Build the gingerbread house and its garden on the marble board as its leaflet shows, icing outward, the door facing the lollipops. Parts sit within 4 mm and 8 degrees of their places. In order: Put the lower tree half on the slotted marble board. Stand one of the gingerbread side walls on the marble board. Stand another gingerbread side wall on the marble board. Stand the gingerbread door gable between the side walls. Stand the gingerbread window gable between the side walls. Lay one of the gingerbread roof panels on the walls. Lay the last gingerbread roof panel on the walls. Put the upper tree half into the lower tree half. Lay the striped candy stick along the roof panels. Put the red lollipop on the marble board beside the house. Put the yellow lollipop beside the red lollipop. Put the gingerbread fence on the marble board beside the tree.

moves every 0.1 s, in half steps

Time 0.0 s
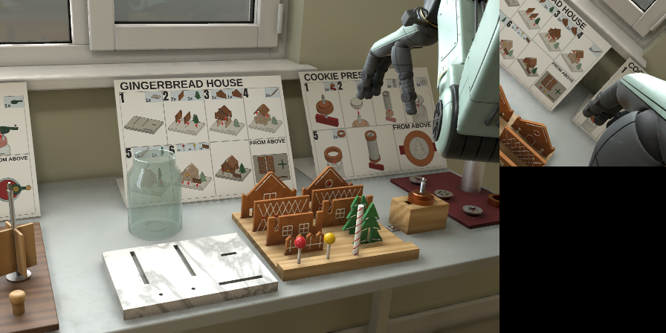C520 R573567538500600500450500587115t519487648i527625649m505626650r484626645e581552440

hold
B505500500
B516500500
B528500500
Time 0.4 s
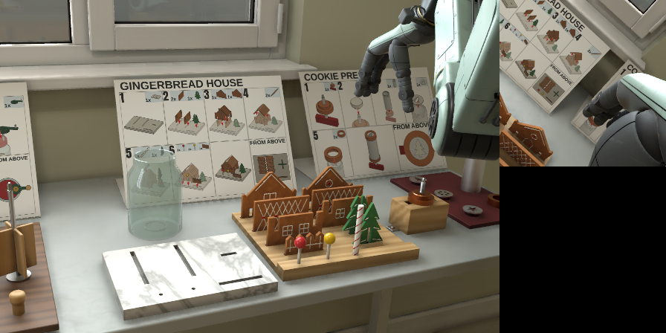C520 R572566540500600500450499587115t519487648i527625649m505626650r484626645e579552443

B533500500
B528500500
B514500500
hold
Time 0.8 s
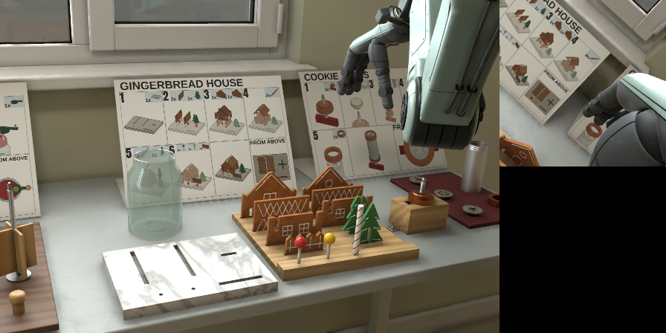C520 R566568551500600499450501587115t519487648i527625649m505626650r484626645e573552453

hold
hold
hold
hold
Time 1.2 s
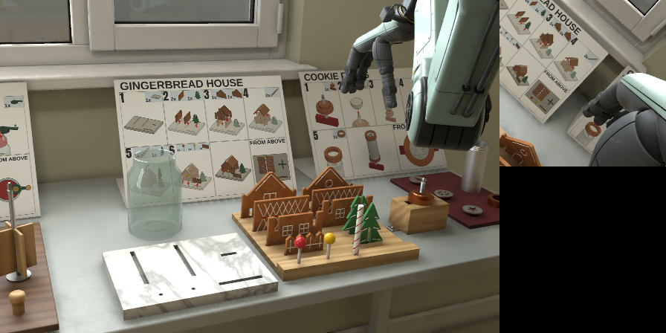C520 R566567550500600500450500587115t519487648i527625649m505626650r484626645e574552452

hold
hold
hold
hold
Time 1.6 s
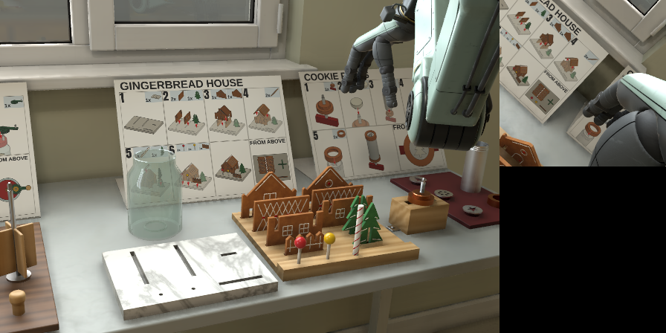C520 R567567550500600500450500587115t519487648i527625649m505626650r484626645e574552452

hold
hold
Ri501500500m501500500r500482501
Ri503500500m502500500r500449490
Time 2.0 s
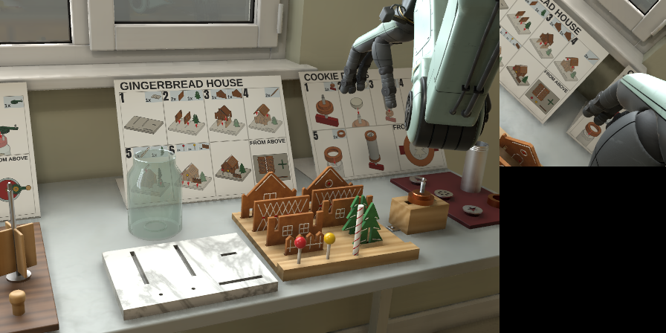C520 R567567550500600500450500587115t519487648i528625649m506626650r484616646e574552452

Rm503500500r502426457
Rr503443438
Rr503474446
hold
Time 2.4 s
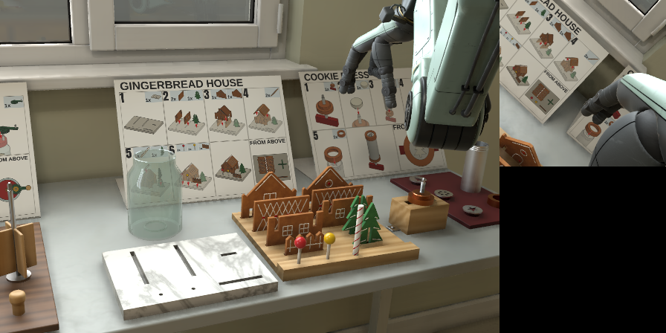C520 R567567550500600500450500587115t519487647i530625649m508626650r487548584e574552452

hold
R499504496t500501500i500496501m500499500
R499510493t500504501i500493501m500495500
R497516490500502500500t500507501i500490501m500492500
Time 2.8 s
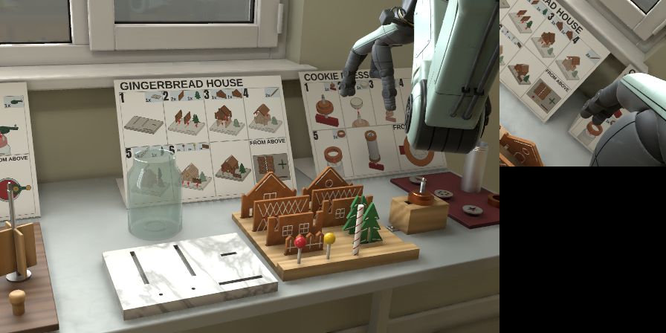C520 R566568549500600500451500587113t520489648i530619650m508623650r487548580e573553451

R497518487t500510501i501490500m500490500
R496524482500504500500t500511500i501490499m500489500
R497528480500504500500t500511500i500490500m500489500
R497532477500504500500t500511500i500490500m500489500
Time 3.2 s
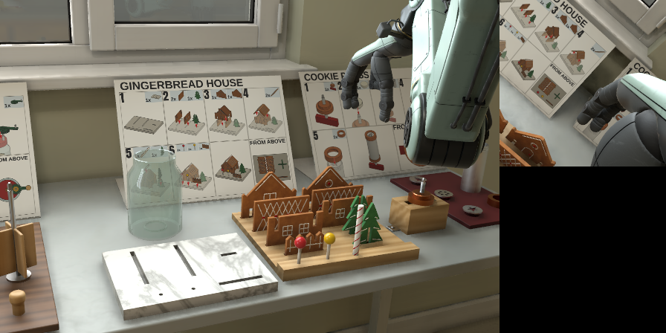C520 R566574545500600500453500588086t520503649i531606650m508609650r487548580e572557446

R496536475500504500500t500511500i500489500m500489500
R495538474500504500500t500511500i500489500m500489500
R496536475500504500500t500511500i500489500m500489500
R496536475500504500500t500510500i500489500m500489500
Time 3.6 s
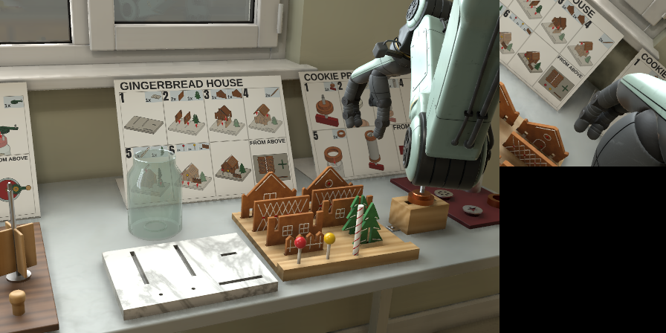C520 R565582539500600500456500590059t520516649i531593650m508596650r487548580e571562439

R496538475500504500500t500510500i500489500m500489500
R494538477500504500500t500509500i500489500m500489500
R494536477500504500500t500509500i500489500m500489500
R497538477500504500500t500510500i500489500m500489500
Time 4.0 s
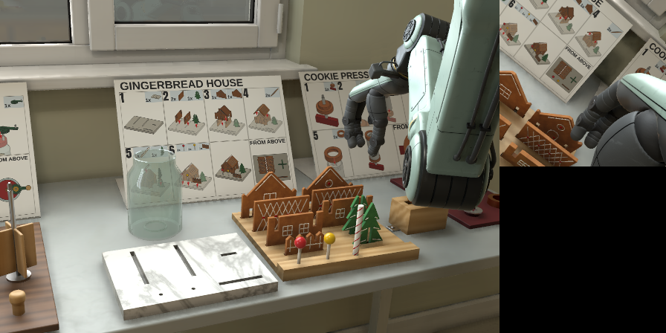C520 R564591534500600500459500591034t520527649i531579650m508582650r487548580e569566431

R497538477499504498500t500510500i500494500m500493500
R495538478500504500500t500510500i500496500m500495500
R497538480500504500500t500502499i500497499m500498499
R496536482500504500500t500508497i499494498m500494498r500501497
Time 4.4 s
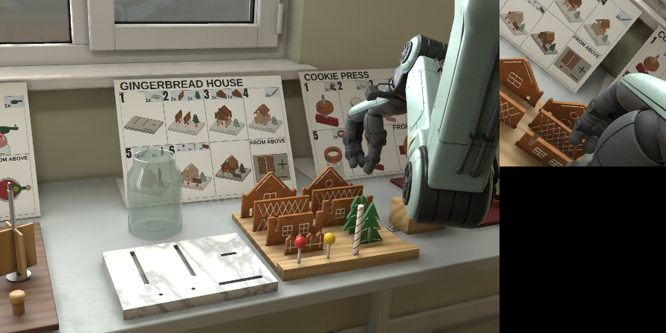C520 R564599529500600500462500592019t520536648i531572650m508575649r487548580e568569423

R496530485500504500500t500501500i499500500m500498500r500501500
R499526488t500502500i499500500
R499522493500502500500t501507498i500498499m500498499r500500498
R499518496t500499500i501501500m500500501r500500501
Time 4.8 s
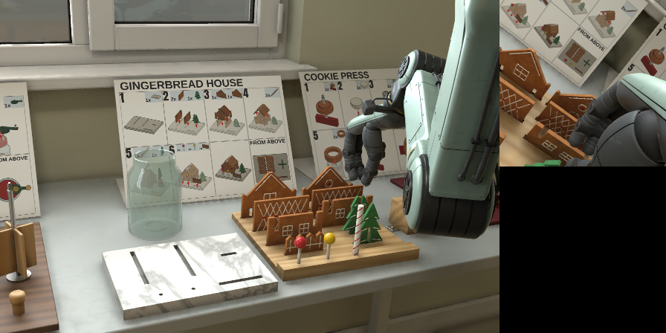C520 R563605527500600500464500593010t520542647i530570649m508572649r487549578e567570419

R499512498t500499501m500499500r500500501
Rt500501500i500500501m500498499r500500499
Rt501509498i499496499m500495498r500500496
R500500500t500498500i500501500m500501500r499500500
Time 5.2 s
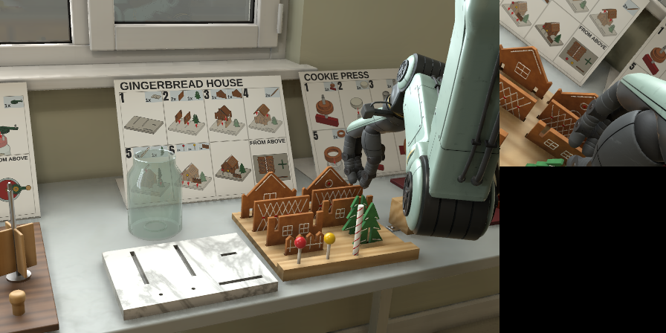C520 R563606527500600500464500593005t521545647i530569649m508569648r487549577e567571418

Rt499496502r500500502
R500502500i501504501m500504502
R500514500r500500501
R500528500502502499500
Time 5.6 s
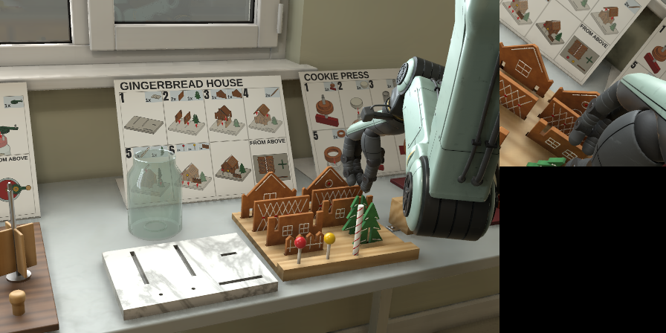C520 R563608527500600500464500593015t519539649i531573650m508573650r487549579e567571418

R500538500
R500544497500500500500t500504500i500499501m500498500
R502538499t500507500i500496501m500494500
R500528500i500495500
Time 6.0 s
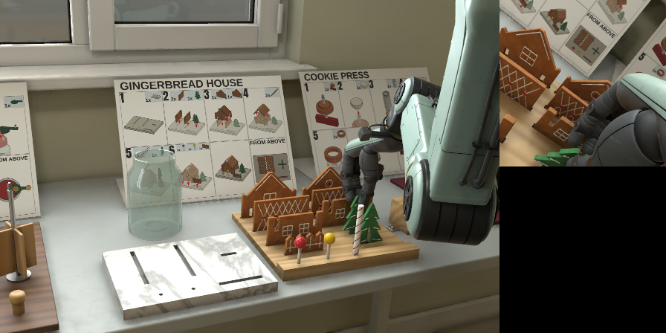C520 R563617527500600500464500593008t519543649i531571651m508570650r486549579e567571416

R500514500t500506499i500492499m500494499
Rt500506499i500493499m500494499
Rt500502499i500499499m500499499
Rt501508498i499498499m500497499r500500499
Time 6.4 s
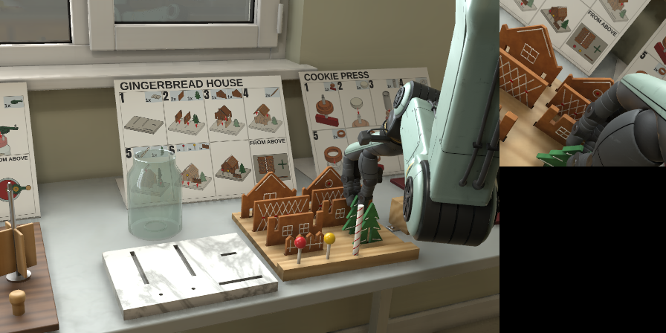C520 R563618527500600500464500593004t519544649i531567650m508567650r486549579e567571416

Rt502514495i498496498m499495497r500500496
Rt502517494i498493497m499493496
R500496500i498492497r500500496
R497476500m500493497r500500497
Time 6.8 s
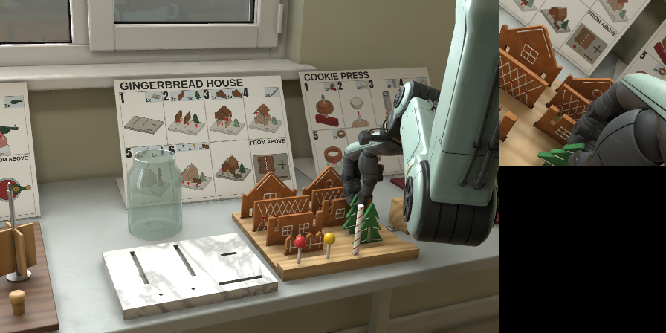C520 R563617527500600500464500593001t520547648i531568650m508567649r486549575e567571416

R493452498502500499500r500500497
R476434489500500497500i499491497r500501497
R453426479499498496500
R430432469501498494500t501514495r500501497
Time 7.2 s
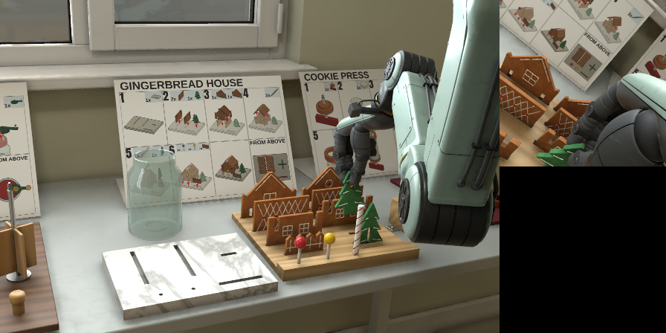C520 R556602524503600501464500593001t520547648i531567650m509567650r486550572e565572415

R413450461501500494500
R404468456502500496500i498492497m499492496r500501497
R401478456500498497500
R401490456500498497500
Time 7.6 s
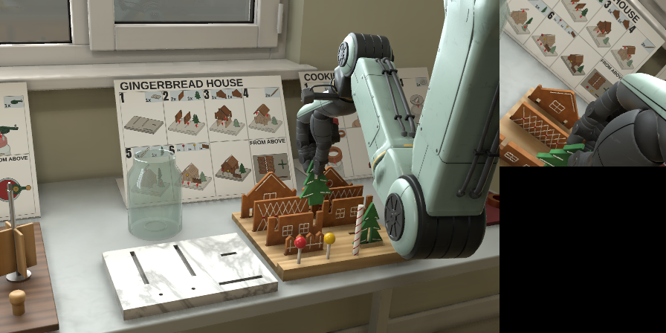C520 R535595514507600503464500593001t519547648i531567650m508567650r486551568e560573409

R401498456500498497500r500501499
R400508454500498497500
R401514456502498496500
R404524456502498496500
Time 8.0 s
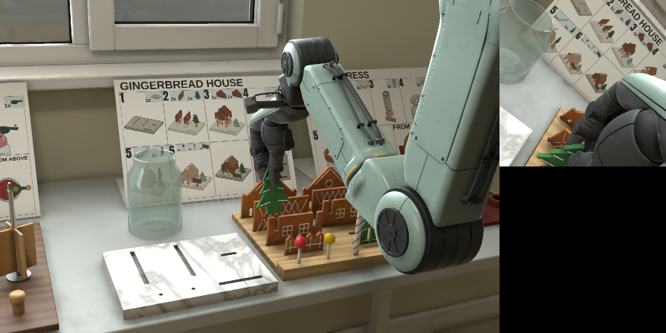C520 R513597503510599505463499593001t519547648i531567650m508567650r486552568e557574403

R407534456500500497500
R416548462500500497500
R427556469500498497500
R454554480502498499500
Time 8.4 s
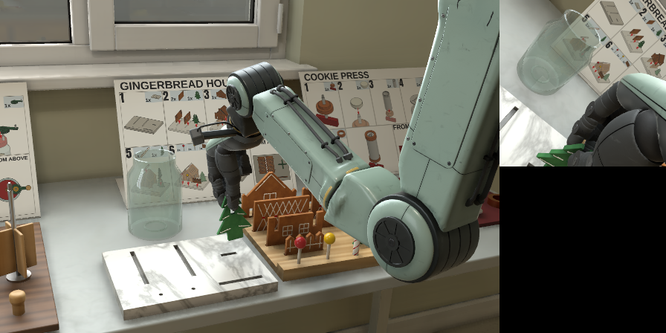C520 R496608495514599505462500593001t519547648i531567650m508567650r486552568e554574400

R481544492
R498526497
R502508499
hold
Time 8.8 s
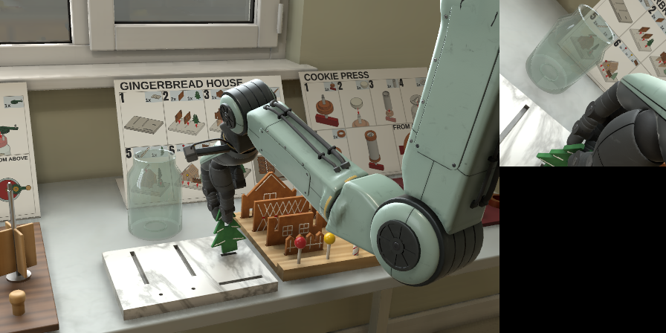C520 R495613494513599506462500593001t519547648i531567650m508567650r486552568e555574399

hold
R502502499503496500500
R502504496506494501500
R502502496506496501500
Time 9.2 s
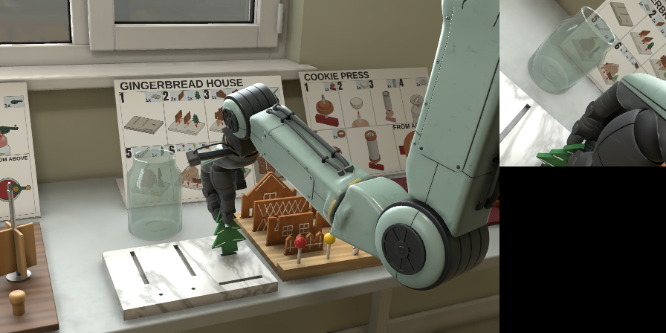C520 R495614494513599509460497591001t519547648i531567650m508567650r486552568e556574397

R500502497504496502500
R500506500
R500508500500500500500
R497506500
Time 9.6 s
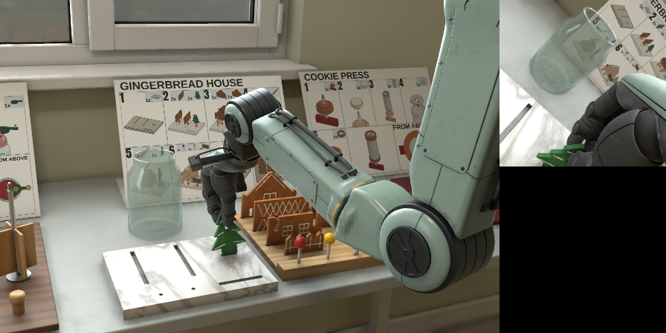C520 R495615494512599510459496591001t519547648i531567650m508567650r486552568e557575396

R496502498500500503500
R507502502494500512500
R518504506490500520500
R516508508494500518500
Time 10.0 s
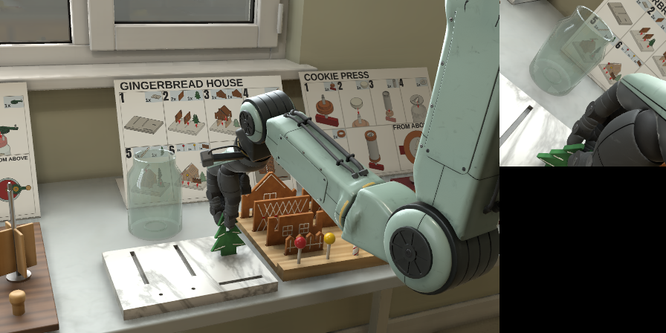C520 R497616495502600505459496591001t519547648i531567650m508567649r486552568e558575395

R509510505497500510500
R504508502
hold
hold
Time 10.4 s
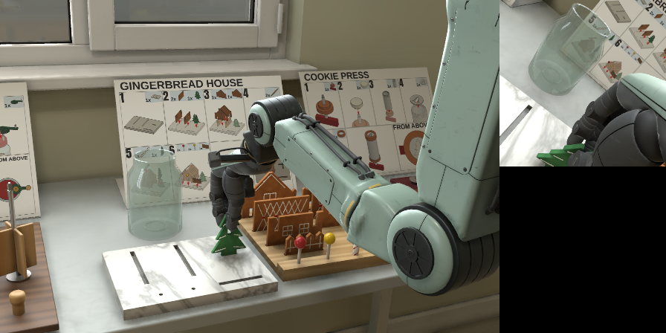C520 R497617495500600505459496591001t519547648i531567650m508567649r486552568e559575395

Rt502511497i499494498m499494498
R500500500t501504499i500498499m500498499
Rt500499500i500501500m500501500
R500500500
Rt500499500i500501500m500501500
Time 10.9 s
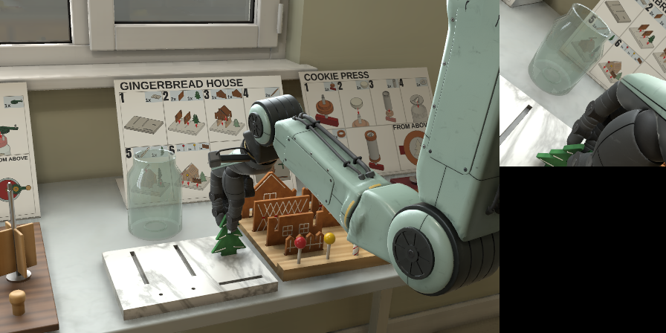C520 R497617495500600505459496591004t519545649i531569650m508568650r486552568e559575395

Ri500501500m500501500
Rt500497500i500503500m500503500
Rt500494500i500505500m500505500r500499503
Ri500504500m500504500r500498507
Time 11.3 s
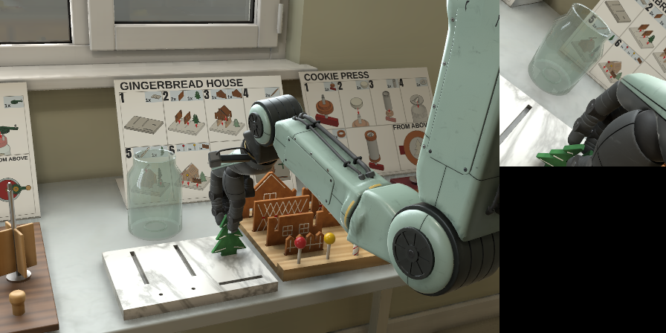C520 R497617495500600505459496591012t519541649i531572650m508572650r486551569e559575395

Rt500497500r500497508
R500492500r500498508
R500472500i499500500r500499505
R503454500500500503500r500500503
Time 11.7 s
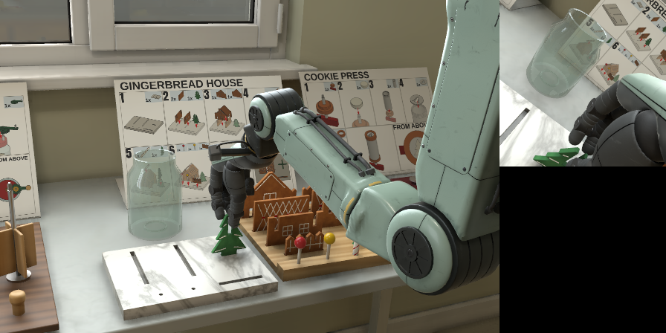C520 R497614495500600505459495591015t519539649i531574650m508573650r486548578e559575395

R509448505497500505500r500500502
R527456515495502509500
R552474530492502516500
R572494540489502521500
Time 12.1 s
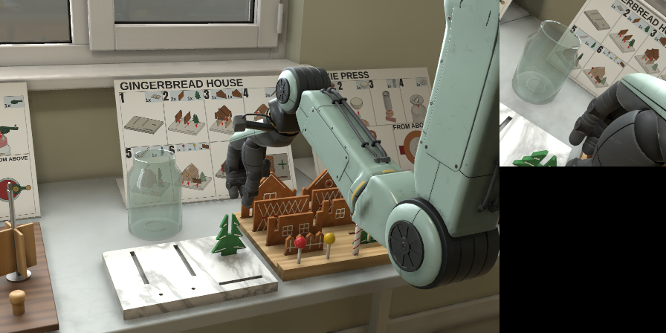C520 R505605500489599500460496592015t519539649i530574650m508573650r486548580e559575397

R580506544486502524500
R581514545486504524500
R583520547487504526500
R584530546487504526500
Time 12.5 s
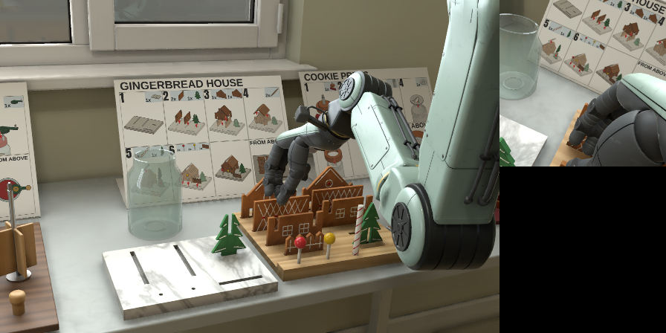C520 R520608508472596491463498593015t519539649i530574650m508573650r486548580e561574404

R569534540489504521500
R543536525493502513500
R520526510497502505500
hold
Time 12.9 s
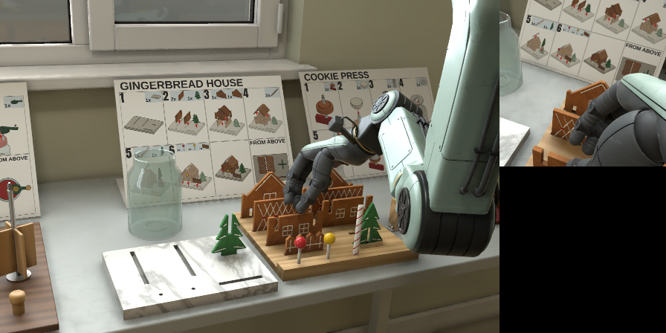C520 R531615514461591485464500593015t519539649i530574650m508573650r486548580e564573411

hold
hold
R500504500500500500500
R500518500
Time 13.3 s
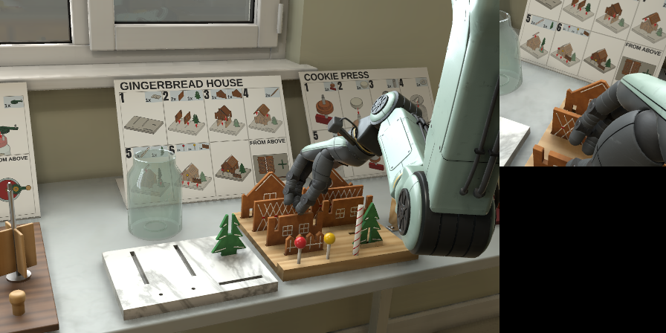C520 R531616514461591485465500594015t519539649i530574650m508573650r486548580e564573410

R500530500t500502500i500498500m500498500
R500534500t500505500i500495500m500495500
R500530500t500505500m500495500
R500516500t500505500i500495500m500495500
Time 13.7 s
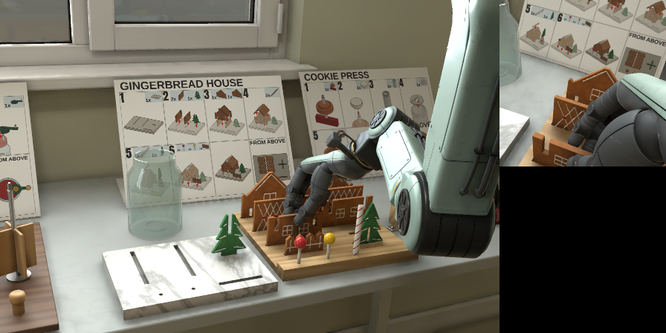C520 R531622514461591485465500593006t519543649i530569650m508569650r486548580e564573410

Rt500505500i500495500m500495500
Rt500500499i500495500m500499500
Rt500503499i500499499m500498499
Rt501510497i499497499m499496498r500500498
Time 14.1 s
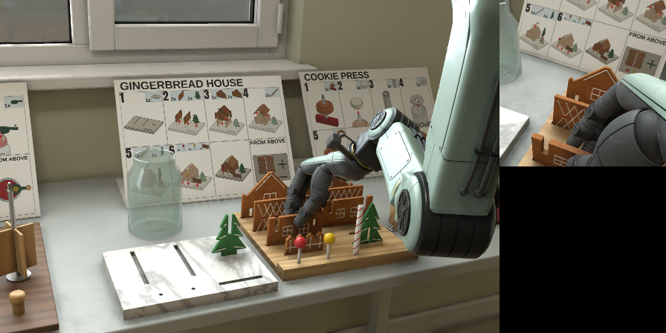C520 R531622514461591485465500594004t519543649i531566650m508567650r486548580e564573410

Rt502516495i499496498m499494497r500500496
R500496500t502517494i499493497m499493496
R500480500500504500500i499492497m500492496r500500496
R499458498500510500500t501515495r500500497
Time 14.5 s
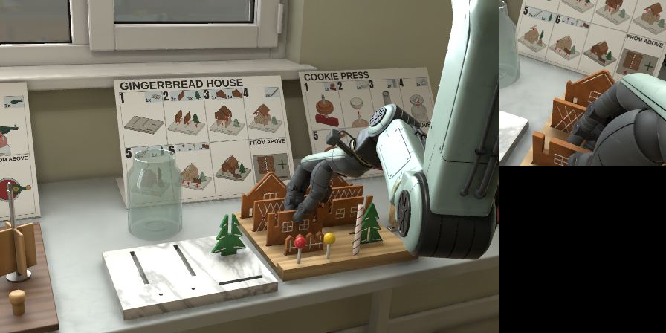C520 R531619514461591486467500594002t520546648i531567650m508567650r486548575e564573409

R489438493500520500500r500500497
R480428488500532500500r500501497
R464430480499536498500
R450436476499536498500r500501497
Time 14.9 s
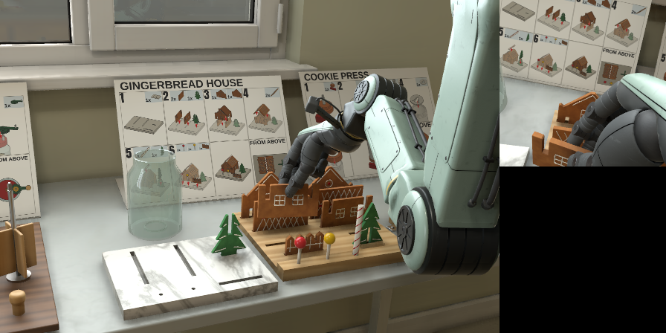C520 R525604511459591496490500600002t520546648i531567650m509567650r486549572e562574402

R439448471499538498500
R431462468499538498500r500501497
R430474466500534500500
R431482468500532500500
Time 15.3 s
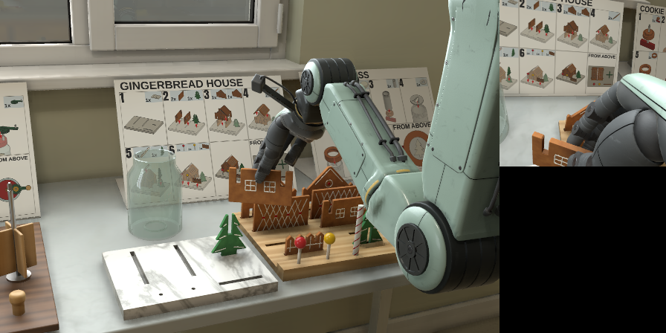C520 R512597505460592506515500599002t520546648i531567650m509567650r486550569e561575395

R431490468498532501500t502515495r500502499
R431494468498532501500
R430500466499532498500
R427506466499534498500
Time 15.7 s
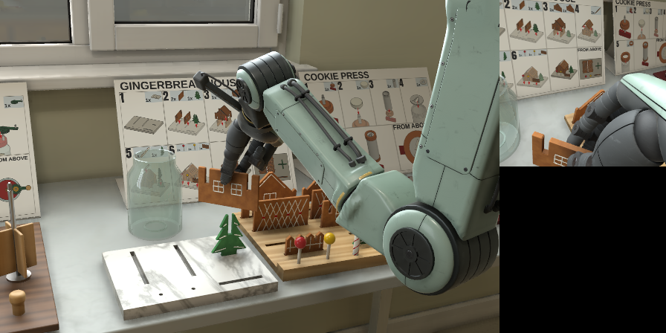C520 R497595498464592515540500592002t520546648i531567650m509567650r486552568e558575395

R423510467498536501500
R422514465497536500500
R422520465497536500500
R422524465497536500500
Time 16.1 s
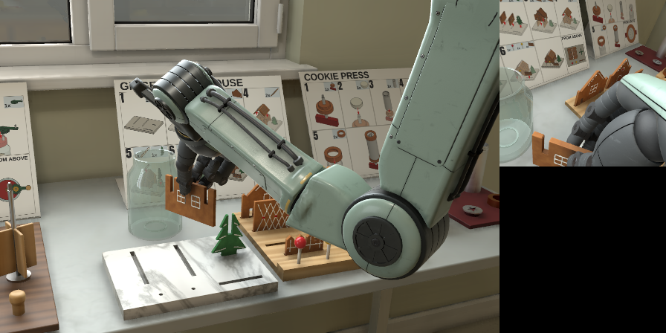C520 R478599489471592526567500574002t520546648i531567650m509567650r486552568e547573401

R424530465497536500500
R428536467499536498500
R434542471499536498500
R442548475497534500500
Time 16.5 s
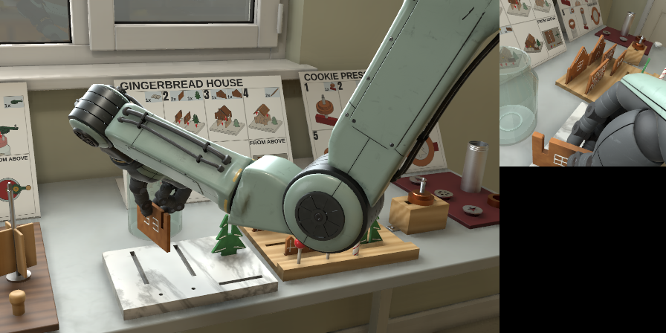C520 R463608482480592533585500552002t520546648i531567650m509567650r486552568e529568405

R454550480497530500500
R474546487497524500500
R491536495497514500500
R499518498498506501500
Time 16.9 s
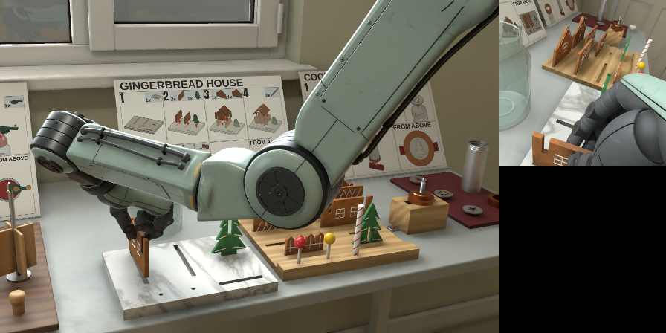C520 R458617479486593535592499538002t520546648i531567650m509567650r486552568e518562409

hold
hold
R500502500499500498500
R500504500499502496500
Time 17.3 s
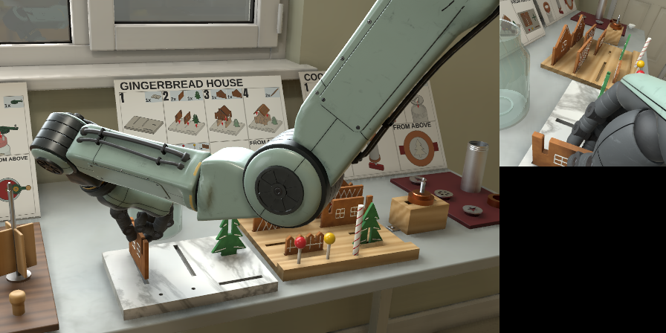C520 R458618479487593535593499538002t520546648i531567650m509567650r486552568e517562409

R497504500502502496500
R497502500502502499500
R500504500
R503506500
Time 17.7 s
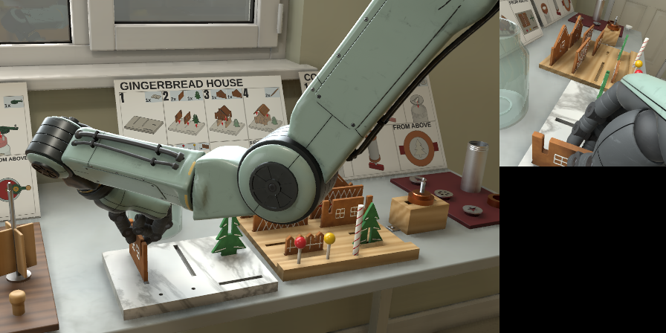C520 R458619479488593536593498537002t520546648i531567650m509567650r486552568e516561409

R500506503
R498502504
R500504500503500500500
R502508496507500502500
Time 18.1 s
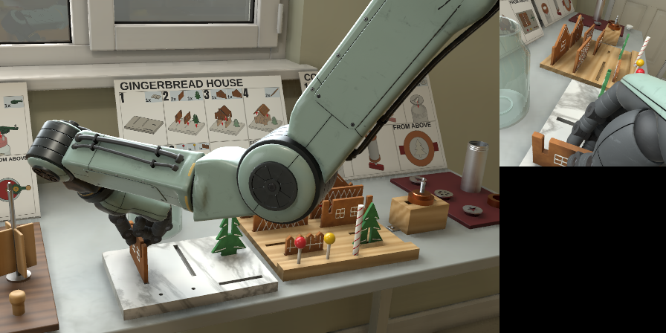C520 R458620480488592536593497537002t520546648i531567650m509567650r486552568e516561409

R503510495507500502500
R502512496
hold
hold
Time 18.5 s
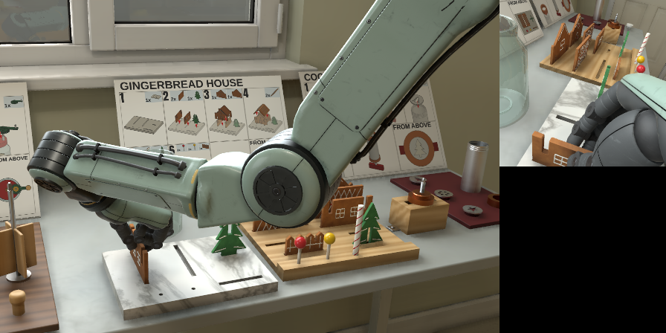C520 R458622479487591539593497536002t520546648i531567650m509567650r486552568e517562408

R500502500500500500500
hold
Rt501511497i498494498m499494498
R500500500t500504499i499498499m500498499
Rt500499500i500501500m500501500
R500500500
Rt500499500i500501500m500501500
Ri500501500m500501500
Rt500497500i500503500m500503500
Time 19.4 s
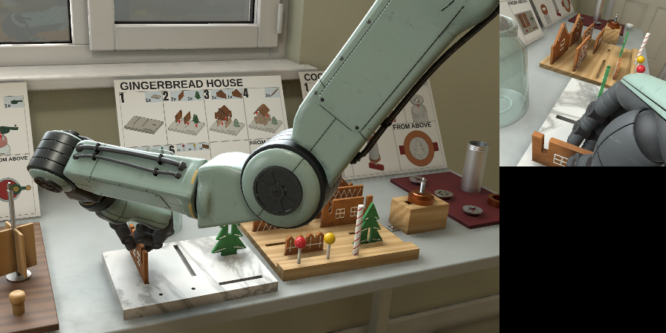C520 R458622479487591539593497536006t520544649i531569650m509569650r486552568e517562408

Rt500495500i500505500m500505500r500498503
Ri500504500r500497507
Rt500498500m499502500r500497508
R500490500r500498508
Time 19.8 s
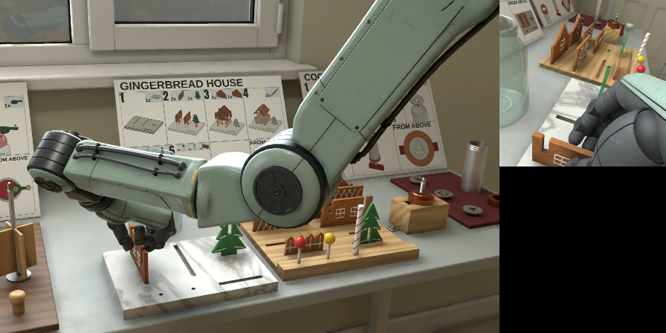C520 R458622479487591539593497536015t520539649i531573650m509573650r486549572e517562408

R500470500
R504456502500498497500r500500503
R517452509499490496500r500500502
R536456520498482491500
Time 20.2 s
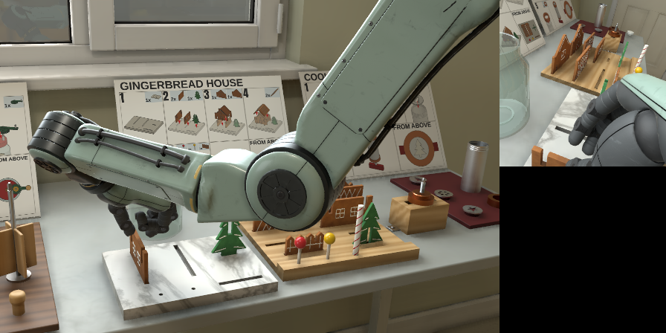C520 R459613480487591539592496540015t520539649i531573650m508573650r486548579e519563408

R559468533496476485500
R573480541495470484500
R579488545495468484500
R580490547496468482500
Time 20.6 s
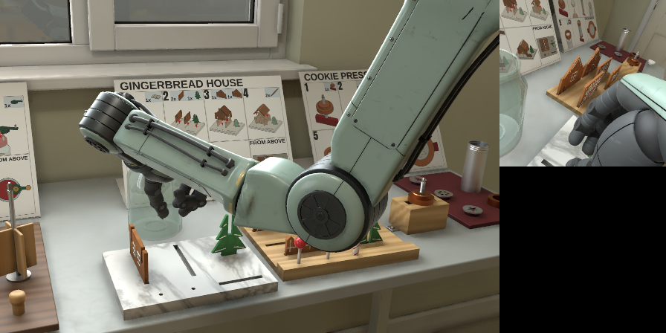C520 R474608488490594532580488559015t520539649i531573650m508573650r486548580e532569406

R580492547495468481500
R579496545496468482500
R579498545496468482500
R580498544496468482500
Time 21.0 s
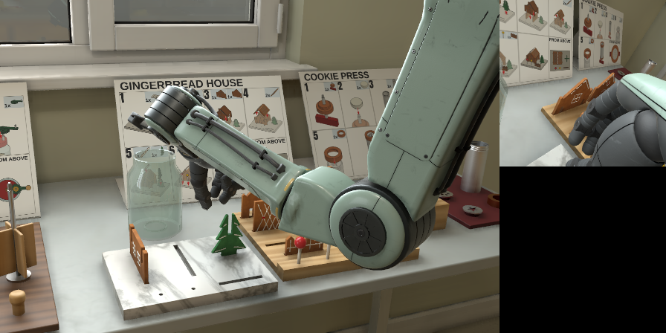C520 R492607498496596526560482578015t520539649i531573650m508573650r486548580e545572404

R577500543496470482500
R577502543496470482500
R579502545496468482500
R579502545496468482500
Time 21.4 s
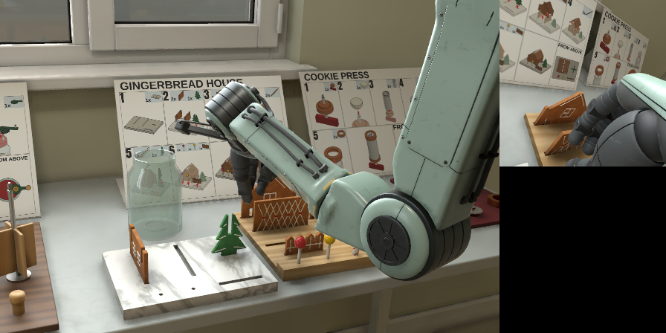C520 R509607508503598522537479590015t520539649i531573650m508573650r486548580e553574401

R579504542496468482500
R579504545495468484500
R579506545495468484500
R577506543498468484500
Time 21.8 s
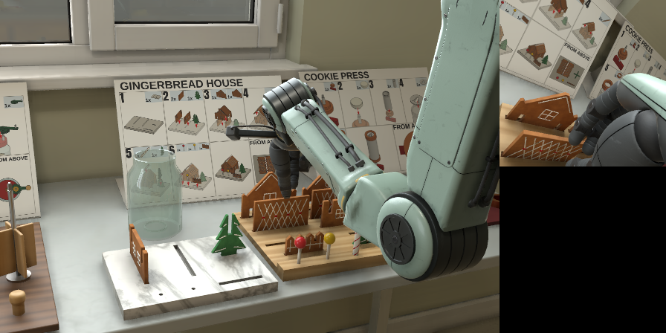C520 R527608518511598519510480597015t520539649i531573650m508573650r486548580e557574401

R577508543498468484500
R577510543496468482500
R577510543495468481500
R577510543495470484500
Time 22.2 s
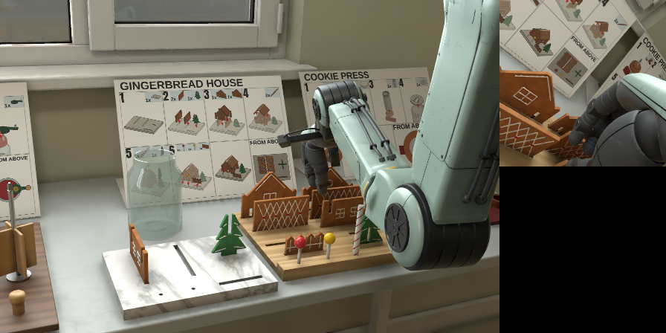C520 R544609528519596519483484597015t520539649i531573650m508573650r486548580e560574405

R575514540495470484500
R563516535496474485500
R540520522498482491500
R521520511498490494500
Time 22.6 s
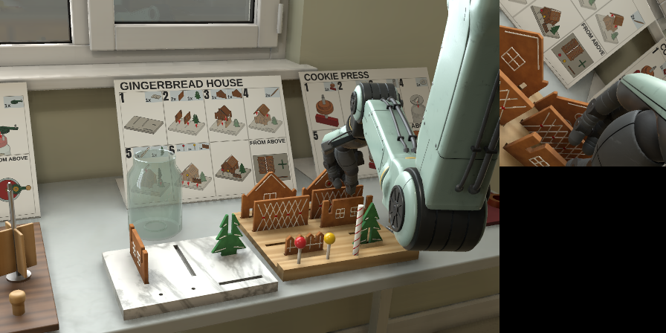C520 R558613536524595520463490592015t520539649i531573650m508573650r486548580e562572413

R508510504500496497500
hold
hold
hold
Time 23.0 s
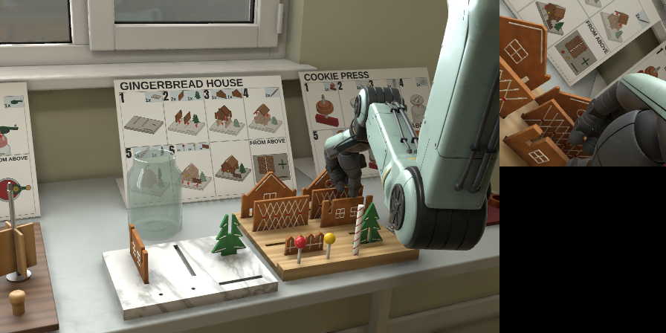C520 R559615537525595521461490592015t520539649i531573650m508573650r486548580e562572413

R500516500
R499532498t500502500i500498500m500498500
R499534498t500505500i500494500m500495500
R500528500t500505500m500495500
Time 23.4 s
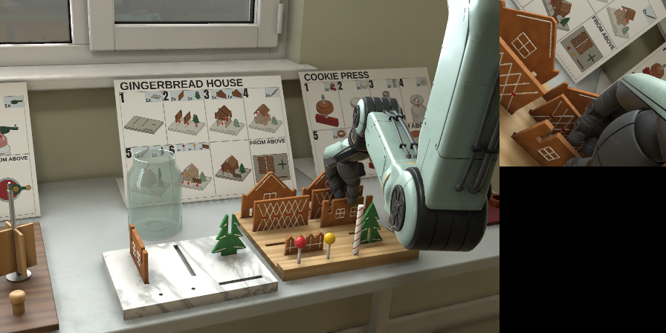C520 R559620536525595521462490592011t520541649i531571650m508571650r486548580e562572413

R500516500t500505500i500494500m500494500
Rt500505500i500494500m500494500
Rt499500500i500499500m500497500
Rt500506498i499497498m500498498r500500499
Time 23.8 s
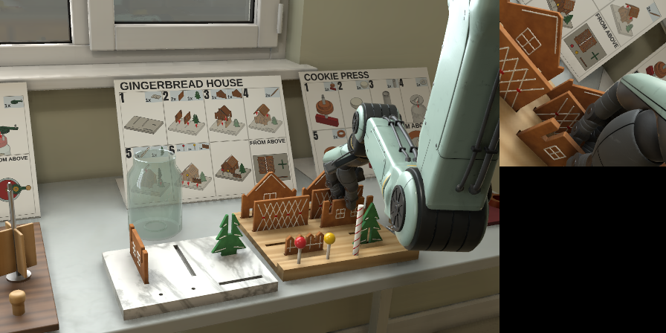C520 R559622536525595521462490592004t520543650i532566651m508566651r486548580e562572412

Rt501513495i498495497m500496497r500500497
Rt502518494i498493497m499494496r500500496
R500496500t502516494
R499478498500496500500t502515495i498492498m499493497r500500496
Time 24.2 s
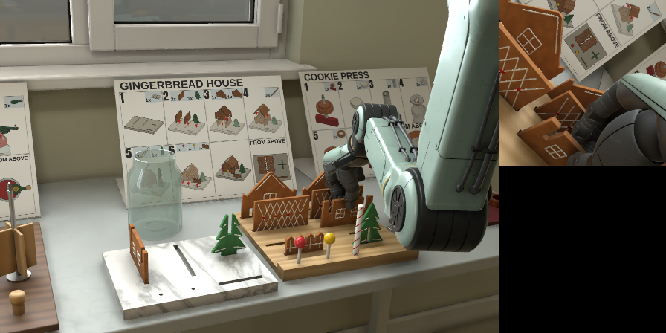C520 R559622536525595521462490592002t520545648i531566650m508566650r486548576e562572412

R495460497500490500500i498492497
R479446486500480500500r500500497
R460440475500472500500r500501497
R446444466502466499500
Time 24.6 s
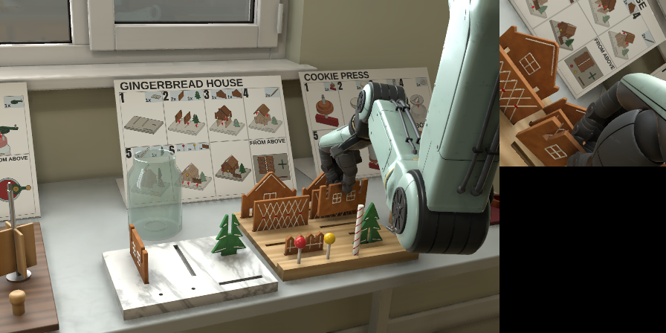C520 R554611534522594525449489585002t520545648i530566650m508566650r486548572e563573411

R438452460500464500500r500501497
R434460458500464500500
R429464459500464500500r500501497
R427470456498462501500
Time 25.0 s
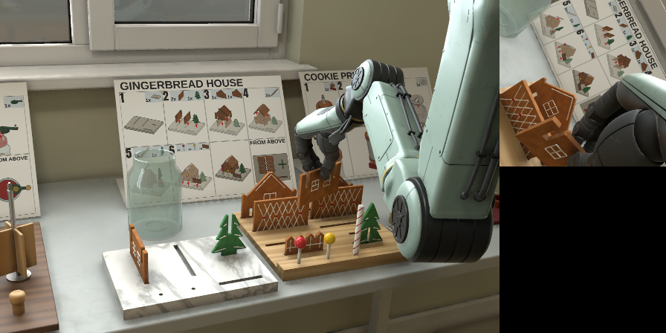C520 R542602526516594531430489570002t520545648i530566650m508566650r486549570e562573407

R427474456498462501500
R426478454500464500500t501515495r500502499
R426482454500464500500
R424486455500462500500
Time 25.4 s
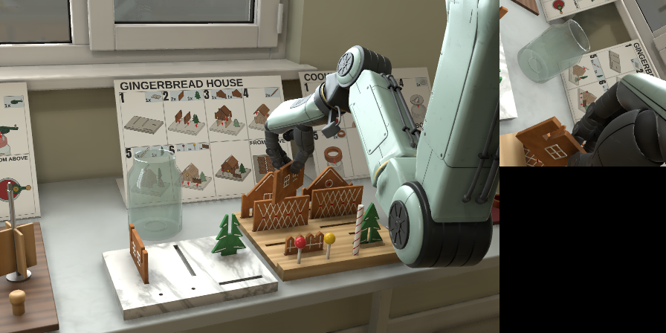C520 R525596516508593535413489548002t519545648i530566650m508566650r486551567e560574405

R424490455498462501500
R423494454498464501500
R423496454498464501500
R423502454500464500500
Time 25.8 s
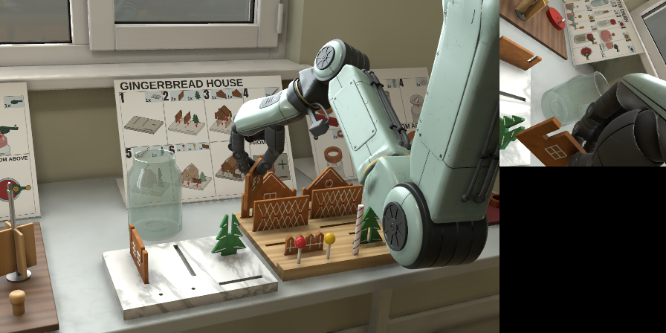C520 R506594504497593536402490519002t519545648i530566650m508566650r486552567e559574405

R424510455500462500500
R425518457498462501500
R428526457500464503500
R433538461501464502500
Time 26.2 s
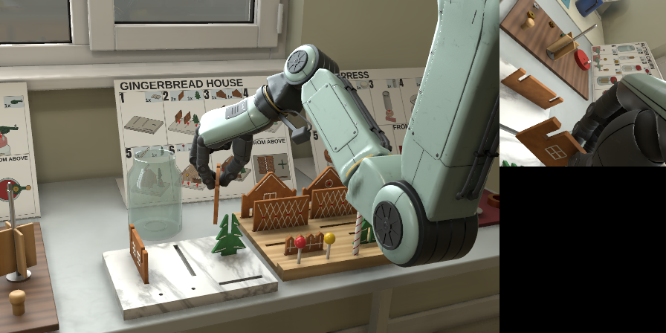C520 R491597495489593535401490494002t519545648i530566650m508566650r486552567e556573406

R440552463500464500500
R453564473498464501500
R468570482498466501500
R485560491500476500500
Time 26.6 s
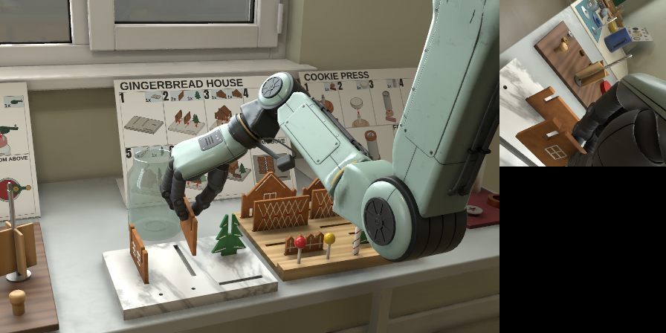C520 R479611487479593530407490465002t519545648i530566650m508566650r486552567e553573409

R498544497501486502500
R500522497501492502500
hold
hold
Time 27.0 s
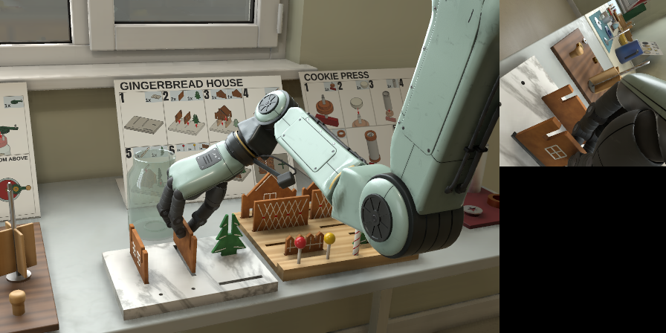C520 R478617487477593529410490458002t519545648i530566650m508566650r486552567e553572410

hold
R498502501499500498500
R498506501500500497500
R499508498
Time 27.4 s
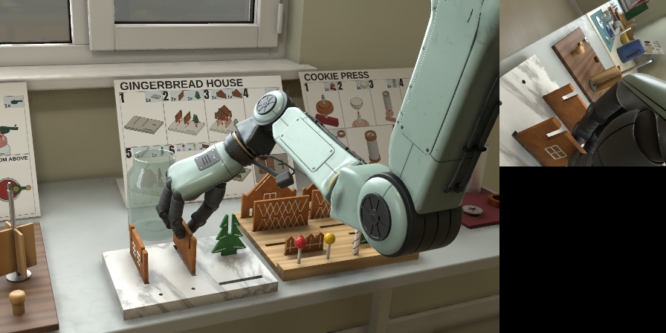C520 R478618487478593529410491458002t519545648i530566650m508566650r486552567e553572410

R500508497
R500504497
R502502496499502498500
R500502500496500498500
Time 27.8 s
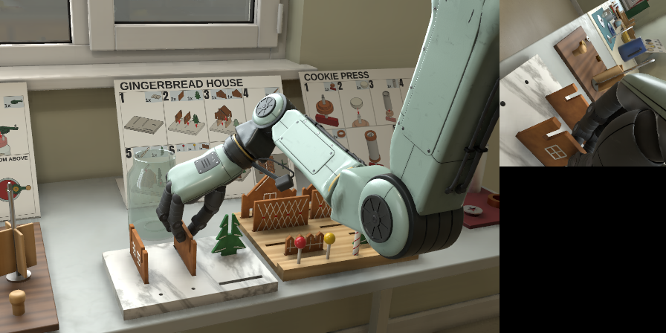C520 R478619486479593529409492459002t519545648i530566650m508566650r486552567e553572410

R498506504493500498500
R499510506493500498500
R498512504
R498508501
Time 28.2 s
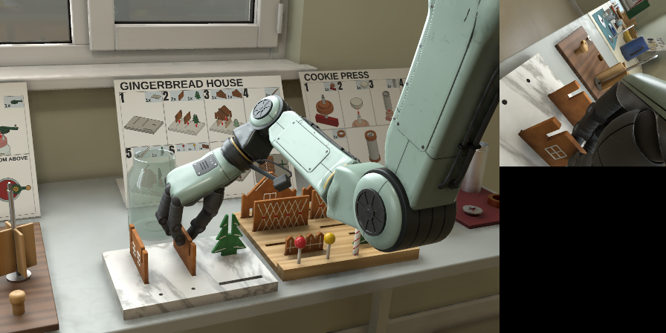C520 R478621487480595525409491459002t519545648i530566650m508566650r486552567e552572412

hold
hold
Rt501507498i500496499m500496498
R500498500t500501500i500499500m500499500
Rt500499500i500501500m500501500
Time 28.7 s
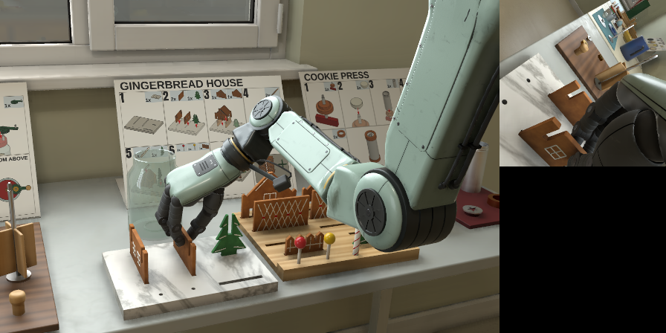C520 R478621487480595525409491459003t519545649i531567650m508567650r486552567e552572412

hold
Rt500500499i500501500m500501500
Rt500499500i500501500m500501500
Rt500495500i500506500m500506500r500500501
Rt500495500i500505500r500498505
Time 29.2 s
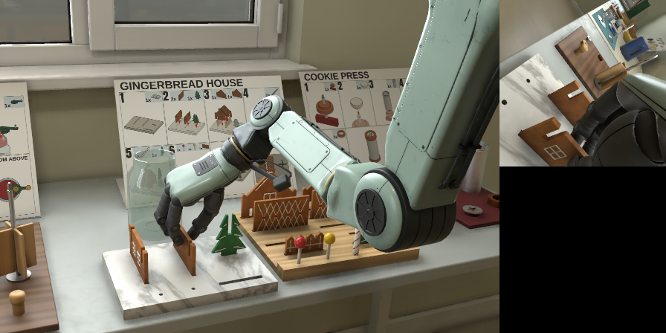C520 R478621487480595525409491459011t519541649i530571650m508571650r486552568e552572412

Rt500497500m500504500r500499506
Ri500501500r500499506
R500484500r500499506
R501464502r500499505
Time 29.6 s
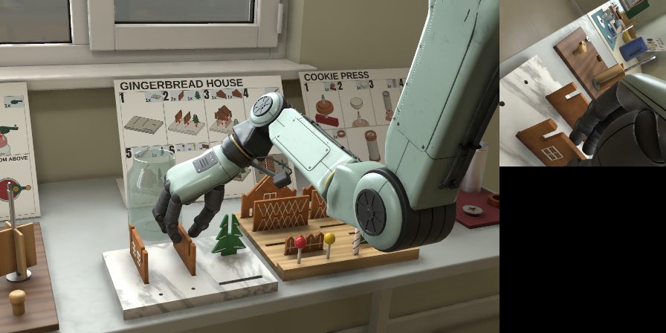C520 R478618487480595525409491459015t519539649i531573650m508574650r487550576e552572412

R508456507499504498500r500498505
R516460513497512500500
R529468528496520501500
R543478542493528501500
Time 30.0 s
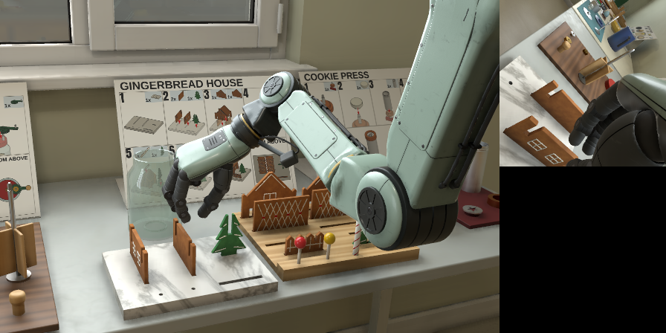C520 R483610492482595525405490470015t519539649i531573650m508574650r486548580e552572413

R551482552491534502500
R556484555491536502500
R558486554493536501500
R556488552494536499500
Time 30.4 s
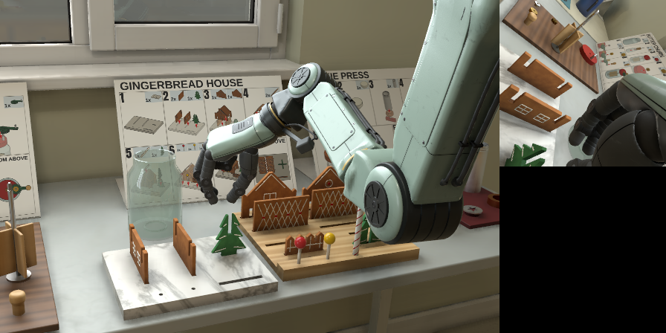C520 R495607504488597522401488497015t519539649i531573650m508574650r486548580e555571415

R555490554494536499500
R556490555493536501500
R559490555493536501500
R559490555493534501500
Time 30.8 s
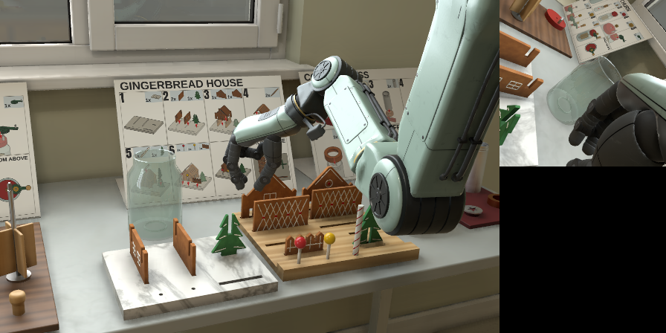C520 R508605516493598519404488525015t519539649i531573650m508574650r486548580e557570419

R556490555493534501500
R556492555493536501500
R556492555493536501500
R558494554493536498500
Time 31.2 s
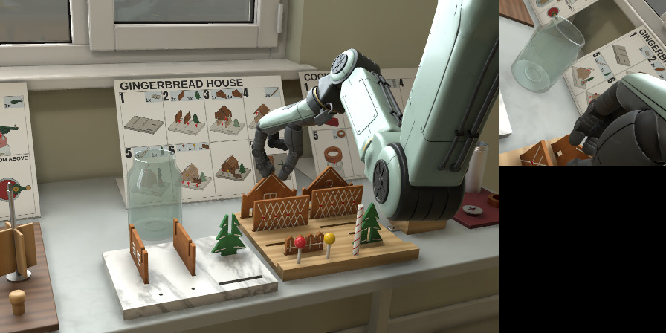C520 R521603529496599514415490551015t519539649i531573650m508574650r486548580e559568425

R559492555494536499500
R559494555493536501500
R556494555493536501500
R556496555494536499500
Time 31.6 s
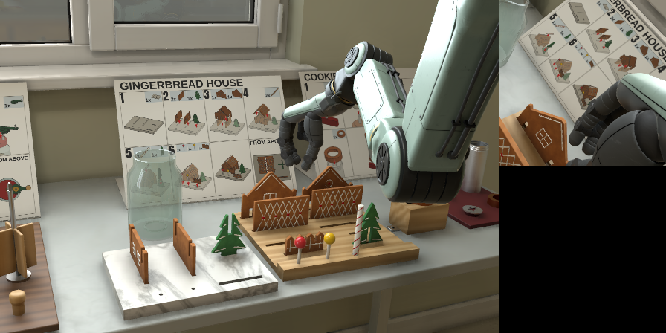C520 R534602541499600508432493573015t519539649i531573650m508574650r486548580e561565433

R557498557494534499500
R559498555493534501500
R558500554493534501500
R554504552494534499500
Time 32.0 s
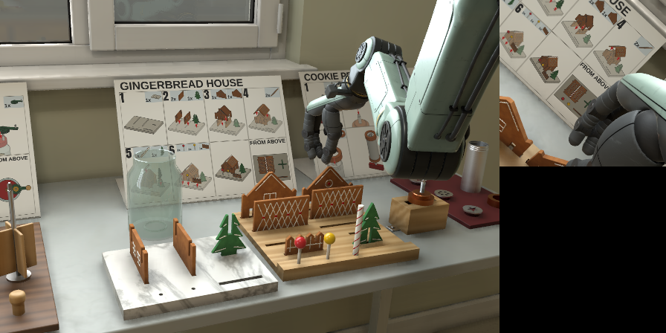C520 R547602553499600502454498589015t519539649i531573650m508574650r486548580e564560442

R541510539496526498500
R523516523498516497500
R510514510499508498500
R501506502
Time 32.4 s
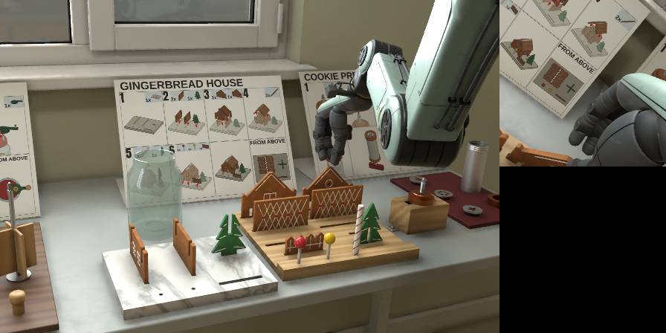C520 R551605558500600499464501593015t519539649i531573650m508574650r486548580e565557447

hold
hold
R500514500
R500526500
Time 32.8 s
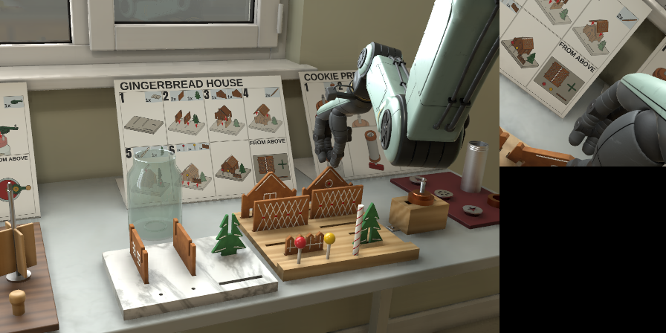C520 R551607558500600500464500593015t519539649i531573650m508574650r486548580e564557446

R499536498
R499538498t500502500i500498500m500498500
R500532500t500505500i500494500m500494500
R500522500
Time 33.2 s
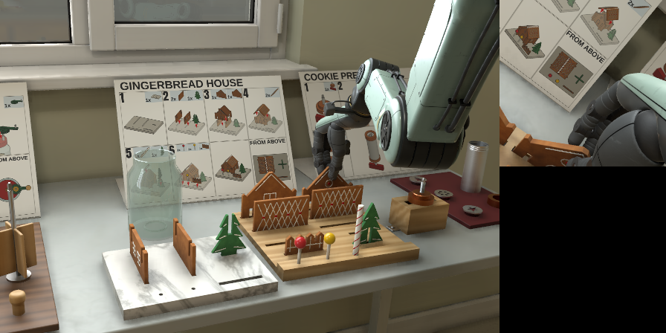C520 R551614558500600500464501593009t519542649i531570650m508570650r486548580e564558446

R500512500t500505500i500494500m500494500
R500504500t500505500i500494500m500494500
Rt501500500i500499500m500497500
Rt501506498i499497498m500498498r500500499
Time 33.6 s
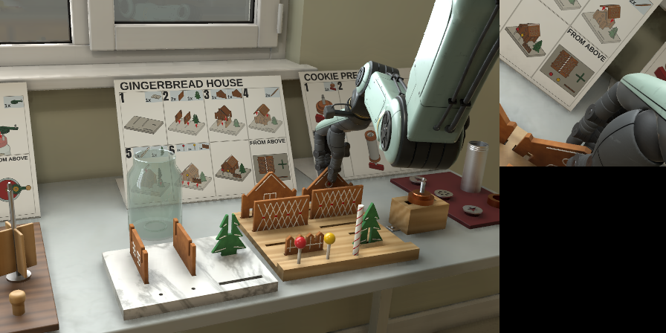C520 R551615558500600500464500593004t519542649i531566651m508566651r486548580e564558446

Rt501513495i499495497m500496496r500500497
Rt502517494i499493497m500494496r500500496
R500496500
R499476498i498492497m499493497r500500497
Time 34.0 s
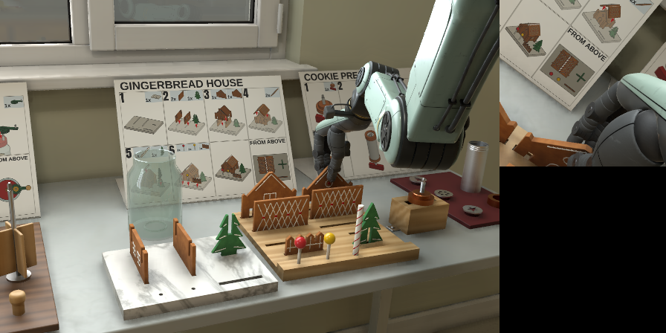C520 R551614558500600500464500593002t520545648i531566650m509566650r487548576e564558446

R499452498r500500497
R493426495r500500497
R486406486r500501497
R472404471r500501497
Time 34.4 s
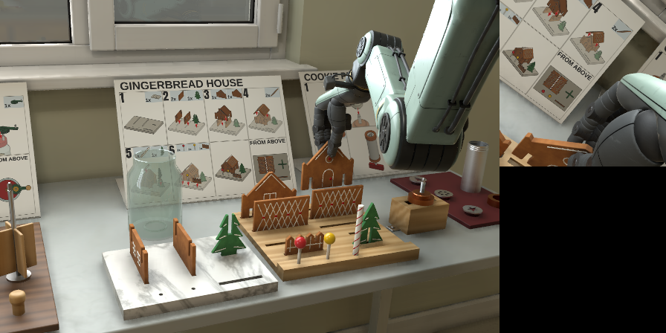C520 R549597556500600501464500593002t519545648i531566650m508566650r486549572e564558445

R457414458
R443432443r500501497
R432448434
R429464429
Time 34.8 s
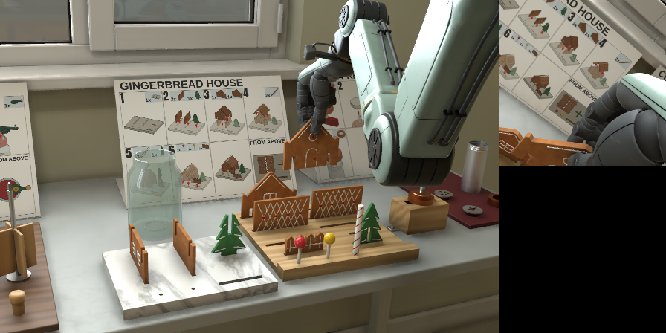C520 R536583542500600501464499593002t519545648i531566650m508566650r486550569e559562439

R426476426497498500500r500502499
R424486423
R422490424498498501500
R421494422
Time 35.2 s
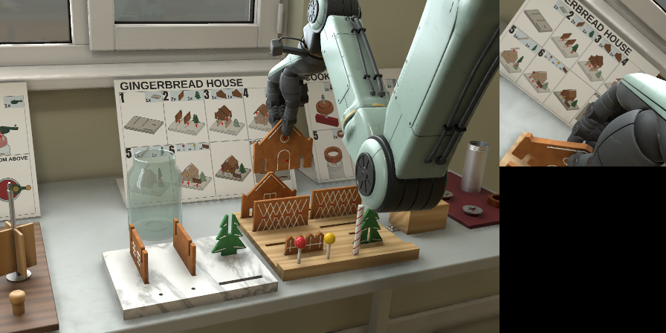C520 R520580525500600501463499593002t519545648i531566650m508567650r486552568e554567428

R421498422
R424504423
R424506423497498500500
R424506423
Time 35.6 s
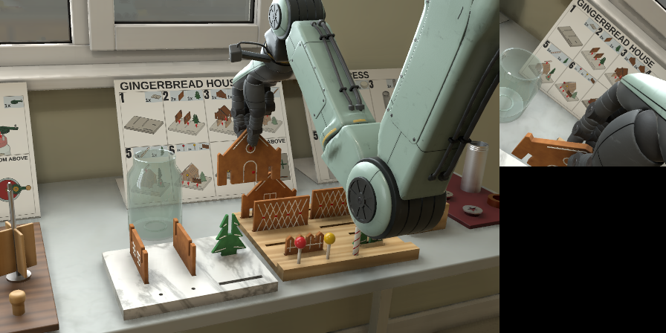C520 R503580508501600501463500593002t519545648i531566650m508567650r486552568e550570417

R425508424
R425512424
R424516423
R423518425498498501500
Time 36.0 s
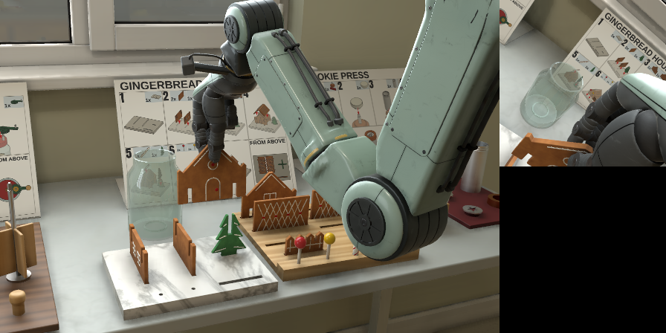C520 R487584490501600500462500593002t519545648i531566650m508567650r486552568e548572408

R426524426
R431534432
R439542439
R461544460
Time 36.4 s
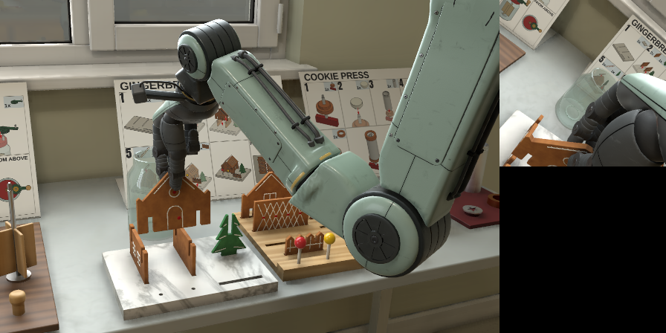C520 R472591475501600500462500592002t519545648i531566650m508567650r486552568e547573402

R482540481
R496524495
hold
Rt501514495r500500499
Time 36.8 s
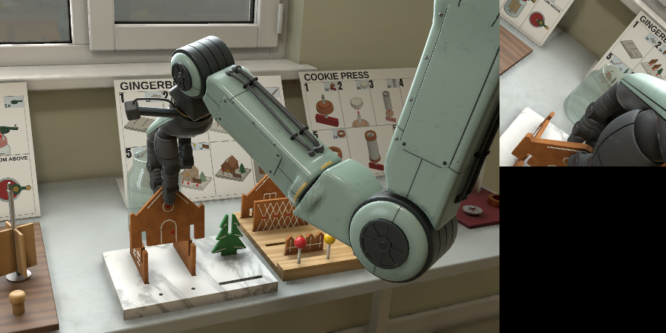C520 R471596474500600500462500592002t519545648i531566650m508567650r486552568e549573400

R500500500
hold
R500502500504500502500
R502502499505500503500
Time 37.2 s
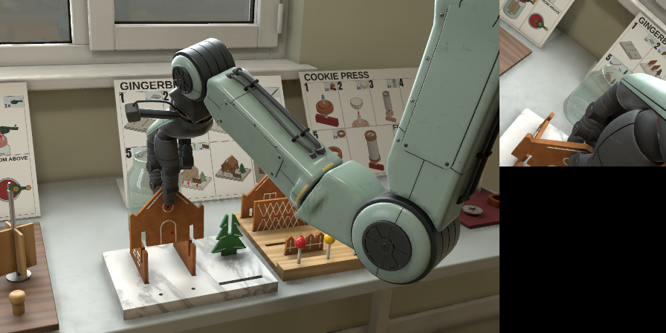C520 R471596474500600501462499592002t519545648i531566650m508567650r486552567e549574399

R502504499504500502500
R502506499504500502500
R499510498
R500512500
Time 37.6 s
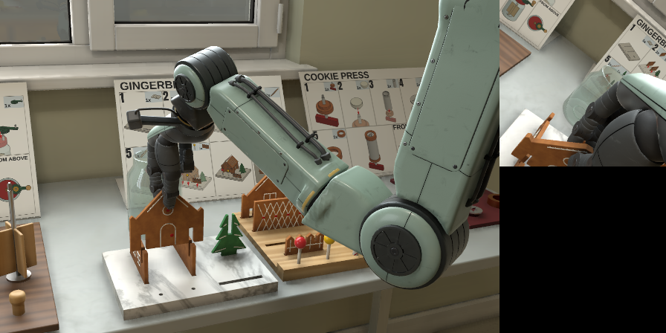C520 R471598474498600504462496592002t519545648i531566650m508567650r486552567e551574398

R500520500
R500528500
R500524500
R500518500
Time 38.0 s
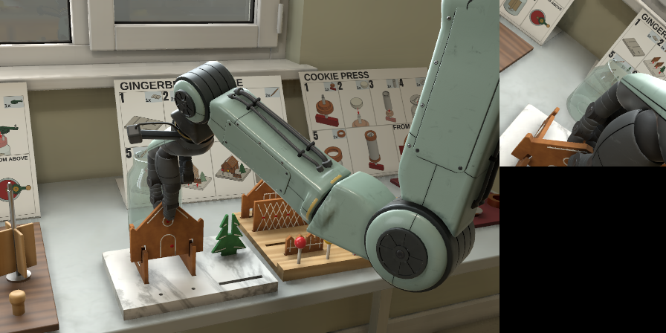C520 R471603474498600504462496592002t519545648i531566650m508567650r486552567e553574396

R500510500
hold
hold
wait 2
R500500500500502500500
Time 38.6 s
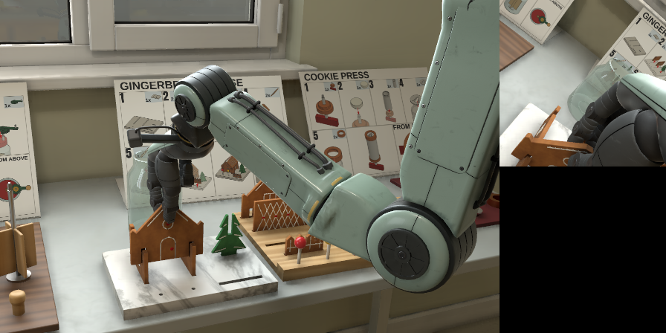C520 R471604474498600504462496592002t519545648i531566650m508567650r486552567e553574396

hold
R500502500
R500506500
R502510499
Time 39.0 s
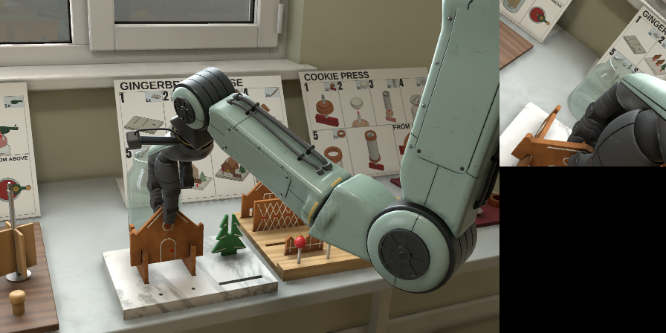C520 R471605474498600504463496593002t519545648i531566650m508567650r486552567e553574396

R500508500
hold
hold
hold
R502514499
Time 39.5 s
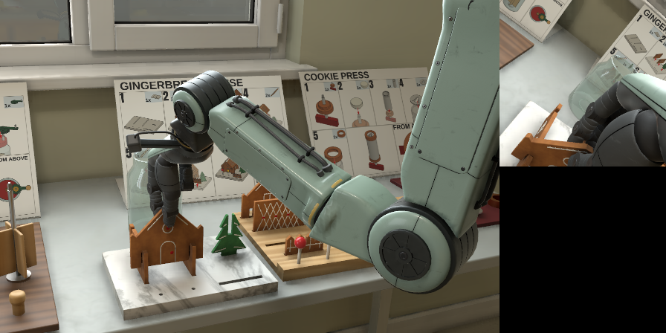C520 R471606474498600504463496593002t519545648i531566650m508567650r486552567e553574396

R502528499
R500530500
R500522500
R500510500
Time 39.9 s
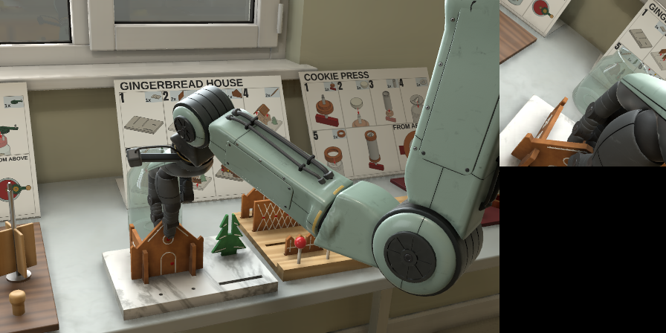C520 R471612474498600504463496593002t519545648i531566650m508567650r486552567e555575395

hold
hold
R500502500t501510497i499497499m500494497
R500502500502500499500t498490503i503523503m500509501r500498506
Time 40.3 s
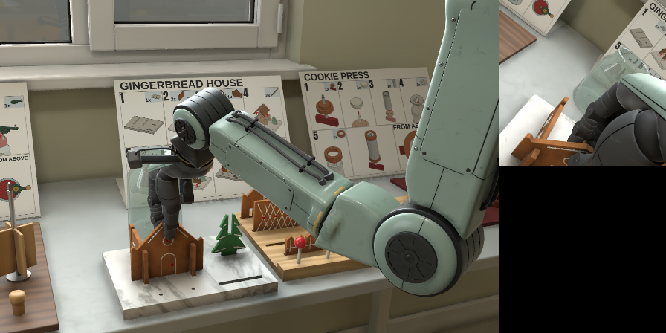C520 R471612474498600504463496593002t519545648i531566650m508567650r486552567e555575395

Rt501452501i505556497m501543500r499502535
R499502498500500500500t500427490i500579482m499573488r497539564
Rt501425477i496563477m497572481r494589556
Ri495533482m496549477r498601521
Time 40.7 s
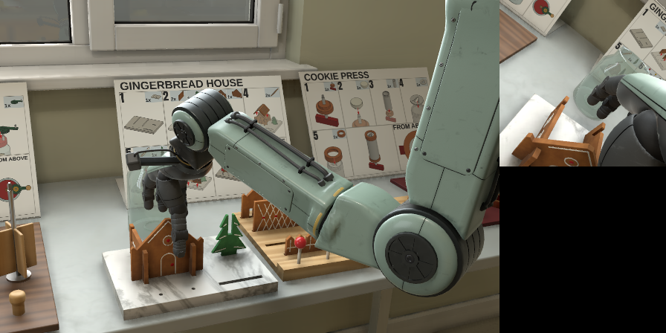C520 R471612474499600504463496593115t519479643i532640638m508633642r483584632e555575395

Rt500478485i495510492r501570492
Rt501488490i497507494
Rm500503497r501509495
Rt500499498m500501499
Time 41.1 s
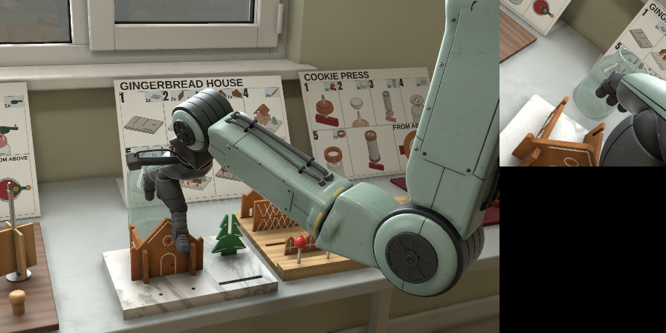C520 R471612474499600504463496593115t520457627i527655627m505655627r484655623e555575395

Ri500501499
R501494502t500502501i500497503m500498503r500497503
R500476500t500506504i500493506m500494506r500493506
R502464503500502500500t500509509i500490509m500491509r500490509
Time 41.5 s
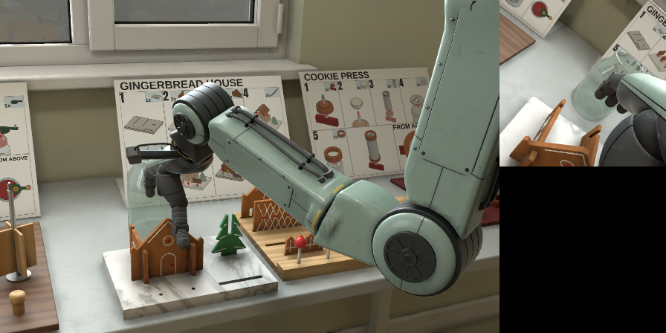C520 R471609474498600504463495593115t520460629i527651630m505652631r484652627e554575395

R510468515500510500500t500511510i500489510m500489510r500489509
R520478532500520500500t500512509i500489509m500489509r500489509
R530484548498530501500t500510506i500492506m500489508r500495504
R537490557497534500500t500507504i500495504m500494504r500495504
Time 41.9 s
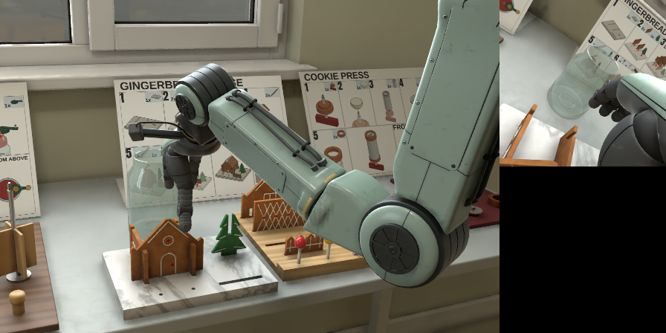C520 R476604482498600503480496598115t520473639i527639641m505638642r484641636e551574398

R539494559499534498500i500496503m500496503r500496503
R539496559500534500500t500498500i500499500m500499500
R538496562500536500500t500495497i500497501m500498501
R538498562500536500500t500494496i500499500m500499500
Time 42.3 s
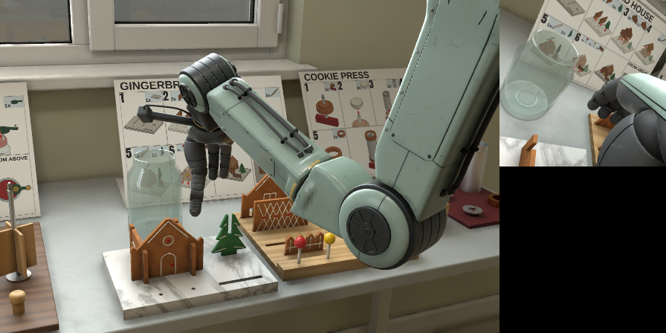C520 R485603496499600503507498600115t520472640i527636642m505636643r484637639e547572405

R540498560500536497500t500500499
R540500560500536497500t500504502m500501500
R539500559500534500500t500505503
R539500559500534500500m500499500
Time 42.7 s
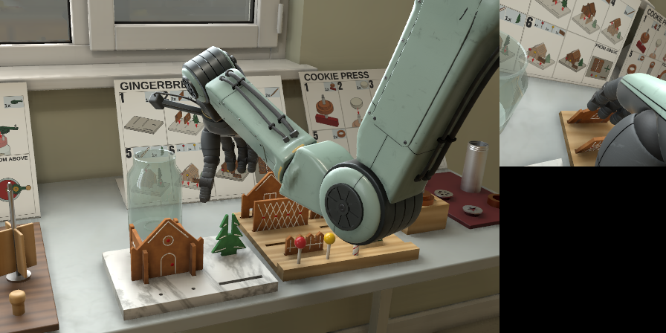C520 R494603509500600502534498594115t520475641i527635642m505636644r484637639e542570414

R540502560499536498500t500498499i500502499m501500500
R538502562500536500500t500501500m501500500
R538502562502534499500t500504501i500499500m500499500
R540504560500534497500t500509503i500496502m499498501
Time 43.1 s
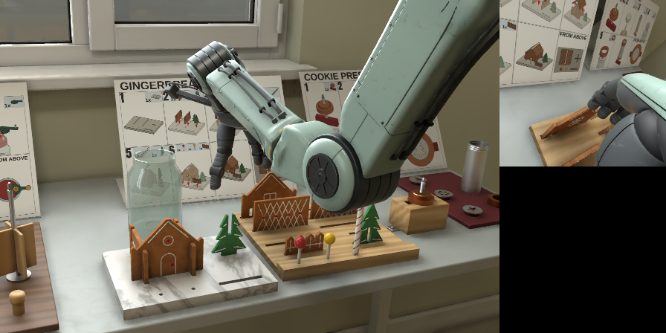C520 R502604523500600501558499581115t519478641i527636642m506635643r484637639e537565425

R539504559500534500500t500508503i500495502m499497501
R539504559500534500500i500497501
R539506559500536500500t500495499i500503500m500502500
R539508559500536500500t500493498i500504499m500503499
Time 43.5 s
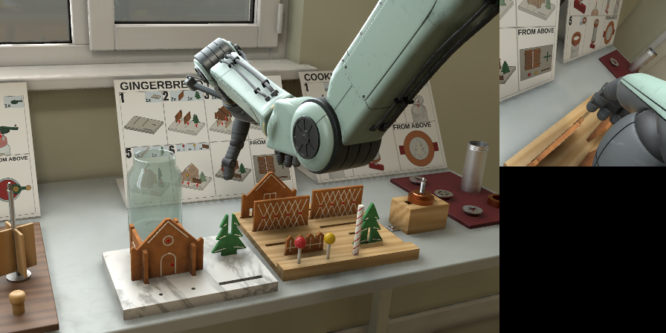C520 R511606537500600500578500562115t519481643i527635643m505634644r484637639e533557438

R537512557500534500500
R532514551500530500500
R522518534500520500500
R511518517502512499500
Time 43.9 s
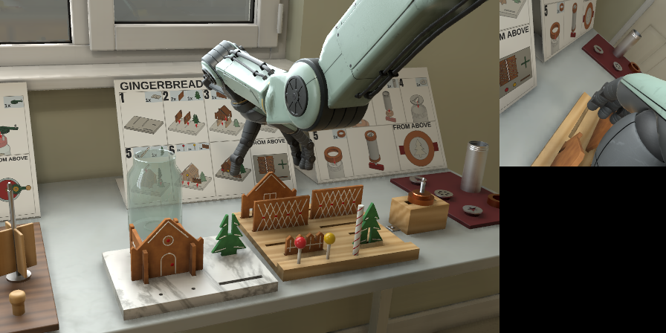C520 R517610546500600499589501546115t520477642i527636643m505636643r484637639e531547452

R504510505
hold
hold
hold
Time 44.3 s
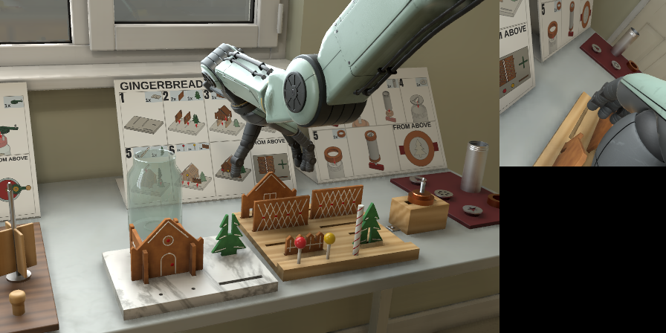C520 R517610547500600500590500544115t520477642i527636643m505636643r484637639e530545453

R500518500
R500538500
R500552500
R500554500t500502501i500498501m500498501r500498501
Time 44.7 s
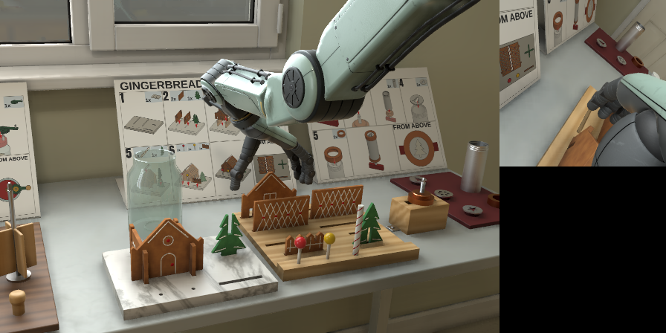C520 R517617547500600500590500545115t519477642i527636643m505636643r484637639e530544454

R500546500500500500500t500505503i500495503m500495503r500495503
R500532500t500509505i500492505m500492505r500491505
R500516500t500508505i500492505m500497502r500495503
Rt500503501i500498501r500495503
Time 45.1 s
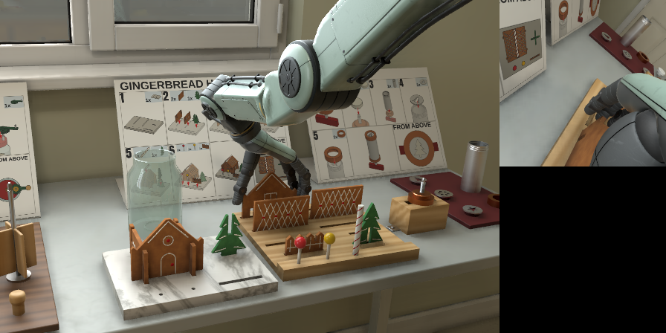C520 R517625547500600500590500545115t519483646i527628648m505631647r484629644e528541456

Rt500506501i500497500m500498500r500496502
Rt500508501i500498500m500496501
Ri500497501
hold
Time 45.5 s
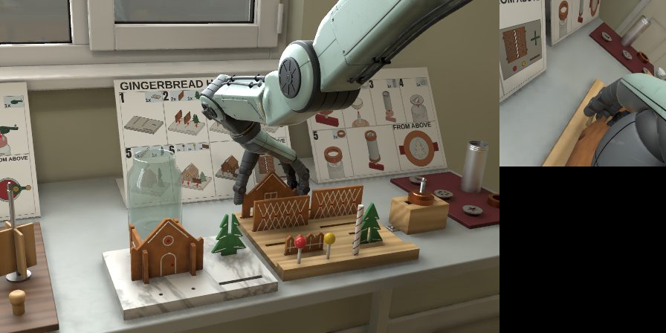C520 R517625547500600500590500545115t520487646i527626648m505631647r484626645e528541456

hold
Rm501495501r500499500
Ri500499500
hold
hold
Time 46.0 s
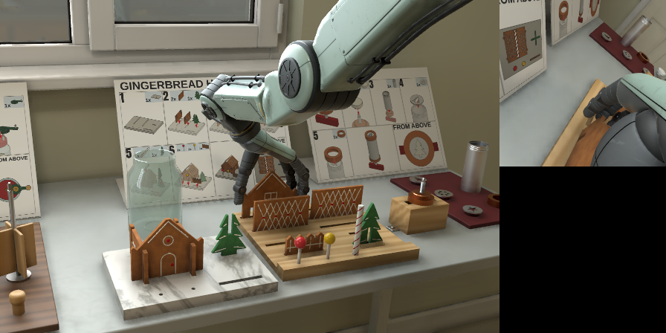C520 R517625547500600500589500545115t520488647i527624648m505631647r484625645e528541456

R500484500500496500500
R500468500500490500500
R499460498500480500500t499507503i500497502m500492503r500496500
R498458497500472500500
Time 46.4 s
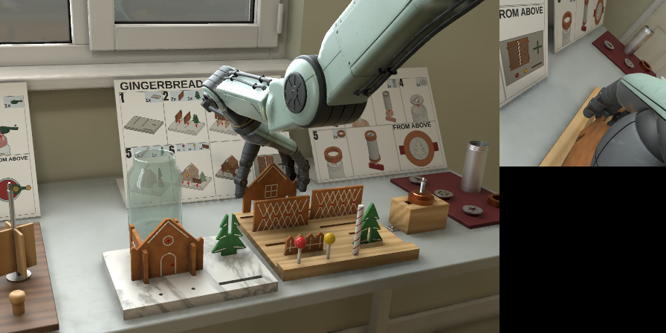C520 R517620547500600500587500550115t520488647i527624648m505631647r484625645e531547452

R495456494500468500500
R493456491500466500500
R490456487500464500500
R487456487500464500500
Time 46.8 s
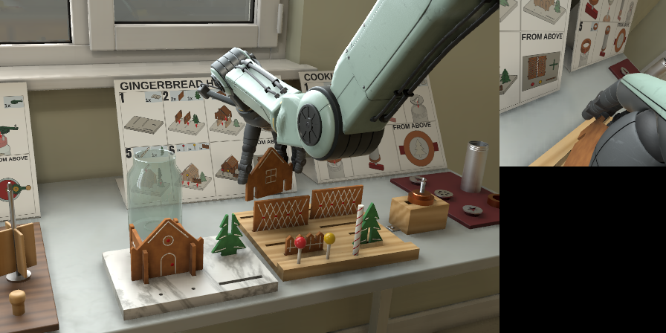C520 R515609545500600500569500573115t520487648i527621650m505632649r484621645e536555443

R487458487500464500500
R485460484500464500500
R484462482498464501500
R481462482498464501500
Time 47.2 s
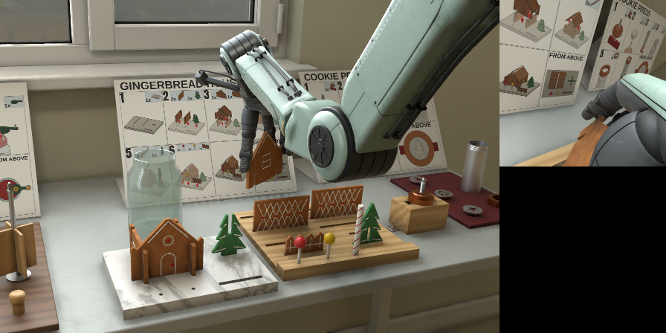C520 R512600541501600500546500589115t520487648i527621650m505632649r484621645e539560437

R480462480500464500500
R478464479500464500500
R477466477500464500500
R476468476498464501500
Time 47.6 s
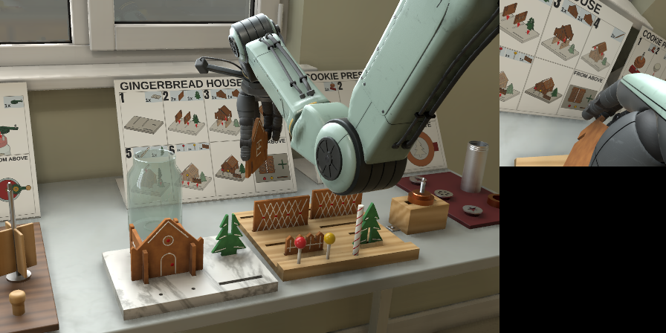C520 R507592536501600501519499598115t520487648i527621650m505632649r484621645e541563432

R475470474498464501500
R475470474500464500500
R475472474498464501500
R473474473498464501500
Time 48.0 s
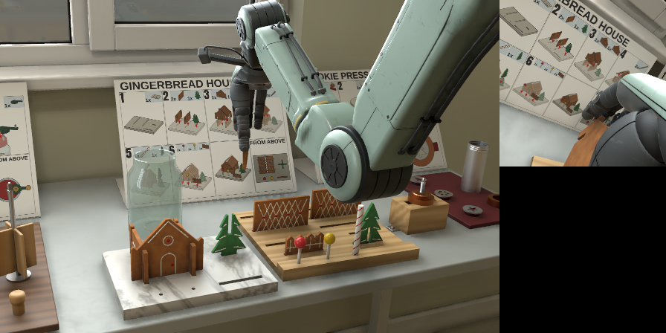C520 R502586531501600501494499600115t520487648i527621650m505632649r484621645e543564430

R472476471498464501500
R472476471498466501500
R472478471498466501500
R471480469498464501500
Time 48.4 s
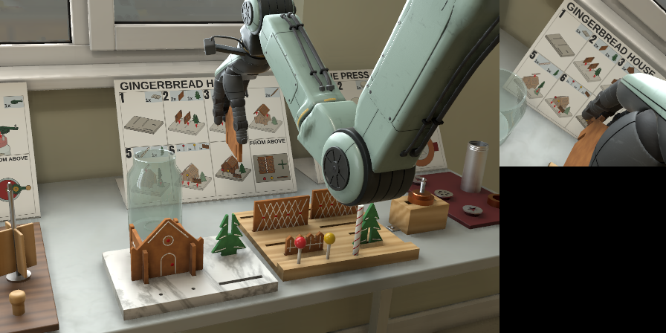C520 R496580525501600501467499594115t520487648i527621650m505632649r484621645e543565429

R468482469500464500500
R468484469500464500500
R468486469498464501500
R468488469498464501500
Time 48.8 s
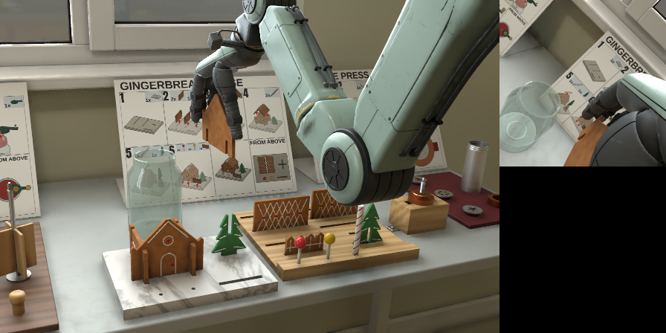C520 R488576517500600501439499579115t520487648i527621650m505632649r484621645e543564429

R468492466497464500500
R468494466497464500500
R467498468498464501500
R467502468498464501500
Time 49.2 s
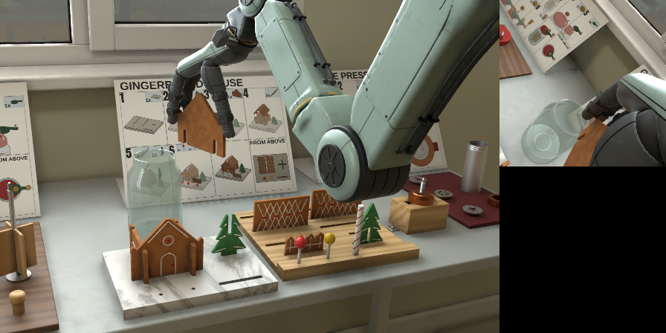C520 R481575509500600501419500559115t520487648i527621650m505632649r484621645e541564430

R468508466498464501500
R470510468500464500500
R468516469500466500500
R469520471498466501500
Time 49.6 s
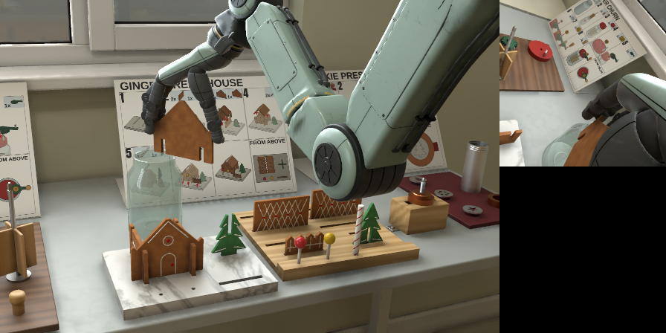C520 R474578502500600501406500534115t520487648i527621650m505632649r484621645e540563430

R473526473498464501500
R476530476498464501500
R478534479500464500500
R484538482500464500500
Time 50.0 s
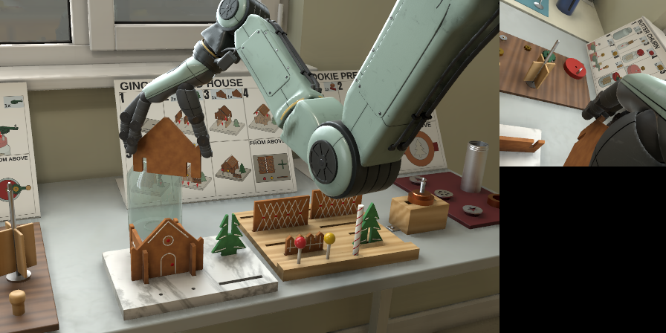C520 R468584496500600501400500506115t520487648i527621650m505632649r484621645e538563431

R486542486498464501500
R489542489498464501500
R493542491500466500500
R494544492500466500500
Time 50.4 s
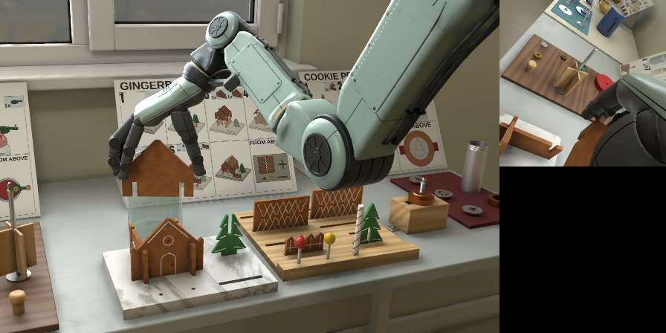C520 R466594493500600501402500478115t520487648i527621650m505632649r484621645e536561434

R495542494500466500500t498508502
R498538497500470500500
R499534498500476500500
R499528498500484500500
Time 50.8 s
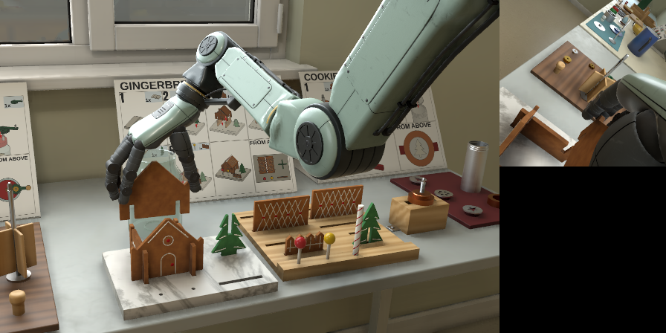C520 R465602492500600500409500458115t519487647i527621650m505632649r484621645e534558437

R500516500501492502500
hold
R502500499500500500500
R500498500
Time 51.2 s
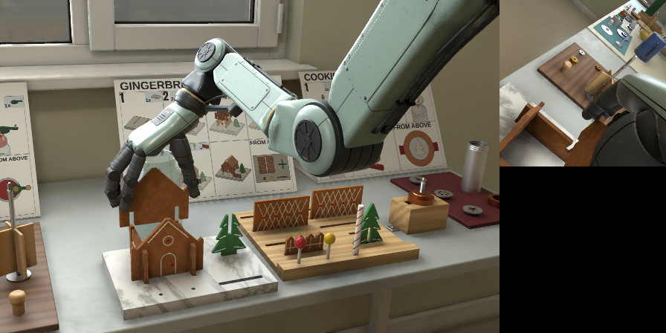C520 R465605492499600501412500453115t519487647i527621650m505632649r484621645e534558438

hold
R501500502497500500500
R502500503494500499500
R502502503494500499500
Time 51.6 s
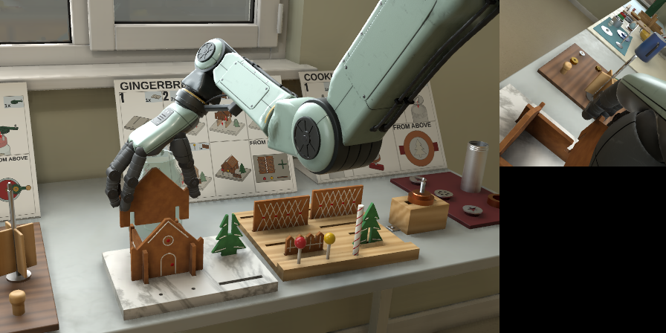C520 R465605492500600499412499453115t519487647i527621650m505632649r484621645e533557439

R501504502496500498500t500509502
R500506500
R500510500
R500520500
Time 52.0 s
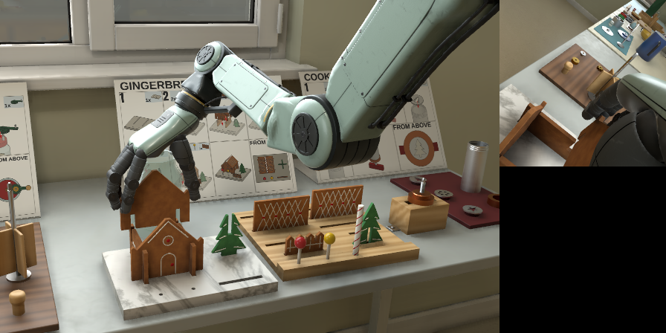C520 R465607492501600497412499453115t520488648i527621650m505632649r484621645e533556440

R500528500
R500526500
R500518500
R500508500
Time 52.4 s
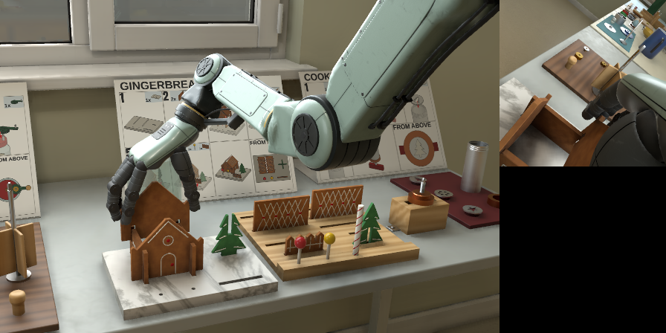C520 R465612493501600497412499453115t520488648i527621650m505632649r484621645e533556439

R500502500
R500500500
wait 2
R500500500
R500502500501500502500
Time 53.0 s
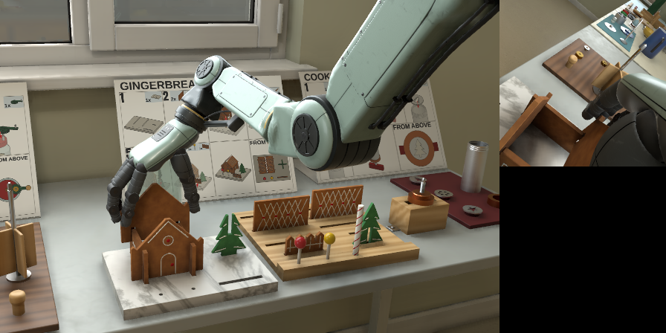C520 R465613493501600497412499453115t520488648i527621650m505632649r484621645e533556439

R500506500
R501510502
R500508500
R500502500
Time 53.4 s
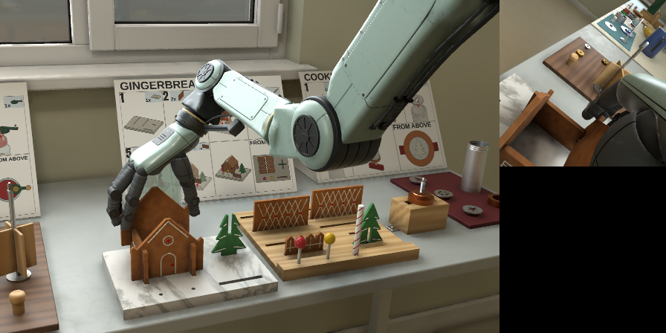C520 R465615493500600497412499453115t520488648i527621650m505632649r484621645e533557439

hold
hold
R502516499
R500530500
R500528500
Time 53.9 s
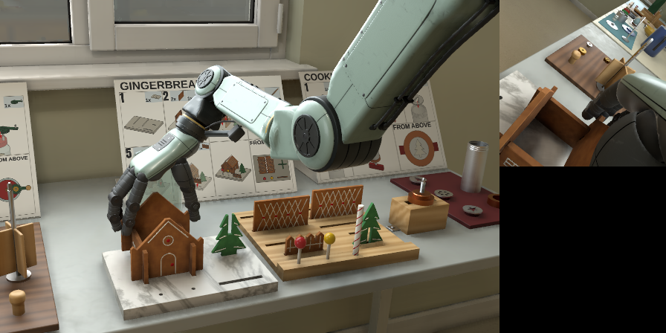C520 R465618493500600497412499453115t520488648i527621650m505632649r484621645e533557439

R500520500t500505502m500494501
Rt500502500m500498500
Rt500500501m500501500
R500498500t499500500i500501500r500501500
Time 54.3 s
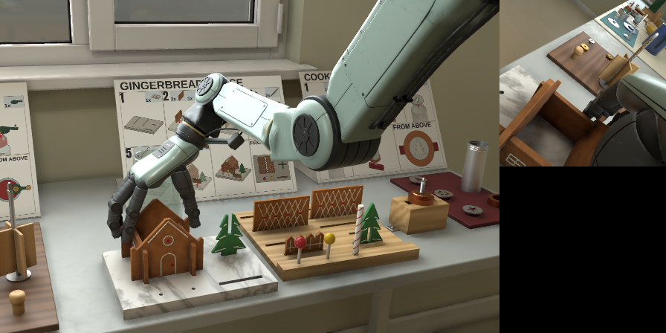C520 R465621493500600497412499453115t520487647i527621650m505633648r484621645e533556439

Rt500499500i500502500m500501500r500502500
Rm500501499
R500496500t500498499i500503499m500503497r500504500
R500480500t500493497i500507497m500505495r500509497
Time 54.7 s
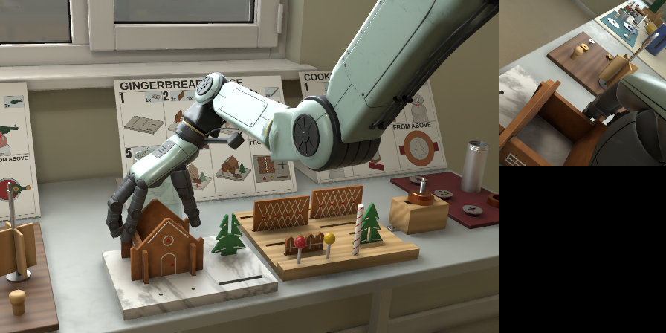C520 R465620493500600497412499453115t520486647i527622650m505635647r484623645e533557439

R500462500t500490495i500506496m500506494r500511495
R500442500t500489494i500508495m500507493r500512493
R502428499i500511493m500504496
R500438500m500501498
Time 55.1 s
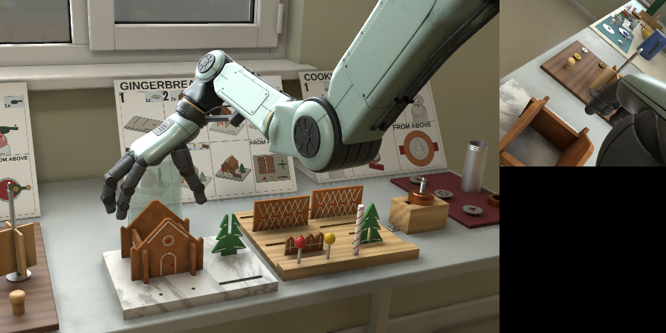C520 R465608493500600498412499453115t520474641i527631645m505642640r484637639e533557439

R500458500t500499499m501498501
R500478500t500501500m501497502
Rt500501500m500497503
Rm500497502
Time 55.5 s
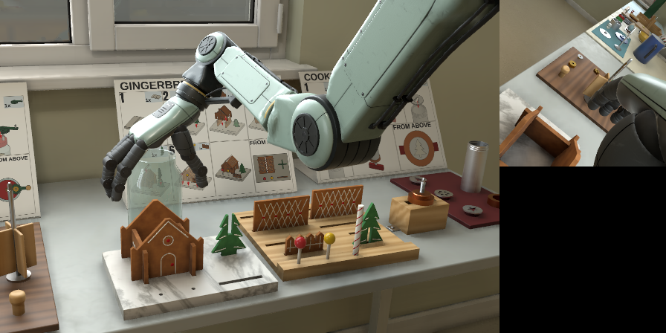C520 R465602493500600497412499453115t520474641i527637642m505640641r484638638e533556440

hold
hold
Rt500502501i501499501m500499501r500499501
Rt500505503i502495504m501496503r499479503
Rt501510506i503491506m502492505r500433490
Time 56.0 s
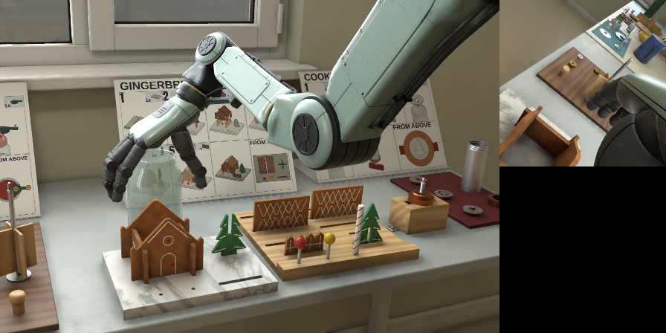C520 R465602493500600497412499453115t520477642i528635644m506636644r484625641e533556440

Rt502510506i503490506m503490506r502415456
Rt500509504i502492504m502491505r503439443
Rt499505502r503475457
Rm500498501r501496484
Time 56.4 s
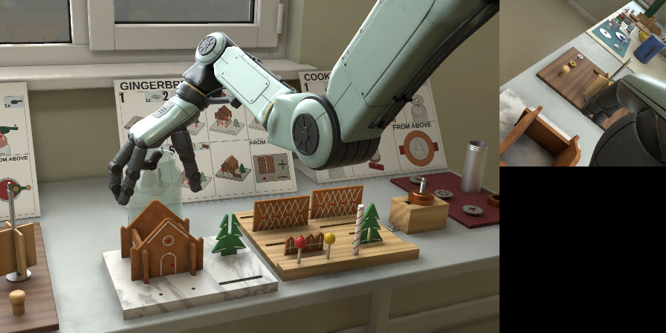C520 R465602493500600497412499453115t520487647i531625649m508626650r487549586e533556440

Rr500499492
R501498502t500506501i500499500m500498500r500500494
R508494504502506499500t500509501i500495501m500495500
R517488509504516499500t500511501i500492501m500492500
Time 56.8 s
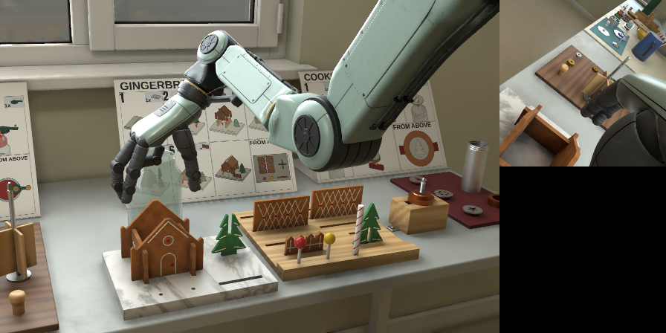C520 R466602493500600498411499454112t520492649i531623650m508624650r487548580e534557439

R529488518504526499500t500510500i500490500m500490500
R540490522504532499500t500510500i500490500m500489500
R545494525506536498500t499511500i500490500m500489500
R547498527506538495500t499511500i500490500m500489500
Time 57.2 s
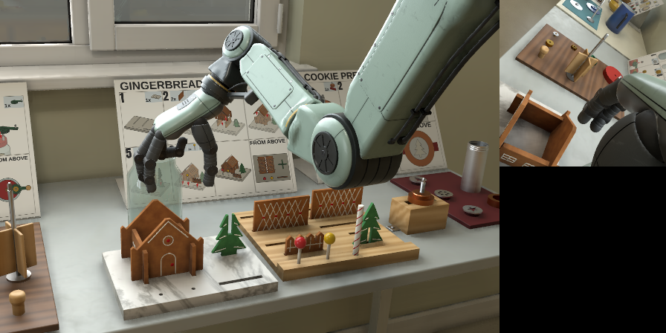C520 R476599499502600502402502480083t519507649i531608650m508609650r487548580e540561435

R547500527506538495500t500512500i500489500m500489500
R545500528508536497500t500511500i500490500m500489500
R545502528508536497500t500509500i500490500m500489500
R547502527508536497500t500509500i500489500m500489500
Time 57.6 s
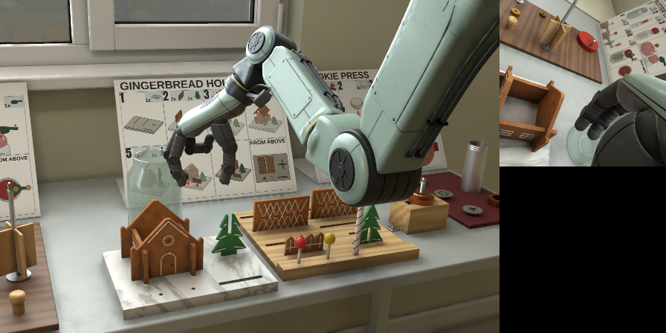C520 R486600506505600506401505509057t519520649i531595650m508595650r487548580e545565429

R547502527508536497500t500508500i500489500m500488500
R547504527508536497500t500509500i500489500m500488500
R545506528508536497500t500509500i500489500m500489500
R545508528508536497500t500510500i500489500m500489500
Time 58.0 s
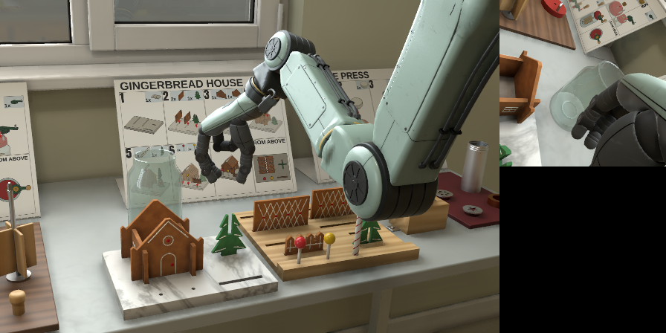C520 R496601512509599509407505537032t519530649i531581650m508581650r487548580e549568424

R545506528508536497500t500509500i500494500m500495500
R547508527506538495500t500504500i500495500m500495500
R545508528506538495500t500500499i500498499m500499499
R545512528508536497500t501504499i500495499m500496499r500500498
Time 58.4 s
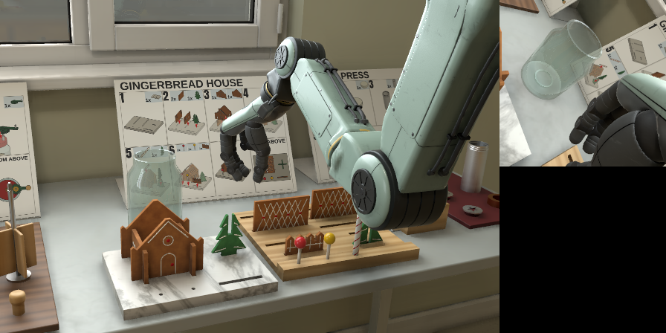C520 R506602518514599510420505560020t519536649i531576650m508575650r487548580e552569421

R544514527508536497500t500502500i500499500m500499500r499500500
R544514527508536497500r500500501
R542516528508536494500r500500501
R541520526508536494500
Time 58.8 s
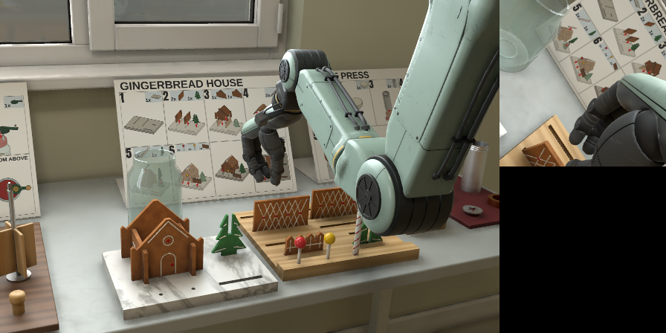C520 R516605524519598510440503580017t520538649i531574650m508574650r486548580e553570419

R539526523508536497500
R533532520508534497500
R520532512505524496500
R507526505503514498500
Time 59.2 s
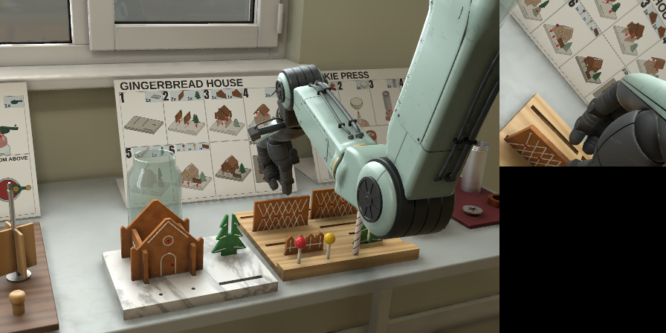C520 R523611529523597509461501592017t519538649i531574650m508574650r486548580e553570418

R501514502503508498500
R500506500502502499500
hold
hold
R500516500
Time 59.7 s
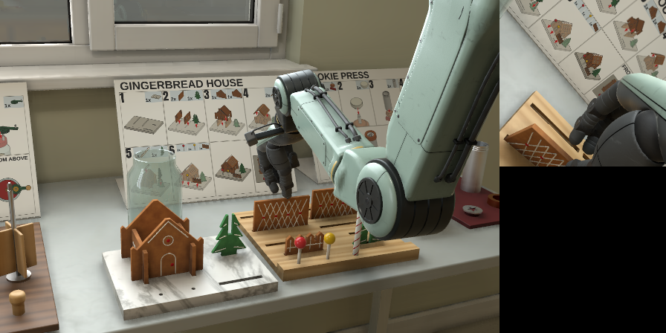C520 R523613529524597509464500593017t519538649i531574650m508574650r486548580e553571417

R500532500t500502500i500498500m500498500
R500534500t500506500i500494500m500495500
R500528500
R500518500t500505500i500494500m500495500
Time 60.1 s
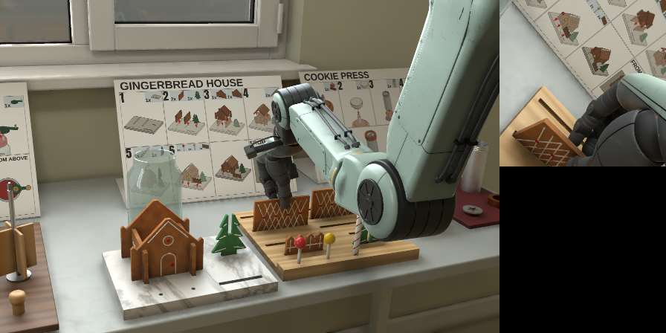C520 R523619529524597509464500593011t520541649i531571650m508571650r486548580e553571417

Rt500505500i500494500m500495500
Rt500505500i500494500m500495500
Rt500500499i500499500m500498500
Rt500507497i499496498m500498498r500500499
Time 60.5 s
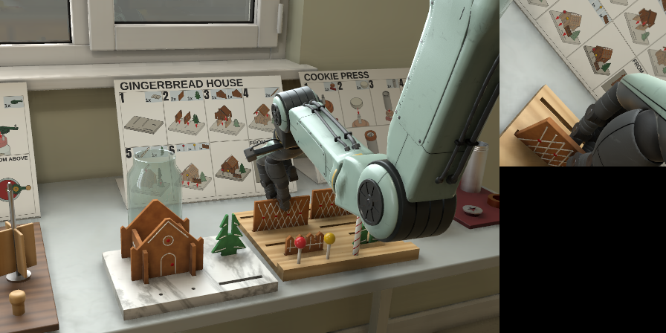C520 R523621529524597510464500593004t519543650i531566651m508567651r486548580e553571416

Rt501513495i498494497m500496497r500500496
R500496500t502518494i498492496m500494496
R500482500499498498500r500500496
R499464498499492496500r500500497
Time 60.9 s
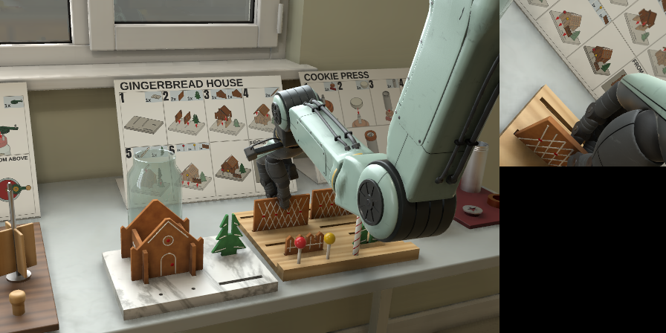C520 R523619529525596509463500593002t520545648i531566650m509566649r486548576e553571417

R495450497495482491500r500500497
R491446495492474486500t502515495r500501497
R484444490492472483500r500501497
R478446485492470483500
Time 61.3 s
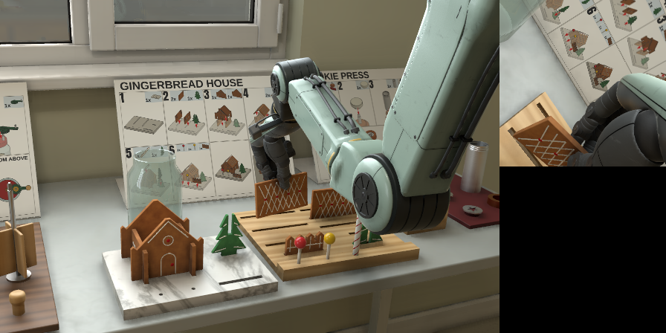C520 R522608528532594511448508585002t520545648i531566650m509567649r486549572e552570420

R470450478492468483500r500501497
R463456473492468483500
R461464470490468485500
R457470465490468485500r500501498
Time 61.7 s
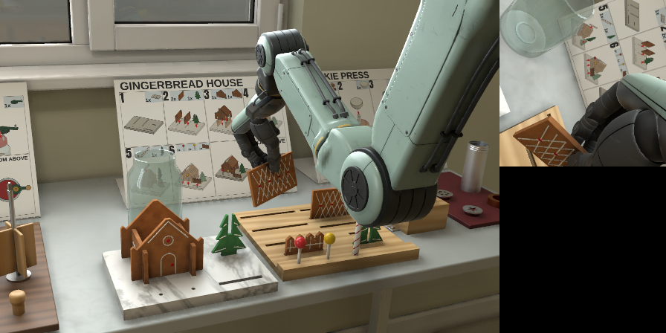C520 R516599523540591515433518572002t520545648i531566650m509567649r486550569e548568422

R453478463492470483500
R452484462492470483500
R451488460492468483500
R451494460492468483500
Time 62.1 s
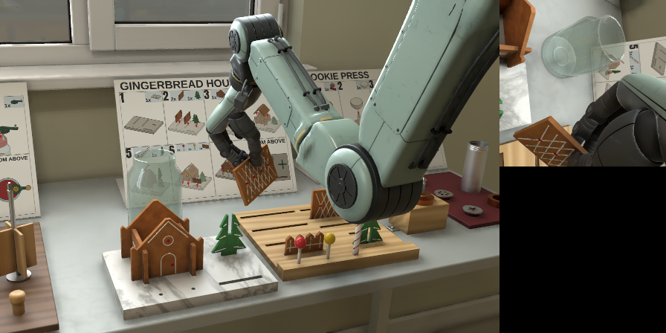C520 R505594513548585521420533550002t520545648i531566650m509567649r486551568e543567422

R451498460492470483500
R451500460490470485500
R452502459490470485500
R452506459492470483500
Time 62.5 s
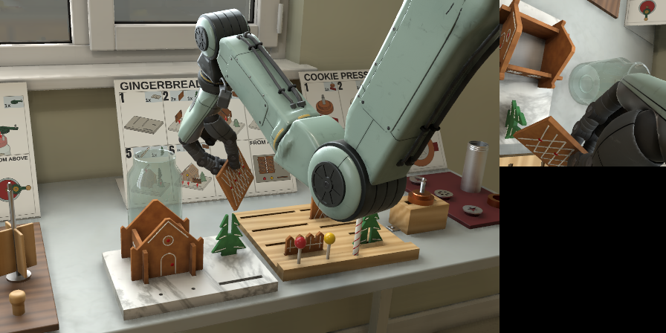C520 R494594505553580529415546527002t520545648i531566650m509567649r486551568e538566422

R453508460492470483500
R452510462490470485500
R452514459490468485500
R453516460492468483500
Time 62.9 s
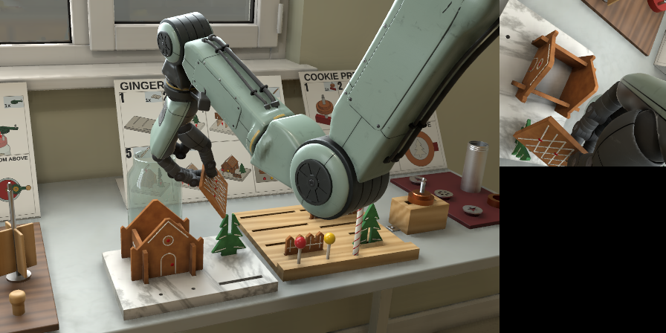C520 R484596496555575537418558504002t520545648i531566650m509567649r486551568e532565421

R455516462492470483500
R455518462493470485500
R458522462492470486500
R463524466492472486500
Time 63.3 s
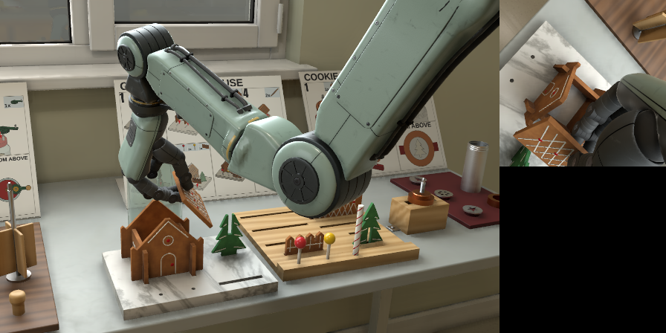C520 R474600487554570546428567482002t520545648i531566650m509567649r486551568e526563419

R474524477494480489500
R486522488496488495500
R493514495497494500500
hold
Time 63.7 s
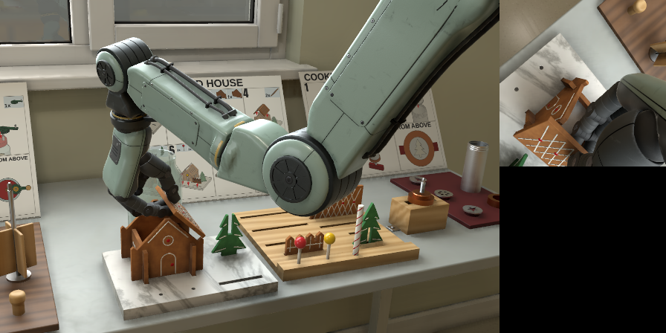C520 R470605484553568550435571473002t520545648i531566650m509567649r486551568e524563418

hold
R500500500500500500500
R500500500
hold
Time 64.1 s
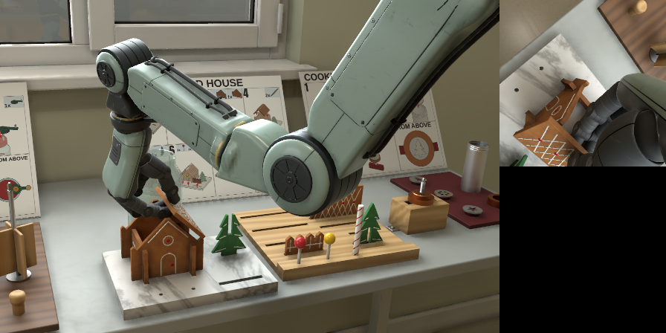C520 R470605484553569550435571472002t520545648i531566650m509567649r486551568e524563418

R500502500
R499508498503500500500
R497510500
R497510500
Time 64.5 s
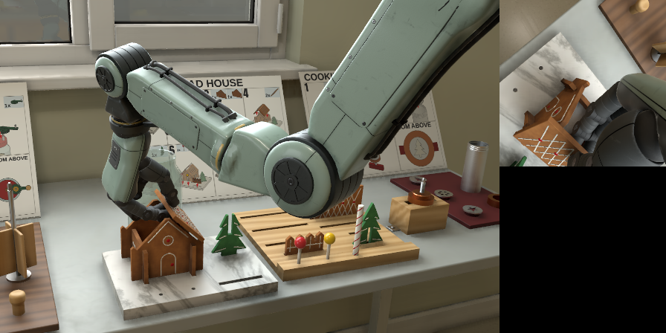C520 R469606484553568551435571473002t520545648i531566650m509567649r486551568e524563417

R497510500
R499510498
hold
R502502499
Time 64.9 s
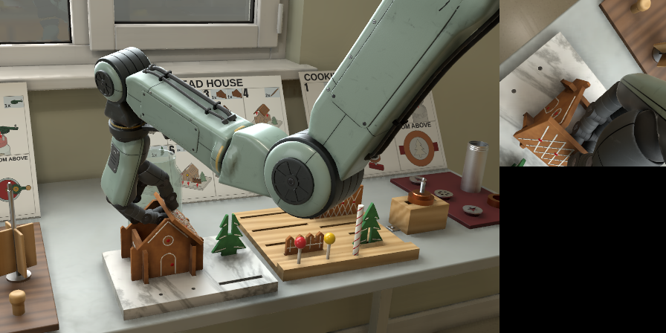C520 R469608484553568551435571473002t520545648i531566650m509566649r486551568e524563417

hold
R500502500
Rt502512496i499494498m499495498
Rt501504499i500498500m500498500
R500500500t500499500i500501500m500501500
hold
Ri500501500
Rt500500499i500501500m500501500
R500498500t500498500i500503500m500503500
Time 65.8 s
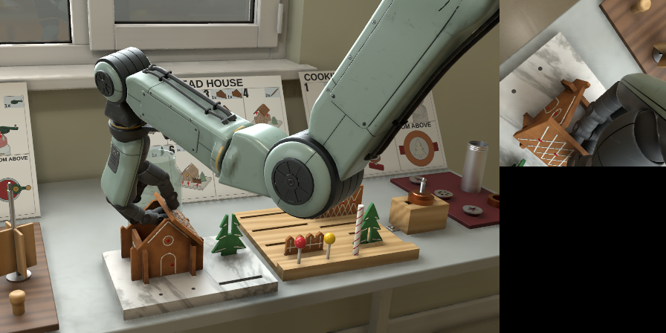C520 R469608484553568551435571473006t519543649i531568650m509568649r486551568e524563417

R488486494t500493500i500507500m500508500r500499503
R475472491t500492500i500508500m500508500r500499506
R478468492t500494500r500499506
R487472493t500498500r500499507
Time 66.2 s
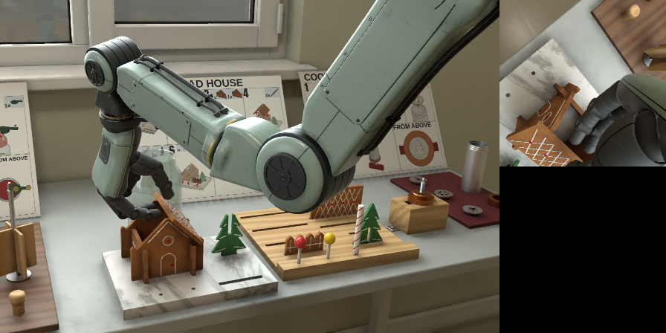C520 R466603482553568551435571473021t519536648i531575650m509576649r486550573e521562418

R493484498r500499506
R498494501r500499505
hold
hold
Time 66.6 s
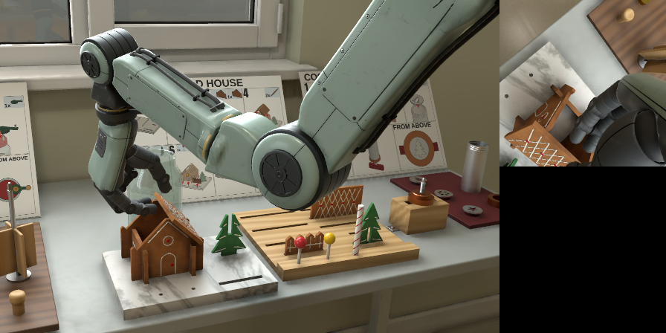C520 R465601482553568551435571473022t519536649i531576650m509577649r486549579e520561418

Ri500501500
Rt500491502i501513501m500505501r500500502
Rt499466502i501540497m500524501r499501515
Rt499443493i500562486m498555492r497529547
Rt498436480i496562477m497568480r496582550
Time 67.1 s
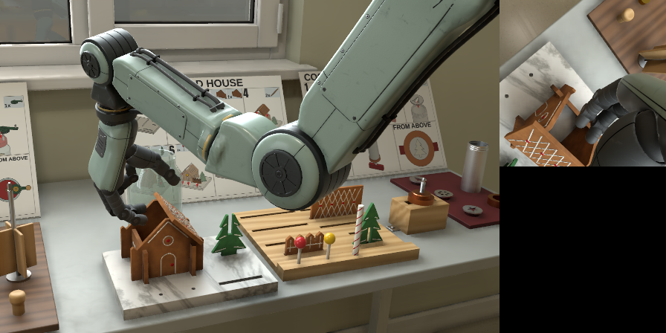C520 R465601482553568551435571473083t519505651i532613648m509601650r485551598e520561418

Rt499453478m497549481r498602526
Rt500474481i496519487r500578498
Rt502490491m499511492r502530491
Rt502496496r501512493
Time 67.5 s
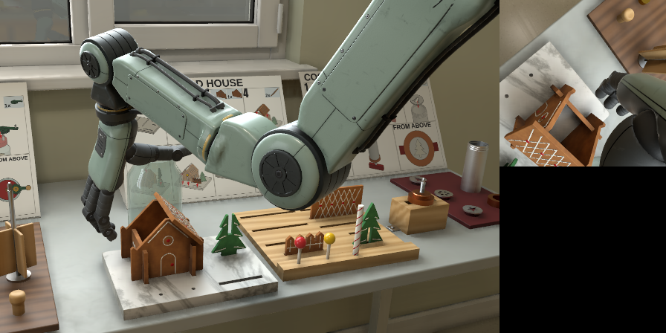C520 R465601482553568551435571473115t518457627i527654627m506651631r484650626e520561418

Rt501499498i500501499r500506496
R503492500501500502500t500503501i500497503m500496504r500500501
R508472504502498506500t500507505i500494506m500491508r500493507
R523456513501496512500t500509509i500491509m500488510r500489510
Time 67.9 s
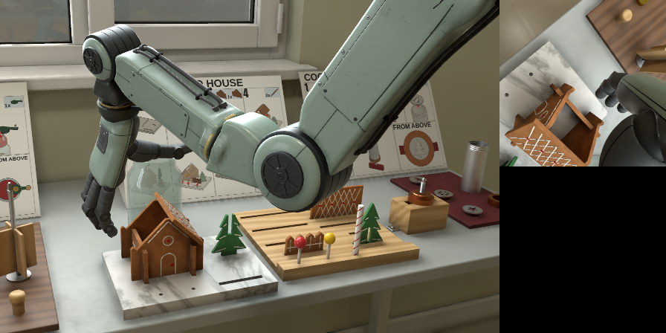C520 R465598482551569552433570473115t519459628i527652629m505651631r484652626e521562418

R548448528504496518500t500511510i500489510m500489510r500489510
R570452544505494522500t500511509i500489509m500489509r500489509
R583468554505494522500t500510506i500489508m500495504r500495504
R591482558505494522500i500494504m500495503r500495503
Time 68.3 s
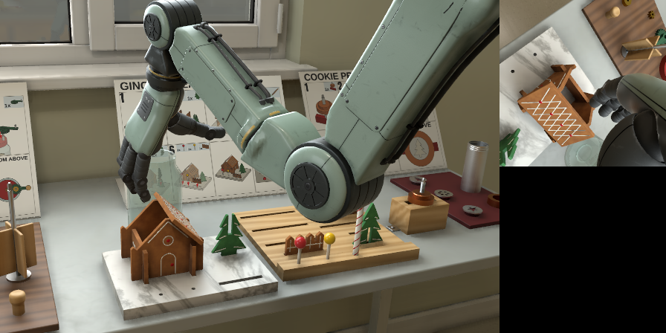C520 R478589491537575556424558472115t519472639i527639640m505638642r484639637e532566419

R593492559505494522500t500504502i500496503m500497502r500496502
R591500558506494521500t500503501
R591506558506492521500t500495498i500497501m500499500
R591510558505492522500t500494496i501499500m500499500r500501500
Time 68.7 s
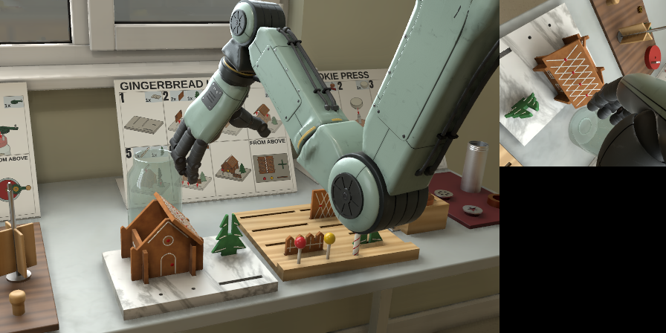C520 R498588505519578560416545468115t519477641i527635643m505635644r484636639e546569419

R591514558505494522500t500498499r500500501
R591516558507494522500t500504502m500501500
R590520556507494522500t500507503i500498501m500499500
R587524556505494522500t500499500i500501500m500500501
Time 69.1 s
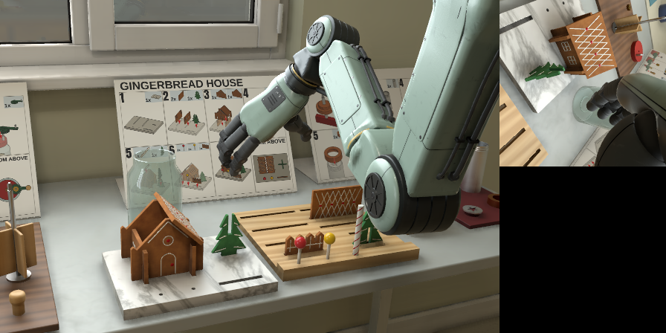C520 R517592518501578563411530465115t519477641i528634643m505635644r484636640e557570420

R589526558505494522500t500501500i500501500
R589530558506494521500t500503501i500499500m500499500
R586534554507494522500t500502501i499500500m500500499
R585538553506494521500
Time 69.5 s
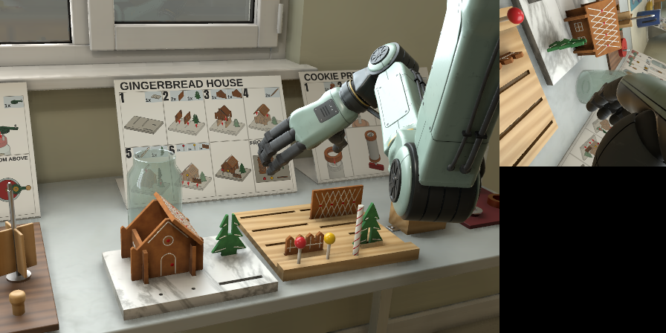C520 R536598531484574565409515461115t519479642i527634644m505634644r484636640e565568426

R581540551504494518500i500501500m500501500
R577544549503496513500
R569554545
R554558536
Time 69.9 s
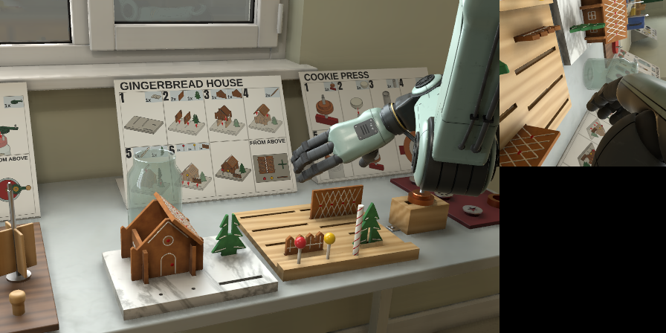C520 R552609543474571566410506458115t519478642i527635644m505635644r484636640e574562438

R532552521
R513538507
R503520500
hold
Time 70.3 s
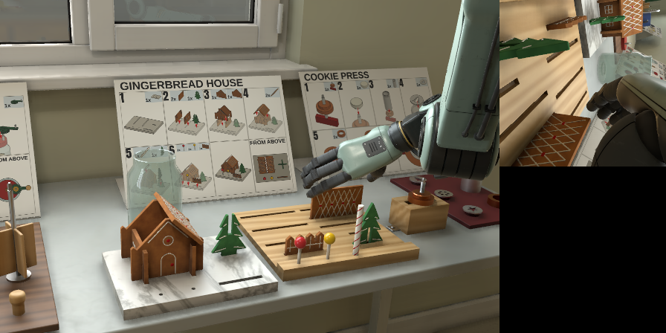C520 R557617546474571566410506458115t519478642i527635644m505635644r484636640e577559442

hold
hold
R500514500
R500530500
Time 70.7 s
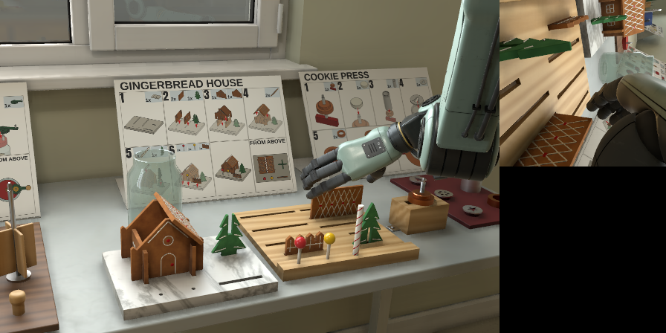C520 R557618546475571566409507458115t519478642i527635644m505635644r484636640e576559442

R502542499
R502546499t500501501i500498501m500499501r500498501
R500538500t500505503i500495503m500495503r500494503
R500526500t500508505i500491505m500492505r500491505
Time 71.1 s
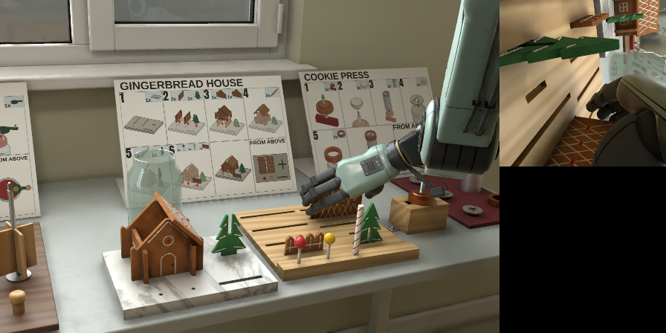C520 R557628546475571566409507458115t519479643i527633645m505634645r484633641e577557444

R500514500t500510505m500490505r499495503
Rt500504501i500498501m500499500r499495502
Rt500502500i500499500m500499500r500499500
Ri500497501r500496501
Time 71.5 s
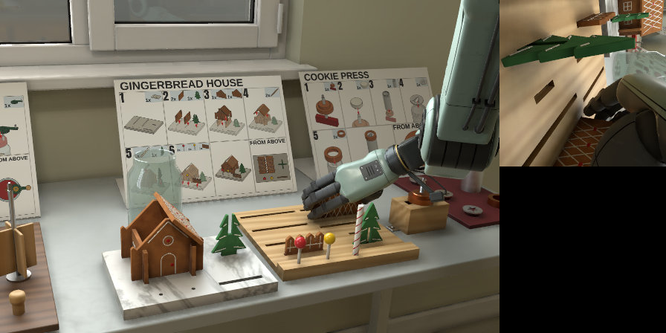C520 R557630546475571566409507458115t519486647i527627648m505629648r484627645e577557445

Rt500498499i500493502m499500500r500494501
Ri500491502m500501500r500490501
Ri500492501r500494500
Ri500494500r500502500
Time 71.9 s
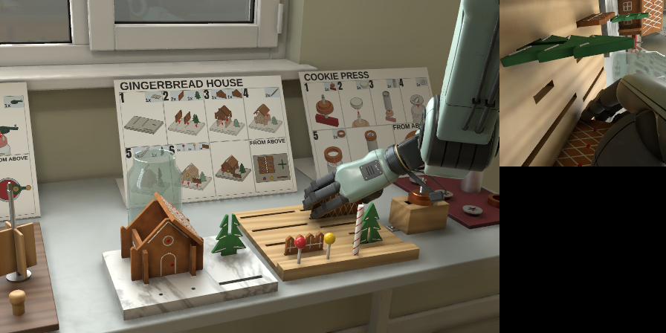C520 R557630546475571566409507458115t519484646i527617650m505629648r484619645e577557445

Ri500498500m500499500r501500500
Rt500504501m500498500r500499500
Rt500508503i500498501m500496501r500499500
Rt500509503i500496501r500498500
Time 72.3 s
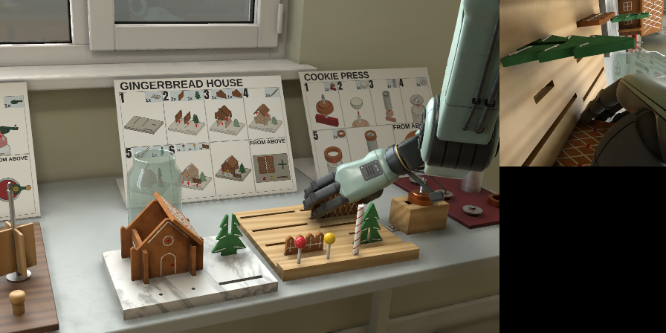C520 R557630546475571566409507458115t520486646i527615650m505627648r484621645e577557445

hold
Rt500508502
Rm500497501r500497501
hold
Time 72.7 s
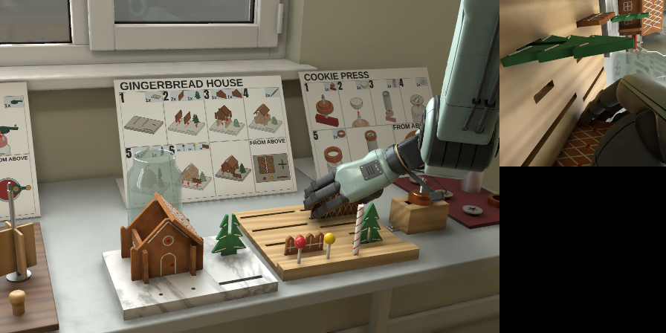C520 R557629546475571566409507458115t519486647i527615650m505627649r484621645e577557445

R499498498
R496482498498502501500r500498500
R492464496497506502500
R476456486494512502500
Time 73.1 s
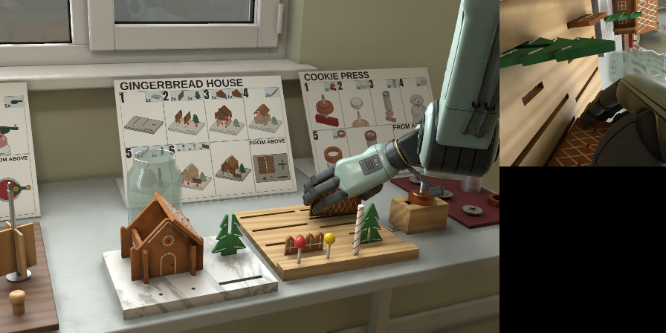C520 R556625545476572566409506460114t520487647i527612651m505627649r483621645e576559442

R460456475491518505500t499512504i500494500m500492501r500497501
R447456468488522507500
R439456464488524507500t498511503
R432458459486526508500i500500499m501492501r501497501
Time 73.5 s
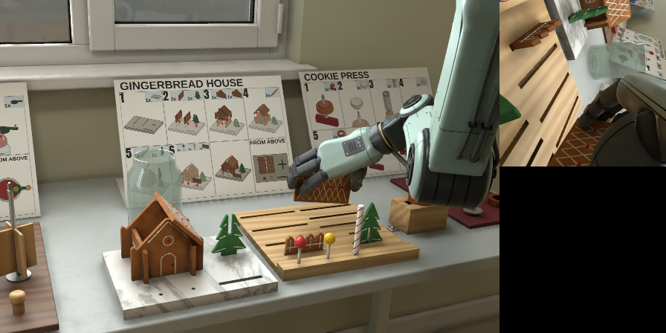C520 R546616538484577562403500475110t521487648i527607651m504627649r483621645e570566430

R426458454485530507500t497511503
R422458452485530507500
R420460451485530510500
R420464451485530510500
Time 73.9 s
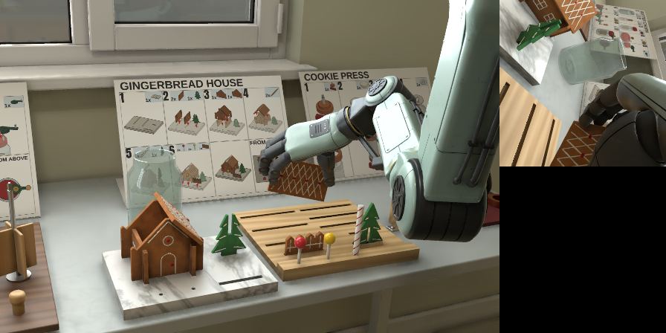C520 R529607527494583555400493499100t518495650i527607650m505621650r484619646e563571416

R419466452485530510500t501506501i500500501m500496500r500501500
R419468452483530508500t501494499i500506500m500501500
R442478465488520507500t501496499m500498500r500498499
R476490486t501498498m500496499
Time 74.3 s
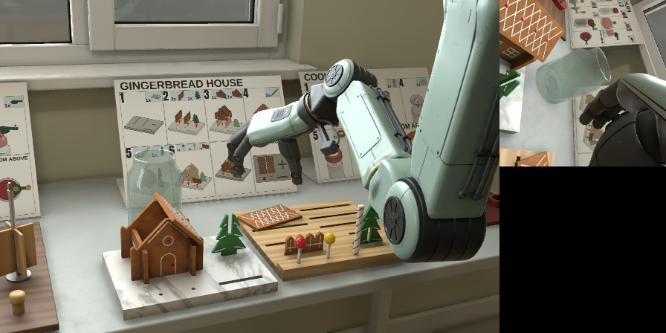C520 R514600517500589546403489521101t519495650i527612650m506619650r484619646e559573407

R498500497m500496500r500496500
Rm500496500r500497500
R501500502500500500500t500498500i500504500m500502500r500502500
R500500503498506501500t500494500i500508500m500506500r500507500
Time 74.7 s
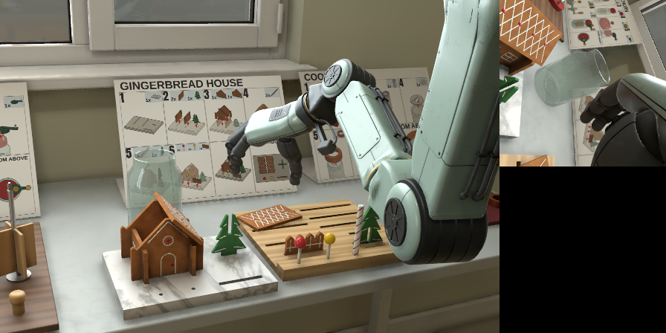C520 R513600516500589546403489521099t520496649i528614650m506614650r484615645e560573407

R499502506498514504500t500492500i500506501m500510500r500510500
R500508510497524505500t500490498i500510498m500511499r500511499
R501510514498530507500t500490496i500510496m500511497r500511497
R501510514498532507500t500489495i500511495m500510495r500510495
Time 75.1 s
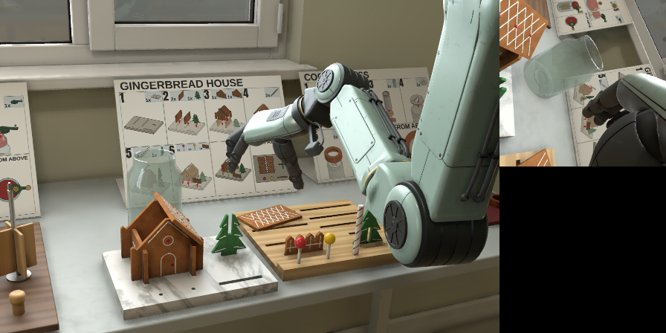C520 R514602519504590543408486538115t520485647i528626649m505627649r484628645e559574405

R501510514496534508500t500493496i500508496
R501510517496534508500m500504498
R502510516496534508500
R502510516496534508500
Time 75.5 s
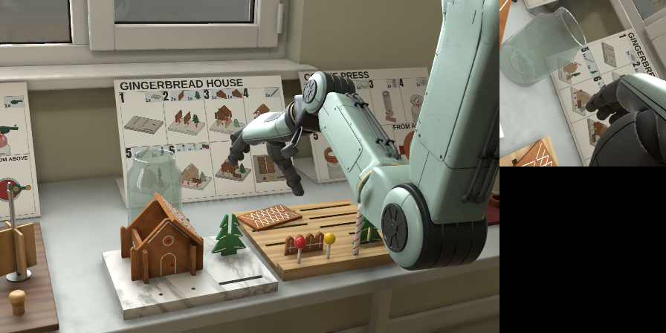C520 R514604522509592538423482561115t520479644i528634645m505634645r484635641e558574405

R501510514498534507500t500500499
R501510514498534507500
R501510517496534508500
R501512517496534508500
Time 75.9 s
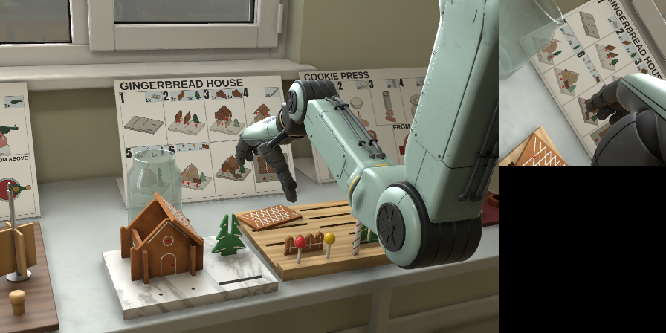C520 R515607525512594532443481580115t520479643i528634645m505634645r484635640e557573406

R502512516496534508500
R504512515496534508500
R501510514498534507500
R501510514498534507500
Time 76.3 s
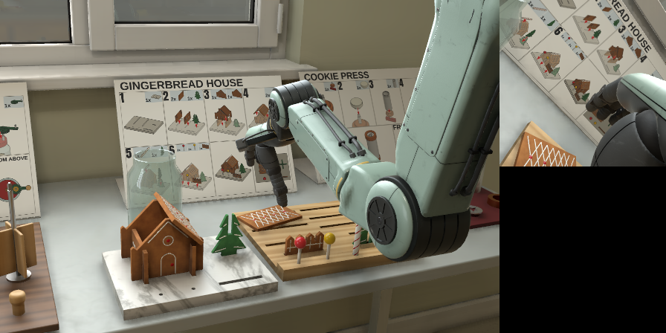C520 R515610529514596525468480593115t520479643i528634645m505634645r484635640e554573409

R502512516496534508500
R502512516496534508500
R502510516496534508500
R504512515495534507500
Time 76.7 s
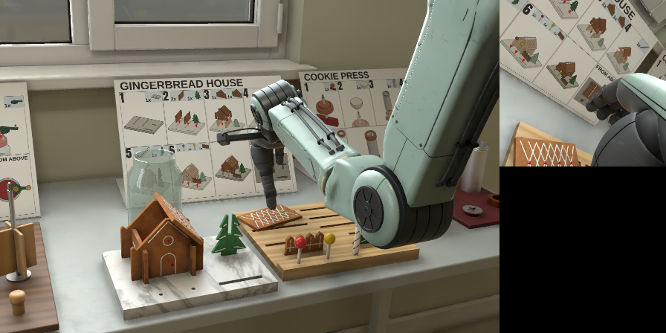C520 R516612532513597518495482598115t520479643i528634645m505634645r484635640e551571414

R502512516495534507500
R501512514496534508500
R503512513496532508500
R504512515496532508500
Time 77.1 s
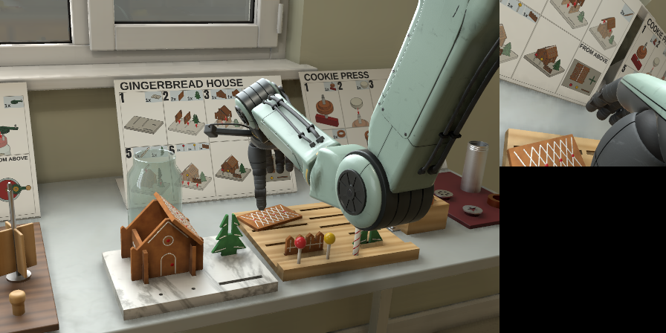C520 R516615535511599511522486597115t520479643i528634645m505634645r484635640e547568421

R504512515496534508500
R503514513495534507500
R503514513495534507500
R503514513496534508500
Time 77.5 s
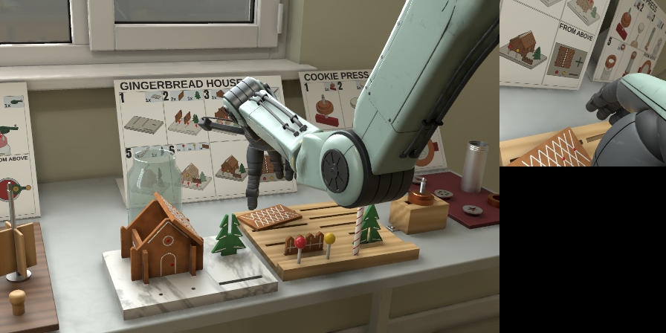C520 R517618538507600505547492588115t520479643i528634645m505634645r484635640e542564429

R501514512496534508500
R503514510495532507500
R503514508495530507500
R502516503497524505500
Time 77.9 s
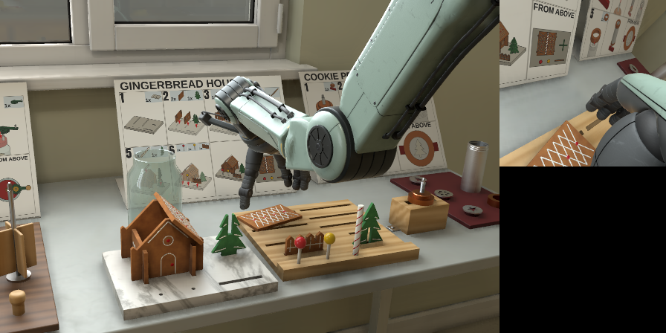C520 R517622540502600501568498573115t520479643i528634645m505634645r484635640e538559438

R501514502498516504500
R500508500
R500502500
hold
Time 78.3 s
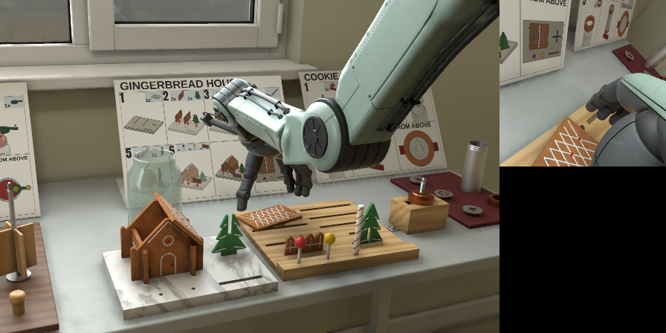C520 R517624540500600500573500568115t520479643i528634645m505634645r484635640e537557440

hold
R500520500
R500538500t500502501i500496502m500498501r500499501
R500540500t500505503i500493504m500494503r500495503
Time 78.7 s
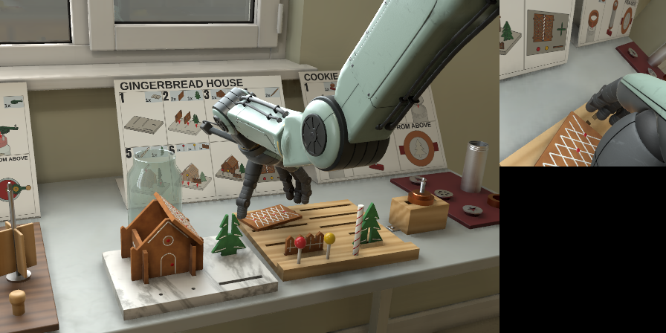C520 R517629540500600499573500568115t520479643i528632646m505633646r484634641e536557441

R498532501t500507504i500493504r500492505
R500518500t500505503i500493503m500495503r500495503
R500504500t500505502i500497501m500495502r500495502
Rt500505502m500495502r500496501
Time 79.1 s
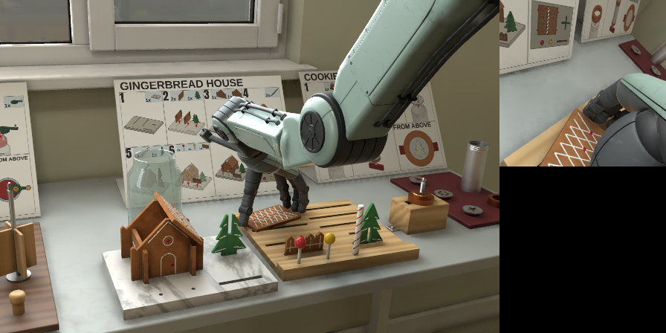C520 R517632540500600500573500568115t520485647i528626649m505628649r484627645e536556442

Rt500504501i500499500m500499500r500494501
Rt500504501i500496501
hold
hold
Rm500499500
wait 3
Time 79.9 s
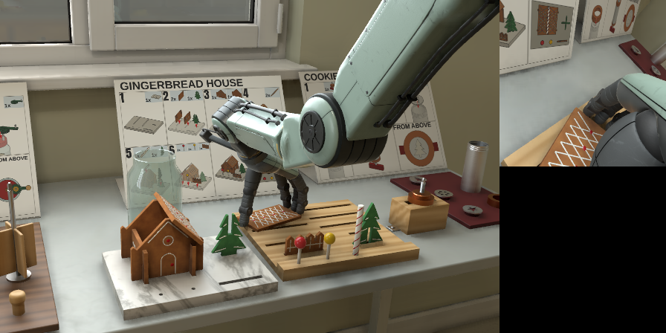C520 R517632540500600500573500568115t520486647i528626648m505627649r484622646e536556441

hold
hold
R496502501500494500500
R490502500500486500500
R484502502500478500500
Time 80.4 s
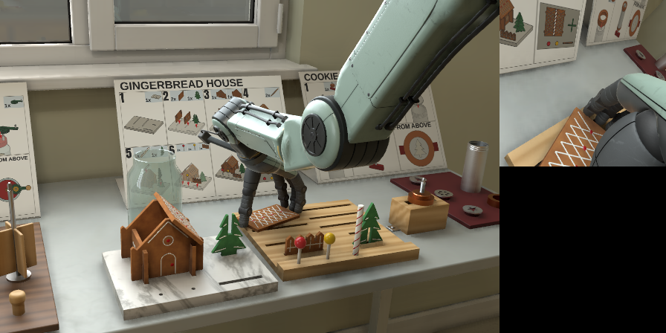C520 R517633540501600500570499572115t519486647i528626648m504627648r484622646e536557440

R478502505501472502500
R477502503500468500500t500506502i499493502m500497501r500499500
R478502502500468500500r500497500
R478502502500466503500
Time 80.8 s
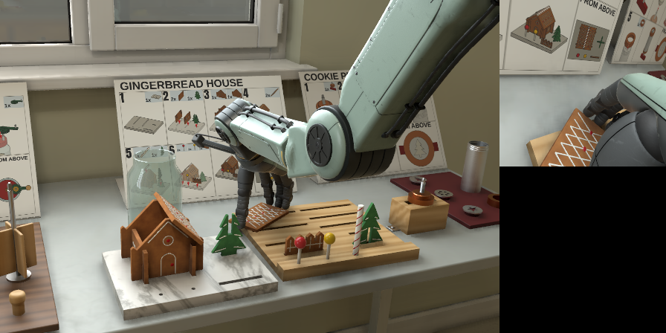C520 R511632541501600500549499587115t519486647i527625649m505625649r484620646e538559437

R477502503500466503500
R478504505500468500500
R478504505500468500500
R480502503501468502500
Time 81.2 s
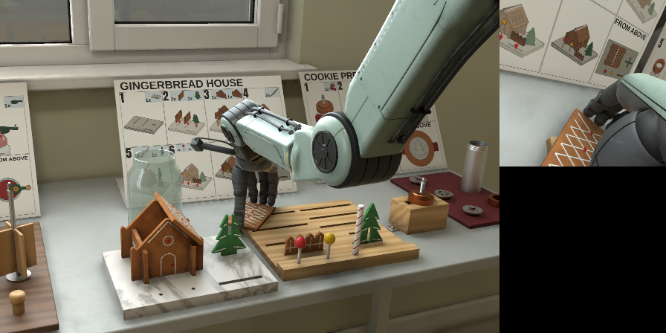C520 R506632542501600500525500597115t519486647i527625649m505625649r484620646e540561435

R481502502501470502500
R484504502498478501500
R488504501498486501500
R493504501501492502500t501506502i501495502m501500501
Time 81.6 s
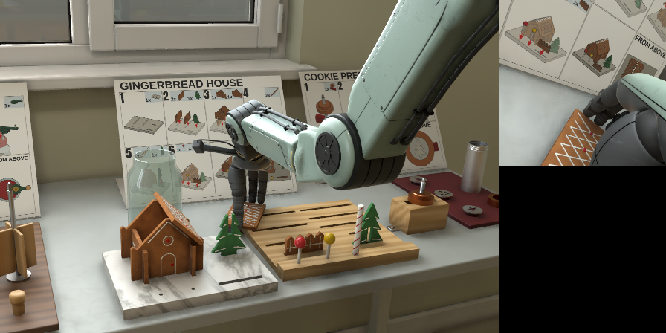C520 R503632542500600500510500599115t519486647i527625649m505625649r484620646e541561435

Rt501505501i501497501m501500500
Rt500502501i500499501m500499500
Rt500499500i499500500m499500500r500501500
Ri499500500
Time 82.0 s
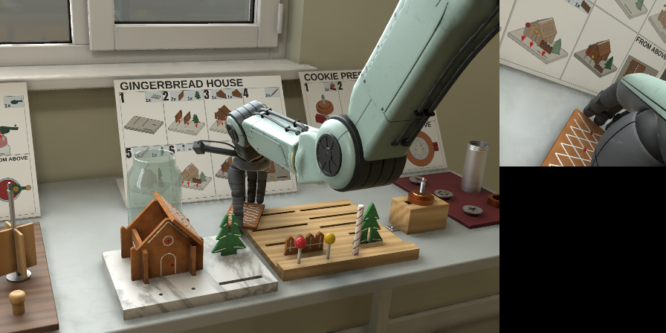C520 R503632542500600501510499600115t518484647i527626649m505625650r484620646e541562434

Rt500499500i500501499m500501500r500502500
Rt500498499m500502500
Rt500497498i500504497m500504498r500503500
Rt500492495i500508495m500508495r500509498
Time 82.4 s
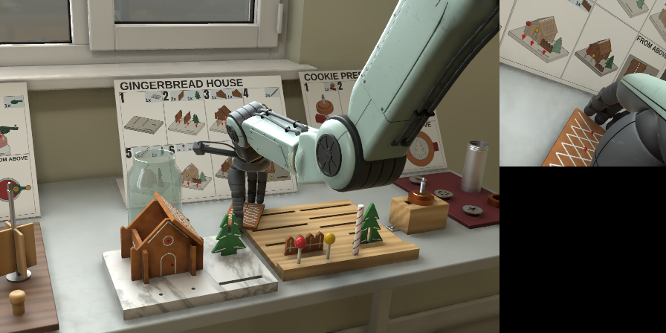C520 R503633542500600501510499600115t518482645i527628647m505628649r484623645e541562434

Rt501492495i500510494m500509494r500514495
Rt501495497i501507497r500511495
Rt501499499i501502499r500507496
Rm501501500
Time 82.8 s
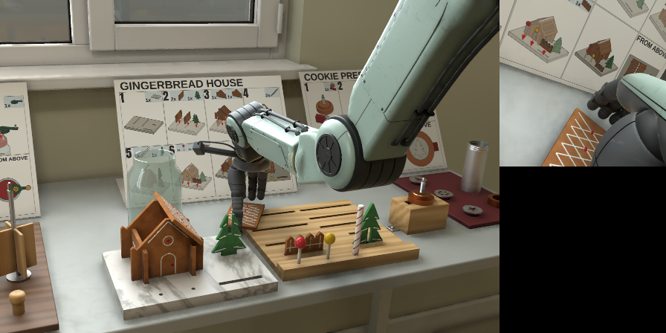C520 R503633542500600501510499600115t520476641i528636643m505636643r484637640e541562434

hold
hold
R502504499500498500500
R502510496500496500500
R502512496499496498500
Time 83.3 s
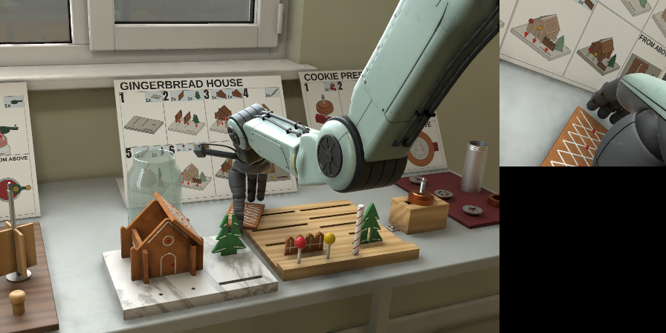C520 R503634541500600500508500600115t520476641i528635643m505636644r484637640e541562434

R502510499
hold
hold
Rt500502501m500498501r500497502
Rt500506504i500496503m500494504r500493504
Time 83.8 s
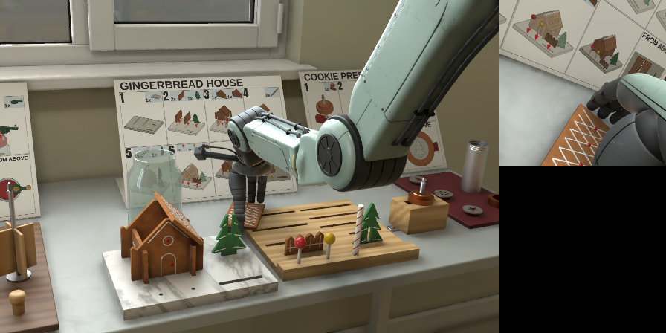C520 R503635541501600500507500600115t520477641i528635643m505636644r484637640e541562434

Rt500509505i500493505m500491505r500490505
Rt500511506i500490506m500489505r500493503
Rt500505502i500494503m500494502r500494502
Rt500501500i500497501m500501500r500496501
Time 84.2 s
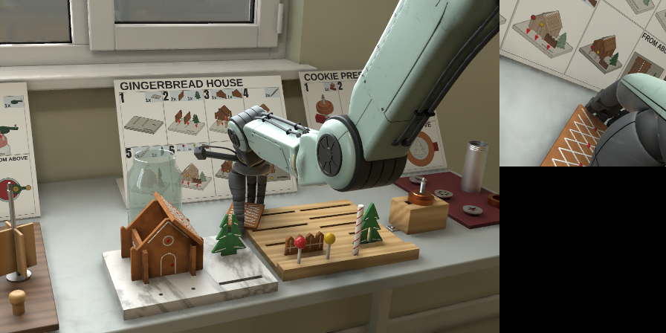C520 R503635542501600500508500600115t519483646i528630647m505626649r484628644e541562434

Rt500505501i500496501m500502499r500496501
Rt500509502i500495502m500499500
Rt500509502i499494502
Ri499493502
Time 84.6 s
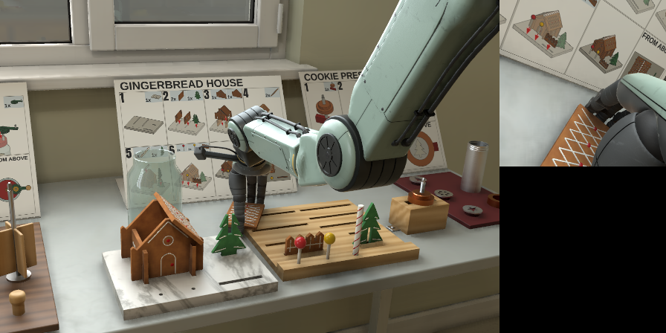C520 R503635541501600500508500600115t519485646i528629647m505626649r484624645e541562434

Rt500508502m500498500r500498500
Ri500492503
hold
Rm500498501r500497501
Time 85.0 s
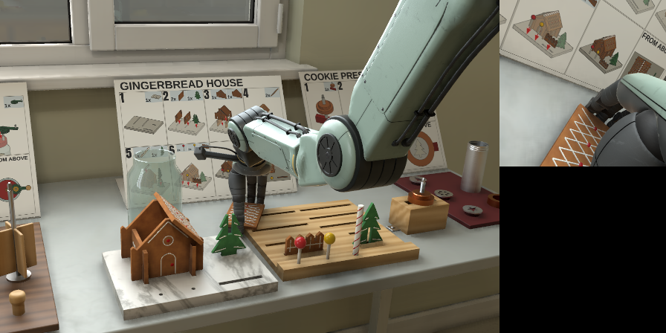C520 R503635542501600500507500600115t520486646i527630647m505626649r484624645e541562434

hold
hold
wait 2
R500496500
R500488500
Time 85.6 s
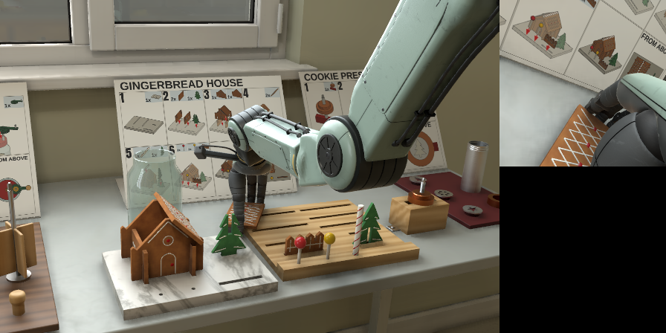C520 R503634541501600500507500600115t520486646i527629648m505626650r484623645e541562434

R500484500
R499484498
R500490500
hold
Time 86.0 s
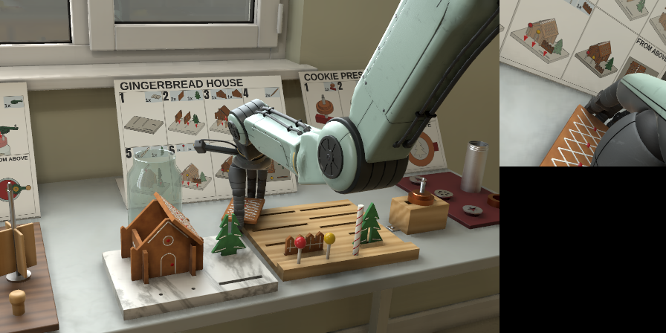C520 R503632541501600500507500600115t520486646i527629648m505626650r484623645e542562434

R500500500
hold
R500496500
R500478500500498497500
R499456498501496494500
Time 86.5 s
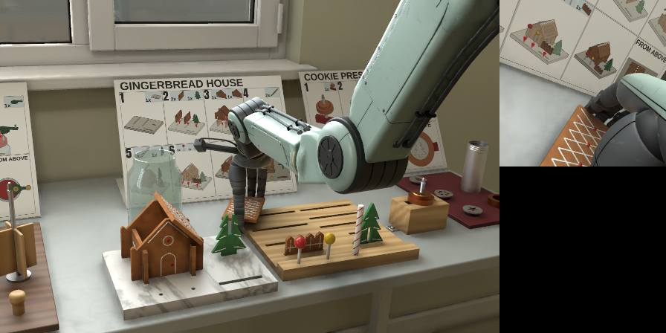C520 R503630541502600500507500600115t520486646i527629648m505626650r484623645e542562434

R492432493503492490500
R487416487502488486500
R478408479501488482500t498507502r500498500
R472410471500488480500
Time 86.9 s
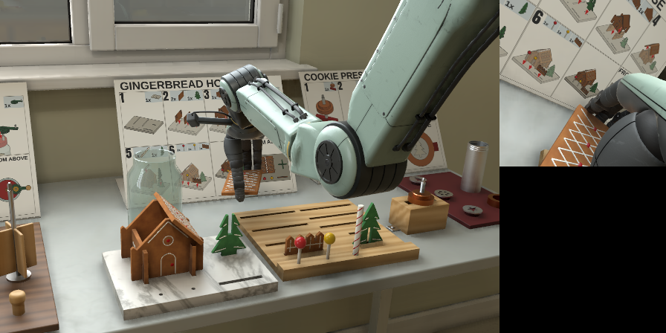C520 R501612539511599503499497600115t520485646i527629648m505626650r484623645e540563431

R465414462500486480500
R459420454501486482500t500510502i500494502m500499500
R453428443501486482500
R446438435501486479500
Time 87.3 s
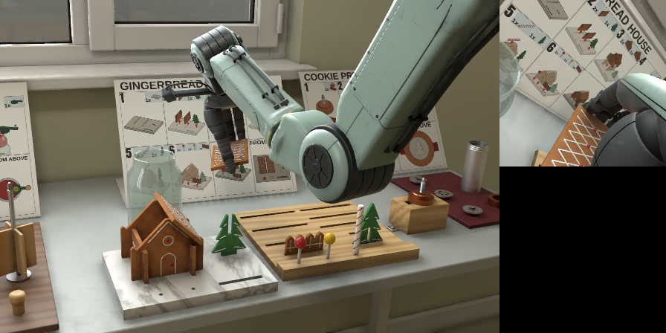C520 R493595528524597507488496599115t519485646i528629648m505626650r484623645e535563428

R441450432501488479500
R439458429500488480500t499506501r500496501
R437470423500486480500
R435480421500486480500
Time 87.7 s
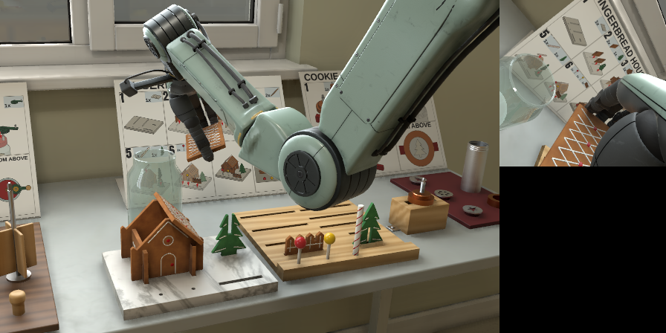C520 R481585512538592512478497597115t520487647i528630647m505627649r484624645e528563422

R434492420500486480500
R434504420500486480500
R437520420501488482500
R441534422501488482500
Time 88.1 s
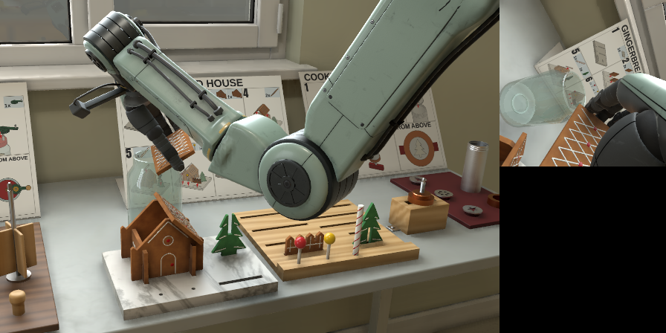C520 R468586495550585517468499595115t520487647i528630647m505627649r484624645e522563414

R449552428501486482500
R457566439501486482500
R474580457501488482500
R485584474500488484500
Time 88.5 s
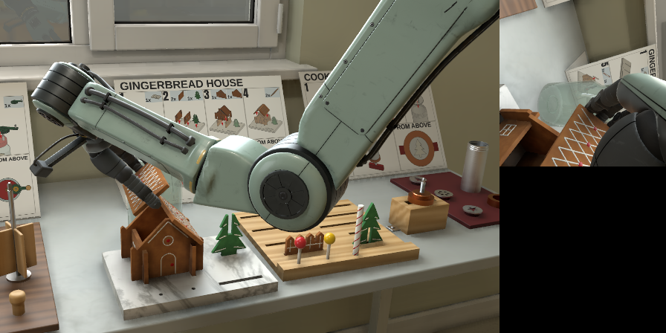C520 R459599481560576524459503591115t520487647i528630647m505627649r484624645e519563408

R494570487500490490500
R502546496501494494500
R503522500
hold
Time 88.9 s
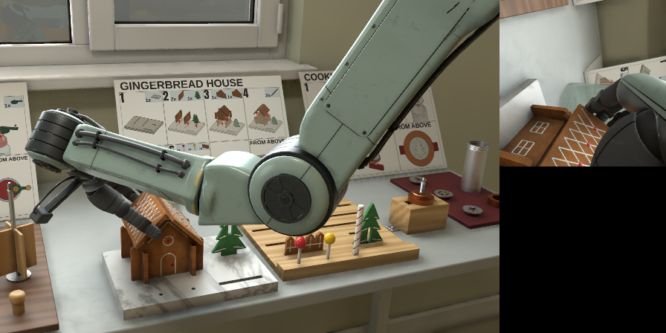C520 R459611480563572528455506589115t520487647i528630647m505627649r484624645e519563406

R500500500
hold
hold
R503502500t497505501i499492503m500497500r501496501
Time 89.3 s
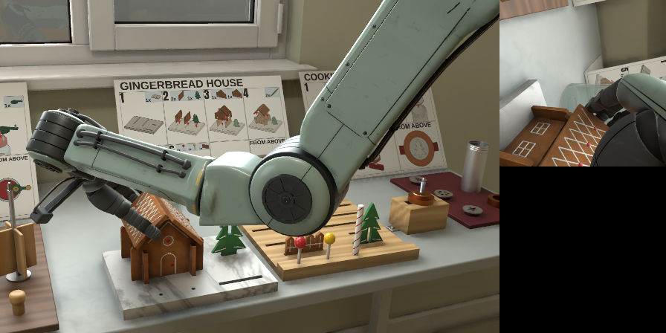C520 R459611480563573528455506589115t520487647i528630647m505627649r484624645e519563406

R503506500
R503508500
R503508500
R503510500
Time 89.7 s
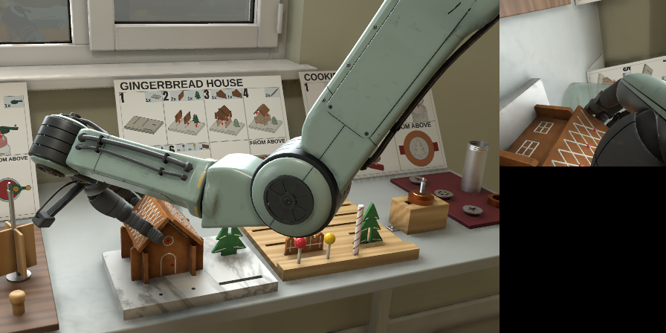C520 R459613480563573528455506589115t518484646i527628648m505625649r484623645e520564406

R502510499t500508502i500495502m500499500
R502506499
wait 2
Rt500504501i500497501r500499500
Rt499500500i500501500m500499500r500500501
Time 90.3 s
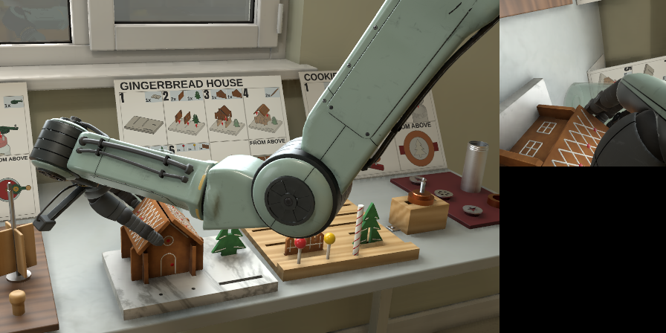C520 R459613480563573528454505589115t519484646i527629648m505626649r484623645e520564406

R500500500t500499500m500501500r500501500
Rm500501499r500501500
Rt500499500i500501499m500502499r500501500
Ri500502499m500502499r500502500
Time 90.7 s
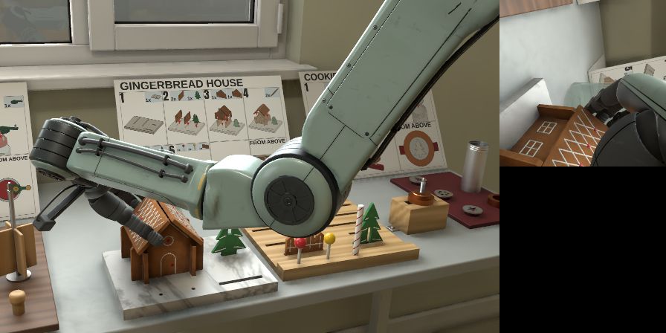C520 R460614480563573528455506589115t518482646i527630647m505627648r484625646e520564406

Rt500496498i500505496m500505497r500505498
Rt500493496i500506496m500509495r500508496
Rt501493495i500508494m500511493r500509495
Ri500505496m500509494r500508495
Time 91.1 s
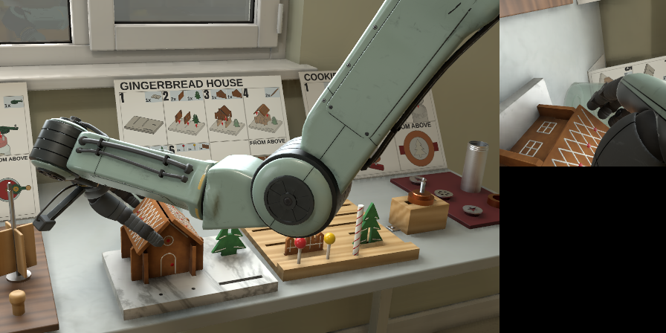C520 R460613480563573528455506589115t519475642i528637642m505637642r484633641e520564406

Rt501499499i500502499m500504498
R500498500i500499501
R500488500t500501500i500498502m500499502e500488500
R500472500m500498502e500472500
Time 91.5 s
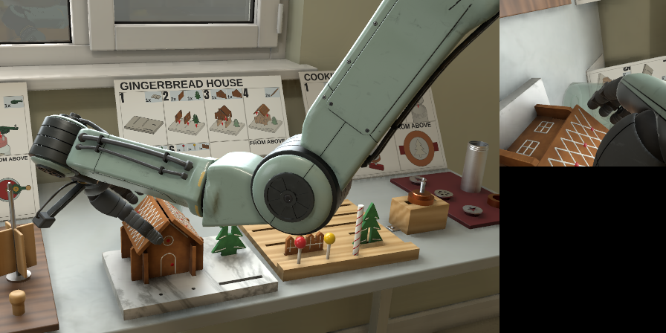C520 R459611480563573528455506589115t520475641i527637642m505639642r484637639e520563406

R500460500m500497502e500462500
R502450499m500498501e500460500
R502450499e500460500
R500458500e500460500
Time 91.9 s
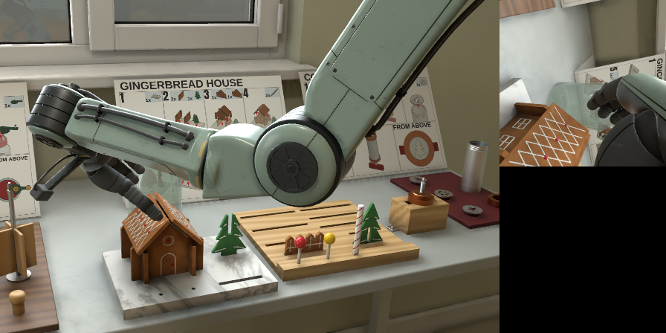C520 R460601480563573528455505589115t519476641i527637643m505637643r484637639e520554406

R501464502e498460501
R501462502e498460501
R500460500e500460500
R500460500e500460500
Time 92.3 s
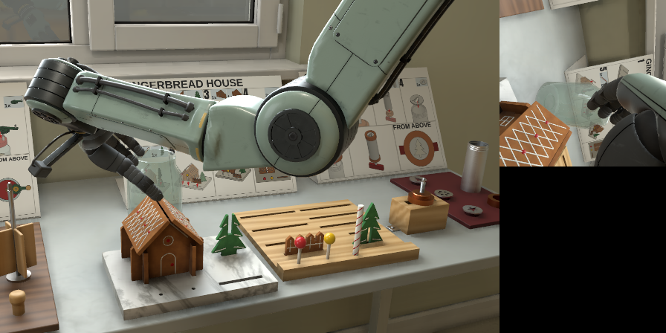C520 R460592480563573528455506589115t519476641i527637643m505637643r484637639e520545406

R500462500e500460500
R500472500e498460501
R500486500e498474501
hold
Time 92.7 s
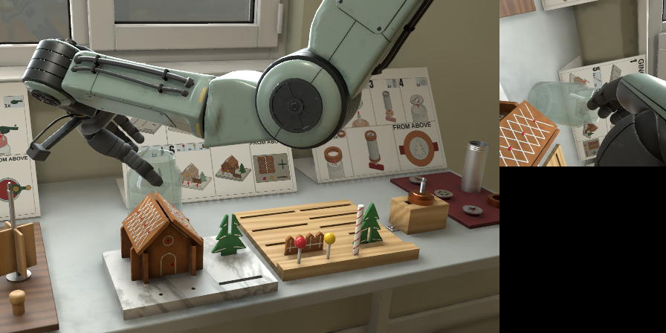C520 R460587480563573527455506589115t519476641i527637643m505637643r484637639e520537406

hold
hold
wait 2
Rt500501501i499499501m500495501
Rt500504503i496495503m500472500r499482503
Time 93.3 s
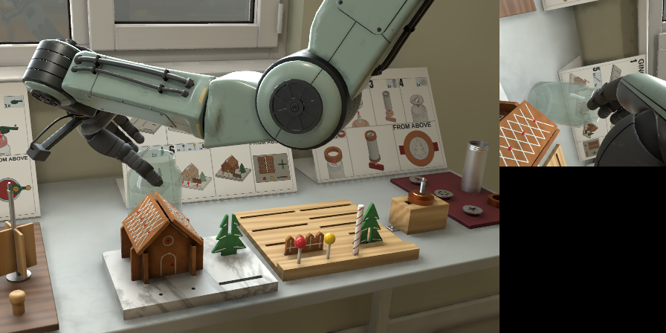C520 R460587480563573528455506589115t519476641i527637643m505636643r484637639e520538406

Rt500507505i494491505m501431480r500443496
Rt501511506i494490505m502425454r502417464
Rt500508504i496492503m502450451r503433445
Rm502482470r503468448
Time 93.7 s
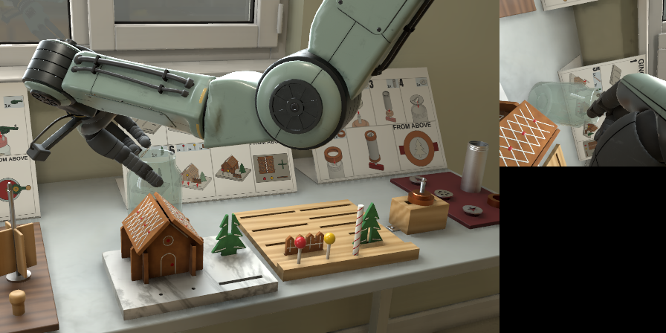C520 R460587480563573528455506589087t520485647i521626648m507557604r485554609e520538406

hold
Rm501498494r500500491
Rr500500496
hold
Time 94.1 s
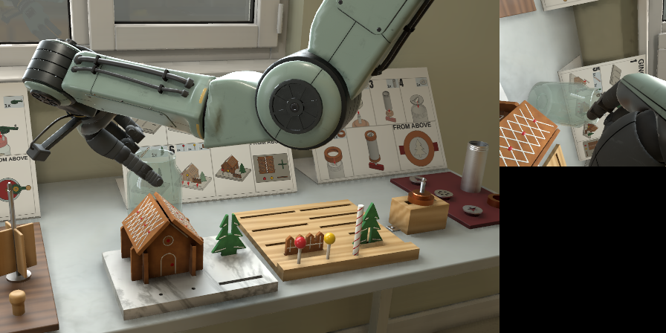C520 R460587480563573528455506589083t519487647i520625648m508553592r486548582e520538406

hold
R523502507497500505500t500503501i499491502
R548504516494500512500t500506501i499488501
R575508525494502518500t500510501i500486501
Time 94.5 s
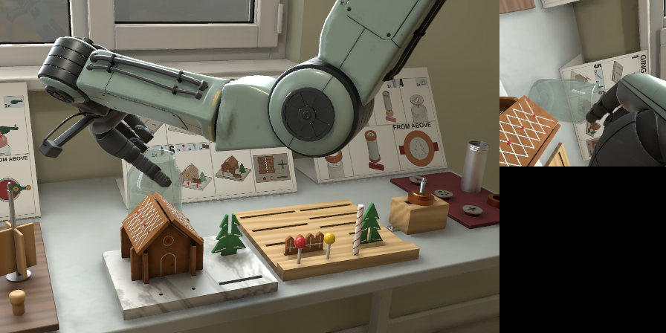C520 R464588481560576526454506589076t520489648i519617650m508552590r487548580e525540406

R596508531491504525500t500511500i500489500
R604512532490504526500t500511500i500490500
R604512532490504526500t500510500i500489500
R603514534493504526500t500511500i500489500
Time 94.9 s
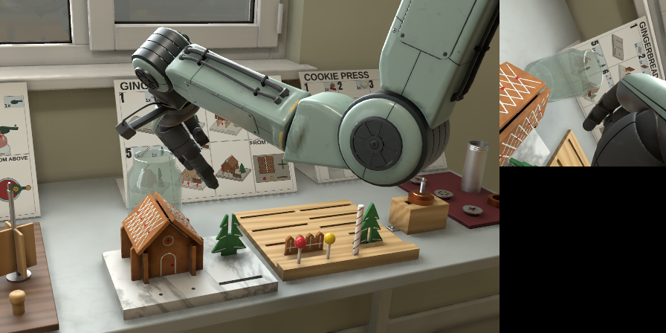C520 R486591489544588517456504590056t520503649i519603650m508552590r487548580e545546402

R600514533493504526500t500511500i500489500
R596514531493502523500t500511500i500489500
R592512529493502521500t500511500i500489500
R588512528493504521500t500511500i501489500
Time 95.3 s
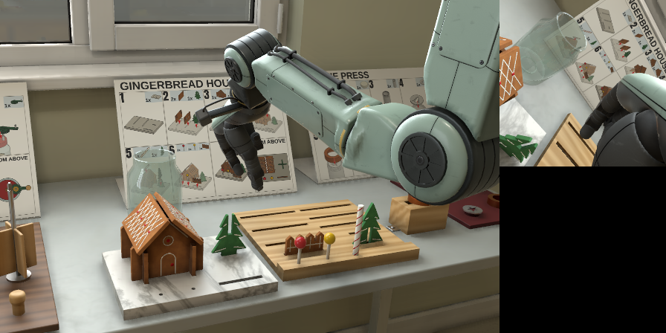C520 R506594496527596511457502590035t520516649i519589650m508552590r487548580e558549395

R584514526493504521500t500510500i501489500
R584514526493502521500t500510500i501489500
R585514527493502521500t500510500i500495500
R585514527493504521500t500510500i500496500
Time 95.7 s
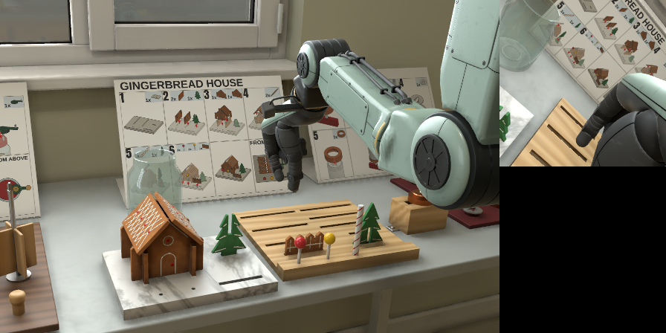C520 R524597502511599504458501591017t519529649i521577650m508552590r487548580e562549393

R585516527492504519500t500500499
R586518529490502520500t500502499i501493499m500500498r500501499
R589518529492502522500t500501500i500499500m499500500r500501500
R593522531492504522500
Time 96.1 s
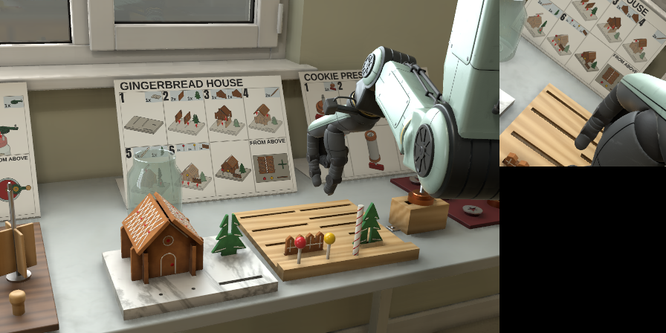C520 R543601508494600497460500592011t520533648i521572650m508552589r487549579e563548398

R597524533490504523500t500503501r500500501
R602526532490504526500t499500500i500501500
R600528530491504525500t500504499i501496499m500500499r500500499
R588530528492504522500t500502500i500501500m501500500r500499500
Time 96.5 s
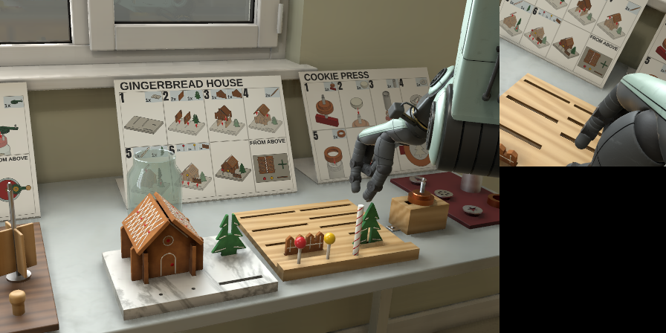C520 R564607515474596490462499593009t519535648i521574650m508552590r487549580e570546413

R574530523492504519500t500502500i500499500
R558532518494502515500t500505499i500497499m500500498r500500498
R534534511495502509500t501508498i501493498m500499496r500500496
R515528503497502505500t500500501i500502500m499500500r500500501
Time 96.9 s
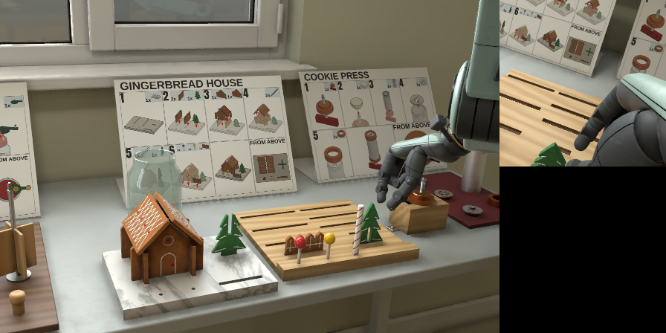C520 R576613519462591486464500593004t519539648i521571649m508553588r487548578e580540426

R504514499t500497501m500500502r500500502
Ri499506502
hold
hold
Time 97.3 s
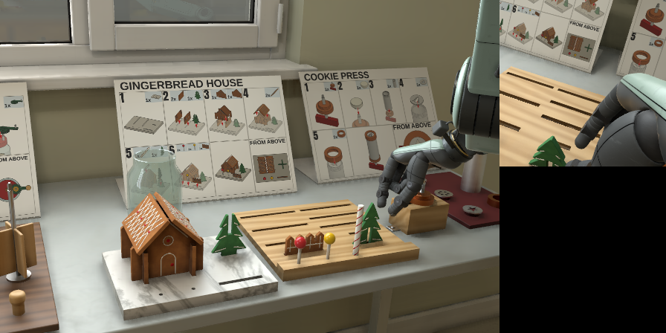C520 R577616519461591485464500593007t520538649i521575650m508552589r487548580e580540427

R494512499
R489526499
R483536495
R482538494t500502500i500498500
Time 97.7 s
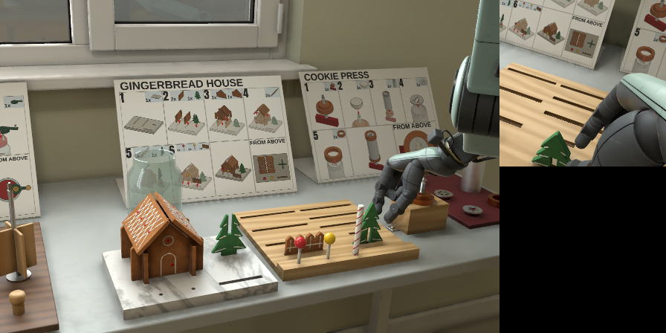C520 R575621519461591485464500593007t520538649i521575650m508552589r487548580e580540427

R485532494t500505500i501494500
R490522497
R496512498t500504500i501494500
Rt500504500i501494500
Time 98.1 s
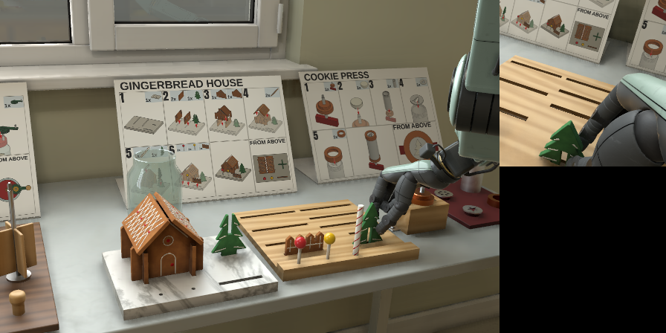C520 R572626518461591485464500593000t520542649i522569651m508552589r487548580e580539428

R499500498i500494500
Rt500502500
Rt500505498i500494497m500500499r500500499
Rt501511496i502489495m500500496r500500497
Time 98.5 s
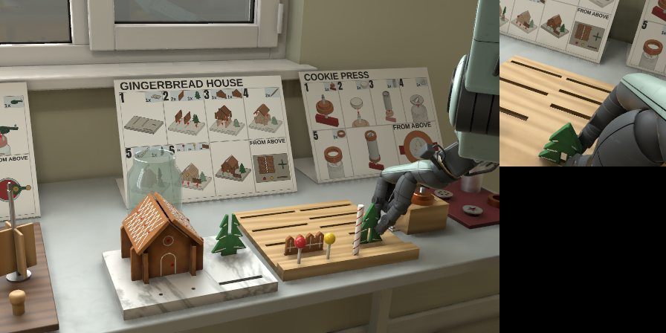C520 R572626518461591485464500593000t520543649i522566651m508552589r487548580e580539428

R500498500t502516494i503485493r500500496
R500484500500502500500m500500496
R496468498500508500500m500500496r500500497
R482462494500516500500t501513496m500500496r500500497
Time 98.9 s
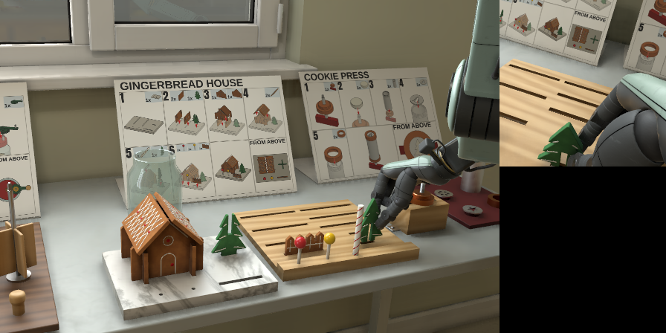C520 R572623518460591486467500594000t520545648i522565650m508552584r487548575e578541425

R469464486500522500500m500500496r500500497
R458466482500530500500m500500496r500501497
R451468480500534500500t502513496m500500496r500501497
R444470478500534500500
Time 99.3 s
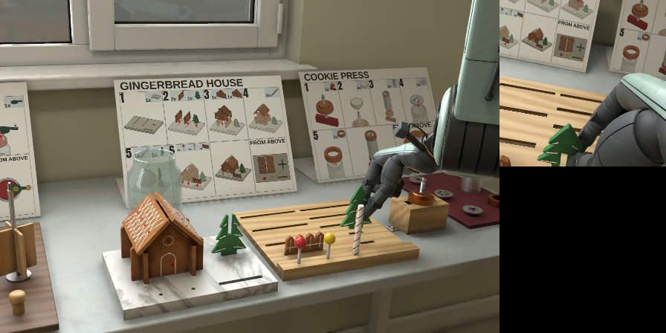C520 R563615514459591495488500599000t519545648i523565650m508553579r487549571e569547408

R441472477501534502500m500501497r500501497
R441476477501534502500
R441478477500534500500
R444480478500532500500i502486495r500502498
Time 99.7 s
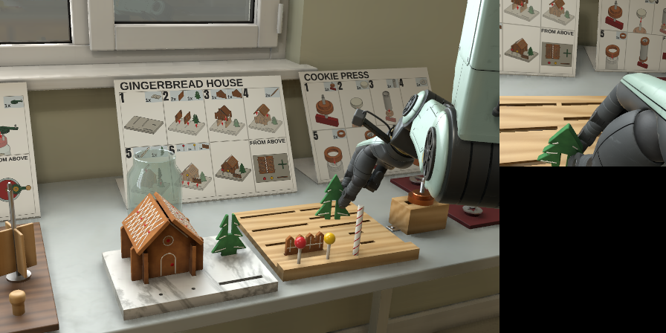C520 R552610510459591504511500599000t519545648i523565650m508554576r486550569e563549391

R448484480501530502500
R451486480501528502500
R452486482501528502500
R451486483500526503500
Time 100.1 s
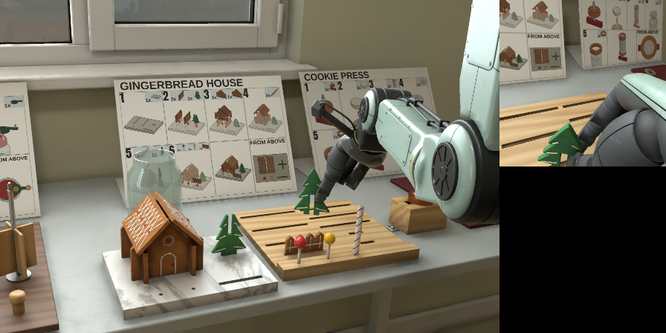C520 R541606506461591514534500594000t519545648i522565650m508554576r486552567e564549382

R451486483498526501500
R451486483500528500500
R450488481500528500500
R445488479498530501500
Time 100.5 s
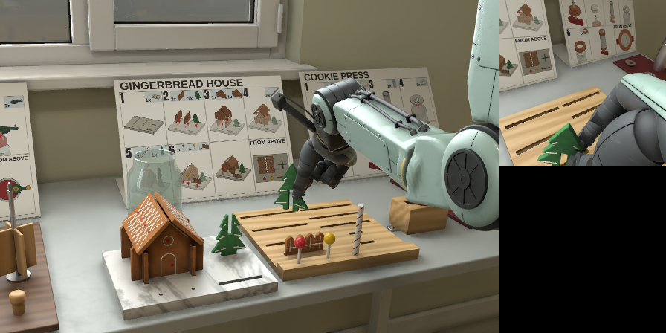C520 R529603501466591523555499583000t519545648i522565650m508554576r486552567e566548380

R441488480500532503500
R438488480500534503500
R437490478498534501500
R436490477497534500500
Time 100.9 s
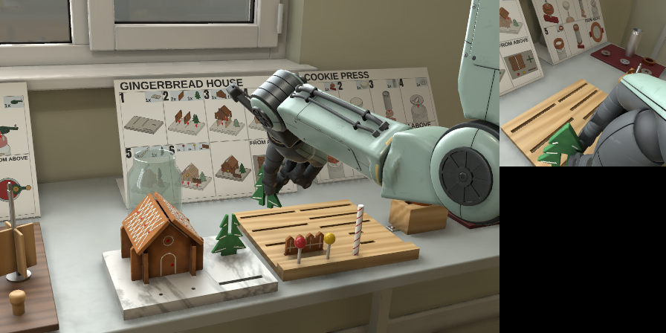C520 R516600497472590532575499566000t519545648i522565650m508554576r486552567e564549387

R434492478497534500500
R437496478498534501500t503513496
R441500480497532500500
R456508486496524501500
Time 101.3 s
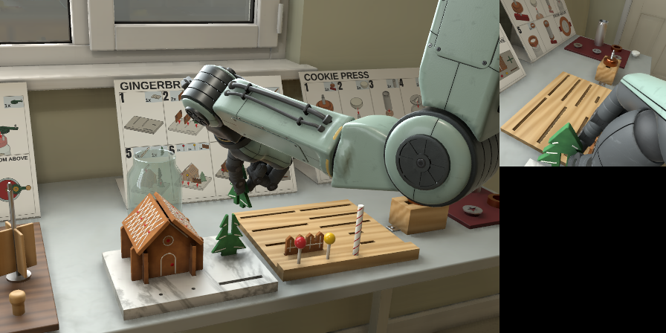C520 R503599492482590539590499545000t519545648i522565650m508554576r486552567e553548397

R475516491496514501500
R492514496
hold
R500500500498500501500
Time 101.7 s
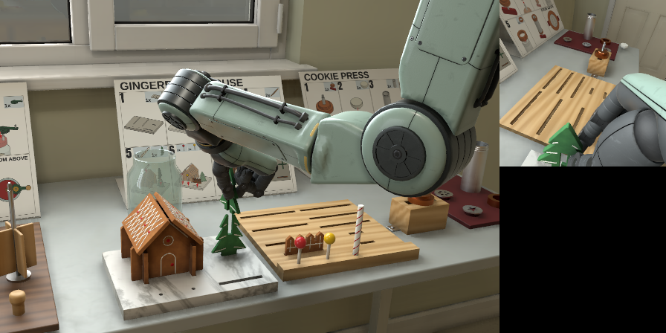C520 R500601490484591539592500539000t519545648i522565650m508554576r486552567e549547399

hold
hold
R500502500500510503500
R500504500499522506500
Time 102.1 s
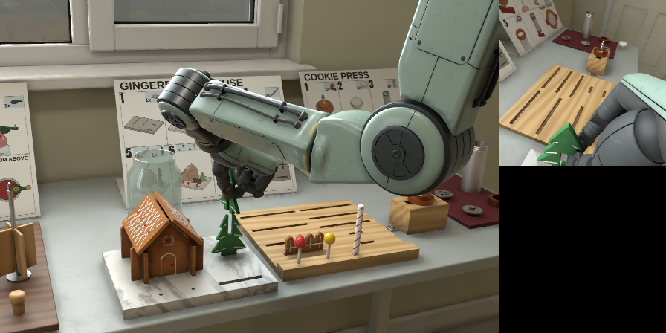C520 R500601490484591539593501536000t519545648i522565650m508554576r486552567e549547400

R499506498499520506500
R499506498500514503500
R500508500
R500512500
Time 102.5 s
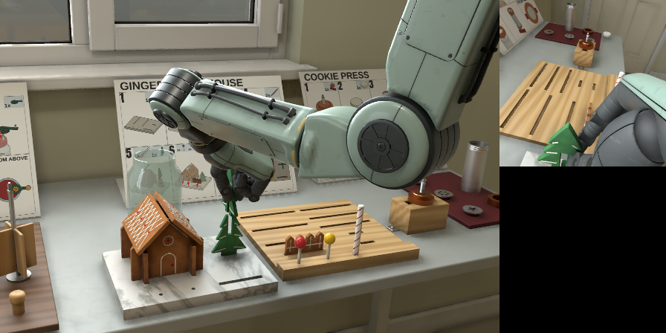C520 R499602490486590541597504525000t519545648i522565650m508554576r486552567e546546402

R502526499
R500538500
R500536500
R500528500
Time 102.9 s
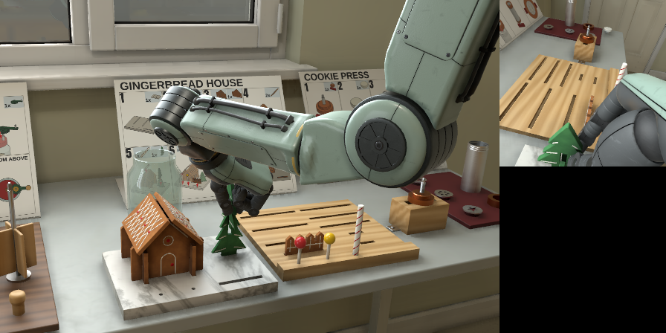C520 R499610490486590541597503525000t519545648i522565650m508554576r486552567e545546403

R500514500
R500504500
hold
hold
R500500500
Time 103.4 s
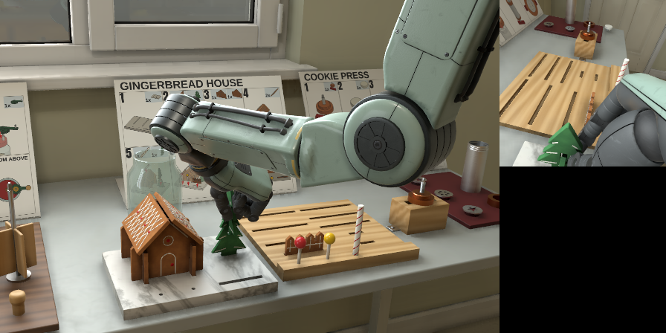C520 R499612490486590541597503525000t519545648i522565650m508554576r486552567e545546403

R500502500t504513496
R500508500
R500512500
R502512499
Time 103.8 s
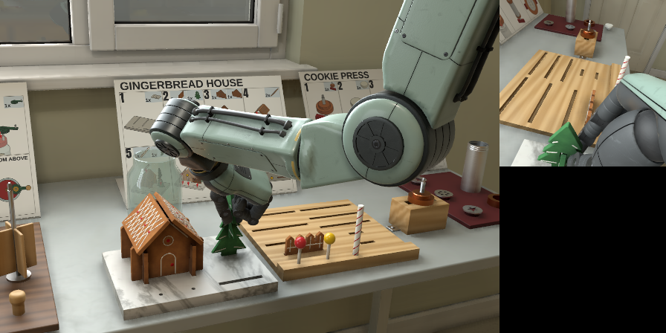C520 R499614490486590541597503525000t520545648i522565650m508554576r486552567e545546403

R500508500
R500504500
hold
hold
R500516500500498500500
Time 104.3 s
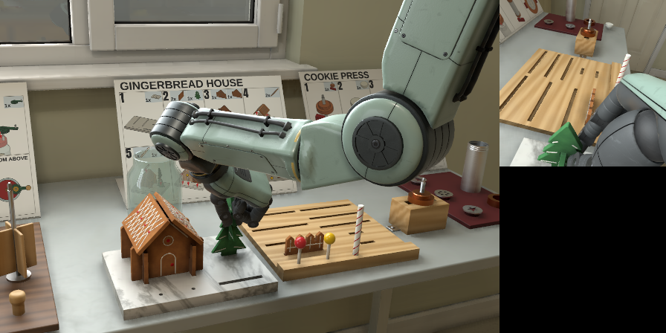C520 R499614490486590541597503525000t520545648i522565650m508554576r486552567e544546403

R500532500500496500500
R503534500502496499500
R501528502502494499500
R500522500
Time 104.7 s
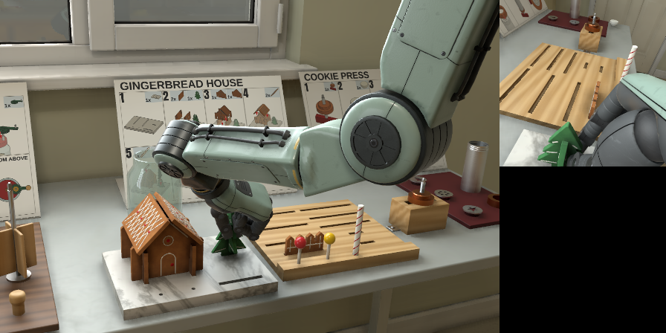C520 R500621490486590541596503528000t520545648i522565650m508554576r486552567e544546404

R502514499500496500500t503510497i502489496
R500506500t501503499i501496499
Rt500499500i500501500
hold
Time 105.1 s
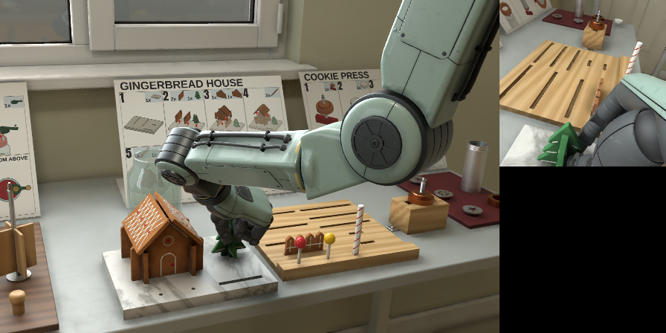C520 R500623490485590540595503530000t520544648i523566651m508554576r486552567e544546403

R500500500t500499500i499501500
hold
Rt500497500i499503500
Rt500493500i499508499m500500502r500498504
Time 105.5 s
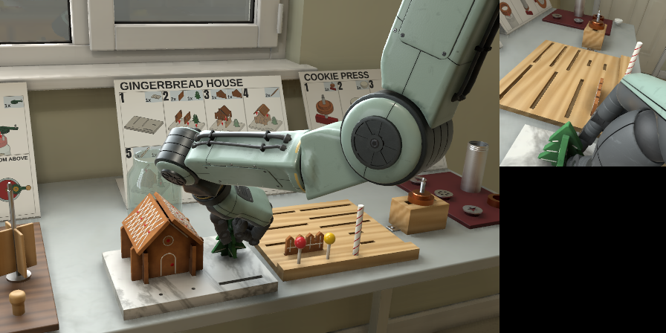C520 R500623490485590540595503530000t520542648i522568651m508554576r486552567e544546403

Rm500497505r500497507
Rt500496500m500499508r500497509
R502492496m500500505r500498508
R504474489t500498500i500503500m500500503
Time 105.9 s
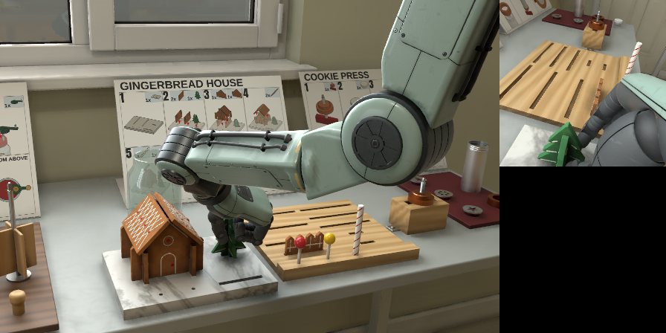C520 R500623490485590540595503530008t520537648i521576650m508552583r487548576e545546403

R509458483m500500503r500500503
R514450479501498502500r500500502
R522450485502490503500m500500503
R538462500502480503500m500500503
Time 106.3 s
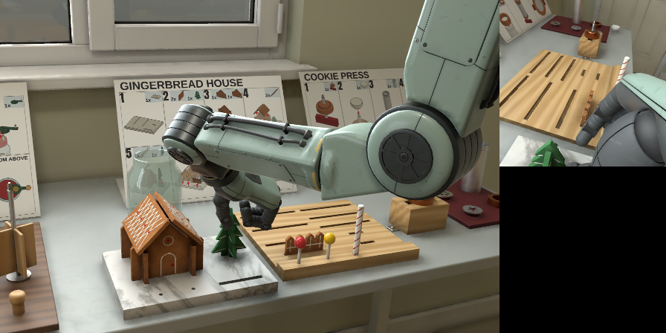C520 R503612486482590540594504533011t520535648i521578650m508552586r487548579e552548397

R554474514504472505500
R563478525506468508500m500501502
R565480530508468507500m500501502
R563482532508468507500
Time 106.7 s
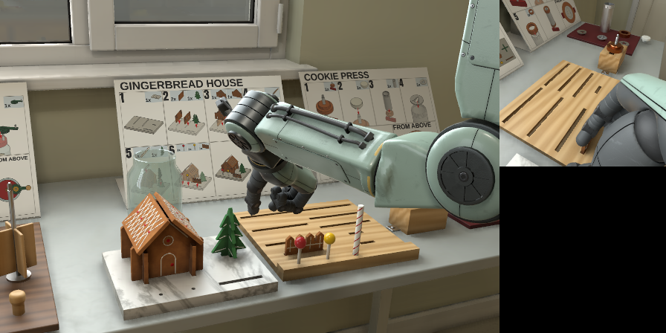C520 R513607491470588537585507552011t520535648i521578650m508552589r487548580e565549386

R559486533508468507500
R556488529508470507500
R554490526508472507500
R551490523507476505500
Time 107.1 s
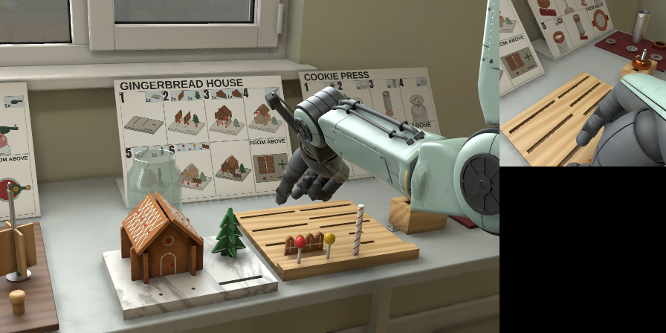C520 R527604498456584531568509573012t520535648i521578650m508553590r487548580e568548377

R549494520505478503500
R546494517507480505500
R546494513507480505500
R547496508505480503500
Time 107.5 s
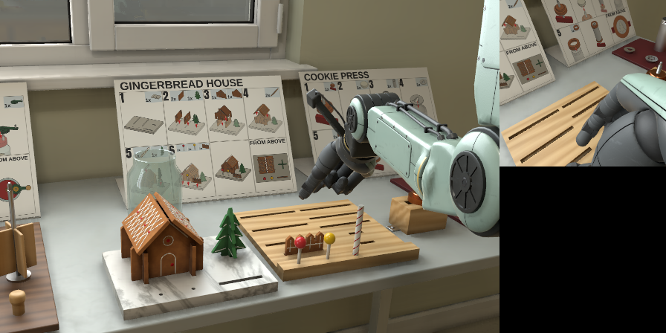C520 R536602501448581526554508584012t520535648i521578650m508553590r487548580e565548374

R547496508505480503500
R547498504504480505500
R548500500502478503500
R549500497504478502500
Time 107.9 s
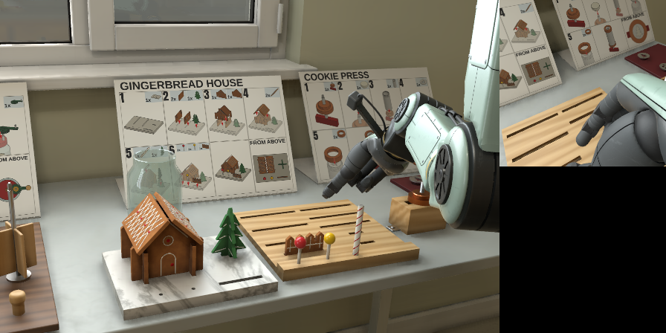C520 R547602502441579519540507592012t520535648i521578650m508553590r487548580e561548377

R550502496505476503500
R557506491505472506500
R561510487505470506500
R563520489505468506500
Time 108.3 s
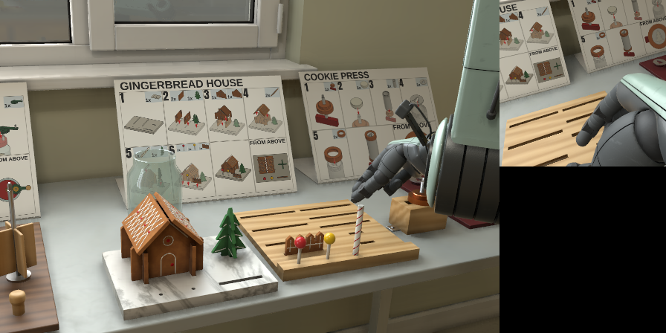C520 R559603500435575510520504598012t520535648i521578650m508553590r487548580e562549385

R557532491505466506500
R535546496504466505500
R513552500504472505500
R496542501502480503500
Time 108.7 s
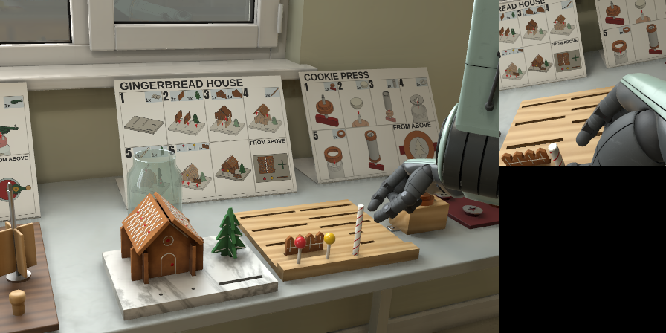C520 R567611499430572498498501600012t520535648i521578650m508553590r487548580e570548400

R490526500501488502500
R492512499
hold
hold
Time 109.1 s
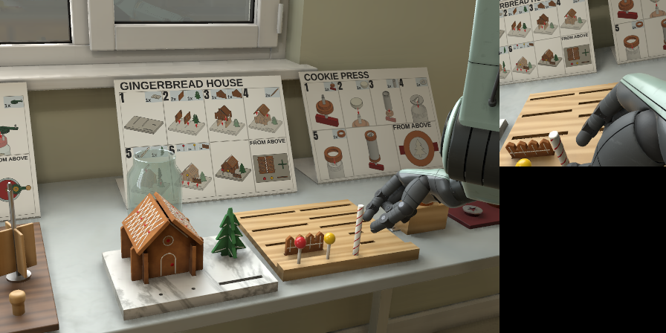C520 R565616498430571493490500600012t520535648i521578650m508553590r487548580e572547404

hold
R487514500
R475526497i499500500
R472528497t500504500i500497500
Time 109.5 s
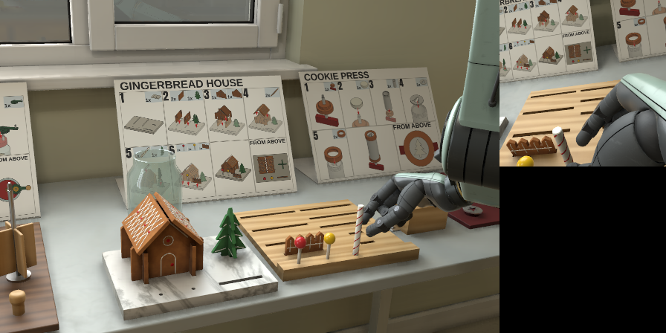C520 R564618498430571493490500600012t520535648i521578650m508553590r487548580e571547403

R478524497
R486514498i500497500
Rt500503500i500497500
Rt500503500i500497500
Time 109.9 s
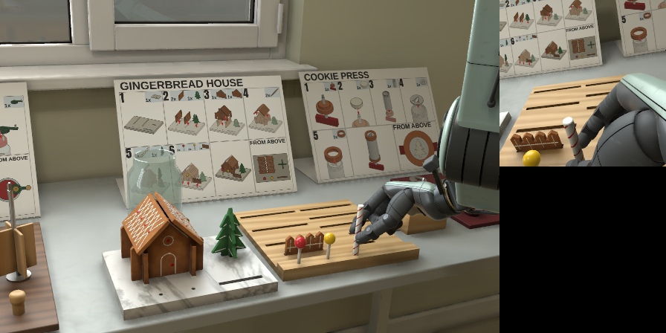C520 R559622498430571493490500600006t520539648i521575650m508553590r487548580e570548403

Ri501497500
R500500500500498500500t500503500i501497500
Rt499503500i500497500
Rt500503500i500497500
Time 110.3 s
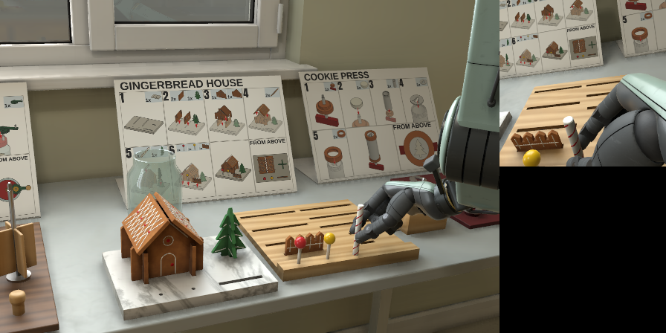C520 R559622498430571492489500599001t520542648i522571650m508553590r487548580e571547404

R500496500t500503500i500497500
R500480500t500501500i500499500
R497462500502500499500t501504498i501496498m500500498r500500498
R489458499508492494500t501508497i501492497m500499496r500500496
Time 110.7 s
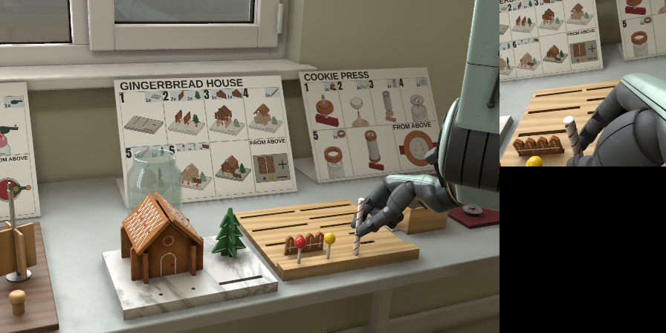C520 R559617498430571493489500599000t520543648i521570650m508553590r487548579e570548401

R479462496515484490500t501509497i501491497
R465468494521480488500i501492498m500500496r500500496
R453474492523478487500m500500496r500500497
R448476492523478487500m500500496r500500497
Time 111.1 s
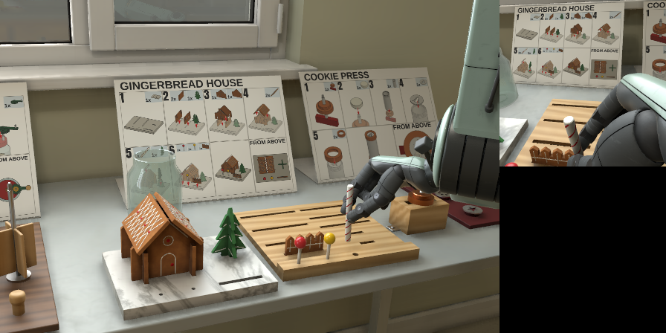C520 R552610497438578495475487596000t520544648i522569650m508552584r487548574e566549396

R447480491524478486500m500500496r500501497
R447482491524476486500
R447484491524476489500m500500496r500501497
R447486491524478489500
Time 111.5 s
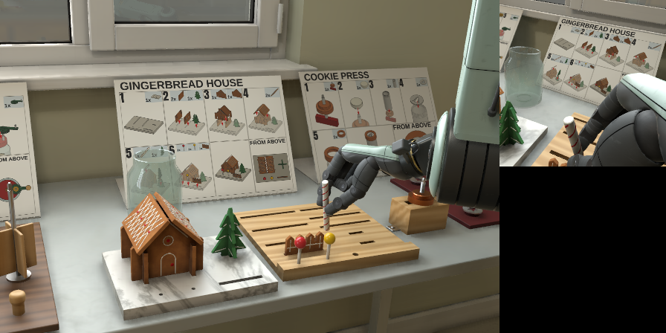C520 R541606495448585500456473586000t520544648i522569650m508553580r487549571e564549391

R446488489523478487500m500500497r500501497
R447486491524476486500m500501497
R446488489524476486500
R446490489523478487500m500501498r500502499
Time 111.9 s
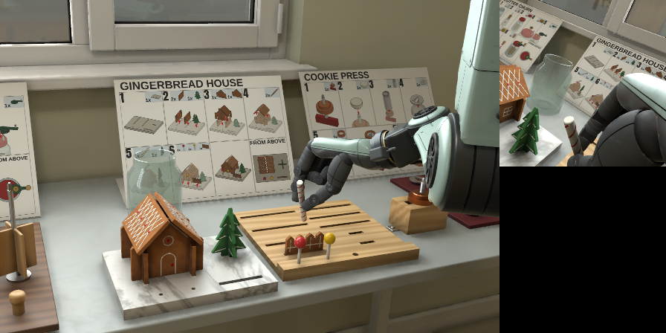C520 R529604493457590508438465570000t520544648i522569650m509553576r487550568e563549387

R447490491524478489500
R447490491524476489500
R446492489524476486500
R446492489524478486500
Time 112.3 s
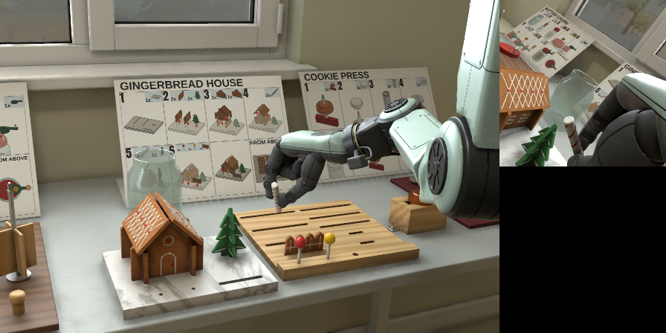C520 R518602491465592518423461551000t520544648i522569650m509554575r487552568e563549384

R446492489524478489500
R446494489523478487500
R446494489524478486500
R447492491526476487500
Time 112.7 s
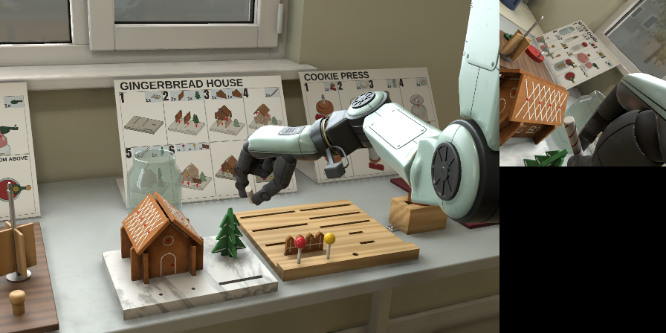C520 R505600489471591530412463529000t520544648i522569650m509554575r487552568e564549383

R447494488523476487500
R447496488523478487500
R447496491523478487500
R447496491524476486500
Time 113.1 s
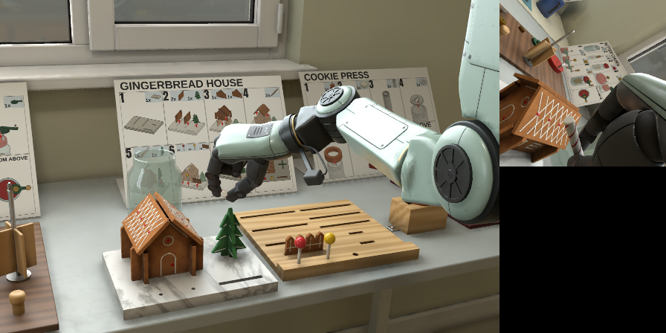C520 R495600487474588540406468509000t520544648i522569650m509554575r487552568e564549384

R446498489524476486500
R447498488523476487500
R449498490523476487500
R449502490524478486500
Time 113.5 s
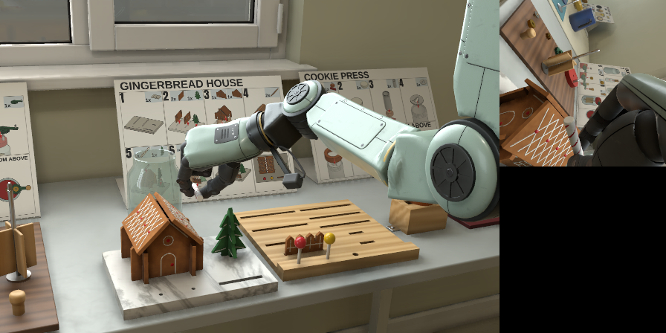C520 R482599485475581553403481484000t520544648i522569650m509554575r487552568e564549387

R447504488524478486500
R449504490523476487500
R454506490521478488500
R469512494515484490500
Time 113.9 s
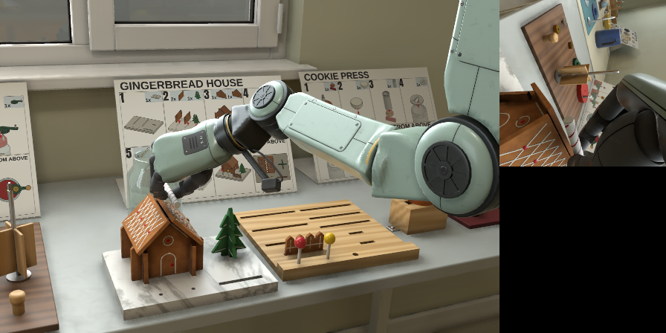C520 R471600483474573563406496466000t520544648i522569650m509554575r487552568e562549390

R483516495509490495500
R493510498
hold
R500500500
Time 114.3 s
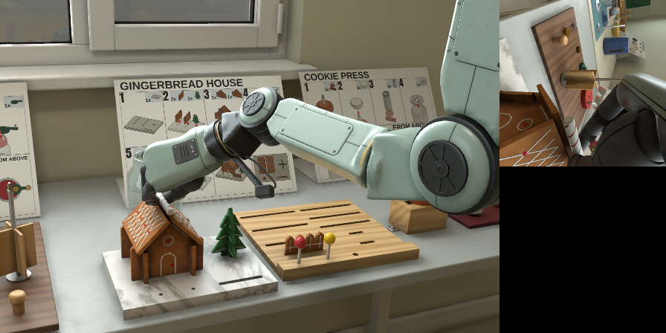C520 R468602482472571565408500461000t520544648i522569650m509554575r487552568e561549391

hold
hold
R500502500
R500504500502500499500
R502506499503500500500
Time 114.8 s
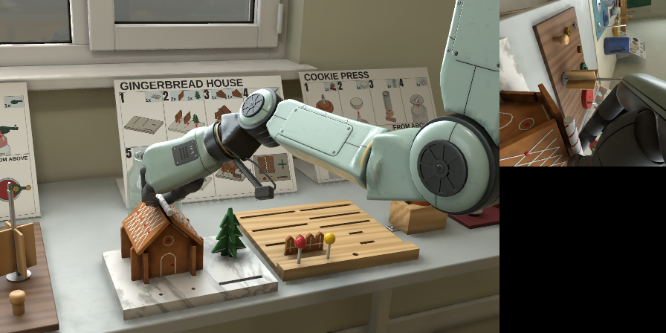C520 R468602482473570566408500461000t520544648i522569650m509554575r487552568e561549391

R502506499
R500506500
R500506500t501506498i501494498
R500506500t500502499i500498499
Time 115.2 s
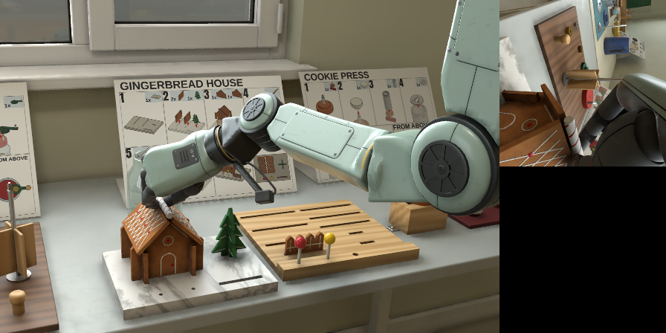C520 R468603482472570566408500461000t520544648i522569650m509554575r487552568e561549391

R501506502t500499500i500501500
hold
Rt500499500
Rt500499500i500501500
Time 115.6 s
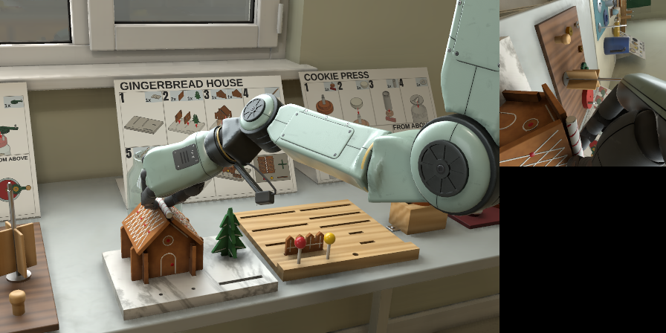C520 R468604482472570566408500461001t519542648i521571650m509554575r487552568e561549391

R500502500t500496500i499503500
R500490500t500495500i499505500
R500476500
R500472500m500500502r500499503
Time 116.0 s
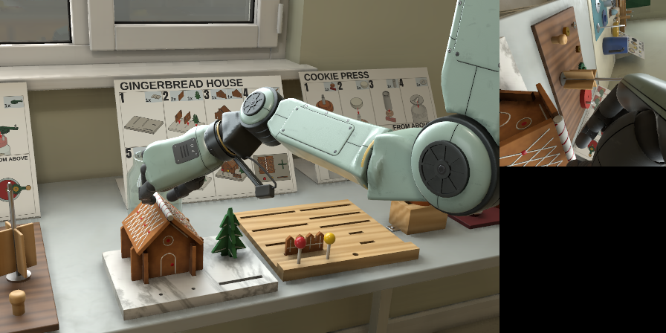C520 R468600482472570566408500461008t519538648i521576650m509554575r487552568e561549391

R502476499t500498501i500501500m500499508r500499506
R500484500m500499506r500499506
Rm499499509r500499506
Rm499500506r500498505
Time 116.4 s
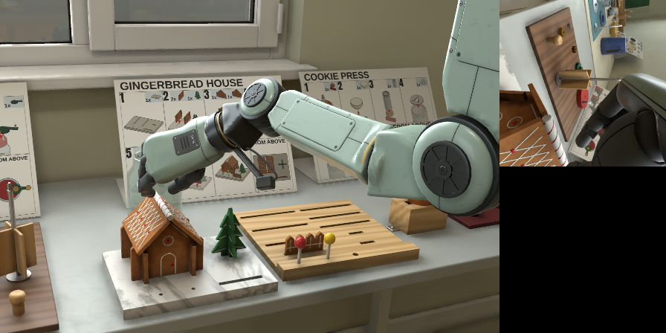C520 R468598482472570566408500461009t519536649i521577650m508552584r487550575e562549390

Rm499500506r500498505
Ri500501500m500500501
Rt500494501i500507502m500500505
Rt500480503i501522503m499501522r500500501
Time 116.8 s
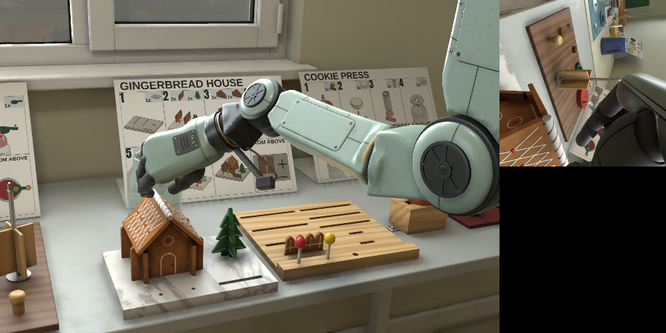C520 R468598482472570566408500461014t519533649i521581651m508552590r487549579e562549390

Rt500464501i504535501m498532553
Rt501460498i509538498m498561556
Rt501469496i508527497m500563537
Ri506514497m502546511
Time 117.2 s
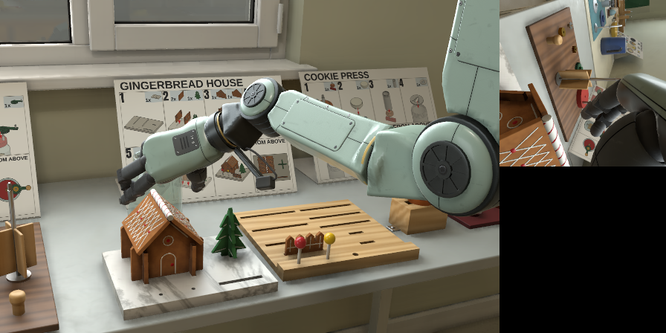C520 R468598482472570566408500461107t520490648i529623650m506611650r487549579e562549390

Rm502522500
hold
R503500500t500501501i500499500m501497500
R508494501496506501500t500505501i500496500m501491500
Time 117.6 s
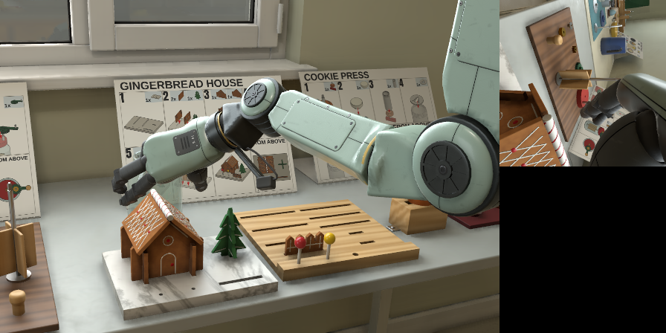C520 R469598482473570566408500462115t520487648i530620651m508622650r487549579e562549390

R518490501491512502500t500508501i500493499m500488500
R532492502487520503500t500511501i501494499m500489500
R544496504484526505500t500510500m500489500
R551500503481528505500t500507499i500495499m500489500
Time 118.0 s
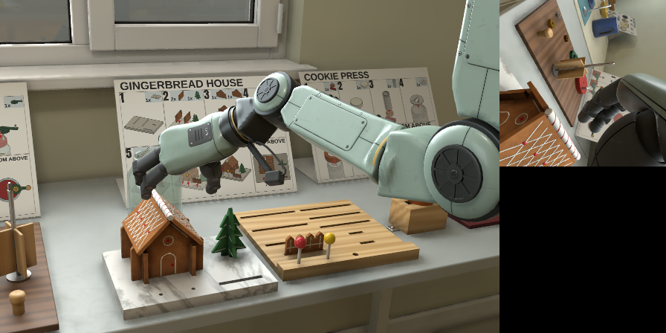C520 R477597483481577561403493478090t520501649i531612650m508608650r487549579e564549387

R552504505481528505500t500505498i500493499m500489500
R552508505481528505500t500507500i500490500m500489500
R552508505480528503500t500510500i500490500m500489500
R551508506480528503500t500511500i500489500m500489500
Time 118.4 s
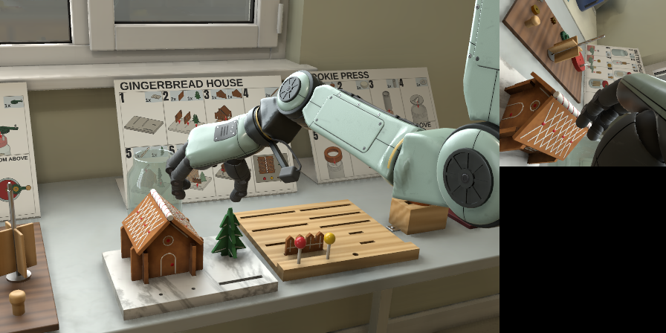C520 R489598484490585551401488501069t520509649i531600650m508594650r487549579e566549383

R553510506482530504500t500511500i500489500m500489500
R553512506482530504500t500511500i500489500m500489500
R552512505481528505500t500511500i500489500m500495500
R552512505480528503500t500510500i500495500m500496500
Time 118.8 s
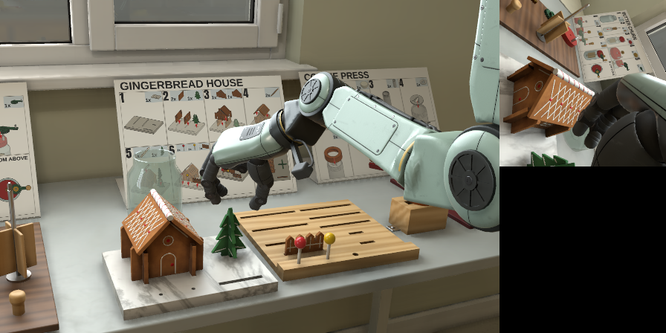C520 R501601484497592539404486524043t520522649i531586650m508583650r487549579e567548380

R551512506480530503500t500510500i500495500
R551514506480528503500t499500500i500498500m500497500
R553516506482528504500t500503499i500495499m500497499r500500498
R553516506482528504500t500501500i500498500m500501500r500500501
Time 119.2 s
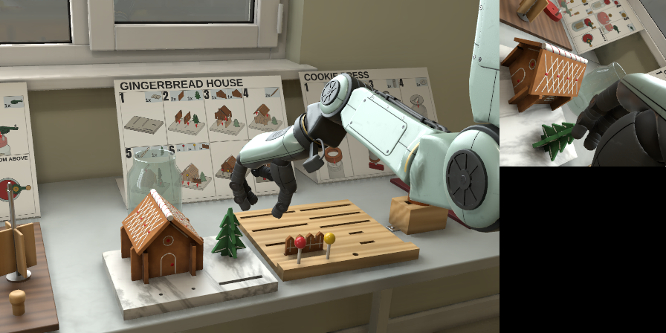C520 R513605485501597525412489547034t520527648i531582650m508580649r487549579e566548379

R551516506480530503500t500501500m500501500r500500501
R551518506480530503500t500504500i500499500m500499500r500500499
R552520508480528503500t500501500i500499500m500501500r500499500
R549522507481526502500t500502500m500499500r500499500
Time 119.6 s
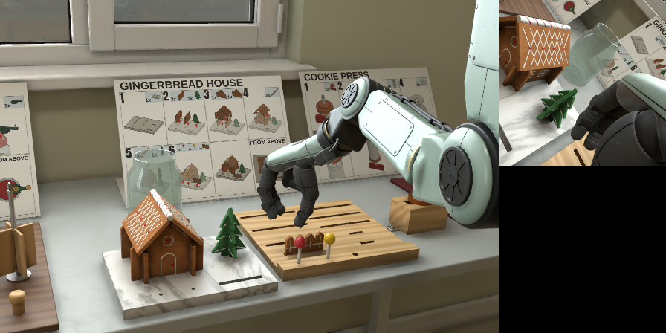C520 R525609486501600509425495566032t520530648i531581650m508581649r487548579e564548380

R543522507484526502500i500501500m500502500r500500501
R528524503487520503500
R514520502493512501500
R506512501
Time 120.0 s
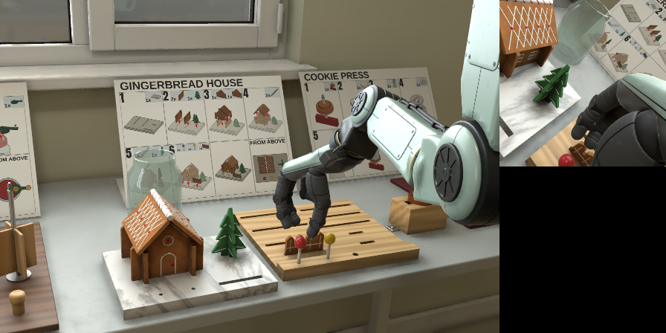C520 R530614487500600501434500576032t520530648i531582650m508582649r487548580e564549382

hold
hold
hold
R500516500
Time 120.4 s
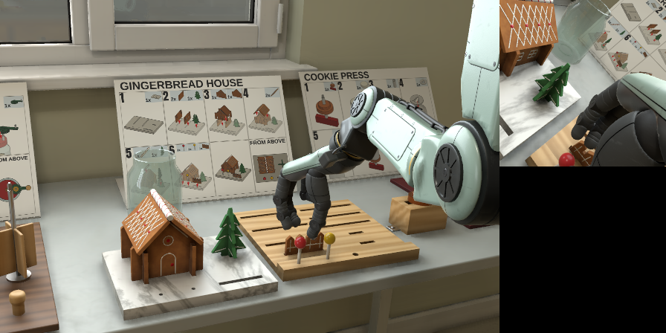C520 R530614487500600501434500575033t520530648i531582650m508582649r487548580e564549382

R500532500498500501500t500501500i500499500m500499500
R500534500t500504500i500496500m500496500
R501528502
R500516500t500504500i500496500m500496500
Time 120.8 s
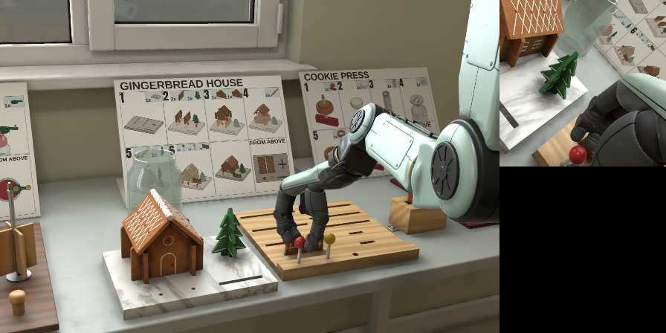C520 R530621487500600500434500576026t520534648i531579650m508579649r487548580e564549383

R500504500t499504500i500496500m500496500
Ri500496500m500496500
Rt500503500i500495500m500496500
Rt500504500i500495500m500496500
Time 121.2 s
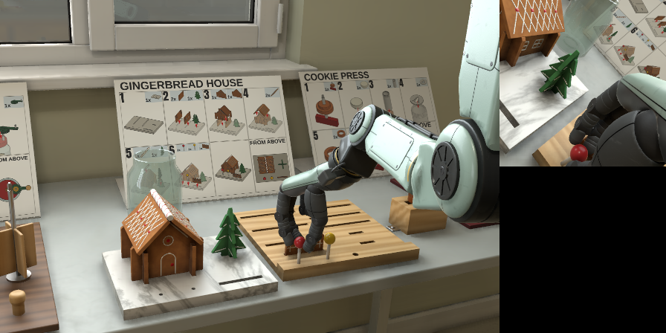C520 R530622487500600500434500575017t519537649i531574650m508574650r487548580e564549383

Ri500495500m500496500
R500496500t500499500i500499500m500496500
R502478499t501505498i499498499m500499499r500500499
R499456498500504500500t501511497i499496498m500497498r500500497
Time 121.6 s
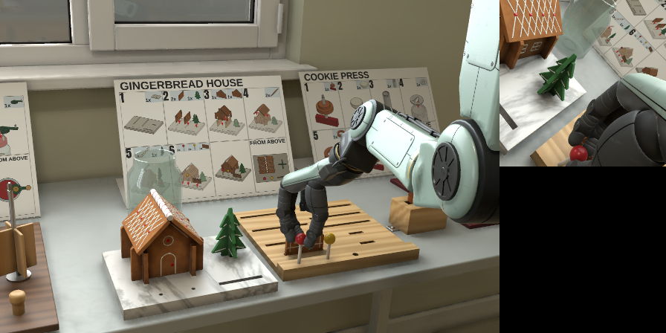C520 R530618487500600500435500576015t520538648i531572650m508572650r487548579e564549383

R497442500500516500500t501515496i499495498m500497498r500500496
R496438498499530498500i499494498m500495498
R492434496500536500500t501513496i499493498m499494498r500500497
R487434493500536500500r500500497
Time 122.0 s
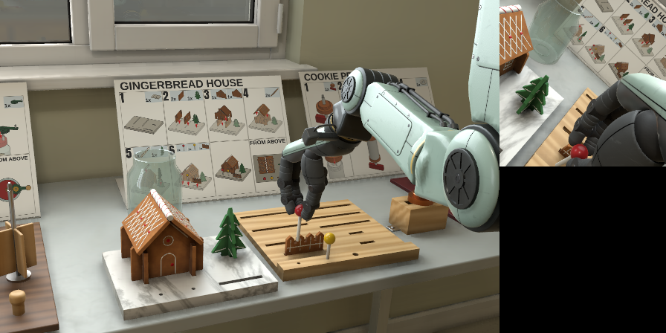C520 R529604486500600500453500589013t520540648i531572650m508572649r487548575e565548378

R477438490500538500500r500500497
R469442486500538500500r500501497
R460452481499538498500r500501497
R451460480500538500500
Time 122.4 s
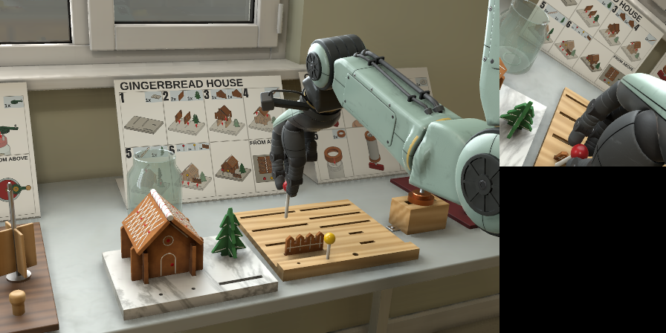C520 R521592482501600500481500598012t520540648i531571650m507572649r487549571e568548376

R446472476500536500500m500494497r500501497
R442484475498536501500
R439496474498536501500
R438504473498536501500r500501498
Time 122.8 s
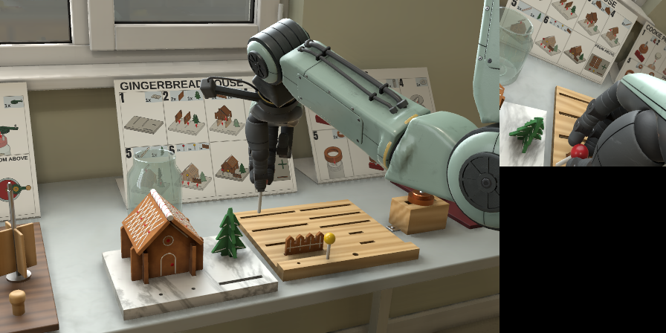C520 R509589476500600501510499600012t520540648i531571650m507572649r487550569e568549383

R437512471498538501500
R438518473497538500500
R441522473497536500500
R442526475498536501500
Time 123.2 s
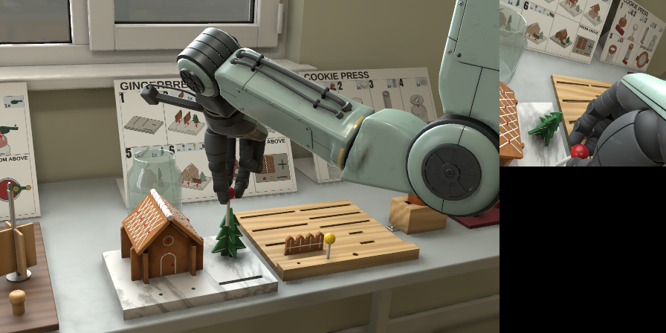C520 R495593470500600501538499592012t520540648i531571650m507572649r487551567e560549391

R445530475498538501500
R445532475498538501500
R446536476497536500500
R449538477497536500500t500512496r500501500
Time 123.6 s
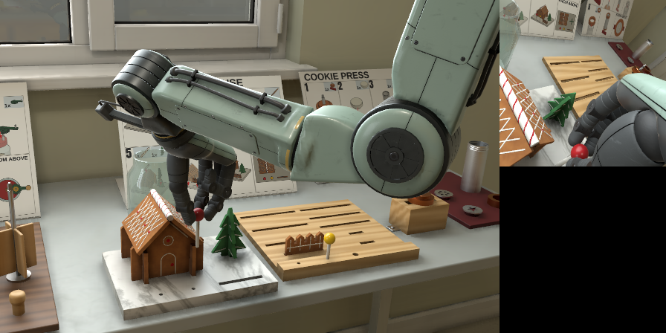C520 R483601464501600500563499578012t520540648i531571650m507572649r487551567e546547398

R450540478498538501500
R451542480498538501500
R457546481498536501500
R464548483498534501500
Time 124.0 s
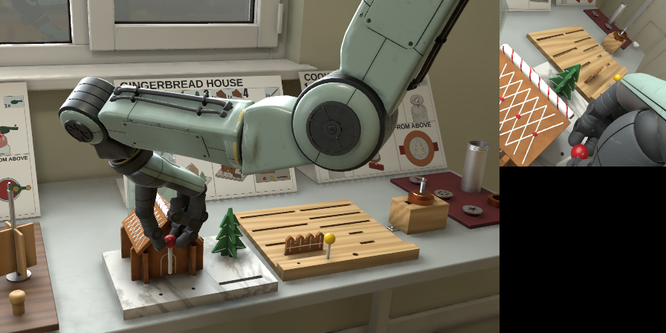C520 R473611459500600500583500556012t519540648i531571650m507572649r487552567e530542403

R477542490498526501500
R489532496498516501500
R498518497498508501500
hold
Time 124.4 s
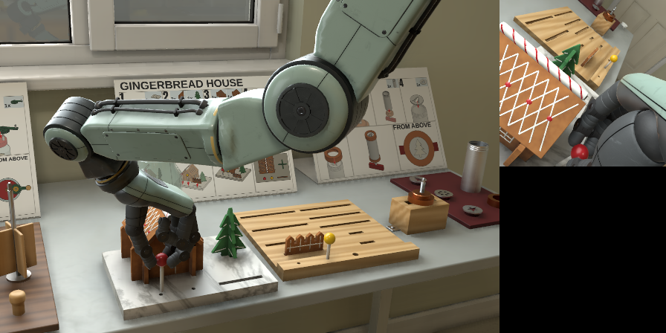C520 R471617458500600500589500547012t519540648i531571650m507572649r487552567e522539406

hold
hold
R498502501497500500500
R497502502496500498500
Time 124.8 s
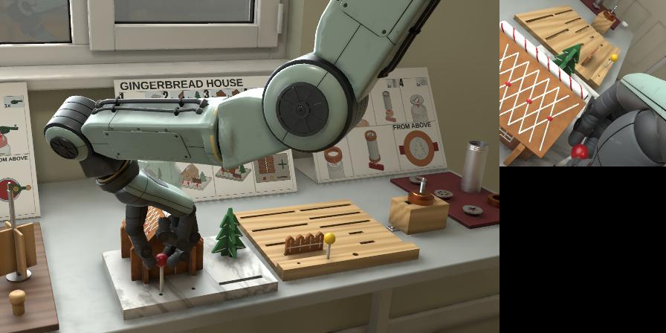C520 R471617458500600498589500547012t519540648i531571650m507572649r487552567e522538407

R497500502
hold
hold
hold
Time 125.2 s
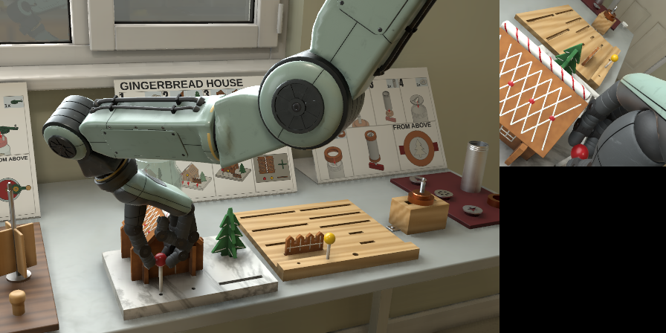C520 R470617458501600498588500547012t519540648i531571650m507572649r487552567e521538407

R500502500
R500506500
R500508500
R500510500
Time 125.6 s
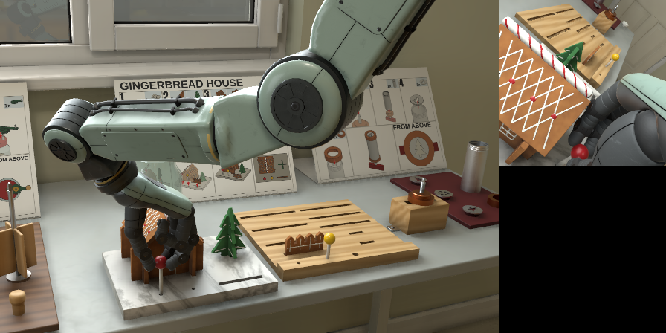C520 R470619458501600498588500547012t519540648i531571650m507572649r487552567e520538407

hold
R500502500
Rt499512497
hold
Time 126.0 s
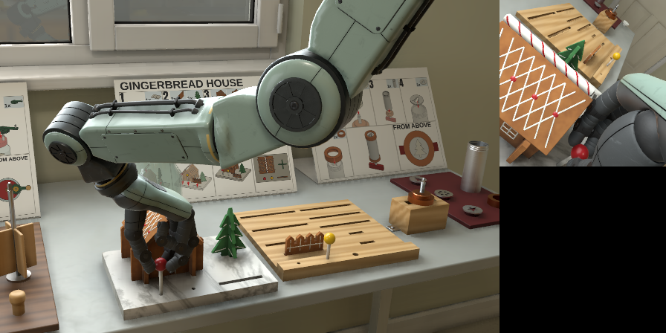C520 R470619458501600498588500547012t519540648i531571650m507572649r487552567e520537408

R500500500t499510497m501496498
R500506500t500508498i499496499m501497499
R500512500t500505498i499497499m500498499
R500510500t500502500i500499500m499499500
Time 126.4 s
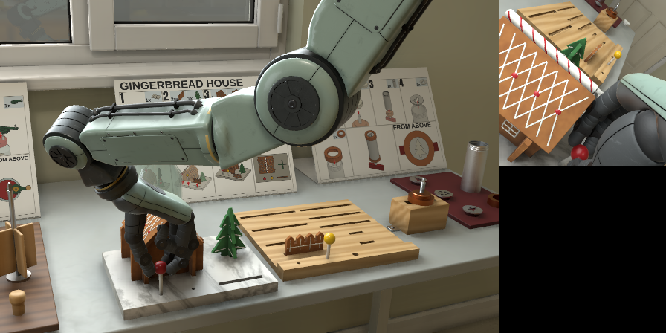C520 R470621458501600498588500547013t518539648i531571650m508573649r487552567e519537408

Rt501500500i500500499m499499500
Rt500499500i500501500m499500500
Rm500501500
Rt500499500i500502501m500502500
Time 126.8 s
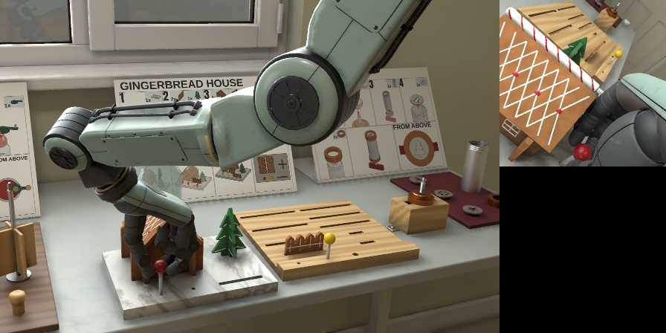C520 R470621458501600498588500547015t518538648i531572650m507573649r487552567e519537408

Rt500497500i500503500m500504500
Rt500495500i500507500m500505500r500498504
Rt501495500r500497507
Rm501503500r500497509
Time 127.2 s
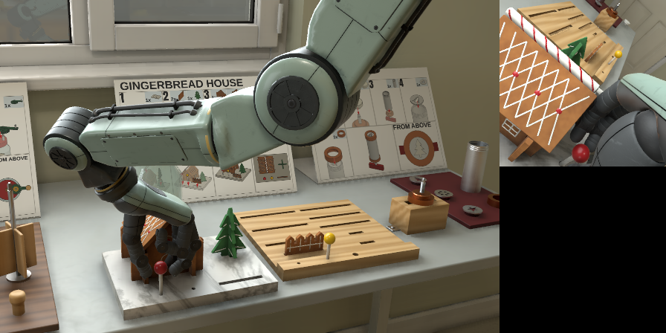C520 R470621458501600498588500547026t519533648i531578650m507578649r487549572e519537408

Rr500498508
hold
Rr500500503
hold
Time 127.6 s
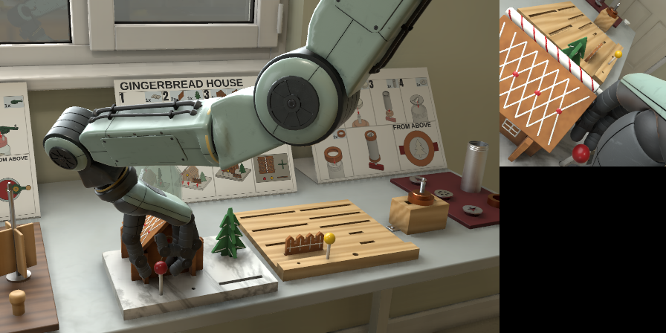C520 R470621458501600498588500547027t519533648i531579650m508579649r487548579e519537408

hold
R500480500r500500501
R503462500
R511458504
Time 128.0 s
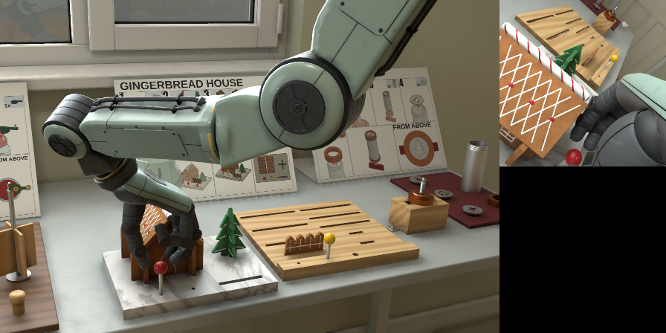C520 R471616458501600498588500547027t519533648i531579650m508579649r487548580e521538407

R525464509
R547472521
R572482530500498500500
R588488538
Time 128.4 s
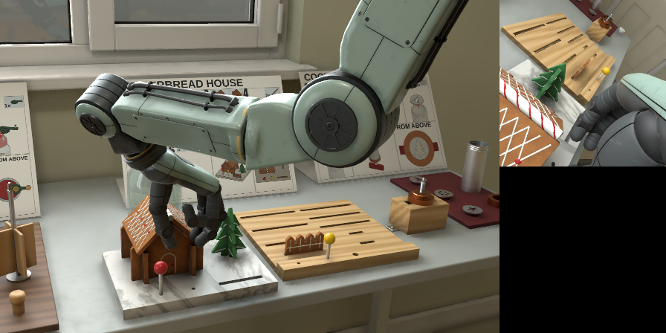C520 R482610464500600498588501547027t519533648i531579650m508579649r487548580e530542406

R592492539
R593494541502498499500
R592496539
R592500539502498499500
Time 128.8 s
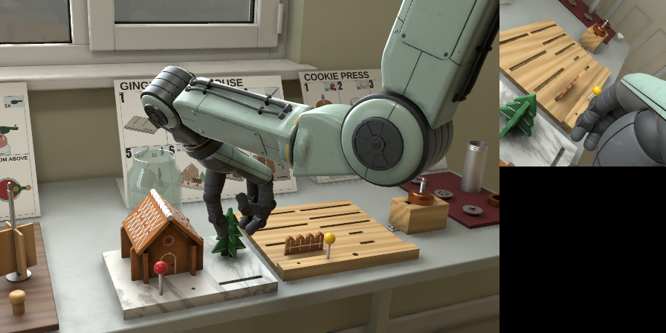C520 R503609473500600498587501549027t519533648i531579650m508579649r487548580e544546403

R592500539
R593502541503498498500
R593504541504498499500
R592504539
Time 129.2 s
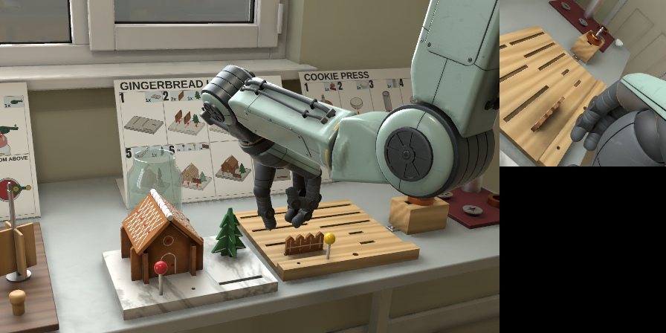C520 R523609483499600498587501550027t519533648i531579650m508579649r487548580e554548399

R592506539502498499500
R587512539
R578516535503498498500
R555520525
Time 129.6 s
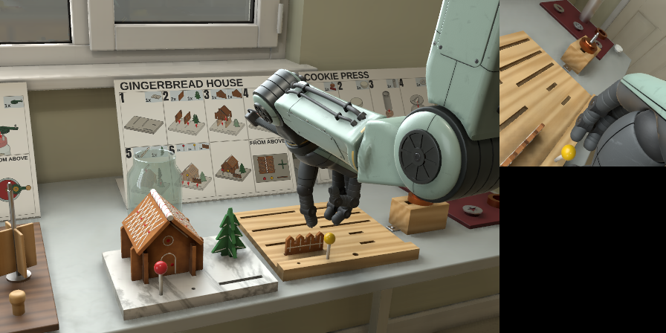C520 R541612491500600499586501551028t519533648i531579650m508579649r487548580e558548397

R530522512
R511514504
R503504500
hold
hold
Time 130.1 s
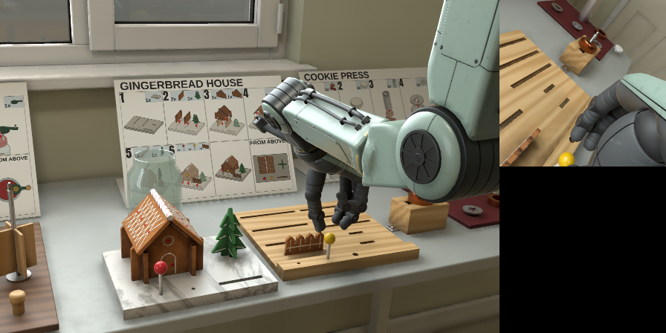C520 R544614492500600499586500551028t519533648i531579650m508579649r487548580e559548397

R500516500
R500532500i500499500m500499500
R498534501t500504500i500496500m500496500
R500528500
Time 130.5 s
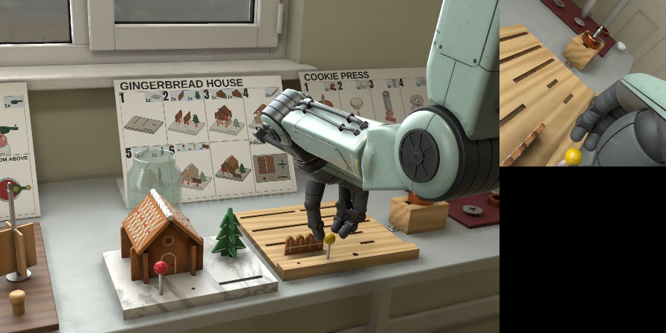C520 R544619492500600499586500551026t519533648i531578650m508578649r487548580e558548398

R500516500i500496500m500496500
Rt500503500i500495500m500496500
R500500500m500496500
Rt500503500i500495500m500496500
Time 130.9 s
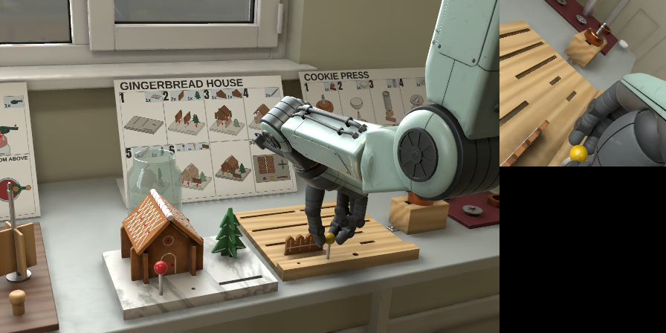C520 R544621492500600500586500551017t519537648i531572650m508573649r487548580e558548398

Rt500498500i500495500m500496500
Rt500502500i500499500m500499500
R500498500t501509498i499498499m500498499r500500497
R500480500t502516496i499496498m500497498r500500496
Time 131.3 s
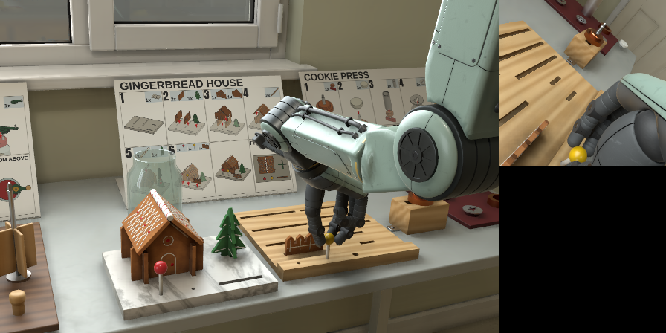C520 R544621492500600500586500551015t519537649i531571650m508571650r487548579e558548398

R496464498t502515495i499494497m499495497
R480462490t501515496i499492497m499492497r500500496
R457470481t501513496
R432478469500502500500r500500497
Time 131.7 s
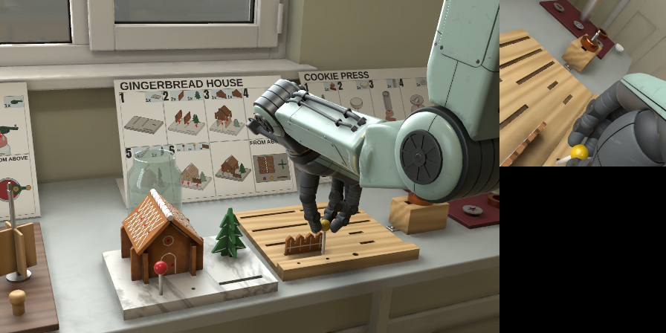C520 R539614490500600500586500551012t520540648i531570649m507571649r487548574e558548397

R413486461t501513496r500501497
R405492457498502501500
R403496457r500501497
R401498456498502501500
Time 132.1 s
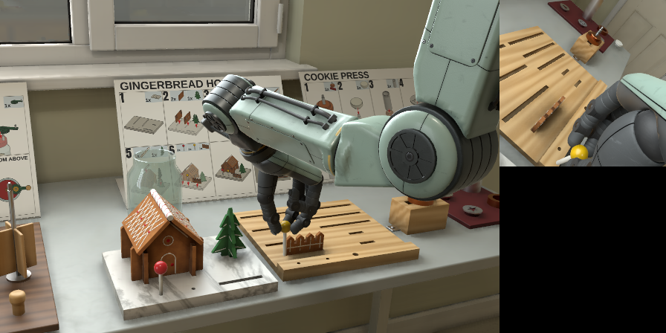C520 R519611480500600501587499550012t520539648i531570649m507571649r487549571e553548399

R401500456498504501500r500501497
R403504457
R403506457497502502500
R405510457497502502500t500514496r500502499
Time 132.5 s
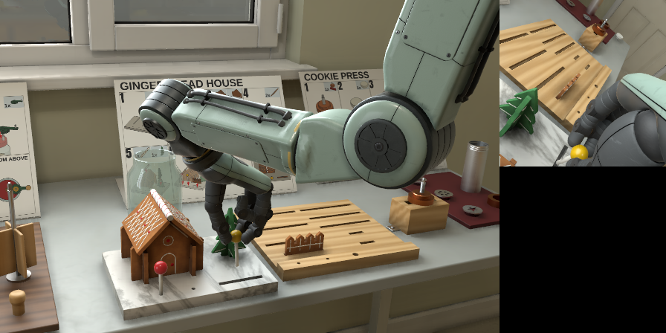C520 R498612470501600501588499548012t520539648i531570649m507571649r487550568e543546402

R413514461
R438522473498502501500
R465524484
R485514494
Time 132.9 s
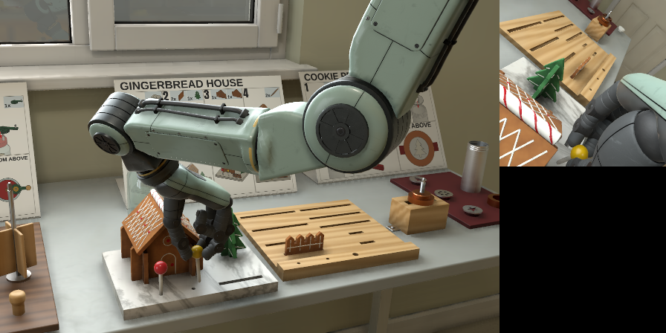C520 R484617463501600500588499547012t520539648i531570649m507571649r487552567e533543405

hold
R500500500498500501500
hold
R500500500498500501500
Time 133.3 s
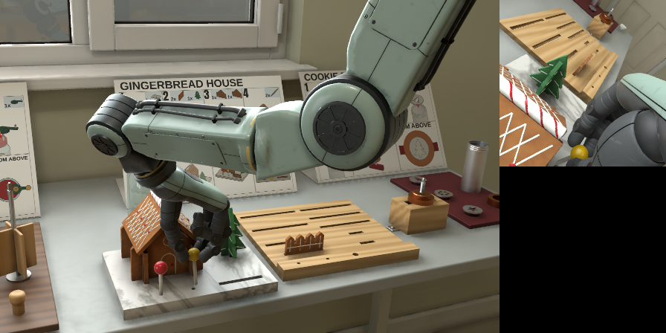C520 R483617463500600500588500547012t520539648i531570649m507571649r487552567e532543405

R501502502495500504500
R502502503492500506500
R502502503491500507500
R501502502492500506500
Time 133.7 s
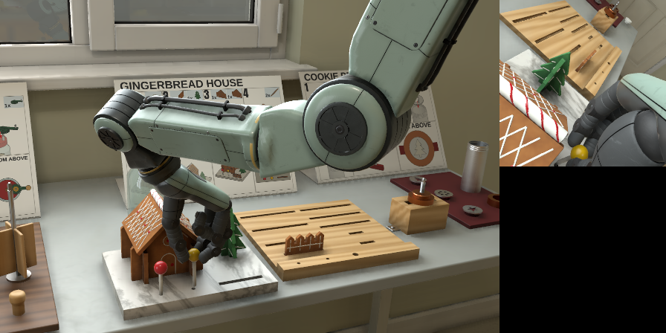C520 R484617464496600494588506546012t520539648i531570649m507571649r487552567e534543406

R498502501495500504500
R498502501
R500506500
R500510500
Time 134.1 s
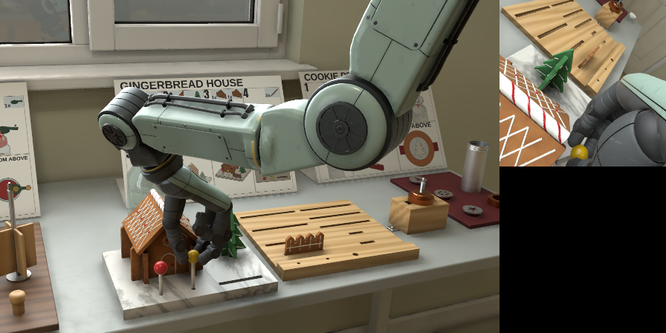C520 R483618463495600492588509546012t520539648i531570649m507571649r487552567e534543406

hold
R500502500
hold
hold
R503490500
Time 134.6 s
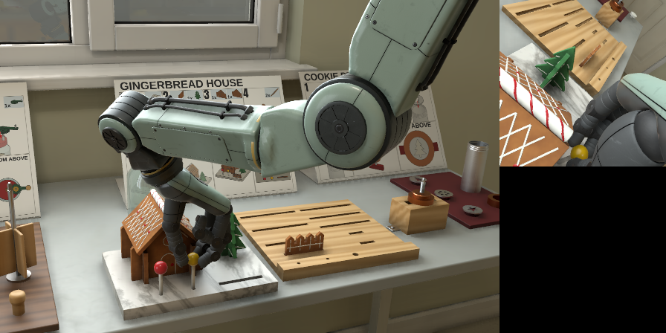C520 R483619464494600492588509546012t520539648i531570649m507571649r487552567e534543406

R503484500
R500488500
hold
hold
hold
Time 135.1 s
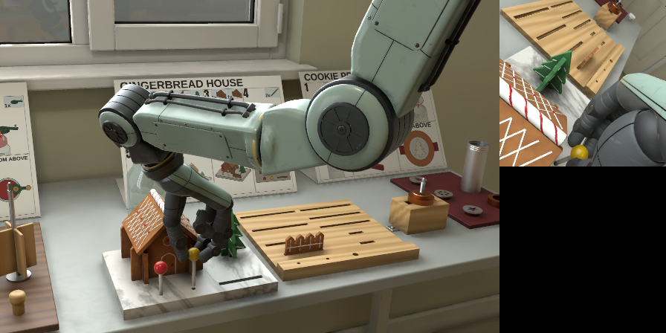C520 R483617464494600492588509546012t520539648i531570649m507571649r487552567e534543406

R498500501498500494500
R497500502496500488500
R496502501494500487500
R496500501494500489500
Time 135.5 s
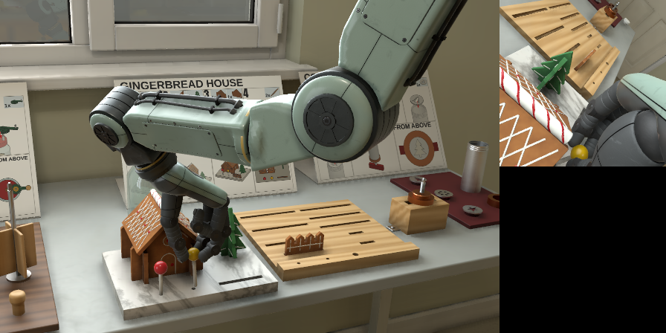C520 R483617464500600490589504546012t520539648i531570649m507571649r487552567e529541408

R498500501497500492500
hold
hold
R500498500t499514496
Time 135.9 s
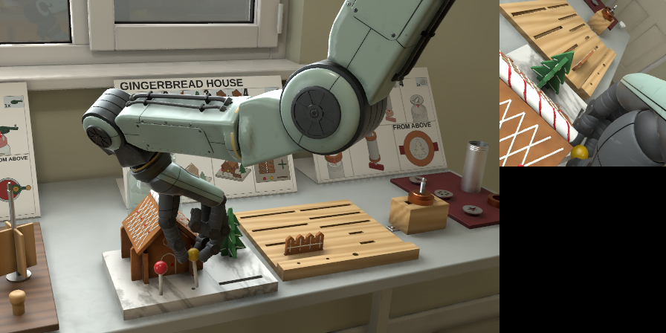C520 R483617464505599488589501546012t520539648i531570649m507571649r487552567e527540410

R500498500501500502500
R500500500504496502500
R500500497507492502500
R502498496509488505500
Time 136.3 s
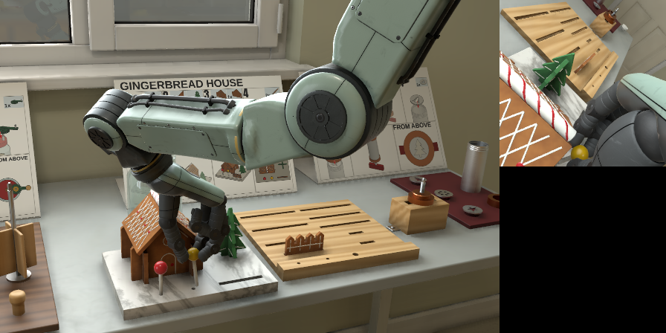C520 R483617464504600491587501549012t519539648i531569649m507571649r487552567e529541408

R502498496513486507500
R502500496512488506500
R500500497508492504500
hold
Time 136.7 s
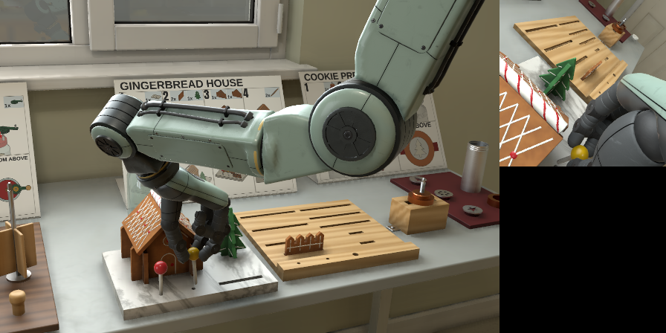C520 R483617463500600499583501556012t519539648i531569649m507571649r487552567e535544403

hold
hold
hold
R501500502495498504500
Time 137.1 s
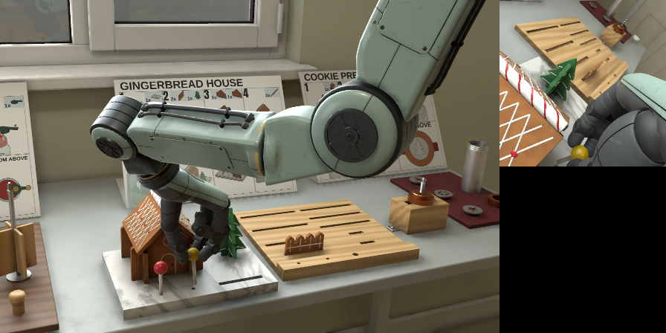C520 R483617463500600500583500556012t519539648i531569649m507571649r487552567e535544403

R502502503489496506500
R504502505488498507500
R501500504489498509500
R500500503
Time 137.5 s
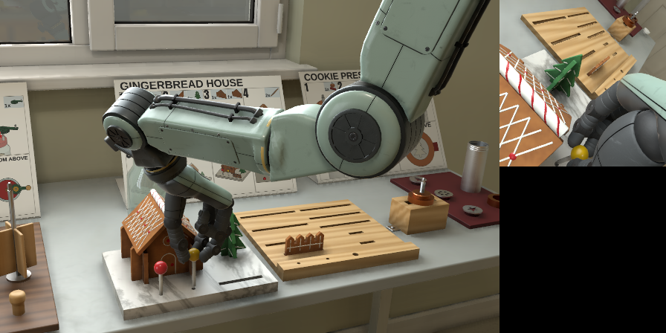C520 R483617464495600492581508558012t519539648i531569649m507571649r487552567e537544404

R500500500498500501500
hold
hold
R500502500
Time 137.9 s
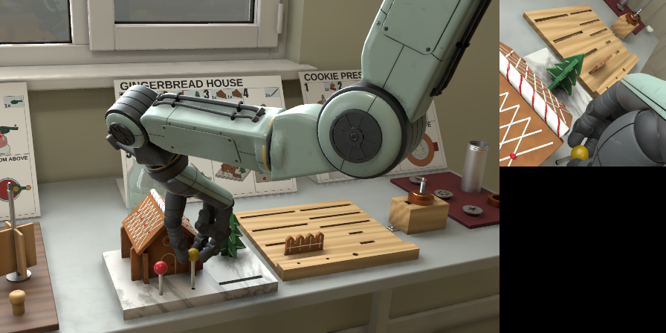C520 R483617464494599490581511558012t519539648i531569649m507571649r487552567e537544404

R500504500
R500506500
R500508500
R500506500
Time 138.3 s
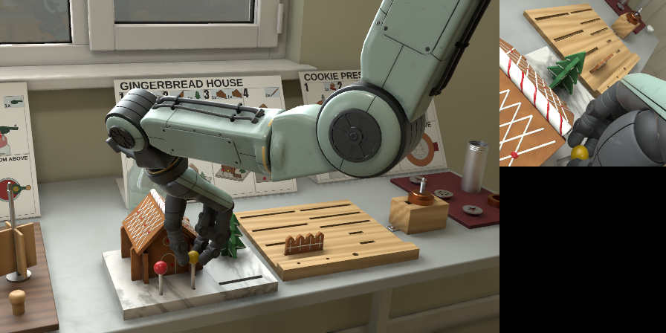C520 R483619464494599490581510558012t519539648i531569649m507571649r487552567e537544404

hold
Rt501514496
hold
R500502500t501513496i498495499m501494497
R500508500t501510497i498496499m501495498
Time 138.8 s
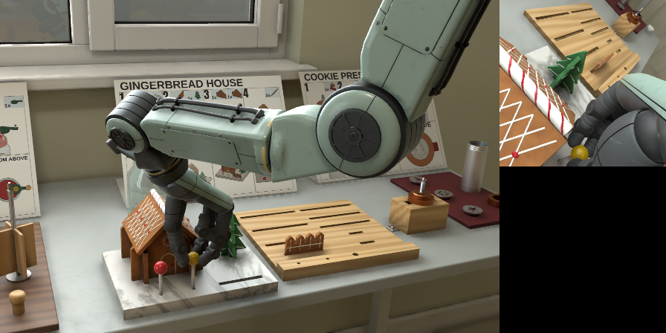C520 R483619464494599490581511558012t519539648i531569649m508571649r487552567e537544404

R500512500t500507498i499497499m500497498
R501508502t500502499i500499499m499499499
Rt500501500i501500499m499500500
R502500499t500499500m500501501
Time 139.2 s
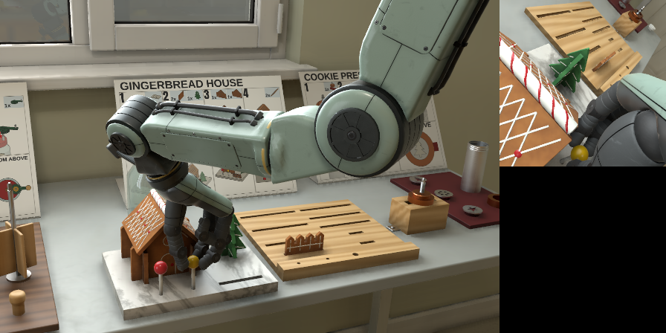C520 R483621464494599490581511558014t519538648i531570649m508571649r487552567e537544404

Ri500501500
Rt500499500m500501500
Rt500498499i500503500m500503499
Rt500494500i500507501m500508500r500498503
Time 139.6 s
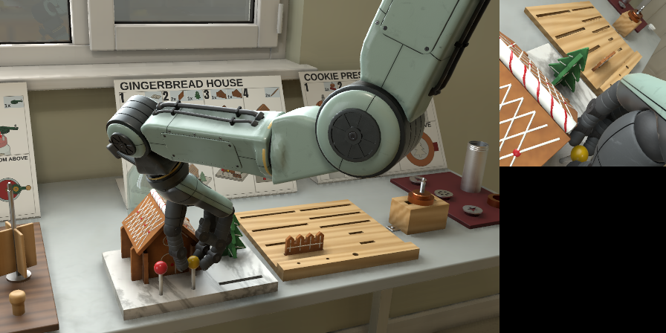C520 R483621464494599490581511558017t519536648i531572649m508573649r487552567e537544404

Ri500507500m500507500r500497507
Rt501497501r500497508
Rt501500500m500501500r500498508
Ri500501500r500499505
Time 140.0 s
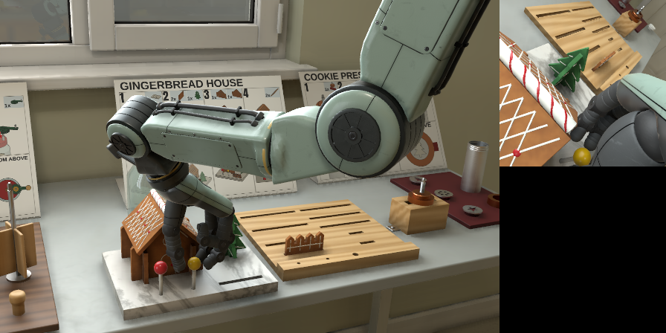C520 R483621464494599490581511558028t519532649i531579649m508580649r487549576e537544404

Rt500501500r500500504
hold
hold
R503500495
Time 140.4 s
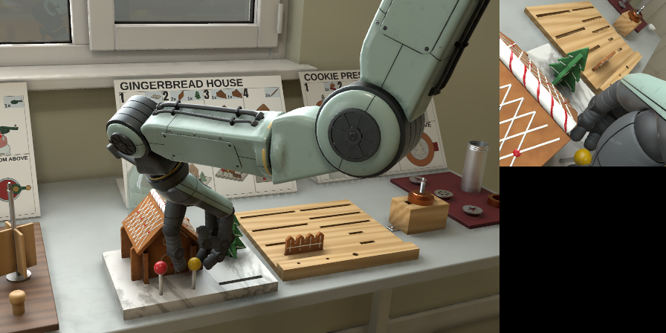C520 R483621464494599490581511558028t519533649i531579649m508580650r487549580e537544404

R504500489t500502500m500499500
R504500492t500505500i500497500m500496500
hold
Rt500504500m500496500
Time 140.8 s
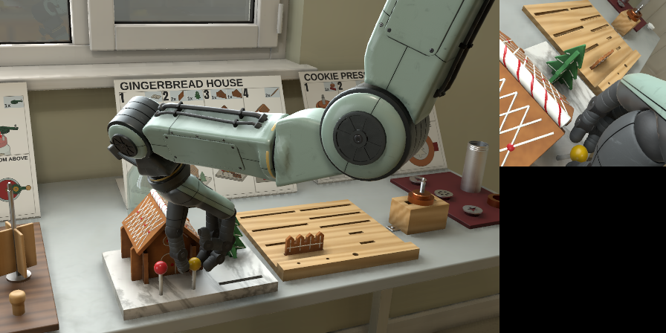C520 R484621462494599491581511558021t520536649i531577649m508577650r487549580e538545403

Rt500504500i500497500m500496500
Rt500504500i500497500m500496500
Rt500504500m500496500
Rt500499500i500497501m500501500
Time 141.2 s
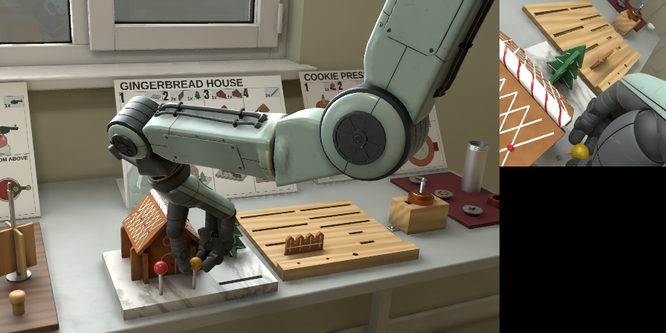C520 R484621462494599490581511558015t520539649i531574649m508574650r487549580e538545403

Ri500497501
Ri499496500
Ri499493500
Rt500503499i499498499m500499499
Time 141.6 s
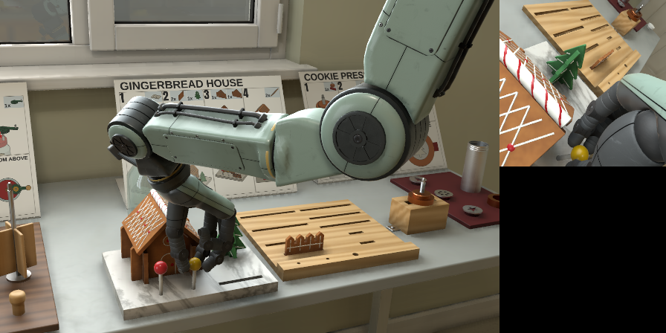C520 R484621462494599490581511558016t519537649i531570650m508575650r487549580e538545403

Rt501508498i500498499m500497499r500500498
Rm500498499r500500496
Rt501506499
Rt500505499i499496499m500498500r500500496
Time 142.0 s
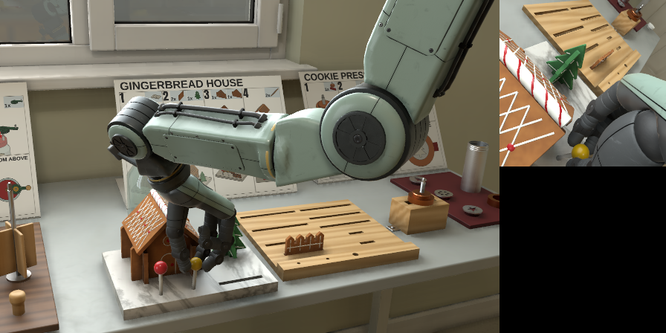C520 R484621462494599490581511558014t520540648i531571650m508574649r487549576e538545403

Rt500506498m500497499r500500497
Ri499495498r500500497
Rm500497499r500501497
Rr500501497
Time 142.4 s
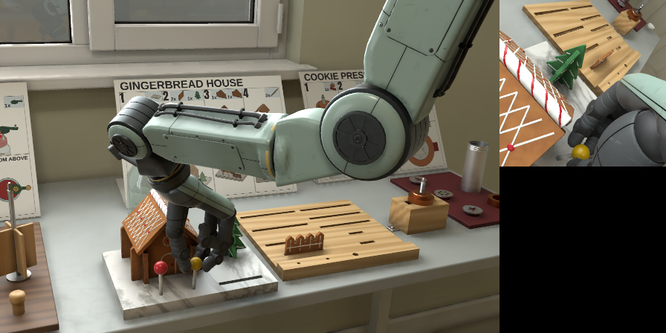C520 R484621462494599490581511558013t519540648i531570650m508573649r487549572e538545403

Rt501507499i499496499r500501497
hold
R497500502t501505499i499497499r500501498
R495500507t501504499m500498499r500501500
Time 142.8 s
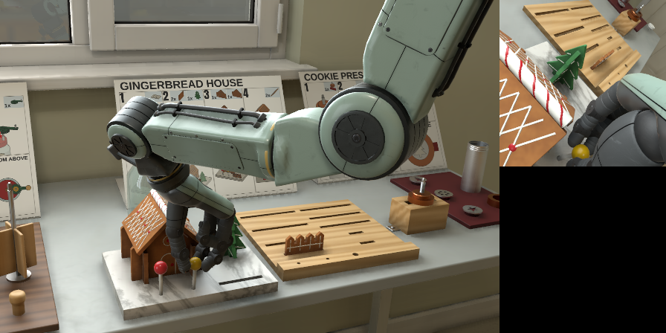C520 R484621463494599490581511558013t519540649i531570650m508573649r487550569e538545404

R495500507i499498499r500500501
R497500505t501504499r500499503
Ri500498500m500499500
R500502500t500503500i500498500
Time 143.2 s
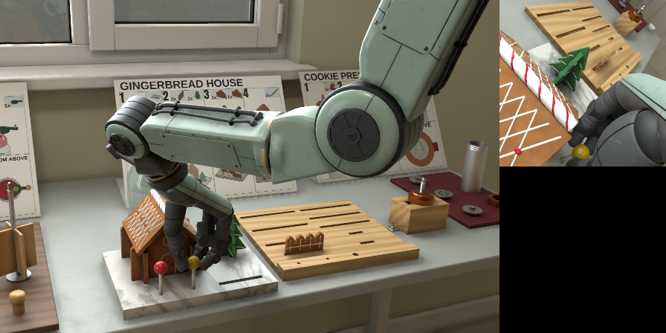C520 R483621463494599490581511558013t520539649i531571650m508573649r487550572e537544404

Rt500501500i500499500r500501499
R500502500t500499500i500500499m500500499r500501498
Ri500501500m500501500
Rt500499500i500502500
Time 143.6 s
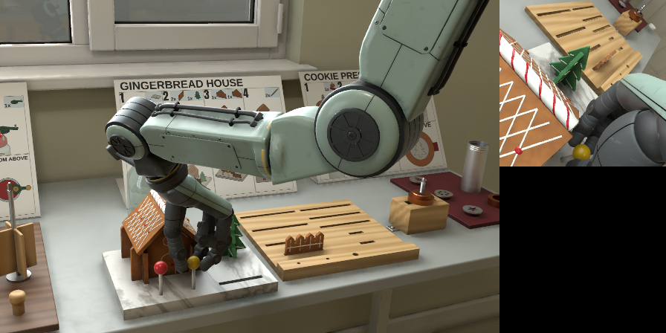C520 R483621463494599490581511558015t519538649i531571650m508574649r487551570e537544404

Rt500499500m500502500
Rt500497500i500504500m500503500
Rt500495500i500507500m500506500r500499503
Ri500507500r500498506
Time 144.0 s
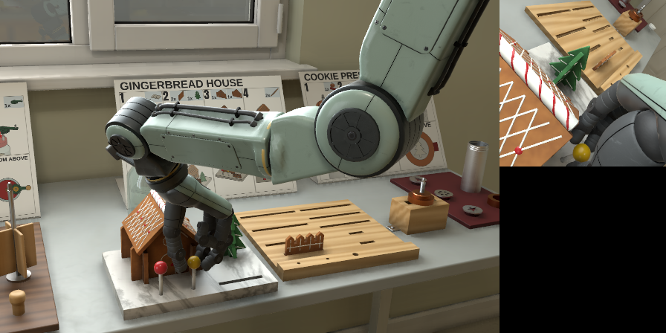C520 R483621463494599490581511558024t519535649i531576650m508579649r487550572e537544404

Rm500502501r500499506
Rr500499506
hold
Rr500500503
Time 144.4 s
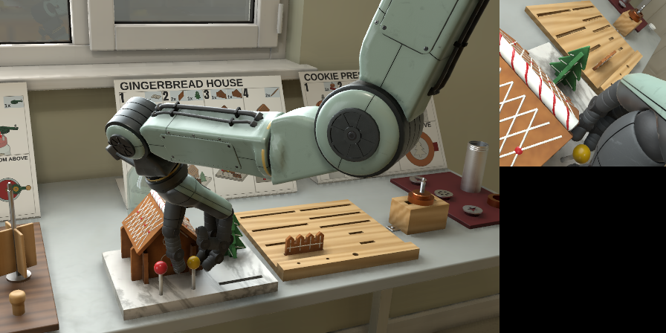C520 R483621463494599490581511558027t519533649i531580650m508580650r487548578e537544404

hold
Rr500500501
hold
hold
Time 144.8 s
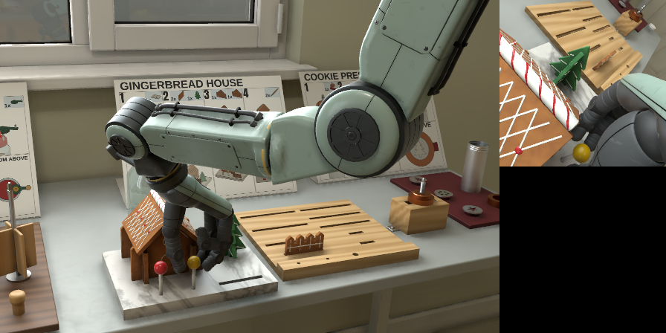C520 R483621463494599490581511558027t519533649i531580650m508579650r487549580e537544404

R500480500t500502500i500499500m500498500
R501460502t500505500i500495500m500495500
R507456505500494500500t500506500m500494500
R516464510500486500500t500502500i500498500m500499500
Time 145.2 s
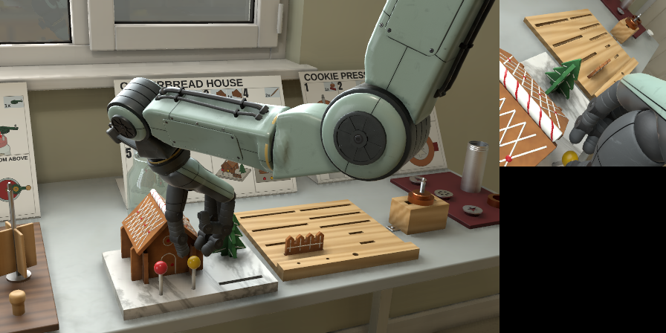C520 R484613464494599490579511561018t519538649i531575650m508574650r487549580e538545403

R530478522503478500500t500504499i499498499m500497499r500500499
R542488531503470500500t500501500i500498500m500499500r500499500
R548494536503466500500t500503499i500498500m500497499r500500499
R548498536504464499500t500502499r500500497
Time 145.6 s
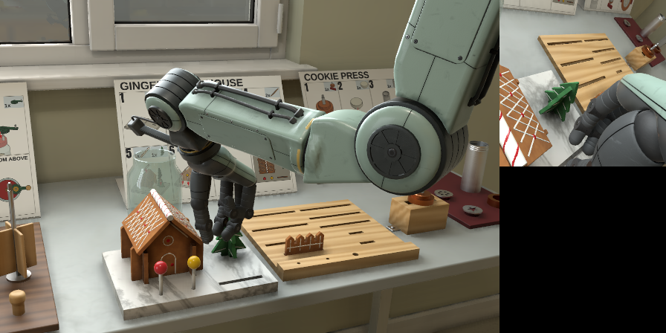C520 R493611472496599491562510577014t520540648i531574650m508573650r487548579e547547400

R548500536504466499500t500499500m501500500r500500501
R548502536506466501500t500498501r500500501
R550504537506466501500r500500502
R550504537506466501500
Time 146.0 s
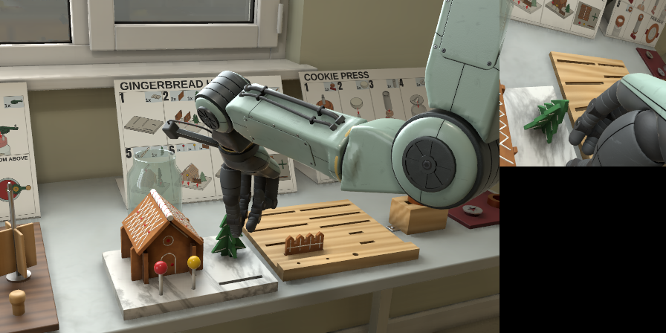C520 R504611480498600492540508591015t519539649i531573650m509573650r487548579e557549394

R548504536506466501500
R548506536506464501500
R550508537506464501500
R551508536506466501500
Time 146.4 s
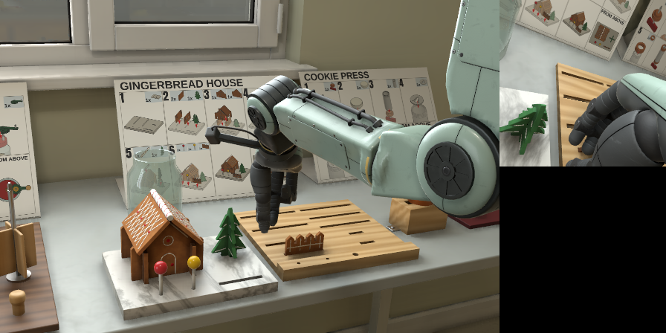C520 R515613489499600495513505599015t519539649i531573650m509573650r487548580e562549389

R548508536506466501500
R548510536504466499500
R548512536504466499500
R546512535504466502500
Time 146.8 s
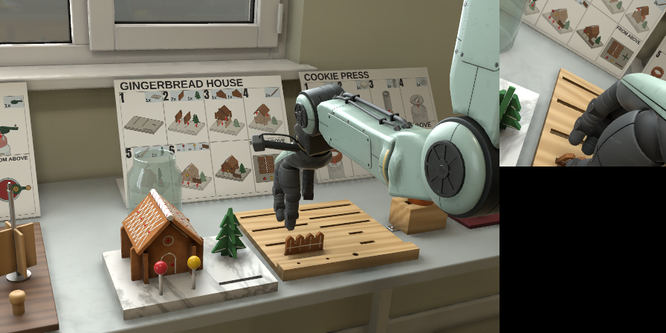C520 R525615496501600497490503599015t519539649i531573650m509573650r487548580e563549388

R544514534504468502500
R542518531504470499500
R530520522504476499500
R517520512503486500500
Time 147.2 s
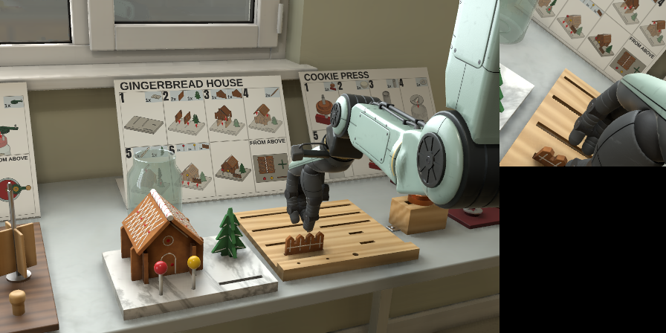C520 R533619503500600500466500594015t519539649i531573650m509573650r487548580e562549392

R508514504502494499500
R503504500
hold
hold
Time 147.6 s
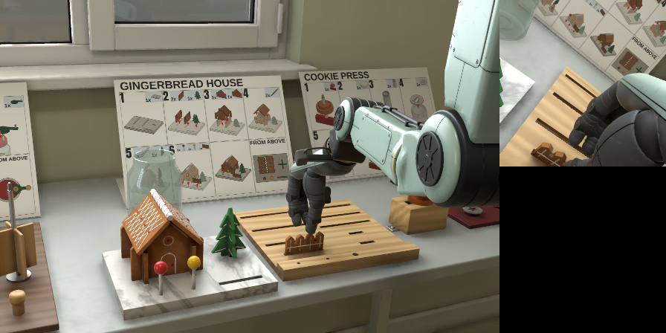C520 R534620503500600500465500594015t519539649i531573650m509573650r487548580e562549393

R500518500
R499534498t500503500i500498500m499498500
R499536498t500506500i500495500m499495500
R500528500t500506500
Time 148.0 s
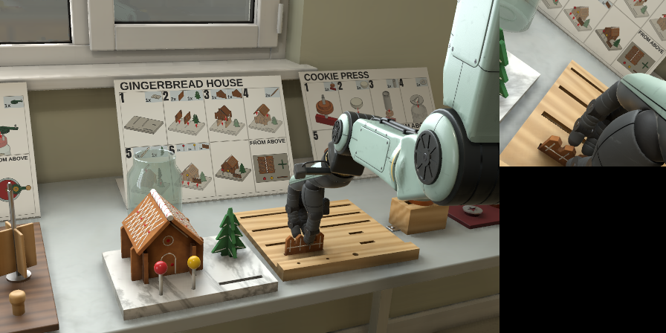C520 R534627503501600500465500594009t520542649i531570650m508570650r487548580e562549394

R500516500t500506500i500495500m500495500
Rt500505500i500495500m500495500
Rt500500499i500495500m501500500
Rt500505498i499498499m500498499
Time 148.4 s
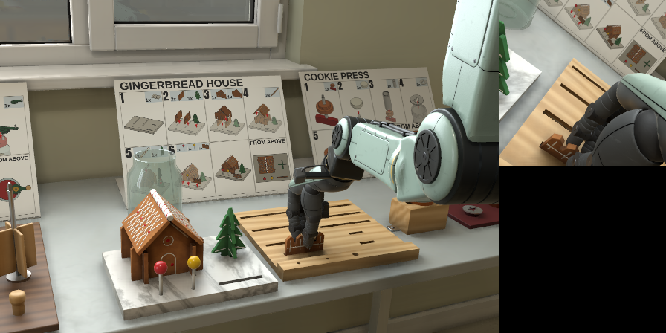C520 R534628503500600500465500594004t520543649i531566651m508567650r487548580e562549394

Rt501512496i499497498m500496497r500500497
Rt502518494i498495497m499493496r500500496
R500498500i499494497
R499484498i499493498m499493497r500500496
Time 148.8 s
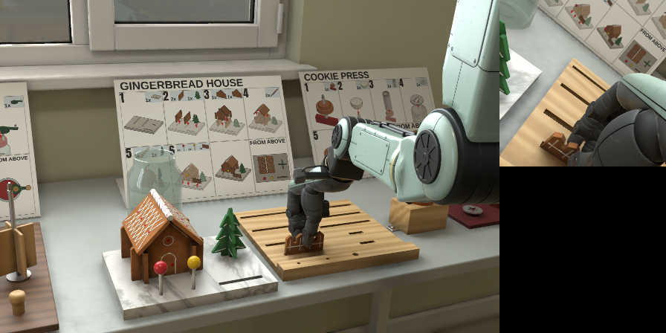C520 R534627503501600500465500594002t520547648i531567650m508567649r487548576e562549394

R492468493500498500500
R475466474r500500497
R453470453500500497500i498492497r500501497
R439478439502498496500
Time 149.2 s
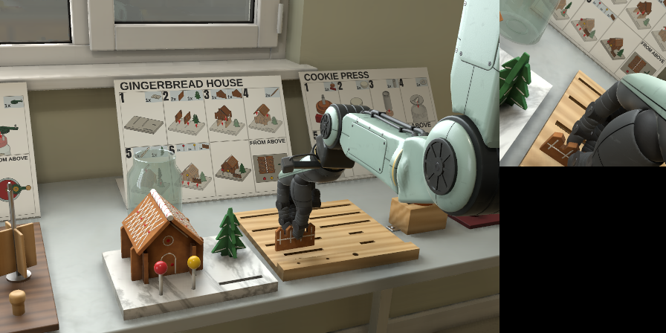C520 R527620496502600501464500593002t520547648i531567650m508567650r487549572e563549388

R431484432502498496500r500501497
R430490430500498497500
R431496432500498497500t502514495r500501497
R432504434
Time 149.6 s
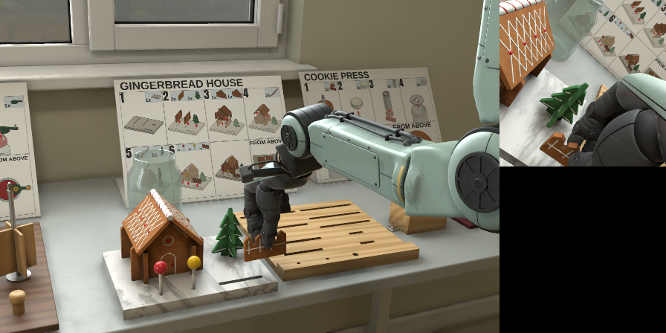C520 R512619480505600503463500593002t520546648i531567650m508567650r487550569e568548380

R439510439500498500500
R457518458500498500500r500502499
R474524477499498498500
R491516492
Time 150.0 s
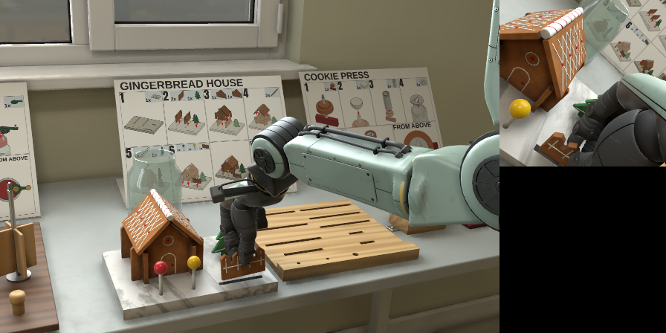C520 R504622472507600503462500593002t520546648i531567650m508567650r487552567e571548380

R499504498
R500500500
hold
hold
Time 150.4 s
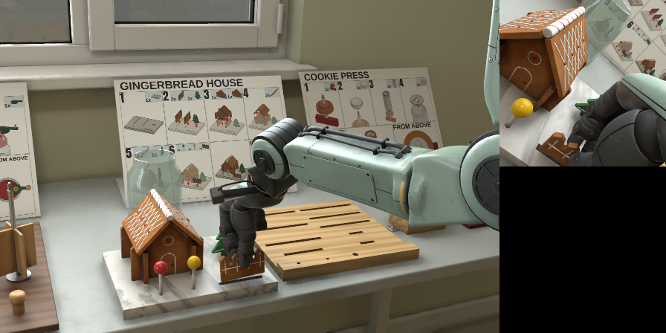C520 R504623472506600503462500593002t520546648i531567650m508567650r487552567e570548380

R500502500502498503500
R502504499505496503500
R502504499505496503500
R500504497
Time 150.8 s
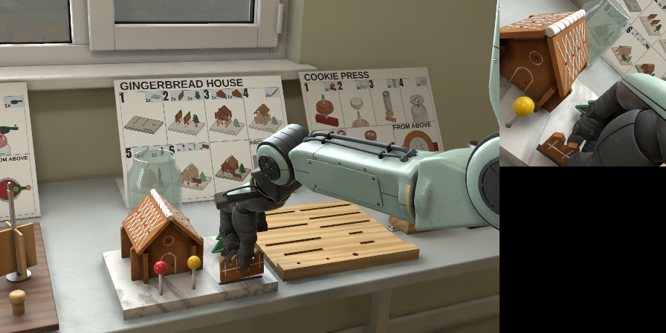C520 R504623472504600506460496592002t520546648i531567650m508567650r487552567e572548378

R499506498
R500506500
R497504500
R496502498
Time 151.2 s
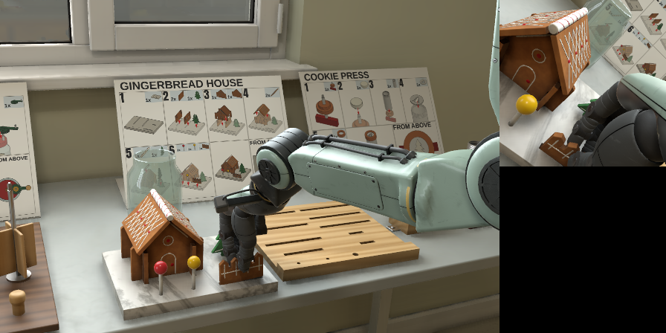C520 R503624471504600506460496592002t520546648i531567650m508567650r487552567e572548378

R499504498499500506500
R504506502496500511500
R505510503496500508500
R504512502498500504500
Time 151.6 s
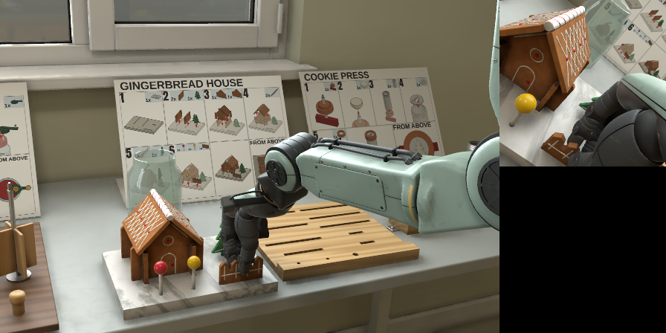C520 R503626472499600504460496592002t519546648i531567650m508567650r487552567e571548378

hold
R500502500
R500500500
hold
Rt501511497i499494498m500495498
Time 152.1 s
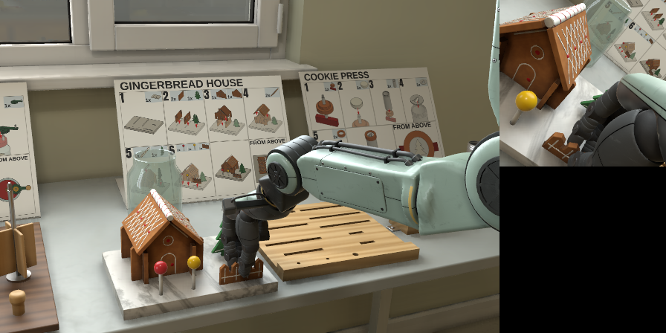C520 R504627472498600503460496592002t519546648i531567650m508567650r487552567e571548378

Rt500504499i500498499m500498499
R500498500t500499500i500501500m500501500
hold
Rt500499500i500501500m500501500
Ri500501500m500501500
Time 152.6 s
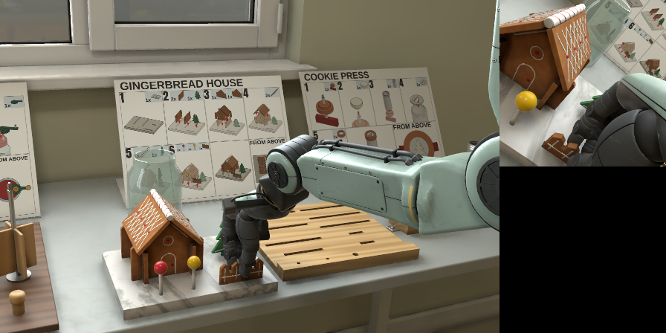C520 R504627472498600503460496592005t519544649i531569650m508569650r487552567e571548378

Rt500497500i500503500m500503500
Rt500495500i500504500m500504500r500498503
R500496500r500497507
R500482500r500497508
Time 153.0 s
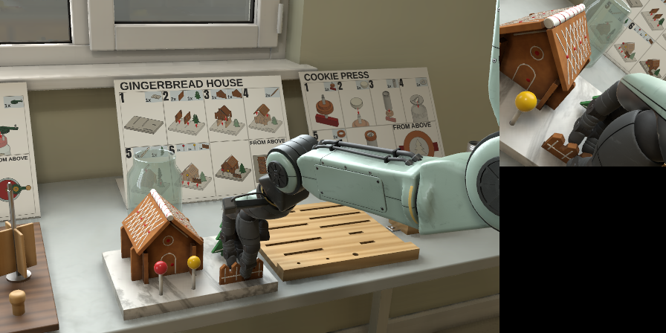C520 R504627472498600503460496592012t519541649i531572650m508572650r487551569e571548378

R500464500r500498508
R500442500r500499506
R500426500r500500504
R500422500
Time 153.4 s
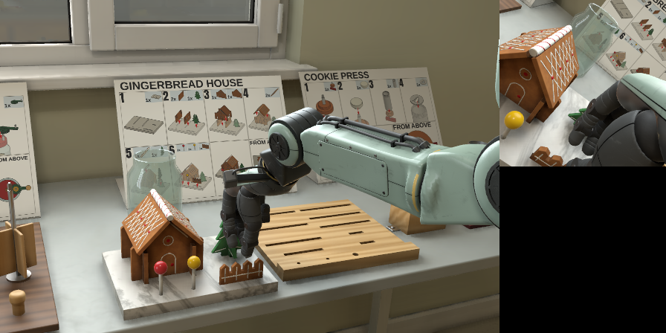C520 R504614472498600504460496592015t519539649i531573650m508573650r487548579e573548376

R500430500
R500454500
R500476500
hold
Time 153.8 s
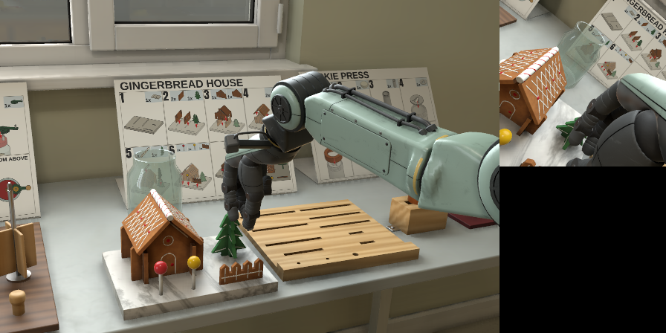C520 R504604471498600503460496592015t519539649i531573650m508573650r487549579e573547375

R498498501
hold
hold
hold
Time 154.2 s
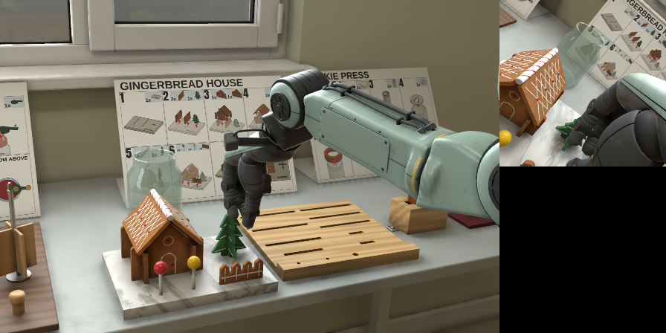C520 R504603472498600503460496592015t519539649i531573650m508573650r487549579e573547375

hold
hold
hold
hold
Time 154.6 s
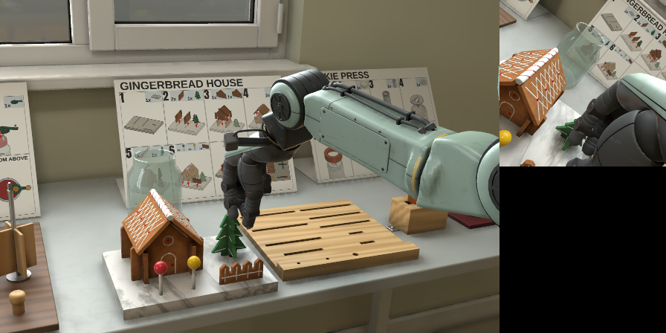C520 R504603472498600503460496592015t519539649i531573650m508573650r487549579e573547375

hold
hold
hold
hold
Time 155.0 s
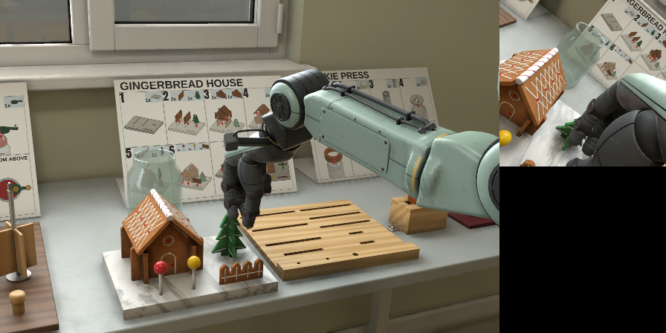C520 R504603472498600503460496592015t519539649i531573650m508573650r487549579e573547375

done
